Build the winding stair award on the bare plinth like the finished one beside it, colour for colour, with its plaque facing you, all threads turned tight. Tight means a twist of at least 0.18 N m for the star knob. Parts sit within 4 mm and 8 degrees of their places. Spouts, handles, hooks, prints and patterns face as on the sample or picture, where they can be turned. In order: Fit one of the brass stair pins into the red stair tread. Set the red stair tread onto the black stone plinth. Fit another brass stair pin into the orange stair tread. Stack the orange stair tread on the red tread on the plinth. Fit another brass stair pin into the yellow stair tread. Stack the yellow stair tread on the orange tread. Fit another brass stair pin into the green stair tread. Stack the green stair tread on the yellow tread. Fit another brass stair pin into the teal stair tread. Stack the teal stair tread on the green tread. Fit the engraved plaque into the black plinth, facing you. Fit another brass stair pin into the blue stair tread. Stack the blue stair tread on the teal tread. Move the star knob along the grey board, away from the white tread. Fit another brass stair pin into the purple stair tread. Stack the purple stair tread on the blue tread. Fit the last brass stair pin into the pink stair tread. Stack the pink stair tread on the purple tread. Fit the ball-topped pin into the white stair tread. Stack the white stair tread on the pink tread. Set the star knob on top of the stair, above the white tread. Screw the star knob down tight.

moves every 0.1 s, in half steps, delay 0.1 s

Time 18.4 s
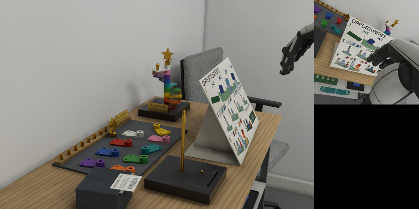C519 R609567512500600500427500569136t521485675i530648677m506649678r482650673l460647646e660499392

hold
B505500500
B516502500
B531504500
B545505500
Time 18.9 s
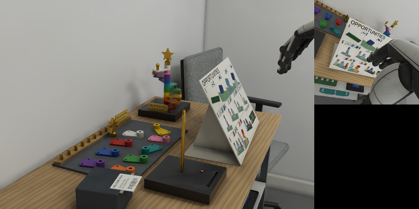C519 R606566514500600500427500569136t521484675i530648677m506649678r482650673l460647646e658499394

B554505500
B557506500
B553506500
B546505500
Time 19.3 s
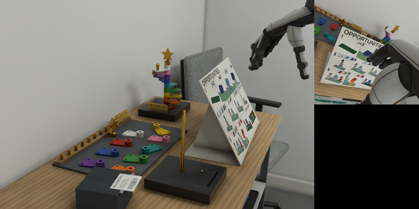C519 R587567529500600500427500569136t521484675i530648677m506649678r482650673l460647646e640499407

B535503500
B520502500
hold
hold
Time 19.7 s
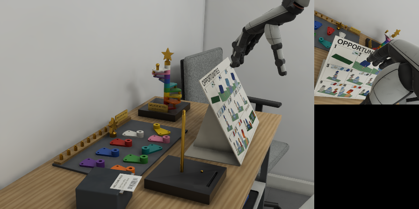C519 R576567537501600499427501569136t521484675i530648677m506649678r482650673l460647646e628499417

hold
hold
hold
R500500500
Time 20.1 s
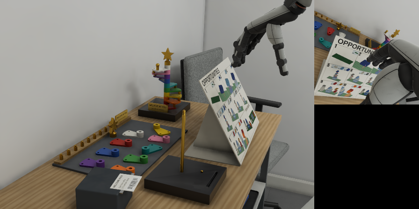C519 R577567536500600500427500569136t521484675i530648677m506649678r482650673l460647646e628499417

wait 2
Rm500499500
Ri498500500m500483501r500491501l500499501
Ri495500500m501439481r500454496l502475509
Ri493500499m502420447r502415462l507431500
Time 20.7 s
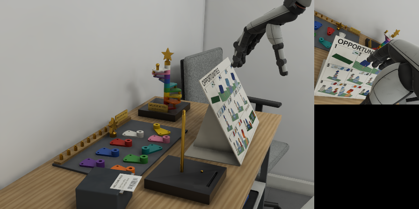C519 R577567536500600500427500569136t521485675i529649677m506635678r482642674l460645647e628499417

Ri494500499m503442438r503427433l510414462
Rm502478457r503465432l506444435
Rr501493463l502484449
Rm500499491r501499488l499501476
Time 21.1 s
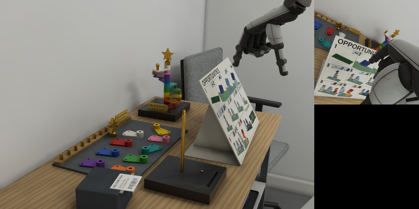C519 R577567536500600500427500569099t521484675i522648676m509562613r486558601l469554599e628499417

Rm500500494r500500497l501500496
Rl501500497
Rr500500499l501500497
Rr500500499
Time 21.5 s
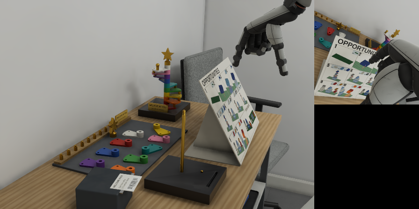C519 R577567536500600500427500569099t521484675i522648676m509562606r486557595l470555587e628499417

hold
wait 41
R477496500t500504501i500489502
R451494502t500509501i500483502
R422492504499502502500t500512501i500483501
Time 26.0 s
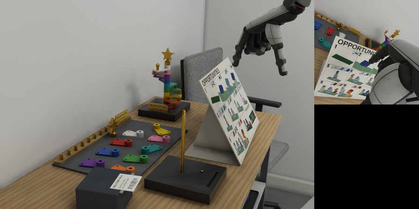C519 R575566536500600500427500569097t521485676i521645677m509562606r486557594l470555585e628499417

R404490505t500513500i500487500
R391490505499504504500t500512500i500487500
R390494501497504505500t500512500i500487500
R391500499498504507500t500513500i500487500
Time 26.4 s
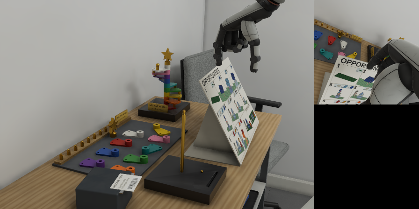C519 R555565537499600498429501570069t522502677i522623678m509562606r486557594l470555585e629497426

R389506497500504506500t500512500i500488500
R392512494500504506500t500511500i500488500
R391518492498504507500t500511500i500488500
R393526490498504509500t500510500i500496500
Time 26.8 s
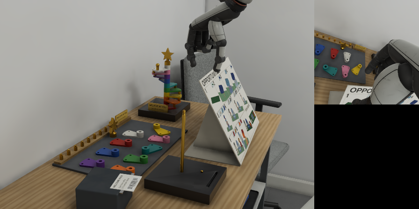C519 R531566537497600497431501572045t522517677i522606678m509562606r486557594l470555585e623496437

R394530487498506509500t500510500i500496500
R398534486498506509500t500510500
R398536486498504509500t500505499i500491499m500500498r500500499l501501498
R402540485498504507500t499500500i500499500m500501500r500501500l500500499
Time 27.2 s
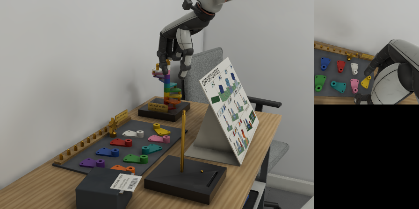C519 R507573534493600495434499575029t522530677i522600678m509561606r486557594l470555585e613497446

R402544485498506507500t500502500i500498500r500500501
R402550487500506508500t501514498i501489498m500500498r500500498l500500498
R407552488500504508500t500501500i499501500m500500501r500499500l501500500
R413558486498504509500t500498501m500500501r500500501
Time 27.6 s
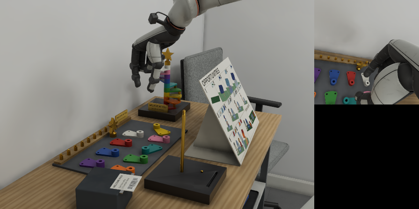C519 R485583531490599493436499577020t522537676i522594677m509562604r486557593l469555584e600501454

R413564486498506507500
R415568488500506506500
R419568488500504508500
R419568486500504508500
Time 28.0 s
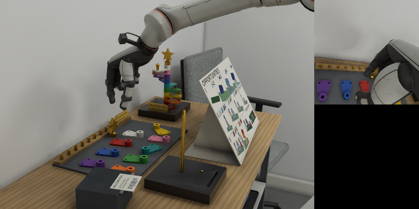C519 R465596528486599492439498579024t521535677i521598678m509562605r486557594l470555584e585507459

R419568486500504506500
R418568484500504506500
R418568483
R418566484499502504500
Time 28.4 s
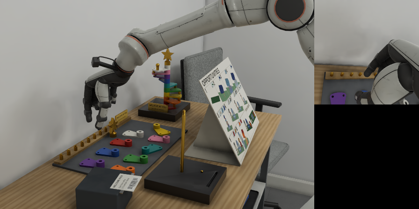C519 R446612524483598491441497581024t522535677i521598678m509562605r486557594l470555584e570518463

R423562485
R440550488501502504500
R458534492
R480514497
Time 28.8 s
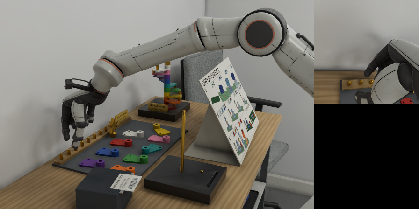C519 R430625520482598491442497581024t522535677i521598678m509562605r486557594l470555584e557532464

hold
hold
R502498501
R500500500t500505500i500498500
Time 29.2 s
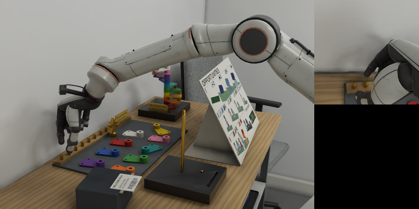C519 R427627520481598492442496582024t522535677i521598678m509562605r486557594l470555584e555535464

R493508496t500507500i500496500
R487518491t500506500i500496500
R486528489t500505500i500495500
R489528493t500505500i500495500
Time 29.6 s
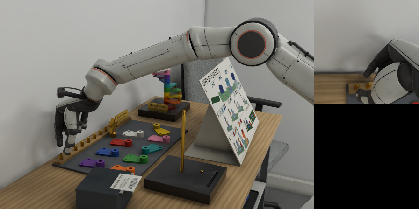C519 R425630519481598491442496582016t522541677i522595678m509562605r486557594l470555584e553537464

R497522497t500505500i500495500
R500510500t500505500i500495500
Rt499505500i500495500
Rt499505500i500495500
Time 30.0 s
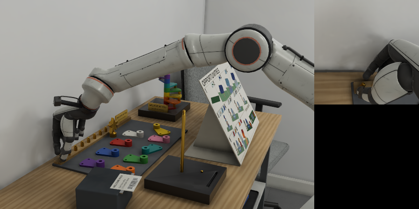C519 R423635518481598492442496582007t522547677i522589678m509562605r486557594l470555584e551540464

Rt500505500i501495500
Rt500506500i500495500
Rt500506500i500495500
Rt500503499i500498499
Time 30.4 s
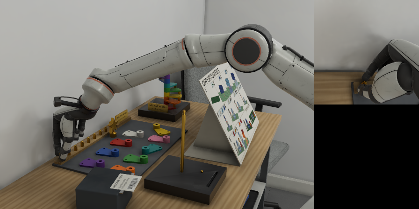C519 R423635518481598492442496582000t521552677i523583679m509562605r486557594l470555584e551540464

Rt501506497i501495498m500500499r500500498l500500499
Rt501510496i502491497m500499495r500500496l500500496
Rt501512496i502490497r500500496l501501496
Rm500500495r500500496l501501496
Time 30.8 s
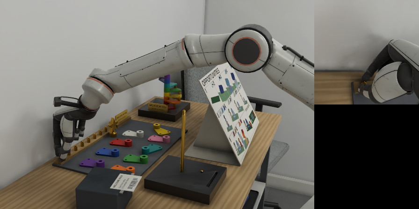C519 R423635518481598492442496582000t521553677i523582678m509562604r486557592l470555583e551540464

Rm500500495r500500496l501501496
Rr500500496
Rm500500496r500501496l500501497
Rm500500496r500501496l500501497
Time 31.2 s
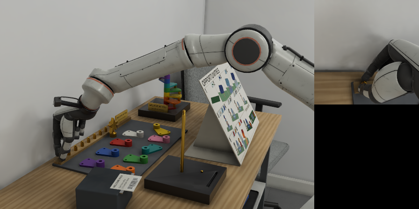C519 R423635518481598492442496582000t521553677i523581678m509562597r486557587l470557578e551540464

R504496501
R504494501m500500496r499501497l500501497
hold
Rm500501497r499502498l500501498
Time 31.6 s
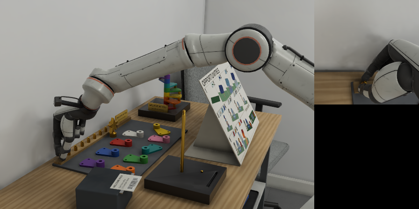C519 R423635518481598492442496582000t521553677i523581678m509562593r486558582l470558574e551540464

R504498499
Rm500502498r500502498
R504494499
R502490501
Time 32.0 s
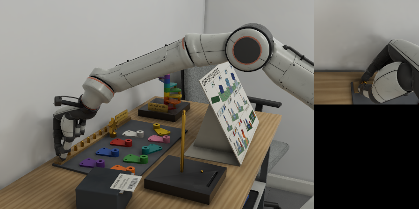C519 R424635518481598492442496582000t521553677i523581678m509563590r486560580l469559572e551540464

R502482501t502509497i501492497r500501499
R502478499t502506498i500495498r500501500
R509472503500504500500t502505499i500497499m500499502r500500502l501500502
R520466513501512502500t501505499m500499504r500499503l501499503
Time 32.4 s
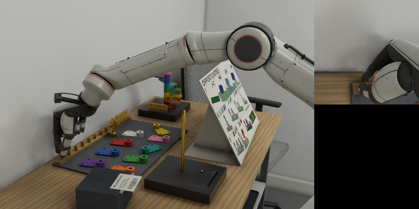C519 R424632518481598492442496582000t522553676i523581678m509564589r486561579l469559572e552539464

R537466527501520502500
R551476539502530501500m500500503r500499502
R559486545502536501500t500506498i500494498
R559494543502538501500t500507498m500500499r499500499
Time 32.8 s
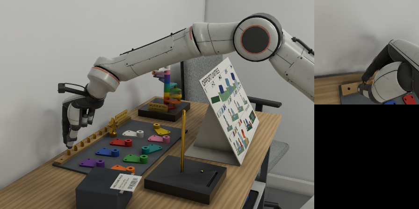C519 R430626523478597495455494589000t522553677i523582678m509563593r486560583l469558575e556533463

R554500540502538499500t500508498i501492498m500500498r499501498l500501499
R551504539504538499500t501509497m500500497r500501497l500501498
R551506539504538499500t501510497i501491497m500501497r500501497
R551506537504538499500t501511497i501490497r500501498
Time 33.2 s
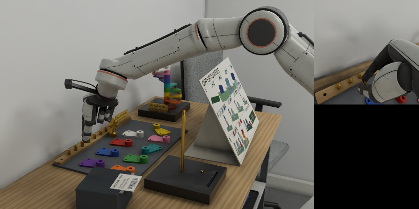C519 R442626533477597503482492598000t521553677i523582678m509563591r486560581l469559574e558530463

R551508539504540499500l500500499
R553508539504540499500
R556510542504538499500
R560512547503536497500
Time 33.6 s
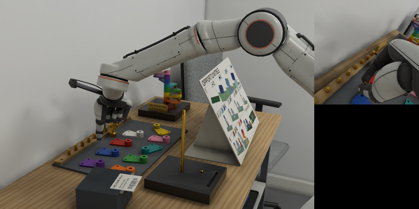C519 R452627542478597512511490599000t521554677i523581678m510564589r486561580l469559572e558531464

R557514546503532497500
R547512538503522497500
R530508523502512499500
R515504510t501509497i501492497
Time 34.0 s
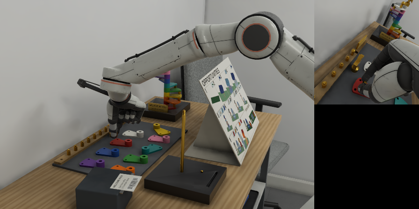C519 R464630551482597518532488594000t521554677i523581678m510564589r486561580l468559572e557533467

Rt501505498i501495498
Ri501496499m500499502r500500501l501500502
Rm500499503r500499502
Rt500505499m500499503r500499503l501499503
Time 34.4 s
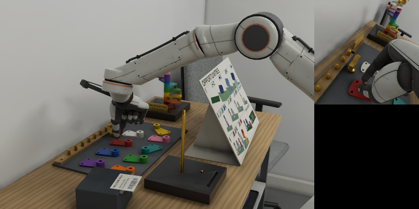C519 R465631553483597519534488593000t522553677i523582678m510564590r486561580l469559573e557533468

R500498500m500499502
R489500493
R479504485
R475508485499502498500
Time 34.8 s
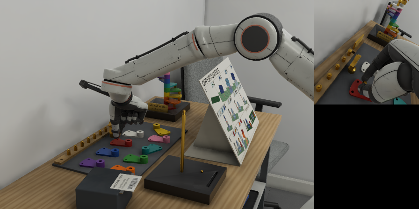C519 R464631552483597519534488593000t521553677i523582678m510562593r486560583l469558575e556534468

R478510488
R488508493m499500501
R500506500
R507506504
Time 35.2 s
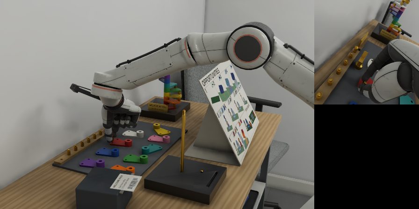C519 R459633550484597519535487593000t521553677i523582678m509562593r486560583l469558575e553539467

R507506504
R504502501501498502500r500499501
R503502497
R502502499i500495498
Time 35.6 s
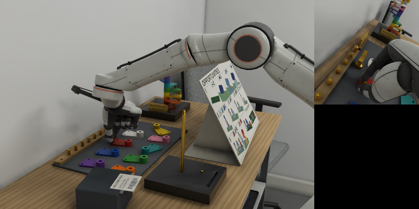C519 R460635550483597519534488593000t521553677i523582678m509562594r486560583l469558575e553539467

R499502502t501506498i501494498m500501499r500501499
R501504502t501507498i501493498m500501498r500501498l501501499
R504504501t501508498i501492498m500501497r500501497l500501498
Rt501509497i501491497m500501497r499501497l500501498
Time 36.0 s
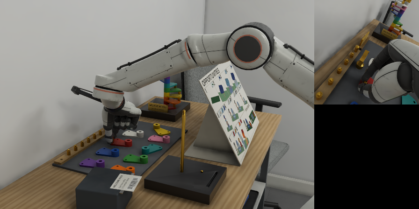C519 R459635550483597519534488593000t522554676i523581678m509563593r486560583l469558575e553539467

Rt501510497i501490497l500501498
Rm500500498r500501498
Ri501491497
hold
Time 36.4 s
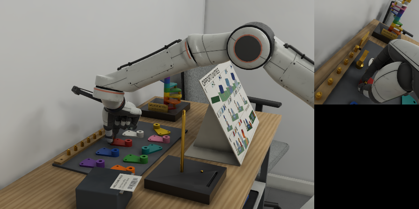C519 R460635550483597519534487593000t522554676i523581678m509564590r486561580l469560573e553539467

R504510499
R504514499
R504514499
hold
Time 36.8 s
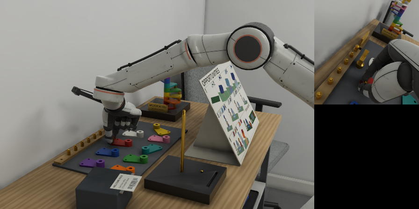C519 R459636550483597519534487593000t522554676i523581678m509564589r486561580l469560572e553540467

hold
hold
R506504500t500505499i501496499
R506502500t499500500i500499500
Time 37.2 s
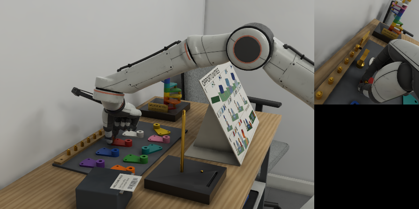C519 R459636550483597519534487593000t522554676i523581678m509564589r486561580l469560572e553540467

R504500499t500499500i500501500
R504496499501500502500t500498500i499501500
R502484499t500498500i499502500
R504474501501502502500t500498500i499503500
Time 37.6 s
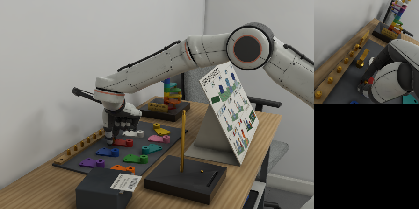C519 R460636550483597519534488593000t522552677i523582678m509564589r486561580l469560572e553539467

R510470499499508502500t500491500i499509500m500499506r500497504l501497503
R516474497497516505500t500486500i499514500r500496505l500498504
R520482496498526507500t499485500i499514500m500498510r500498509l501497508
R522490496500532508500m500500506r500499507l501499505
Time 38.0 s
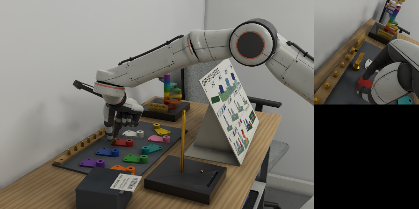C519 R461631550481596520540489591012t522543677i522591678m509563594r486558583l469557575e554537467

R522494496501534510500m500502505r500500503
R522496496501536510500m500500503r500500503l500500502
R520496496501536510500m500500503r500500503l500500502
R519498494500534508500m500500503l500500502
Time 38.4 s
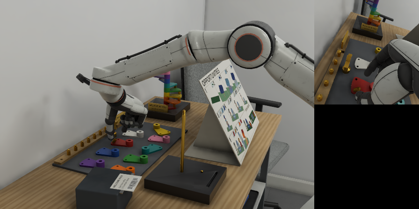C519 R465629549480595525563493578026t521534677i521600678m509563601r486557590l469556581e553539467

R519498494500534508500m500500503r500500502l501500502
R520498496503536510500l501500502
R520498496505534509500
R521500494504532507500
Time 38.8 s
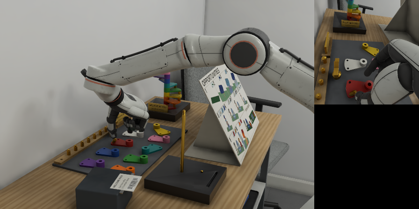C519 R469629549480593532581497558026t521534677i521600678m509562605r486557593l470556583e550543467

R524500495502528506500
R524502495502522506500
R518502499
hold
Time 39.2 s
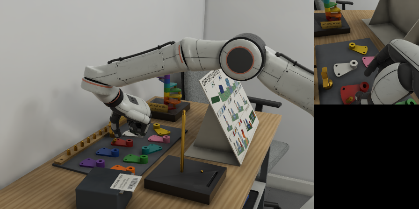C519 R474629548483591538592501540026t521534677i521600678m509562605r486557593l470556584e549546468

hold
hold
R499498498503488497500i500499500
R499496496507476496500
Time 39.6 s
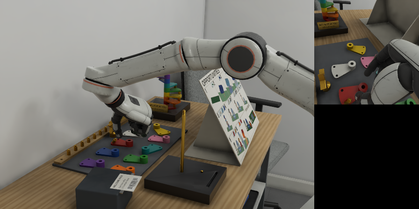C519 R474630548483591539592501540026t521534677i521600678m509562605r486557593l470556584e549545468

R499496496507470496500
R499496496507468496500i500499500
R499498498508468498500
R499498498510466497500
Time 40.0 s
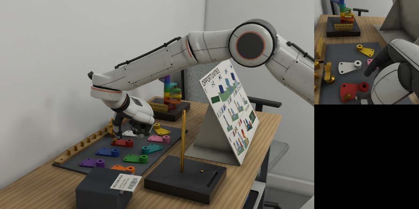C519 R473629547477589539580495560026t521534677i521599678m509562605r486557593l470556584e553537465

R501498498510468497500
R501498498510468497500
R501496498508468500500
R501496498508468500500
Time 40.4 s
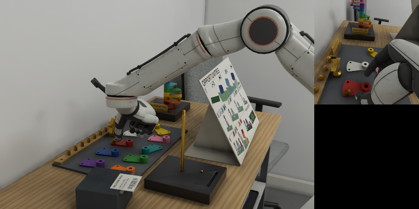C519 R472630547469587538563488577026t521534677i521599678m509562605r486557593l470556584e558529462

R501498498508468500500
R499500498508468500500
R495498497509474502500
R492496494507482502500
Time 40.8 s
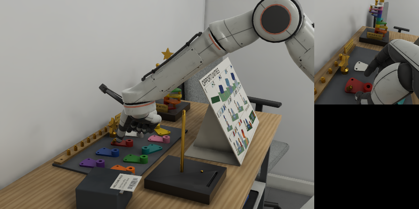C519 R471630546461585535543483589026t521534677i521599678m509562605r486557593l470556584e564523461

R496498495502490501500
hold
R502496499
hold
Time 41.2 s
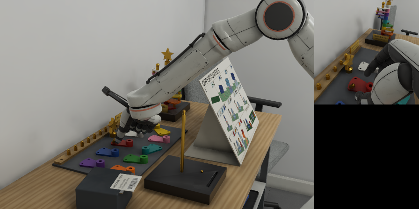C519 R470629545458584534537482591026t521534677i521599678m509562605r486557593l470556584e566521461

hold
hold
R490508507t501506500i500495500
R477516513502500499500
R473526516t500505500i500495500
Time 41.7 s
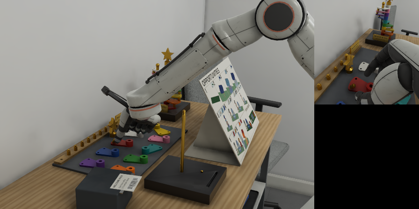C519 R469630546458584534537482591024t521535677i522598678m509562605r486557593l470556584e565522461

R479524514t500504500i500495500
R488516510t500504500i500495500
R495508506t500504500i500495500
Rt499504500i500494500
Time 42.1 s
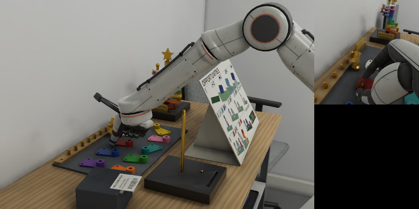C519 R464635549458584534537481591014t522542677i522591678m509562605r486557593l470556584e560528463

Rt499504500i500494500
Rt500505500i501494500
Rt500505500i501494500
R502498499t500505500i501494500
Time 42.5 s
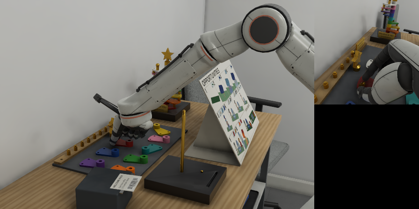C519 R463636549458584535537481591005t521547677i522584678m509562605r486557593l470556584e560528464

Rt500505500i500494500
Rt500502499i500497499
Rt500505498i501494497m500500499r500500499l500500499
Rt501509497i502490496m500499495r500500496l500500496
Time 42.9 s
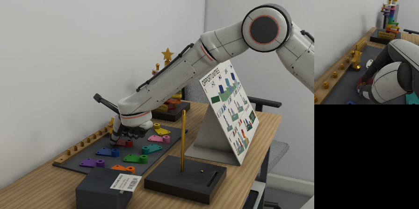C519 R463636549458584535537481591000t521550677i523580679m509562605r486557593l470556584e560528464

Rt501511497i502490497l501501496
Rm500500495r500500496l501501496
Rt501511497m500500495r500500496l501501497
Rr500500496l500501497
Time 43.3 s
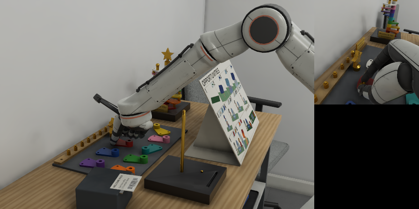C519 R463636549458584535537481591000t521551677i523579678m509562600r486557589l470557580e559529464

Rm500500496r500501496l500501497
R502496501499500498500m500500496r499501496l500501497
R499496502495500491500
R497494505489500484500m500500496r500501497l500501497
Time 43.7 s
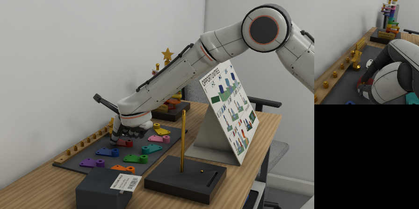C519 R463636549459584534537481591000t521551677i523579678m509562594r486558584l470558575e559529464

R495494506484500482500
R495494506484500482500m500501497r500502498
R495496506486500481500
R495496506486500481500m500502499r499502498
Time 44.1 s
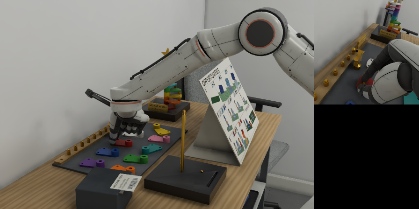C519 R462635550470592526535485593000t521551677i523579678m509562590r486559581l469559573e558531465

R493496506484500482500
R493496504484500482500
R495498504486498481500
R495498506486498481500
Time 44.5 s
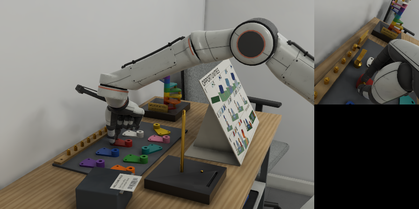C519 R462635550484597516533491594000t522551677i523579678m509564589r486561580l469559572e554538468

R493498506486500481500
R493500506487500483500
R499502502491500490500
R502506501
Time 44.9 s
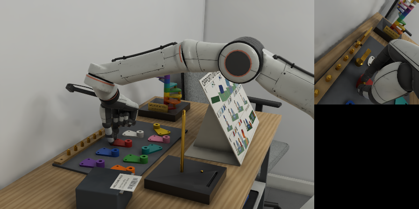C519 R460635551498600505532496595000t522551677i523579678m509564589r486561579l469559572e549550472

R504508501
R504512501
hold
hold
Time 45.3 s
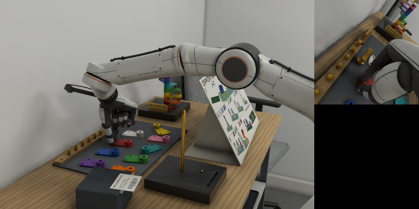C519 R460636551499600504532497595000t522551677i523579678m509564589r486561579l469559572e548552472

R504504501t501507498i501493498
R504502501t500503499i500497499
R504500501t500499500i500501500
R504496501502500501500t500499500i500501500
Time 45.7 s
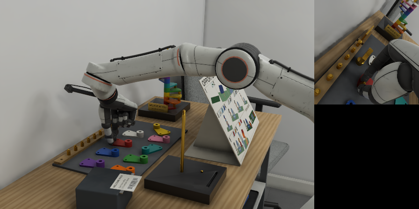C519 R460636551499600504532497595000t522551677i523579678m509564589r486561579l469559572e548553472

R504486501t500498500i500502500
R501474498t500498500i500503500
R497458488496500499500t500495500i499507500m500499502r500499502l500499502
R493454477493500498500t500490500i498512500m500501505r501496504
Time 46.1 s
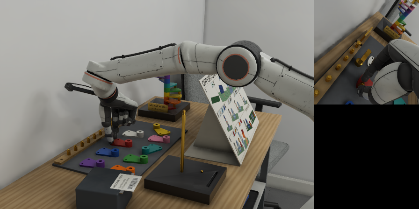C519 R460634551498600505532496595003t521548677i523582678m509564589r486561579l469559572e548551472

R490472465493500498500t500486500i498515500m500499507r500498508l501497507
R489500462t500490500m499498511r500499506l501499504
R493508477r500499504l502497505
R500502494t500499500m500500503r500500503l501498504
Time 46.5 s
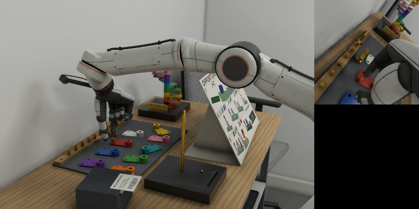C519 R458628544500600500532500595024t521535677i521597678m509563598r486558587l469557578e547551470

R504498501m500500503r500500503
Rr500500503l500500502
Rr500500503l500500502
Rm500500502r500500503l500501502
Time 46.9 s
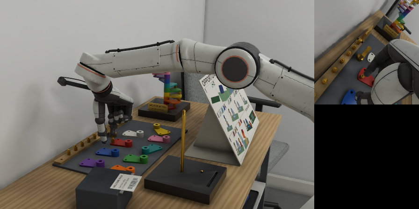C519 R458629543500600500532500595025t521534677i521599678m509562604r486557591l470555582e547552469

R509498502501504502500
R518498503502514508500
R524496505503524512500
R526496503506528513500
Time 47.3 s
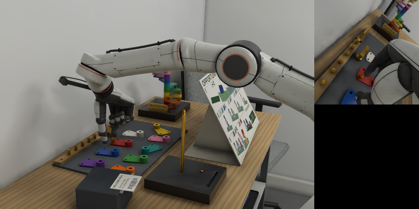C519 R459629543497600501536500593025t521534677i521599678m509561605r486557594l470555584e548549469

R526498503508530512500
R525498501508532512500
R523498501508532512500
R521500502510530512500
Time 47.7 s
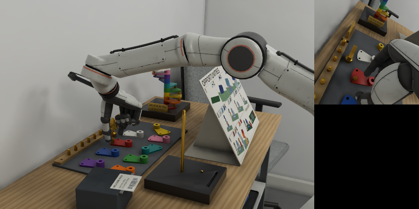C519 R463629544488599508557500583025t521534677i521599678m509561605r486557594l470555584e550545469

R521500500512530511500
R521500500511530509500
R521498500511530509500
R521500502511530509500
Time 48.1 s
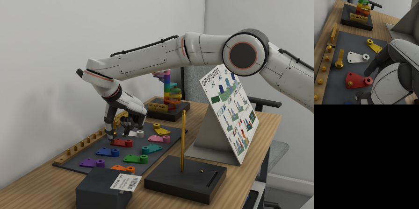C519 R467629545482596520574500567025t521534677i521599678m509561605r486557594l470555584e550543468

R521500502513530509500
R523500501512532507500
R523502501512528505500
R524504503509520503500
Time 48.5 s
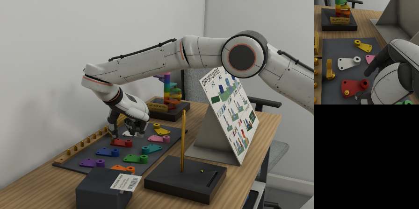C519 R471629546482593533588500548025t521534677i521599678m509561605r486557594l470555584e549545467

R521502502505512503500
R513498500502506501500
hold
hold
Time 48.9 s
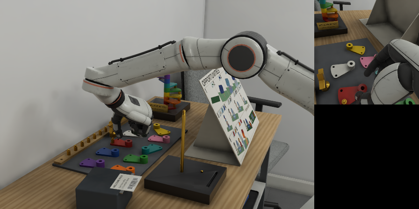C519 R475629547483590539592500539025t521534677i521599678m509561605r486557594l470555584e550545467

hold
hold
R502510501t500503500i500496500
R502524499i500495499
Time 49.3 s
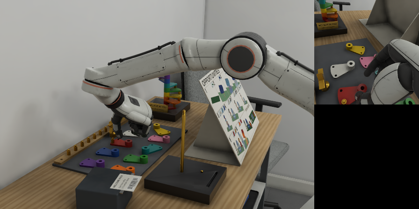C519 R475630547484590539592500539025t521534677i521599678m509561605r486557594l470555584e549545467

R502528499t501507498i501492498m500500497r500500497l501501498
R502522499t500501500i500498500m500501500r499500500l501500500
R502516499t500503500i500497500m500500499r500500499l501500500
R502508499t500505499i500494499m500500496r500501496l500500497
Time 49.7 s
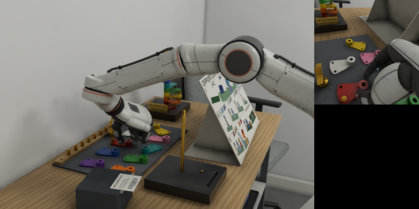C519 R475636547484591539592500539018t522539676i522594678m509562604r486557593l470556584e548547468

Rt499499500i499502500m500500501r500500501l500500501
hold
hold
hold
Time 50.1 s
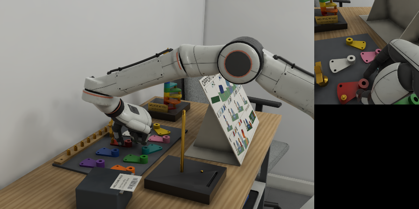C519 R475636547484590539592500539019t521538676i521595678m509562605r486557594l470556584e548548468

Rt500502500i500498500
Rt500504500i500496500
Ri500496500
Rt500503500i500495500
Rt500503500i500495500
Rt500503500i500495500
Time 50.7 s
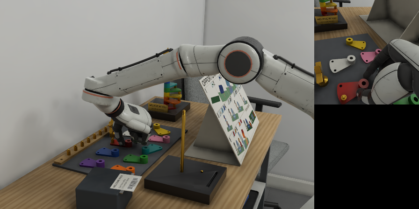C519 R475636547484591539592500539013t521542676i522591678m509562605r486557594l470556585e548548468

Rt500503500i500495500
Rt500501500i500497499
Rt501506498i501493497m500500497r500500497l500500498
Rt501512497i502489496m500499495r500500496l501500496
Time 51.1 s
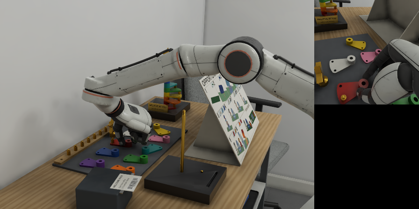C519 R475636547484591539592500539010t521543677i522587678m509562605r486557594l470556585e548548468

Rt501513496i502489496m500500495r500500496l501501496
Ri502489497m500500495r500500496l501501496
Rm500500496r500500496l501501496
Rm500500496r500501496
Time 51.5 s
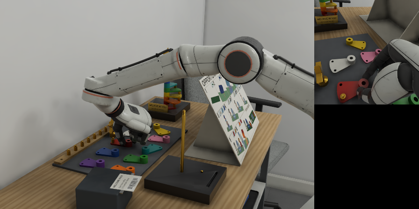C519 R475636547484591539592500539008t522545676i522586677m510562598r486557588l470557579e548548468

Rm500500496r500501496l500501497
Rt501514496i502487496m500500496r500501496l500501497
R502486499t501515496i502485495m500500496r500501496l500501497
R503472497m500501496l500501497
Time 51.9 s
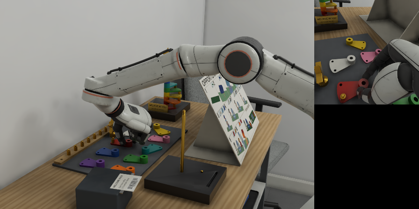C519 R475636547484591539592500539008t522545676i523586678m510562593r486558583l470558575e548548468

R508460483500490500500r499502498
R514456469500478500500m499502498r499502498l500501499
R517450459501470502500
R519452457500466500500
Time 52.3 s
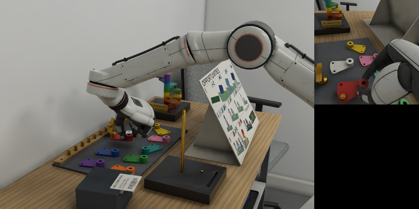C519 R476628542479590537587500549009t522545676i522586677m509564589r486560580l469559572e552538465

R519458457500464500500
R517460458500464500500
R516462462500464500500
R517464466500464500500
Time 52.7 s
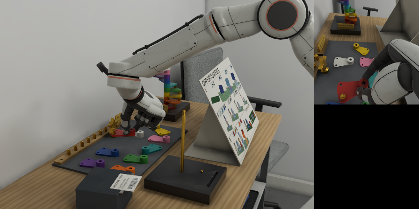C519 R478619533469590531570500571009t522545676i522586677m509564589r486560580l469559572e565520457

R518466468498464501500
R518464470498464501500
R521464471500462500500
R523466472501462502500
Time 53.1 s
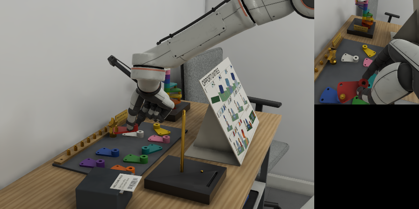C519 R481612525462590521548500588009t522545676i522586677m509564589r486560580l469559572e579509452

R524466474499462502500
R524466476498464501500
R526466476500464500500
R526466476501464502500
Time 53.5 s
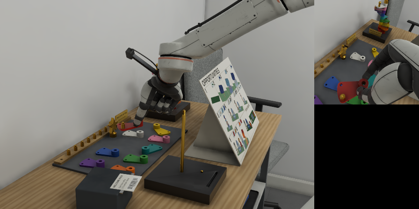C519 R485605519457590509521500598009t522545676i522586677m509564589r486560580l469559572e595501448

R527464479499462502500
R528466481498462501500
R530466481498464501500
R530466481498464501500
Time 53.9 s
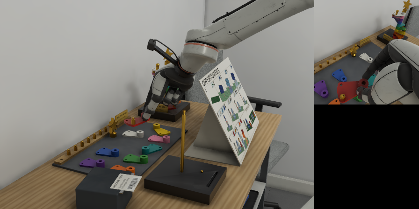C519 R491598513456590496493501600009t522545676i522586677m509564589r486560580l469559572e609497444

R525472486498470501500
R520478490498478501500
R518482491498482501500
R518480491500482500500
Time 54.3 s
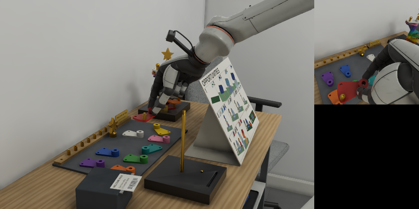C519 R496593510457589487473501596009t522545676i522586677m509564589r486560580l469559572e619496440

R520480490500482500500
R520482490498480501500
R520480490498480501500
R520480490500480500500
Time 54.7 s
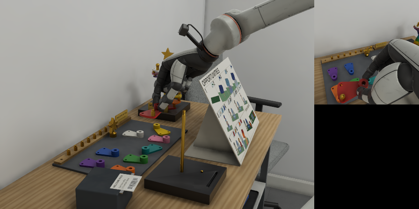C519 R500589508459589481460501591009t522545676i522586677m509564589r486560580l469559572e624496437

R521478487500480500500
R522478489498482501500
R522476489498482501500
R523474487498480501500
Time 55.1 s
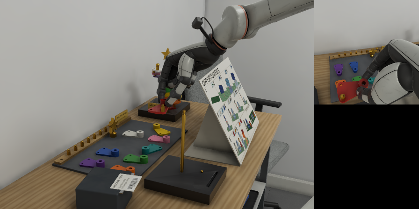C519 R505584505462589475447501585009t522545676i522586677m509564589r486560580l469559572e627496434

R527472486500482500500
R527472486500484500500
R518484491
hold
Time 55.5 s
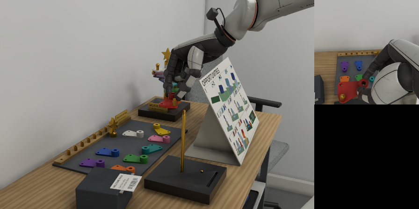C519 R510578502465589471437501578009t522545676i522586677m509564589r486560580l469559572e631497430

hold
hold
hold
hold
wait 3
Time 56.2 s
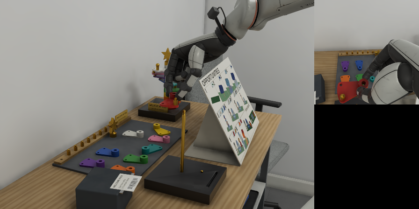C519 R510579502465589470437501578009t522545676i522586677m509564589r486560580l469559572e631497430

R509502489500496500500
R518506478500492500500
R527508471500490500500
R528508469500490500500
R522510475500490500500
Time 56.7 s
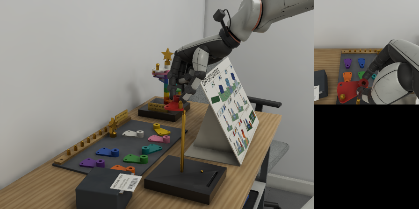C519 R513580498467589469433501575009t522545676i522586677m509564589r486560580l469559572e633497428

R515512481
R509514489498496501500
R503512497
R501510502
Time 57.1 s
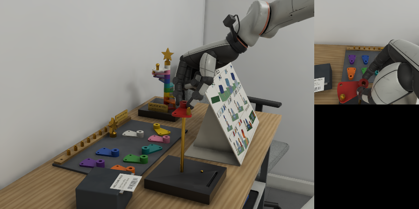C519 R517583493468589468430501571009t522545676i522586677m509564589r486560580l469559572e636498425

R501504502499500498500
hold
R502498499
R502500499
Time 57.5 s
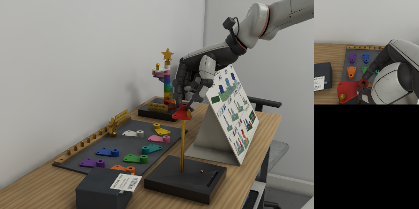C519 R517584494469589467430501571009t522545676i522586677m509564589r486560580l469559572e635498426

R502510499
R500520500498498499500
R499516502498486499500
R497506503500472500500
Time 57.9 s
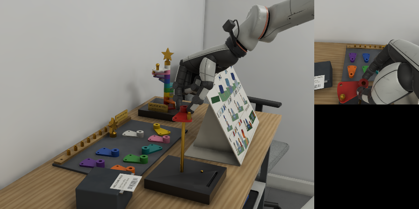C519 R517586493469589466429502571009t522545676i522586677m509564589r486560580l469559572e634497426

R497502503500466500500
R497502503500464500500
R497502503498464501500
R497506503498466501500t501516495i502486496r500501499
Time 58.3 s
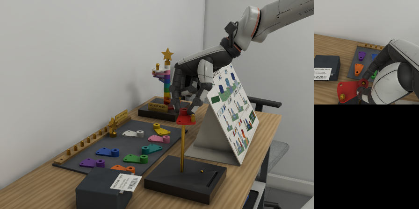C519 R517588493479589461415503552009t522545676i522586677m509564589r486560580l469559572e627496433

R499508502498466501500
R498510501498464501500
R496512501498466501500
R496512501498466501500
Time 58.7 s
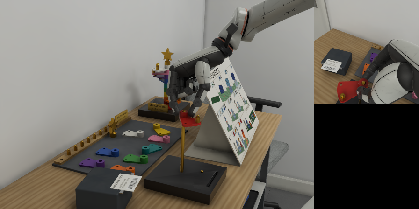C519 R516589494490589456404503527008t522545676i522586678m509564589r486561579l469559572e618496443

R498514501500464500500
R498516499500466500500
R496518499498466501500
R496518499498466501500
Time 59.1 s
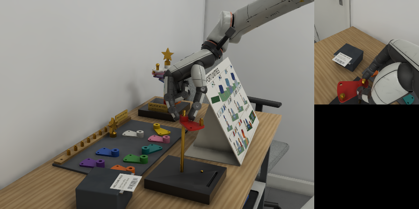C519 R516593493502589455400503501008t522545676i522586678m509564589r486561579l469559572e610498453

R498522499498464501500
R498522499500464500500
R498524499500466500500
R497524497500466500500
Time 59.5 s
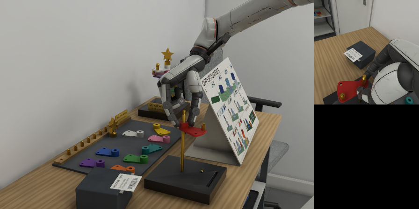C519 R516598493514589456403502475008t522545676i522586678m509564589r486561579l469559572e601502462

R497528497498464499500
R499528496498464499500
R499530496500466500500
R499530496500466500500
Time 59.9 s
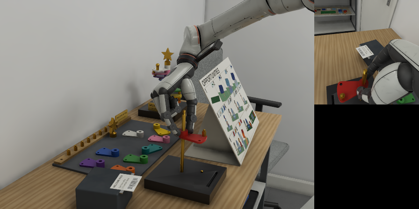C519 R516604493525589461414502450008t522545676i522586678m509564589r486561579l469559572e592508470

R499532496500466500500
R499534496500466500500
R499536496499466498500
R499538496499464498500
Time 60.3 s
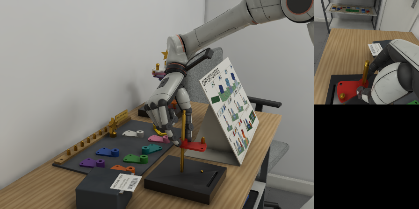C519 R515611493534589469430502429008t522545676i522586678m509564589r486561579l469559572e584514474

R501540496500464500500
R500540494500464500500
R501542496499466498500
R501542496499468498500
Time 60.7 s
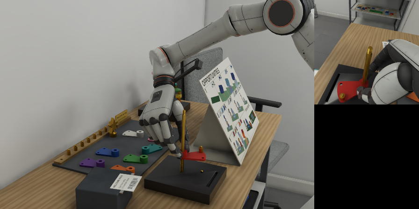C519 R515620492541589479451502413008t522546676i522586678m509564589r486561579l469559572e575522477

R501524498500480500500
hold
hold
hold
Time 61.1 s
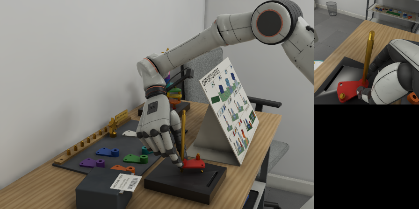C519 R515626492544589486466502406008t522546676i522586678m509564589r486561579l469559572e569527478

Rt500515496
hold
hold
R504498499
hold
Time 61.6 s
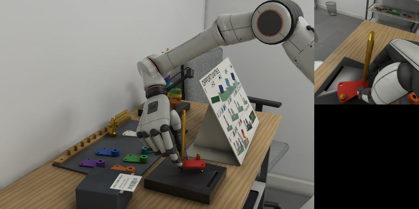C519 R515626492544589486466502406008t522545676i522586678m509564589r486561579l469559572e569526478

hold
R502498499
hold
R502504499500504500500
R502512501499514498500
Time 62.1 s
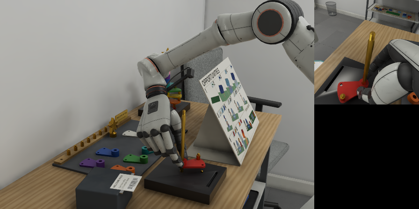C519 R515626492544589486465502406008t522545676i522586678m509564589r486561579l469559572e570526478

R503514503498516501500
R502512501500508506500
R502506499503496510500
R503502497503482510500
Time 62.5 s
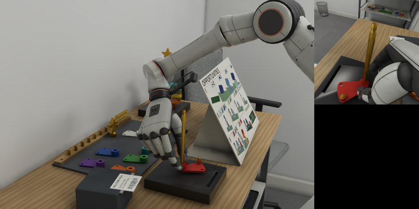C519 R516629492541589482458501409008t522545676i522586678m509564589r486561579l469559572e571526479

R503498495503474510500
R503498495502472508500
R503498497502484508500
R502500501502506506500
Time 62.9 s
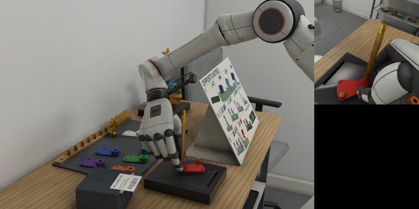C519 R515630492538592491475501403008t523546676i522586678m509564589r486561579l469559572e570525477

R503500503499524504500
R503500503499530502500
R502502501499516496500
R499506498499494488500
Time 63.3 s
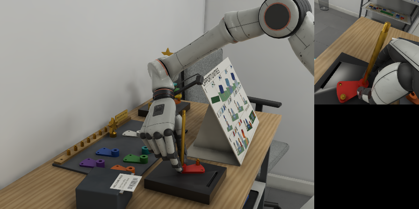C519 R516630492534593485460500408008t521546676i522586678m509564589r486561579l469559572e573523477

R499508498497484484500
hold
hold
R504504499
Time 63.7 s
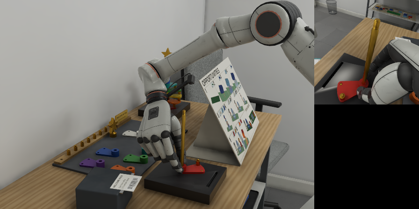C519 R515631492542590487467502406008t522545676i522586678m509564589r486561579l469559572e569527478

hold
R504502499t500508498i501493498
R504500499t499500500i500500501
Rt500499500i500501500
R504498501499500498500t500499500i500501500
R502492501t500498500i499502499
R501482502t500498500i499503500
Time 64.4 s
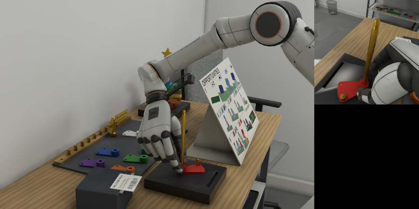C519 R516630492543589486467502406012t521543676i522588678m509564589r486561579l469559572e569528478

R492468502t500491500i499510500m500497504r500500504l501497503
R479452506t500492500m500499505r500498505l500498504
R463454515500506500500m500499510r500497510l501498508
R447466524499520502500i500502500m500501507l500499505
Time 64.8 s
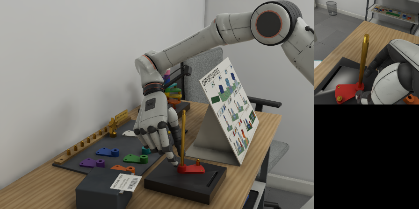C519 R512623493543589486466502406024t521535676i521597678m509563594r486559584l469557576e569527478

R444484529499530504500m500500504r500500505
R446494528502534506500m500500503r500500503l500500502
R451500525502536506500m500500503r500500503l501500502
R453500524502538506500m500500503l501500502
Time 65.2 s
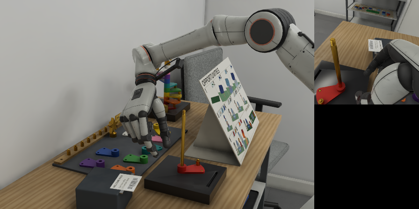C519 R499620499537590477446501416025t521534676i521599678m509562600r486558592l469556581e567532482

R457502525504538505500m500500503r500499502l501500502
R459502523504538507500m500500503
R462504520504536507500m500500503l500499502
R463504521504538507500
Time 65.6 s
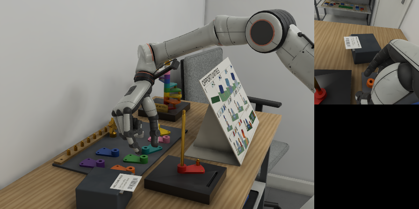C519 R489620503528591470425501433025t521534676i521599678m509562604r486557594l470556584e568533484

R463504521504538507500
R464502519506538507500
R465502517506538507500l501500500
R465502517506538507500
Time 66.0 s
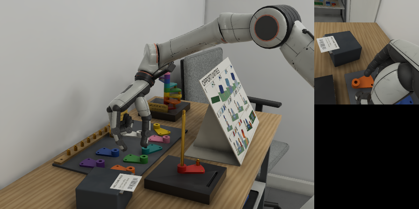C519 R480621507516593466410500456025t521534676i521599678m509562605r486557594l469555585e570530484

R464502519506538505500
R464502519506538505500
R465502517507538504500
R467502516507538504500
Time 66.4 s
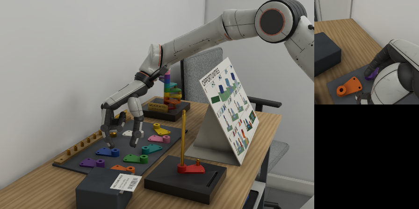C519 R471622511505594466402499482025t521534676i521599678m509562605r486557594l470555585e573526481

R465502515507538504500
R463504517507538502500
R463504515507538502500
R463502517507538502500
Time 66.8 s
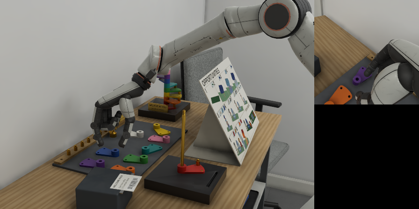C519 R462623515496595470400499510025t521534676i521599678m509562605r486557594l470555585e573523477

R463502515506538500500
R461504516506538500500
R459504516508538500500
R459504516508536500500
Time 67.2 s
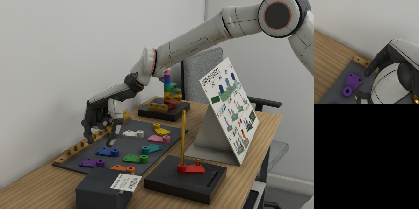C519 R453624519489596475407499537025t521534676i521599678m509562605r486557594l470555585e572522474

R461502516506532500500
R469502513506526500500
R476500509506520500500
R478502509504518501500
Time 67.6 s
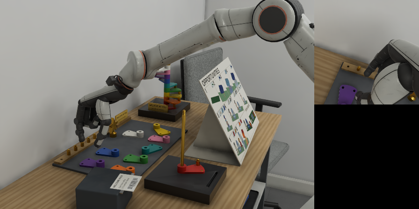C519 R445625522484597481417498556025t521534676i521599678m509562605r486557594l470555585e568524471

R474502510504520501500
R472502512504520501500
R472500512504518501500
R474502512504518499500
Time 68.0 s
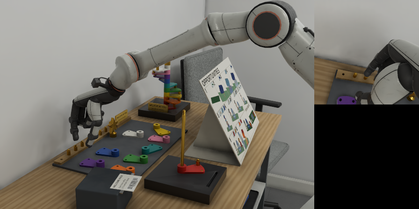C519 R438626525482597485426496567025t521534676i521599678m509562605r486557594l470555585e564527470

R470502513504516499500
R469508513504514499500
R476508511502512499500
R489502505
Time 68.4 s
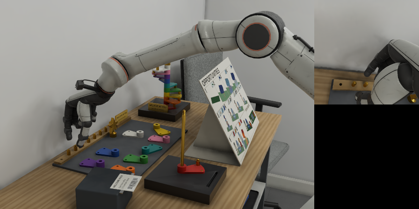C519 R431627528482598489434496575025t521534676i521599678m509562605r486557594l470555585e558533470

hold
hold
hold
R494510495t500504500i500495500
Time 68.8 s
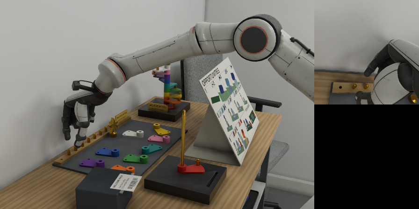C519 R431627528482598490435496576025t521534676i521599678m509562605r486557594l470555585e557535470

R486522489
R486532487t500504500i500495500
R491530492t500503500i500495500
R499520496t500503500i500495500
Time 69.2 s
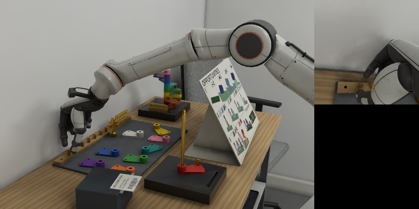C519 R428633526482598490435496576018t521538676i522594678m509562605r486557594l470555585e555538470

R501510498t500503500i500495500
R502502499t500503500i500494500
Rt500503500i501494500
Rt500504500i501494500
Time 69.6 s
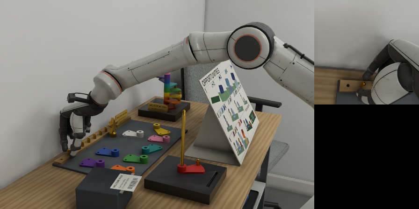C519 R427636526482598490435496576011t522542676i522587678m509562605r486557594l470555585e554540470

Rt500504500i501494500
Rt499504500i500494500
Rt499504500i500494500
Rt500504500i501494500
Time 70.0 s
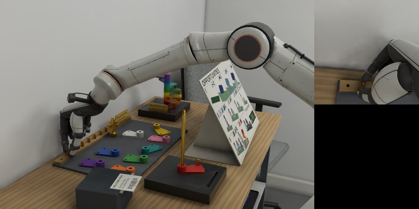C519 R427635526481598490435496576003t521547676i523580679m509562605r486557594l470555585e554540470

Rt500504500i500498499
Rt501502499i501495498r500501499
Rt501506498i501491497m500500497r500501497l500501497
Rt501510497i502488496m500499495r500500496l501500496
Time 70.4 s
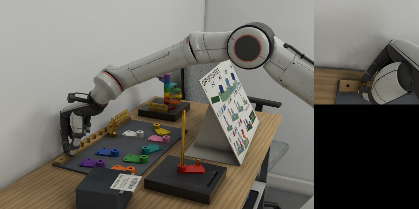C519 R427635526481598490435496576000t521548677i523578678m509562605r486557593l470555584e554540470

Rr500500496l501501496
Rt501511497i502489496m500500495r500500496l501501496
Rm500500495r500500496l501501496
R502496499m500500496r500501496l500501497
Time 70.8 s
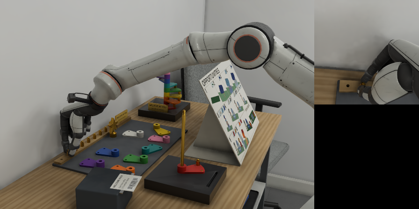C519 R427636526481598490435496576000t522549676i523576678m509562599r486557588l470557579e554540470

R502490499m500500496r500501496l500501497
R502484499m500500496r499501496l500501497
R502478499m500500496r499501496l500501497
R506478498m500501496l500501497
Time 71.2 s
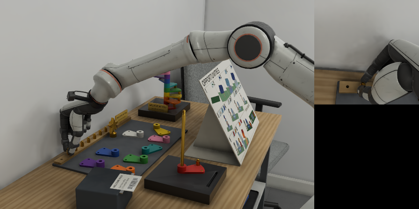C519 R427634526481598490435496576000t522549676i523576678m509562593r486558583l470558575e554539469

R523482487500504500500r500502498
R543486475500510500500
R565484458498518501500m500501499r500502499
R582484447498526499500
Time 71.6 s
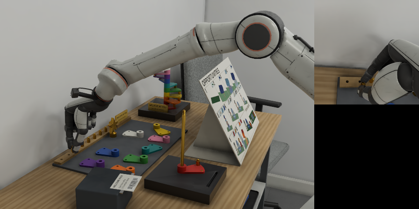C519 R433630522480598491439495579000t522549676i523576678m509563590r486560580l469559572e557533467

R595486439498532499500
R596490438497534497500
R595498439497532497500
R589506442497528497500
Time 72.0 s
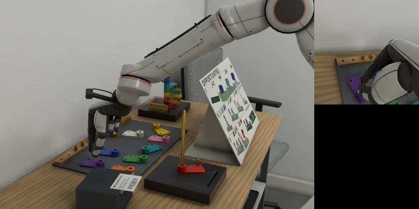C519 R453628510478597493459497591000t522549676i523576678m509564590r486560580l469559572e569517457

R570516454497520497500
R544522472497510497500
R521518487
hold
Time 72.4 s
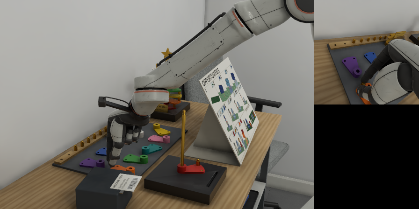C519 R465631501477597495471498596000t522549676i523576678m509564590r486560580l469559572e576511451

R504498499499500498500
hold
hold
R501504496
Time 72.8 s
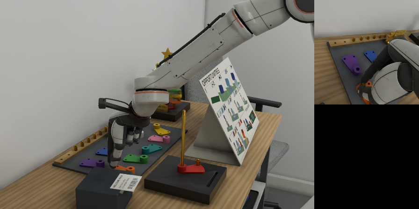C519 R465632501478597495471499596000t522549676i523576678m509564590r486560580l469559572e576511451

R500510494
R501512496
R502508501
R504506505
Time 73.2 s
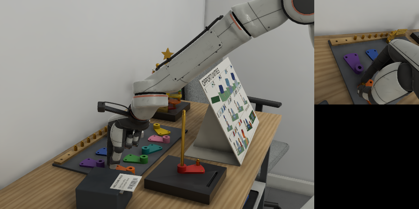C519 R465634500479598495471499596000t522549676i523576678m509564590r486560580l469559572e575512451

R504504505
R504502501501500502500
hold
R502502499
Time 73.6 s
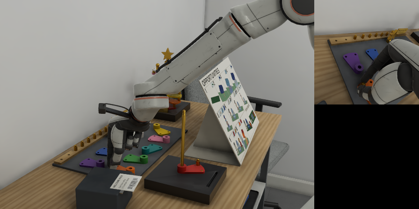C519 R465635501478597495471499596000t522549676i523576678m509564590r486560580l469559572e574512451

R500504500
R502510499
R504514499
hold
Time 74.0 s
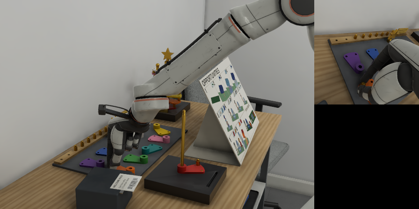C519 R465636501478597495471499596000t522549676i523576678m509564590r486560580l469559572e574512451

hold
R504506501t500508498i501493498
R504504501t500503499i500498499
R504502501498500501500t500499500i500501500
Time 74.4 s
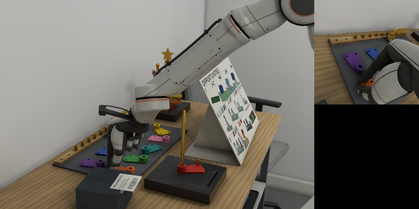C519 R465636501478597495471498596000t522548676i523576678m509564590r486560580l469559572e574512451

R504498501t500499500i500501500
R504490499t500499500i500502500
R504480499501502502500t500498500i499503500
R510472497501506504500t500495500i499508500m500499502r500499502l500499502
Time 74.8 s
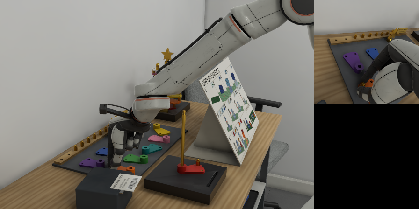C519 R465635501477597494471499596003t521546677i523578678m509564590r486560580l469559572e574512451

R520470496500512506500t500490500i498515500m500501505r500498506l501496504
R529478493498520509500t500486500i499519500m500499506r500499505l501498507
R533488492499526511500t500490500m500496507r500498509l500499505
R533494492501530512500t500496500m500497507l500500503
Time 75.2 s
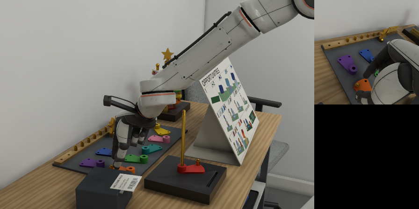C519 R469630500471596497483498598024t521534677i522596678m509563595r486559586l470556578e579509449

R533496492502532514500t500501500m499499505r500499506l500500502
R533496492502532514500m499500503l501500502
R533498492501528512500m500500503l501500502
R533502492502522508500m500501503l500500502
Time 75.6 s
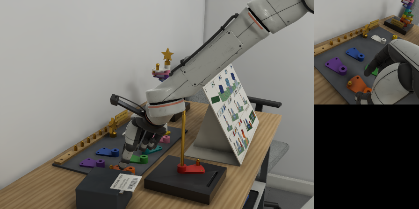C519 R475629499461592506506496600026t521533677i522600678m509560602r486557593l470556581e581507446

R529502492502516506500l500500503
R519502494m500501502r500500501
R508500500500502500500
Rm500501501
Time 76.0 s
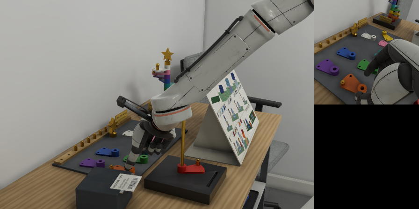C519 R480629498459590511516495599026t521533677i522600678m509561605r486557594l469556584e583506444

hold
R502500499t500503500i499498500
R502510499t500505500i499496500
R502522499i500495500
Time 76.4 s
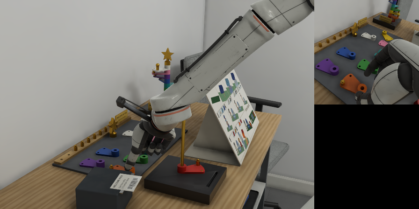C519 R480630498459591511516495599024t521535677i521599678m509562605r486557594l470556584e582506444

R502528499t500504500i500495500
R502526501t500504500i500495500
R502518501t500504500i500495500
R502508501t500504500i500495500
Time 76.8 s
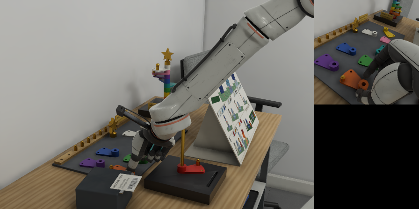C519 R480636498459591511516495599016t522540677i522593678m509562605r486557594l470556584e579508445

R504502499t500504500i500494500
Rt499504500i500494500
Rt500504500i501494500
Rt500502499i501497499
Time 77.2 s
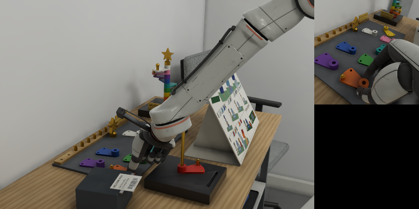C519 R480637498459591511516495599009t521544677i522587679m509562605r486557594l470556584e578509445

Rt501507498i501492497m500500497r500500497l501500498
Rt501512497i501488496m500499495r500500496l501501496
Rt501514496i501487496m500500495r500500496
Rt501514496i502487496m500500495r500500496l501501496
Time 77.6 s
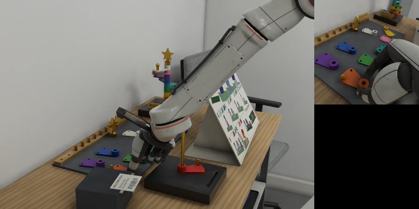C519 R480637498459591511516496599007t522545677i522585678m509562602r486557591l470556581e578509445

Rt501514496m500500496r500500496l501501497
Rm500500496r499500496l500501497
R502496501t501516495i502485495m500500496r499501496l500500497
R502486501t502518495i503483495m500500496r500501496l500501497
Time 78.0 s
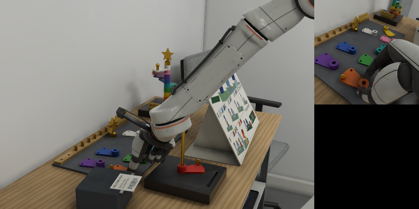C519 R480637498459591511516495599007t522545676i522585678m509562596r486557586l470558577e578509445

R501474498m500500496r500501496l500501497
R496458487500502500500i503482494m500500496r500501497l500501497
R490444474500504500500m500501496r499501497
R488426460500512500500
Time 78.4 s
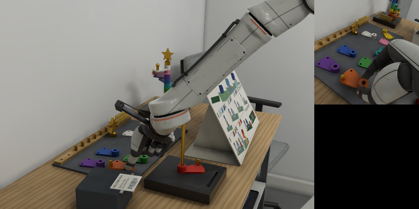C519 R479630496459591511517495598007t522546676i522585678m509562591r486558581l469559573e581507444

R493416454501522502500m500501498r500502499
R513410459501528502500
R538408472501532502500
R556412484499534502500i503483494r499502499
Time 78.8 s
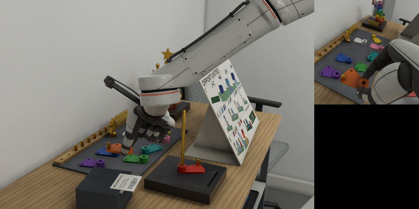C519 R480612487461590519534495594008t522545676i522585678m510564589r486560580l469559573e586504439

R562418490499536502500
R564422498500538500500
R566426504502538499500
R567428509502536501500
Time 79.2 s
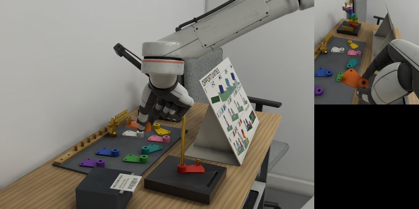C519 R493594486465589529558496582008t522545676i523585678m510564589r485561579l469559573e595501438

R570432519502538501500
R570444538500538500500
R567458551502536499500
R576476544502532499500
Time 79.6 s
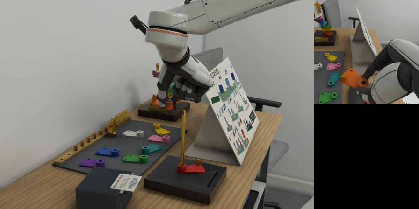C519 R508581492473589538577497564008t522545676i523585678m510564589r485561579l469559573e602499438

R583492526502528499500
R571500502502520499500
R550502487504512499500
R526500488
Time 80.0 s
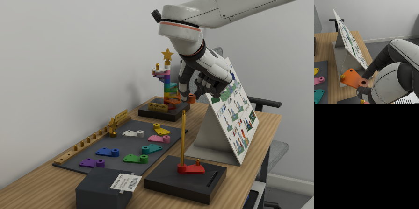C519 R523579496479588542587497550008t522545676i523585678m510564589r485561579l469559573e608497439

hold
R502500501499502498500
hold
R500500500
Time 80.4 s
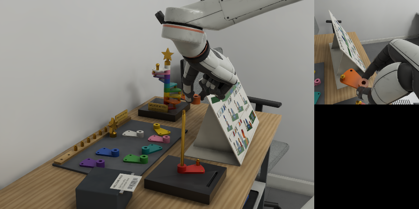C519 R525579495481588543587496548008t522545676i523585678m510564589r485561579l469559573e610497438

R486502494500498500500
R471506486498494501500
R468510482498494501500
R473512485499494502500
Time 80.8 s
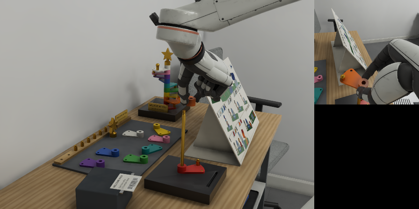C519 R520581493480588542586496550008t522545676i523585678m510564589r485561579l469559573e607497439

R483514491
R495514497
R502510499
Rt502519494
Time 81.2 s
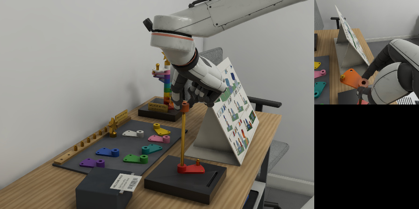C519 R517584491478588542585496552008t522545676i523585678m510564589r485561579l469559573e604498438

R502498501
hold
hold
hold
R502510501
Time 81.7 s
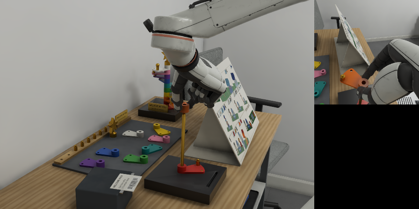C519 R517584491478588541585497552007t522546676i523585678m510564589r485561579l469559573e604498438

R500522500500502500500
R499534498501516498500
R499540498499528498500
R498546499500536500500
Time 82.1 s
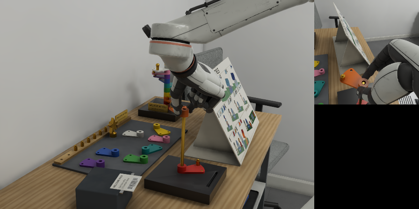C519 R517588491481588543588496548007t522546676i523585678m510564589r485561579l469559573e600499439

R498544499500536500500
R498544499500536500500
R498542499499534502500
R498542501499534502500
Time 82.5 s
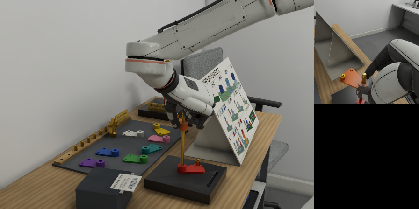C519 R517599491494588547597495522007t523546676i523585678m510564589r485561579l469559573e585505441

R498542501498534501500
R498542501498534501500
R498542501500536500500
R498542501500536500500
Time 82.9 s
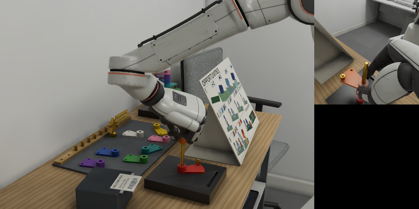C519 R516608491506588547600496496007t523546676i523585678m510564589r485561579l469559573e573512444

R498542501499534502500
R498542501499534502500
R498538501498532501500
R500524500498520501500
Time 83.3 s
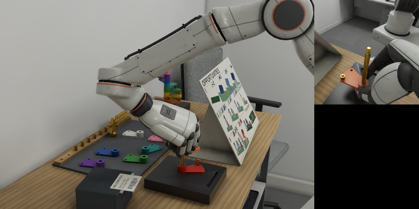C519 R516618491518588544595496469007t523546676i523585678m510564589r485561579l469559573e563520450

hold
hold
R502504501499504502500
R502512501497508503500
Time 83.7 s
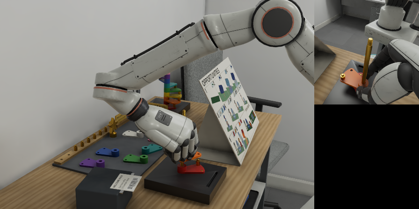C519 R516622491522588541592496460007t523546676i523585678m510564589r485561579l469559573e561523452

R502512501495506504500
R502508501495500504500
R504502501493488506500
R506500500493478506500
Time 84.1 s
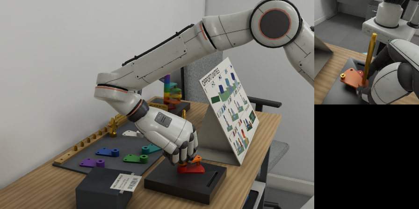C519 R516624491522590538590496457007t523546676i523585678m510564589r485561579l469559573e560524454

R506498498494472508500
R506498498495476506500
R502496501495496506500
R499498502495516504500
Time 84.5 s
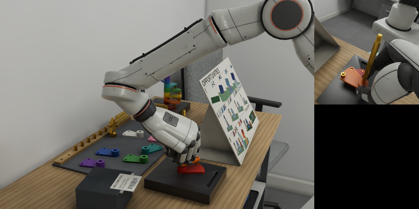C519 R516625491512592537596499473007t524546676i523585678m510564589r485561579l469559573e565519451

R499498502496526501500
R498500501499526498500
R501506498507506494500
R503508497512486492500
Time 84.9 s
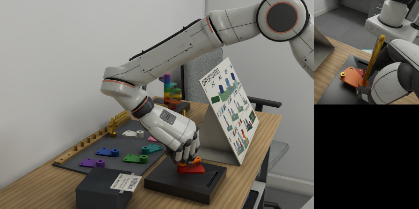C519 R516625491516593533591499458007t523546676i523586678m510564589r485561579l469559573e563522454

R505506496508484493500
hold
hold
R502500501502502499500t500514496i502487496
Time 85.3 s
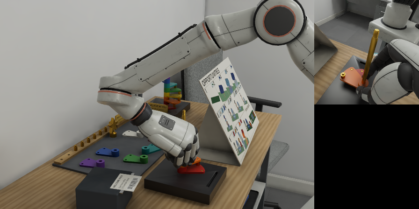C519 R516626491518590539594496465007t524546676i523585678m510564589r485561579l469559573e561522452

R502498501t500505499i500496499
R502496499502500499500t500499500i500501500
R502494499t500499500i500501500
R502486499t500498500i500501500
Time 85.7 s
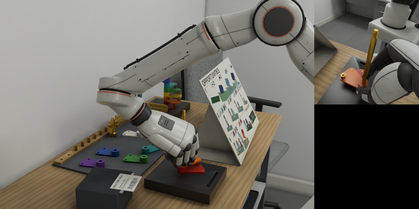C519 R516626491519590540593496465009t523545677i522587678m510564589r485561579l469559573e561523452

R501474496t501498500i500502500
R495456483t500495500i499506500m500499502r500499502l500499502
R487444469500496500500t499491500i499510500m500500503r500500505l501498505
R474442460500484500500t498493500m499500508r500499506l500498504
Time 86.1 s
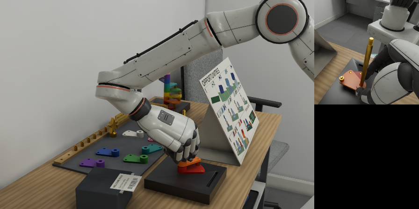C519 R515620489518590540594496465014t524541677i522590678m510563589r485561580l469559573e562521451

R463452459498470501500m500496509r500499504l501498507
R456464463498464501500i500502500m500497507r500496506l501499506
R451474475498460501500m500499506r500498507l501499506
R450486494496462501500r500498505l501500503
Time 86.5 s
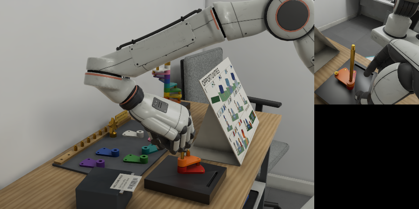C519 R507610481510591541599497484023t522535677i522599678m509560599r486559587l469556581e564519444

R451494510496462501500m500500503r500500503
R454500522498462501500m500501503r500500502
R458504527498460499500
R462506532496460501500
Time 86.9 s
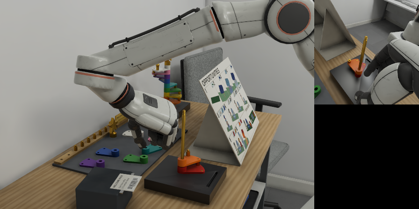C519 R495609482499592540599496512024t522534677i522599678m509560603r486557593l470556584e562520441

R466506533496462501500m499501501
R468506534498462501500
R470508534498460501500
R470508534498460501500m500500501
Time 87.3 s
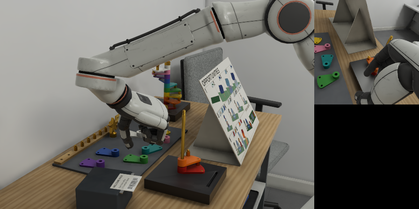C519 R486611488489593535591496540025t522534677i522599678m509562605r486557594l470556584e563520441

R470506534498462501500
R472508533498462499500
R473508535498460499500
R473508535498462499500
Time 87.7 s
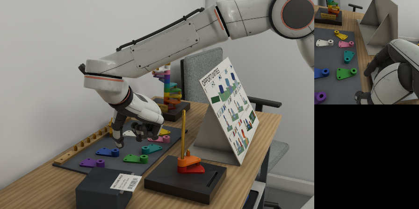C519 R478613495481594528576496565025t522534677i522599678m509561605r486557594l470556584e565518443

R473506535498462499500
R471508536498460501500
R471508536498462501500
R471506536499462498500
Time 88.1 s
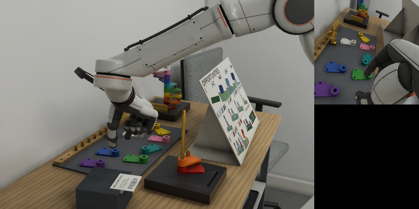C519 R471615502476595520553496584025t522534677i522599678m509561605r486557594l470556584e568516445

R471506536499462498500
R471508536500462500500
R469508536500462500500
R469508536499462498500
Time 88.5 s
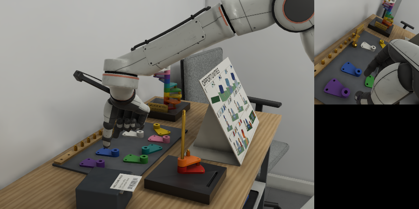C519 R464617509474596512527496596025t522534677i522599678m509561605r486557594l470556584e569515449

R470506538499462498500
R468506539500462500500
R464508540500460500500
R464510540502462499500
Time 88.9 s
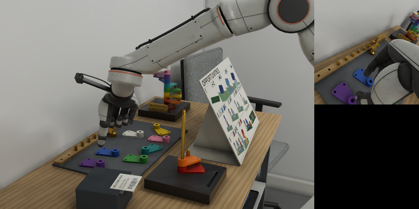C519 R456619516475597503498496600025t522534677i522599678m509561605r486557594l470556584e569517454

R462510542502462499500
R461510543500462500500
R459510545500462500500
R455512551502462499500
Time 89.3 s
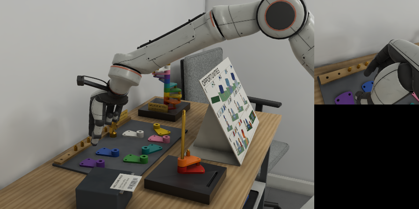C519 R447623524477597497469496595025t522534677i522599678m509561605r486557594l470556584e565521461

R453514551502466499500
R459514545501474502500
R470514534501482504500
R485508519501490504500
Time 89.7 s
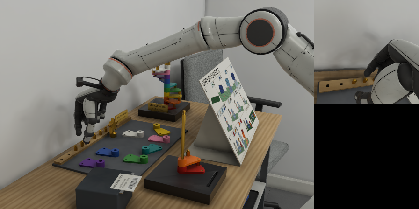C519 R437626534482598492446497584025t522534677i522599678m509561605r486557594l470556584e559532470

hold
R503496503
hold
R502500499t499503500i499497500
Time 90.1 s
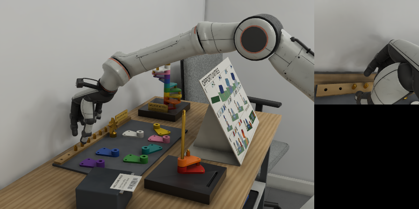C519 R435627536481598492442496581025t522534677i522599678m509561605r486557594l470556584e558535472

R494510493t499505500i499494500
R486520489
R486530489t500504500i500493500
R489530493t500504500i500493500
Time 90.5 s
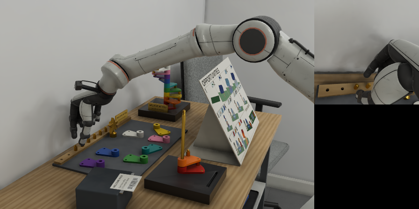C519 R433630535481598491442496581018t521539677i521595678m509561605r486557594l470556584e557537472

R497520497t500504500i500493500
R499508498t500504500i501493500
R502502499t500504500i501493500
Rt500504500i501493500
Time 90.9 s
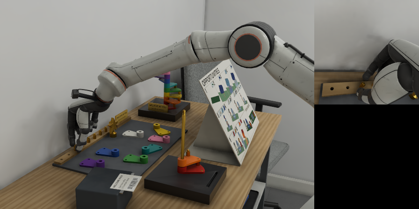C519 R431635534481598491442496581009t521543677i522587679m509561606r486557594l470556584e555539472

Rt500504500i501493500
Rt500505500i501493500
Rt500505500i501493499
Rt500502499i500495498
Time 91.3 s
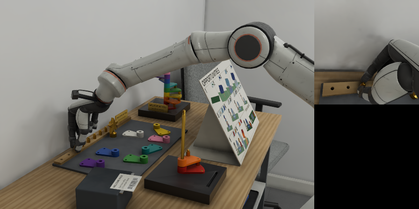C519 R431635534481598492442496581001t521548677i523579679m509561606r486557594l470556584e555540472

Rt501506498i501492497m500500497r500500498l500500498
Rt501511497i502489496m500499495r500500496l501500496
Rt501512496r500500496l501501496
Ri502488496m500500495r500500496l501501496
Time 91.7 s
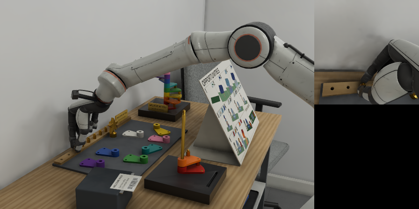C519 R431635534481598492442496581000t521548677i523577679m509561603r486557592l470556582e555540472

Rt501511497m500500495r500500496l501501497
Rm501500496r500501496l501501497
Rm501500496r500501496l500501497
Rm500500496r500501496l500501497
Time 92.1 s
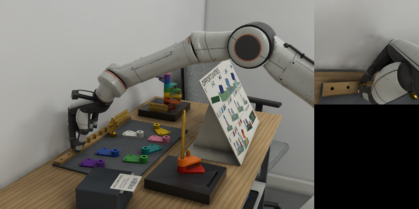C519 R431635534481598492442496581000t521549676i523576679m509561597r486557586l470557577e555540472

Rm500500496r500501496l500501497
R504492501m500501496l500501497
R504484501r499501497
R504478499
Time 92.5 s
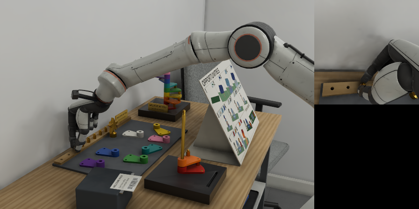C519 R431635534481598492442496581000t521549676i523576679m509561592r486558582l469559573e555539472

R504474501m500502498r499502499
R514470506500506500500
R530466516500512500500
R558470529499520498500
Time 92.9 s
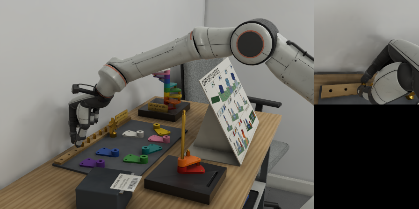C519 R432630535480598492444495582000t521549676i523576679m509564589r485560580l469559572e556537471

R581476541499528498500
R589486547500534500500
R587496547499536498500
R584504544499536496500
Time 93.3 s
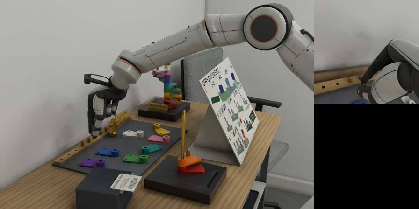C519 R447625543479598496461496592000t521549676i523576679m509564589r485560580l469559572e564528470

R581504543499536496500
R579506541499538498500
R576506540499538498500
R576506540501538496500
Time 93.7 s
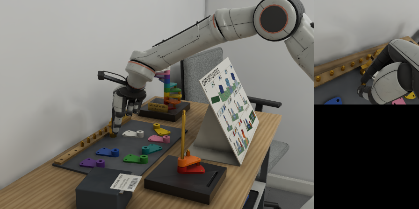C519 R464626553479598500487497599000t521549676i523576679m509564589r485560580l469559572e569523471

R576506540501538496500
R578508539499538498500
R579508541499536498500
R584506546499538498500
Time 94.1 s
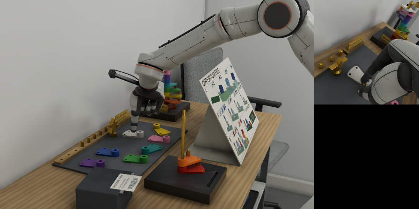C519 R481628562480598506515497599000t521549676i523576679m509564589r485560580l469559572e571522472

R589508547499538498500
R589508549499534496500
R587510547499530496500
R567510537499522498500
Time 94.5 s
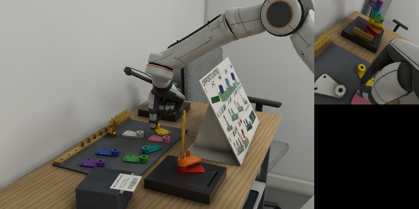C519 R499629573483598510541498591000t521549676i523576679m509564589r485560580l469559572e574521476

R549510525499514498500
R524504512
hold
hold
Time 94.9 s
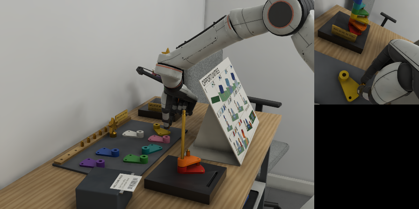C519 R510632579484598511551499586000t521549676i523576679m509564589r485560580l469559572e576522479

hold
hold
hold
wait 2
R497506497
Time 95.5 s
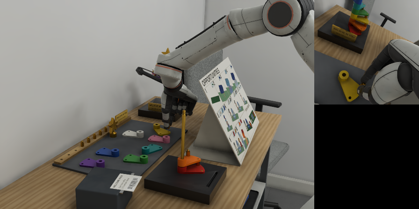C519 R510631579485598511551498586000t521549676i523576679m509564589r485560580l469559572e576522479

R497512497498500499500
R499512498t502512497i501489496r500501499
R504506501
R506504500
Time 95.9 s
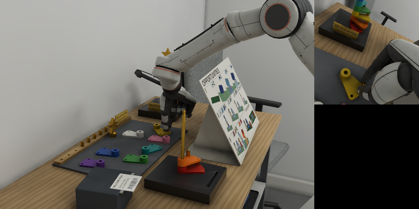C519 R509634578486598510551499586000t521549677i523576679m509564589r486561580l469559572e575523480

R504504501
R502504499
hold
R502504499
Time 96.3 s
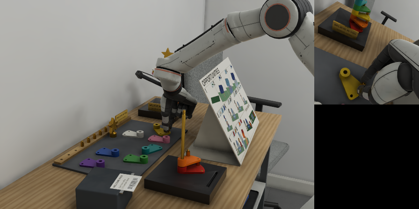C519 R510635579486598510551499586000t522549677i523577679m509564589r486561580l469559572e575523480

R500504500
R500510500
R502516499
hold
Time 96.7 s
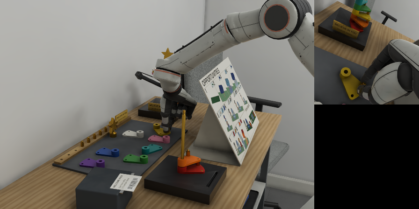C519 R509636579486598510551499586000t522549677i523576678m509564589r486561580l469559572e575524480

hold
R504506499
R503500497
R503498497
hold
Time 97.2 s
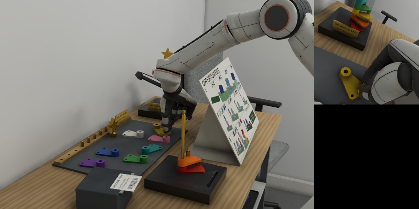C519 R510636579485598510551499586000t522549677i523576678m509564589r486561580l469559572e575524480

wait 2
Rt501506498i501495498
Rt500499500i500499500
R502498499i500501500
R502496499t500499500i500501500
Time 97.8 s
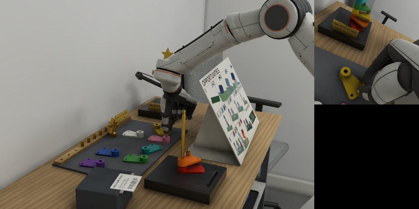C519 R510636579486598510551499586002t522548677i523578679m509564589r486561580l469559572e575524480

R499490496t500498500i500502500
R495480491t500497500i499503500
R495474489t500492500i498512500m500498506r500500504l501498504
R497474488t500488500i498518500m500499506r500499506l500498504
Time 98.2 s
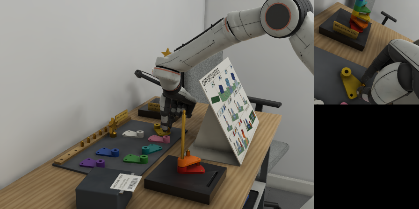C519 R509633577486598510551499586006t522545677i523580679m509564589r486561580l469559572e575523479

R494478487t500488500i499516500m499499511r500495507l501497505
R491484484t500494500m499500506r500498507l501498506
R490490480t500499500m499501505r500499507l501499505
R492494479t500501500i500501499m500500503l500500505
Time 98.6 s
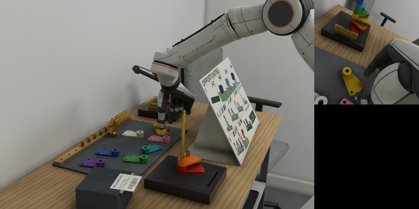C519 R507629574486598510551498586026t521533677i522598679m509562600r486557589l470555580e576521477

R493500483m500500503r500500503
R495508489t500501500m500500503l501500502
R497516490m500500503l501500501
R500520492
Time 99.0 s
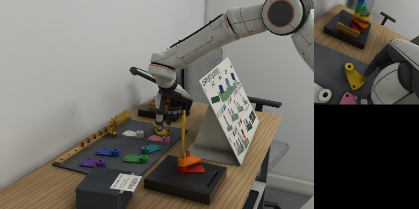C519 R505630571486598510551498586026t522534677i522599678m509562604r486557593l470555584e575521476

R500520494
R502522493m500500501
R503522495
hold
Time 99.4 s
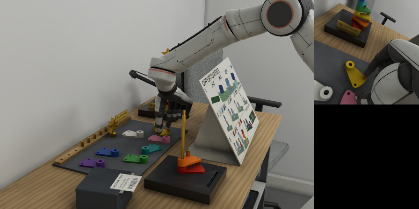C519 R505632571486598512551497586025t522534677i522599677m509562605r486557593l470555584e574521476

Ri499499501
R501520496
R501518496t500499500
R501504498i500500501
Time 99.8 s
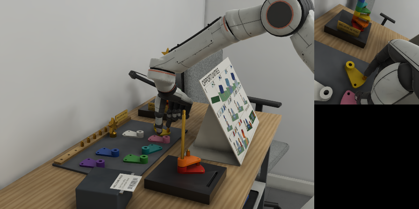C519 R505632571486598512551496586025t522534677i521599678m509562606r486557593l470555584e574522476

R501488502494502502500
R500484506499514504500
R500484506504526507500
R497490503507532508500
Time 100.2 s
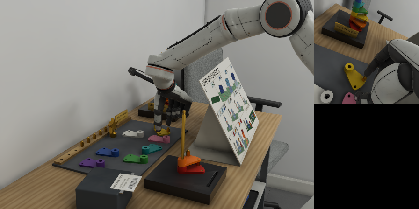C519 R505630572485598513557498582026t521533677i521600679m509562606r486557593l470555584e573522476

R497494503509534508500
R495498506508536506500
R495498506508534506500
R495498504510534505500
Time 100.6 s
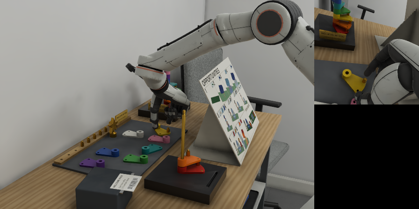C519 R503629573485596523577497564026t521533677i521600679m509562606r486557593l470555584e569527477

R497498503509534503500
R495500506509534503500
R493500506509534503500
R493500504511534501500
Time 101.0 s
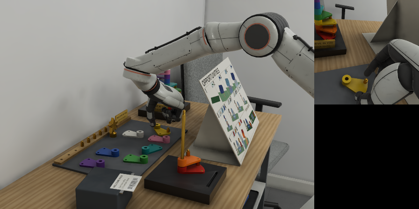C519 R502629575489594533591496542026t521533677i521600679m509562606r486557593l470555584e563534479

R492502507511532501500
R490504509509526502500
R493504511506520500500
R496502507504510501500
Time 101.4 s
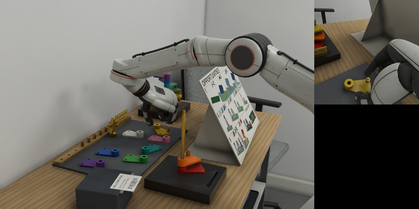C519 R500629577496591542598494521026t521533677i521600679m509562606r486557593l470555584e556548482

R501502504
R502498501500500500500
hold
hold
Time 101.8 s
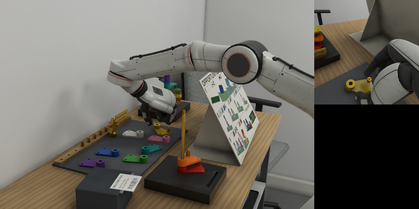C519 R500629578498590543598494517026t521533677i521600679m509562606r486557593l470555584e554552483

R499504519t500503500i500496500
R496510537i500495499
R498524542t500507499i501491498m500500497r500500498l500501498
R496530535t500501500i500497500m499500500r500500501l500500501
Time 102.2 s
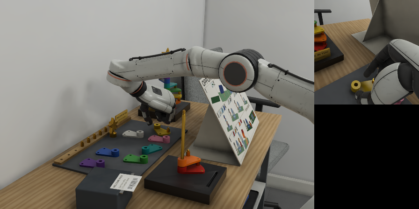C519 R499631583498591542598494517021t522536677i522596678m509562605r486557593l470555584e553558486

R497526520t500503499i500496499m500500499r500500499l501500500
R500514508t499499500i499503500m500500502r500500501l500500501
R502504501t500499500
hold
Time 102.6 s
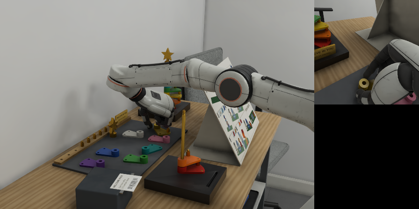C519 R499636586498591542598494517018t521538676i522594677m509562605r486557593l470556584e552569489

hold
Rt500502500i500499500l501500500
Rt500504500i500497500
hold
Rt500503500i500497500
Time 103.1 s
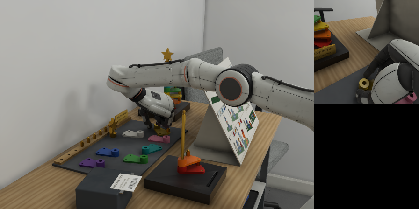C519 R499636586498590543598494518017t522540676i522594678m509562606r486557594l470556584e552569489

Rt500503500i500497500
Ri500497500
Rt500503500i500497500
Rt500503500i500497500
Ri500497500
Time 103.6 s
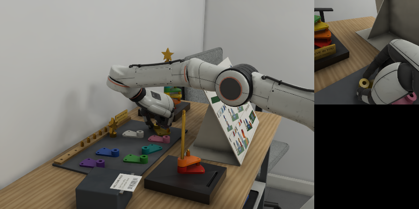C519 R499636586498590543598494518010t522544676i522590678m509562606r486557594l470556584e552569489

Rt499498500i500496500
Rt500503499i500497499m500500499r500500499
Rt501509498i501493498m500500496r500500496l500500497
Rt501514496i501490496m500499495l501500496
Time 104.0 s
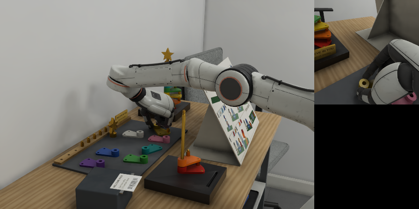C519 R499636586498590543598494518009t521544676i522587678m509562605r486557594l470556584e552569489

Rm500500495r500500496l501501496
Rt501513497i502489497m500500495r500500496l501501496
Rt501512497m500500496r500500496
Rm500500496r500501496l500501497
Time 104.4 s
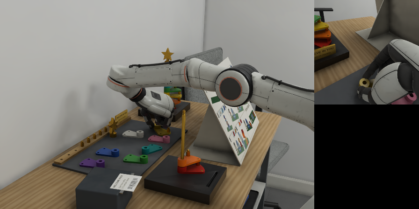C519 R499637586498590543598494518006t522547676i522587677m509562599r486557588l470557579e552569489

Rm500500496r500501496l500501497
Rm500500496r500501496l500501497
Rm500500496r499501496l500501497
R504498499m500501496
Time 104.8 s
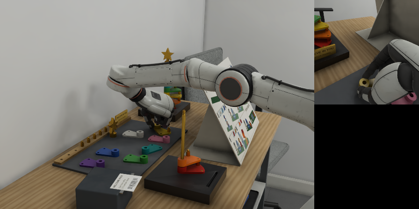C519 R499637586498590543598494518006t522547676i523587678m509562594r486558583l470558575e552569489

Rr499502498l500501498
Rm500502498
hold
hold
R504486499t502515496i502484495r500501499
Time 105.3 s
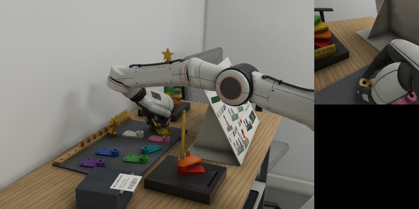C519 R499637586498590543598494518007t522547676i523587678m509564589r485560580l469559572e552569489

R503472497500498500500
R504456493500492500500t502516495i502483495
R506450486500484500500
R503448474498478501500
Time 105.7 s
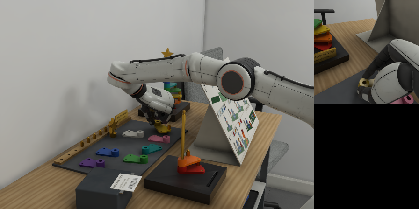C519 R499632586497590543598494520007t522547676i522587678m509564589r486561579l469559572e553562487

R496454457498472501500
R489460449500468500500
R486464446500464500500
R487468448498464499500
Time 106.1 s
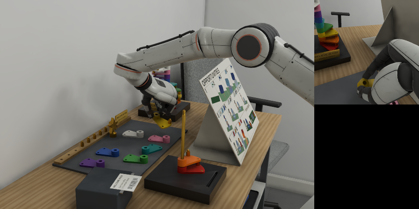C519 R497622578488590541591494540007t522548676i522587678m509564589r486561579l469559572e560538479

R487472448498464499500
R486472452500464500500
R487474456500464500500
R487474456498464499500
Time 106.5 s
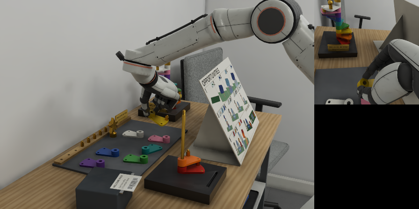C519 R493616567478591536577494564007t522548676i522587678m509564589r486561579l469559572e568523470

R487476456498464499500
R488476458498464501500
R490476459498464501500
R492476459500464500500
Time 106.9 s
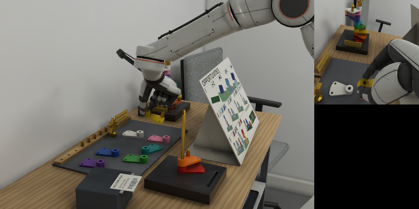C519 R489611557470591528557494582007t522548676i522587678m509564589r486561579l469559572e577514463

R494476458500462500500
R496476459498462501500
R499476461498464501500
R503476462500464500500
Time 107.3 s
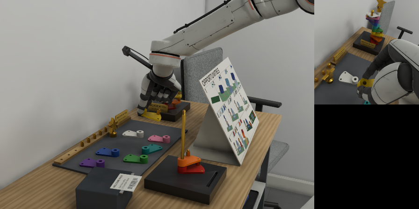C519 R487607547463591518531494595007t522548676i522587678m509564589r486561579l469559572e586507458

R505476461500464500500
R509474460498462501500
R511474461498462499500
R516474462500464500500
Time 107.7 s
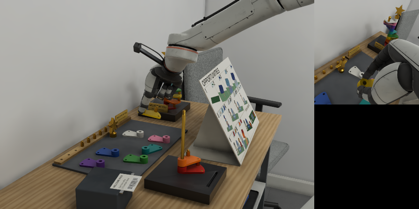C519 R487602538460592507504494600007t522548676i522587678m509564589r486561579l469559572e596502453

R518476461500464500500
R519478465498466499500
R517482474498472501500
R515486481498480501500
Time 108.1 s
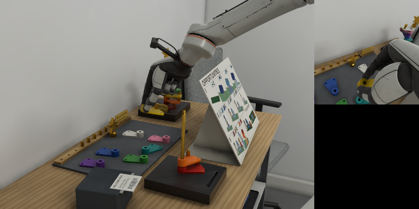C519 R490597529461592497477494597007t522548676i522587678m509564589r486561579l469559572e606498448

R514490483498482499500
R513488481500482500500
R515490481500482500500
R516488483500480500500
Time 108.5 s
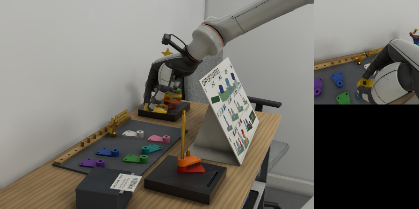C519 R493595525462592491463494593007t522548676i522587678m509564589r486561579l469559572e611497446

R516488483498480499500
R517486480498482501500
R517486480500482500500
R518488482500480500500
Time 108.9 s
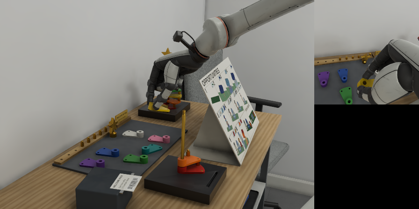C519 R496592521463592485451494587007t522548676i522587678m509564589r486561579l469559572e615497444

R518488482500480500500
R520486477500478500500
R528480469500470500500
R535474463500464500500
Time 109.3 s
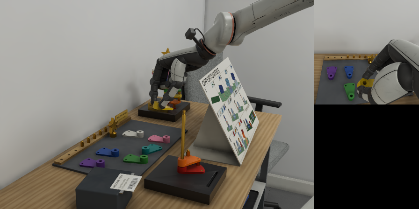C519 R500590516466592481438494579007t522548676i522587678m509564589r486561579l469559572e618496442

R540472459500462500500
R541470455499462498500
R544470452499462498500
R543472454498466499500
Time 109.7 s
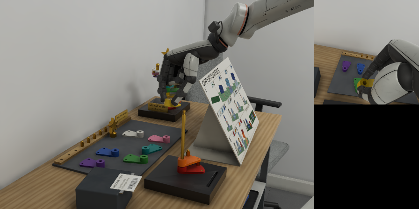C519 R508584507473592473420493559007t522548676i522587678m509564589r486561579l469559572e623496437

R538478460498476499500
R526486474498486499500
R513494488
hold
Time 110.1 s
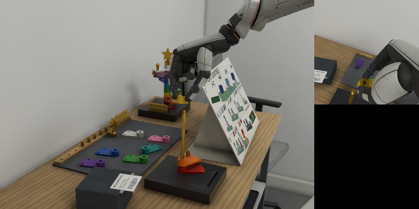C519 R516579498477592469411493544007t522548676i522587678m509564589r486561579l469559572e627496432

R502500499
hold
R503500495503500497500
R502502487513500494500
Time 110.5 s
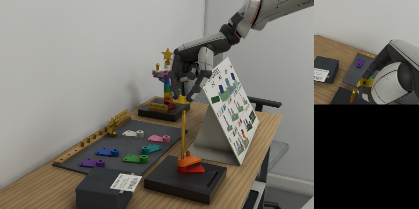C519 R516579498478592468410494543007t522548676i522587678m509564589r486561579l469559572e627496432

R502504479520502490500
R501504475524504489500
R501506475524504491500
R500508479522502491500
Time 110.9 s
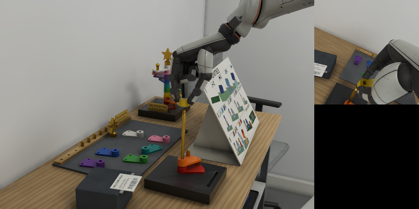C519 R517581495484597480410494544007t522548676i522587678m509564589r486561579l469559572e632497428

R500510485517500493500
R501512496
R502512499
hold
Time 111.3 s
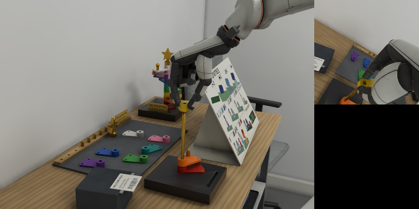C519 R517583492488599492410493544007t522548676i522587678m509564589r486561579l469559572e637498427

hold
hold
Rt501515496i503482494
hold
R501500502
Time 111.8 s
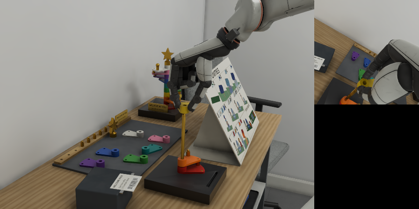C519 R517584492488599492410493544007t522548676i522587678m509564589r486561579l469559572e637498427

hold
hold
hold
R500510500500502500500
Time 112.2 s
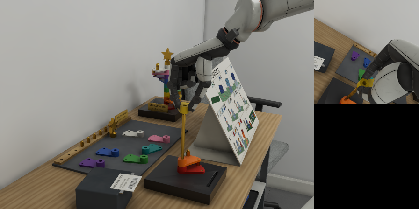C519 R517584492488599492410493544007t522547676i522587678m509564589r486561579l469559572e636498427

R498522501498504499500
R501530502488502503500
R504532505478500511500
R505532509473498514500
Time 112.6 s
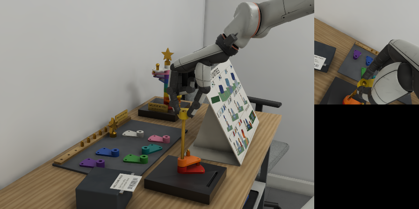C519 R516589492487598486411494545007t522547676i522586678m509564589r486561579l469559572e634497428

R505534509471498515500
R505534509471498515500
R502536508473498516500
R501542504488500508500
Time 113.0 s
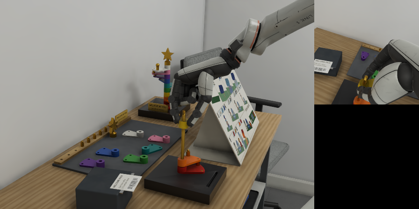C519 R517596493477591465411495545007t522547676i522586678m509564589r486561579l469559572e626496434

R501552502500502500500
R500556500508502498500t500517495i502484495
R499556498508500498500
R502554499
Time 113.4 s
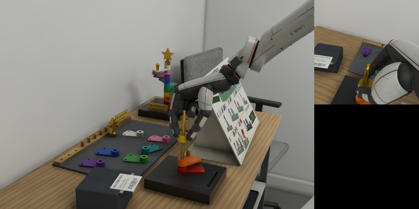C519 R517607493476591465411494545007t522546676i522586677m509564589r486561579l469559572e621496439

R502552501502502499500
R502532501
R502510501
hold
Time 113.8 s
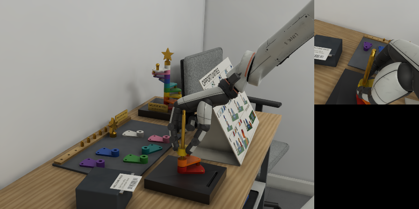C519 R517616493477591466411495546007t522546676i522586678m509564589r486561579l469559572e617496444

hold
R502508499501508498500
R502516499503514497500
R502516499500510500500
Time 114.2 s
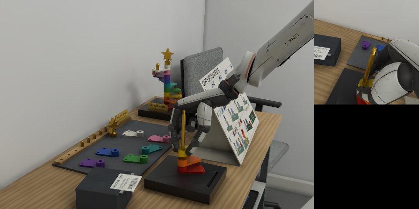C519 R517618493477592468413495549007t522546676i522586678m509564589r486561579l469559572e618496443

R502510501495500504500
R503504503495488504500
R501502504498478501500
R499500504500474500500
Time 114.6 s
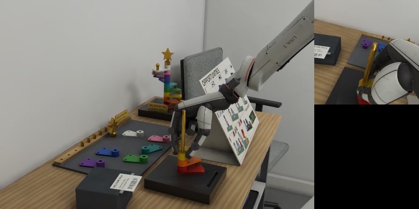C519 R517619493477591465412495546007t522547676i522586678m509564589r486561579l469559572e616497445

R499500502500474500500
R499500502500474500500
R501500502500478500500
R502502499500494500500
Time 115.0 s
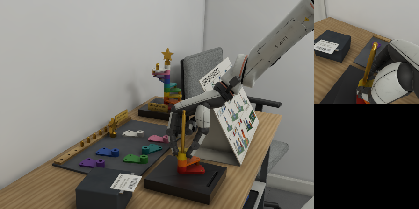C519 R517620493484591462404495529007t523546677i522586678m509564589r486561579l469559572e611498451

R501504498502512499500
R503504497502524499500
R503504497502530499500
R503504497500530500500
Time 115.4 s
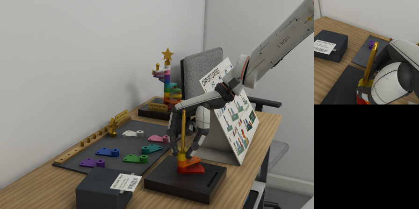C519 R517620493481591464408496539007t523547676i522586678m509564589r486561579l469559572e613497449

R503504497500524500500
R501504498502502499500
R499504498504480499500
R498504501504482499500
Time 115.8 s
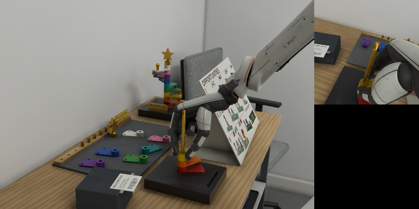C519 R517620493478592467412495547007t522547676i522586678m509564589r486561579l469559572e616497445

hold
R502502499500498500500
hold
Rt498517495
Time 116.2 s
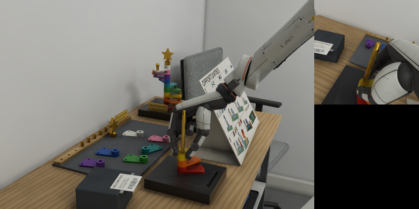C519 R517620493480592467409495541007t523547676i522586678m509564589r486561579l469559572e615497447

Rt498513496i502488496
Rt500504499i501496499
R502500499t500499500i500501500
R502498499498500501500t500499500i500501500
R501496498t500498500i500501500
R502488499t500498500i500502500
R502476499t500494500i500505500m500499502r500499502l500499502
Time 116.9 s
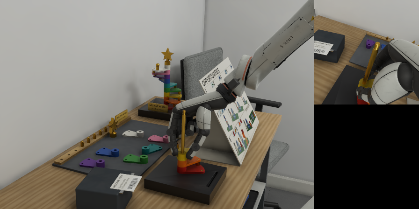C519 R517620493480592466409495542011t523545677i522589678m509564589r486561579l469559572e615497447

R500458500t499490500i499510500m500501505r500496504
R500442500t499492500i499508500m500499507r500498508l501497507
R501420504m499498511r500499506l501498505
R505404509r500500504l502497505
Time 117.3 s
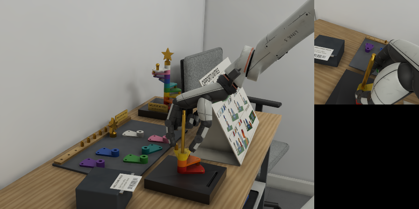C519 R517612493480592466409495542024t522535677i521598678m509564594r486557584l469557576e619496442

R516400518m500500503r500500503l501498504
R526404526m500500503r500500503
R531406528m500500503r500500503l500500502
R531404526498498499500r500500503l501501502
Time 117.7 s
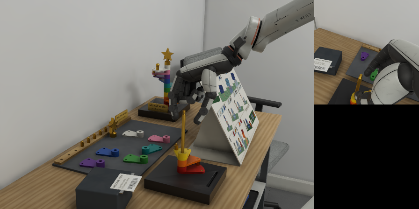C519 R520591496479592467409495542025t522534677i521599678m509562602r486557590l470554582e626496434

R519402523m500500502r500500503
R502400520l500501502
R481402514
R465416510
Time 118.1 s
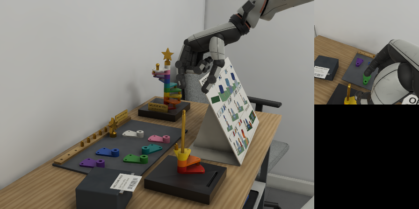C519 R523570502479592466409495542025t522534677i521599678m509561605r486557593l470555584e628496431

R459470508
R459528508
R473574506
R489596505
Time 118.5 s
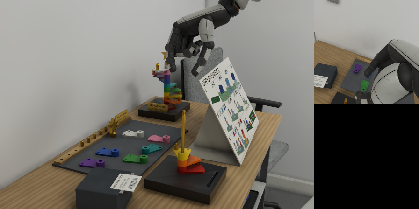C519 R515563504481592466409496541025t522534677i521599678m509561605r486557594l470555585e624496436

R499602502
R501598504
R503578503
R502552501
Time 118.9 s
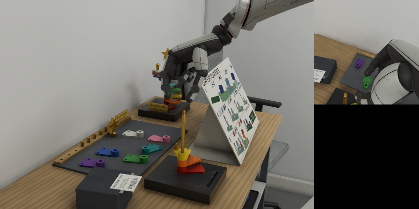C519 R513584504481592465409496541025t522534677i521599678m509561605r486557594l469555585e620496441

R502526499
hold
hold
hold
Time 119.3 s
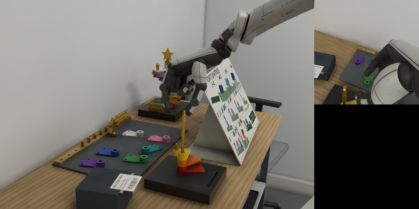C519 R513591505480592465409496541025t522534677i521599678m509561605r486557594l469555585e619496443

R486488508502502499500
R466480518502506499500
R441492532504510499500
R421516542506514498500
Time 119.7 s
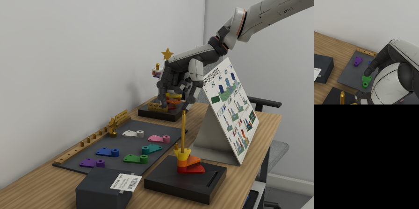C519 R509589507480592467410496543025t522534677i521599678m509561605r486557594l469555585e617496444

R412534547506516498500
R414542546506520498500
R414546546508522498500
R415548544510522497500
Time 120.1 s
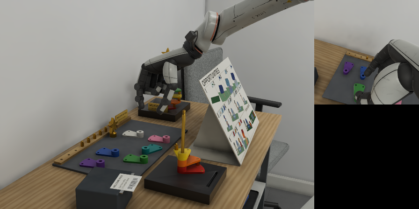C519 R491595517479594471415497553025t522534677i521599678m509561605r486557594l469555585e605500455

R415548544510524497500
R413548544510524497500
R415546544508522500500
R413548544508522498500
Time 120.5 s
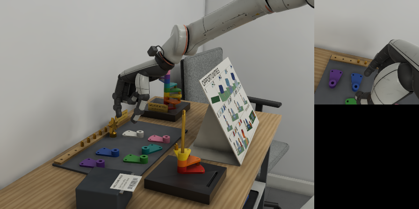C519 R472606527479596479424498565025t522534677i521599678m509561605r486557594l470555585e590507463

R415550546510522497500
R415548544510522497500
R414550546508520498500
R419548545506516498500
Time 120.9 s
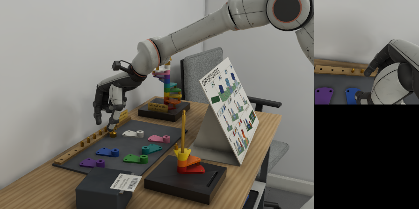C519 R453617537480597486435497576025t522534677i521599678m509561605r486557594l470555585e573520470

R439542535506512498500
R463530523504508501500
R483514513
R495502506
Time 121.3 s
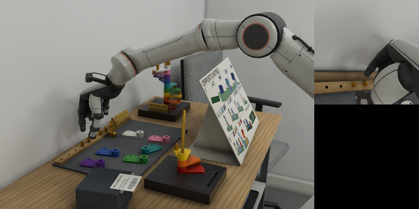C519 R439627544482598490442497581025t522534677i521599678m509561605r486557594l470555585e560535475

hold
hold
hold
hold
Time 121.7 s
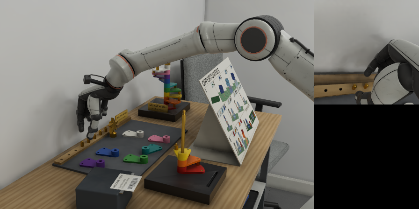C519 R438627545481598491442496581025t522534677i521599678m509561605r486557594l470555585e559536476

hold
R504496501
hold
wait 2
R494510493t500502500i500498500
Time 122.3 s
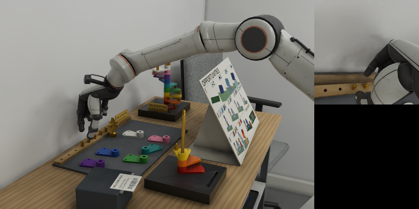C519 R438627545481598491442496581025t522534677i521599678m509561605r486557594l470555585e560536475

R486522489t500505500i500495500
R485532490
R489532493t500504500i500495500
R496524495t500504500i500495500
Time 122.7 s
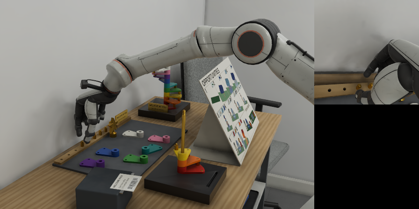C519 R436631543481598491442496581019t522538677i522596678m509561605r486557594l470555585e557539476

R502510499t499504500i500495500
Rt499504500i500495500
Rt499504500i500495500
R502498499t500504500i500494500
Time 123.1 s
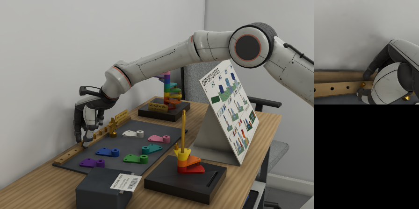C519 R435635543481598491442496581011t521543677i522590678m509561605r486557594l470555585e556540476

Rt500504500i500494500
Rt500504500i501494500
Rt500504500i501494500
Rt500504500i501494500
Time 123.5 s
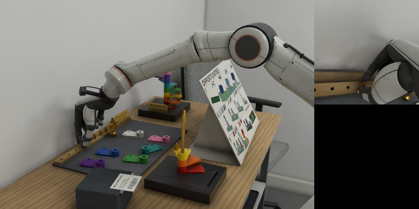C519 R435635543481598491442496581003t521548677i522583678m509562605r486557594l470555585e556540476

Rt500499500i501494500
Rt500503499i500496498l501500499
Rt501508498i501493497m500500496r500500496l501501497
Rt501513496i501492496l501501496
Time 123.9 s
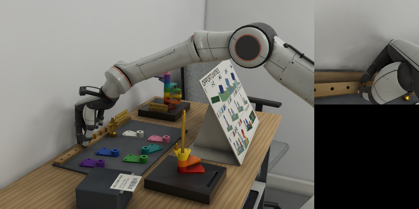C519 R435635543481598491442496581000t521548677i523578679m509562605r486557594l470555585e556540476

Rm500500495r500500496l501501496
Ri502490497m500500495r500500496l501501496
Rr500500496
Rm500500496r500501496l500500497
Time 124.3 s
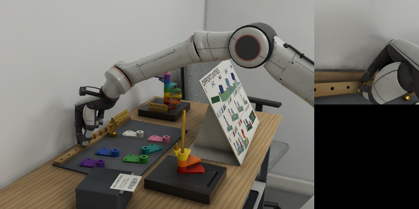C519 R435635543481598491442496581000t521551676i523579678m509562599r486557588l470557579e556540476

R502492499m500500496r500501496l500500497
R502484499
R502478499i501489496m500500496r499501496l500501497
R506478498
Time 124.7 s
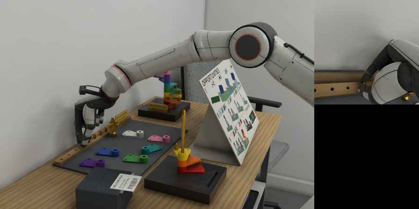C519 R435634543481598491442496581000t521551676i523579678m509562594r486558584l470557576e556540475

R522482491500508500500m500501496r499501497l500501498
R539488482500518500500
R553488474501526502500m500502498r500502499l500501499
R560490470500532500500
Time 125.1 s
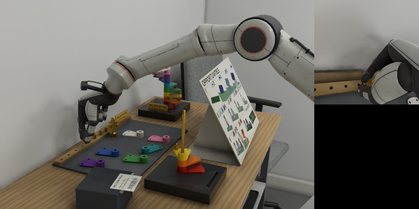C519 R439630541480598492447496585000t521551676i523578678m509563590r485559580l469559573e559534473

R560492470502534499500
R559492472501538498500
R555492473499538498500
R553492474499538498500
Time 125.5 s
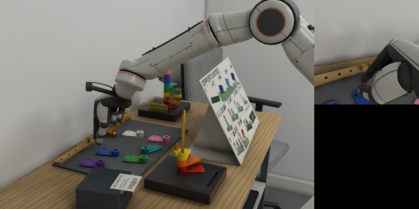C519 R451629535477597498471495595000t521551676i523578678m509565589r486560580l469559572e565524465

R554494472501538498500
R552494472501538498500
R554496472499538498500
R558498470499538498500
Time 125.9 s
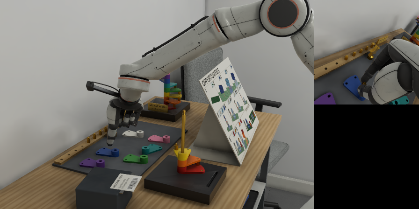C519 R462627530477597505498494600000t521551676i523578678m509565589r486560580l469559572e568519460

R560504470499536498500
R564510469499536498500
R555518473499530498500
R540522480499520498500
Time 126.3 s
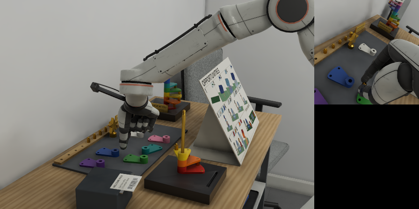C519 R475628524479597511526494597000t521551676i523578678m509565589r486560580l469559572e570516455

R522516489
Rt502509498i501492497r500501499
R504498501t502508498i501493498
Rt502505499i501496499m500499501r499500500
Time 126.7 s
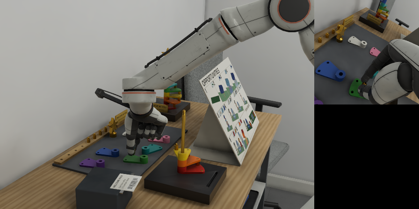C519 R480631522480597513534494594000t521551676i523578678m509565589r486561580l469559572e570516454

Rm500499502r500499502l501499502
Rm500499503r500499503
R497500497m500499503r500499503l501499503
R483502491499500498500
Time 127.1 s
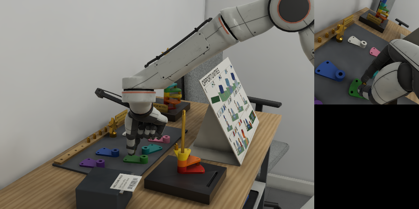C519 R480631522481597513534494594000t522550676i523579678m509563591r486560581l469559574e570516454

R473504487497500497500
R471508488497500497500
R481508491t501506499i500494498m500500501
R493506496t501507498i500493498m500500499r500500499l501500499
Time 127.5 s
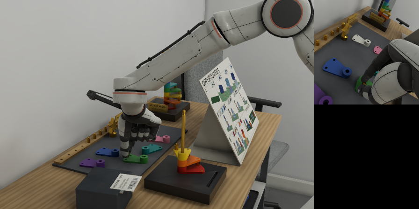C519 R475633519483598512534495594000t522550676i523579678m509563593r486559583l469558576e565519454

R502504501498500501500t502506498i501494498r500501498
R506506505t502505499i501495499r500501499
R505504503t501505499m500500501
R504502499r500499501l500500501
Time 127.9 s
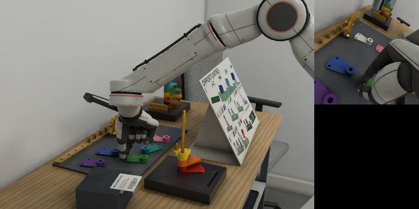C519 R474635519483598511534495594000t522550676i523579678m509563592r486560582l470558575e564521455

R503502497
R502504499
R500506500t501506498i501493497l501500500
R502512501t500507498i501492497m500500498r500501498l501500499
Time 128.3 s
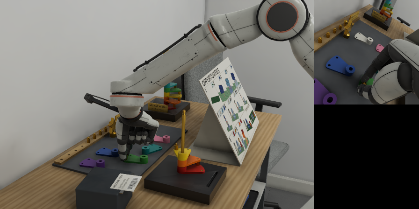C519 R474635519483598511534495594000t522551677i523579679m509563593r486559583l469558575e564521455

R504512499t500508498i501492497m500501497l500501498
R504508499t500509497i501491497m500501497r499501497l500501498
Rt500511497r499501498l500501498
Rm500500498
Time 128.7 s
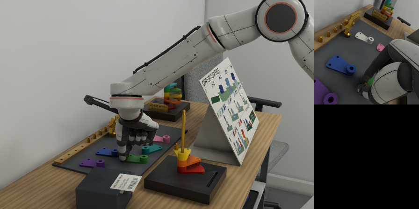C519 R474636519483598511534495594000t522551676i523578678m509564591r486560581l469559574e563521455

Rr500501499
R504506499500500500500t500510497
R504500499
R504498499
hold
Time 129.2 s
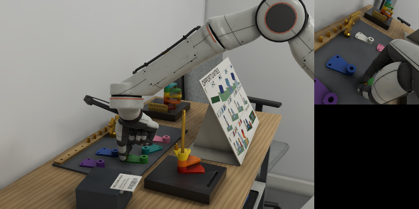C519 R474636519483598511534495594000t522551676i523578678m509564589r486561580l469559572e563521455

R504498501
hold
Rt501508498
Rt501505499i501495499
Rt500503499i500497499
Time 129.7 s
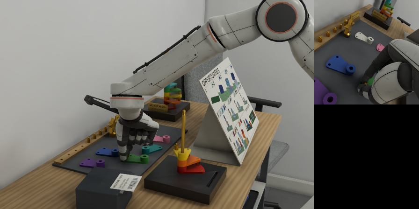C519 R474636519483598511534495594000t522551676i523578678m509564589r486561580l469559572e564521455

Rt500501500i500499500
Rt500499500i500501500
R502498499i500501500
R501494498t500498499i500502499
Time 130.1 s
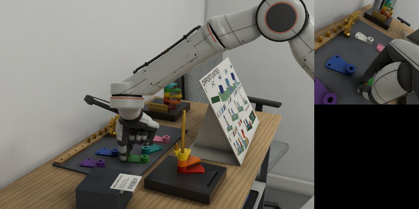C519 R474636519483598511534495594001t522550677i523579678m509564589r486561580l469559572e564521455

R500484492t500498500i499503500
R497476490t500492500i499510500m500500503r500499502l500499502
R497472490t500487500i499515500m500498510r500499505l500499505
R499476490t500487500i499515500m500499507r500498505l501498505
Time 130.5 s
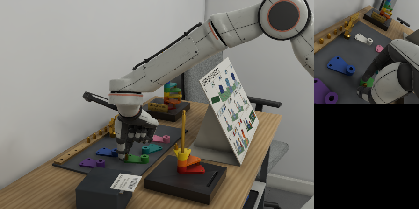C519 R473633518483598511534495594009t522544676i522586678m510564591r486560581l468559574e564520454

R497480484t500493500i499510500m500497507r500498509l502496505
R496486480m499498506r500498507l502497505
R495492476r500499507
R496498478m500500503r500500503l501500503
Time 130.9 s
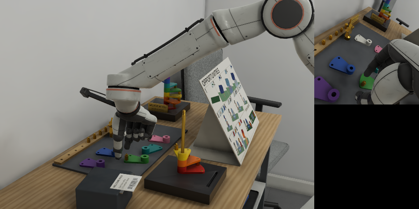C519 R472629514483598511534495594024t521534676i521599678m509560602r486557591l470555581e565519452

R497504484m500501502r500500502l500500502
R500510492m500501502
R503518495m500501502l500501502
R503520497m500501502
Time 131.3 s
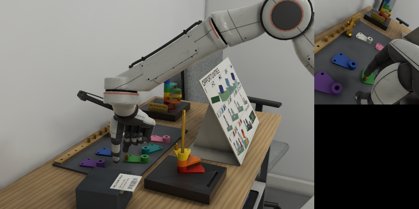C519 R471631511483598511534495594024t521534676i521599678m509561604r486557593l470555583e564519451

R503522497
R503524497
R505520496
hold
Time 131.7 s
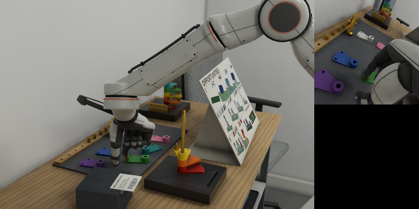C519 R471633511483598512534494594025t521534676i522599678m509561606r486557594l470556585e563521451

hold
R509498502i499501500
R512482505496504501500t500499500i499500500
R519478509497514505500
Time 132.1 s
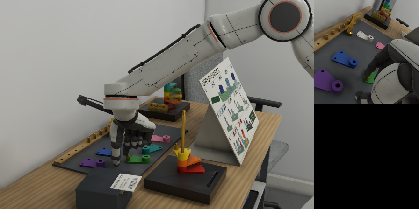C519 R472633511483598512534494594025t521534676i521600678m509561606r486557594l470556585e563520451

R528480509498526509500
R531488507501532510500
R527492507501532510500
R524496505503534510500
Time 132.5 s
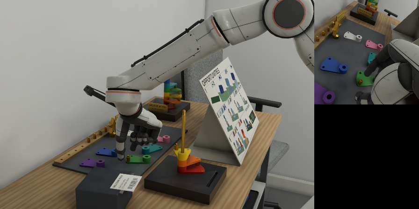C519 R477629513480597516551497586026t521533676i521599678m509561606r486557594l470556585e565519451

R524498505503534510500
R524498505503532510500
R523496506505532509500
R523498506504532507500
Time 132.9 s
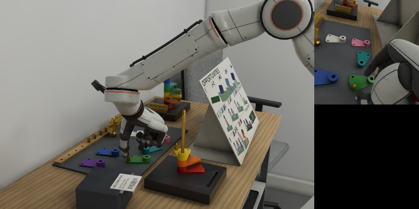C519 R481629514477594523571500570026t521533676i521599678m509561606r486557594l470556585e565519451

R522500504504532507500
R524500505506532507500
R527500507506532507500
R528500509506526507500
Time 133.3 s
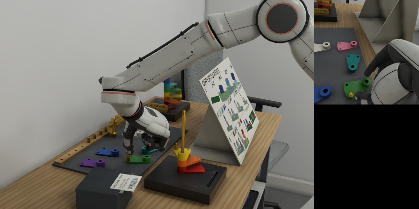C519 R486629516478592533586502551026t521533676i521599678m509561606r486557594l470556585e563521452

R527502507504518505500
R518502503501510502500
R507498502
hold
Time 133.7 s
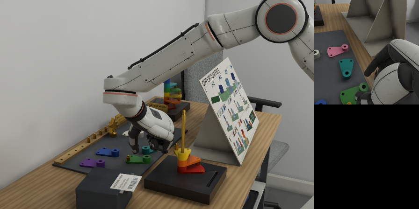C519 R490629517480591537592504540026t521533676i521599678m509561606r486557594l470556585e563522453

hold
R506510498t500502500i500498500
R508522498500498500500t500504500i500496500
R508528500t500504500
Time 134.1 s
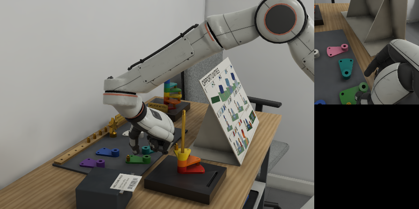C519 R490631517480591537591504540024t521534676i521599678m509561606r486557594l470556585e562522453

R506526500500498500500t500504500i500496500
R504518499t500503500i500496500
R502508499t500503500i500496500
Rt500503500i500496500
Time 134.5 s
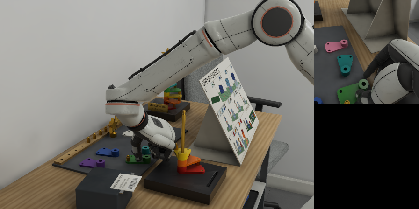C519 R491636517480591537591504541017t522539676i522594678m509561606r486557594l470556585e561523453

Rt500503500i500496500
Rt500504500i500496500
Rt499504500i500496500
Rt499504500i500495500
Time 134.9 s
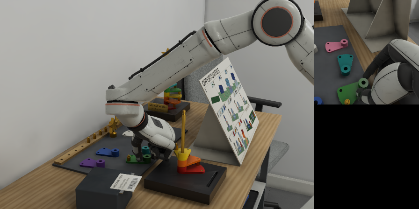C519 R491636517479591537591504541011t522543677i522590678m509561606r486557594l470556585e561523453

Rt500505500i500501500
Rt500505500i500501500
Rt500502500
Rt500504498i501492498m500500499r500500499l500500499
Rt501509497i502486497m500499495r500500496l501500496
Rt501513496i502483495
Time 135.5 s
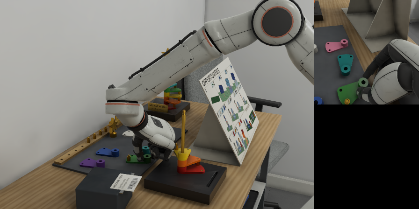C519 R491636517479591537591504541009t521545677i522590678m509562606r486557593l470556585e561523453

Rt501514496i502486496m500500495r500500496l501501496
R502500499m500500495r500500496l501501496
Rr500500496
Rm500500496r500501496l500501497
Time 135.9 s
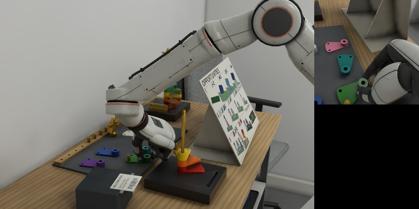C519 R491636517479591537591504541007t522546676i522587678m509562599r486557588l470556579e561523453

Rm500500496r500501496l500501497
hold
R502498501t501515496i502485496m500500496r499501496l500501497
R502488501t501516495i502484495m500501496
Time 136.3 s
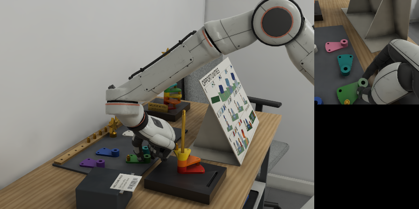C519 R491636517479591537591504541007t522546676i522587678m510562594r486558583l470558575e561523453

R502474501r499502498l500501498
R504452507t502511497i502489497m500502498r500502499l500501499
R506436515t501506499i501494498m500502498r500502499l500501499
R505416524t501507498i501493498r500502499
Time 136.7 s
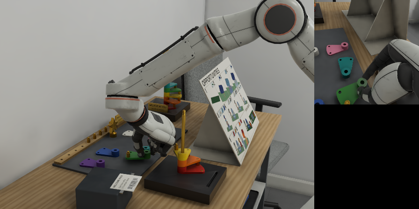C519 R491631518480591537591504541007t521546676i522586678m510563590r486560580l469559573e563521453

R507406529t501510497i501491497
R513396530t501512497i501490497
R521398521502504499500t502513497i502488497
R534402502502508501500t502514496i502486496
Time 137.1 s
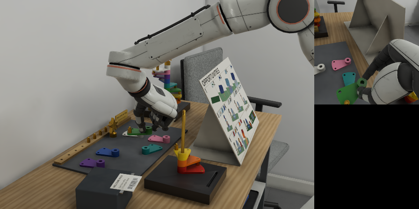C519 R492611523479591536591504542008t521546676i522586678m510564589r486561579l469560572e570515454

R549414483502510501500t502516496i503484495
R565428466504512499500
R573440451504512499500
R574446441502514499500
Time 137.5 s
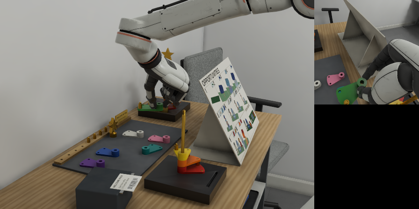C519 R502592521481590539593504536007t522547676i523586678m510564589r486561579l469560572e581508450

R571450437502514499500
R566458435501512498500
R563466431501510498500
R551482445
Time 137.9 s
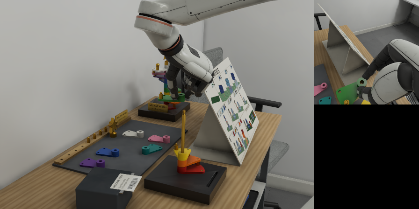C519 R517581508484589542596504528007t522547677i523586678m510564589r486561579l469560572e595501444

R537494462499504498500
R519500480
hold
R502502501t501513496i501487496
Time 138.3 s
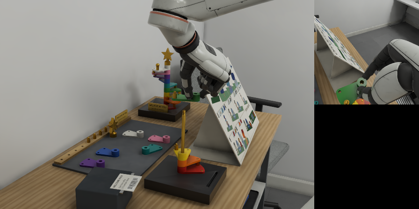C519 R525578499485589543597504526007t522547677i523586678m510564589r486561579l469560572e603498441

Rt501508498i500492498
Rt501506498i501494498
Ri501493498
R496500495
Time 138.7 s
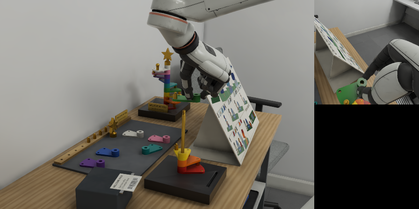C519 R525579499486589543597503525008t522546677i522587678m510564589r486561579l469560572e603498441

R487504483501498502500
R477506471
R473508466503498503500
R474510470503496503500
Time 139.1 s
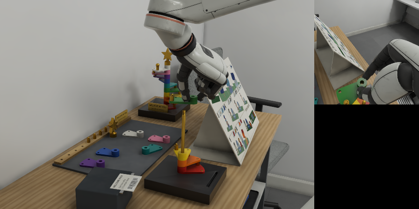C519 R522580496485589543597504526008t522546676i522587678m510564589r486561579l469560572e601499441

R480510475
R489512484501498502500t501509498i501492498
R496516493t501507498i501493498
R502512499
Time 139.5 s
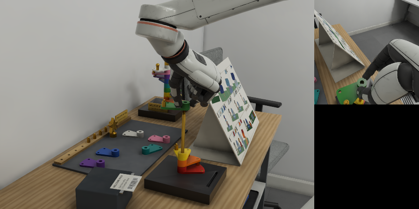C519 R517582490483588545596504528008t522546676i522587678m510564589r486561579l469560572e597500440

R502504501
hold
hold
R502510501502500499500
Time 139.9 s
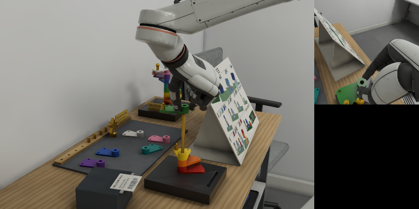C519 R517584490483588545596505528008t522546676i522586678m510564589r486561579l469560572e597500440

R502524499503502497500
R499534498503514497500
R498540499502526499500
R496544499500534500500t501508498
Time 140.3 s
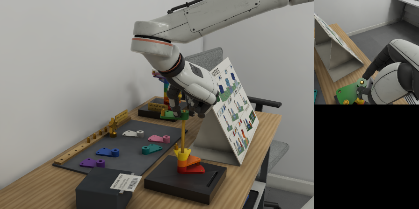C519 R517590490487587548598503521008t522546676i522586678m510564589r486561579l469560572e593501440

R498542501500534500500t501510498i501491498
R498542501500534500500t501512497i502490497
R496542501501534502500t501513496i502488496
R496542501499536502500t501515496i502486496
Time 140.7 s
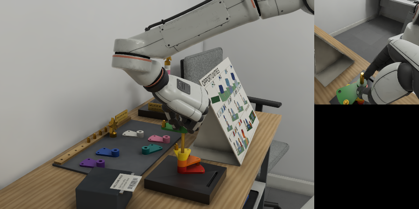C519 R516600490501587550600502495008t522546676i522586678m510564589r486561579l469560572e580507442

R498542501498534501500t501516495i502485495
R498542501498534501500
R498540501500532500500
R501524502501518502500
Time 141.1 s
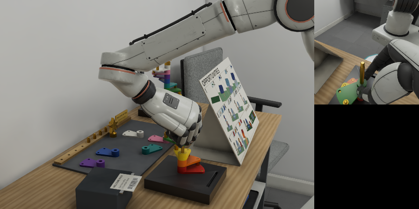C519 R516609490514587548595502468007t522546676i522586678m510564589r486561579l469560572e569515447

R502508501499506502500
hold
hold
R501504502501508502500
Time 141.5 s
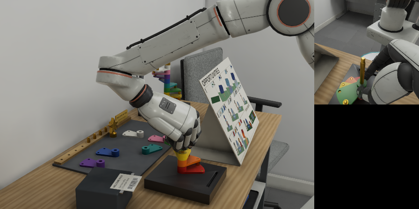C519 R516612490516587547593503463007t522546676i522586678m510564589r486561579l469560572e567517449

R499512504499516504500t501511497i501491497
R499514504497510503500t501507499i501495499
R501508504494500502500t501508498i501492498
R504502501496488501500t501510497i501490497
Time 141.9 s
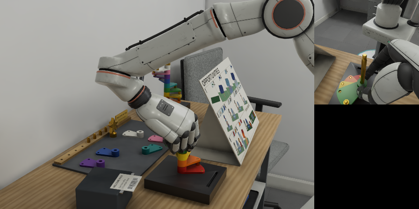C519 R515614490518588544590503456008t522547676i522587678m510564589r486561579l469560572e565519451

R506500500498478501500t501506498i501492498
R508500500500472500500t501507498i502491497
R508500500500472500500t500506499i501493498
R506500500501476502500
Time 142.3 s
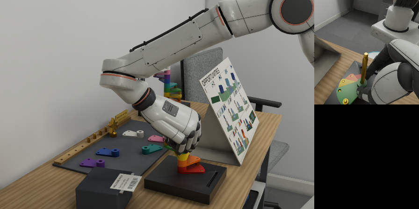C519 R516615490511588545596503472008t522546676i522587678m510564589r486561579l469560572e568516449

R505500503501480502500
R502502501502496499500t500507498i501493498
R501504502502512499500t500509498i501491498
R499506502502524499500t501511497i502490497
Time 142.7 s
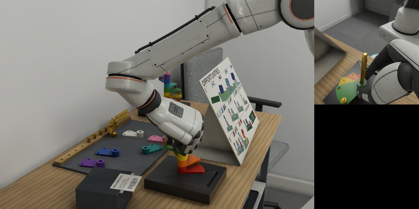C519 R516615490507588547598503480007t522547676i522586678m510564589r486561579l469560572e571514446

R499504502500530500500t501512497i502488497
R497504503500532500500t502514496i502487496
R499504502500528500500t502515495i502485495
R502504501502508499500
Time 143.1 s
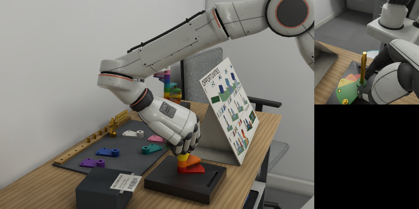C519 R515615490516588545592504460006t521547676i522586678m510564589r486561579l469560572e566518449

R506504500502488501500
R506502500502488501500
R504502501500496500500
hold
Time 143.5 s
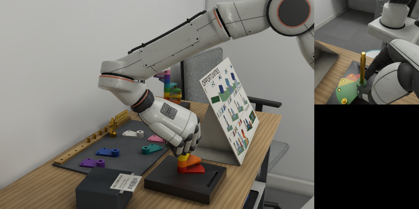C519 R516615490514587547593504464006t522547676i522585677m510564589r486561579l469560572e566517449

hold
R502500501t501508498i501493498
R502498501502500499500t500499500i500499500
Ri500501500
R502496501t500499500i500501500
R502488499t500498500i500502500
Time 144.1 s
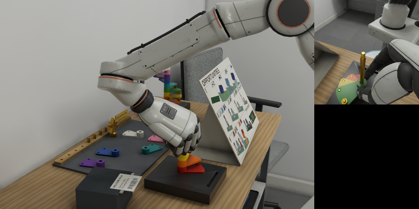C519 R515615490515587548593504464009t521545676i522587678m510564589r486561579l469560572e566518449

R501476496t501497500i500502500
R497458482t501491500i500509500m500498506r500497504l501498504
R489446470500498500500t500491500i499509500m499500507r500496505l500498504
R474444462500486500500i499507500m499498511r500497509l501497508
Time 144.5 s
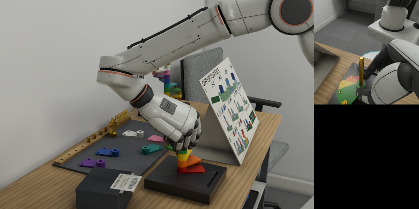C519 R515610488514587547593504464015t522541676i522591678m510564590r486560580l469559573e568516448

R458452462498474499500m499500506r500499507l501499505
R450464471496466499500m500501505r500500506l500500504
R447474482496464499500m500500503r500500503l500500502
R449488505496464499500m500500503r500500503l500500502
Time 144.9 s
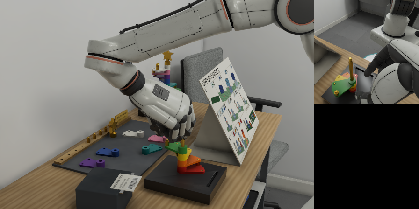C519 R506600481506588547598503481025t521535676i521599678m509563600r486557590l469557581e567516443

R452498522498462501500m500500503r500500503l501500502
R458506533498462501500m500500503l501500502
R463506536496462499500
R468510541496462499500m500500502l501499501
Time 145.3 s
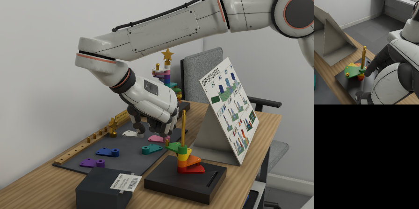C519 R494600484495589545600502508025t521535676i521599678m509562604r486557594l469557583e565517441

R473510541498464501500
R475510541498462501500
R476510540496462499500
R478512540496464499500
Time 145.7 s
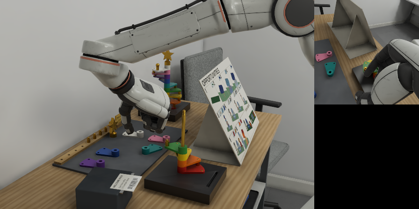C519 R486602492484591539594501535025t521535676i521599678m509562605r486557594l470556584e567516442

R476512540498462499500
R478512540498462499500
R481510541498464499500
R479512542499462498500
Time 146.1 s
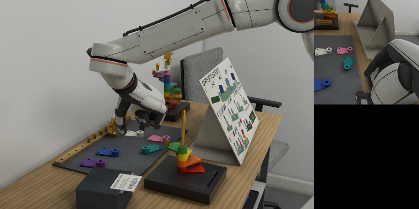C519 R480606500477592530580500560025t521535676i521599678m509562605r486557594l470556584e569515444

R478512540499462498500
R478510540499464498500
R478510540499464498500
R478512540499464496500
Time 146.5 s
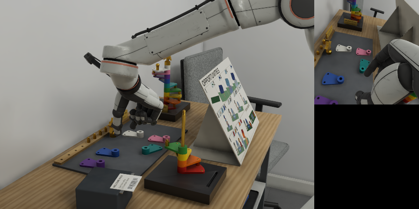C519 R474609509472594522560499580025t521535676i521599678m509562605r486557594l470556584e572513447

R478512540499462496500
R476512540499464498500
R477512542499464498500
R477512542499464498500
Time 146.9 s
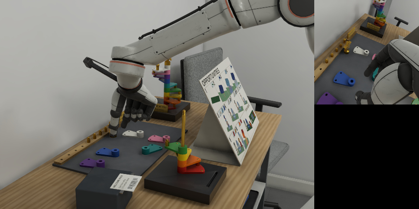C519 R469612517471595513536498593025t521535676i521599678m509562605r486557594l470556584e573513451

R477512542499464498500
R475512541501464498500
R473512543502462499500
R474512545502462499500
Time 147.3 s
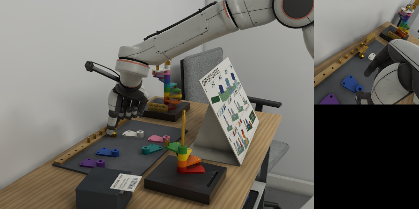C519 R463615525473596504509498600025t521535676i521599678m509562605r486557594l470556584e572515456

R474514545501464498500
R470514546501464498500
R470514548502464499500
R469514551504464501500
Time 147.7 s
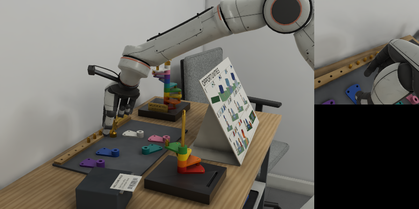C519 R456619534476597497481498598025t521535676i521599678m509562605r486557594l470556584e570519463

R466516554504464501500
R464518554502464499500
R463520557502466499500
R469520549502474501500
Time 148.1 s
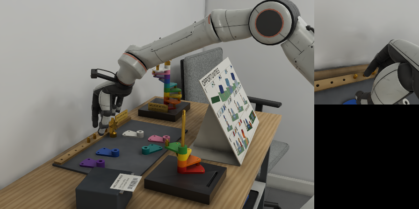C519 R448623545480598493454497589025t521535676i521599678m509562605r486557594l470556584e565527472

R476518540503484503500
R488510522501492504500
hold
hold
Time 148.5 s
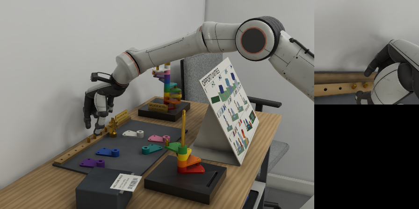C519 R442627553482598491442496581025t521535676i521599678m509562605r486557594l470556584e561537479

hold
R494510493t500501500i500499500
R486522489t500504500i500496500
R485530490
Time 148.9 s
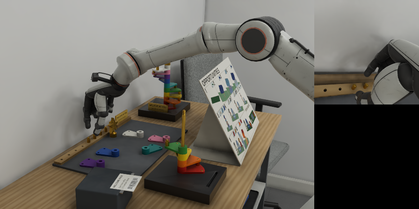C519 R442628553481598491442496581024t521535676i521599678m509562605r486557594l470556584e561537479

R489530493i500496500
R496522495t500503500i500496500
R501510498i500496500
R502500499t500503500i500496500
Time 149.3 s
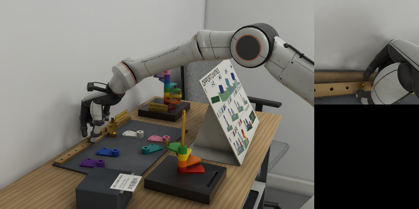C519 R439635551481598491442496581018t522539676i522594678m509562605r486557594l470556584e558541479

Rt500503500i500496500
Ri500495500
Rt499503500i500495500
Rt499503500i500495500
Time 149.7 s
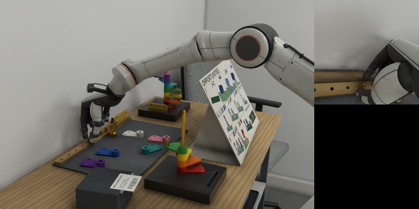C519 R439635551481598491442496581012t522542676i522589678m509562605r486557594l470556584e558541479

Rt500503500i501495500
Rt500503500i500495500
Rt500503500i500495500
Rt500503500i500495500
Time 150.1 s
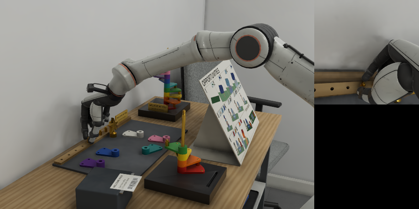C519 R439635551481598491442496581005t521546676i523583678m509562606r486557594l470556584e558541479

Rt500503500i501495500
Rt500504500i501494500
Rt500502499i500496498m500500499r500500499
Rt501506498i501493497m500500496r500500496l500500497
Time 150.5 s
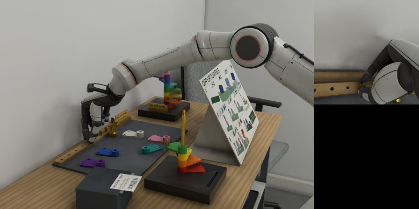C519 R439635551480598491442496581001t521548677i523578679m509562606r486557594l470556584e558541479

Rt501510497i502490496m500499495l501500496
Ri501491497m500500495r500500496
Rt501511497m500500495r500500496l501501496
Ri502490497m500500496r500500496
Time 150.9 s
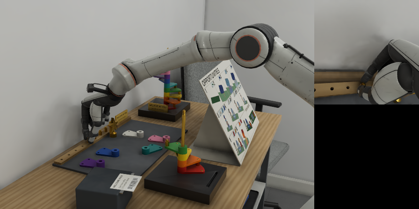C519 R439635551481598491442496581000t522549676i523577678m509562600r486557590l470556581e558541479

Rm500500496r500501496l500501497
Rm500500496r500501496l500501497
Rm500500496r500501496l500501497
Rm500500496r499501496l500501497
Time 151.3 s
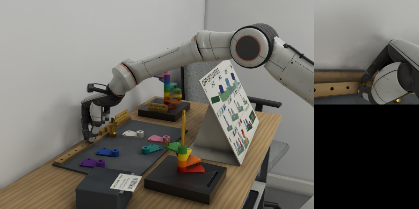C519 R439635551481598491442496581000t522549676i524577678m509562595r486558585l470557576e558541479

hold
R504492499m500501497r499502498l500501498
R504486499
R502478499
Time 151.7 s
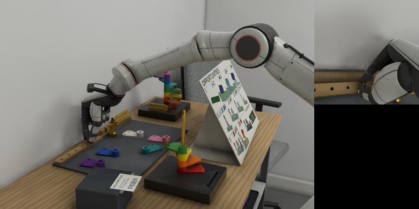C519 R439635551481598491442496581000t522549676i524577678m509563591r486559581l469559573e558541479

R504476501500502500500m500501499r500502499
R515472500500512500500
R524472497500522500500
R534474494500530500500
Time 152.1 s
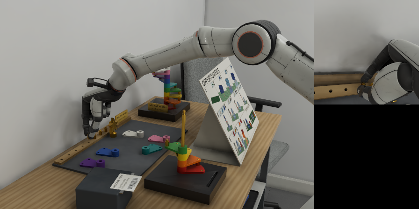C519 R440630551480598492445496584000t522549676i524577678m509564589r486561580l469559572e559538478

R540482494500536500500
R543488496500538500500
R541492496501538498500
R539494497501538498500
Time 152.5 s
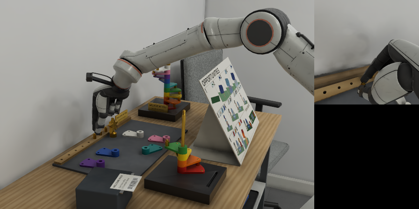C519 R448626551477597497468496595000t522549676i524577678m509564589r486561580l469559572e562531473

R538498495499538498500
R536498496499538498500
R534500496501540498500
R534502496501540498500
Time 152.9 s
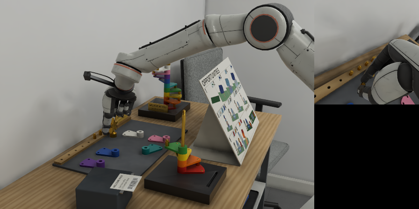C519 R455626550478597503495496600000t522549676i524577678m509564589r486561580l469559572e562528470

R534502494499538498500
R532500497499538498500
R532502497499538498500
R532504497499538498500
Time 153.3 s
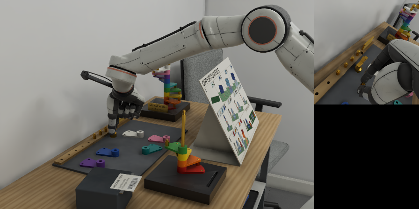C519 R462626550480597510524496597000t522549676i524577678m509564589r486561580l469559572e560530468

R532502497500538500500
R532504495499538498500
R532502495499538498500
R532504497499538498500t502510497
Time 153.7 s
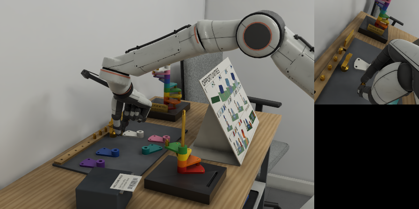C519 R469627549483597515550496586000t522549676i524577678m509564589r486561580l469559572e557533467

R533504499500540500500
R532506497499538498500
R534504496499538498500
R535504498499538498500
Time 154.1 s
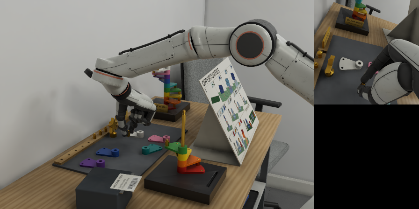C519 R476628549488597519573496569000t522549676i524577678m509564589r486561580l469559572e554538469

R535504498499538498500
R539506497499540498500
R541506496500538500500
R543508498500538500500
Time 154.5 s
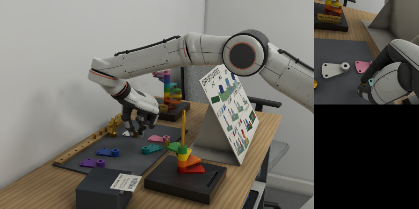C519 R483629548494597522589495545000t522549676i524577678m509564589r486561580l469559572e551545471

R543508498499536498500
R543508498499530498500
R539508499500522500500
R527504498498512501500
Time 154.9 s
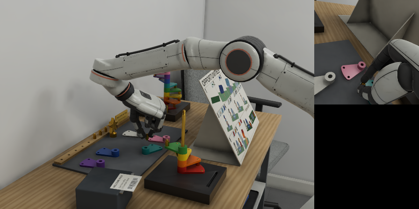C519 R492631548500597524598495521000t522549676i524577678m509564589r486561580l469559572e551548474

R510502499498504499500
hold
hold
hold
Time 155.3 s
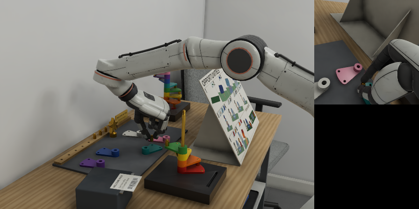C519 R495631548501597523599495516000t522549676i524577678m509564589r486561580l469559572e551548475

hold
R502504499502500501500
R500510500
R501510498501500502500
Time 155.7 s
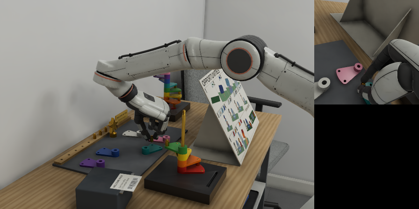C519 R495632548501597524599495516000t522549676i524577678m509564589r486561580l469559572e551548475

R504508499
R508506500
R508504500
R504502499
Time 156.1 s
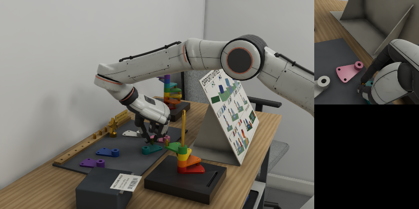C519 R495634548500597524599496516000t522549676i524577678m509564589r486561580l469559572e552548475

R499504498
R500504500
R502506501
R504512501
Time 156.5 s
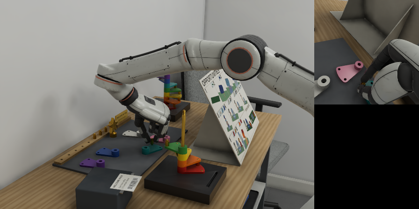C519 R495634548500597524599496515000t523550676i524577678m509564589r486561580l469559572e551548475

R504518499
hold
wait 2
R502504499500500500500t500504499i500495498
R502502499t499500500i500499500
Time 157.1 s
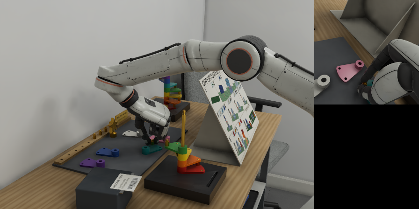C519 R495636548500597524599496515000t523550676i524577678m509564589r486561580l469559572e551548475

R501500498t500499500i500501500
R503498497502500499500t500499500i500502500
R504488499t500498500i500502500
R502478499501498502500t500498500i500503500
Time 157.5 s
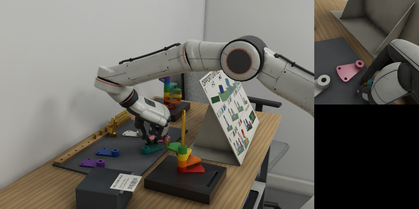C519 R495636548501597525599495515002t522548676i524578678m509564589r486561580l469559572e551548475

R500472494502492501500t500491500i499513500m500498506r500497504l501498504
R498474486504486499500t499486501i498518500m500499506r500496505l500498505
R496478478508476500500t499486501i498517500m500499511r500498509l501497505
R496486478510470499500t500493500m500500506r500499506l501499506
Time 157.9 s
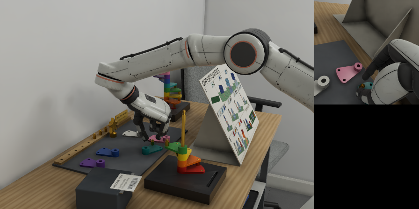C519 R495631546499596526598495521016t522539676i523590678m509563594r486558584l469557576e553543473

R498492478511468501500t500499500m499501505r500499505l501499505
R498494478511466501500m499500503r500500503l500500505
R498496478511466501500m500500503r500500503
R498496478509466502500m500500503r500500503
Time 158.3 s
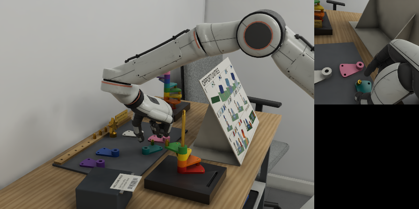C519 R493629542491594533590493544027t522533677i522600678m509563601r486557591l470555582e558530465

R498496480509466503500m500500503l501500501
R498496478509468503500
R497498476507474504500
R495500476505482503500m500500501
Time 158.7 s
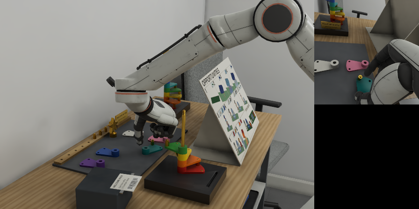C519 R491629537481591536576490565027t522533677i522600678m509562605r486557594l470555584e565521459

R498500486502490501500
hold
hold
R500496508489502493500t500502500i500498500
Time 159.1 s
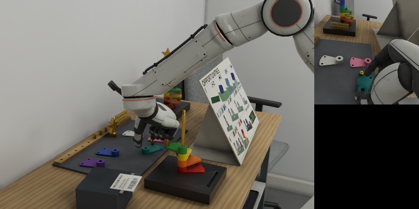C519 R490629534476590536570490571027t522533677i522600678m509562605r486557594l470555585e567518456

R499494517480504487500t500501500
R497494524472504483500i500499500
R496496522470502482500
R494496523470500482500
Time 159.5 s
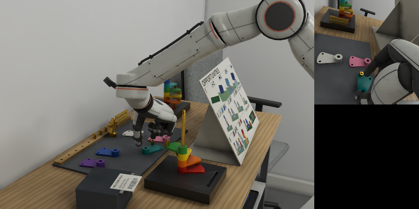C519 R490629536485596525570493571025t522534677i522599678m509562605r486557594l470555585e565522460

R495496520470500484500
R497496524475500486500
R497498524483500491500
hold
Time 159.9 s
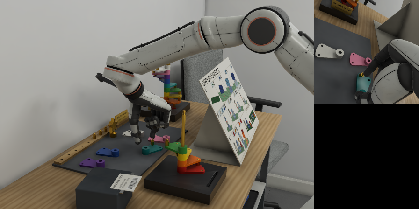C519 R489629540498600504571499571025t522534677i522599678m509562605r486557594l470555585e559531468

R501498504
hold
hold
R504500499500500500500
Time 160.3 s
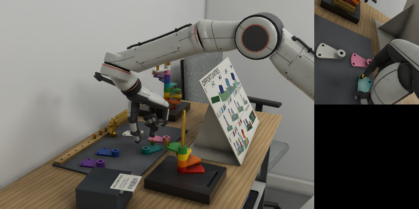C519 R489629542500600500570500571025t522534677i522599678m509562605r486557594l470555585e558534470

R505500496
R505502496
R502506499
R500512500
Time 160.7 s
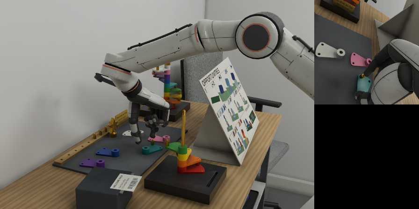C519 R489630541500600500570500571025t522534677i522599678m509562605r486557594l470555585e558534470

R501518502
R502520499
R501524498
R503522495i499501500
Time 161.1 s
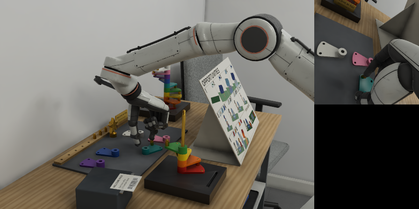C519 R489632542500600501570499571024t522534677i522598678m509562605r486557594l470555585e557535470

R503522495
hold
R505520494i499502501
R505518494i499503502
R505502494
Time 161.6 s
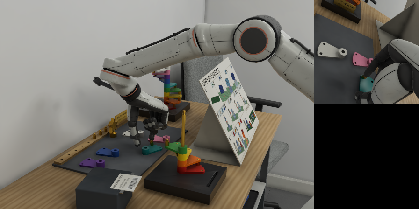C519 R488632542501600502570498571024t522534677i521597677m509562606r486557594l470555585e557535470

R507488494497500503500i499504502
R509484489509500508500t500499500
R509482483521500515500i500501500
R510486476527498519500i501498499
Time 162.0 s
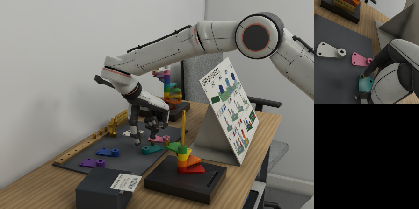C519 R489630541499600504570498571026t522534677i521602679m509562605r486557594l470555585e559532468

R510494476528498519500
R508500479528498519500
R508502477528498517500
R508502477523500514500
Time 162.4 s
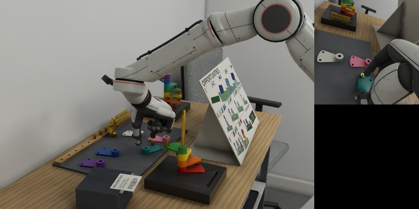C519 R489629537484596524570493572026t522533677i522600678m509562606r486557594l470555585e565521460

R506504477515500510500
R504502486508500506500
hold
R502498499500500500500
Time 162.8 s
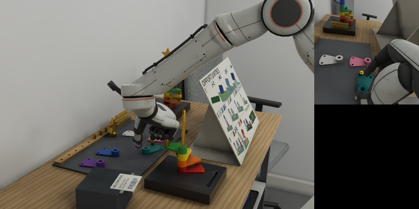C519 R490629533476590536570490571026t522533677i522600678m509562606r486557594l470555585e567518456

hold
R502498501498500499500t500501500i500499500
R501498510489502493500
R499496519480502487500
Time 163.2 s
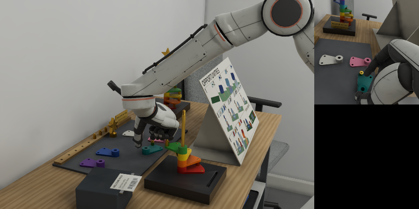C519 R490629534477591535570490571026t522534677i522599678m509562606r486557594l470555585e567518456

R497494524473502485500
R498494521470502484500
R496496522470502482500
R496498522472500481500
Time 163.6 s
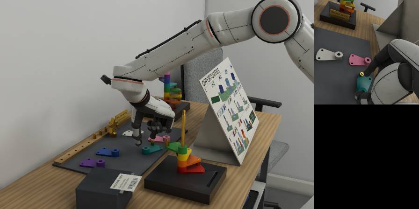C519 R489629537490598516570496571025t522534677i522599678m509562606r486557594l470555585e564523462

R497498524477498486500
R499498523483498491500
R500498515491500497500
hold
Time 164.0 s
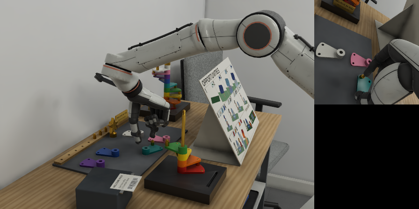C519 R489629541500600500570500571025t522534677i522599678m509562606r486557594l470555585e559533469

hold
R503496497
R505498494
R505502494
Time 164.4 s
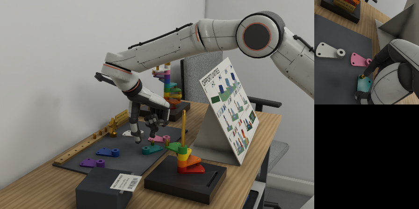C519 R489629541500600500570500571025t522534677i522599678m509562606r486557594l470555585e558533470

R503508497
R501514502
R499518504
R501520502
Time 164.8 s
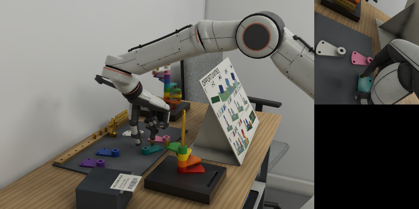C519 R489631541500600500570500571024t522534677i522598678m509562606r486557594l470555585e558533469

R503524497i499501500
R502524493498500499500
R502522493
hold
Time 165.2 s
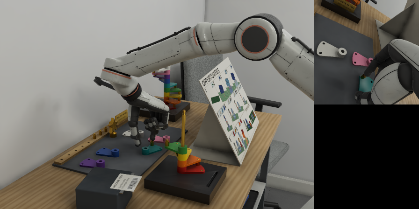C519 R489632541501600502570498571025t522534677i521600678m509562606r486557594l470555585e557535470

hold
R505504494t500499500
R505488494497500503500
R507482489507500510500
R509480481522500517500
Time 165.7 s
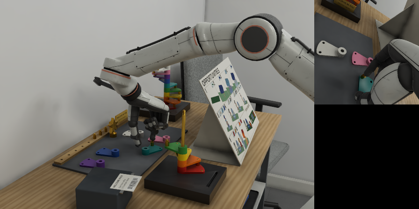C519 R489631541501600501570498572026t522534677i521600678m509562606r486557594l470555585e557534469

R510486476528500519500
R508494477528498519500
R508498479528498519500
R508500477528498517500
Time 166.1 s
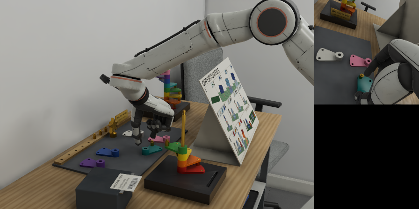C519 R489629538488597519570495572026t522533677i521600678m509562605r486557594l470555585e564523462

R508502477523500514500
R506504479515500510500
R504502486508500506500
hold
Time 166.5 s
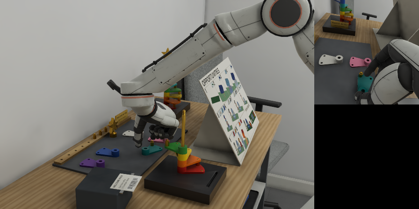C519 R490629534477591535570490571026t522533677i521599678m509562605r486557594l470555585e567518456

hold
hold
R501510498t500504500i500497500
R501522496t500506500i500495500
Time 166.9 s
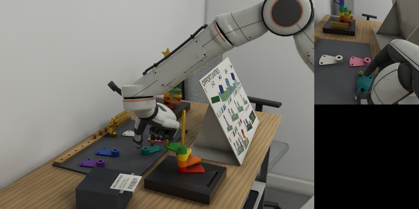C519 R490629533476590536570490571026t522533677i521599678m509562605r486557594l470555585e567518456

R501528496i500495500
R501524498t500505500i500494500
R504516499t500505500i500494500
R504508501t499505500i500494500
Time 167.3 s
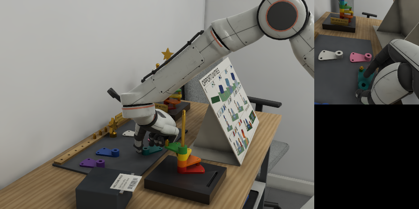C519 R490635532476590536570490571017t522540677i522594678m509562605r486557594l470555585e565521456

Rt499505500i500494500
Rt500505500i501494500
R502498499t500502499i500498499
Rt501506498i501493498m500500498r500501498l500500499
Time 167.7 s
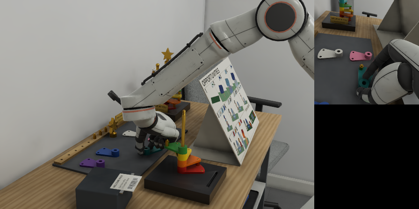C519 R490636532476590536570490571009t521544677i522588679m509562605r486557594l470555585e564521457

Rt501511496i501488496m500499495r500500496l501500496
Rt501514496i502486496r500500496
Rt501514496m500500495r500500496l501501496
Rm500500495r500500496l501501496
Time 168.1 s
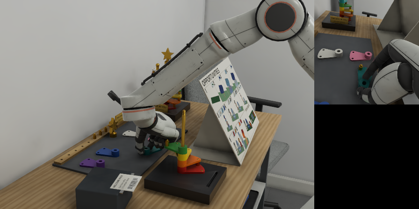C519 R490636532476590536570490571008t521545676i522587678m509562602r486557590l470556581e564521457

R502496499t502515496i502486496r500500496
R502486499m500500496r500501496l500501497
R504470499500498500500m500500496r499501496l500501497
R508450498500490500500
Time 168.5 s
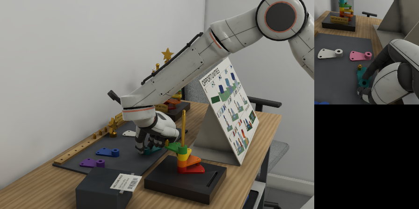C519 R490635532476590536570490571007t521546676i522587678m509562596r486557585l470557577e565521456

R511436495500482500500m500500496r499501497l500501497
R513422494500472500500
R514418492500466500500t503515496m500501497r500502498l500501498
R516420489500464500500
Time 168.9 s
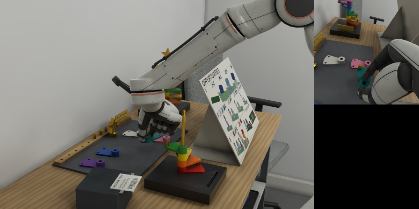C519 R491622531472590533560490580007t521546676i522587678m509562591r486558581l469558573e575512454

R514426485501462502500m500502498r500502499l500501499
R513434481501462502500
R512438476500464500500
R510442470500464500500
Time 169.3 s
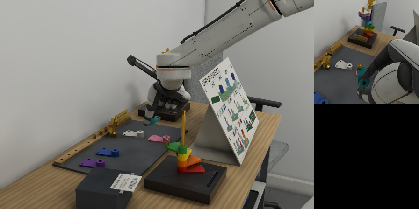C519 R493606528463590523534490593008t521546676i522587678m509564589r486560580l469560572e594502448

R510448464501462502500
R510454457501462502500
R509458453500462500500
R514460454500462500500
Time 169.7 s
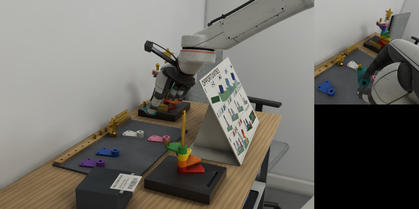C519 R494595519458590513507489599008t521546676i522587678m510564589r486560580l469560572e610497443

R519462459498462501500
R527462463498464501500
R533464470498468501500
R534468475498472501500
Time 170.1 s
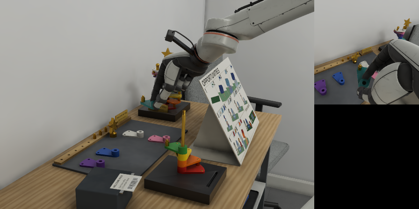C519 R498587509456590501479489597008t521546676i522587678m510564589r486560580l469560572e624496437

R531472485498476501500
R530478489498480501500
R528480490498482501500
R532482488498480501500
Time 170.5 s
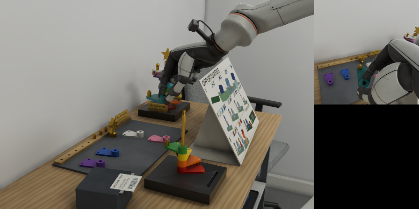C519 R505581505456590492462489592008t521546676i522587678m510564589r486560580l469560572e634497431

R536484487500480500500
R540484486500480500500
R540486486498482501500
R535494483498482501500
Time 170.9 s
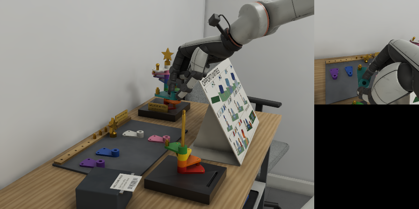C519 R512578502458590487449489586008t521546676i522587678m510564589r486560580l469560572e640499424

R530512481500484500500
R521516486499490498500
R511508495
hold
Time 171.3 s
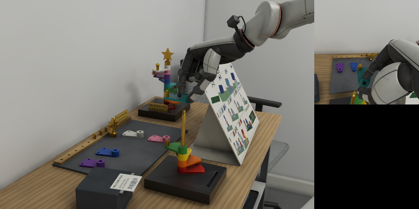C519 R519579498459589482441489580008t521546676i522587678m510564589r486560580l469560572e643500420

hold
hold
hold
R502502499
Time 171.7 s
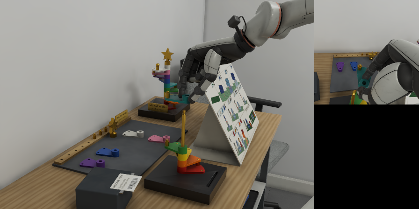C519 R519579498460590482441490580008t521546676i522587678m510564589r486560580l469560572e643500419

hold
R500500500
hold
Rt504514496i502485495r499501499
hold
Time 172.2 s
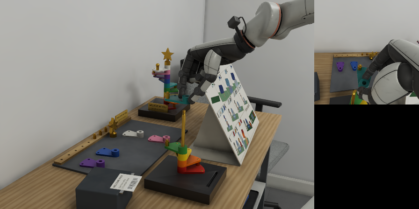C519 R519579498460590481441490580008t521546676i522587678m510564589r486560580l469560572e643500420

R498502492
R492508481501504502500
R491512478501506502500
R494514479500506500500
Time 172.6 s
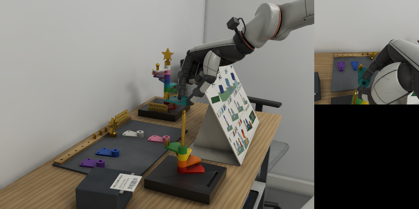C519 R518580496459589482442489580009t522545676i522586678m510564589r485561579l468560572e644500420

R496514487500504500500
R498514494
R500512500
hold
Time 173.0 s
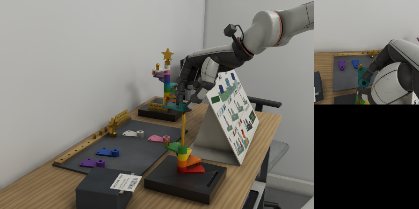C519 R517583493458589483444489582009t523545676i522586678m510564589r485561579l468560572e646501421

hold
R502500499
R500510500500496500500
R501522502500492500500
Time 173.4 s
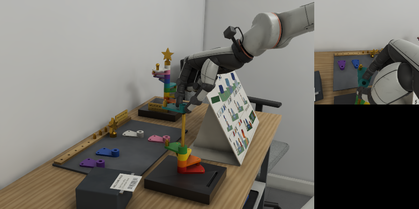C519 R517584493458589483444489582009t523545676i522586678m510564589r485561579l468560572e645500421

R501530504500488500500t501515496
R501532504500484500500
R499534502501482502500
R499540502501478502500
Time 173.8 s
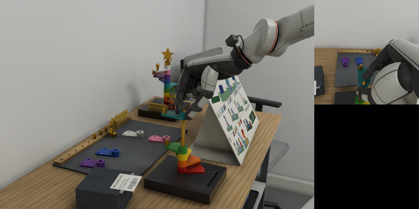C519 R517590493461590480437490577009t523545676i522586678m510564589r485561579l468560572e641499423

R499542504501476502500
R499542504500476500500
R501542502500478500500
R499542502501478502500
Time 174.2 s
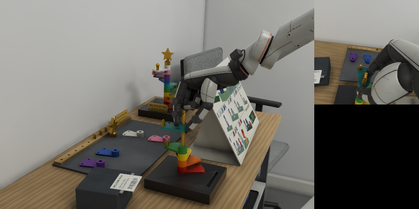C519 R517599493465590473425489565009t522545677i522586678m510564589r485561579l468560572e632497429

R499538502
R501530502499504502500
R501522502498514501500
R501516502499510498500
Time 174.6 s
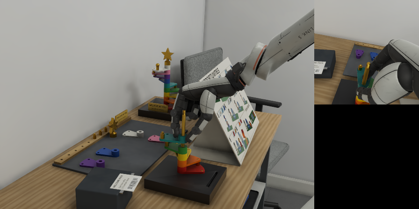C519 R517607493466589470420489559009t522544677i522585678m510564589r485561579l468560572e625496435

R499508502499498498500
R499504502499484498500
R499502504500476500500
R497500503500474500500
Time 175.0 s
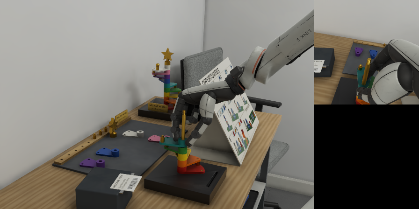C519 R517610493467589469419491558009t522544677i522585678m510564589r485561579l468560572e623496437

R497500503500474500500
R497502503500474500500
R499502502500484500500
R502504501500502500500
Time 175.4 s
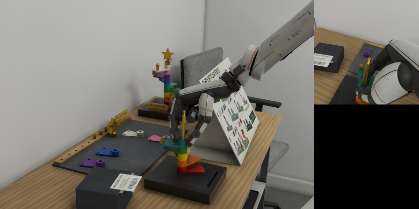C519 R516610493474589463409490541009t523544677i522585677m510564589r485561579l468560572e618496443

R504506499500518500500t499516495i502488496
R503504497500528500500
R503504497502530499500
R503504497502530499500
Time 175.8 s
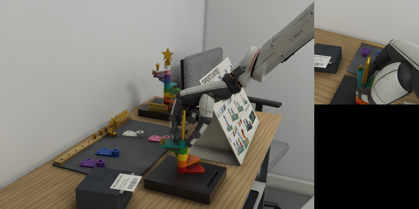C519 R517610493470589466414490550009t523544676i522585677m510564589r485561579l468560572e620496440

R504504499502518499500
R502504501502496501500
R501504502502484501500
R501504502500488500500
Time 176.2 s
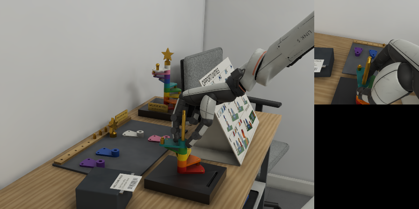C519 R517610493466589470420489558009t522545676i522585678m510564589r485561579l468560572e624496437

hold
hold
R500502500t500512497i502490497
R500500500t500505499i501496499
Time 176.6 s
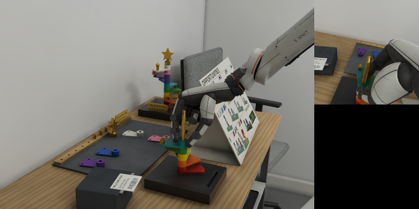C519 R517610493467589468417489554009t523544676i522585677m510564589r485561579l468560572e622496438

Rt500499500i500501500
R502496499t500499500
R502488499t500499500i499502500
R502478499t500498500i499502500
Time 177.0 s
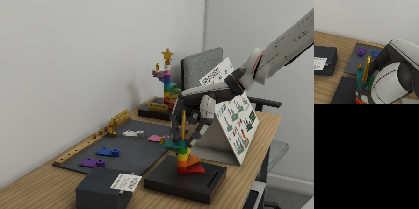C519 R517610493468589468417489554012t523542677i523587678m510564589r485561579l468560572e622496438

R502464499t500495500i500506500m500499502r500499501l500499501
R501450498t499492500i499510500m500498507r500498506l501498505
R497428490t499494500m500496508r500498505l501498504
R496414480m499499509r500498509l501498507
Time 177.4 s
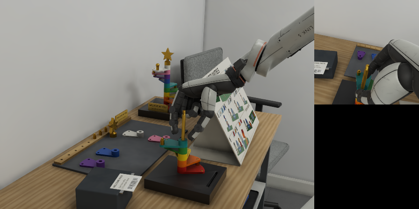C519 R517603493467589468417489554020t522537677i522594678m510563592r485559582l468558574e626496434

R494410473l500500505
R492410465i500501500m500501506r500499506l500501504
R486412467m500500503l501500502
R480420475m500500503r500500503l501500502
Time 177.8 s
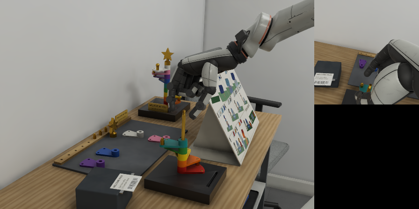C519 R515584488467589469417489555025t522534677i521599678m509561601r486557591l469557581e636498425

R476442495m500500503l501499502
R478468511
R487490512
Rl501499501
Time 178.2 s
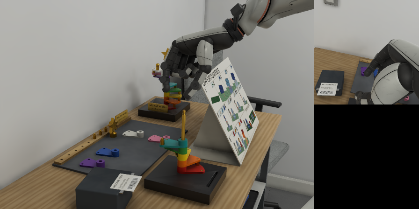C519 R511571486468589469417489554025t522534677i521599678m509561605r486557594l469557583e637498425

hold
hold
B501497500
B504489500
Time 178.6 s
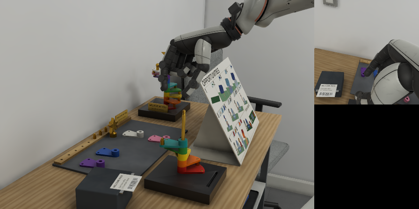C519 R510571486468589468417489554025t522534677i521599678m509561605r486557594l470556584e637498425

B508477500
R503498503500500500500 B512465500
B516454501
B519447501
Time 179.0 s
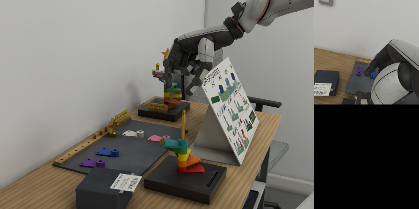C519 R514571494468589469417489554025t522534677i521599678m509561605r486557594l470556584e641498434

R501500504 B520443501
B520441500
B520441500
B520443501
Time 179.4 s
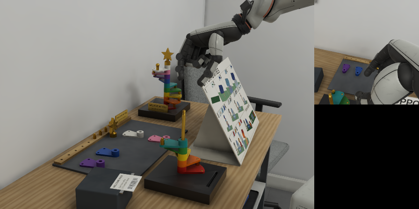C519 R524571518468589469417489554025t522534677i521599678m509561605r486557594l470556584e651498457

B517450501
B514459500
B511469500
B507480500
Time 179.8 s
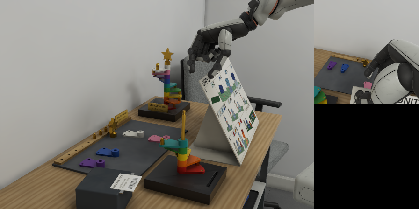C519 R534571539468589468416489554025t522534677i521599678m509561605r486557594l470556584e661498478

B503492500
hold
hold
hold
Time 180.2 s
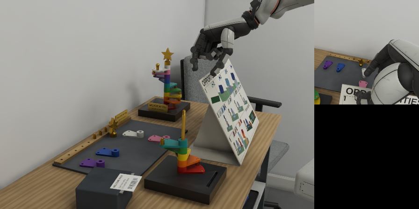C519 R536571544468589468416489554025t522534677i521599678m509561605r486557594l470556584e663498484

hold
R494480508502500499500
R482460516503500497500
R458454535507498494500
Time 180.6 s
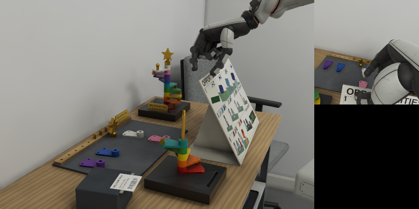C519 R535570544468589469416489554025t522534677i521599678m509561605r486557594l470556584e663498484

R439466554508498493500
R427496563510498493500
R425528564513500494500
R428552559515500494500
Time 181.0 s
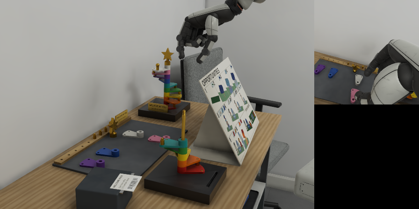C519 R523563555474593474415490552025t522534677i521599678m509561605r486557594l470556584e651496494

R431562556517498493500
R432566553517498493500
R435566555517500493500
R436566552519500492500
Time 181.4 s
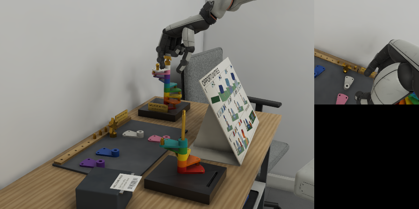C519 R508576568481597483413491549025t522534677i521599678m509561605r486557594l470556584e634498507

R436566552519498492500
R436566552519498494500
R434566553519498494500
R436564552517498495500
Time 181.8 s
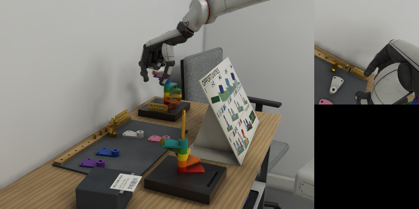C519 R494591580489599495412492546025t522534677i521599678m509561605r486557594l470556584e617505517

R437566554517500495500
R437568554517500495500
R434566553517498495500
R435566555515498495500
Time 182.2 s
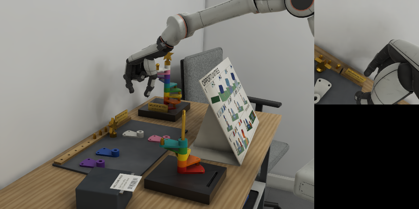C519 R479606592495600506411492544025t522534677i521599678m509561605r486557594l470556584e600517526

R440562551514498498500
R454550541
R469534528507500502500
R486514517
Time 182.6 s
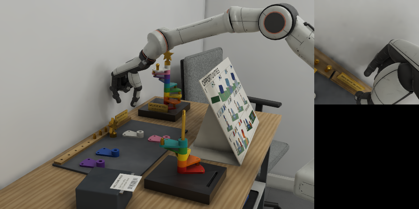C519 R467620603499599514410493542025t522534677i521599678m509561605r486557594l470556584e587533533

hold
R502496501
hold
R502502499500500500500t500503500i500498500
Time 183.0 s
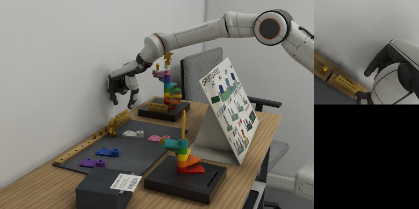C519 R464621605498599516410491542025t522534677i521599678m509561605r486557594l470556584e585536534

R500510492t500505500i500496500
R495522485i500496500
R495534483t500504500i500495500
R496536487t500504500i500495500
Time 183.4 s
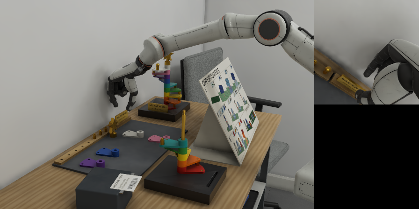C519 R464624603498599516410492542019t522538677i522596678m509561605r486557594l470556584e584537533

R500526494i500495500
R503514497t499504500i500495500
Rt499504500i500495500
R502498501i500495500
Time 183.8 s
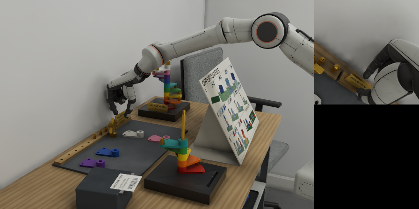C519 R463631602498599516410492542012t522543677i522591678m509561605r486557594l470556584e583538533

Rt500504500i500495500
Rt500504500i500495500
Rt500504500i501495500
Rt500504500i501494500
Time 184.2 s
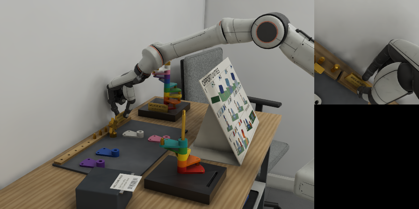C519 R463631602498599516410491542004t521548677i522584678m509561605r486557594l470556584e583538533

Rt500504500i501495500
Rt500504500i501494500
Rt500504500i501494500
Rt499500500i500498500
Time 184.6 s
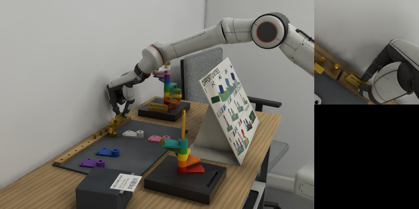C519 R463631602498599516410491542000t522552677i523578679m509561605r486557594l470556584e583538533

Rt500505498i500495497m500500499r500500499l500500499
Rt501510497i501491496m500500496r500500496l500500496
Rt501513495i502488495m500499495l501500496
Rt501512496m500500495r500500496l501501496
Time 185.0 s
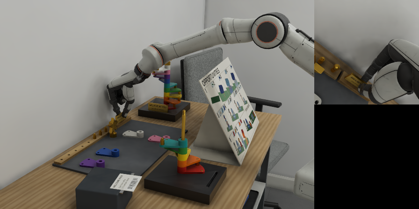C519 R463631602498599516410491542000t521553676i523576678m509561604r486557592l470556583e583538533

Rm500500495r500500496l501501496
Ri502488496m500500495r500501496
Rm500500496r500501496l500501497
Rm500500496r500501496l500501497
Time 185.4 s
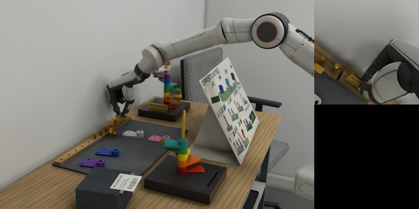C519 R463631602498599516410491542000t521554676i523576678m509561597r486557587l470557577e583538533

R504496499m500500496r500501496l500501497
R504494499
Rm500501497r500501497l500501498
hold
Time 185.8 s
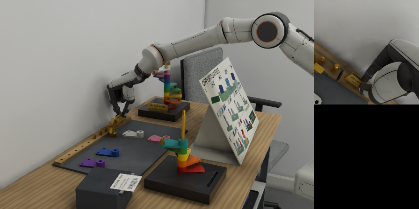C519 R463630602498599516410491542000t521554676i523576678m509561592r486558582l469558574e583538533

Rm500502498r499502498l500501499
hold
R502494499
R502488499
R504478499
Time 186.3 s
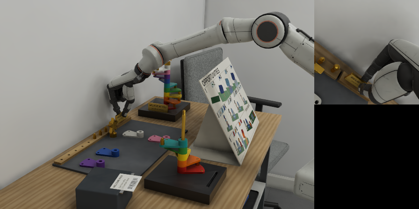C519 R463630602498599516410491542000t521554676i523576678m509564590r485560580l469559572e583538533

R503472497
R507468488
R515464473
R523456451
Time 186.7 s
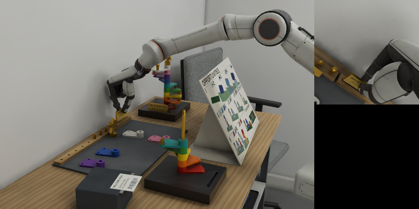C519 R463625600498599516410491542000t521554676i523576678m509564590r485560580l469559572e584536532

R530448431
R536444418
R540442417
R545444418
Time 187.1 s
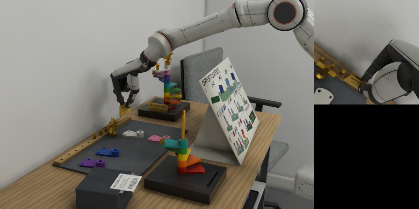C519 R469615587497599517410490542000t521554676i523576678m509564590r485560580l469559572e592522523

R550442421
R555444425499502498500
R560446426
R561450426
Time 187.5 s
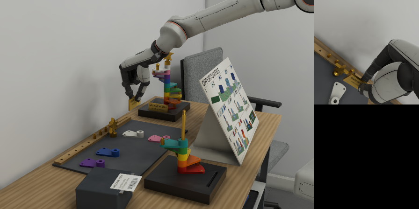C519 R479603570497598517410489542000t521554676i523576678m509564590r485560580l469559572e605509513

R563454423
R562458421
R562460419
R561462417
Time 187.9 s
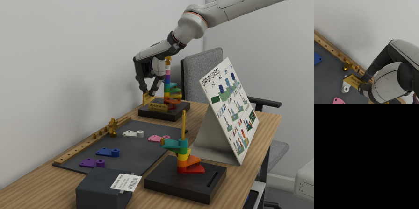C519 R492593553496598517410489543000t521554676i523576678m509564590r485560580l469559572e621501504

R561462417
R561462417498502499500
R561462417
R561464417
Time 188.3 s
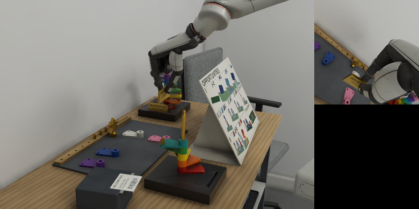C519 R505585536496598517410489543000t521554676i523576678m509564590r485560580l469559572e638497498

R561464417
R561464415
R559466416
R559476416499502496500
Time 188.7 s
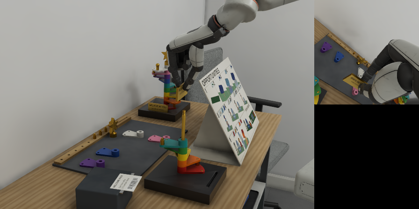C519 R518577518496598517411488543000t521554676i523576678m509564590r485560580l469559572e654496496

R561492415
R555518419
R547548426
R534572440
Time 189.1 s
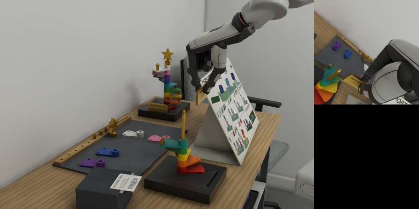C519 R530575499496598518411488544000t521554676i523576678m509564590r485560580l469559572e665498499

R522590454
R515600464498500499500
R510604472
R510602476
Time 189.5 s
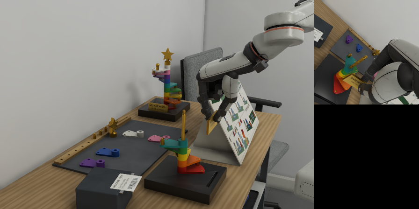C519 R536594489497598518411489544000t521554676i523576678m509564590r485560580l469559572e661497500

R510598476498502501500
R508588479
R506564486
R504536493
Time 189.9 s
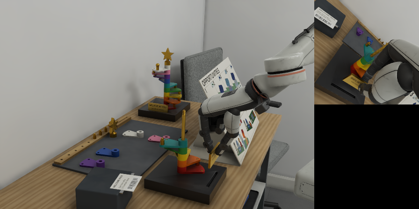C519 R537615483497598518412489545000t521554676i523576678m509564590r485560580l469559572e650496496

R504512499
Rt502511497r500502499
hold
hold
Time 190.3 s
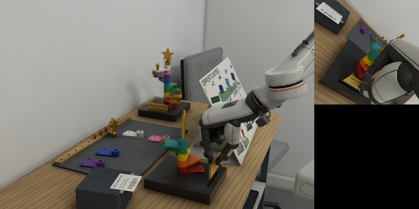C519 R538620482497598517411489545000t521554676i523576678m509564590r486560580l469559572e647496495

hold
hold
R501500502
R499500502
hold
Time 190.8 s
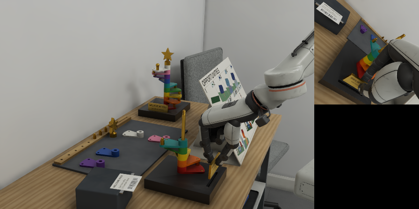C519 R538620482497598517411489545000t521554676i523576678m509564590r486561579l469559572e646496495

hold
hold
R502506499506498498500
R499512496513498494500
R496514495515500494500
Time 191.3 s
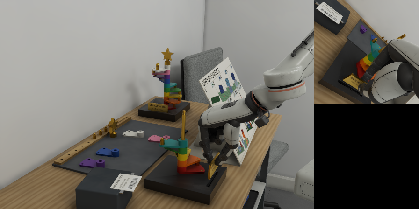C519 R538621482497598519411489545000t521554676i523576678m509564590r486561579l469559572e645496494

R496514495513500494500
R499508498508498498500
hold
hold
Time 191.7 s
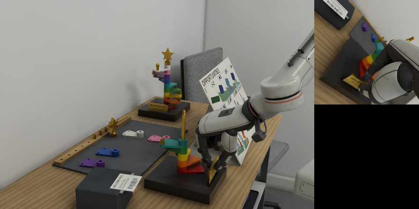C519 R537624481501596528410489543000t521554676i523576678m509564590r486561579l469559572e639497490

hold
hold
R501502502500504500500
R499504502500506500500
R500504500500502500500
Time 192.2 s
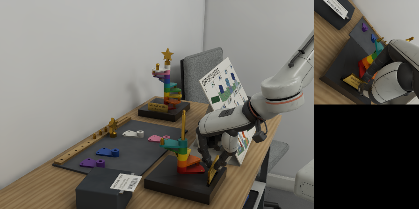C519 R537624482501596528411488544000t521554676i523576678m509564590r486561579l469559572e638497490

R501502498500496500500
R503504495496500501500
R499504496495504504500
R498504501491500505500
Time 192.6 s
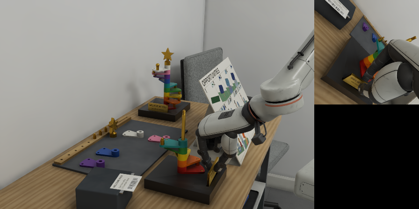C519 R537625481501596527411489544000t521554676i523576678m509564590r486561579l469559572e637497490

R500504506489494505500
R505504509489498505500
R506506507491506505500
R506508505493504504500
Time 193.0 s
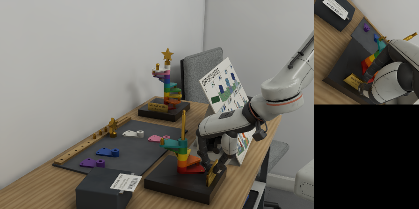C519 R537626481498598520411489544000t521554676i523576678m509564590r486561579l469559572e639497491

R503508503496498501500
R501504504
hold
hold
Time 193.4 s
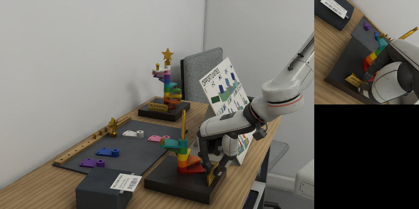C519 R537628482497599517412489545000t521554676i523576678m509564590r486561579l469559572e640497492

R502498501
Rt502509497i501491497
Rt501504499i501496499
R501498502498500501500t500499500i500501500
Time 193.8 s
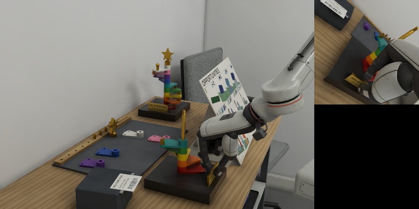C519 R537628482497599517412489546000t521554676i523576678m509564590r486561579l469559572e640497492

Rt500499500i500501500
Rt500498500i500502500
R502490501t500498500i499502500
R502478501t500495500i499506500m500500502r500499501l500499501
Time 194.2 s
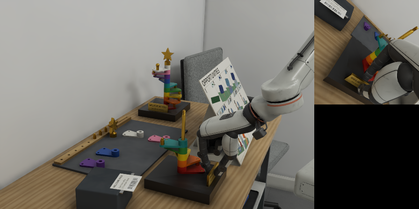C519 R537628482497599516412490546000t521552676i523578678m509564590r486561579l469559572e640497492

R506460507t500490500i498512500m500497505r500498506l501497504
R510444514498502501500t500486500i498516500m500496507r500498504l502496506
R513428531498504501500t500487500i499515500m500500504r500498508l501498507
R512420549498506501500t500493500m499501509r500500506
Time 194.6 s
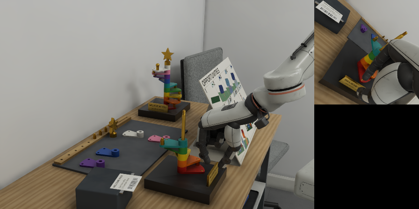C519 R538620483496599516412489546012t521541676i522589678m509561595r486559584l469556576e647496495

R486428558498510501500m499502506r500500505l500500503
R452440562498510499500m499502505r500500503l501500502
R428452561499512498500m500500503r500500503l501500503
R419458559500512500500m500500503r500499502
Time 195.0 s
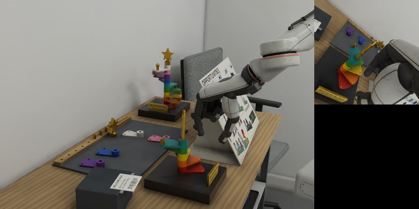C519 R534605494497599513415490551025t521534676i521599678m509562602r486559591l469556582e656496498

R417464558498512501500r500499502l500500502
R415470558499514502500m500500501
R416476560499514502500r500499501
R414480563499514502500m500500501
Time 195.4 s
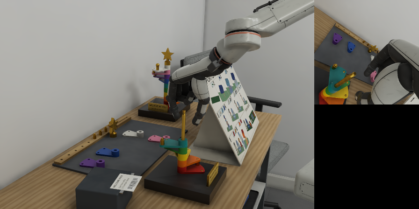C519 R517597507499599511420492559025t521534676i521599678m509562605r486558593l469555585e643496495

R417488566499514504500
R418494568499514504500
R421502571499514504500
R423506573499514504500
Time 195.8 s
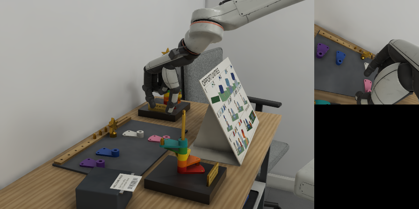C519 R498595521500600509427494568025t521534676i521599678m509562605r486557594l469555585e625499496

R425512572499514504500
R426516574499514504500
R427524571499514504500
R427530570497514505500
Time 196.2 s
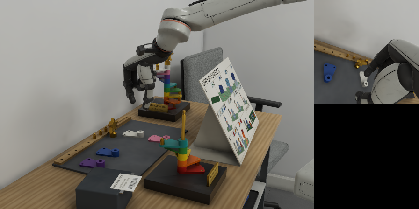C519 R481597536500600507434495575025t521534676i521599678m509562605r486557594l469555585e607507500

R427540563499514504500
R428548559499512504500
R429560550499512504500
R434566545499512504500
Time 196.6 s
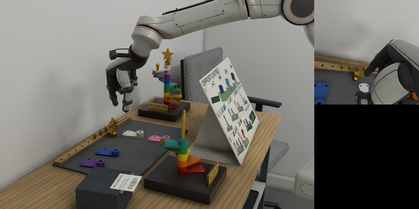C519 R465605550500600504442496581025t521534676i521599678m509562605r486557594l469555585e589520506

R436572538501510504500
R441576532501508504500
R454566522501506504500
R470544513502504506500
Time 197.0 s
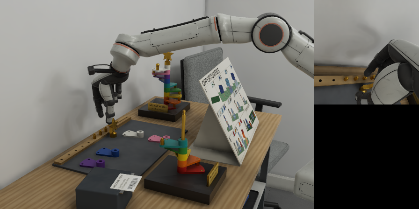C519 R451621559500600503448497585025t521534676i521599678m509562605r486557594l469555585e574540511

R485520505
R496508501
R500500500
hold
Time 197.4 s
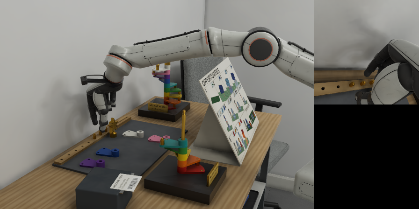C519 R447627560498600504450496586025t521534676i521599678m509562605r486557594l469555585e570547512

R502500499500500500500t500502500i500497500
R494508495t500505500i500494500
R486520494i500494500
R483530492t500504500i500494499
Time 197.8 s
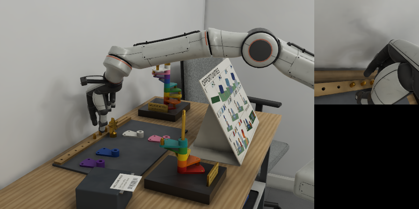C519 R446628560498600504450496586021t521537676i522597678m509562605r486557594l469555585e569549512

R488532495t500504500i500494500
R493522498i500495500
R500512500t500504500i500495500
R502502499t500504500i500494500
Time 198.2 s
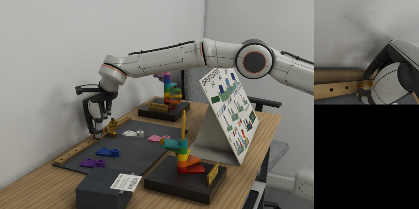C519 R443635559498600504450496586013t521542677i522589678m509562606r486557594l469555585e566556512

Rt500504500i500495500
Rt500504500i501494500
Rt500504500i501494500
Rt500504500i501494500
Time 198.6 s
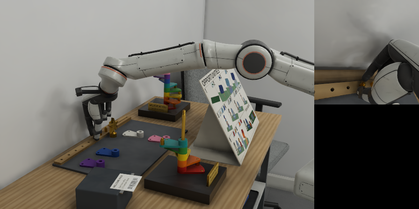C519 R443635559498600504449496586004t522546677i522583678m509562606r486557594l469555585e566556512

Rt500499500i501494500
Rt500502499i500498499
Rt500506498i500495498m500500498r500500498l501500499
Rm500499495r500500496l501501496
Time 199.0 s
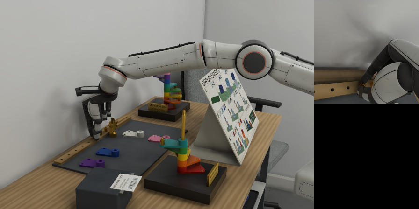C519 R443635559498600504449496586002t521547677i523577679m509562606r486557594l469555585e566556512

Rt501506499r500500496
Rm500500495r500500496l501500496
Rm500500495r500500496l500501497
Rr500501496l500501497
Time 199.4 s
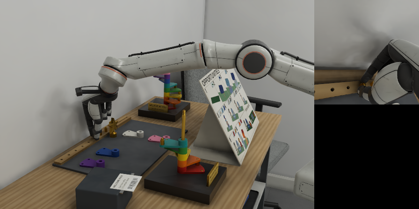C519 R443635559498600504449496586000t521548677i523578678m509561600r486557589l470556580e566556512

Rm500501497l500501497
Rm500501498r499502498
hold
hold
R504496499
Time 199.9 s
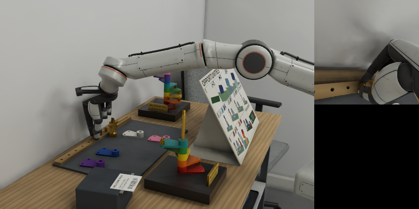C519 R443635559498600504450496586001t521548677i523578678m509563595r486559585l469558576e566556512

hold
hold
hold
hold
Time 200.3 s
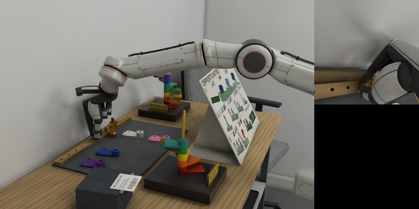C519 R443635559498600504450496586000t521549677i523578678m509563595r486559585l469558576e566556511

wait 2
R504492499
R504486499
R504478501
R503478497
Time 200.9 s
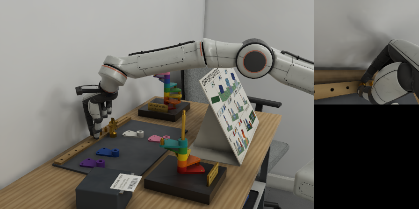C519 R443634559498600504450496586000t521549677i523578678m509563595r486559585l469558576e567555511

R508484483500504500500
R512492463500508500500
R519494438500514500500i501495498m500500499r500501499
R524494420500520500500
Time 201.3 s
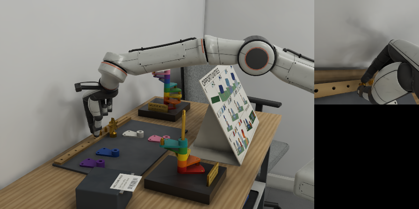C519 R444631555498600504452496588000t521549677i523578678m509563595r486559585l469558576e567552509

R528496410498522501500t501506498
R527498415498522501500t501507498i501494498m500500498r500501498l500501499
R522500433500516500500t501508498i501492498m500501497r500501497l500501498
R516502454499508498500t501509498i501491497m500501496r500501497l500501497
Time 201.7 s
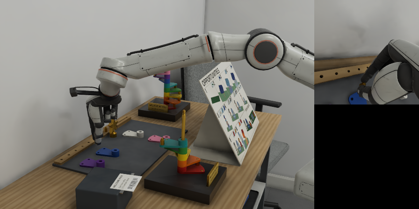C519 R449630537497600503466496594000t521549676i523578678m509563594r486560584l469558576e569547500

R510502478t501510498i501490497r500501497
Rt502510497i502490496m500500498
Rt501507498i501493498
Rt501504499i501496499r499500500
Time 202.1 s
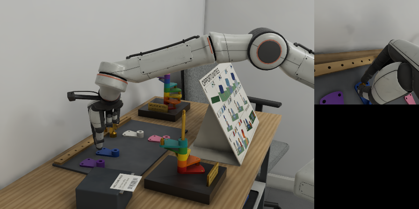C519 R450631531497600504470496595000t521549677i523577678m509564590r486561580l469559573e569546497

R502498501m500499502r500499502l501500502
R500504500m500499503r500499503l501499502
R498512499498500501500m500499503l501499502
R500512500
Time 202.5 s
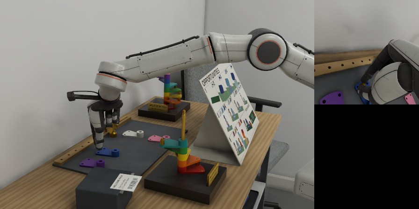C519 R450632531498600503470496595000t521549677i523578679m509563592r486560582l469558574e569547497

R504508505
R504504505
R503504503
R504502501
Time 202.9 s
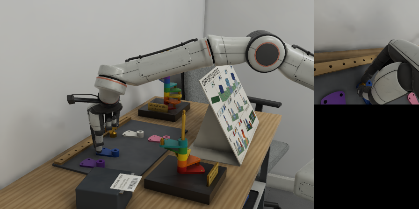C519 R450634532498600502470497595000t521549677i523578679m509562593r486560583l469558575e568548498

R504500499
R502502499
R500504500
R502510499t501506498i500495498
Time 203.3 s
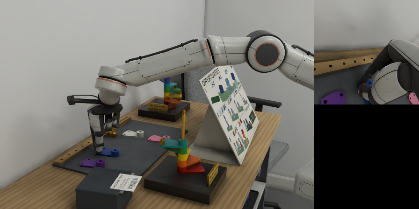C519 R450635532497600502470497595000t521549677i523578679m509562593r486560583l469558575e568548498

R504514499t501507498i500493497m500501499r500500499
R504512499t501508498i501493497m500501498r500501498l500501499
Rt501508498i501492497m500501497r500501497l500501498
Rt501509497i501491497l500501498
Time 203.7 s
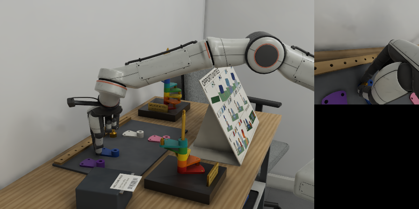C519 R450636532497600503469497595000t522550676i523577678m509563592r486560582l469558575e568549498

Rt502510497m500500498
R504506501
R504502501r499501499
R504498501
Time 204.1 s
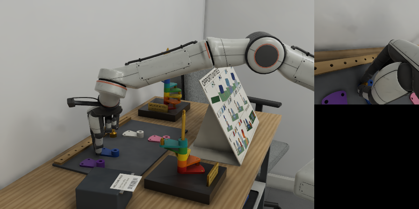C519 R450636532497600503469497595000t522550676i523577678m509564590r486561580l469559573e568549498

R504496499
hold
Rt501506499i501494498m500500499l501500499
Rt500503499i500496499m500500501r500500501l501500500
Ri500497499r500499501l501500501
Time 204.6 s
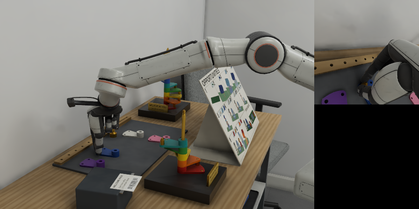C519 R450636532498600502470497595000t522550676i523577678m509564590r485561580l469559573e568549498

R504498501t500501500i500499500r500500501l500500501
Rt501500500i500500499m500500499r500500499
R502498501499500502500t500499500i500501500m500500499
R502496501t500499500i500502500
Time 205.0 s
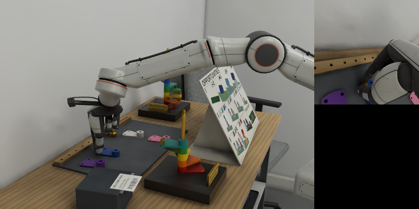C519 R450636532497600502469497595001t522548676i523578678m509564590r486561580l468559573e568548498

R504488499t500498500i500503500
R504480499t500495500i499507500m500499502r500500502l501499501
R503472497t500489500i498514500m500500503r500500505l501498505
R505466494499500498500t500486500i499517500m500498510r500498505l500500505
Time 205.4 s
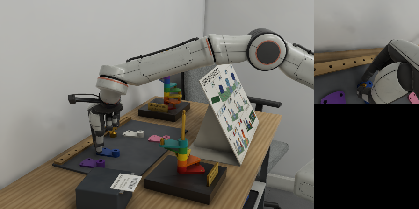C519 R450634532496600502469497595008t522544676i523583678m509563591r486560581l469558574e569547498

R508466479497500497500t500491500i499512500m500500507r500495506l501499505
R512474463496500495500t500497500m500500503r500497506l500500504
R513490461m499500503r500498505
R512504469499500496500i500501500m499500503l501500502
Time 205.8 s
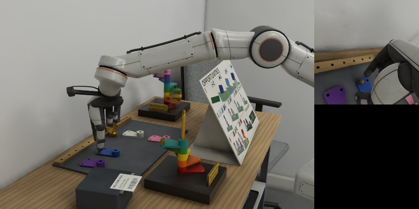C519 R452628526499600500469499595025t522534676i522598678m509563598r486556590l469557581e570545496

R508506485m500500503r500500503
Rm500500503r500501502l501499501
Rm500500503r500501502l500499501
Rm500500503l500499501
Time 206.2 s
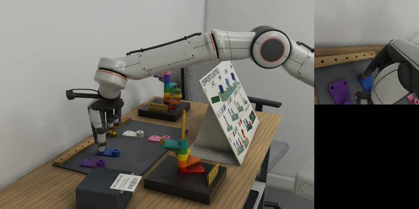C519 R453629523500600500469500595026t522534676i522599678m509562603r486556593l469557582e570544495

Rl501499501
R507498502l501499501
R510500505m500500501l501499501
R508502506
R505504503
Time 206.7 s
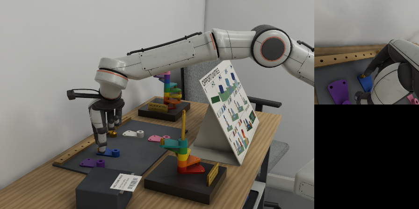C519 R453629524500600500469500595025t522534676i522599678m509562605r486557594l470555584e570543495

R501510498
R501516496
R503520495
R505524496
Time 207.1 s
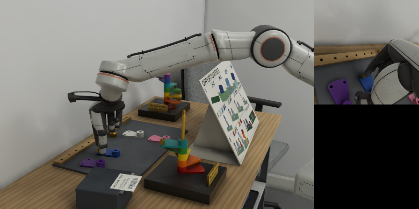C519 R453631524500600500469500595025t522534676i522599678m509562605r486557594l470555584e570544495

R507522496
Ri499500501
hold
hold
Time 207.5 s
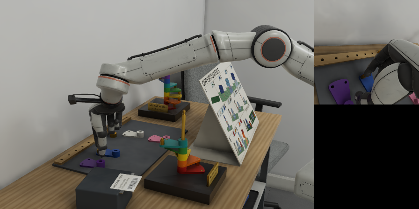C519 R453632523499600501469498595025t522534676i521599677m509562605r486557594l470555584e570544494

R509504502i500501501
R511488503496502499500
R519482509495510510500
R528480510495518520500
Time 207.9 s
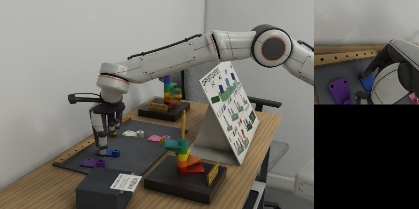C519 R454631523499600501470499595026t522534676i521599679m509562605r486557594l470555584e571543495

R532486509497522524500
R529494508499522523500i500500499
R529498506499522525500
R529500506499522525500
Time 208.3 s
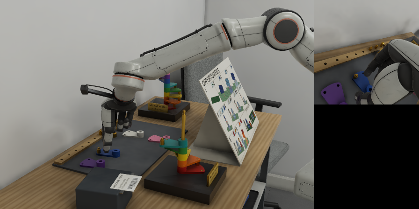C519 R458629526482598500484498599026t522534676i521600678m509562605r486557594l470555584e578532495

R529500506501522525500
R529500506503522524500
R529500506504518520500
R527504507504514513500
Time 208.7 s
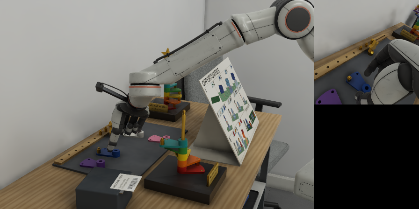C519 R463629527464593504501496600026t522534676i522600678m509562605r486557594l470555584e583525494

R518504505502508508500
hold
hold
hold
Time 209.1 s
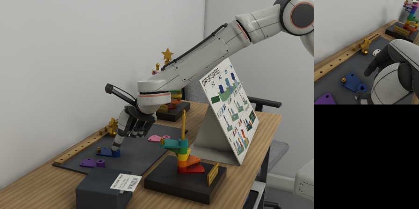C519 R466630528458590508508495600026t522534676i522600678m509562605r486557594l470555584e585523493

R502510499t500502500i500498500
R502522499t500504500i500496500
R502528501t500504500
R502524501t500504500i500496500
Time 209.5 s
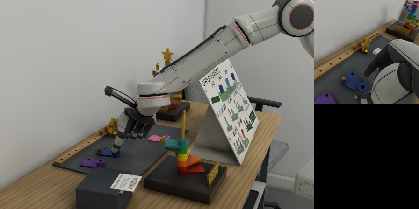C519 R466632528458590508508495600023t522536676i522598678m509562605r486557594l470555584e584524493

R502516501t500503500i500496500
R502506499500498500500t499503500i499496500
Rt499503500i499496500
Rt500504500i500496500
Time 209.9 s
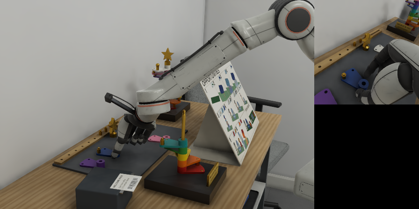C519 R466636528458590508507495600016t522540676i522593678m509562605r486557594l470555584e583526493

Rt500504500i501495500
Rt500504500i501495500
Rt500504500i500495500
Rt500499500i500499500
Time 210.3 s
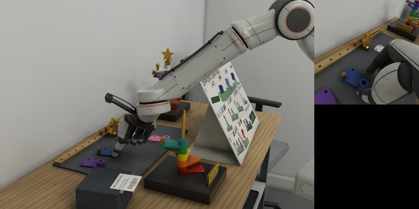C519 R466637528458591508507495600009t521545677i522588678m509562605r486557594l470555584e583526493

Rt500504498i500495498m500500499r500501499l500500499
R502500499t501510497i502490497m500499495r500500496l500501497
Rt501514496i502488496r500500496l501501496
Rm500500495r500500496l501501496
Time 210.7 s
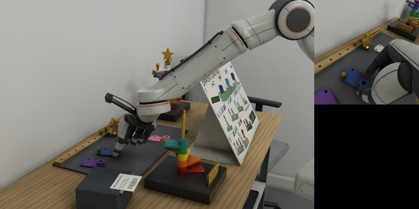C519 R466637528458591508507495600008t522545676i522586678m509562604r486557592l470556583e583526493

R504496501t501515496i502486496m500500495r500500496l501501496
R504486501t501516495i502485495r500500496
R506472498t501517495i502484495m500500496r500501496l500501497
R516456491500496500500t502517495m500500496r500501496l500501497
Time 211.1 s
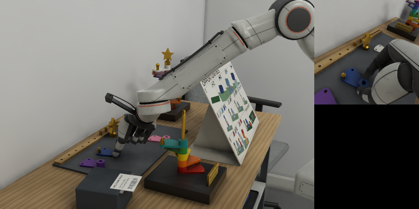C519 R466636528458590508507495600006t521546676i522586678m509562597r486557587l470557578e583525493

R528444483500492500500m500500496r500501496l500501497
R545430474499486502500m500500496r499501496l500501497
R557422468499482502500
R563418467501478502500m500501497r499502498l500501498
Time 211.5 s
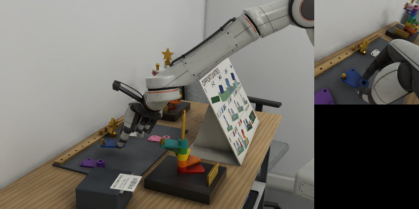C519 R471625525457590505501495600006t521546676i522586678m510562592r486558582l469558574e592516493

R561420465500474500500
R562420463498472501500
R563422465498472501500m500501499r500502499
R563420465499472502500
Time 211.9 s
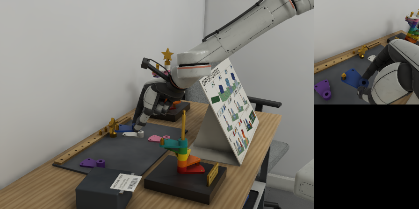C519 R484607517455589497483495598007t521546676i522586678m510563589r485560580l469559572e614503493

R561420465498472501500
R563420465498472501500
R563422465498474501500
R564430462496478501500
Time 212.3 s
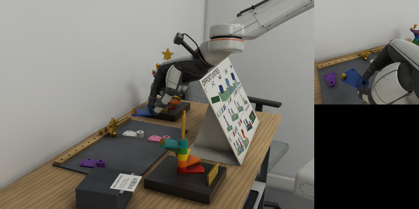C519 R498590509455589488463494593007t521546676i522586678m510564589r486561579l469559572e638497495

R565440460496480501500
R555468467498486501500
R537496477499492498500
R519506488
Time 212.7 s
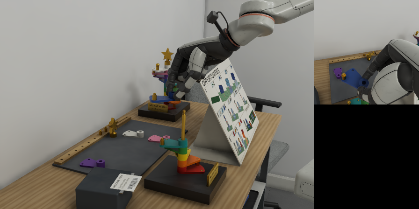C519 R511578500456588481451494587007t521546676i522586678m510564589r486561579l469559572e658497497

R505502496498498499500
hold
hold
hold
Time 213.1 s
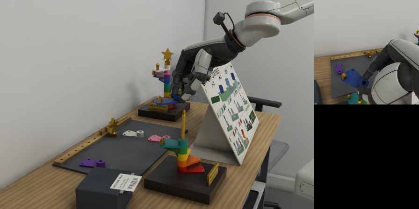C519 R513579499457588479450496586007t521546676i522586678m510564589r486561579l469559572e660497497

hold
hold
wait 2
R511504488501496502500
R520508475502492501500
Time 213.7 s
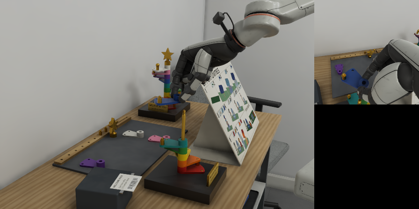C519 R513579498457588479449496586007t521546676i522586678m510564589r486561579l469559572e660497497

R523512470503492503500
R518512476501494504500
R511518486
R505516494500498500500
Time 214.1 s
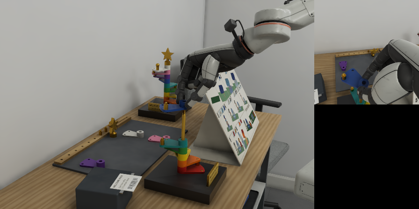C519 R517582492456587479445493583007t521546676i522586678m510564589r486561579l469559572e664497498

R502510499
hold
hold
R501508502
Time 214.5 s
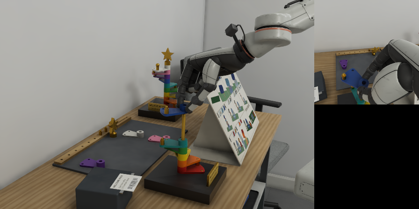C519 R517584492457587478445493583007t521546676i522586678m510564589r486561579l469559572e663497498

R501518502
R502530501
R502540501
R501550502
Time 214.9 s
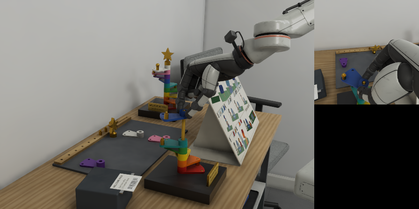C519 R517589492457588478445493583007t521546676i522586678m510564589r486561579l469559572e661497498

R501554502
R502544501
R502534501500502500500
R502524501500512500500
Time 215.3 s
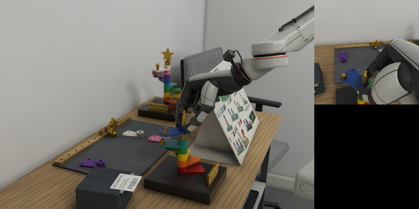C519 R517600492457588478445493583007t521546676i522586678m510564589r486561579l469559572e656496497

R500522500500518500500
R499514498501512498500
R498510501500502494500
R499504502501488496500
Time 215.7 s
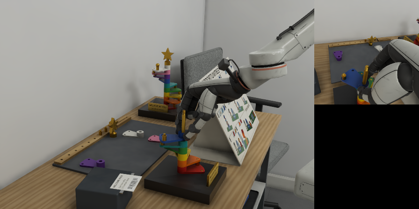C519 R517604492456588483452494588007t521546676i522586678m510564589r486561579l469559572e650496496

R499502504499478498500
R500500506500474500500
R499500504500474500500
R499500502500476500500
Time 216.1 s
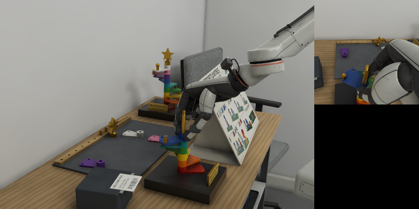C519 R517605492461589476439495579007t521546676i522586678m510564589r486561579l469559572e652496496

R499500502498480501500
R501502502499494502500
R504504501499512504500
R504504499501524502500
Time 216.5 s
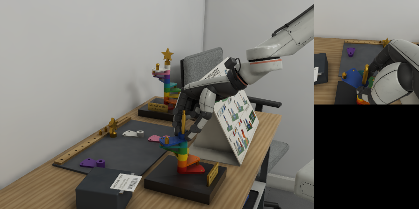C519 R517605492463589472432495573007t522546676i522586678m510564589r486561579l469559572e653496496

R503504497501530502500
R503504497500532500500
R504504499500528500500
R502504501500506500500
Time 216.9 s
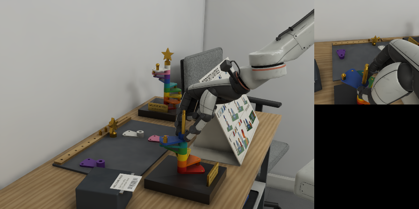C519 R517605492457588481449494586007t522546676i522586678m510564589r486561579l469559572e651496496

R501504504501486502500
R501504504499486502500
hold
hold
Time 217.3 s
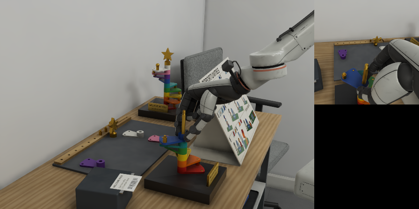C519 R517606492457588478445494583007t522546676i522586678m510564589r486561579l469559572e652496496

R502502501t501513497i502488496
R502500501t500504499i500496499
R502500501501500502500t500499500i500501500
R502496501t500499500i500501500
R502488501t500498500i500501500
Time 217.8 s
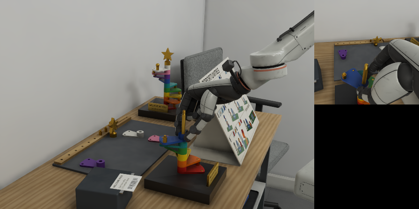C519 R517605492457587478445493583009t522545676i522587678m510564589r486561579l469559572e652496496

R505476503t500498500i500502500
R517458509t500494500i500506500m500499502r500499502l500499502
R532442516t499491500i499510500m500500503
R545424512501496498500m499498510r500497508l500499506
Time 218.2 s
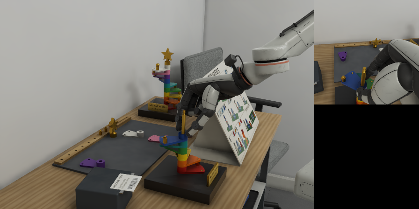C519 R519601493456587478445493583014t522542676i522591678m510563589r486561580l469559572e657496497

R550412506502492493500m499499508r500498506l501497509
R533412511503490491500i500501500m500500504r500496506
R502422522505490490500m500498505r500498505l501500504
R457456540507490488500m500498505l501500503
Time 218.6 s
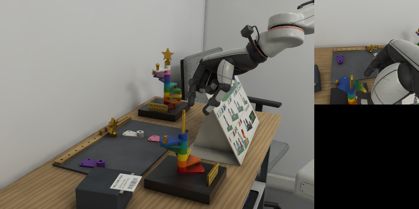C519 R527583496460589478441493581025t521535676i521599678m509562598r486557588l469556581e675500499

R422490552507488488500m500499505r500500503
R406516557507488489500r500501502
R405520559508488491500m500501502r500501502
R407522559508488491500m500501502
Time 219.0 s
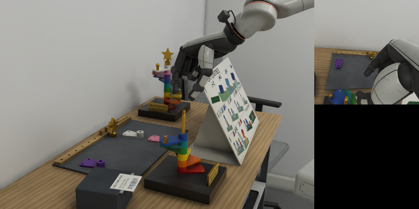C519 R514579505470593479434495575024t521534676i521599678m509560603r486556592l470556584e660497496

R409522558510488493500m500502502
R410524562510488493500
R415526567510488493500
R422528575513488494500
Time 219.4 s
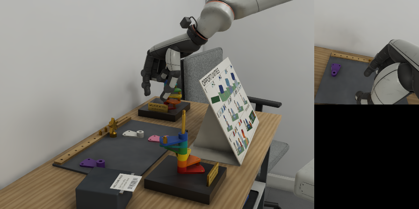C519 R494584518480596483426497567025t521534676i521599678m509562605r486557593l470556584e635497498

R432530581513488494500
R444532587511488495500
R452536593511488495500
R459540595511488495500
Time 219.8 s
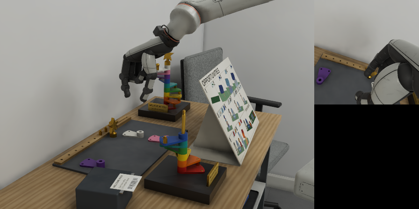C519 R479591535488599489419497559025t521534676i521599678m509562605r486557594l470556584e615503504

R465544592512490497500
R463550586512490497500
R457558581512490497500
R453564574510492497500
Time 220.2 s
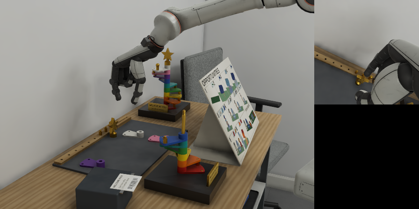C519 R471600555494600495414497551025t521534676i521599678m509562605r486557594l470556584e601512512

R454564564508492498500
R462552549506494500500
R472538531505498503500
R486520515
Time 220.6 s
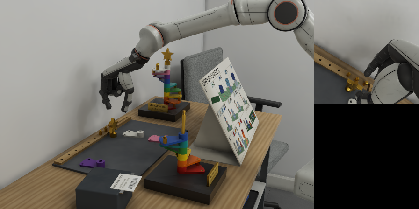C519 R461614569498600500411498545025t521534676i521599678m509562605r486557594l470556584e588525520

hold
hold
hold
hold
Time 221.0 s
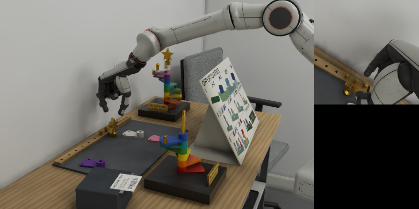C519 R459616570497600501411497545025t521534676i521599678m509562605r486557594l470556584e586527521

hold
R501516496t500504500i500495500
R500534492
R499548490499498498500i500495500
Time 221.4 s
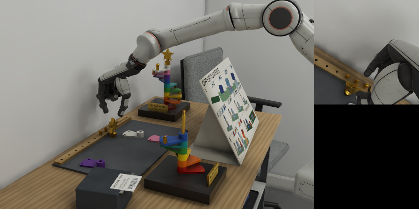C519 R459619570497600501411496545021t521536676i521597678m509562605r486557594l470556584e586527521

R500546494t500503501i500494500
R501532498
R502516499501500502500t500504500i500494500
R502504501t500506500i501494500
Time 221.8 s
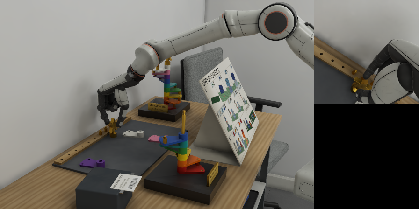C519 R458627569497600501410497544015t522540677i522590678m509562605r486557594l470556584e584530522

Ri501494500
Rt500505500i501494500
Rt499505500i500494500
Rt499505500i500494500
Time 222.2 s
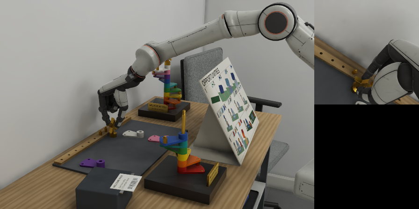C519 R458628569497600501410497544004t522546677i523582679m509562605r486557594l470556584e584531522

Rt500506500i501494500
Rt500502499i500497499
Rt501507497i501493497m500500498r500501499l500500499
Rt502513495i502488495m500499495r500500496l501500496
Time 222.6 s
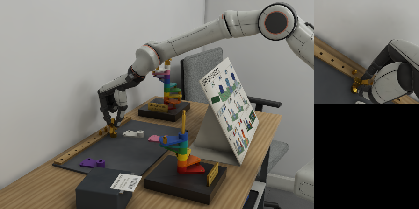C519 R458628569497600501410497544000t521549677i523579679m509562605r486557593l470556584e584530522

Rt502516495i503485494r500500496
Rm500500495r500500496l501501496
Ri502486495m500500495r500500496l501501496
Rm500500496r500501496
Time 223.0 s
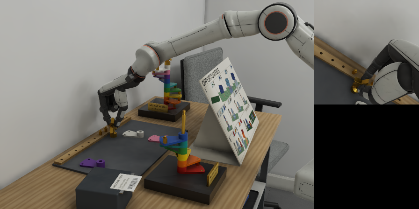C519 R458628569497600501410497544000t521550676i524578678m509562599r486557588l470556579e584531522

Rm500500496r500501496l500501497
Rm500500496r500501496l500501497
Rm500500496r499501496l500501497
R504496499m500501496r499501497l500501497
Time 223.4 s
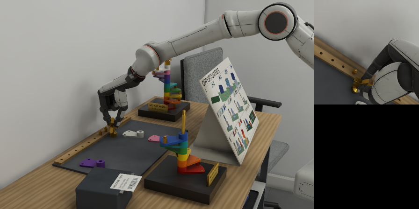C519 R458628569497600501410497544000t521550676i523578678m509562594r486558583l470558575e584531522

hold
Rm500501497r500502498l500501498
R502496499
hold
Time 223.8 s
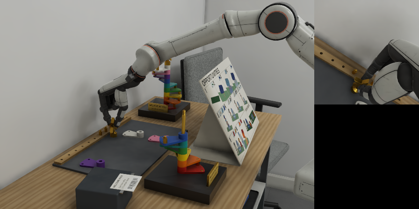C519 R458628569497600501410497544000t521550676i523578678m510563590r486559580l469559572e584530522

Rm500501500r499502499
R503492497t503519494i503482493
R504480493i503481493
R503476476t503519494
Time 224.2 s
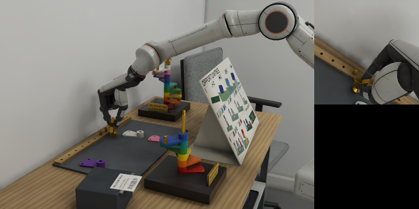C519 R458627568497600501410497544000t521551676i523578678m510564589r485561579l469560572e584530522

R504482451
R504492434
R504496428
R504496430
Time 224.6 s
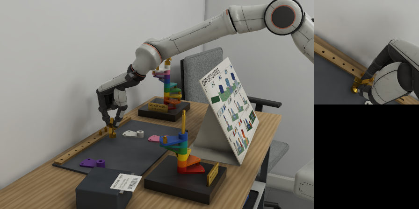C519 R458624557497600502410496544000t521551676i523578678m510564589r485561579l469560572e586526517

R504496430
R505502438
R505512455
R505516474
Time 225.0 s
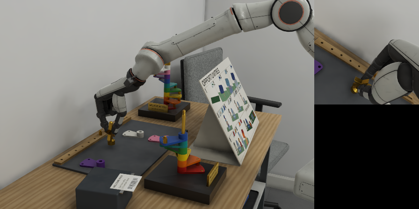C519 R459625543497600502410496544000t521551676i523578678m510564589r485561579l469560572e587523511

R503514489
R501508498
R502502499
hold
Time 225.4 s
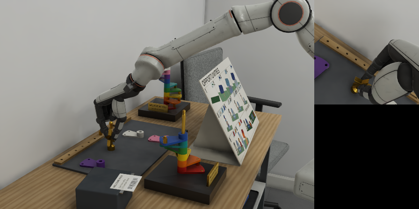C519 R459628541497600502410497544000t521551676i523578678m510564589r485561579l469560572e586523510

hold
hold
R502500501
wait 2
Rt503515496i503486495
R504498499t501505499i501495499
R504498499498500501500t500499500i500501500
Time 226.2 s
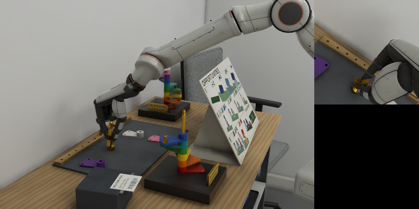C519 R459628541497600501410497544000t521550676i523578678m510564589r485561579l469560572e586523510

R502498499t500499500i499501500
Rt500498499i499502499
R502496501t500498500i500502500
R502486501t500495500i499508500m500499502r500499502l500499502
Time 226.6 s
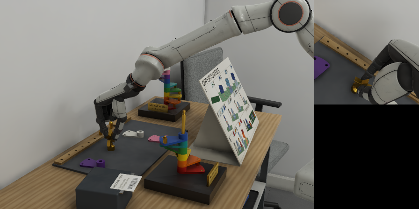C519 R459628541497600501410497544003t521548676i523580678m510564589r485561579l469560572e586523510

R502472499t500490500i498513500m499501505
R502452501501502502500t500486500i498516500m499500507r500497508l500499506
R500438508499506502500t500491500m500495508r500498505l501497509
R493444533493516504500i500506500m500496507r501496506
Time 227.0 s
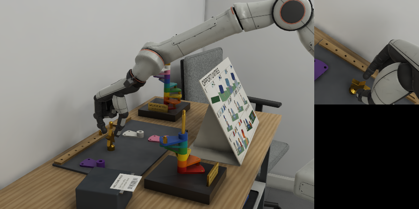C519 R459623541496600501411496545020t521538676i521593678m509564595r486559583l468558575e588521509

R486462558489524505500m500500507r501498505l501500504
R483498576488530508500m500502505l501500503
R480524581487532512500t501501500m500501503r500500503
R482544580489532512500m500500502r499501502
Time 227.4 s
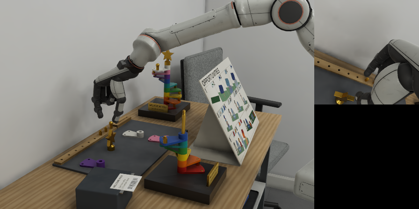C519 R456615552492600495419497559025t521534676i521599678m509562604r487556591l469556583e587524513

R482546580491530511500r499501502
R486538560495520510500
R491528540498512507500
R495514520501506504500
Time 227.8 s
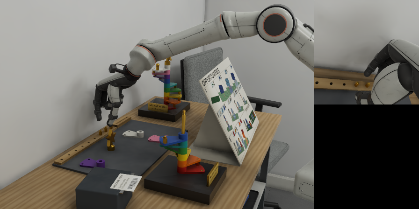C519 R451625567483598489433497574024t521534676i521599678m509561605r486557593l470556584e581532520

hold
Rr500500501
hold
R502500499t500502500i500497500
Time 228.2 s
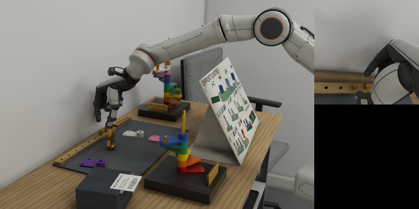C519 R450627570482598489435496576024t521534676i521599678m509561605r486557593l470556584e580534521

R494510495t500504500i500495500
R488520489t500504500i500495500
R488530487t500504500i500495500
R493530492t500503500i500495500
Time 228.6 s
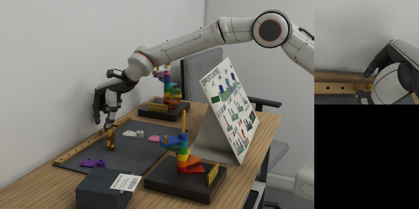C519 R448630569482598490435496576019t522538676i522595678m509561605r486557594l470556584e579536521

R497522497t500503500i500495500
R502510499t499503500i500494500
Rt499504500i500494500
R502498501t500504500i501494500
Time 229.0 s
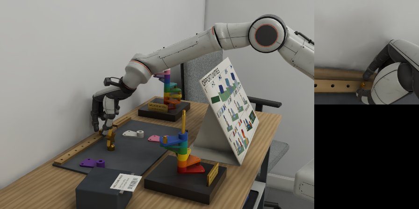C519 R447635567482598490435496576012t522542676i522589678m509562605r486557594l470556584e577539520

Rt500504500i500494500
Rt500504500i500494500
Rt500504500i501494500
Rt500504500i501494500
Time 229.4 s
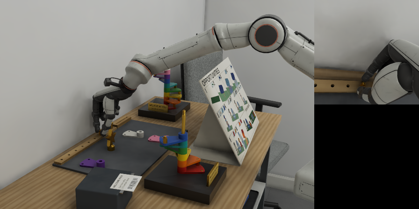C519 R447635568482598490435496576003t521547676i522581679m509562605r486557594l470556584e577539521

Rt500501500
Rt500503499i500495498m500500499r500501499
Rt501507498i501492497m500500496r500501496l501500497
Rt501511497i502490496m500499495r500500496
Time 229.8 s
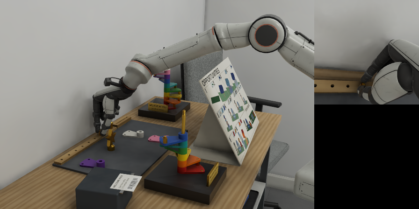C519 R447635568481598490435496576000t521548677i523577679m509562605r486557594l470556584e577539521

Rm500500495r500500496l501501496
Rt501512497i502489497m500500495r500500496l501501496
Rm500500496r500500496
Rt501511497m500500496r500501496l500501497
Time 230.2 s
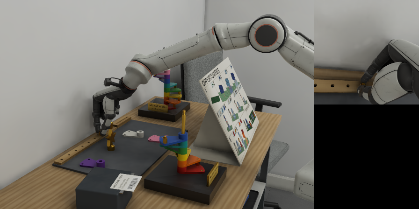C519 R447635568482598490435496576000t521549676i523577679m509562599r486557588l470557579e577539521

Ri502488496m500500496r500501496l500501497
R504492499m500500496r500501496l500501497
R504486499m500500496r500501496l500501497
R502478499
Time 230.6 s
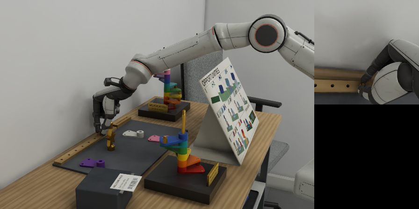C519 R447635568482598490435496576000t521549677i524577679m509561593r486558583l470558575e577539521

R501476498m500502498r499502498l500501498
R502480479500504500500
R500488456500510500500
R497490428500518500500i501489496m500501499r500502499
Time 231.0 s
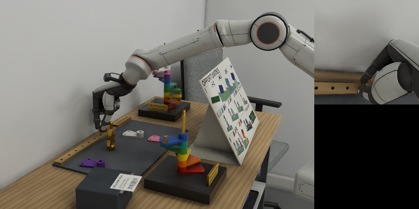C519 R447631566481598490436496577000t521549677i524577679m509563590r486560580l469559573e578537519

R498488407498526501500
R496484393498532501500
R496486393499536498500
R496488393499536498500
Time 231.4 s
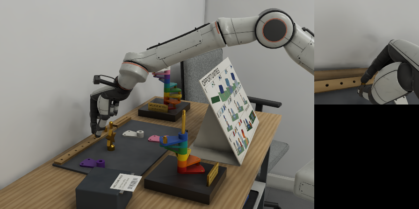C519 R446628547479597492451496587000t521549677i523577679m509564589r486561579l469560572e577534509

R496494393499536498500
R496502393498532499500
R495510399498528499500
R499518425499518498500
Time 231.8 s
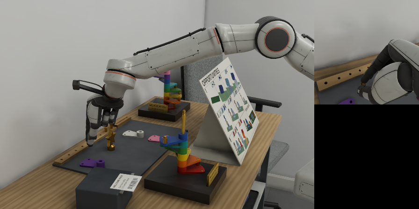C519 R444627525477597497475497597000t521549677i523577679m509564589r486561579l469560572e573539496

R500522452499510498500
R502514479
hold
hold
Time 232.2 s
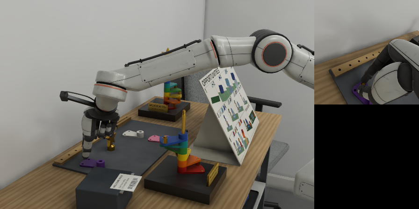C519 R444631514478598499485497599000t521549677i523577679m509564589r486561579l469560572e569546490

hold
R498500494499500502500
R492504488
R492506488499500502500
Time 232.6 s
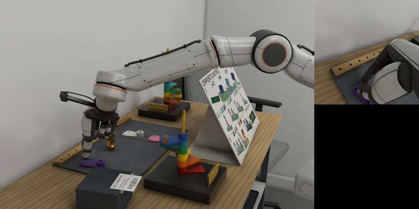C519 R443631513477597499485498599000t521549677i523577679m509564589r486561579l469560572e569546490

R493508490
R499506496
R502506499
R503504503
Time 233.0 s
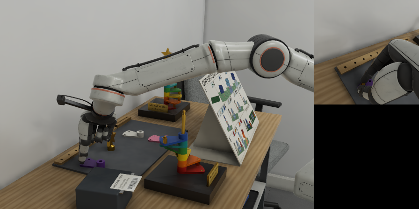C519 R441634511477597498485498599000t521549677i523577679m509564589r486561579l469560572e568549489

R503504503498500501500
R505502503
R504502501
R502502499
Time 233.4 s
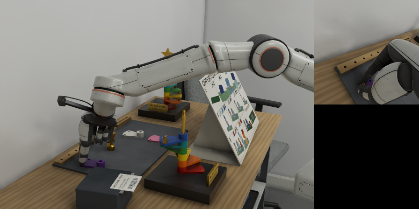C519 R442635511476597497485499599000t521549677i523577679m509564589r486561579l469560572e568549489

R500504500
R502510499
R504514501
R504512501
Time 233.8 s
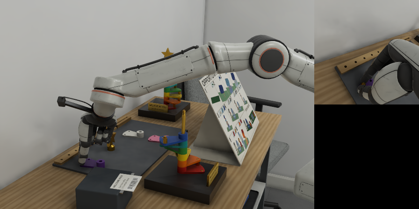C519 R441635511476597497485499599000t521549676i523577679m509564589r486561579l469560572e567550489

hold
hold
R504504499500500500500t501505498i501495498
R504502499t500501500i500500501
R504498499t500499500i500501500
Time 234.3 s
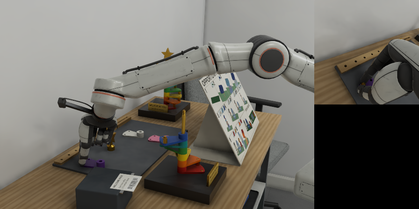C519 R441636511476597497485499599000t522549676i523577679m509564589r486561579l469560572e568550489

R504494499t500498500i500501499
R503488495t500498500i500502499
R503480491t500498500i499507500
R505474488t500493500i498514500m500497504r500497504l501497503
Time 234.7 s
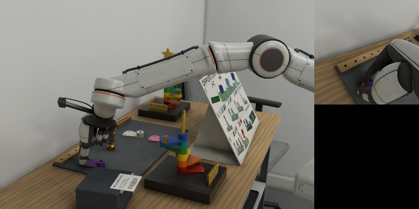C519 R441635511476597497485499599004t521546677i523578679m509564589r486561579l469560572e568549489

R505474488t500488500i498516500m500499505r500496505l500498504
R504478484t500487500i499514499m500499510r500498508l501498508
R505482482t500493500r500499506l500499505
R506490477t500499500m499500504
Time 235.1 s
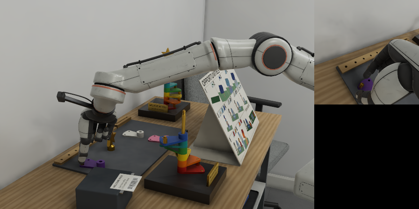C519 R442631508476597497485499599023t521535677i521595679m509562596r486558585l469557577e569548488

R506494477m499500503r500500503l500500502
R505502482m500500503r500500503l501500502
R504506486t500501500m500500503r500500503l501500502
R503512491m500500503r500500503l501500502
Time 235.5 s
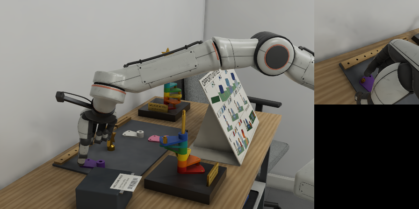C519 R442630504476597498485499599026t521534677i521599678m509562602r486557591l469556582e569547486

R505516494m500500503
R505518496l500499502
R505520496
R505522496
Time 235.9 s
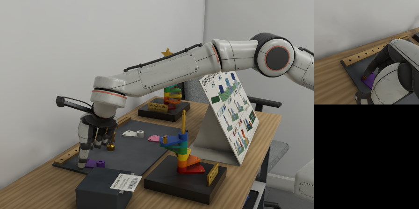C519 R443632502475597498485498599025t521534677i521599678m509562605r486557593l470556584e569548485

Rl501500500
hold
hold
R509502502t500499500
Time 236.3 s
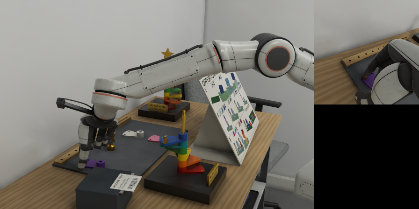C519 R443632502475597499485497599025t521534677i522599678m509562605r486557594l470555584e569548485

R512486505496504499500
R519480509497518503500
R526480511498530509500
R529488508499536511500
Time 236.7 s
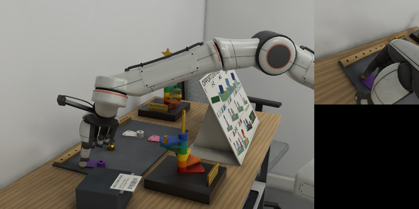C519 R444630503474597500490498600026t521533677i521599678m509562605r486557594l470555584e570546485

R527494507501538510500
R524496505503538510500
R526498503505536509500
R526498505505536509500
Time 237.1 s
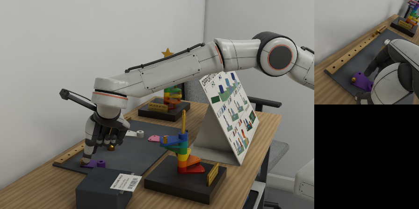C519 R449629505467594508518498598026t521533677i521599678m509562605r486557594l470555584e569547483

R526500505505536509500
R527502507504530507500
R527504507504522505500
R519502507503512503500
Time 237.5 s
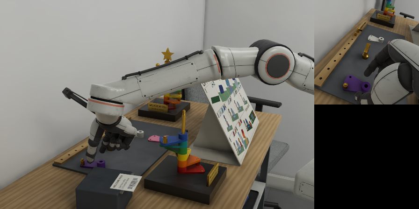C519 R454629507464591520542497591026t521533677i521599678m509562605r486557594l470555584e568552481

hold
hold
R504496499
hold
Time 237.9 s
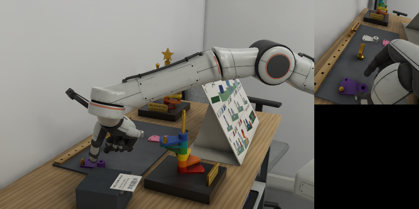C519 R456630508464590523547497588026t521533677i521599678m509562605r486557594l470555584e568552481

R502498499t500503500i500497500
R502510501t500505500i500495500
R504522501t500505500i500495500
R506528500t500505500i500495500
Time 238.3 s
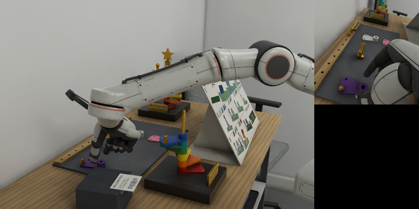C519 R457631508464591523547497588020t521537677i522596678m509562605r486557594l470555584e568552480

R504526499t500504500i500495500
R504518499t500504500i500495500
R502508501t500504500i500494500
Rt500504500i500494500
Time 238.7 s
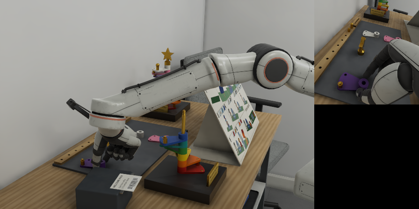C519 R457637508464590523547497588012t522542677i522590678m509562605r486557594l470555584e567554480

Rt500505500i501494500
R504498499t500503499i501496499
Rt500508497i501492497m500500496r500500497l500501497
Rt501513496i502487495r500500496l501500496
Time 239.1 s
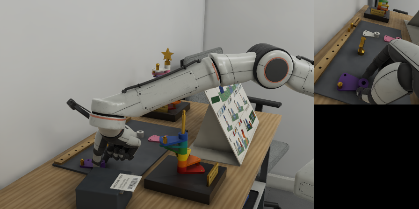C519 R457637508464591523547497588009t522544677i522587679m509562605r486557593l470555584e567554480

Rt501514496m500500495r500500496l501501496
Ri502487496m500500495r500500496l501501496
Rr500500496
Rm500500496r500501496l500501497
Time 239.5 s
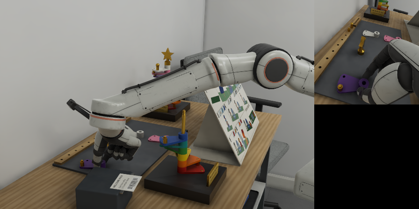C519 R457637508464591523547497588008t521545676i523586678m509562598r486557588l470557579e567554480

Rm500500496r500501496l500501497
R502496501t503516496i502485496m500500496r499501496l500501497
R502486501t503518495i502483495m500500496r499501496l500501497
R506472500i502482494m500500496l500501497
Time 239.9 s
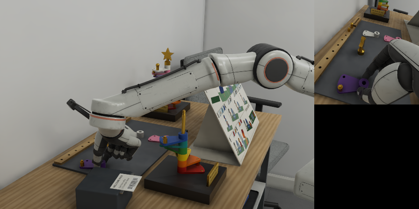C519 R457637508464591523547497588008t521545676i523586678m509562594r486558583l470558575e567554480

R518458497500494500500t504518495m500501497r500502498l500501498
R532450495500486500500m500501497r500502498
R544442495500480500500
R551438495501474502500
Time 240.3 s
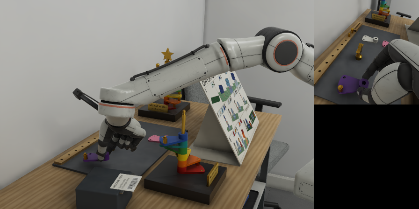C519 R461628507462590520541497591008t521545676i522586678m510563589r486560580l469559572e572543481

R555438494501472502500
R557438494500468500500
R557440496500466500500
R555442496498466501500
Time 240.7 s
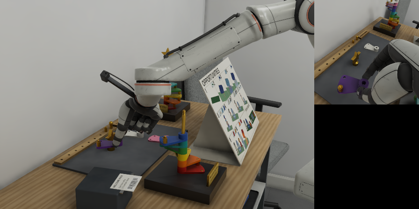C519 R472615505457590511518497598008t521545676i522585678m510563589r486560580l469559572e589521483

R553446497498466501500
R551446497500466500500
R551446495500466500500
R550446494499466502500
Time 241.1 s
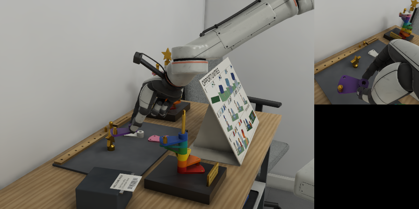C519 R483603504455589498491498600008t521545676i522585678m510563589r486560580l469559572e609506488

R549446496499466502500
R549444498498466501500
R553440497498464501500
R557440496498464501500
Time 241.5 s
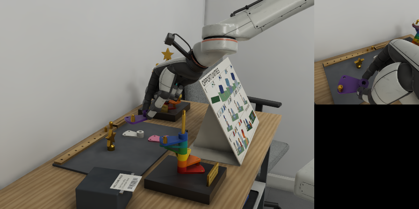C519 R493591502456589486466498594008t521545676i522585678m510563589r486560580l469559572e630498493

R562440492498466501500
R571442492498466501500
R564460491498472501500
R550488494498484501500
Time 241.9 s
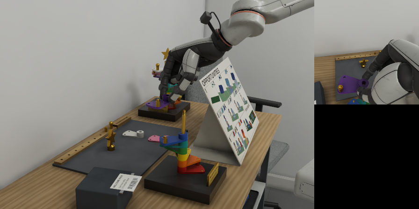C519 R507579499460588474443498582008t521545676i522585678m510563589r486560580l469559572e653496496

R530506497499492498500
hold
hold
hold
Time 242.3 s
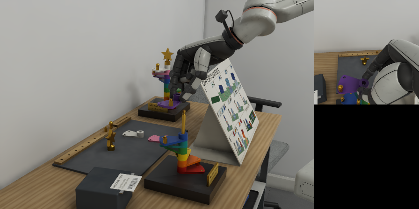C519 R513579499462588472438498579008t521545676i522586678m510563589r486560580l469559572e661497496

R502498499
R508500493500502500500
R517506480501506502500
R524510474501508504500
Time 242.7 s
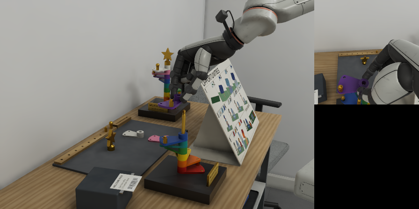C519 R513579497462588473439498579008t521545676i522586678m510563589r486560580l469559572e661497496

R522512475501506504500t505519495r499501499
R515516481501504502500
R508518491
R504514499
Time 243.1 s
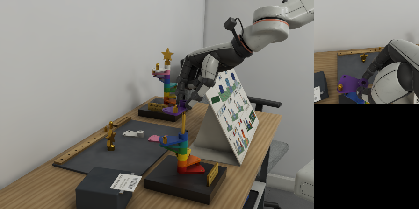C519 R517582492458587475443496582008t522545676i522586678m510563589r485561579l469559572e664497498

R502506501498500499500
hold
hold
hold
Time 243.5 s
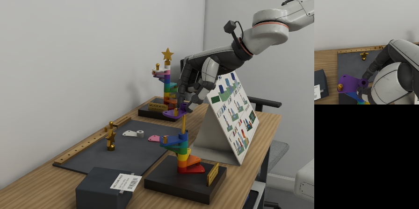C519 R517584492459588475443497582008t522545676i522586678m510563589r485561579l469559572e664497498

hold
R501500502
hold
R501500504
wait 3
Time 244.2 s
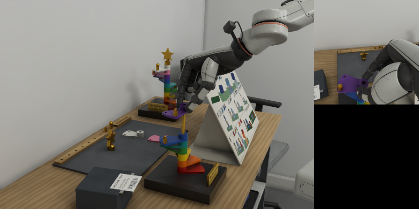C519 R517584493459588475443497582008t522545676i522586678m510563589r485561579l469559572e663497498

R502508499
R502520501501498502500
R501536502
R501544502500496500500
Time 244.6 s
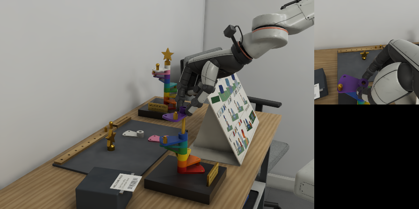C519 R517587493459587474442496582008t522545676i522586678m510563589r485561579l469559572e663497498

R502544501
R502536501
R502530501501510502500t502518495
R501522498502518501500
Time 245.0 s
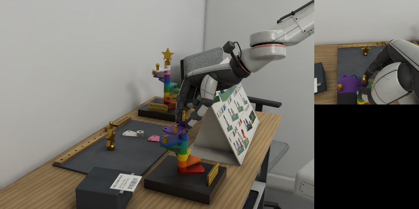C519 R517597493459588474441497581008t522545676i522586678m510563589r485561579l469559572e659497497

R501516498503514497500
R500510500502502493500
R499502502503488495500
R499500504501476498500
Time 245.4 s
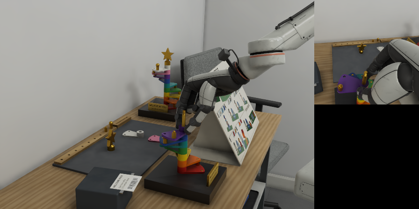C519 R517600492460589478446496584008t521545676i522586678m510563589r485561579l469559572e654496497

R499500504500474500500
R499500504498474501500
R501498504498476501500
R501498504500480500500
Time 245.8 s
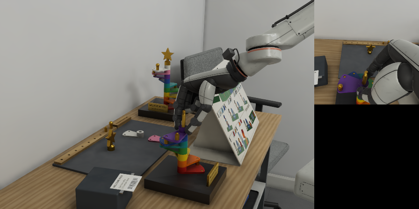C519 R517600493466589471431497572008t522545676i522586678m510563589r485561579l469559572e656496496

R502502501499494502500
R504504501497512503500
R506504500499524502500
R506504498501530502500
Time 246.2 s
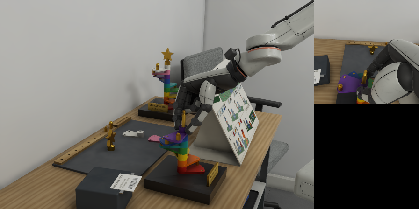C519 R517601493464588470431497573008t522545676i522586678m510563589r485561579l469559572e656496496

R504504499501532502500
R502504499500526500500
R501504502500504500500
R501504504499484502500
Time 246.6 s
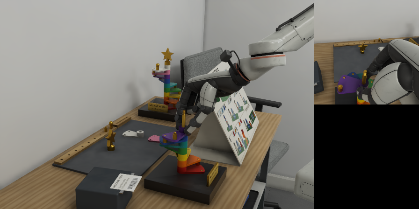C519 R517601492459588477446496584008t522545676i522585678m510563589r485561579l469559572e654496497

R502504506499484502500
hold
hold
R502500501500500500500t501514496i502487496
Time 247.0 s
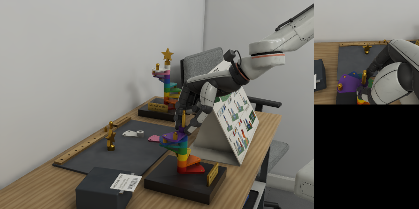C519 R517601493460588473439496579008t523545677i522585678m510563589r485561579l469559572e656496496

Rt501505499i501495499
R502498501499500502500t500499500i500501500
R502496501t500499500i500501500
R503488503t500498500i500501500
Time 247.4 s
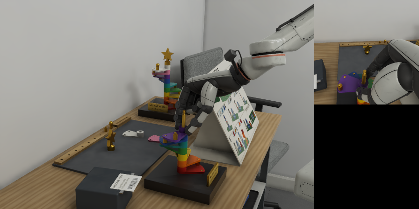C519 R517600493459587473439496579011t523544677i522588679m510563589r485561579l469559572e657496497

R506476505t500498500i499501500
R515458510t500495500i499506500m500499503r500499502l500499502
R522442512t499491500i499510500
R513424494501500498500t499493500m499500507r500498508l501497507
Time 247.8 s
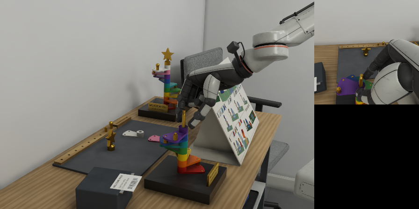C519 R519594494459587473439496579016t522539677i521592678m510563590r485560581l469559573e661497497

R495414474m499499506r500498506l501499504
R465422479503500495500m499499511r500499504l501498507
R440444501504500493500r500500503l501499506
R427480534504500493500m500501507r500500503
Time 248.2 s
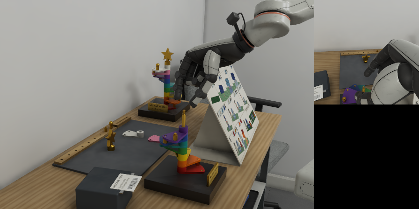C519 R515577491461588475439496579025t522534677i521599679m509561601r486558587l469556581e665498498

R427506563503502495500i500500499m500501503r500500503
R434522580503502497500r500500503l501500501
R437526583505502496500r500500503
R439528583505502496500
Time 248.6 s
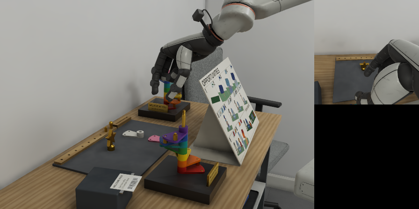C519 R500580505466591477439497579025t522534677i521599678m509562605r486558592l470555584e648496496

R439530583505502496500r500499502
R440530586507504496500
R441530584507504496500
R443532583507502496500
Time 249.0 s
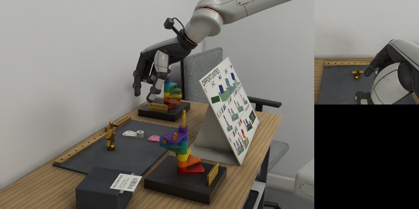C519 R486586522471594481440497580025t522534677i521599678m509562605r486557594l470555584e630498498

R446534585508502498500
R446536585508504498500
R448536584507504496500
R448538586507504496500
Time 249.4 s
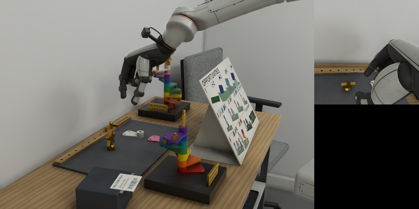C519 R474595541475596485440497580025t522534677i521599678m509562605r486557594l470555584e613504504

R452540585506502498500
R452542585506502498500
R453544587506502498500
R457550581506502498500
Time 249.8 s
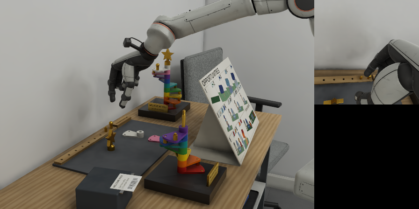C519 R463604559479597488441497581025t522534677i521599678m509562605r486557594l470555584e598514512

R461558578506504498500
R468568568
R479576556
R492566536
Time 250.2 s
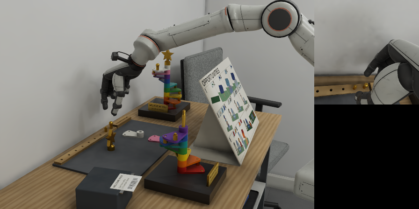C519 R455618575482598490442497581025t522534677i521599678m509562605r486557594l470555584e585528520

R501548516502500501500
R504522505
R504506501
hold
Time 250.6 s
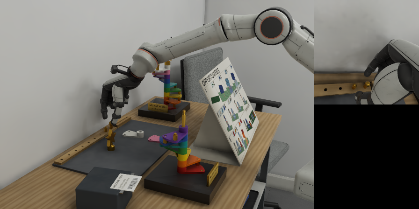C519 R454627578481598491441496581025t522534677i521599678m509562605r486557594l470555584e581534523

R502498499
R500500500t500503500i500498500
R494510493t500506500i500496500
R488520489
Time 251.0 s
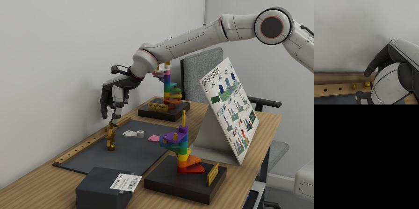C519 R454628578481598491442496581023t522535677i522598678m509562605r486557594l470555584e581534523

R486530489t500505500i500496500
R489530493t500504500i500496500
R496522495t500504500i500496500
R501510498t500504500i500496500
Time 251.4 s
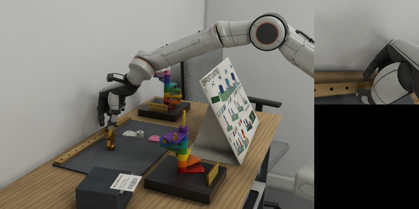C519 R451634576481598491442496581014t522542677i522594678m509562605r486557594l470555584e578538523

R502500501t500504500i500496500
Rt500504500i500496500
R502498501t499504500i500495500
Rt499504500i500495500
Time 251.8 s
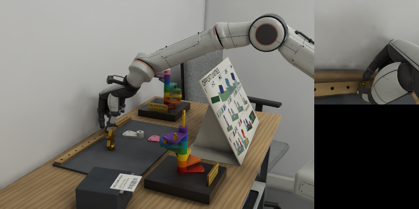C519 R451635576481598491442496581007t522547677i522589678m509562605r486557594l470555584e578539523

Rt499505500i500495500
Rt500505500i500495500
Rt500505500i500495500
Rt500500499i500497500
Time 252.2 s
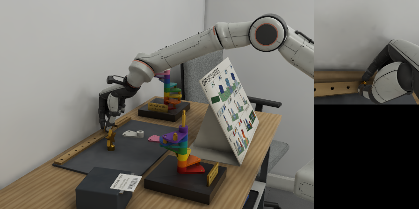C519 R451635576481598491442496581000t521552677i522583678m509562605r486557594l470555584e578539523

Rt501504498i501496498r500500499
Rt501509497i501493497m500500496r500500496l500501497
Rt501512497i501491497l501500496
Rm500500495r500500496l501501496
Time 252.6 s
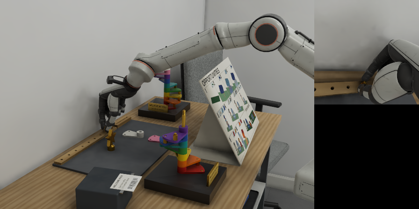C519 R451635576481598491442496581000t521552676i523581678m509562603r486557591l470556582e578539523

Rm500500495r500500496l501501496
Rr500500496
Rm500500496r500501496l500501497
Rm500500496r500501496l500501497
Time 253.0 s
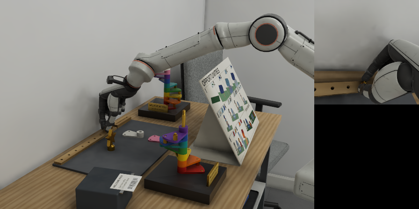C519 R451635576481598491442496581000t521553677i523581678m509562598r486557586l470557578e578539523

hold
R504496499m500500496r500501496l500501497
hold
Rm500501496r499502498l500501498
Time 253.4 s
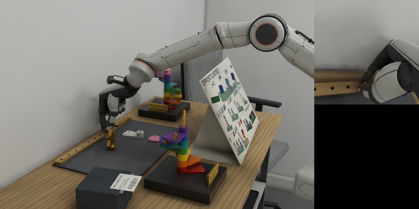C519 R451635576481598491442496581000t521553677i523581678m509563593r486558582l469559574e578539523

hold
Rm500501498r499502499
R502494499
R502488499
R502482501
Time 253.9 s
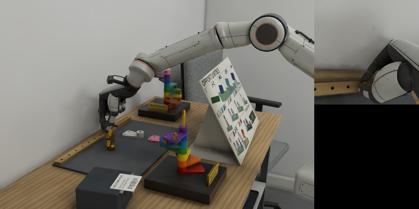C519 R451635576481598491442496581000t521553677i523581678m509564590r485560580l469559573e578538523

R502478501
R510480493501504502500
R523488479501512502500
R536496466500520500500
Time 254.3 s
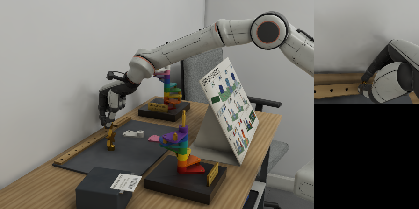C519 R451631575480598491443496582000t521553677i523581678m509564590r485560580l469559573e579536522

R546498459502528499500
R550500458502534499500
R549498461502536499500
R548498465502534499500
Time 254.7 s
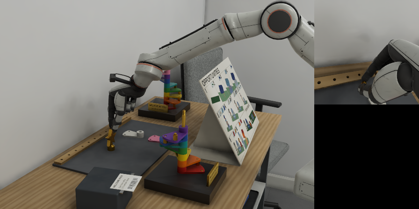C519 R460631568478597496460495591000t521553677i523581678m509564590r485560580l469559573e583528515

R549498469502534499500
R548500473502536499500
R549498475502536499500
R550498479501536498500
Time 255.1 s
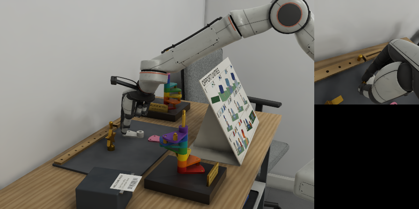C519 R470631562477597503485493599000t521553677i523581678m509564590r485560580l469559573e586524509

R554498484501536498500
R554498492501534498500
R558500498499536498500
R561500503499536498500
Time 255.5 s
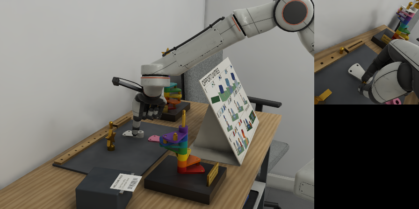C519 R481630559478597511511492599000t521553677i523581678m509564590r485560580l469559573e587522505

R564498506501534498500
R562500507501530498500
R552504508501520498500
R535504506501512498500
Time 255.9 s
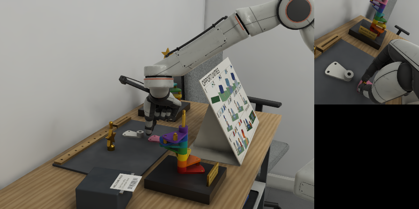C519 R494631560482597516535491593000t521553677i523581678m509564590r485560580l469559573e588520504

hold
R506498500
hold
hold
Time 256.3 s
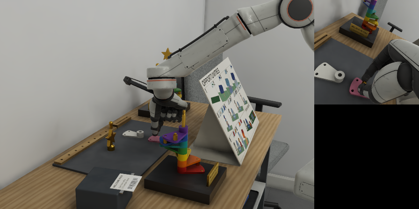C519 R498631561483597518540490591000t521553677i523581678m509564590r485560580l469559573e589520504

hold
R488500495
R474504489499500498500
R471508488501500498500
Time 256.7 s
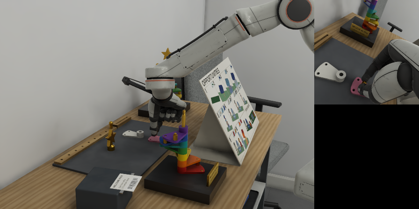C519 R497632560484597518540490591000t521553677i523581678m509564590r485560580l469559573e588520504

R476508490
R488506495
R500506500
R506506505
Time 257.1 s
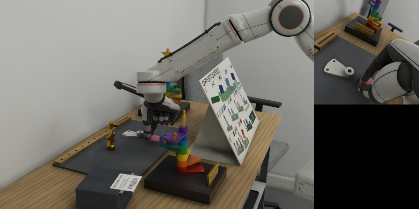C519 R492634558485597518540489591000t521553677i523581678m509564590r485560580l469559573e584525504

R506504505
R504502501
R503500497
R501502498
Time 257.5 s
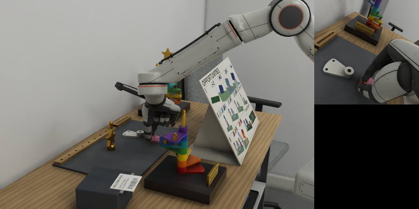C519 R493635559485597518540489591000t521553677i523581678m509564590r485560580l469559573e584525504

R500504500
R501506502
R502510501
hold
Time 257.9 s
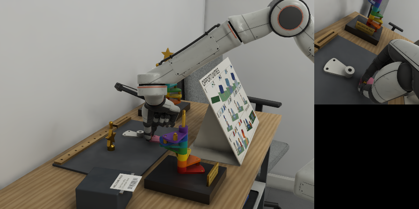C519 R492636559484597518540489591000t521553676i523581678m509564590r485560580l469559573e583525504

hold
hold
R504502499t501505499i501495499
R504500499t499500500i500499500
R504498501t500499500i500501500
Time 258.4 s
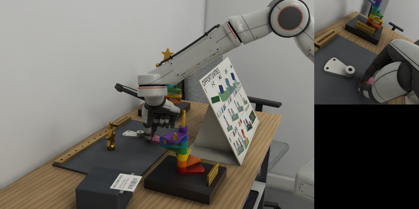C519 R492636559484597518540489591000t521553677i523581678m509564590r485560580l469559573e583526504

R502496499t500498500i500501500
R501490496t500498500i499502500
R497484490t500498500i499503500
R497478488t500491500i499509500m500498504r500499502l501498503
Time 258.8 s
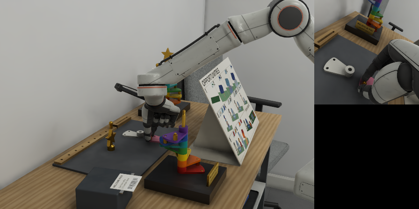C519 R493635558485597518540489591002t521551677i522583678m509564590r485560580l469559573e583525504

R497478488t500486500i499513500m500499505r500497509l501497505
R497480488t500486500i499512500m500498510l501497508
R495484485m500500507r500499504
R494490481m500501506r500500503l501499505
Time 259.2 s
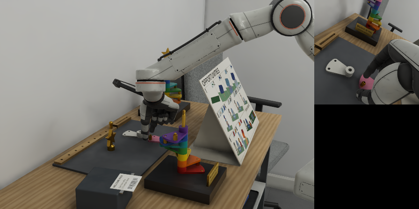C519 R491631556485597518540489591020t521537677i521596678m509562596r486557588l469556578e584525502

R494496479m500500503r500500503
R497502484m499500503r500500503l501500503
R500506494m499500503r500500503
R502512499m500500503
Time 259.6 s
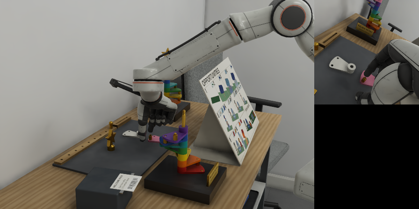C519 R490631552485597518540489591025t521534677i521599678m509562602r486557592l470555584e583525501

R501516498
R503518497
R505522496
R505522496
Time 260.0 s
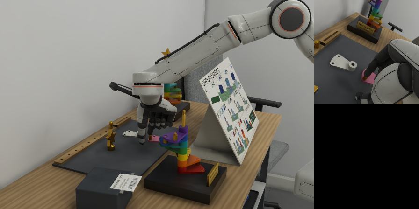C519 R489633552484597519540489591026t521534677i521600678m509562605r486557593l470555585e582526501

hold
hold
R506502500
R511486503496502499500
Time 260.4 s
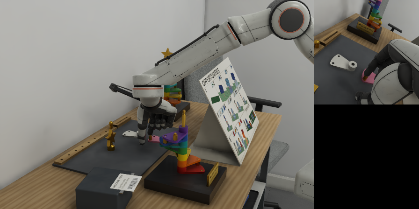C519 R489633551484597520540487591026t521534677i521600678m509562605r486557593l470555585e582527500

R521480506497512505500i500498499
R530480510499524511500
R534486509500532513500i500501500
R531492506500532513500
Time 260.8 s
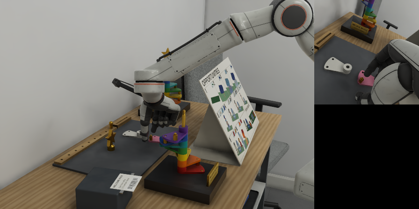C519 R493630553483596521548490587025t521534677i522598678m509562605r486557593l470555585e584524501

R526496505501530512500
R526496505503532510500
R526498505503532510500
R526498505503530510500
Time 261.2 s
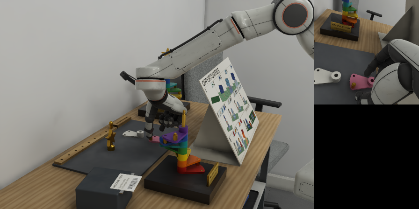C519 R499629554480594526568494573026t521534677i522600678m509562605r486557593l470555585e584524501

R528498504505530511500
R530498504505530511500
R531500506504524507500
R529502506503518503500
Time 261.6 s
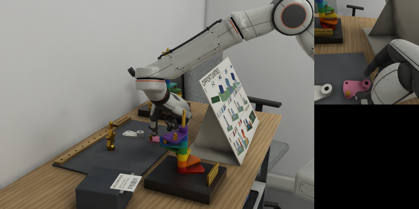C519 R504629555479591534583499555026t521534677i522600678m509562605r486557593l470555585e584524502

R520502503501510502500
hold
hold
R502510501t501504500i500497500
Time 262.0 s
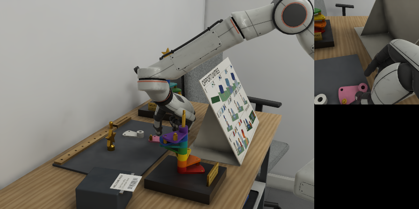C519 R508629556479591537588500548026t521534677i522600678m509562605r486557593l470555585e585524503

R504522501t501506500i500495500
R506528498i500495500
R504524499t500505500i500495500
R502514499t500504500i500495500
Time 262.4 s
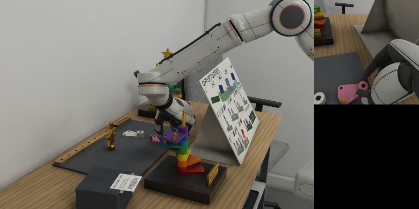C519 R508634556480591537588500548018t522539677i522596678m509562605r486557593l470555585e584525503

R502506501t500504500i500495500
Rt500504500i500495500
R502500499t499505500i500494500
Rt499501500i500494500
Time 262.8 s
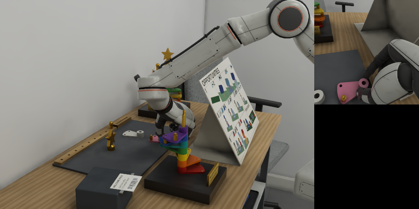C519 R508636556480591537588500548011t522544677i522590678m509562605r486557593l470555585e583526503

Rt500504498i501495498l500500499
Rt501510497i502491497m500500496r500501496l500501497
Rt501515496i502488496r500500496l501500496
Rm500500495r500500496l501501496
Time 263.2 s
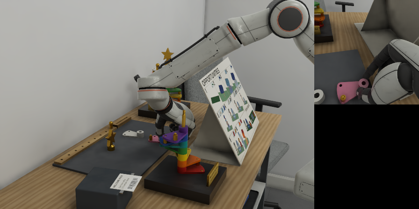C519 R508636556480591537588500548009t522545676i522587678m509562604r486557592l470556583e583526503

Rt501514496i502487496m500500495r500500496l501501496
Rr500501496
Rm500500496r500501496l501501497
R504496501t501515496i502485496m500500496r500501496l500501497
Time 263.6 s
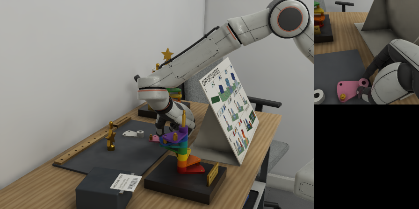C519 R508636556480591537588500548007t522546676i523587678m509562598r486558587l470557578e583526503

R504486501t501516495i502484495m500500496r500501496l500501497
R501474498500498500500t501517495m500500496r500501496l500501497
R493460490500492500500m500500496l500501497
R484448480500484500500m500501497r499502498
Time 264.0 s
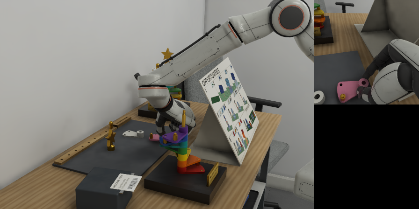C519 R508634556480591537587500549007t522546676i522587678m510563593r486559582l469558574e584525503

R475442472501474502500m500501498
R471440467502466501500
R472442469502464501500
R474446468501466502500
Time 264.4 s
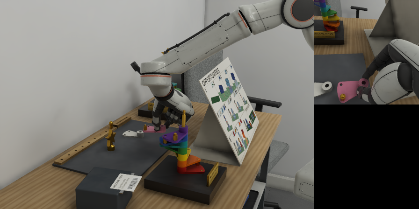C519 R502622550473590533577500564008t522546676i522586678m510564589r486560580l469559572e590519499

R475450472501466502500
R477450471500464500500
R482452474498464501500
R484452473499464502500
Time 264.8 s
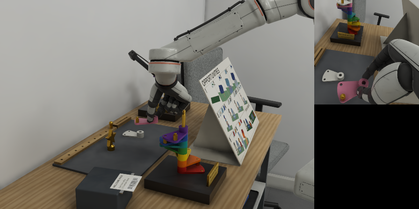C519 R496611543465590525557500582008t522546676i522586678m510564589r486560580l469559572e598512496

R488452472501464502500
R492452471501464502500
R496452472499464502500
R500452473499464502500
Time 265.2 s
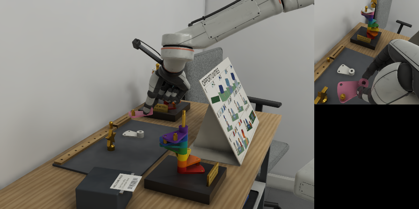C519 R492601537459590514532500595008t522546676i522586678m510564589r486560580l469559572e608506495

R507454473499464502500
R513456473499464502500
R522456475499464502500
R528458475500464500500
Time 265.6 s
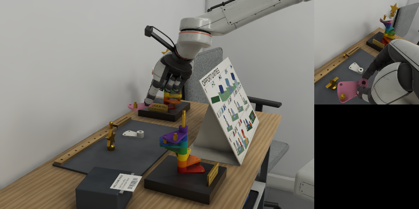C519 R492592530456590501505501600008t522546676i522586678m510564589r486560580l469559572e621500496

R534460473500464500500
R535464471498466501500
R538468466498464501500
R536474460498464501500
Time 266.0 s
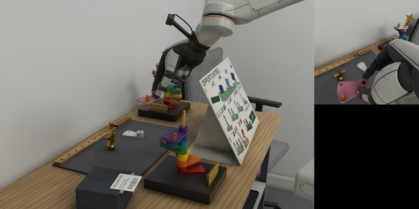C519 R499583523457590490478501598008t522546676i522586678m510564589r486560580l469559572e637497496

R536478454498464501500
R536484446498464501500
R534490438496464501500
R531496435496466501500
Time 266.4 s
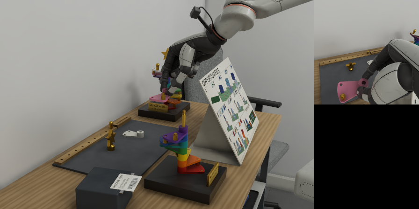C519 R506579512461590478453501588008t522546676i522586678m510564589r486560580l469559572e652496496

R525498443498474501500
R519502457498484499500
R510502476
R504500493
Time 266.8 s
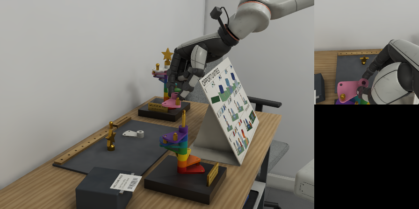C519 R512579500466589471437501578008t522546676i522586678m510564589r486560580l469559572e659497496

hold
hold
hold
hold
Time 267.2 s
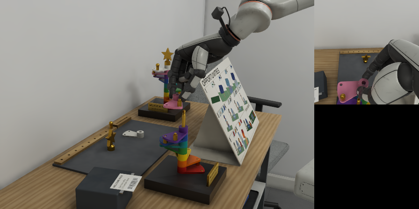C519 R512579498466589470436502577008t522546676i522586678m510564589r486560580l469559572e659497496

R501500502
hold
R502500499
hold
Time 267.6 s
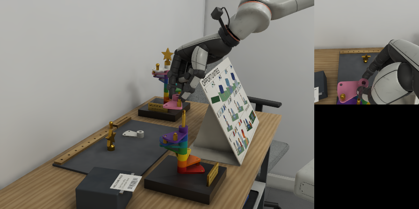C519 R512579499466589470436502577008t522546676i522586678m510564589r486560580l469559572e659497496

hold
R512502490501492502500
R521508479502484501500
R524510476502482501500
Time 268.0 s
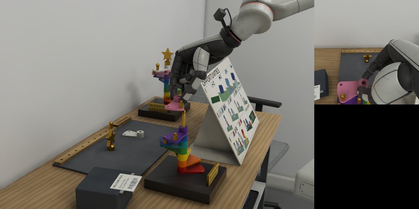C519 R514580497467589469433501575008t522546676i522586678m510564589r486560580l469559572e660497496

R519512480501484502500
R513516488
R505516496500496500500t502517495r500501499
R502510499
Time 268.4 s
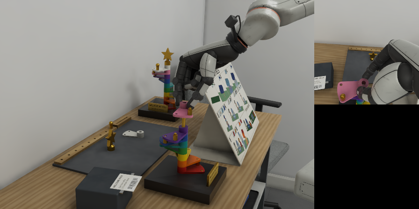C519 R517583493469589467427500568008t522546676i522586678m510564589r486560580l469559572e664497496

hold
hold
hold
R502510501
R502522501498498501500
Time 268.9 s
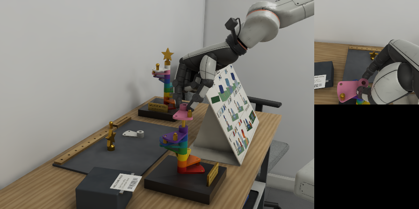C519 R517584493470589467426500568008t523546676i522586678m510564589r486561579l469559572e663497496

R501532502
R501534502
R502532499501508502500
R504524499501518502500
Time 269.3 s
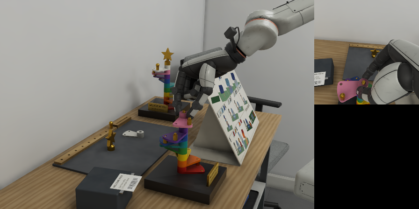C519 R517590493470589466426501567008t523546676i522586678m510564589r486561579l469559572e661497496

R504516499504514499500
R500506500505504496500
R498504501503490497500
R500502500501478498500
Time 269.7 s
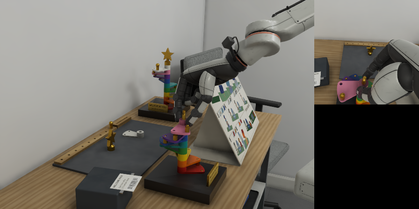C519 R517595493468590471432499573008t523546676i522586678m510564589r486561579l469559572e658497496

R501500502500474500500
R499500502500476500500
R499500502500478500500
R499500502500478500500
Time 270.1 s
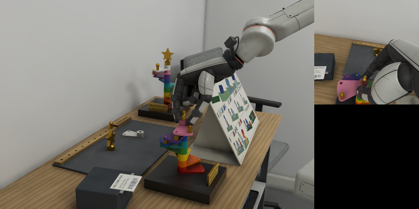C519 R517595493474591466420500560007t523546676i522587678m510564589r486561579l469559572e658496495

hold
R502502501497504503500
R504504501497516503500
R506504498498520501500
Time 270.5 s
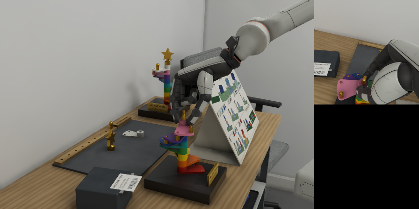C519 R517595493476590464416500554007t524546676i522586678m510564589r486561579l469559572e657496495

R506504498500520500500t498516495i502484495
R504506501500522500500
R504506499500524500500
R502506499500520500500
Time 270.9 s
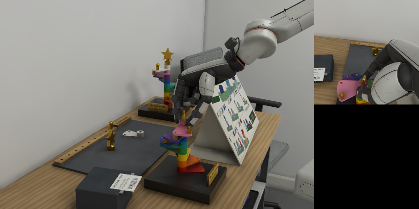C519 R517595493470590467425499566008t523546676i522586678m510564589r486561579l469559572e658497496

R501506502500502500500
R501506504498484501500
R501504504498486501500
R501504504
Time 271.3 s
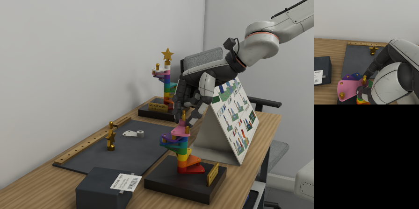C519 R517595493469589467427500568007t523546676i522586678m510564589r486561579l469559572e658497496

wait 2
R502502501t499509498i501491498
R502500501t500501500i500499500
Rt500499500i500501500
R502498501498498501500t500499500i500501500
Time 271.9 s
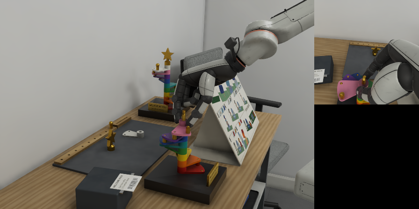C519 R517595493469589466425500567009t523545677i522587678m510564589r486561579l469559572e659497496

R503488503t500498500i500502500
R506474507t500498500i500502500
R515454514t499492500i499508500m500500503r500499502l500499502
R518440526t499492500i500509500m499498510r500497509l501497508
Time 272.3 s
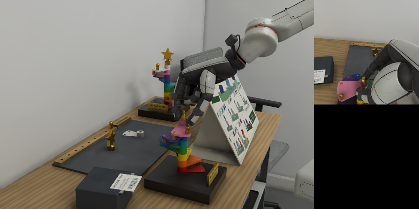C519 R517593493469589465425500566012t523543677i522589678m510564589r486561579l469559572e660497495

R499436540504502499500i500507500m499500508r500499507l500499506
R474448552507504496500t499497500m500500503r500499503l500499503
R447484560508504493500m500498505r500500503l500500502
R429520565508506491500m500498506
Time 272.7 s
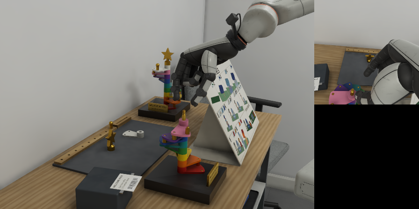C519 R517580501470590468426499567024t522535677i522599678m509563597r486559587l469557579e663497494

R424542566510506493500r500500503l501500502
R422546569510506493500m500501503r500500503l501500502
R424548568510508493500m500501502r500500503l501500502
R426546568513508494500m500501502l500500502
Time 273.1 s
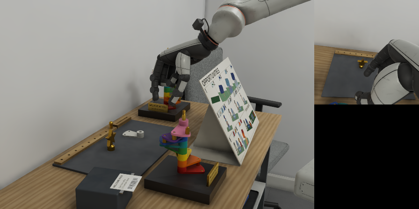C519 R501588516475593474428500569024t521534677i522599678m509561603r486558590l469556581e641496497

R429546571513508494500r500499502l500500502
R434546574513510494500l501499502
R436546579515510494500
R441546582514508492500
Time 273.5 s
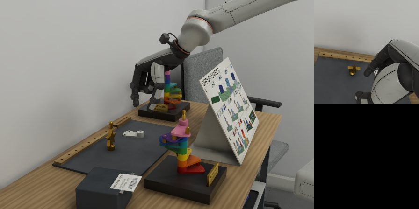C519 R485598531481597483432499573025t521534677i522599678m509562605r486558593l469556584e620501502

R446544587512508492500
R451546589512510492500
R456542590513508494500
R458542592513508494500
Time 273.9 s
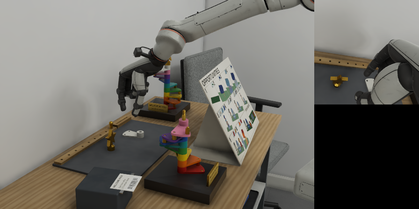C519 R474609550488599492436499577025t521534677i522599678m509562605r486557594l470556584e601511508

R461542593510508493500
R461544593510506493500
R461546595511506495500
R463544588510506497500
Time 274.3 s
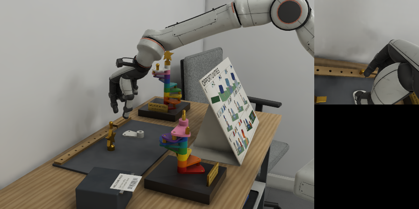C519 R465618570495600499440498580025t521534677i522599678m509562605r486557594l470556584e587525516

R472536569506504498500
R483526547504502499500
R492512523504502501500
R498502507
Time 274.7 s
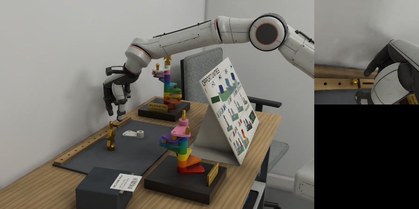C519 R459627585499600502442498581025t521534677i522599678m509562605r486557594l470556584e578539523

hold
hold
R493510496t500503500i500496500
R485522490t500505500i500494500
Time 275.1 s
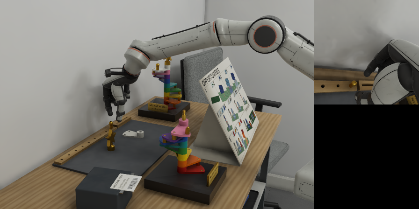C519 R458627586498600503442496581025t521534677i522599678m509562605r486557594l470556584e577540524

R486532489t500505500i500494500
R489530493t500505500i500494500
R497522497t500505500i500494500
R499510498t500504500i500494500
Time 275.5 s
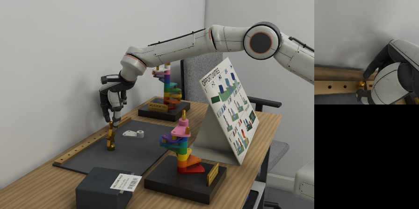C519 R455633584498600504442496581016t522540677i522592679m509562605r486557594l470556584e574545523

R502500499t499504500i500493500
Rt499505500i500493500
Rt500505500i501493500
Rt500505500i501493500
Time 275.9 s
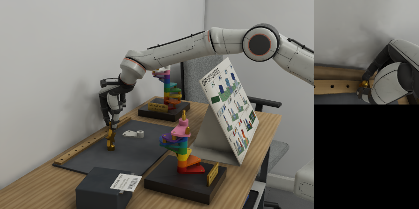C519 R454635584498600504442496581006t521546677i522584679m509562605r486557594l470555584e574546523

Rt500505500i501493500
Rt500501500i500497499
Rt501505498i501493497m500500499r500500499l500500499
Rt501510497i502490496m500500495r500500496l500500496
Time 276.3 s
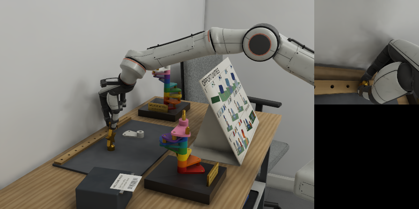C519 R454635584498600504442496581000t521549677i523579680m509562605r486557594l470555584e574546523

Rt501512496i502489496l501501496
Rm500500495r500500496l501501496
Rt501512497m500500496r500500496l501501496
Rt501511497i502489496m500500496r500500496
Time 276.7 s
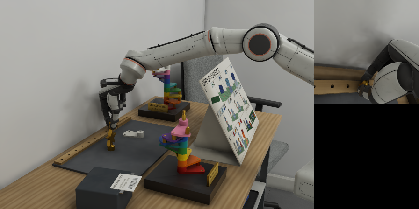C519 R454635584498600504442496581000t521550676i523578678m509562600r486557589l470556580e574546523

Rm500500496r500501496l500501497
Rm500500496r500501496l500501497
Rm500500496r499501496l500501497
Rm500500496r499501496l500501497
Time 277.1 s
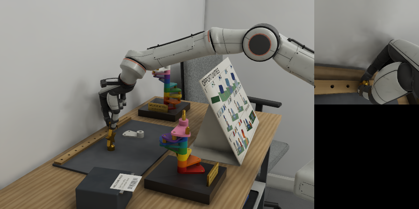C519 R454635584498600504442496581000t521550676i524578678m509562594r486558584l470558576e574546523

hold
R504496499m500501497r500502498l500501499
hold
hold
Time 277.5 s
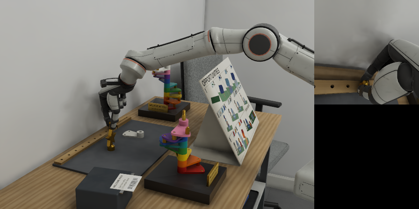C519 R454635584498600504442496581000t521550676i524578678m509562590r486559580l469559573e574546523

hold
R502492501
R502484501
R504478499
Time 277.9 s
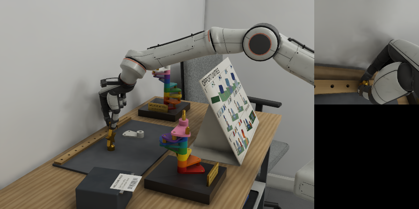C519 R454635584498600504442496581000t521550676i524578678m509563589r486560580l469559573e574546523

R505476496
R516484491500510500500
R527494484500520500500
R532498476500528500500
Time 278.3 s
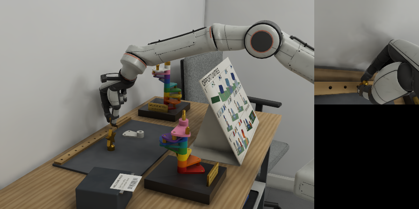C519 R456631583498600504444496583000t521550676i524578678m509563589r486560580l469559573e575543522

R534496475500534500500
R535496477499536498500
R532498480499536498500
R532498480499536498500
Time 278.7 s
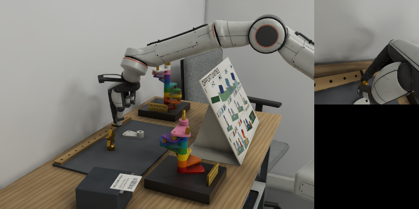C519 R462630578498600504465496594000t521550676i524578678m509563589r486560580l469559573e576539518

R533498478499536498500
R534498475499536498500
R535500477499534496500
R535502477499528496500
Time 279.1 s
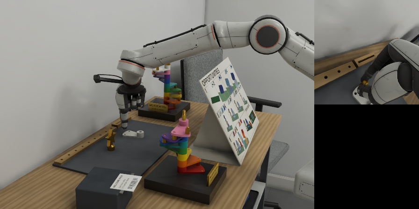C519 R469631574499600504492496600000t521550676i524578678m509563589r486560580l469559573e575539514

R532504480499520498500
R521502487
Rt502511497m500501500r499501499
R504498499499500498500
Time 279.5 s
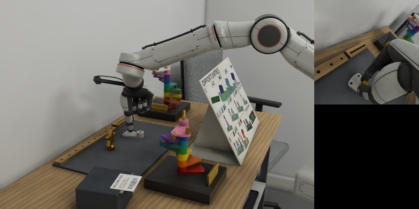C519 R475631570500600504506496600000t521550676i524578678m509563589r486560580l469559573e575538512

hold
R500498500
R488498501
R477502500
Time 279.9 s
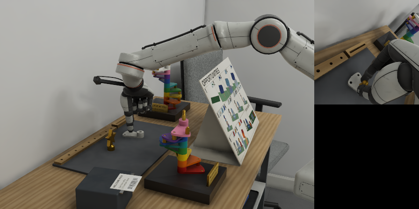C519 R475631570501600504506496600000t522550676i524578678m509564589r485561579l469559572e575539512

R473506500498500501500
R475508501
R488506503
R501506504
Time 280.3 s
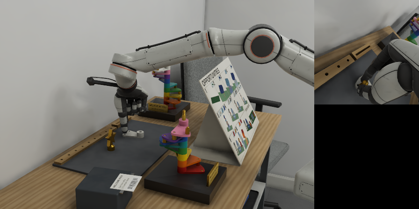C519 R469633570501600503507497600000t522550676i524578678m509564589r485561579l469559572e571546513

R506504505
R506506505
R504504501
hold
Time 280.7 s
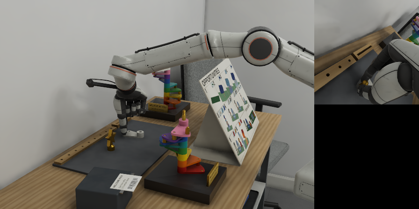C519 R469635571501600503507497600000t522550676i524578678m509564589r485561579l469559572e570547513

R501500498
R500502500
R502508499
R504512499
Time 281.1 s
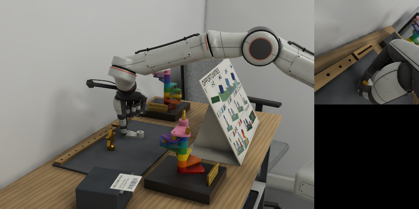C519 R469635571500600503507497600000t522550676i524578678m509564589r485561579l469559572e570547513

R504510499
hold
hold
R504504501t501506499i500495499
R504502501501500502500t500501500i500500501
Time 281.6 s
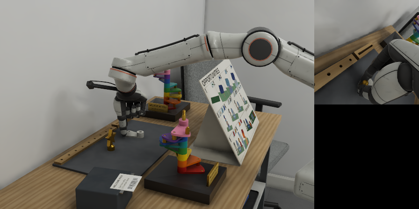C519 R469636571500600503507497600000t522550676i524577678m509564589r485561579l469559572e570547513

R504500499t500499500i500501500
R504498499t500499499i500501499
R504490499t500498500i500502499
R503480497499500498500t500497500i500503500
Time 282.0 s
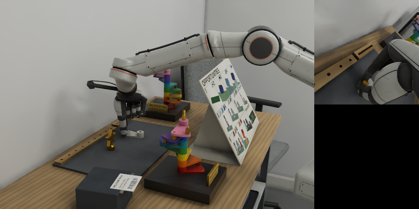C519 R469636571499600503507497600002t521548677i523579679m509564589r485561579l469559572e571547513

R501476498t500492500i498511500m500497504r500500504l501498503
R502480499t500488500i498517499m500499505r500498505l500498504
R504488501t500491500i498512500m500499510r500497510l501497508
Rt500497500l501499505
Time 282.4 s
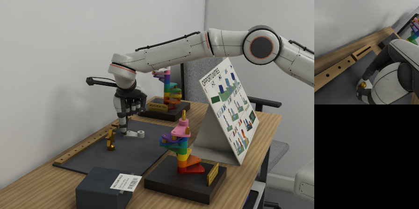C519 R469632570500600503506497600015t521540677i522590678m509562593r485560583l469558575e571546513

Rt500501500m500500504r500500505l501500504
Rm499500503r500500503l501500502
R502498499t500504500i500496500m499500506r500499504l501499504
R504500499t500505500i500493500r500499503
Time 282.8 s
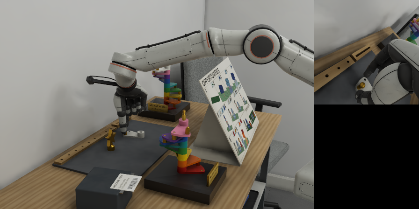C519 R469632570500600503506497600021t521537677i521596678m509562600r486558591l469556582e571546513

R505500496t500505500
Rt500504500i501493500
R504498499t500504500i501493500
Rt500504500i501493500
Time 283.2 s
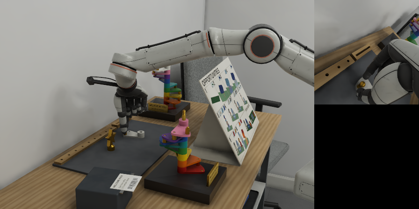C519 R469632570500600503506497600011t522543677i522589679m509562605r486557594l470555585e571545513

Rt499504500i500493500
Rt499504500i500493500
Rt500505500i501493500
R502498499t501501500i501496499
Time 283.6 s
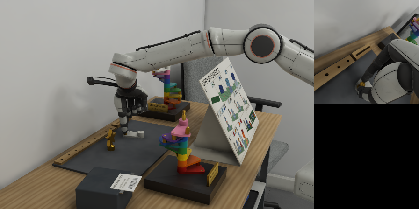C519 R469632570500600503506497600003t521547677i522581679m509562605r486557594l470555585e571545513

Rt501507498i501492497m500500498r500500498l500500499
Rt501513496i502487495m500499495r500500496l501500496
Rt502516495i503484494r500500496l501501496
Rm500500495r500500496l501501496
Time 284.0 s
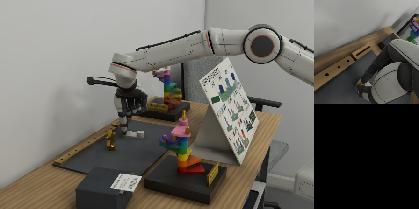C519 R469632570500600503506497600001t521548677i523578679m509562603r486557592l470555583e571545513

Rt502516495i503483494m501500495r500500496l501501496
Rm501500496r500501496
Ri502484494m500500496r500501496l500501497
Rm500500496r500501496l500501497
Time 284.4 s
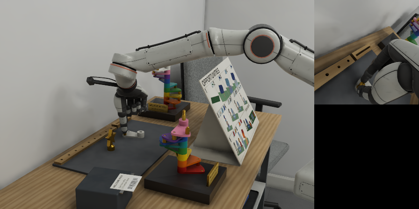C519 R469632570500600503506497600000t521549677i524578679m509561597r486557587l470557578e571545513

R502504499m500500496r500501496l500501497
R504512499m500501496r500501496l500501497
R504518499
R504524499m500502498r499502498l500501498
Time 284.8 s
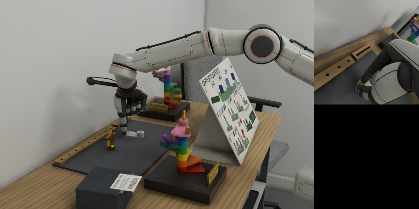C519 R469633570500600503506497600000t521549677i523578679m509562592r486558582l469558574e571545513

R504524499
hold
Ri503483494m500500499r500502499
R506524500
R506522500t502512497i502487496
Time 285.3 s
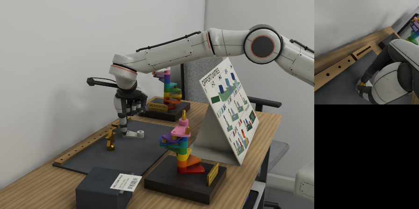C519 R469633570499600504506497600001t521549676i524578679m509564589r486561579l469559572e571546513

R506516500t500504499i500496499r500499500
R506508498t500499500i499500500m500500501
R506502498500500500500t500499500i500501500
R506494498t500499500i500501500
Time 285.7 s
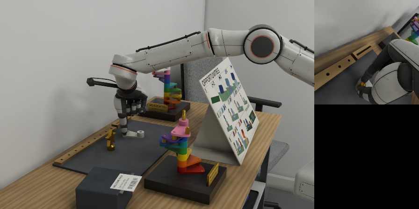C519 R469633570500600503506497600004t520547677i523580679m509564590r486560579l469559572e571546513

R504480501t500498500i500501499
R504474501499502502500t501495500i499506499m500499502r500499502l500499502
R515478500500512508500t501490500i498515499m500497505r500496504l500499504
R524488497501522512500t501486500i499518500m500496507r500498508l501498504
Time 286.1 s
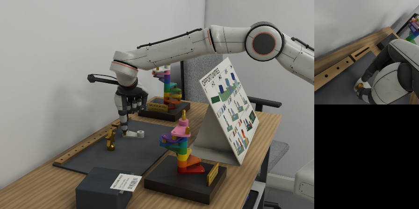C519 R470630570498600503508497600010t521543677i523584678m509563591r486559581l468558573e572543513

R528492496503528516500t500491500i499512500m499499509r500499506l501498508
R526494496505530515500t500497500m499501507r500500504l501500505
R524496497505530515500t500501500m500502505r500500503l500500504
R522498496505530515500m500500503r500500503l500500502
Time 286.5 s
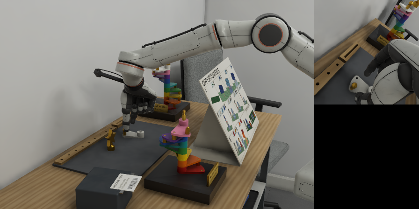C519 R474629569487599507529497596027t521532677i522600678m509561601r486557588l469557580e575537511

R522500496506532515500m500500503r500500503l500500502
R522498496508532514500r500500503l501500502
R521498494508530514500m500501502r500500503
R523500493508530514500l501499501
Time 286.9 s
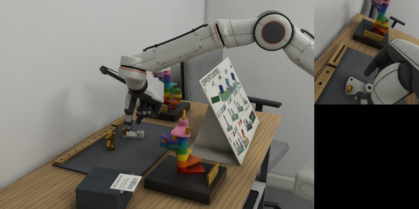C519 R478629569478596516551497586026t521533677i522600678m509561604r486557592l469557583e576535509

R523502493510530512500l500499501
R524502495510530512500l500499501
R524502495509524510500
R524502495508518506500
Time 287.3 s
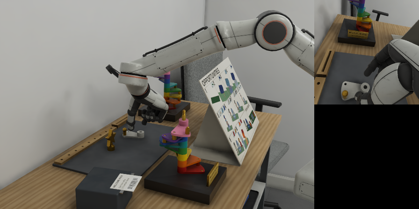C519 R482629568473592529569498572026t521533677i522600678m509562605r486557594l470556585e576535507

R518502497
hold
hold
hold
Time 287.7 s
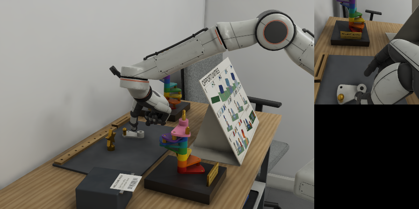C519 R485630568473591533573497568026t521533677i522600678m509562605r486557594l470555585e576535507

R502510499500498500500t500503500i500497500
R500522500500496500500t500505500i500495500
R500528500500494500500t500505500i500495500
R502524501498492501500t500505500i500495500
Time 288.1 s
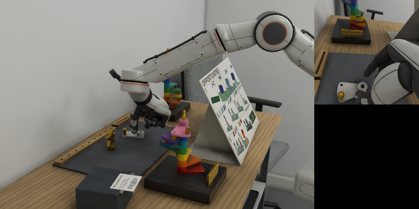C519 R484633568473591532572497570021t521537677i522596678m509562605r486557594l470555585e576536507

R504516501t500504500i500495500
R502506501501498502500t500504500i500495500
R502502499t500504500i500494500
Rt500504500i500494500
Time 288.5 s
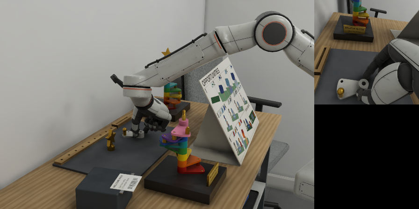C519 R484636568471591531570497572013t522542677i522590678m509562605r486557594l470555585e576536507

Rt500504500i500494500
Rt499500500i500498500
Rt500505498i501494498m500500499r500500499l501500499
Rt501511497i502489496m500499495r500500496l501500496
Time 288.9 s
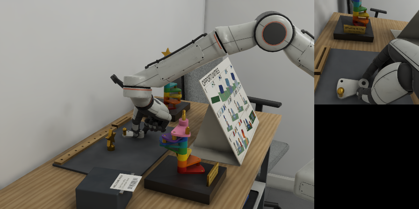C519 R484636568471591531570497572009t521544677i522586679m509562605r486557594l470555585e576536507

Rt501515496i502487496
Rm500500495r500500496l501501496
Rm500500495r500500496l501501496
Ri502487496r500500496
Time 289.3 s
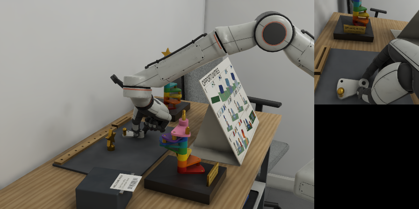C519 R484637568471591531570497572007t521545676i522585678m509562600r486557589l470556580e576536507

R502496499t501516496i502485495m500500496r500501496l500501497
R502484499t502517495i503483494m500500496r500501496l500501497
R504470499500498500500m500500496r499501496l500501497
R507454494500488500500m500500496r499501497l500501497
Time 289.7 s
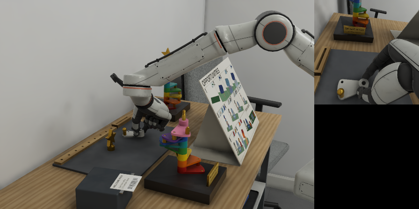C519 R484635568471591531570497572007t521545676i523585678m509562594r487557583l470558575e576535507

R511442486500478500500t502518495m500501496r499502498
R513432480501472502500r500502498l500501498
R511432474501466502500m500502498
R510442470500464500500r500502499
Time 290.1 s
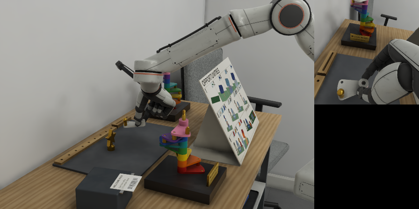C519 R486622564466590526556498583007t521545677i523585678m509563590r486559580l469559573e584524505

R508448464500462500500
R505456461500464500500
R503458460499464502500
R503462460499462502500
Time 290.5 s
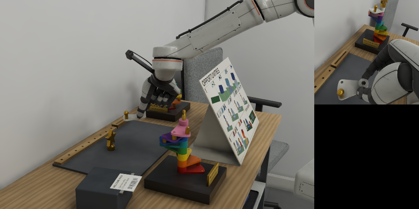C519 R486612556460590515530497595008t521545677i523585678m509564589r486560580l469559572e598513502

R503466462498462501500
R501468462500462500500
R501470462501464502500
R501472462499464502500
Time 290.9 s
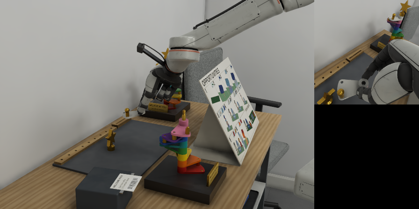C519 R486605546457590503502497600008t521545677i523585678m509564589r486561580l469559572e609506500

R503470462498462501500
R503470462498462501500
R506472463498462501500
R508472462496462501500t503518495r499501499
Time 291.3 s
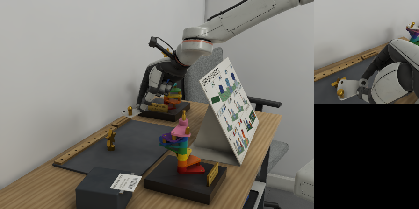C519 R486599537457590491474498597008t521545677i523585678m509564589r486561580l469559572e619501500

R508472464496462501500
R510472464498462501500
R511472466499464502500
R512476471499470502500
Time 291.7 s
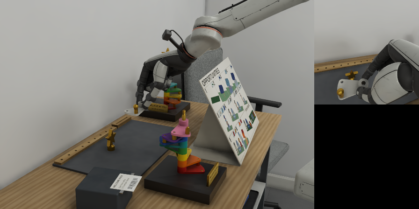C519 R487594528462590478448498585008t522545677i523585678m509564589r485561579l469559572e627499500

R511482480498478501500
R509484483498480501500
R509486483496480501500
R509486483498482501500
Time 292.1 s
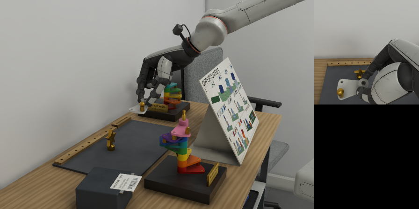C519 R489590523465590472434498575008t522545677i523585678m509564589r485561579l469559572e631498499

R511486480498482501500
R513486480498480499500
R513484481498480499500
R515480475498474501500
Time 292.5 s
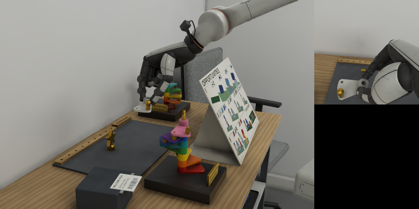C519 R491588519470589467424499565008t522545677i523585678m509564589r485561579l469559572e634497499

R522476468498468501500
R525472464498464501500
R528470460498462501500
R529470458498462501500t504518495i502484495
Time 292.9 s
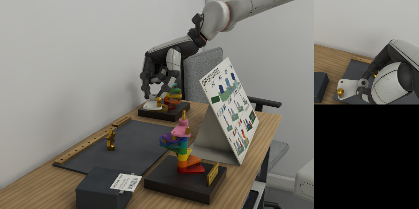C519 R496583511479589460411499546008t522545677i523585678m509564589r485561579l469559572e637497499

R533470455498460499500
R535476448498460499500
R539482443496462499500
R535496450496470499500
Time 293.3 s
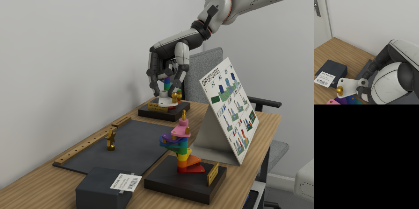C519 R503578500491589456402499519008t524546677i523585678m509564589r485561579l469559572e639497499

R526510461498480499500
R514512477498488499500t501518494
hold
hold
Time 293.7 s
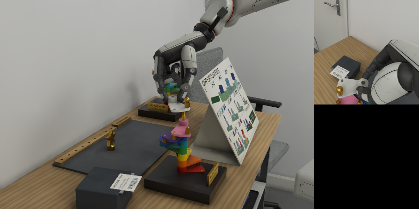C519 R508579493497589454400499505007t524546676i523585678m509564589r485561579l469559572e640497498

hold
hold
R502500501
hold
hold
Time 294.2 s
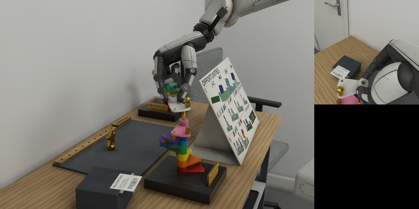C519 R508579493497589454400499505007t523546676i523585678m509564589r485561579l469559572e640497498

hold
R521504500498496501500
R536508502499490502500
R540512503499490504500
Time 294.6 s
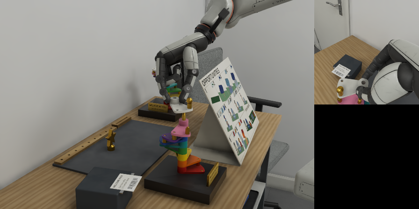C519 R511580493498588453400499503007t523546676i523585678m509564589r485561579l469559572e640497498

R534514502497492503500
R521516502498494501500
R509516502t500517495i502483494
R502510501
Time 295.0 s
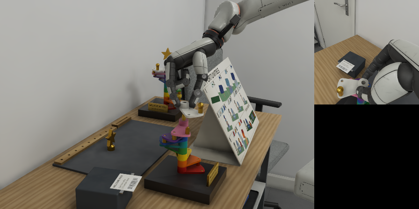C519 R516583494498588452400497498007t523546676i523585678m509564589r485561579l469559572e643496498

hold
hold
R502506499
R502516499498504499500
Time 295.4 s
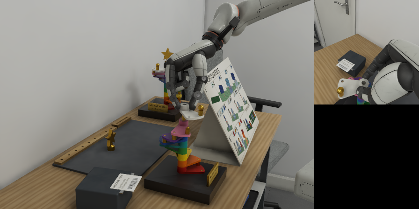C519 R516584494499588452400497498007t522546676i522585678m509564589r485561579l469559572e643496498

R504522499498512499500
R506520500500520500500
R506512498504514501500
R503508497506502500500
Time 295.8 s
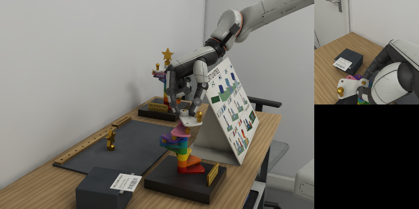C519 R516589493495588452400498507007t522546676i522585678m509564589r485561579l469559572e644496497

R499504498504488501500
R500500500502478499500
R500500500500474500500
R498500501500474500500
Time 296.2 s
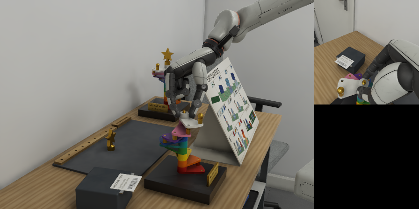C519 R516590493500589455400498497007t522546676i522585678m509564589r485561579l469559572e642496498

R498500501500474500500
R500500500499480498500
R502502501498496499500
R505502503496512499500
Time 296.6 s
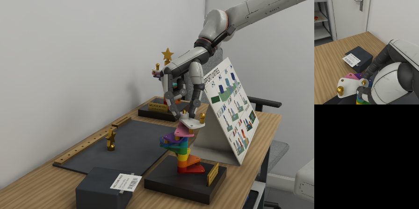C519 R516590493507589455402498481007t522546676i522585678m509564589r485561579l469559572e634497501

R507502502496524501500
R507504502498530501500
R507504502500530500500
R504504501500526500500
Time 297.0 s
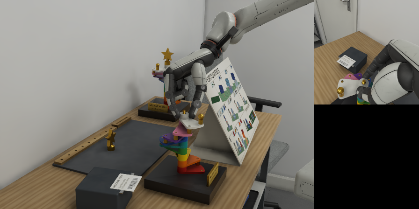C519 R516591493499588452400498499007t522546676i522585678m509564589r485561579l469559572e639497499

R502504501500508500500
R500504500500490500500
R498504501500480500500
R500502500498478501500
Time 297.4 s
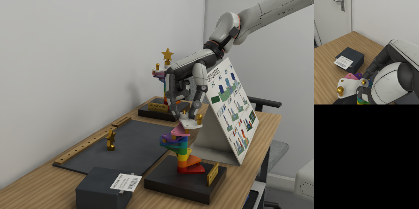C519 R516591493498588452400498501007t523546676i522585678m509564589r485561579l469559572e642496498

R501502502498486501500
hold
hold
Rt500513496i502487496
R502500499t500504499i501496499
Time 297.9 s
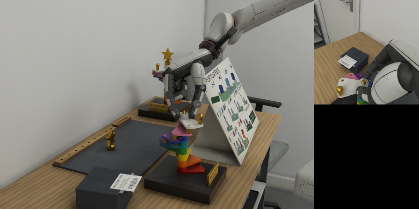C519 R516591493501587451400498493007t523546676i522585678m509564589r485561579l469559572e638497500

R502498499498500499500t500499500i500501500
R504496501t500499500i500501500
R503488503t500499500i499502500
R502476506t500498500i499502500
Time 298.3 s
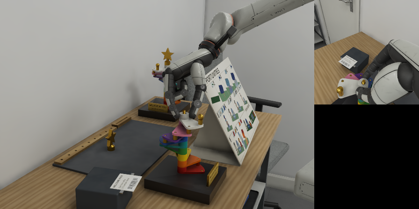C519 R516591493502587450400498493010t523544677i522587678m509564589r485561579l469559572e638497500

R502462514t500494500i500506500m500499502r500499502l500499502
R498456528t499490500i500510500m500500503
R476474547504504501500t499493500m500498509r500497508l501497507
R450500563511508501500m500499506r500498506l501498505
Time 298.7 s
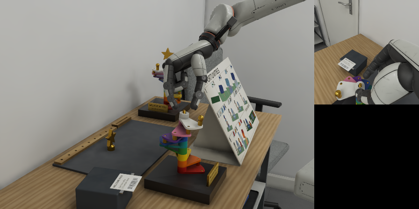C519 R516584496502587450400498493020t523538677i522594678m509564591r486560581l468558574e639497500

R437524562515512500500t499499500m499499510l502497505
R434536559517516501500m499500508r500498505l501498504
R434542553521520502500
R434542551523522501500m500500503r500500503l501500502
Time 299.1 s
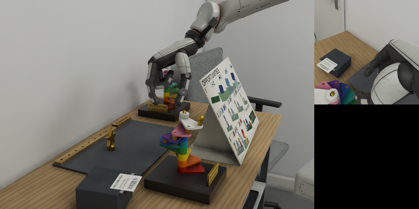C519 R503588510498591459400499501025t522534677i522599678m509562602r486557588l470554580e629499504

R434544551525524501500r500500503l501501502
R434544551525524499500r500501502
R431542549525522499500r500500502l500501502
R429544550525522499500
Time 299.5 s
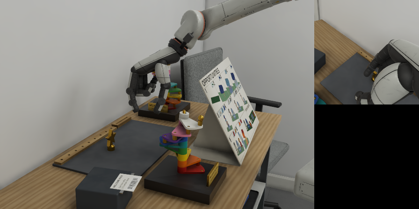C519 R488598522495597475401499517025t521534677i522599678m509561605r486557593l470555584e618502506

R431544549525522499500
R431544549522520498500
R433542549520518498500
R437542548518516499500
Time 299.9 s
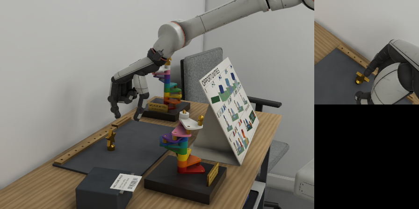C519 R472608534496600491405499531025t521534677i522599678m509561605r486557594l470555585e603510508

R453534537513510500500
R469524524509506502500
R485510513
hold
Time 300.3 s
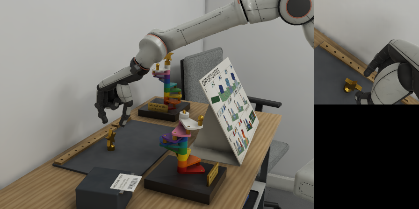C519 R461616543498600500408498539025t521534677i522599678m509561605r486557594l470555585e591519510

hold
hold
hold
hold
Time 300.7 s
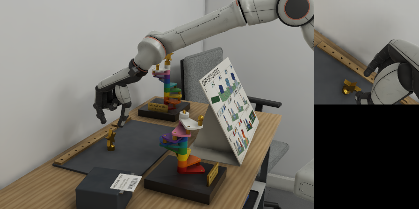C519 R461617543497600501408496539025t521534677i522599678m509561605r486557594l470555585e591519510

R502496499
hold
R502496499
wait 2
R500514492t500505500i499494500
R497530484
R498544486t500505500i500494500
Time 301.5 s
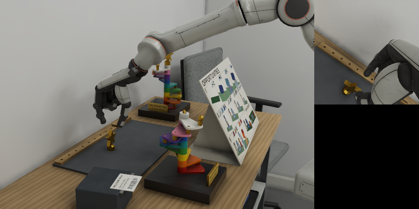C519 R460618542496600501408496539023t521535677i522598678m509561605r486557594l470555585e590520510

R500544494t500504500i501493500
R501534498500500500500t500504500i501493500
R502516499t500504500i500493500
R502504499t500504500i500493500
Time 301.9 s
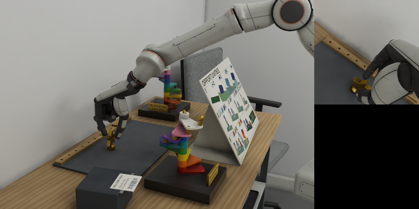C519 R459627540497600501408497539012t522541677i522589679m509562605r486557594l470555585e587522510

Rt500504500i501493500
Rt500504500i501493500
Rt500505500i501493500
Rt499505500i500493499
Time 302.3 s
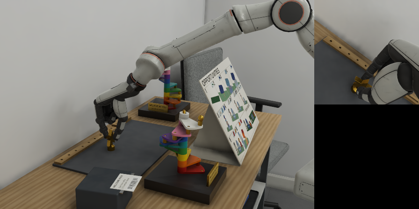C519 R459628540497600501408497539003t522546677i523580679m509562605r486557594l470555585e587523510

Rt499501500i500496499
Rt500506498i501492497m500500499r500501499l500500499
Rt501512496i502487495m500500495r500500496l501500496
Rt502516495i503484494r500500496
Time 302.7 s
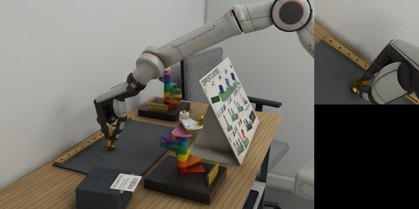C519 R459628540497600501408497539001t521547677i523577679m509562605r486557594l470555584e587523510

Rm500500495r500500496l501501496
Rt502516495m500500496r500500496l501501496
Ri502484494m500500496r500501496
Rm500500496r500501496l500501497
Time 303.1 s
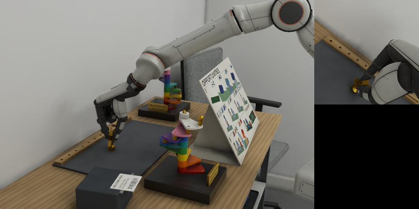C519 R459628540497600501408497539000t521549676i524576679m509562598r486557588l470556579e587523510

Rm500500496r500501496l500501497
R502494501t502518494i503481493m500500496r500501496l500501497
R504484501t503520494i504480493m500500496r499501496l500501497
R506472498500498500500i504479492m500501497r499501497
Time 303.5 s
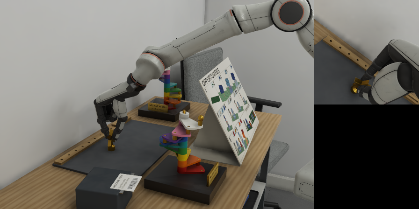C519 R459628540497600501408497539000t521549676i523576679m509562593r486558583l470558575e587523510

R519458486500490500500m500501497r499502498l500501498
R534450473500480500500m500502498
R542446465500470500500
R546450464498464501500r500502499
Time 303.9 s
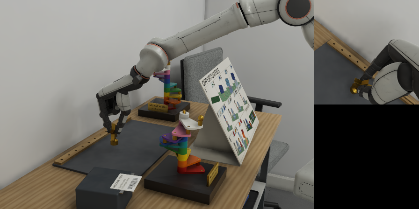C519 R463620538497600502405496532000t521549676i525576679m509563589r486560580l469559572e592518509

R544454464498460501500
R542458467498460499500
R540460467498462499500
R540460467498462499500
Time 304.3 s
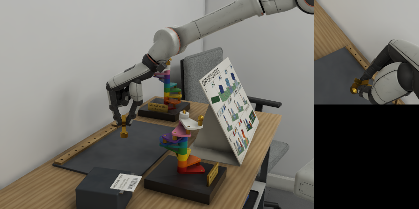C519 R472611530496600501400496505000t521549676i525576679m509564589r486561579l469559572e602510508

R538462468498460499500t504520494
R537464470498460499500
R536464473498462499500
R537464470498462499500
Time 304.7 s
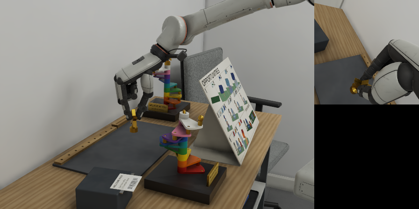C519 R480603523496600500403496476000t522549676i525576679m509564589r486561579l469559572e608507508

R535464471498460499500
R536464473498460499500
R536464473497462497500
R538464472497462497500
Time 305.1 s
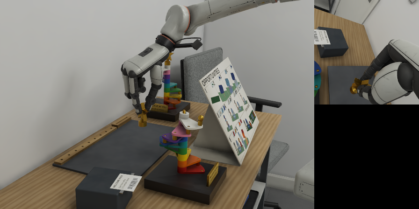C519 R487596517496600499414496449000t522549677i525576679m509564589r486561579l469559572e611505508

R537464470498460499500
R539462470499460498500
R539462470499460496500
R538462468497462497500t504520493
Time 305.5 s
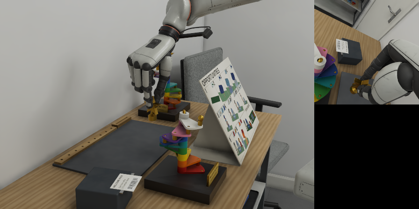C519 R495588510496600498432496427000t522549677i525576679m509564589r486561579l469559572e613505508

R540462467497462497500
R544458464499460498500
R549454461499460498500
R551452460499464496500
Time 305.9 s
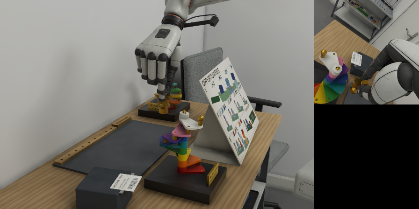C519 R503580503497600497456496410000t522549676i525576679m509564589r486561579l469559572e613504507

R542458467499474496500
R532468474499482496500
R521482486499490496500
hold
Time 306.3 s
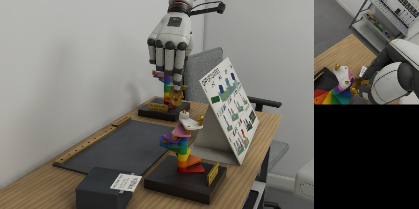C519 R512571496498600497475496403000t522549676i525576679m509564589r486561579l469559572e616503505

Rt505520494
R502498499
R504498499
R512502492498506501500
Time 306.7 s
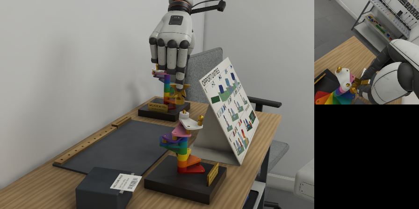C519 R512571495499600496477496403000t523549676i525576679m509564589r486561579l469559572e616503505

R521506486497510503500
R523510485498512507500
R519514488498510507500
R510512493499506502500
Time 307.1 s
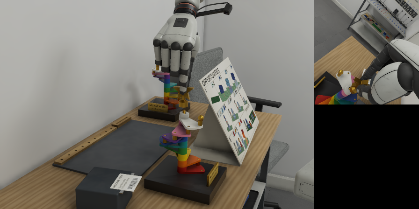C519 R515573493497600495471494404000t523549677i525576679m509564589r486561579l469559572e622501503

R501508498
R498504501
R501502504
R505502503
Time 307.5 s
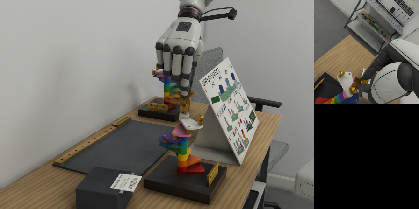C519 R516575491496600494468494405000t523549677i525576679m509564589r486561579l469559572e624500502

R506504500
hold
R502504499
R500508500
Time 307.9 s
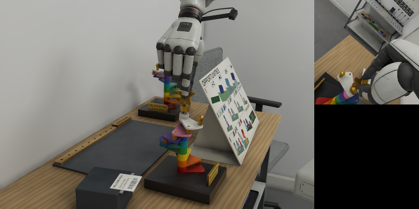C519 R516575491496600494468493405000t523549677i525576679m509564589r486561579l469559572e624500502

R501510502500502500500
R501508504500514500500
R501508504500526500500
R502508501500532500500
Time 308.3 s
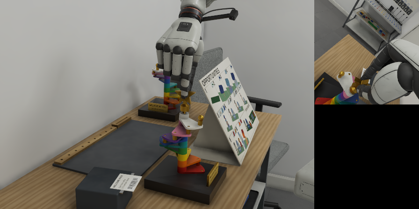C519 R516575491496600495464493407000t523549676i525576679m509564589r486561579l469559572e625499502

R502506501500536500500
R502496501499538502500
R504492501501536502500
R504492501501522502500
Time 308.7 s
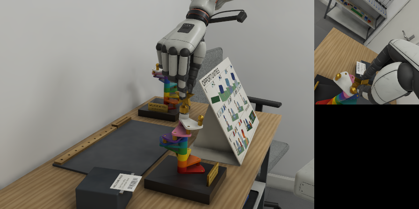C519 R515575492495600495441493419000t523549677i525576679m509564589r486561579l469559572e634497500

hold
hold
R502494501501500502500t504515495i502484494
R502496499t501505498i500495498
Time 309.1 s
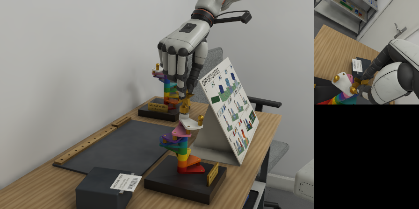C519 R515575492494600496434493425000t523549677i525576679m509564589r486561579l469559572e637497499

Rt500499500i500501500
R504498501t500499500i500501500
R507498504t500499500i500502500
R512498505t500498500i500502500
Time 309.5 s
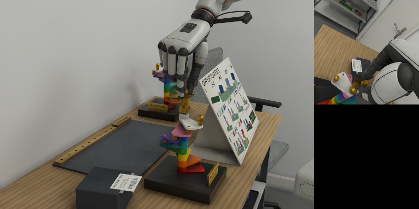C519 R515575492493600496434493425003t522547677i524578679m509564589r486561579l469559572e638497498

R511498507499500498500t500495500i499506499m500499502r500499502l500499502
R505500509t499490500i497516499m500500503
R501500510t499487500i497520497m500498509r500497508l500499506
R502498508t500484500i498520498m500499506r500498505l502496506
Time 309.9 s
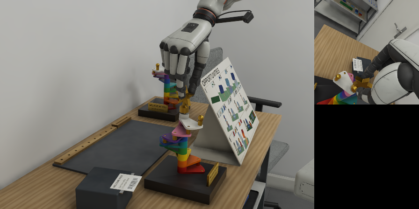C519 R517575493494600496434493425013t522542677i523587679m509564591r486560581l468558573e638497498

R502498508498500499500t500489500i500510500m500499509r500496506l501498507
R501500510t500495500i500502501m500500508r500498505l501499506
R501500512t500501500m500500507
R501498512t500502500r500500503
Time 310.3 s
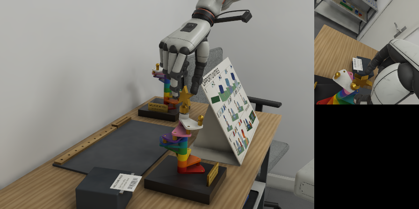C519 R517575495495600495434493425036t521527677i521606678m509562602r486556589l469555582e637497499

R502498514r500501502l501500501
R504498513499500498500r500501502
R505498515r500501502
R503498518
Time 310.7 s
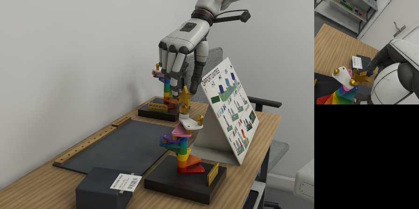C519 R517575497495600495434493425034t522529677i521605678m509562605r486557593l470555584e636497500

R506500521
R509500522i500499500
R516498525
R522498525i500497500
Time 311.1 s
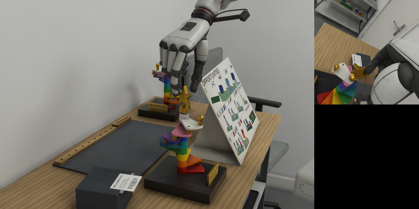C519 R517575501496600495434493425034t521529677i521606678m509562605r486557594l470555584e636497500

R526498517
R528498509i500496500
hold
R509500502i501496500
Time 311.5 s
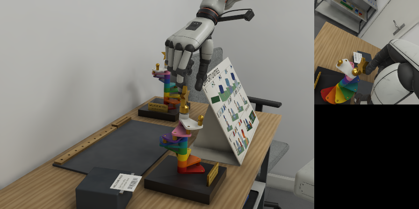C519 R522575505495600495434493425034t521529677i521606678m509562605r486557594l470555584e639497500

hold
Ri501497499
hold
hold
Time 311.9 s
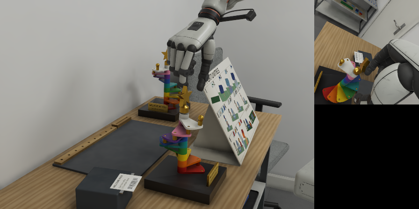C519 R523576505496600495434493425033t521529677i522603678m509562605r486557594l470555584e639497500

Ri500499500
R510496499
R522498496500502500500
R530498489500504500500i500499500
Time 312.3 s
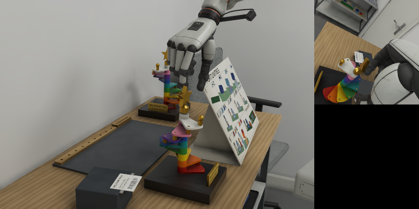C519 R523576505496600495434493425033t521529677i522603678m509562605r486557594l470555584e639497499

R535498477500506500500i500500501
R528498467
R515498460500504500500i500501500
R498500459500504500500
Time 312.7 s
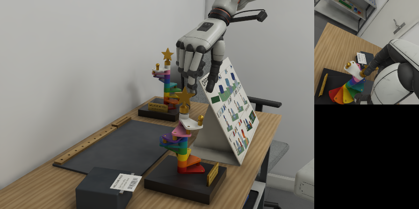C519 R529575501495600495431493428032t521529677i521602678m509562605r486557594l470555584e647496496

R482498461498504501500
R469500472498504501500i499503500
R459498489500506500500i499504500
R460498506501506502500
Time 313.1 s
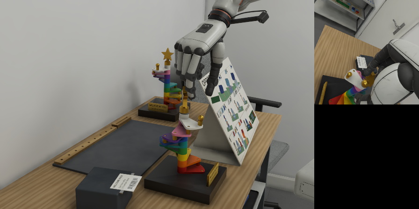C519 R526576493496600495429493430032t521529677i522602678m509562605r486557594l470555584e647496496

R466498520499506502500i499503500
R479498533499506502500i499503501
R492498542
R509500543501504502500
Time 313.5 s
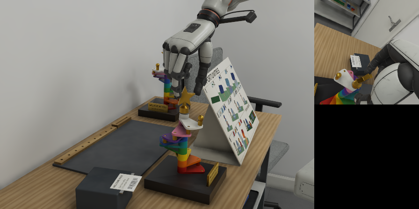C519 R518575496495600495426493433034t521529677i521606678m509562605r486557594l470555584e641496498

R523500537500506500500i500498500
R535498527500506500500i500496499
R544498514502506499500
R547498497502506499500i501495499
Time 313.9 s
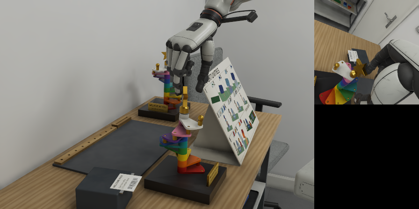C519 R522576504495600495423493436035t522529677i521608679m509562605r486557594l470555584e644496498

R544498479500504500500i501496499
R532500466500504500500i501496500
R517500459500504500500
R502498458499504498500
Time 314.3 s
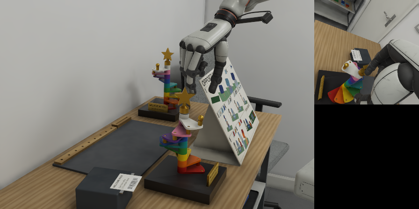C519 R530576500494600496421492440032t522529677i521603677m509562605r486557594l470555584e654496494

R486498460499504498500
R471498471500504500500i500502500
R462500484500504500500
R460500499500506500500i500504500
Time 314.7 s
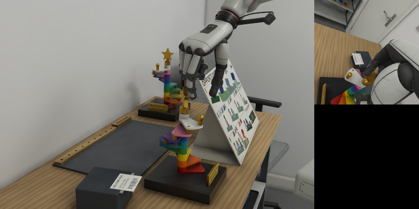C519 R527576492495600496419494442031t521529677i522600678m509562605r486557594l470555584e654496494

R463498517499506502500
R474498531499504502500i499504501
R485498540501504502500
R502498543501506502500
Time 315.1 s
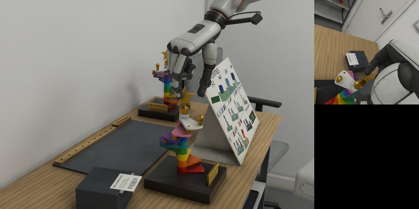C519 R519576494495600496417494445033t521529677i522604678m509562605r486557594l470555584e647496496

R520498540501506502500
R534500530501506502500i499498499
R542500517500506500500
R544498502500506500500i500496499
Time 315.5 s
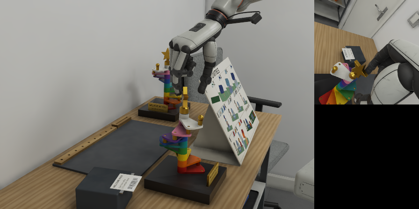C519 R522576502494600496415493449035t521529677i521608679m509562605r486557594l470555584e649496496

R543498483502504499500
R535498469501504498500i501496500
R522498460499504498500i501496500
R505500459500504500500
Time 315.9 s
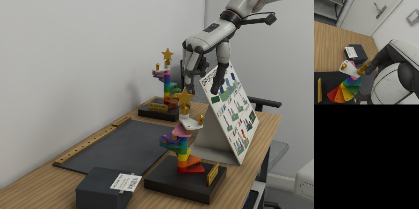C519 R530576500494600497412493452033t522529677i521604678m509562605r486557594l470555584e659497493

R489500457500504500500
R475498466500504500500i500501500
R465498479500504500500
R461500495498504501500i500503501
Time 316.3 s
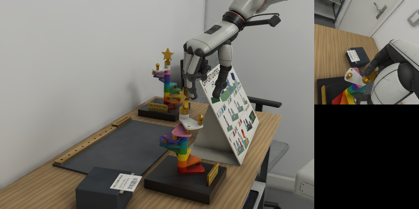C519 R529576491494600497411493456031t522529677i522601678m509562605r486557594l470555584e660497494

R462500513498506501500i500504501
R469498528i499504501
R480498537501506502500i499503500
R497498540501506502500i499503500
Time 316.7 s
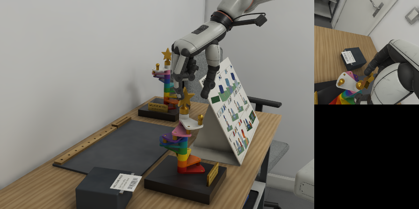C519 R520576492495600497409494458033t521529677i522603678m509562605r486557594l470555584e653496495

R514500542501506502500
R529500535501506502500i499499499
R540498522500506500500i499497499
R545498503
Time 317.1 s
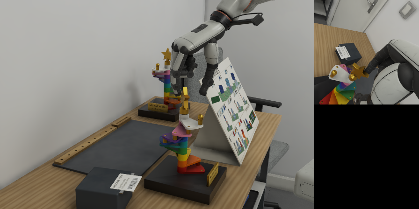C519 R522576501493600497408493463035t521529677i521608678m509562605r486557594l470555584e654496494

R545500489502504499500i500495500
R538500474502506499500i501495500
R525498464500506500500i501495500
R508498458499504498500
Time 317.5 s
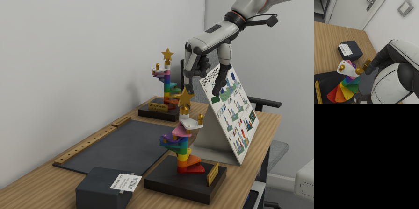C519 R531576499493600498406493467034t522529677i520605678m509562605r486557594l470555584e664497492

R493500456499504498500i501498500
R479500463500504500500
R467498474500504500500i501501500
R460498491498504501500i500502500
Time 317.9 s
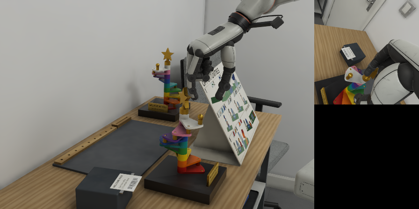C519 R530576490493600498405493470031t521529677i522601678m509562605r486557594l470555584e666498494

R459500508498504501500i500504500
R470500513i499505501
R486498508501502502500i499505501
hold
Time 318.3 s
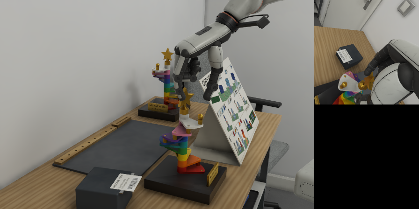C519 R522576490494600498404494472032t521529677i522602678m509562605r486557594l470555584e658496495

R503498503i499503500
hold
R500498508i499502500
R495498518500504500500i499501500
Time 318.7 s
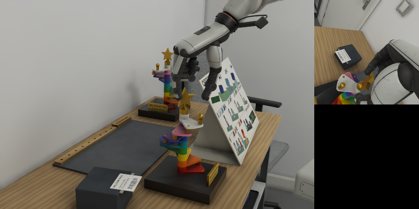C519 R521576490493600498404493473033t521529677i522605678m509562605r486557594l470555584e658496495

R495498518
R497498511
Ri499500500
hold
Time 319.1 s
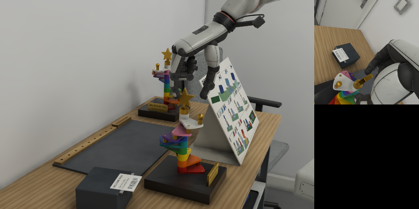C519 R520576493494600498404493475034t521529677i521605678m509562605r486557594l470555584e656496495

hold
hold
R498498501500494500500t500506500i500499500
R493496498500486500500t500511500
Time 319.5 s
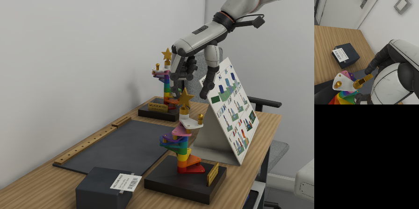C519 R520576493494600498404493475034t521529677i521605678m509562605r486557594l470555584e656496495

R491496498499482498500t500504499i501494499r500500499
R494496500499484498500t501511497i502482497m500500497r500501497l500501497
R494496502499490498500t499500500i500498500m500499500r499500500l500500501
R496498501t499500501i499499501m500500501r500500501l500500501
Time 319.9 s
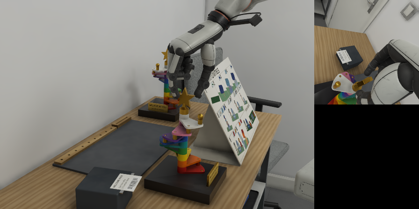C519 R518576492495600498407494464020t522538675i522597677m509562604r486557593l470556583e652496495

R496498499499500498500i499500501
R497498497t500502500
R498498499502500499500t500504499i500495499
R500498500502504499500t502517496i502484496m500500497r500500497l500500497
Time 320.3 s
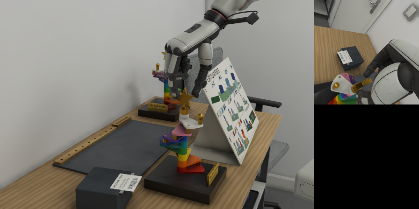C519 R517575492496600498408496462019t521538676i522595678m509562605r486557594l470556584e650496496

R502498501499520498500t501500500i500499500m499500500r499500500l501500500
R502498501500536500500t502509498i501493498m500500498r500500498l501500499
R502498499500542500500t501510497i501492497m500500495r500500496l501501496
R504498499500546500500t501509498i501491498m500500495l501501496
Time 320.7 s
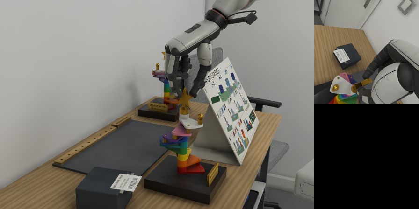C519 R517575492497600499403497475009t521545675i523588677m509562604r486557592l470556583e652496495

R502498501502546501500m500500495r500500496l501501496
R502498501502544501500t501503500i500496500m500500496r500501496l500501497
R502500499502546499500t501500501i500498500m500500496r500501496l500501497
R502500501502546499500t500498501i499501500m500500496r500501496l500501497
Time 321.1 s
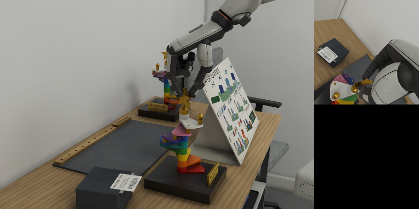C519 R517575492497600500400497509003t521549674i523585676m509562597r486557586l470557578e655496496

R502502501502550499500t501496501i499502500m500500496l500501497
R502502501502558499500t501496501i499503501m500501499r499502499l500500499
R502500501502560499500m500500502r499501502l500499502
R503500503502540499500t501498501i499502501m500500505r500500504l501499504
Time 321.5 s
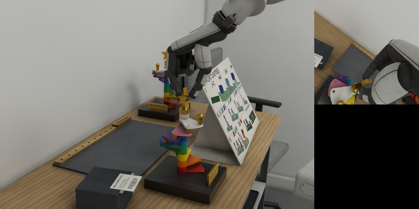C519 R517575491497600501411497546008t521545676i523587677m509563593r486559583l469558574e652496496

R503500503502516499500i499501500m500499505r500499504l501499504
Rt501499500i499501500m500500505r500499504l501499503
R503502503i499501500m500500504r500499503l501499503
R502502501500502500500m499500503r500499503
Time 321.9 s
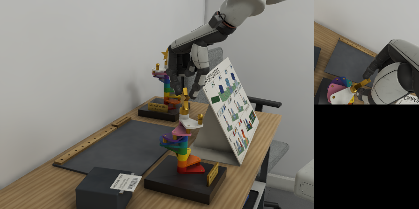C519 R516575492496600502421496561011t521543676i522589678m509562598r486558588l470557579e649496496

R502502501498514501500m499500503l500500502
R502502499496528501500
R502502499495534504500i500501500r500500501l500500501
R504502501495536506500m500500501r500500501
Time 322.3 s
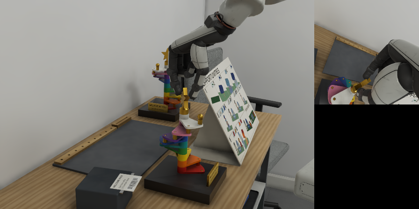C519 R516575491496600501427496569012t520542676i522590678m509562602r486557591l470556582e647496495

R504502501495536506500l501500501
R504502501495536506500m500500501r500500501
R504502501495538506500
R504502501495538506500t502499500i499501500
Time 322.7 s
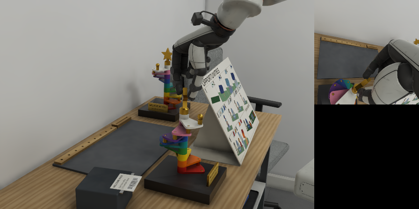C519 R516575491491600499449496586013t519542676i523591678m509561603r486557592l470556583e643496494

R504502501495536506500
R504502501497536505500
R506502500497538505500t502502500i499499500
R506504498498536507500t503506499i500496499m500500497r500501497l500500498
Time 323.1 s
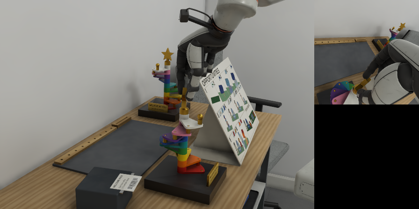C519 R516575491485599500473496596014t519541676i523591677m509562603r486557592l470556583e638497492

R506504500499524502500i500495499m500500495r500500496l500500496
Rt503505499i500496499r500500496
Rt503504500i499497500m500500496r500500496l501501497
Rt503503500i499498500m500500496l501501497
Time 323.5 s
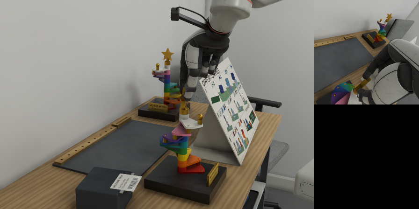C519 R516575491482598502490496599013t519541676i523590677m509562599r486557588l470556580e634497491

R504504501499500498500i499499500l500501498
R502504501499488496500t503499500i499502500m500500501r499501501l500500501
R501504502500472494500t503491500i499510500m500500506r500500503l501498503
R501502502500464494500t502485500i499516500m500500507r500498505l501497505
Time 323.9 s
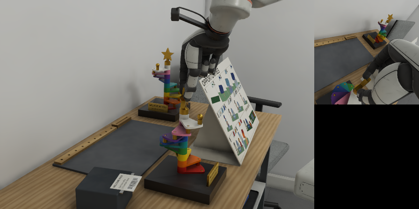C519 R516575491483599502487496599013t519541676i522591678m509562596r486558586l469557577e634497491

R500494500500466494500t501486500i499514500m500500507r500498505
R500476500501478496500t500493500m500500503r500500503l500500503
R502462501m500500502r500501502
R509444503r500501502l500501502
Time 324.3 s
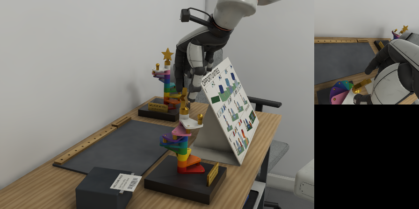C519 R516574491488599499464497593037t521526676i521607678m509562604r486556592l470554583e639497493

R517430508
R529428512
R542438515
R554446520
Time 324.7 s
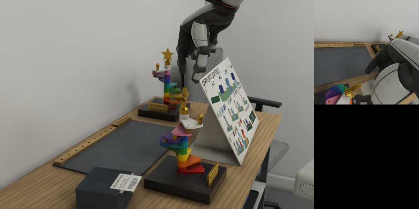C519 R519560493488599499464496593037t522526677i521607678m509561605r486557594l470555585e644496494

R557454523
R549462519
R536472515
R521488506
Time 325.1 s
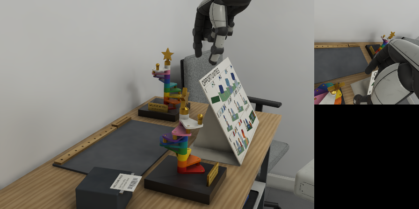C519 R530549497487599499464496593037t522526677i521607678m509561605r486557594l470555585e655496497

R507496504
hold
R501500502
hold
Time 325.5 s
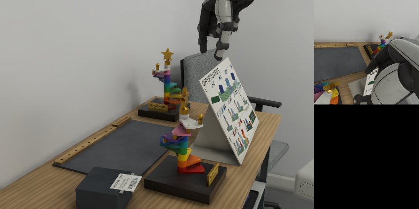C519 R533548498488599499464496593037t522526677i521607678m509561605r486557594l470555585e657496498

hold
hold
R502502501
hold
hold
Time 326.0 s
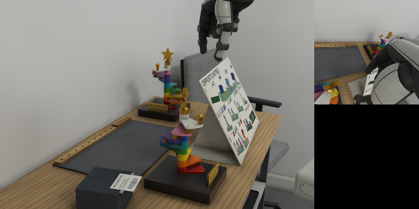C519 R533548498488599499464496593037t522526677i521607678m509561605r486557594l470555585e657496498

R501498502
hold
hold
hold
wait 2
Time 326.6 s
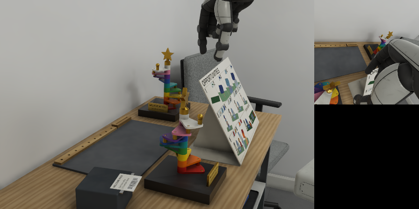C519 R533548498488599499464496593037t522526677i521607678m509561605r486557594l470555585e657496498

hold
hold
hold
hold
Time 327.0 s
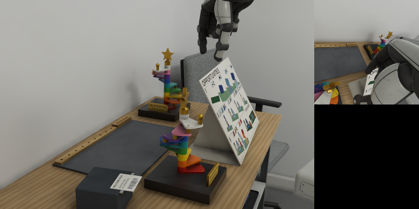C519 R533548498488599499464496593037t522526677i521607678m509561605r486557594l470555585e657496498

done
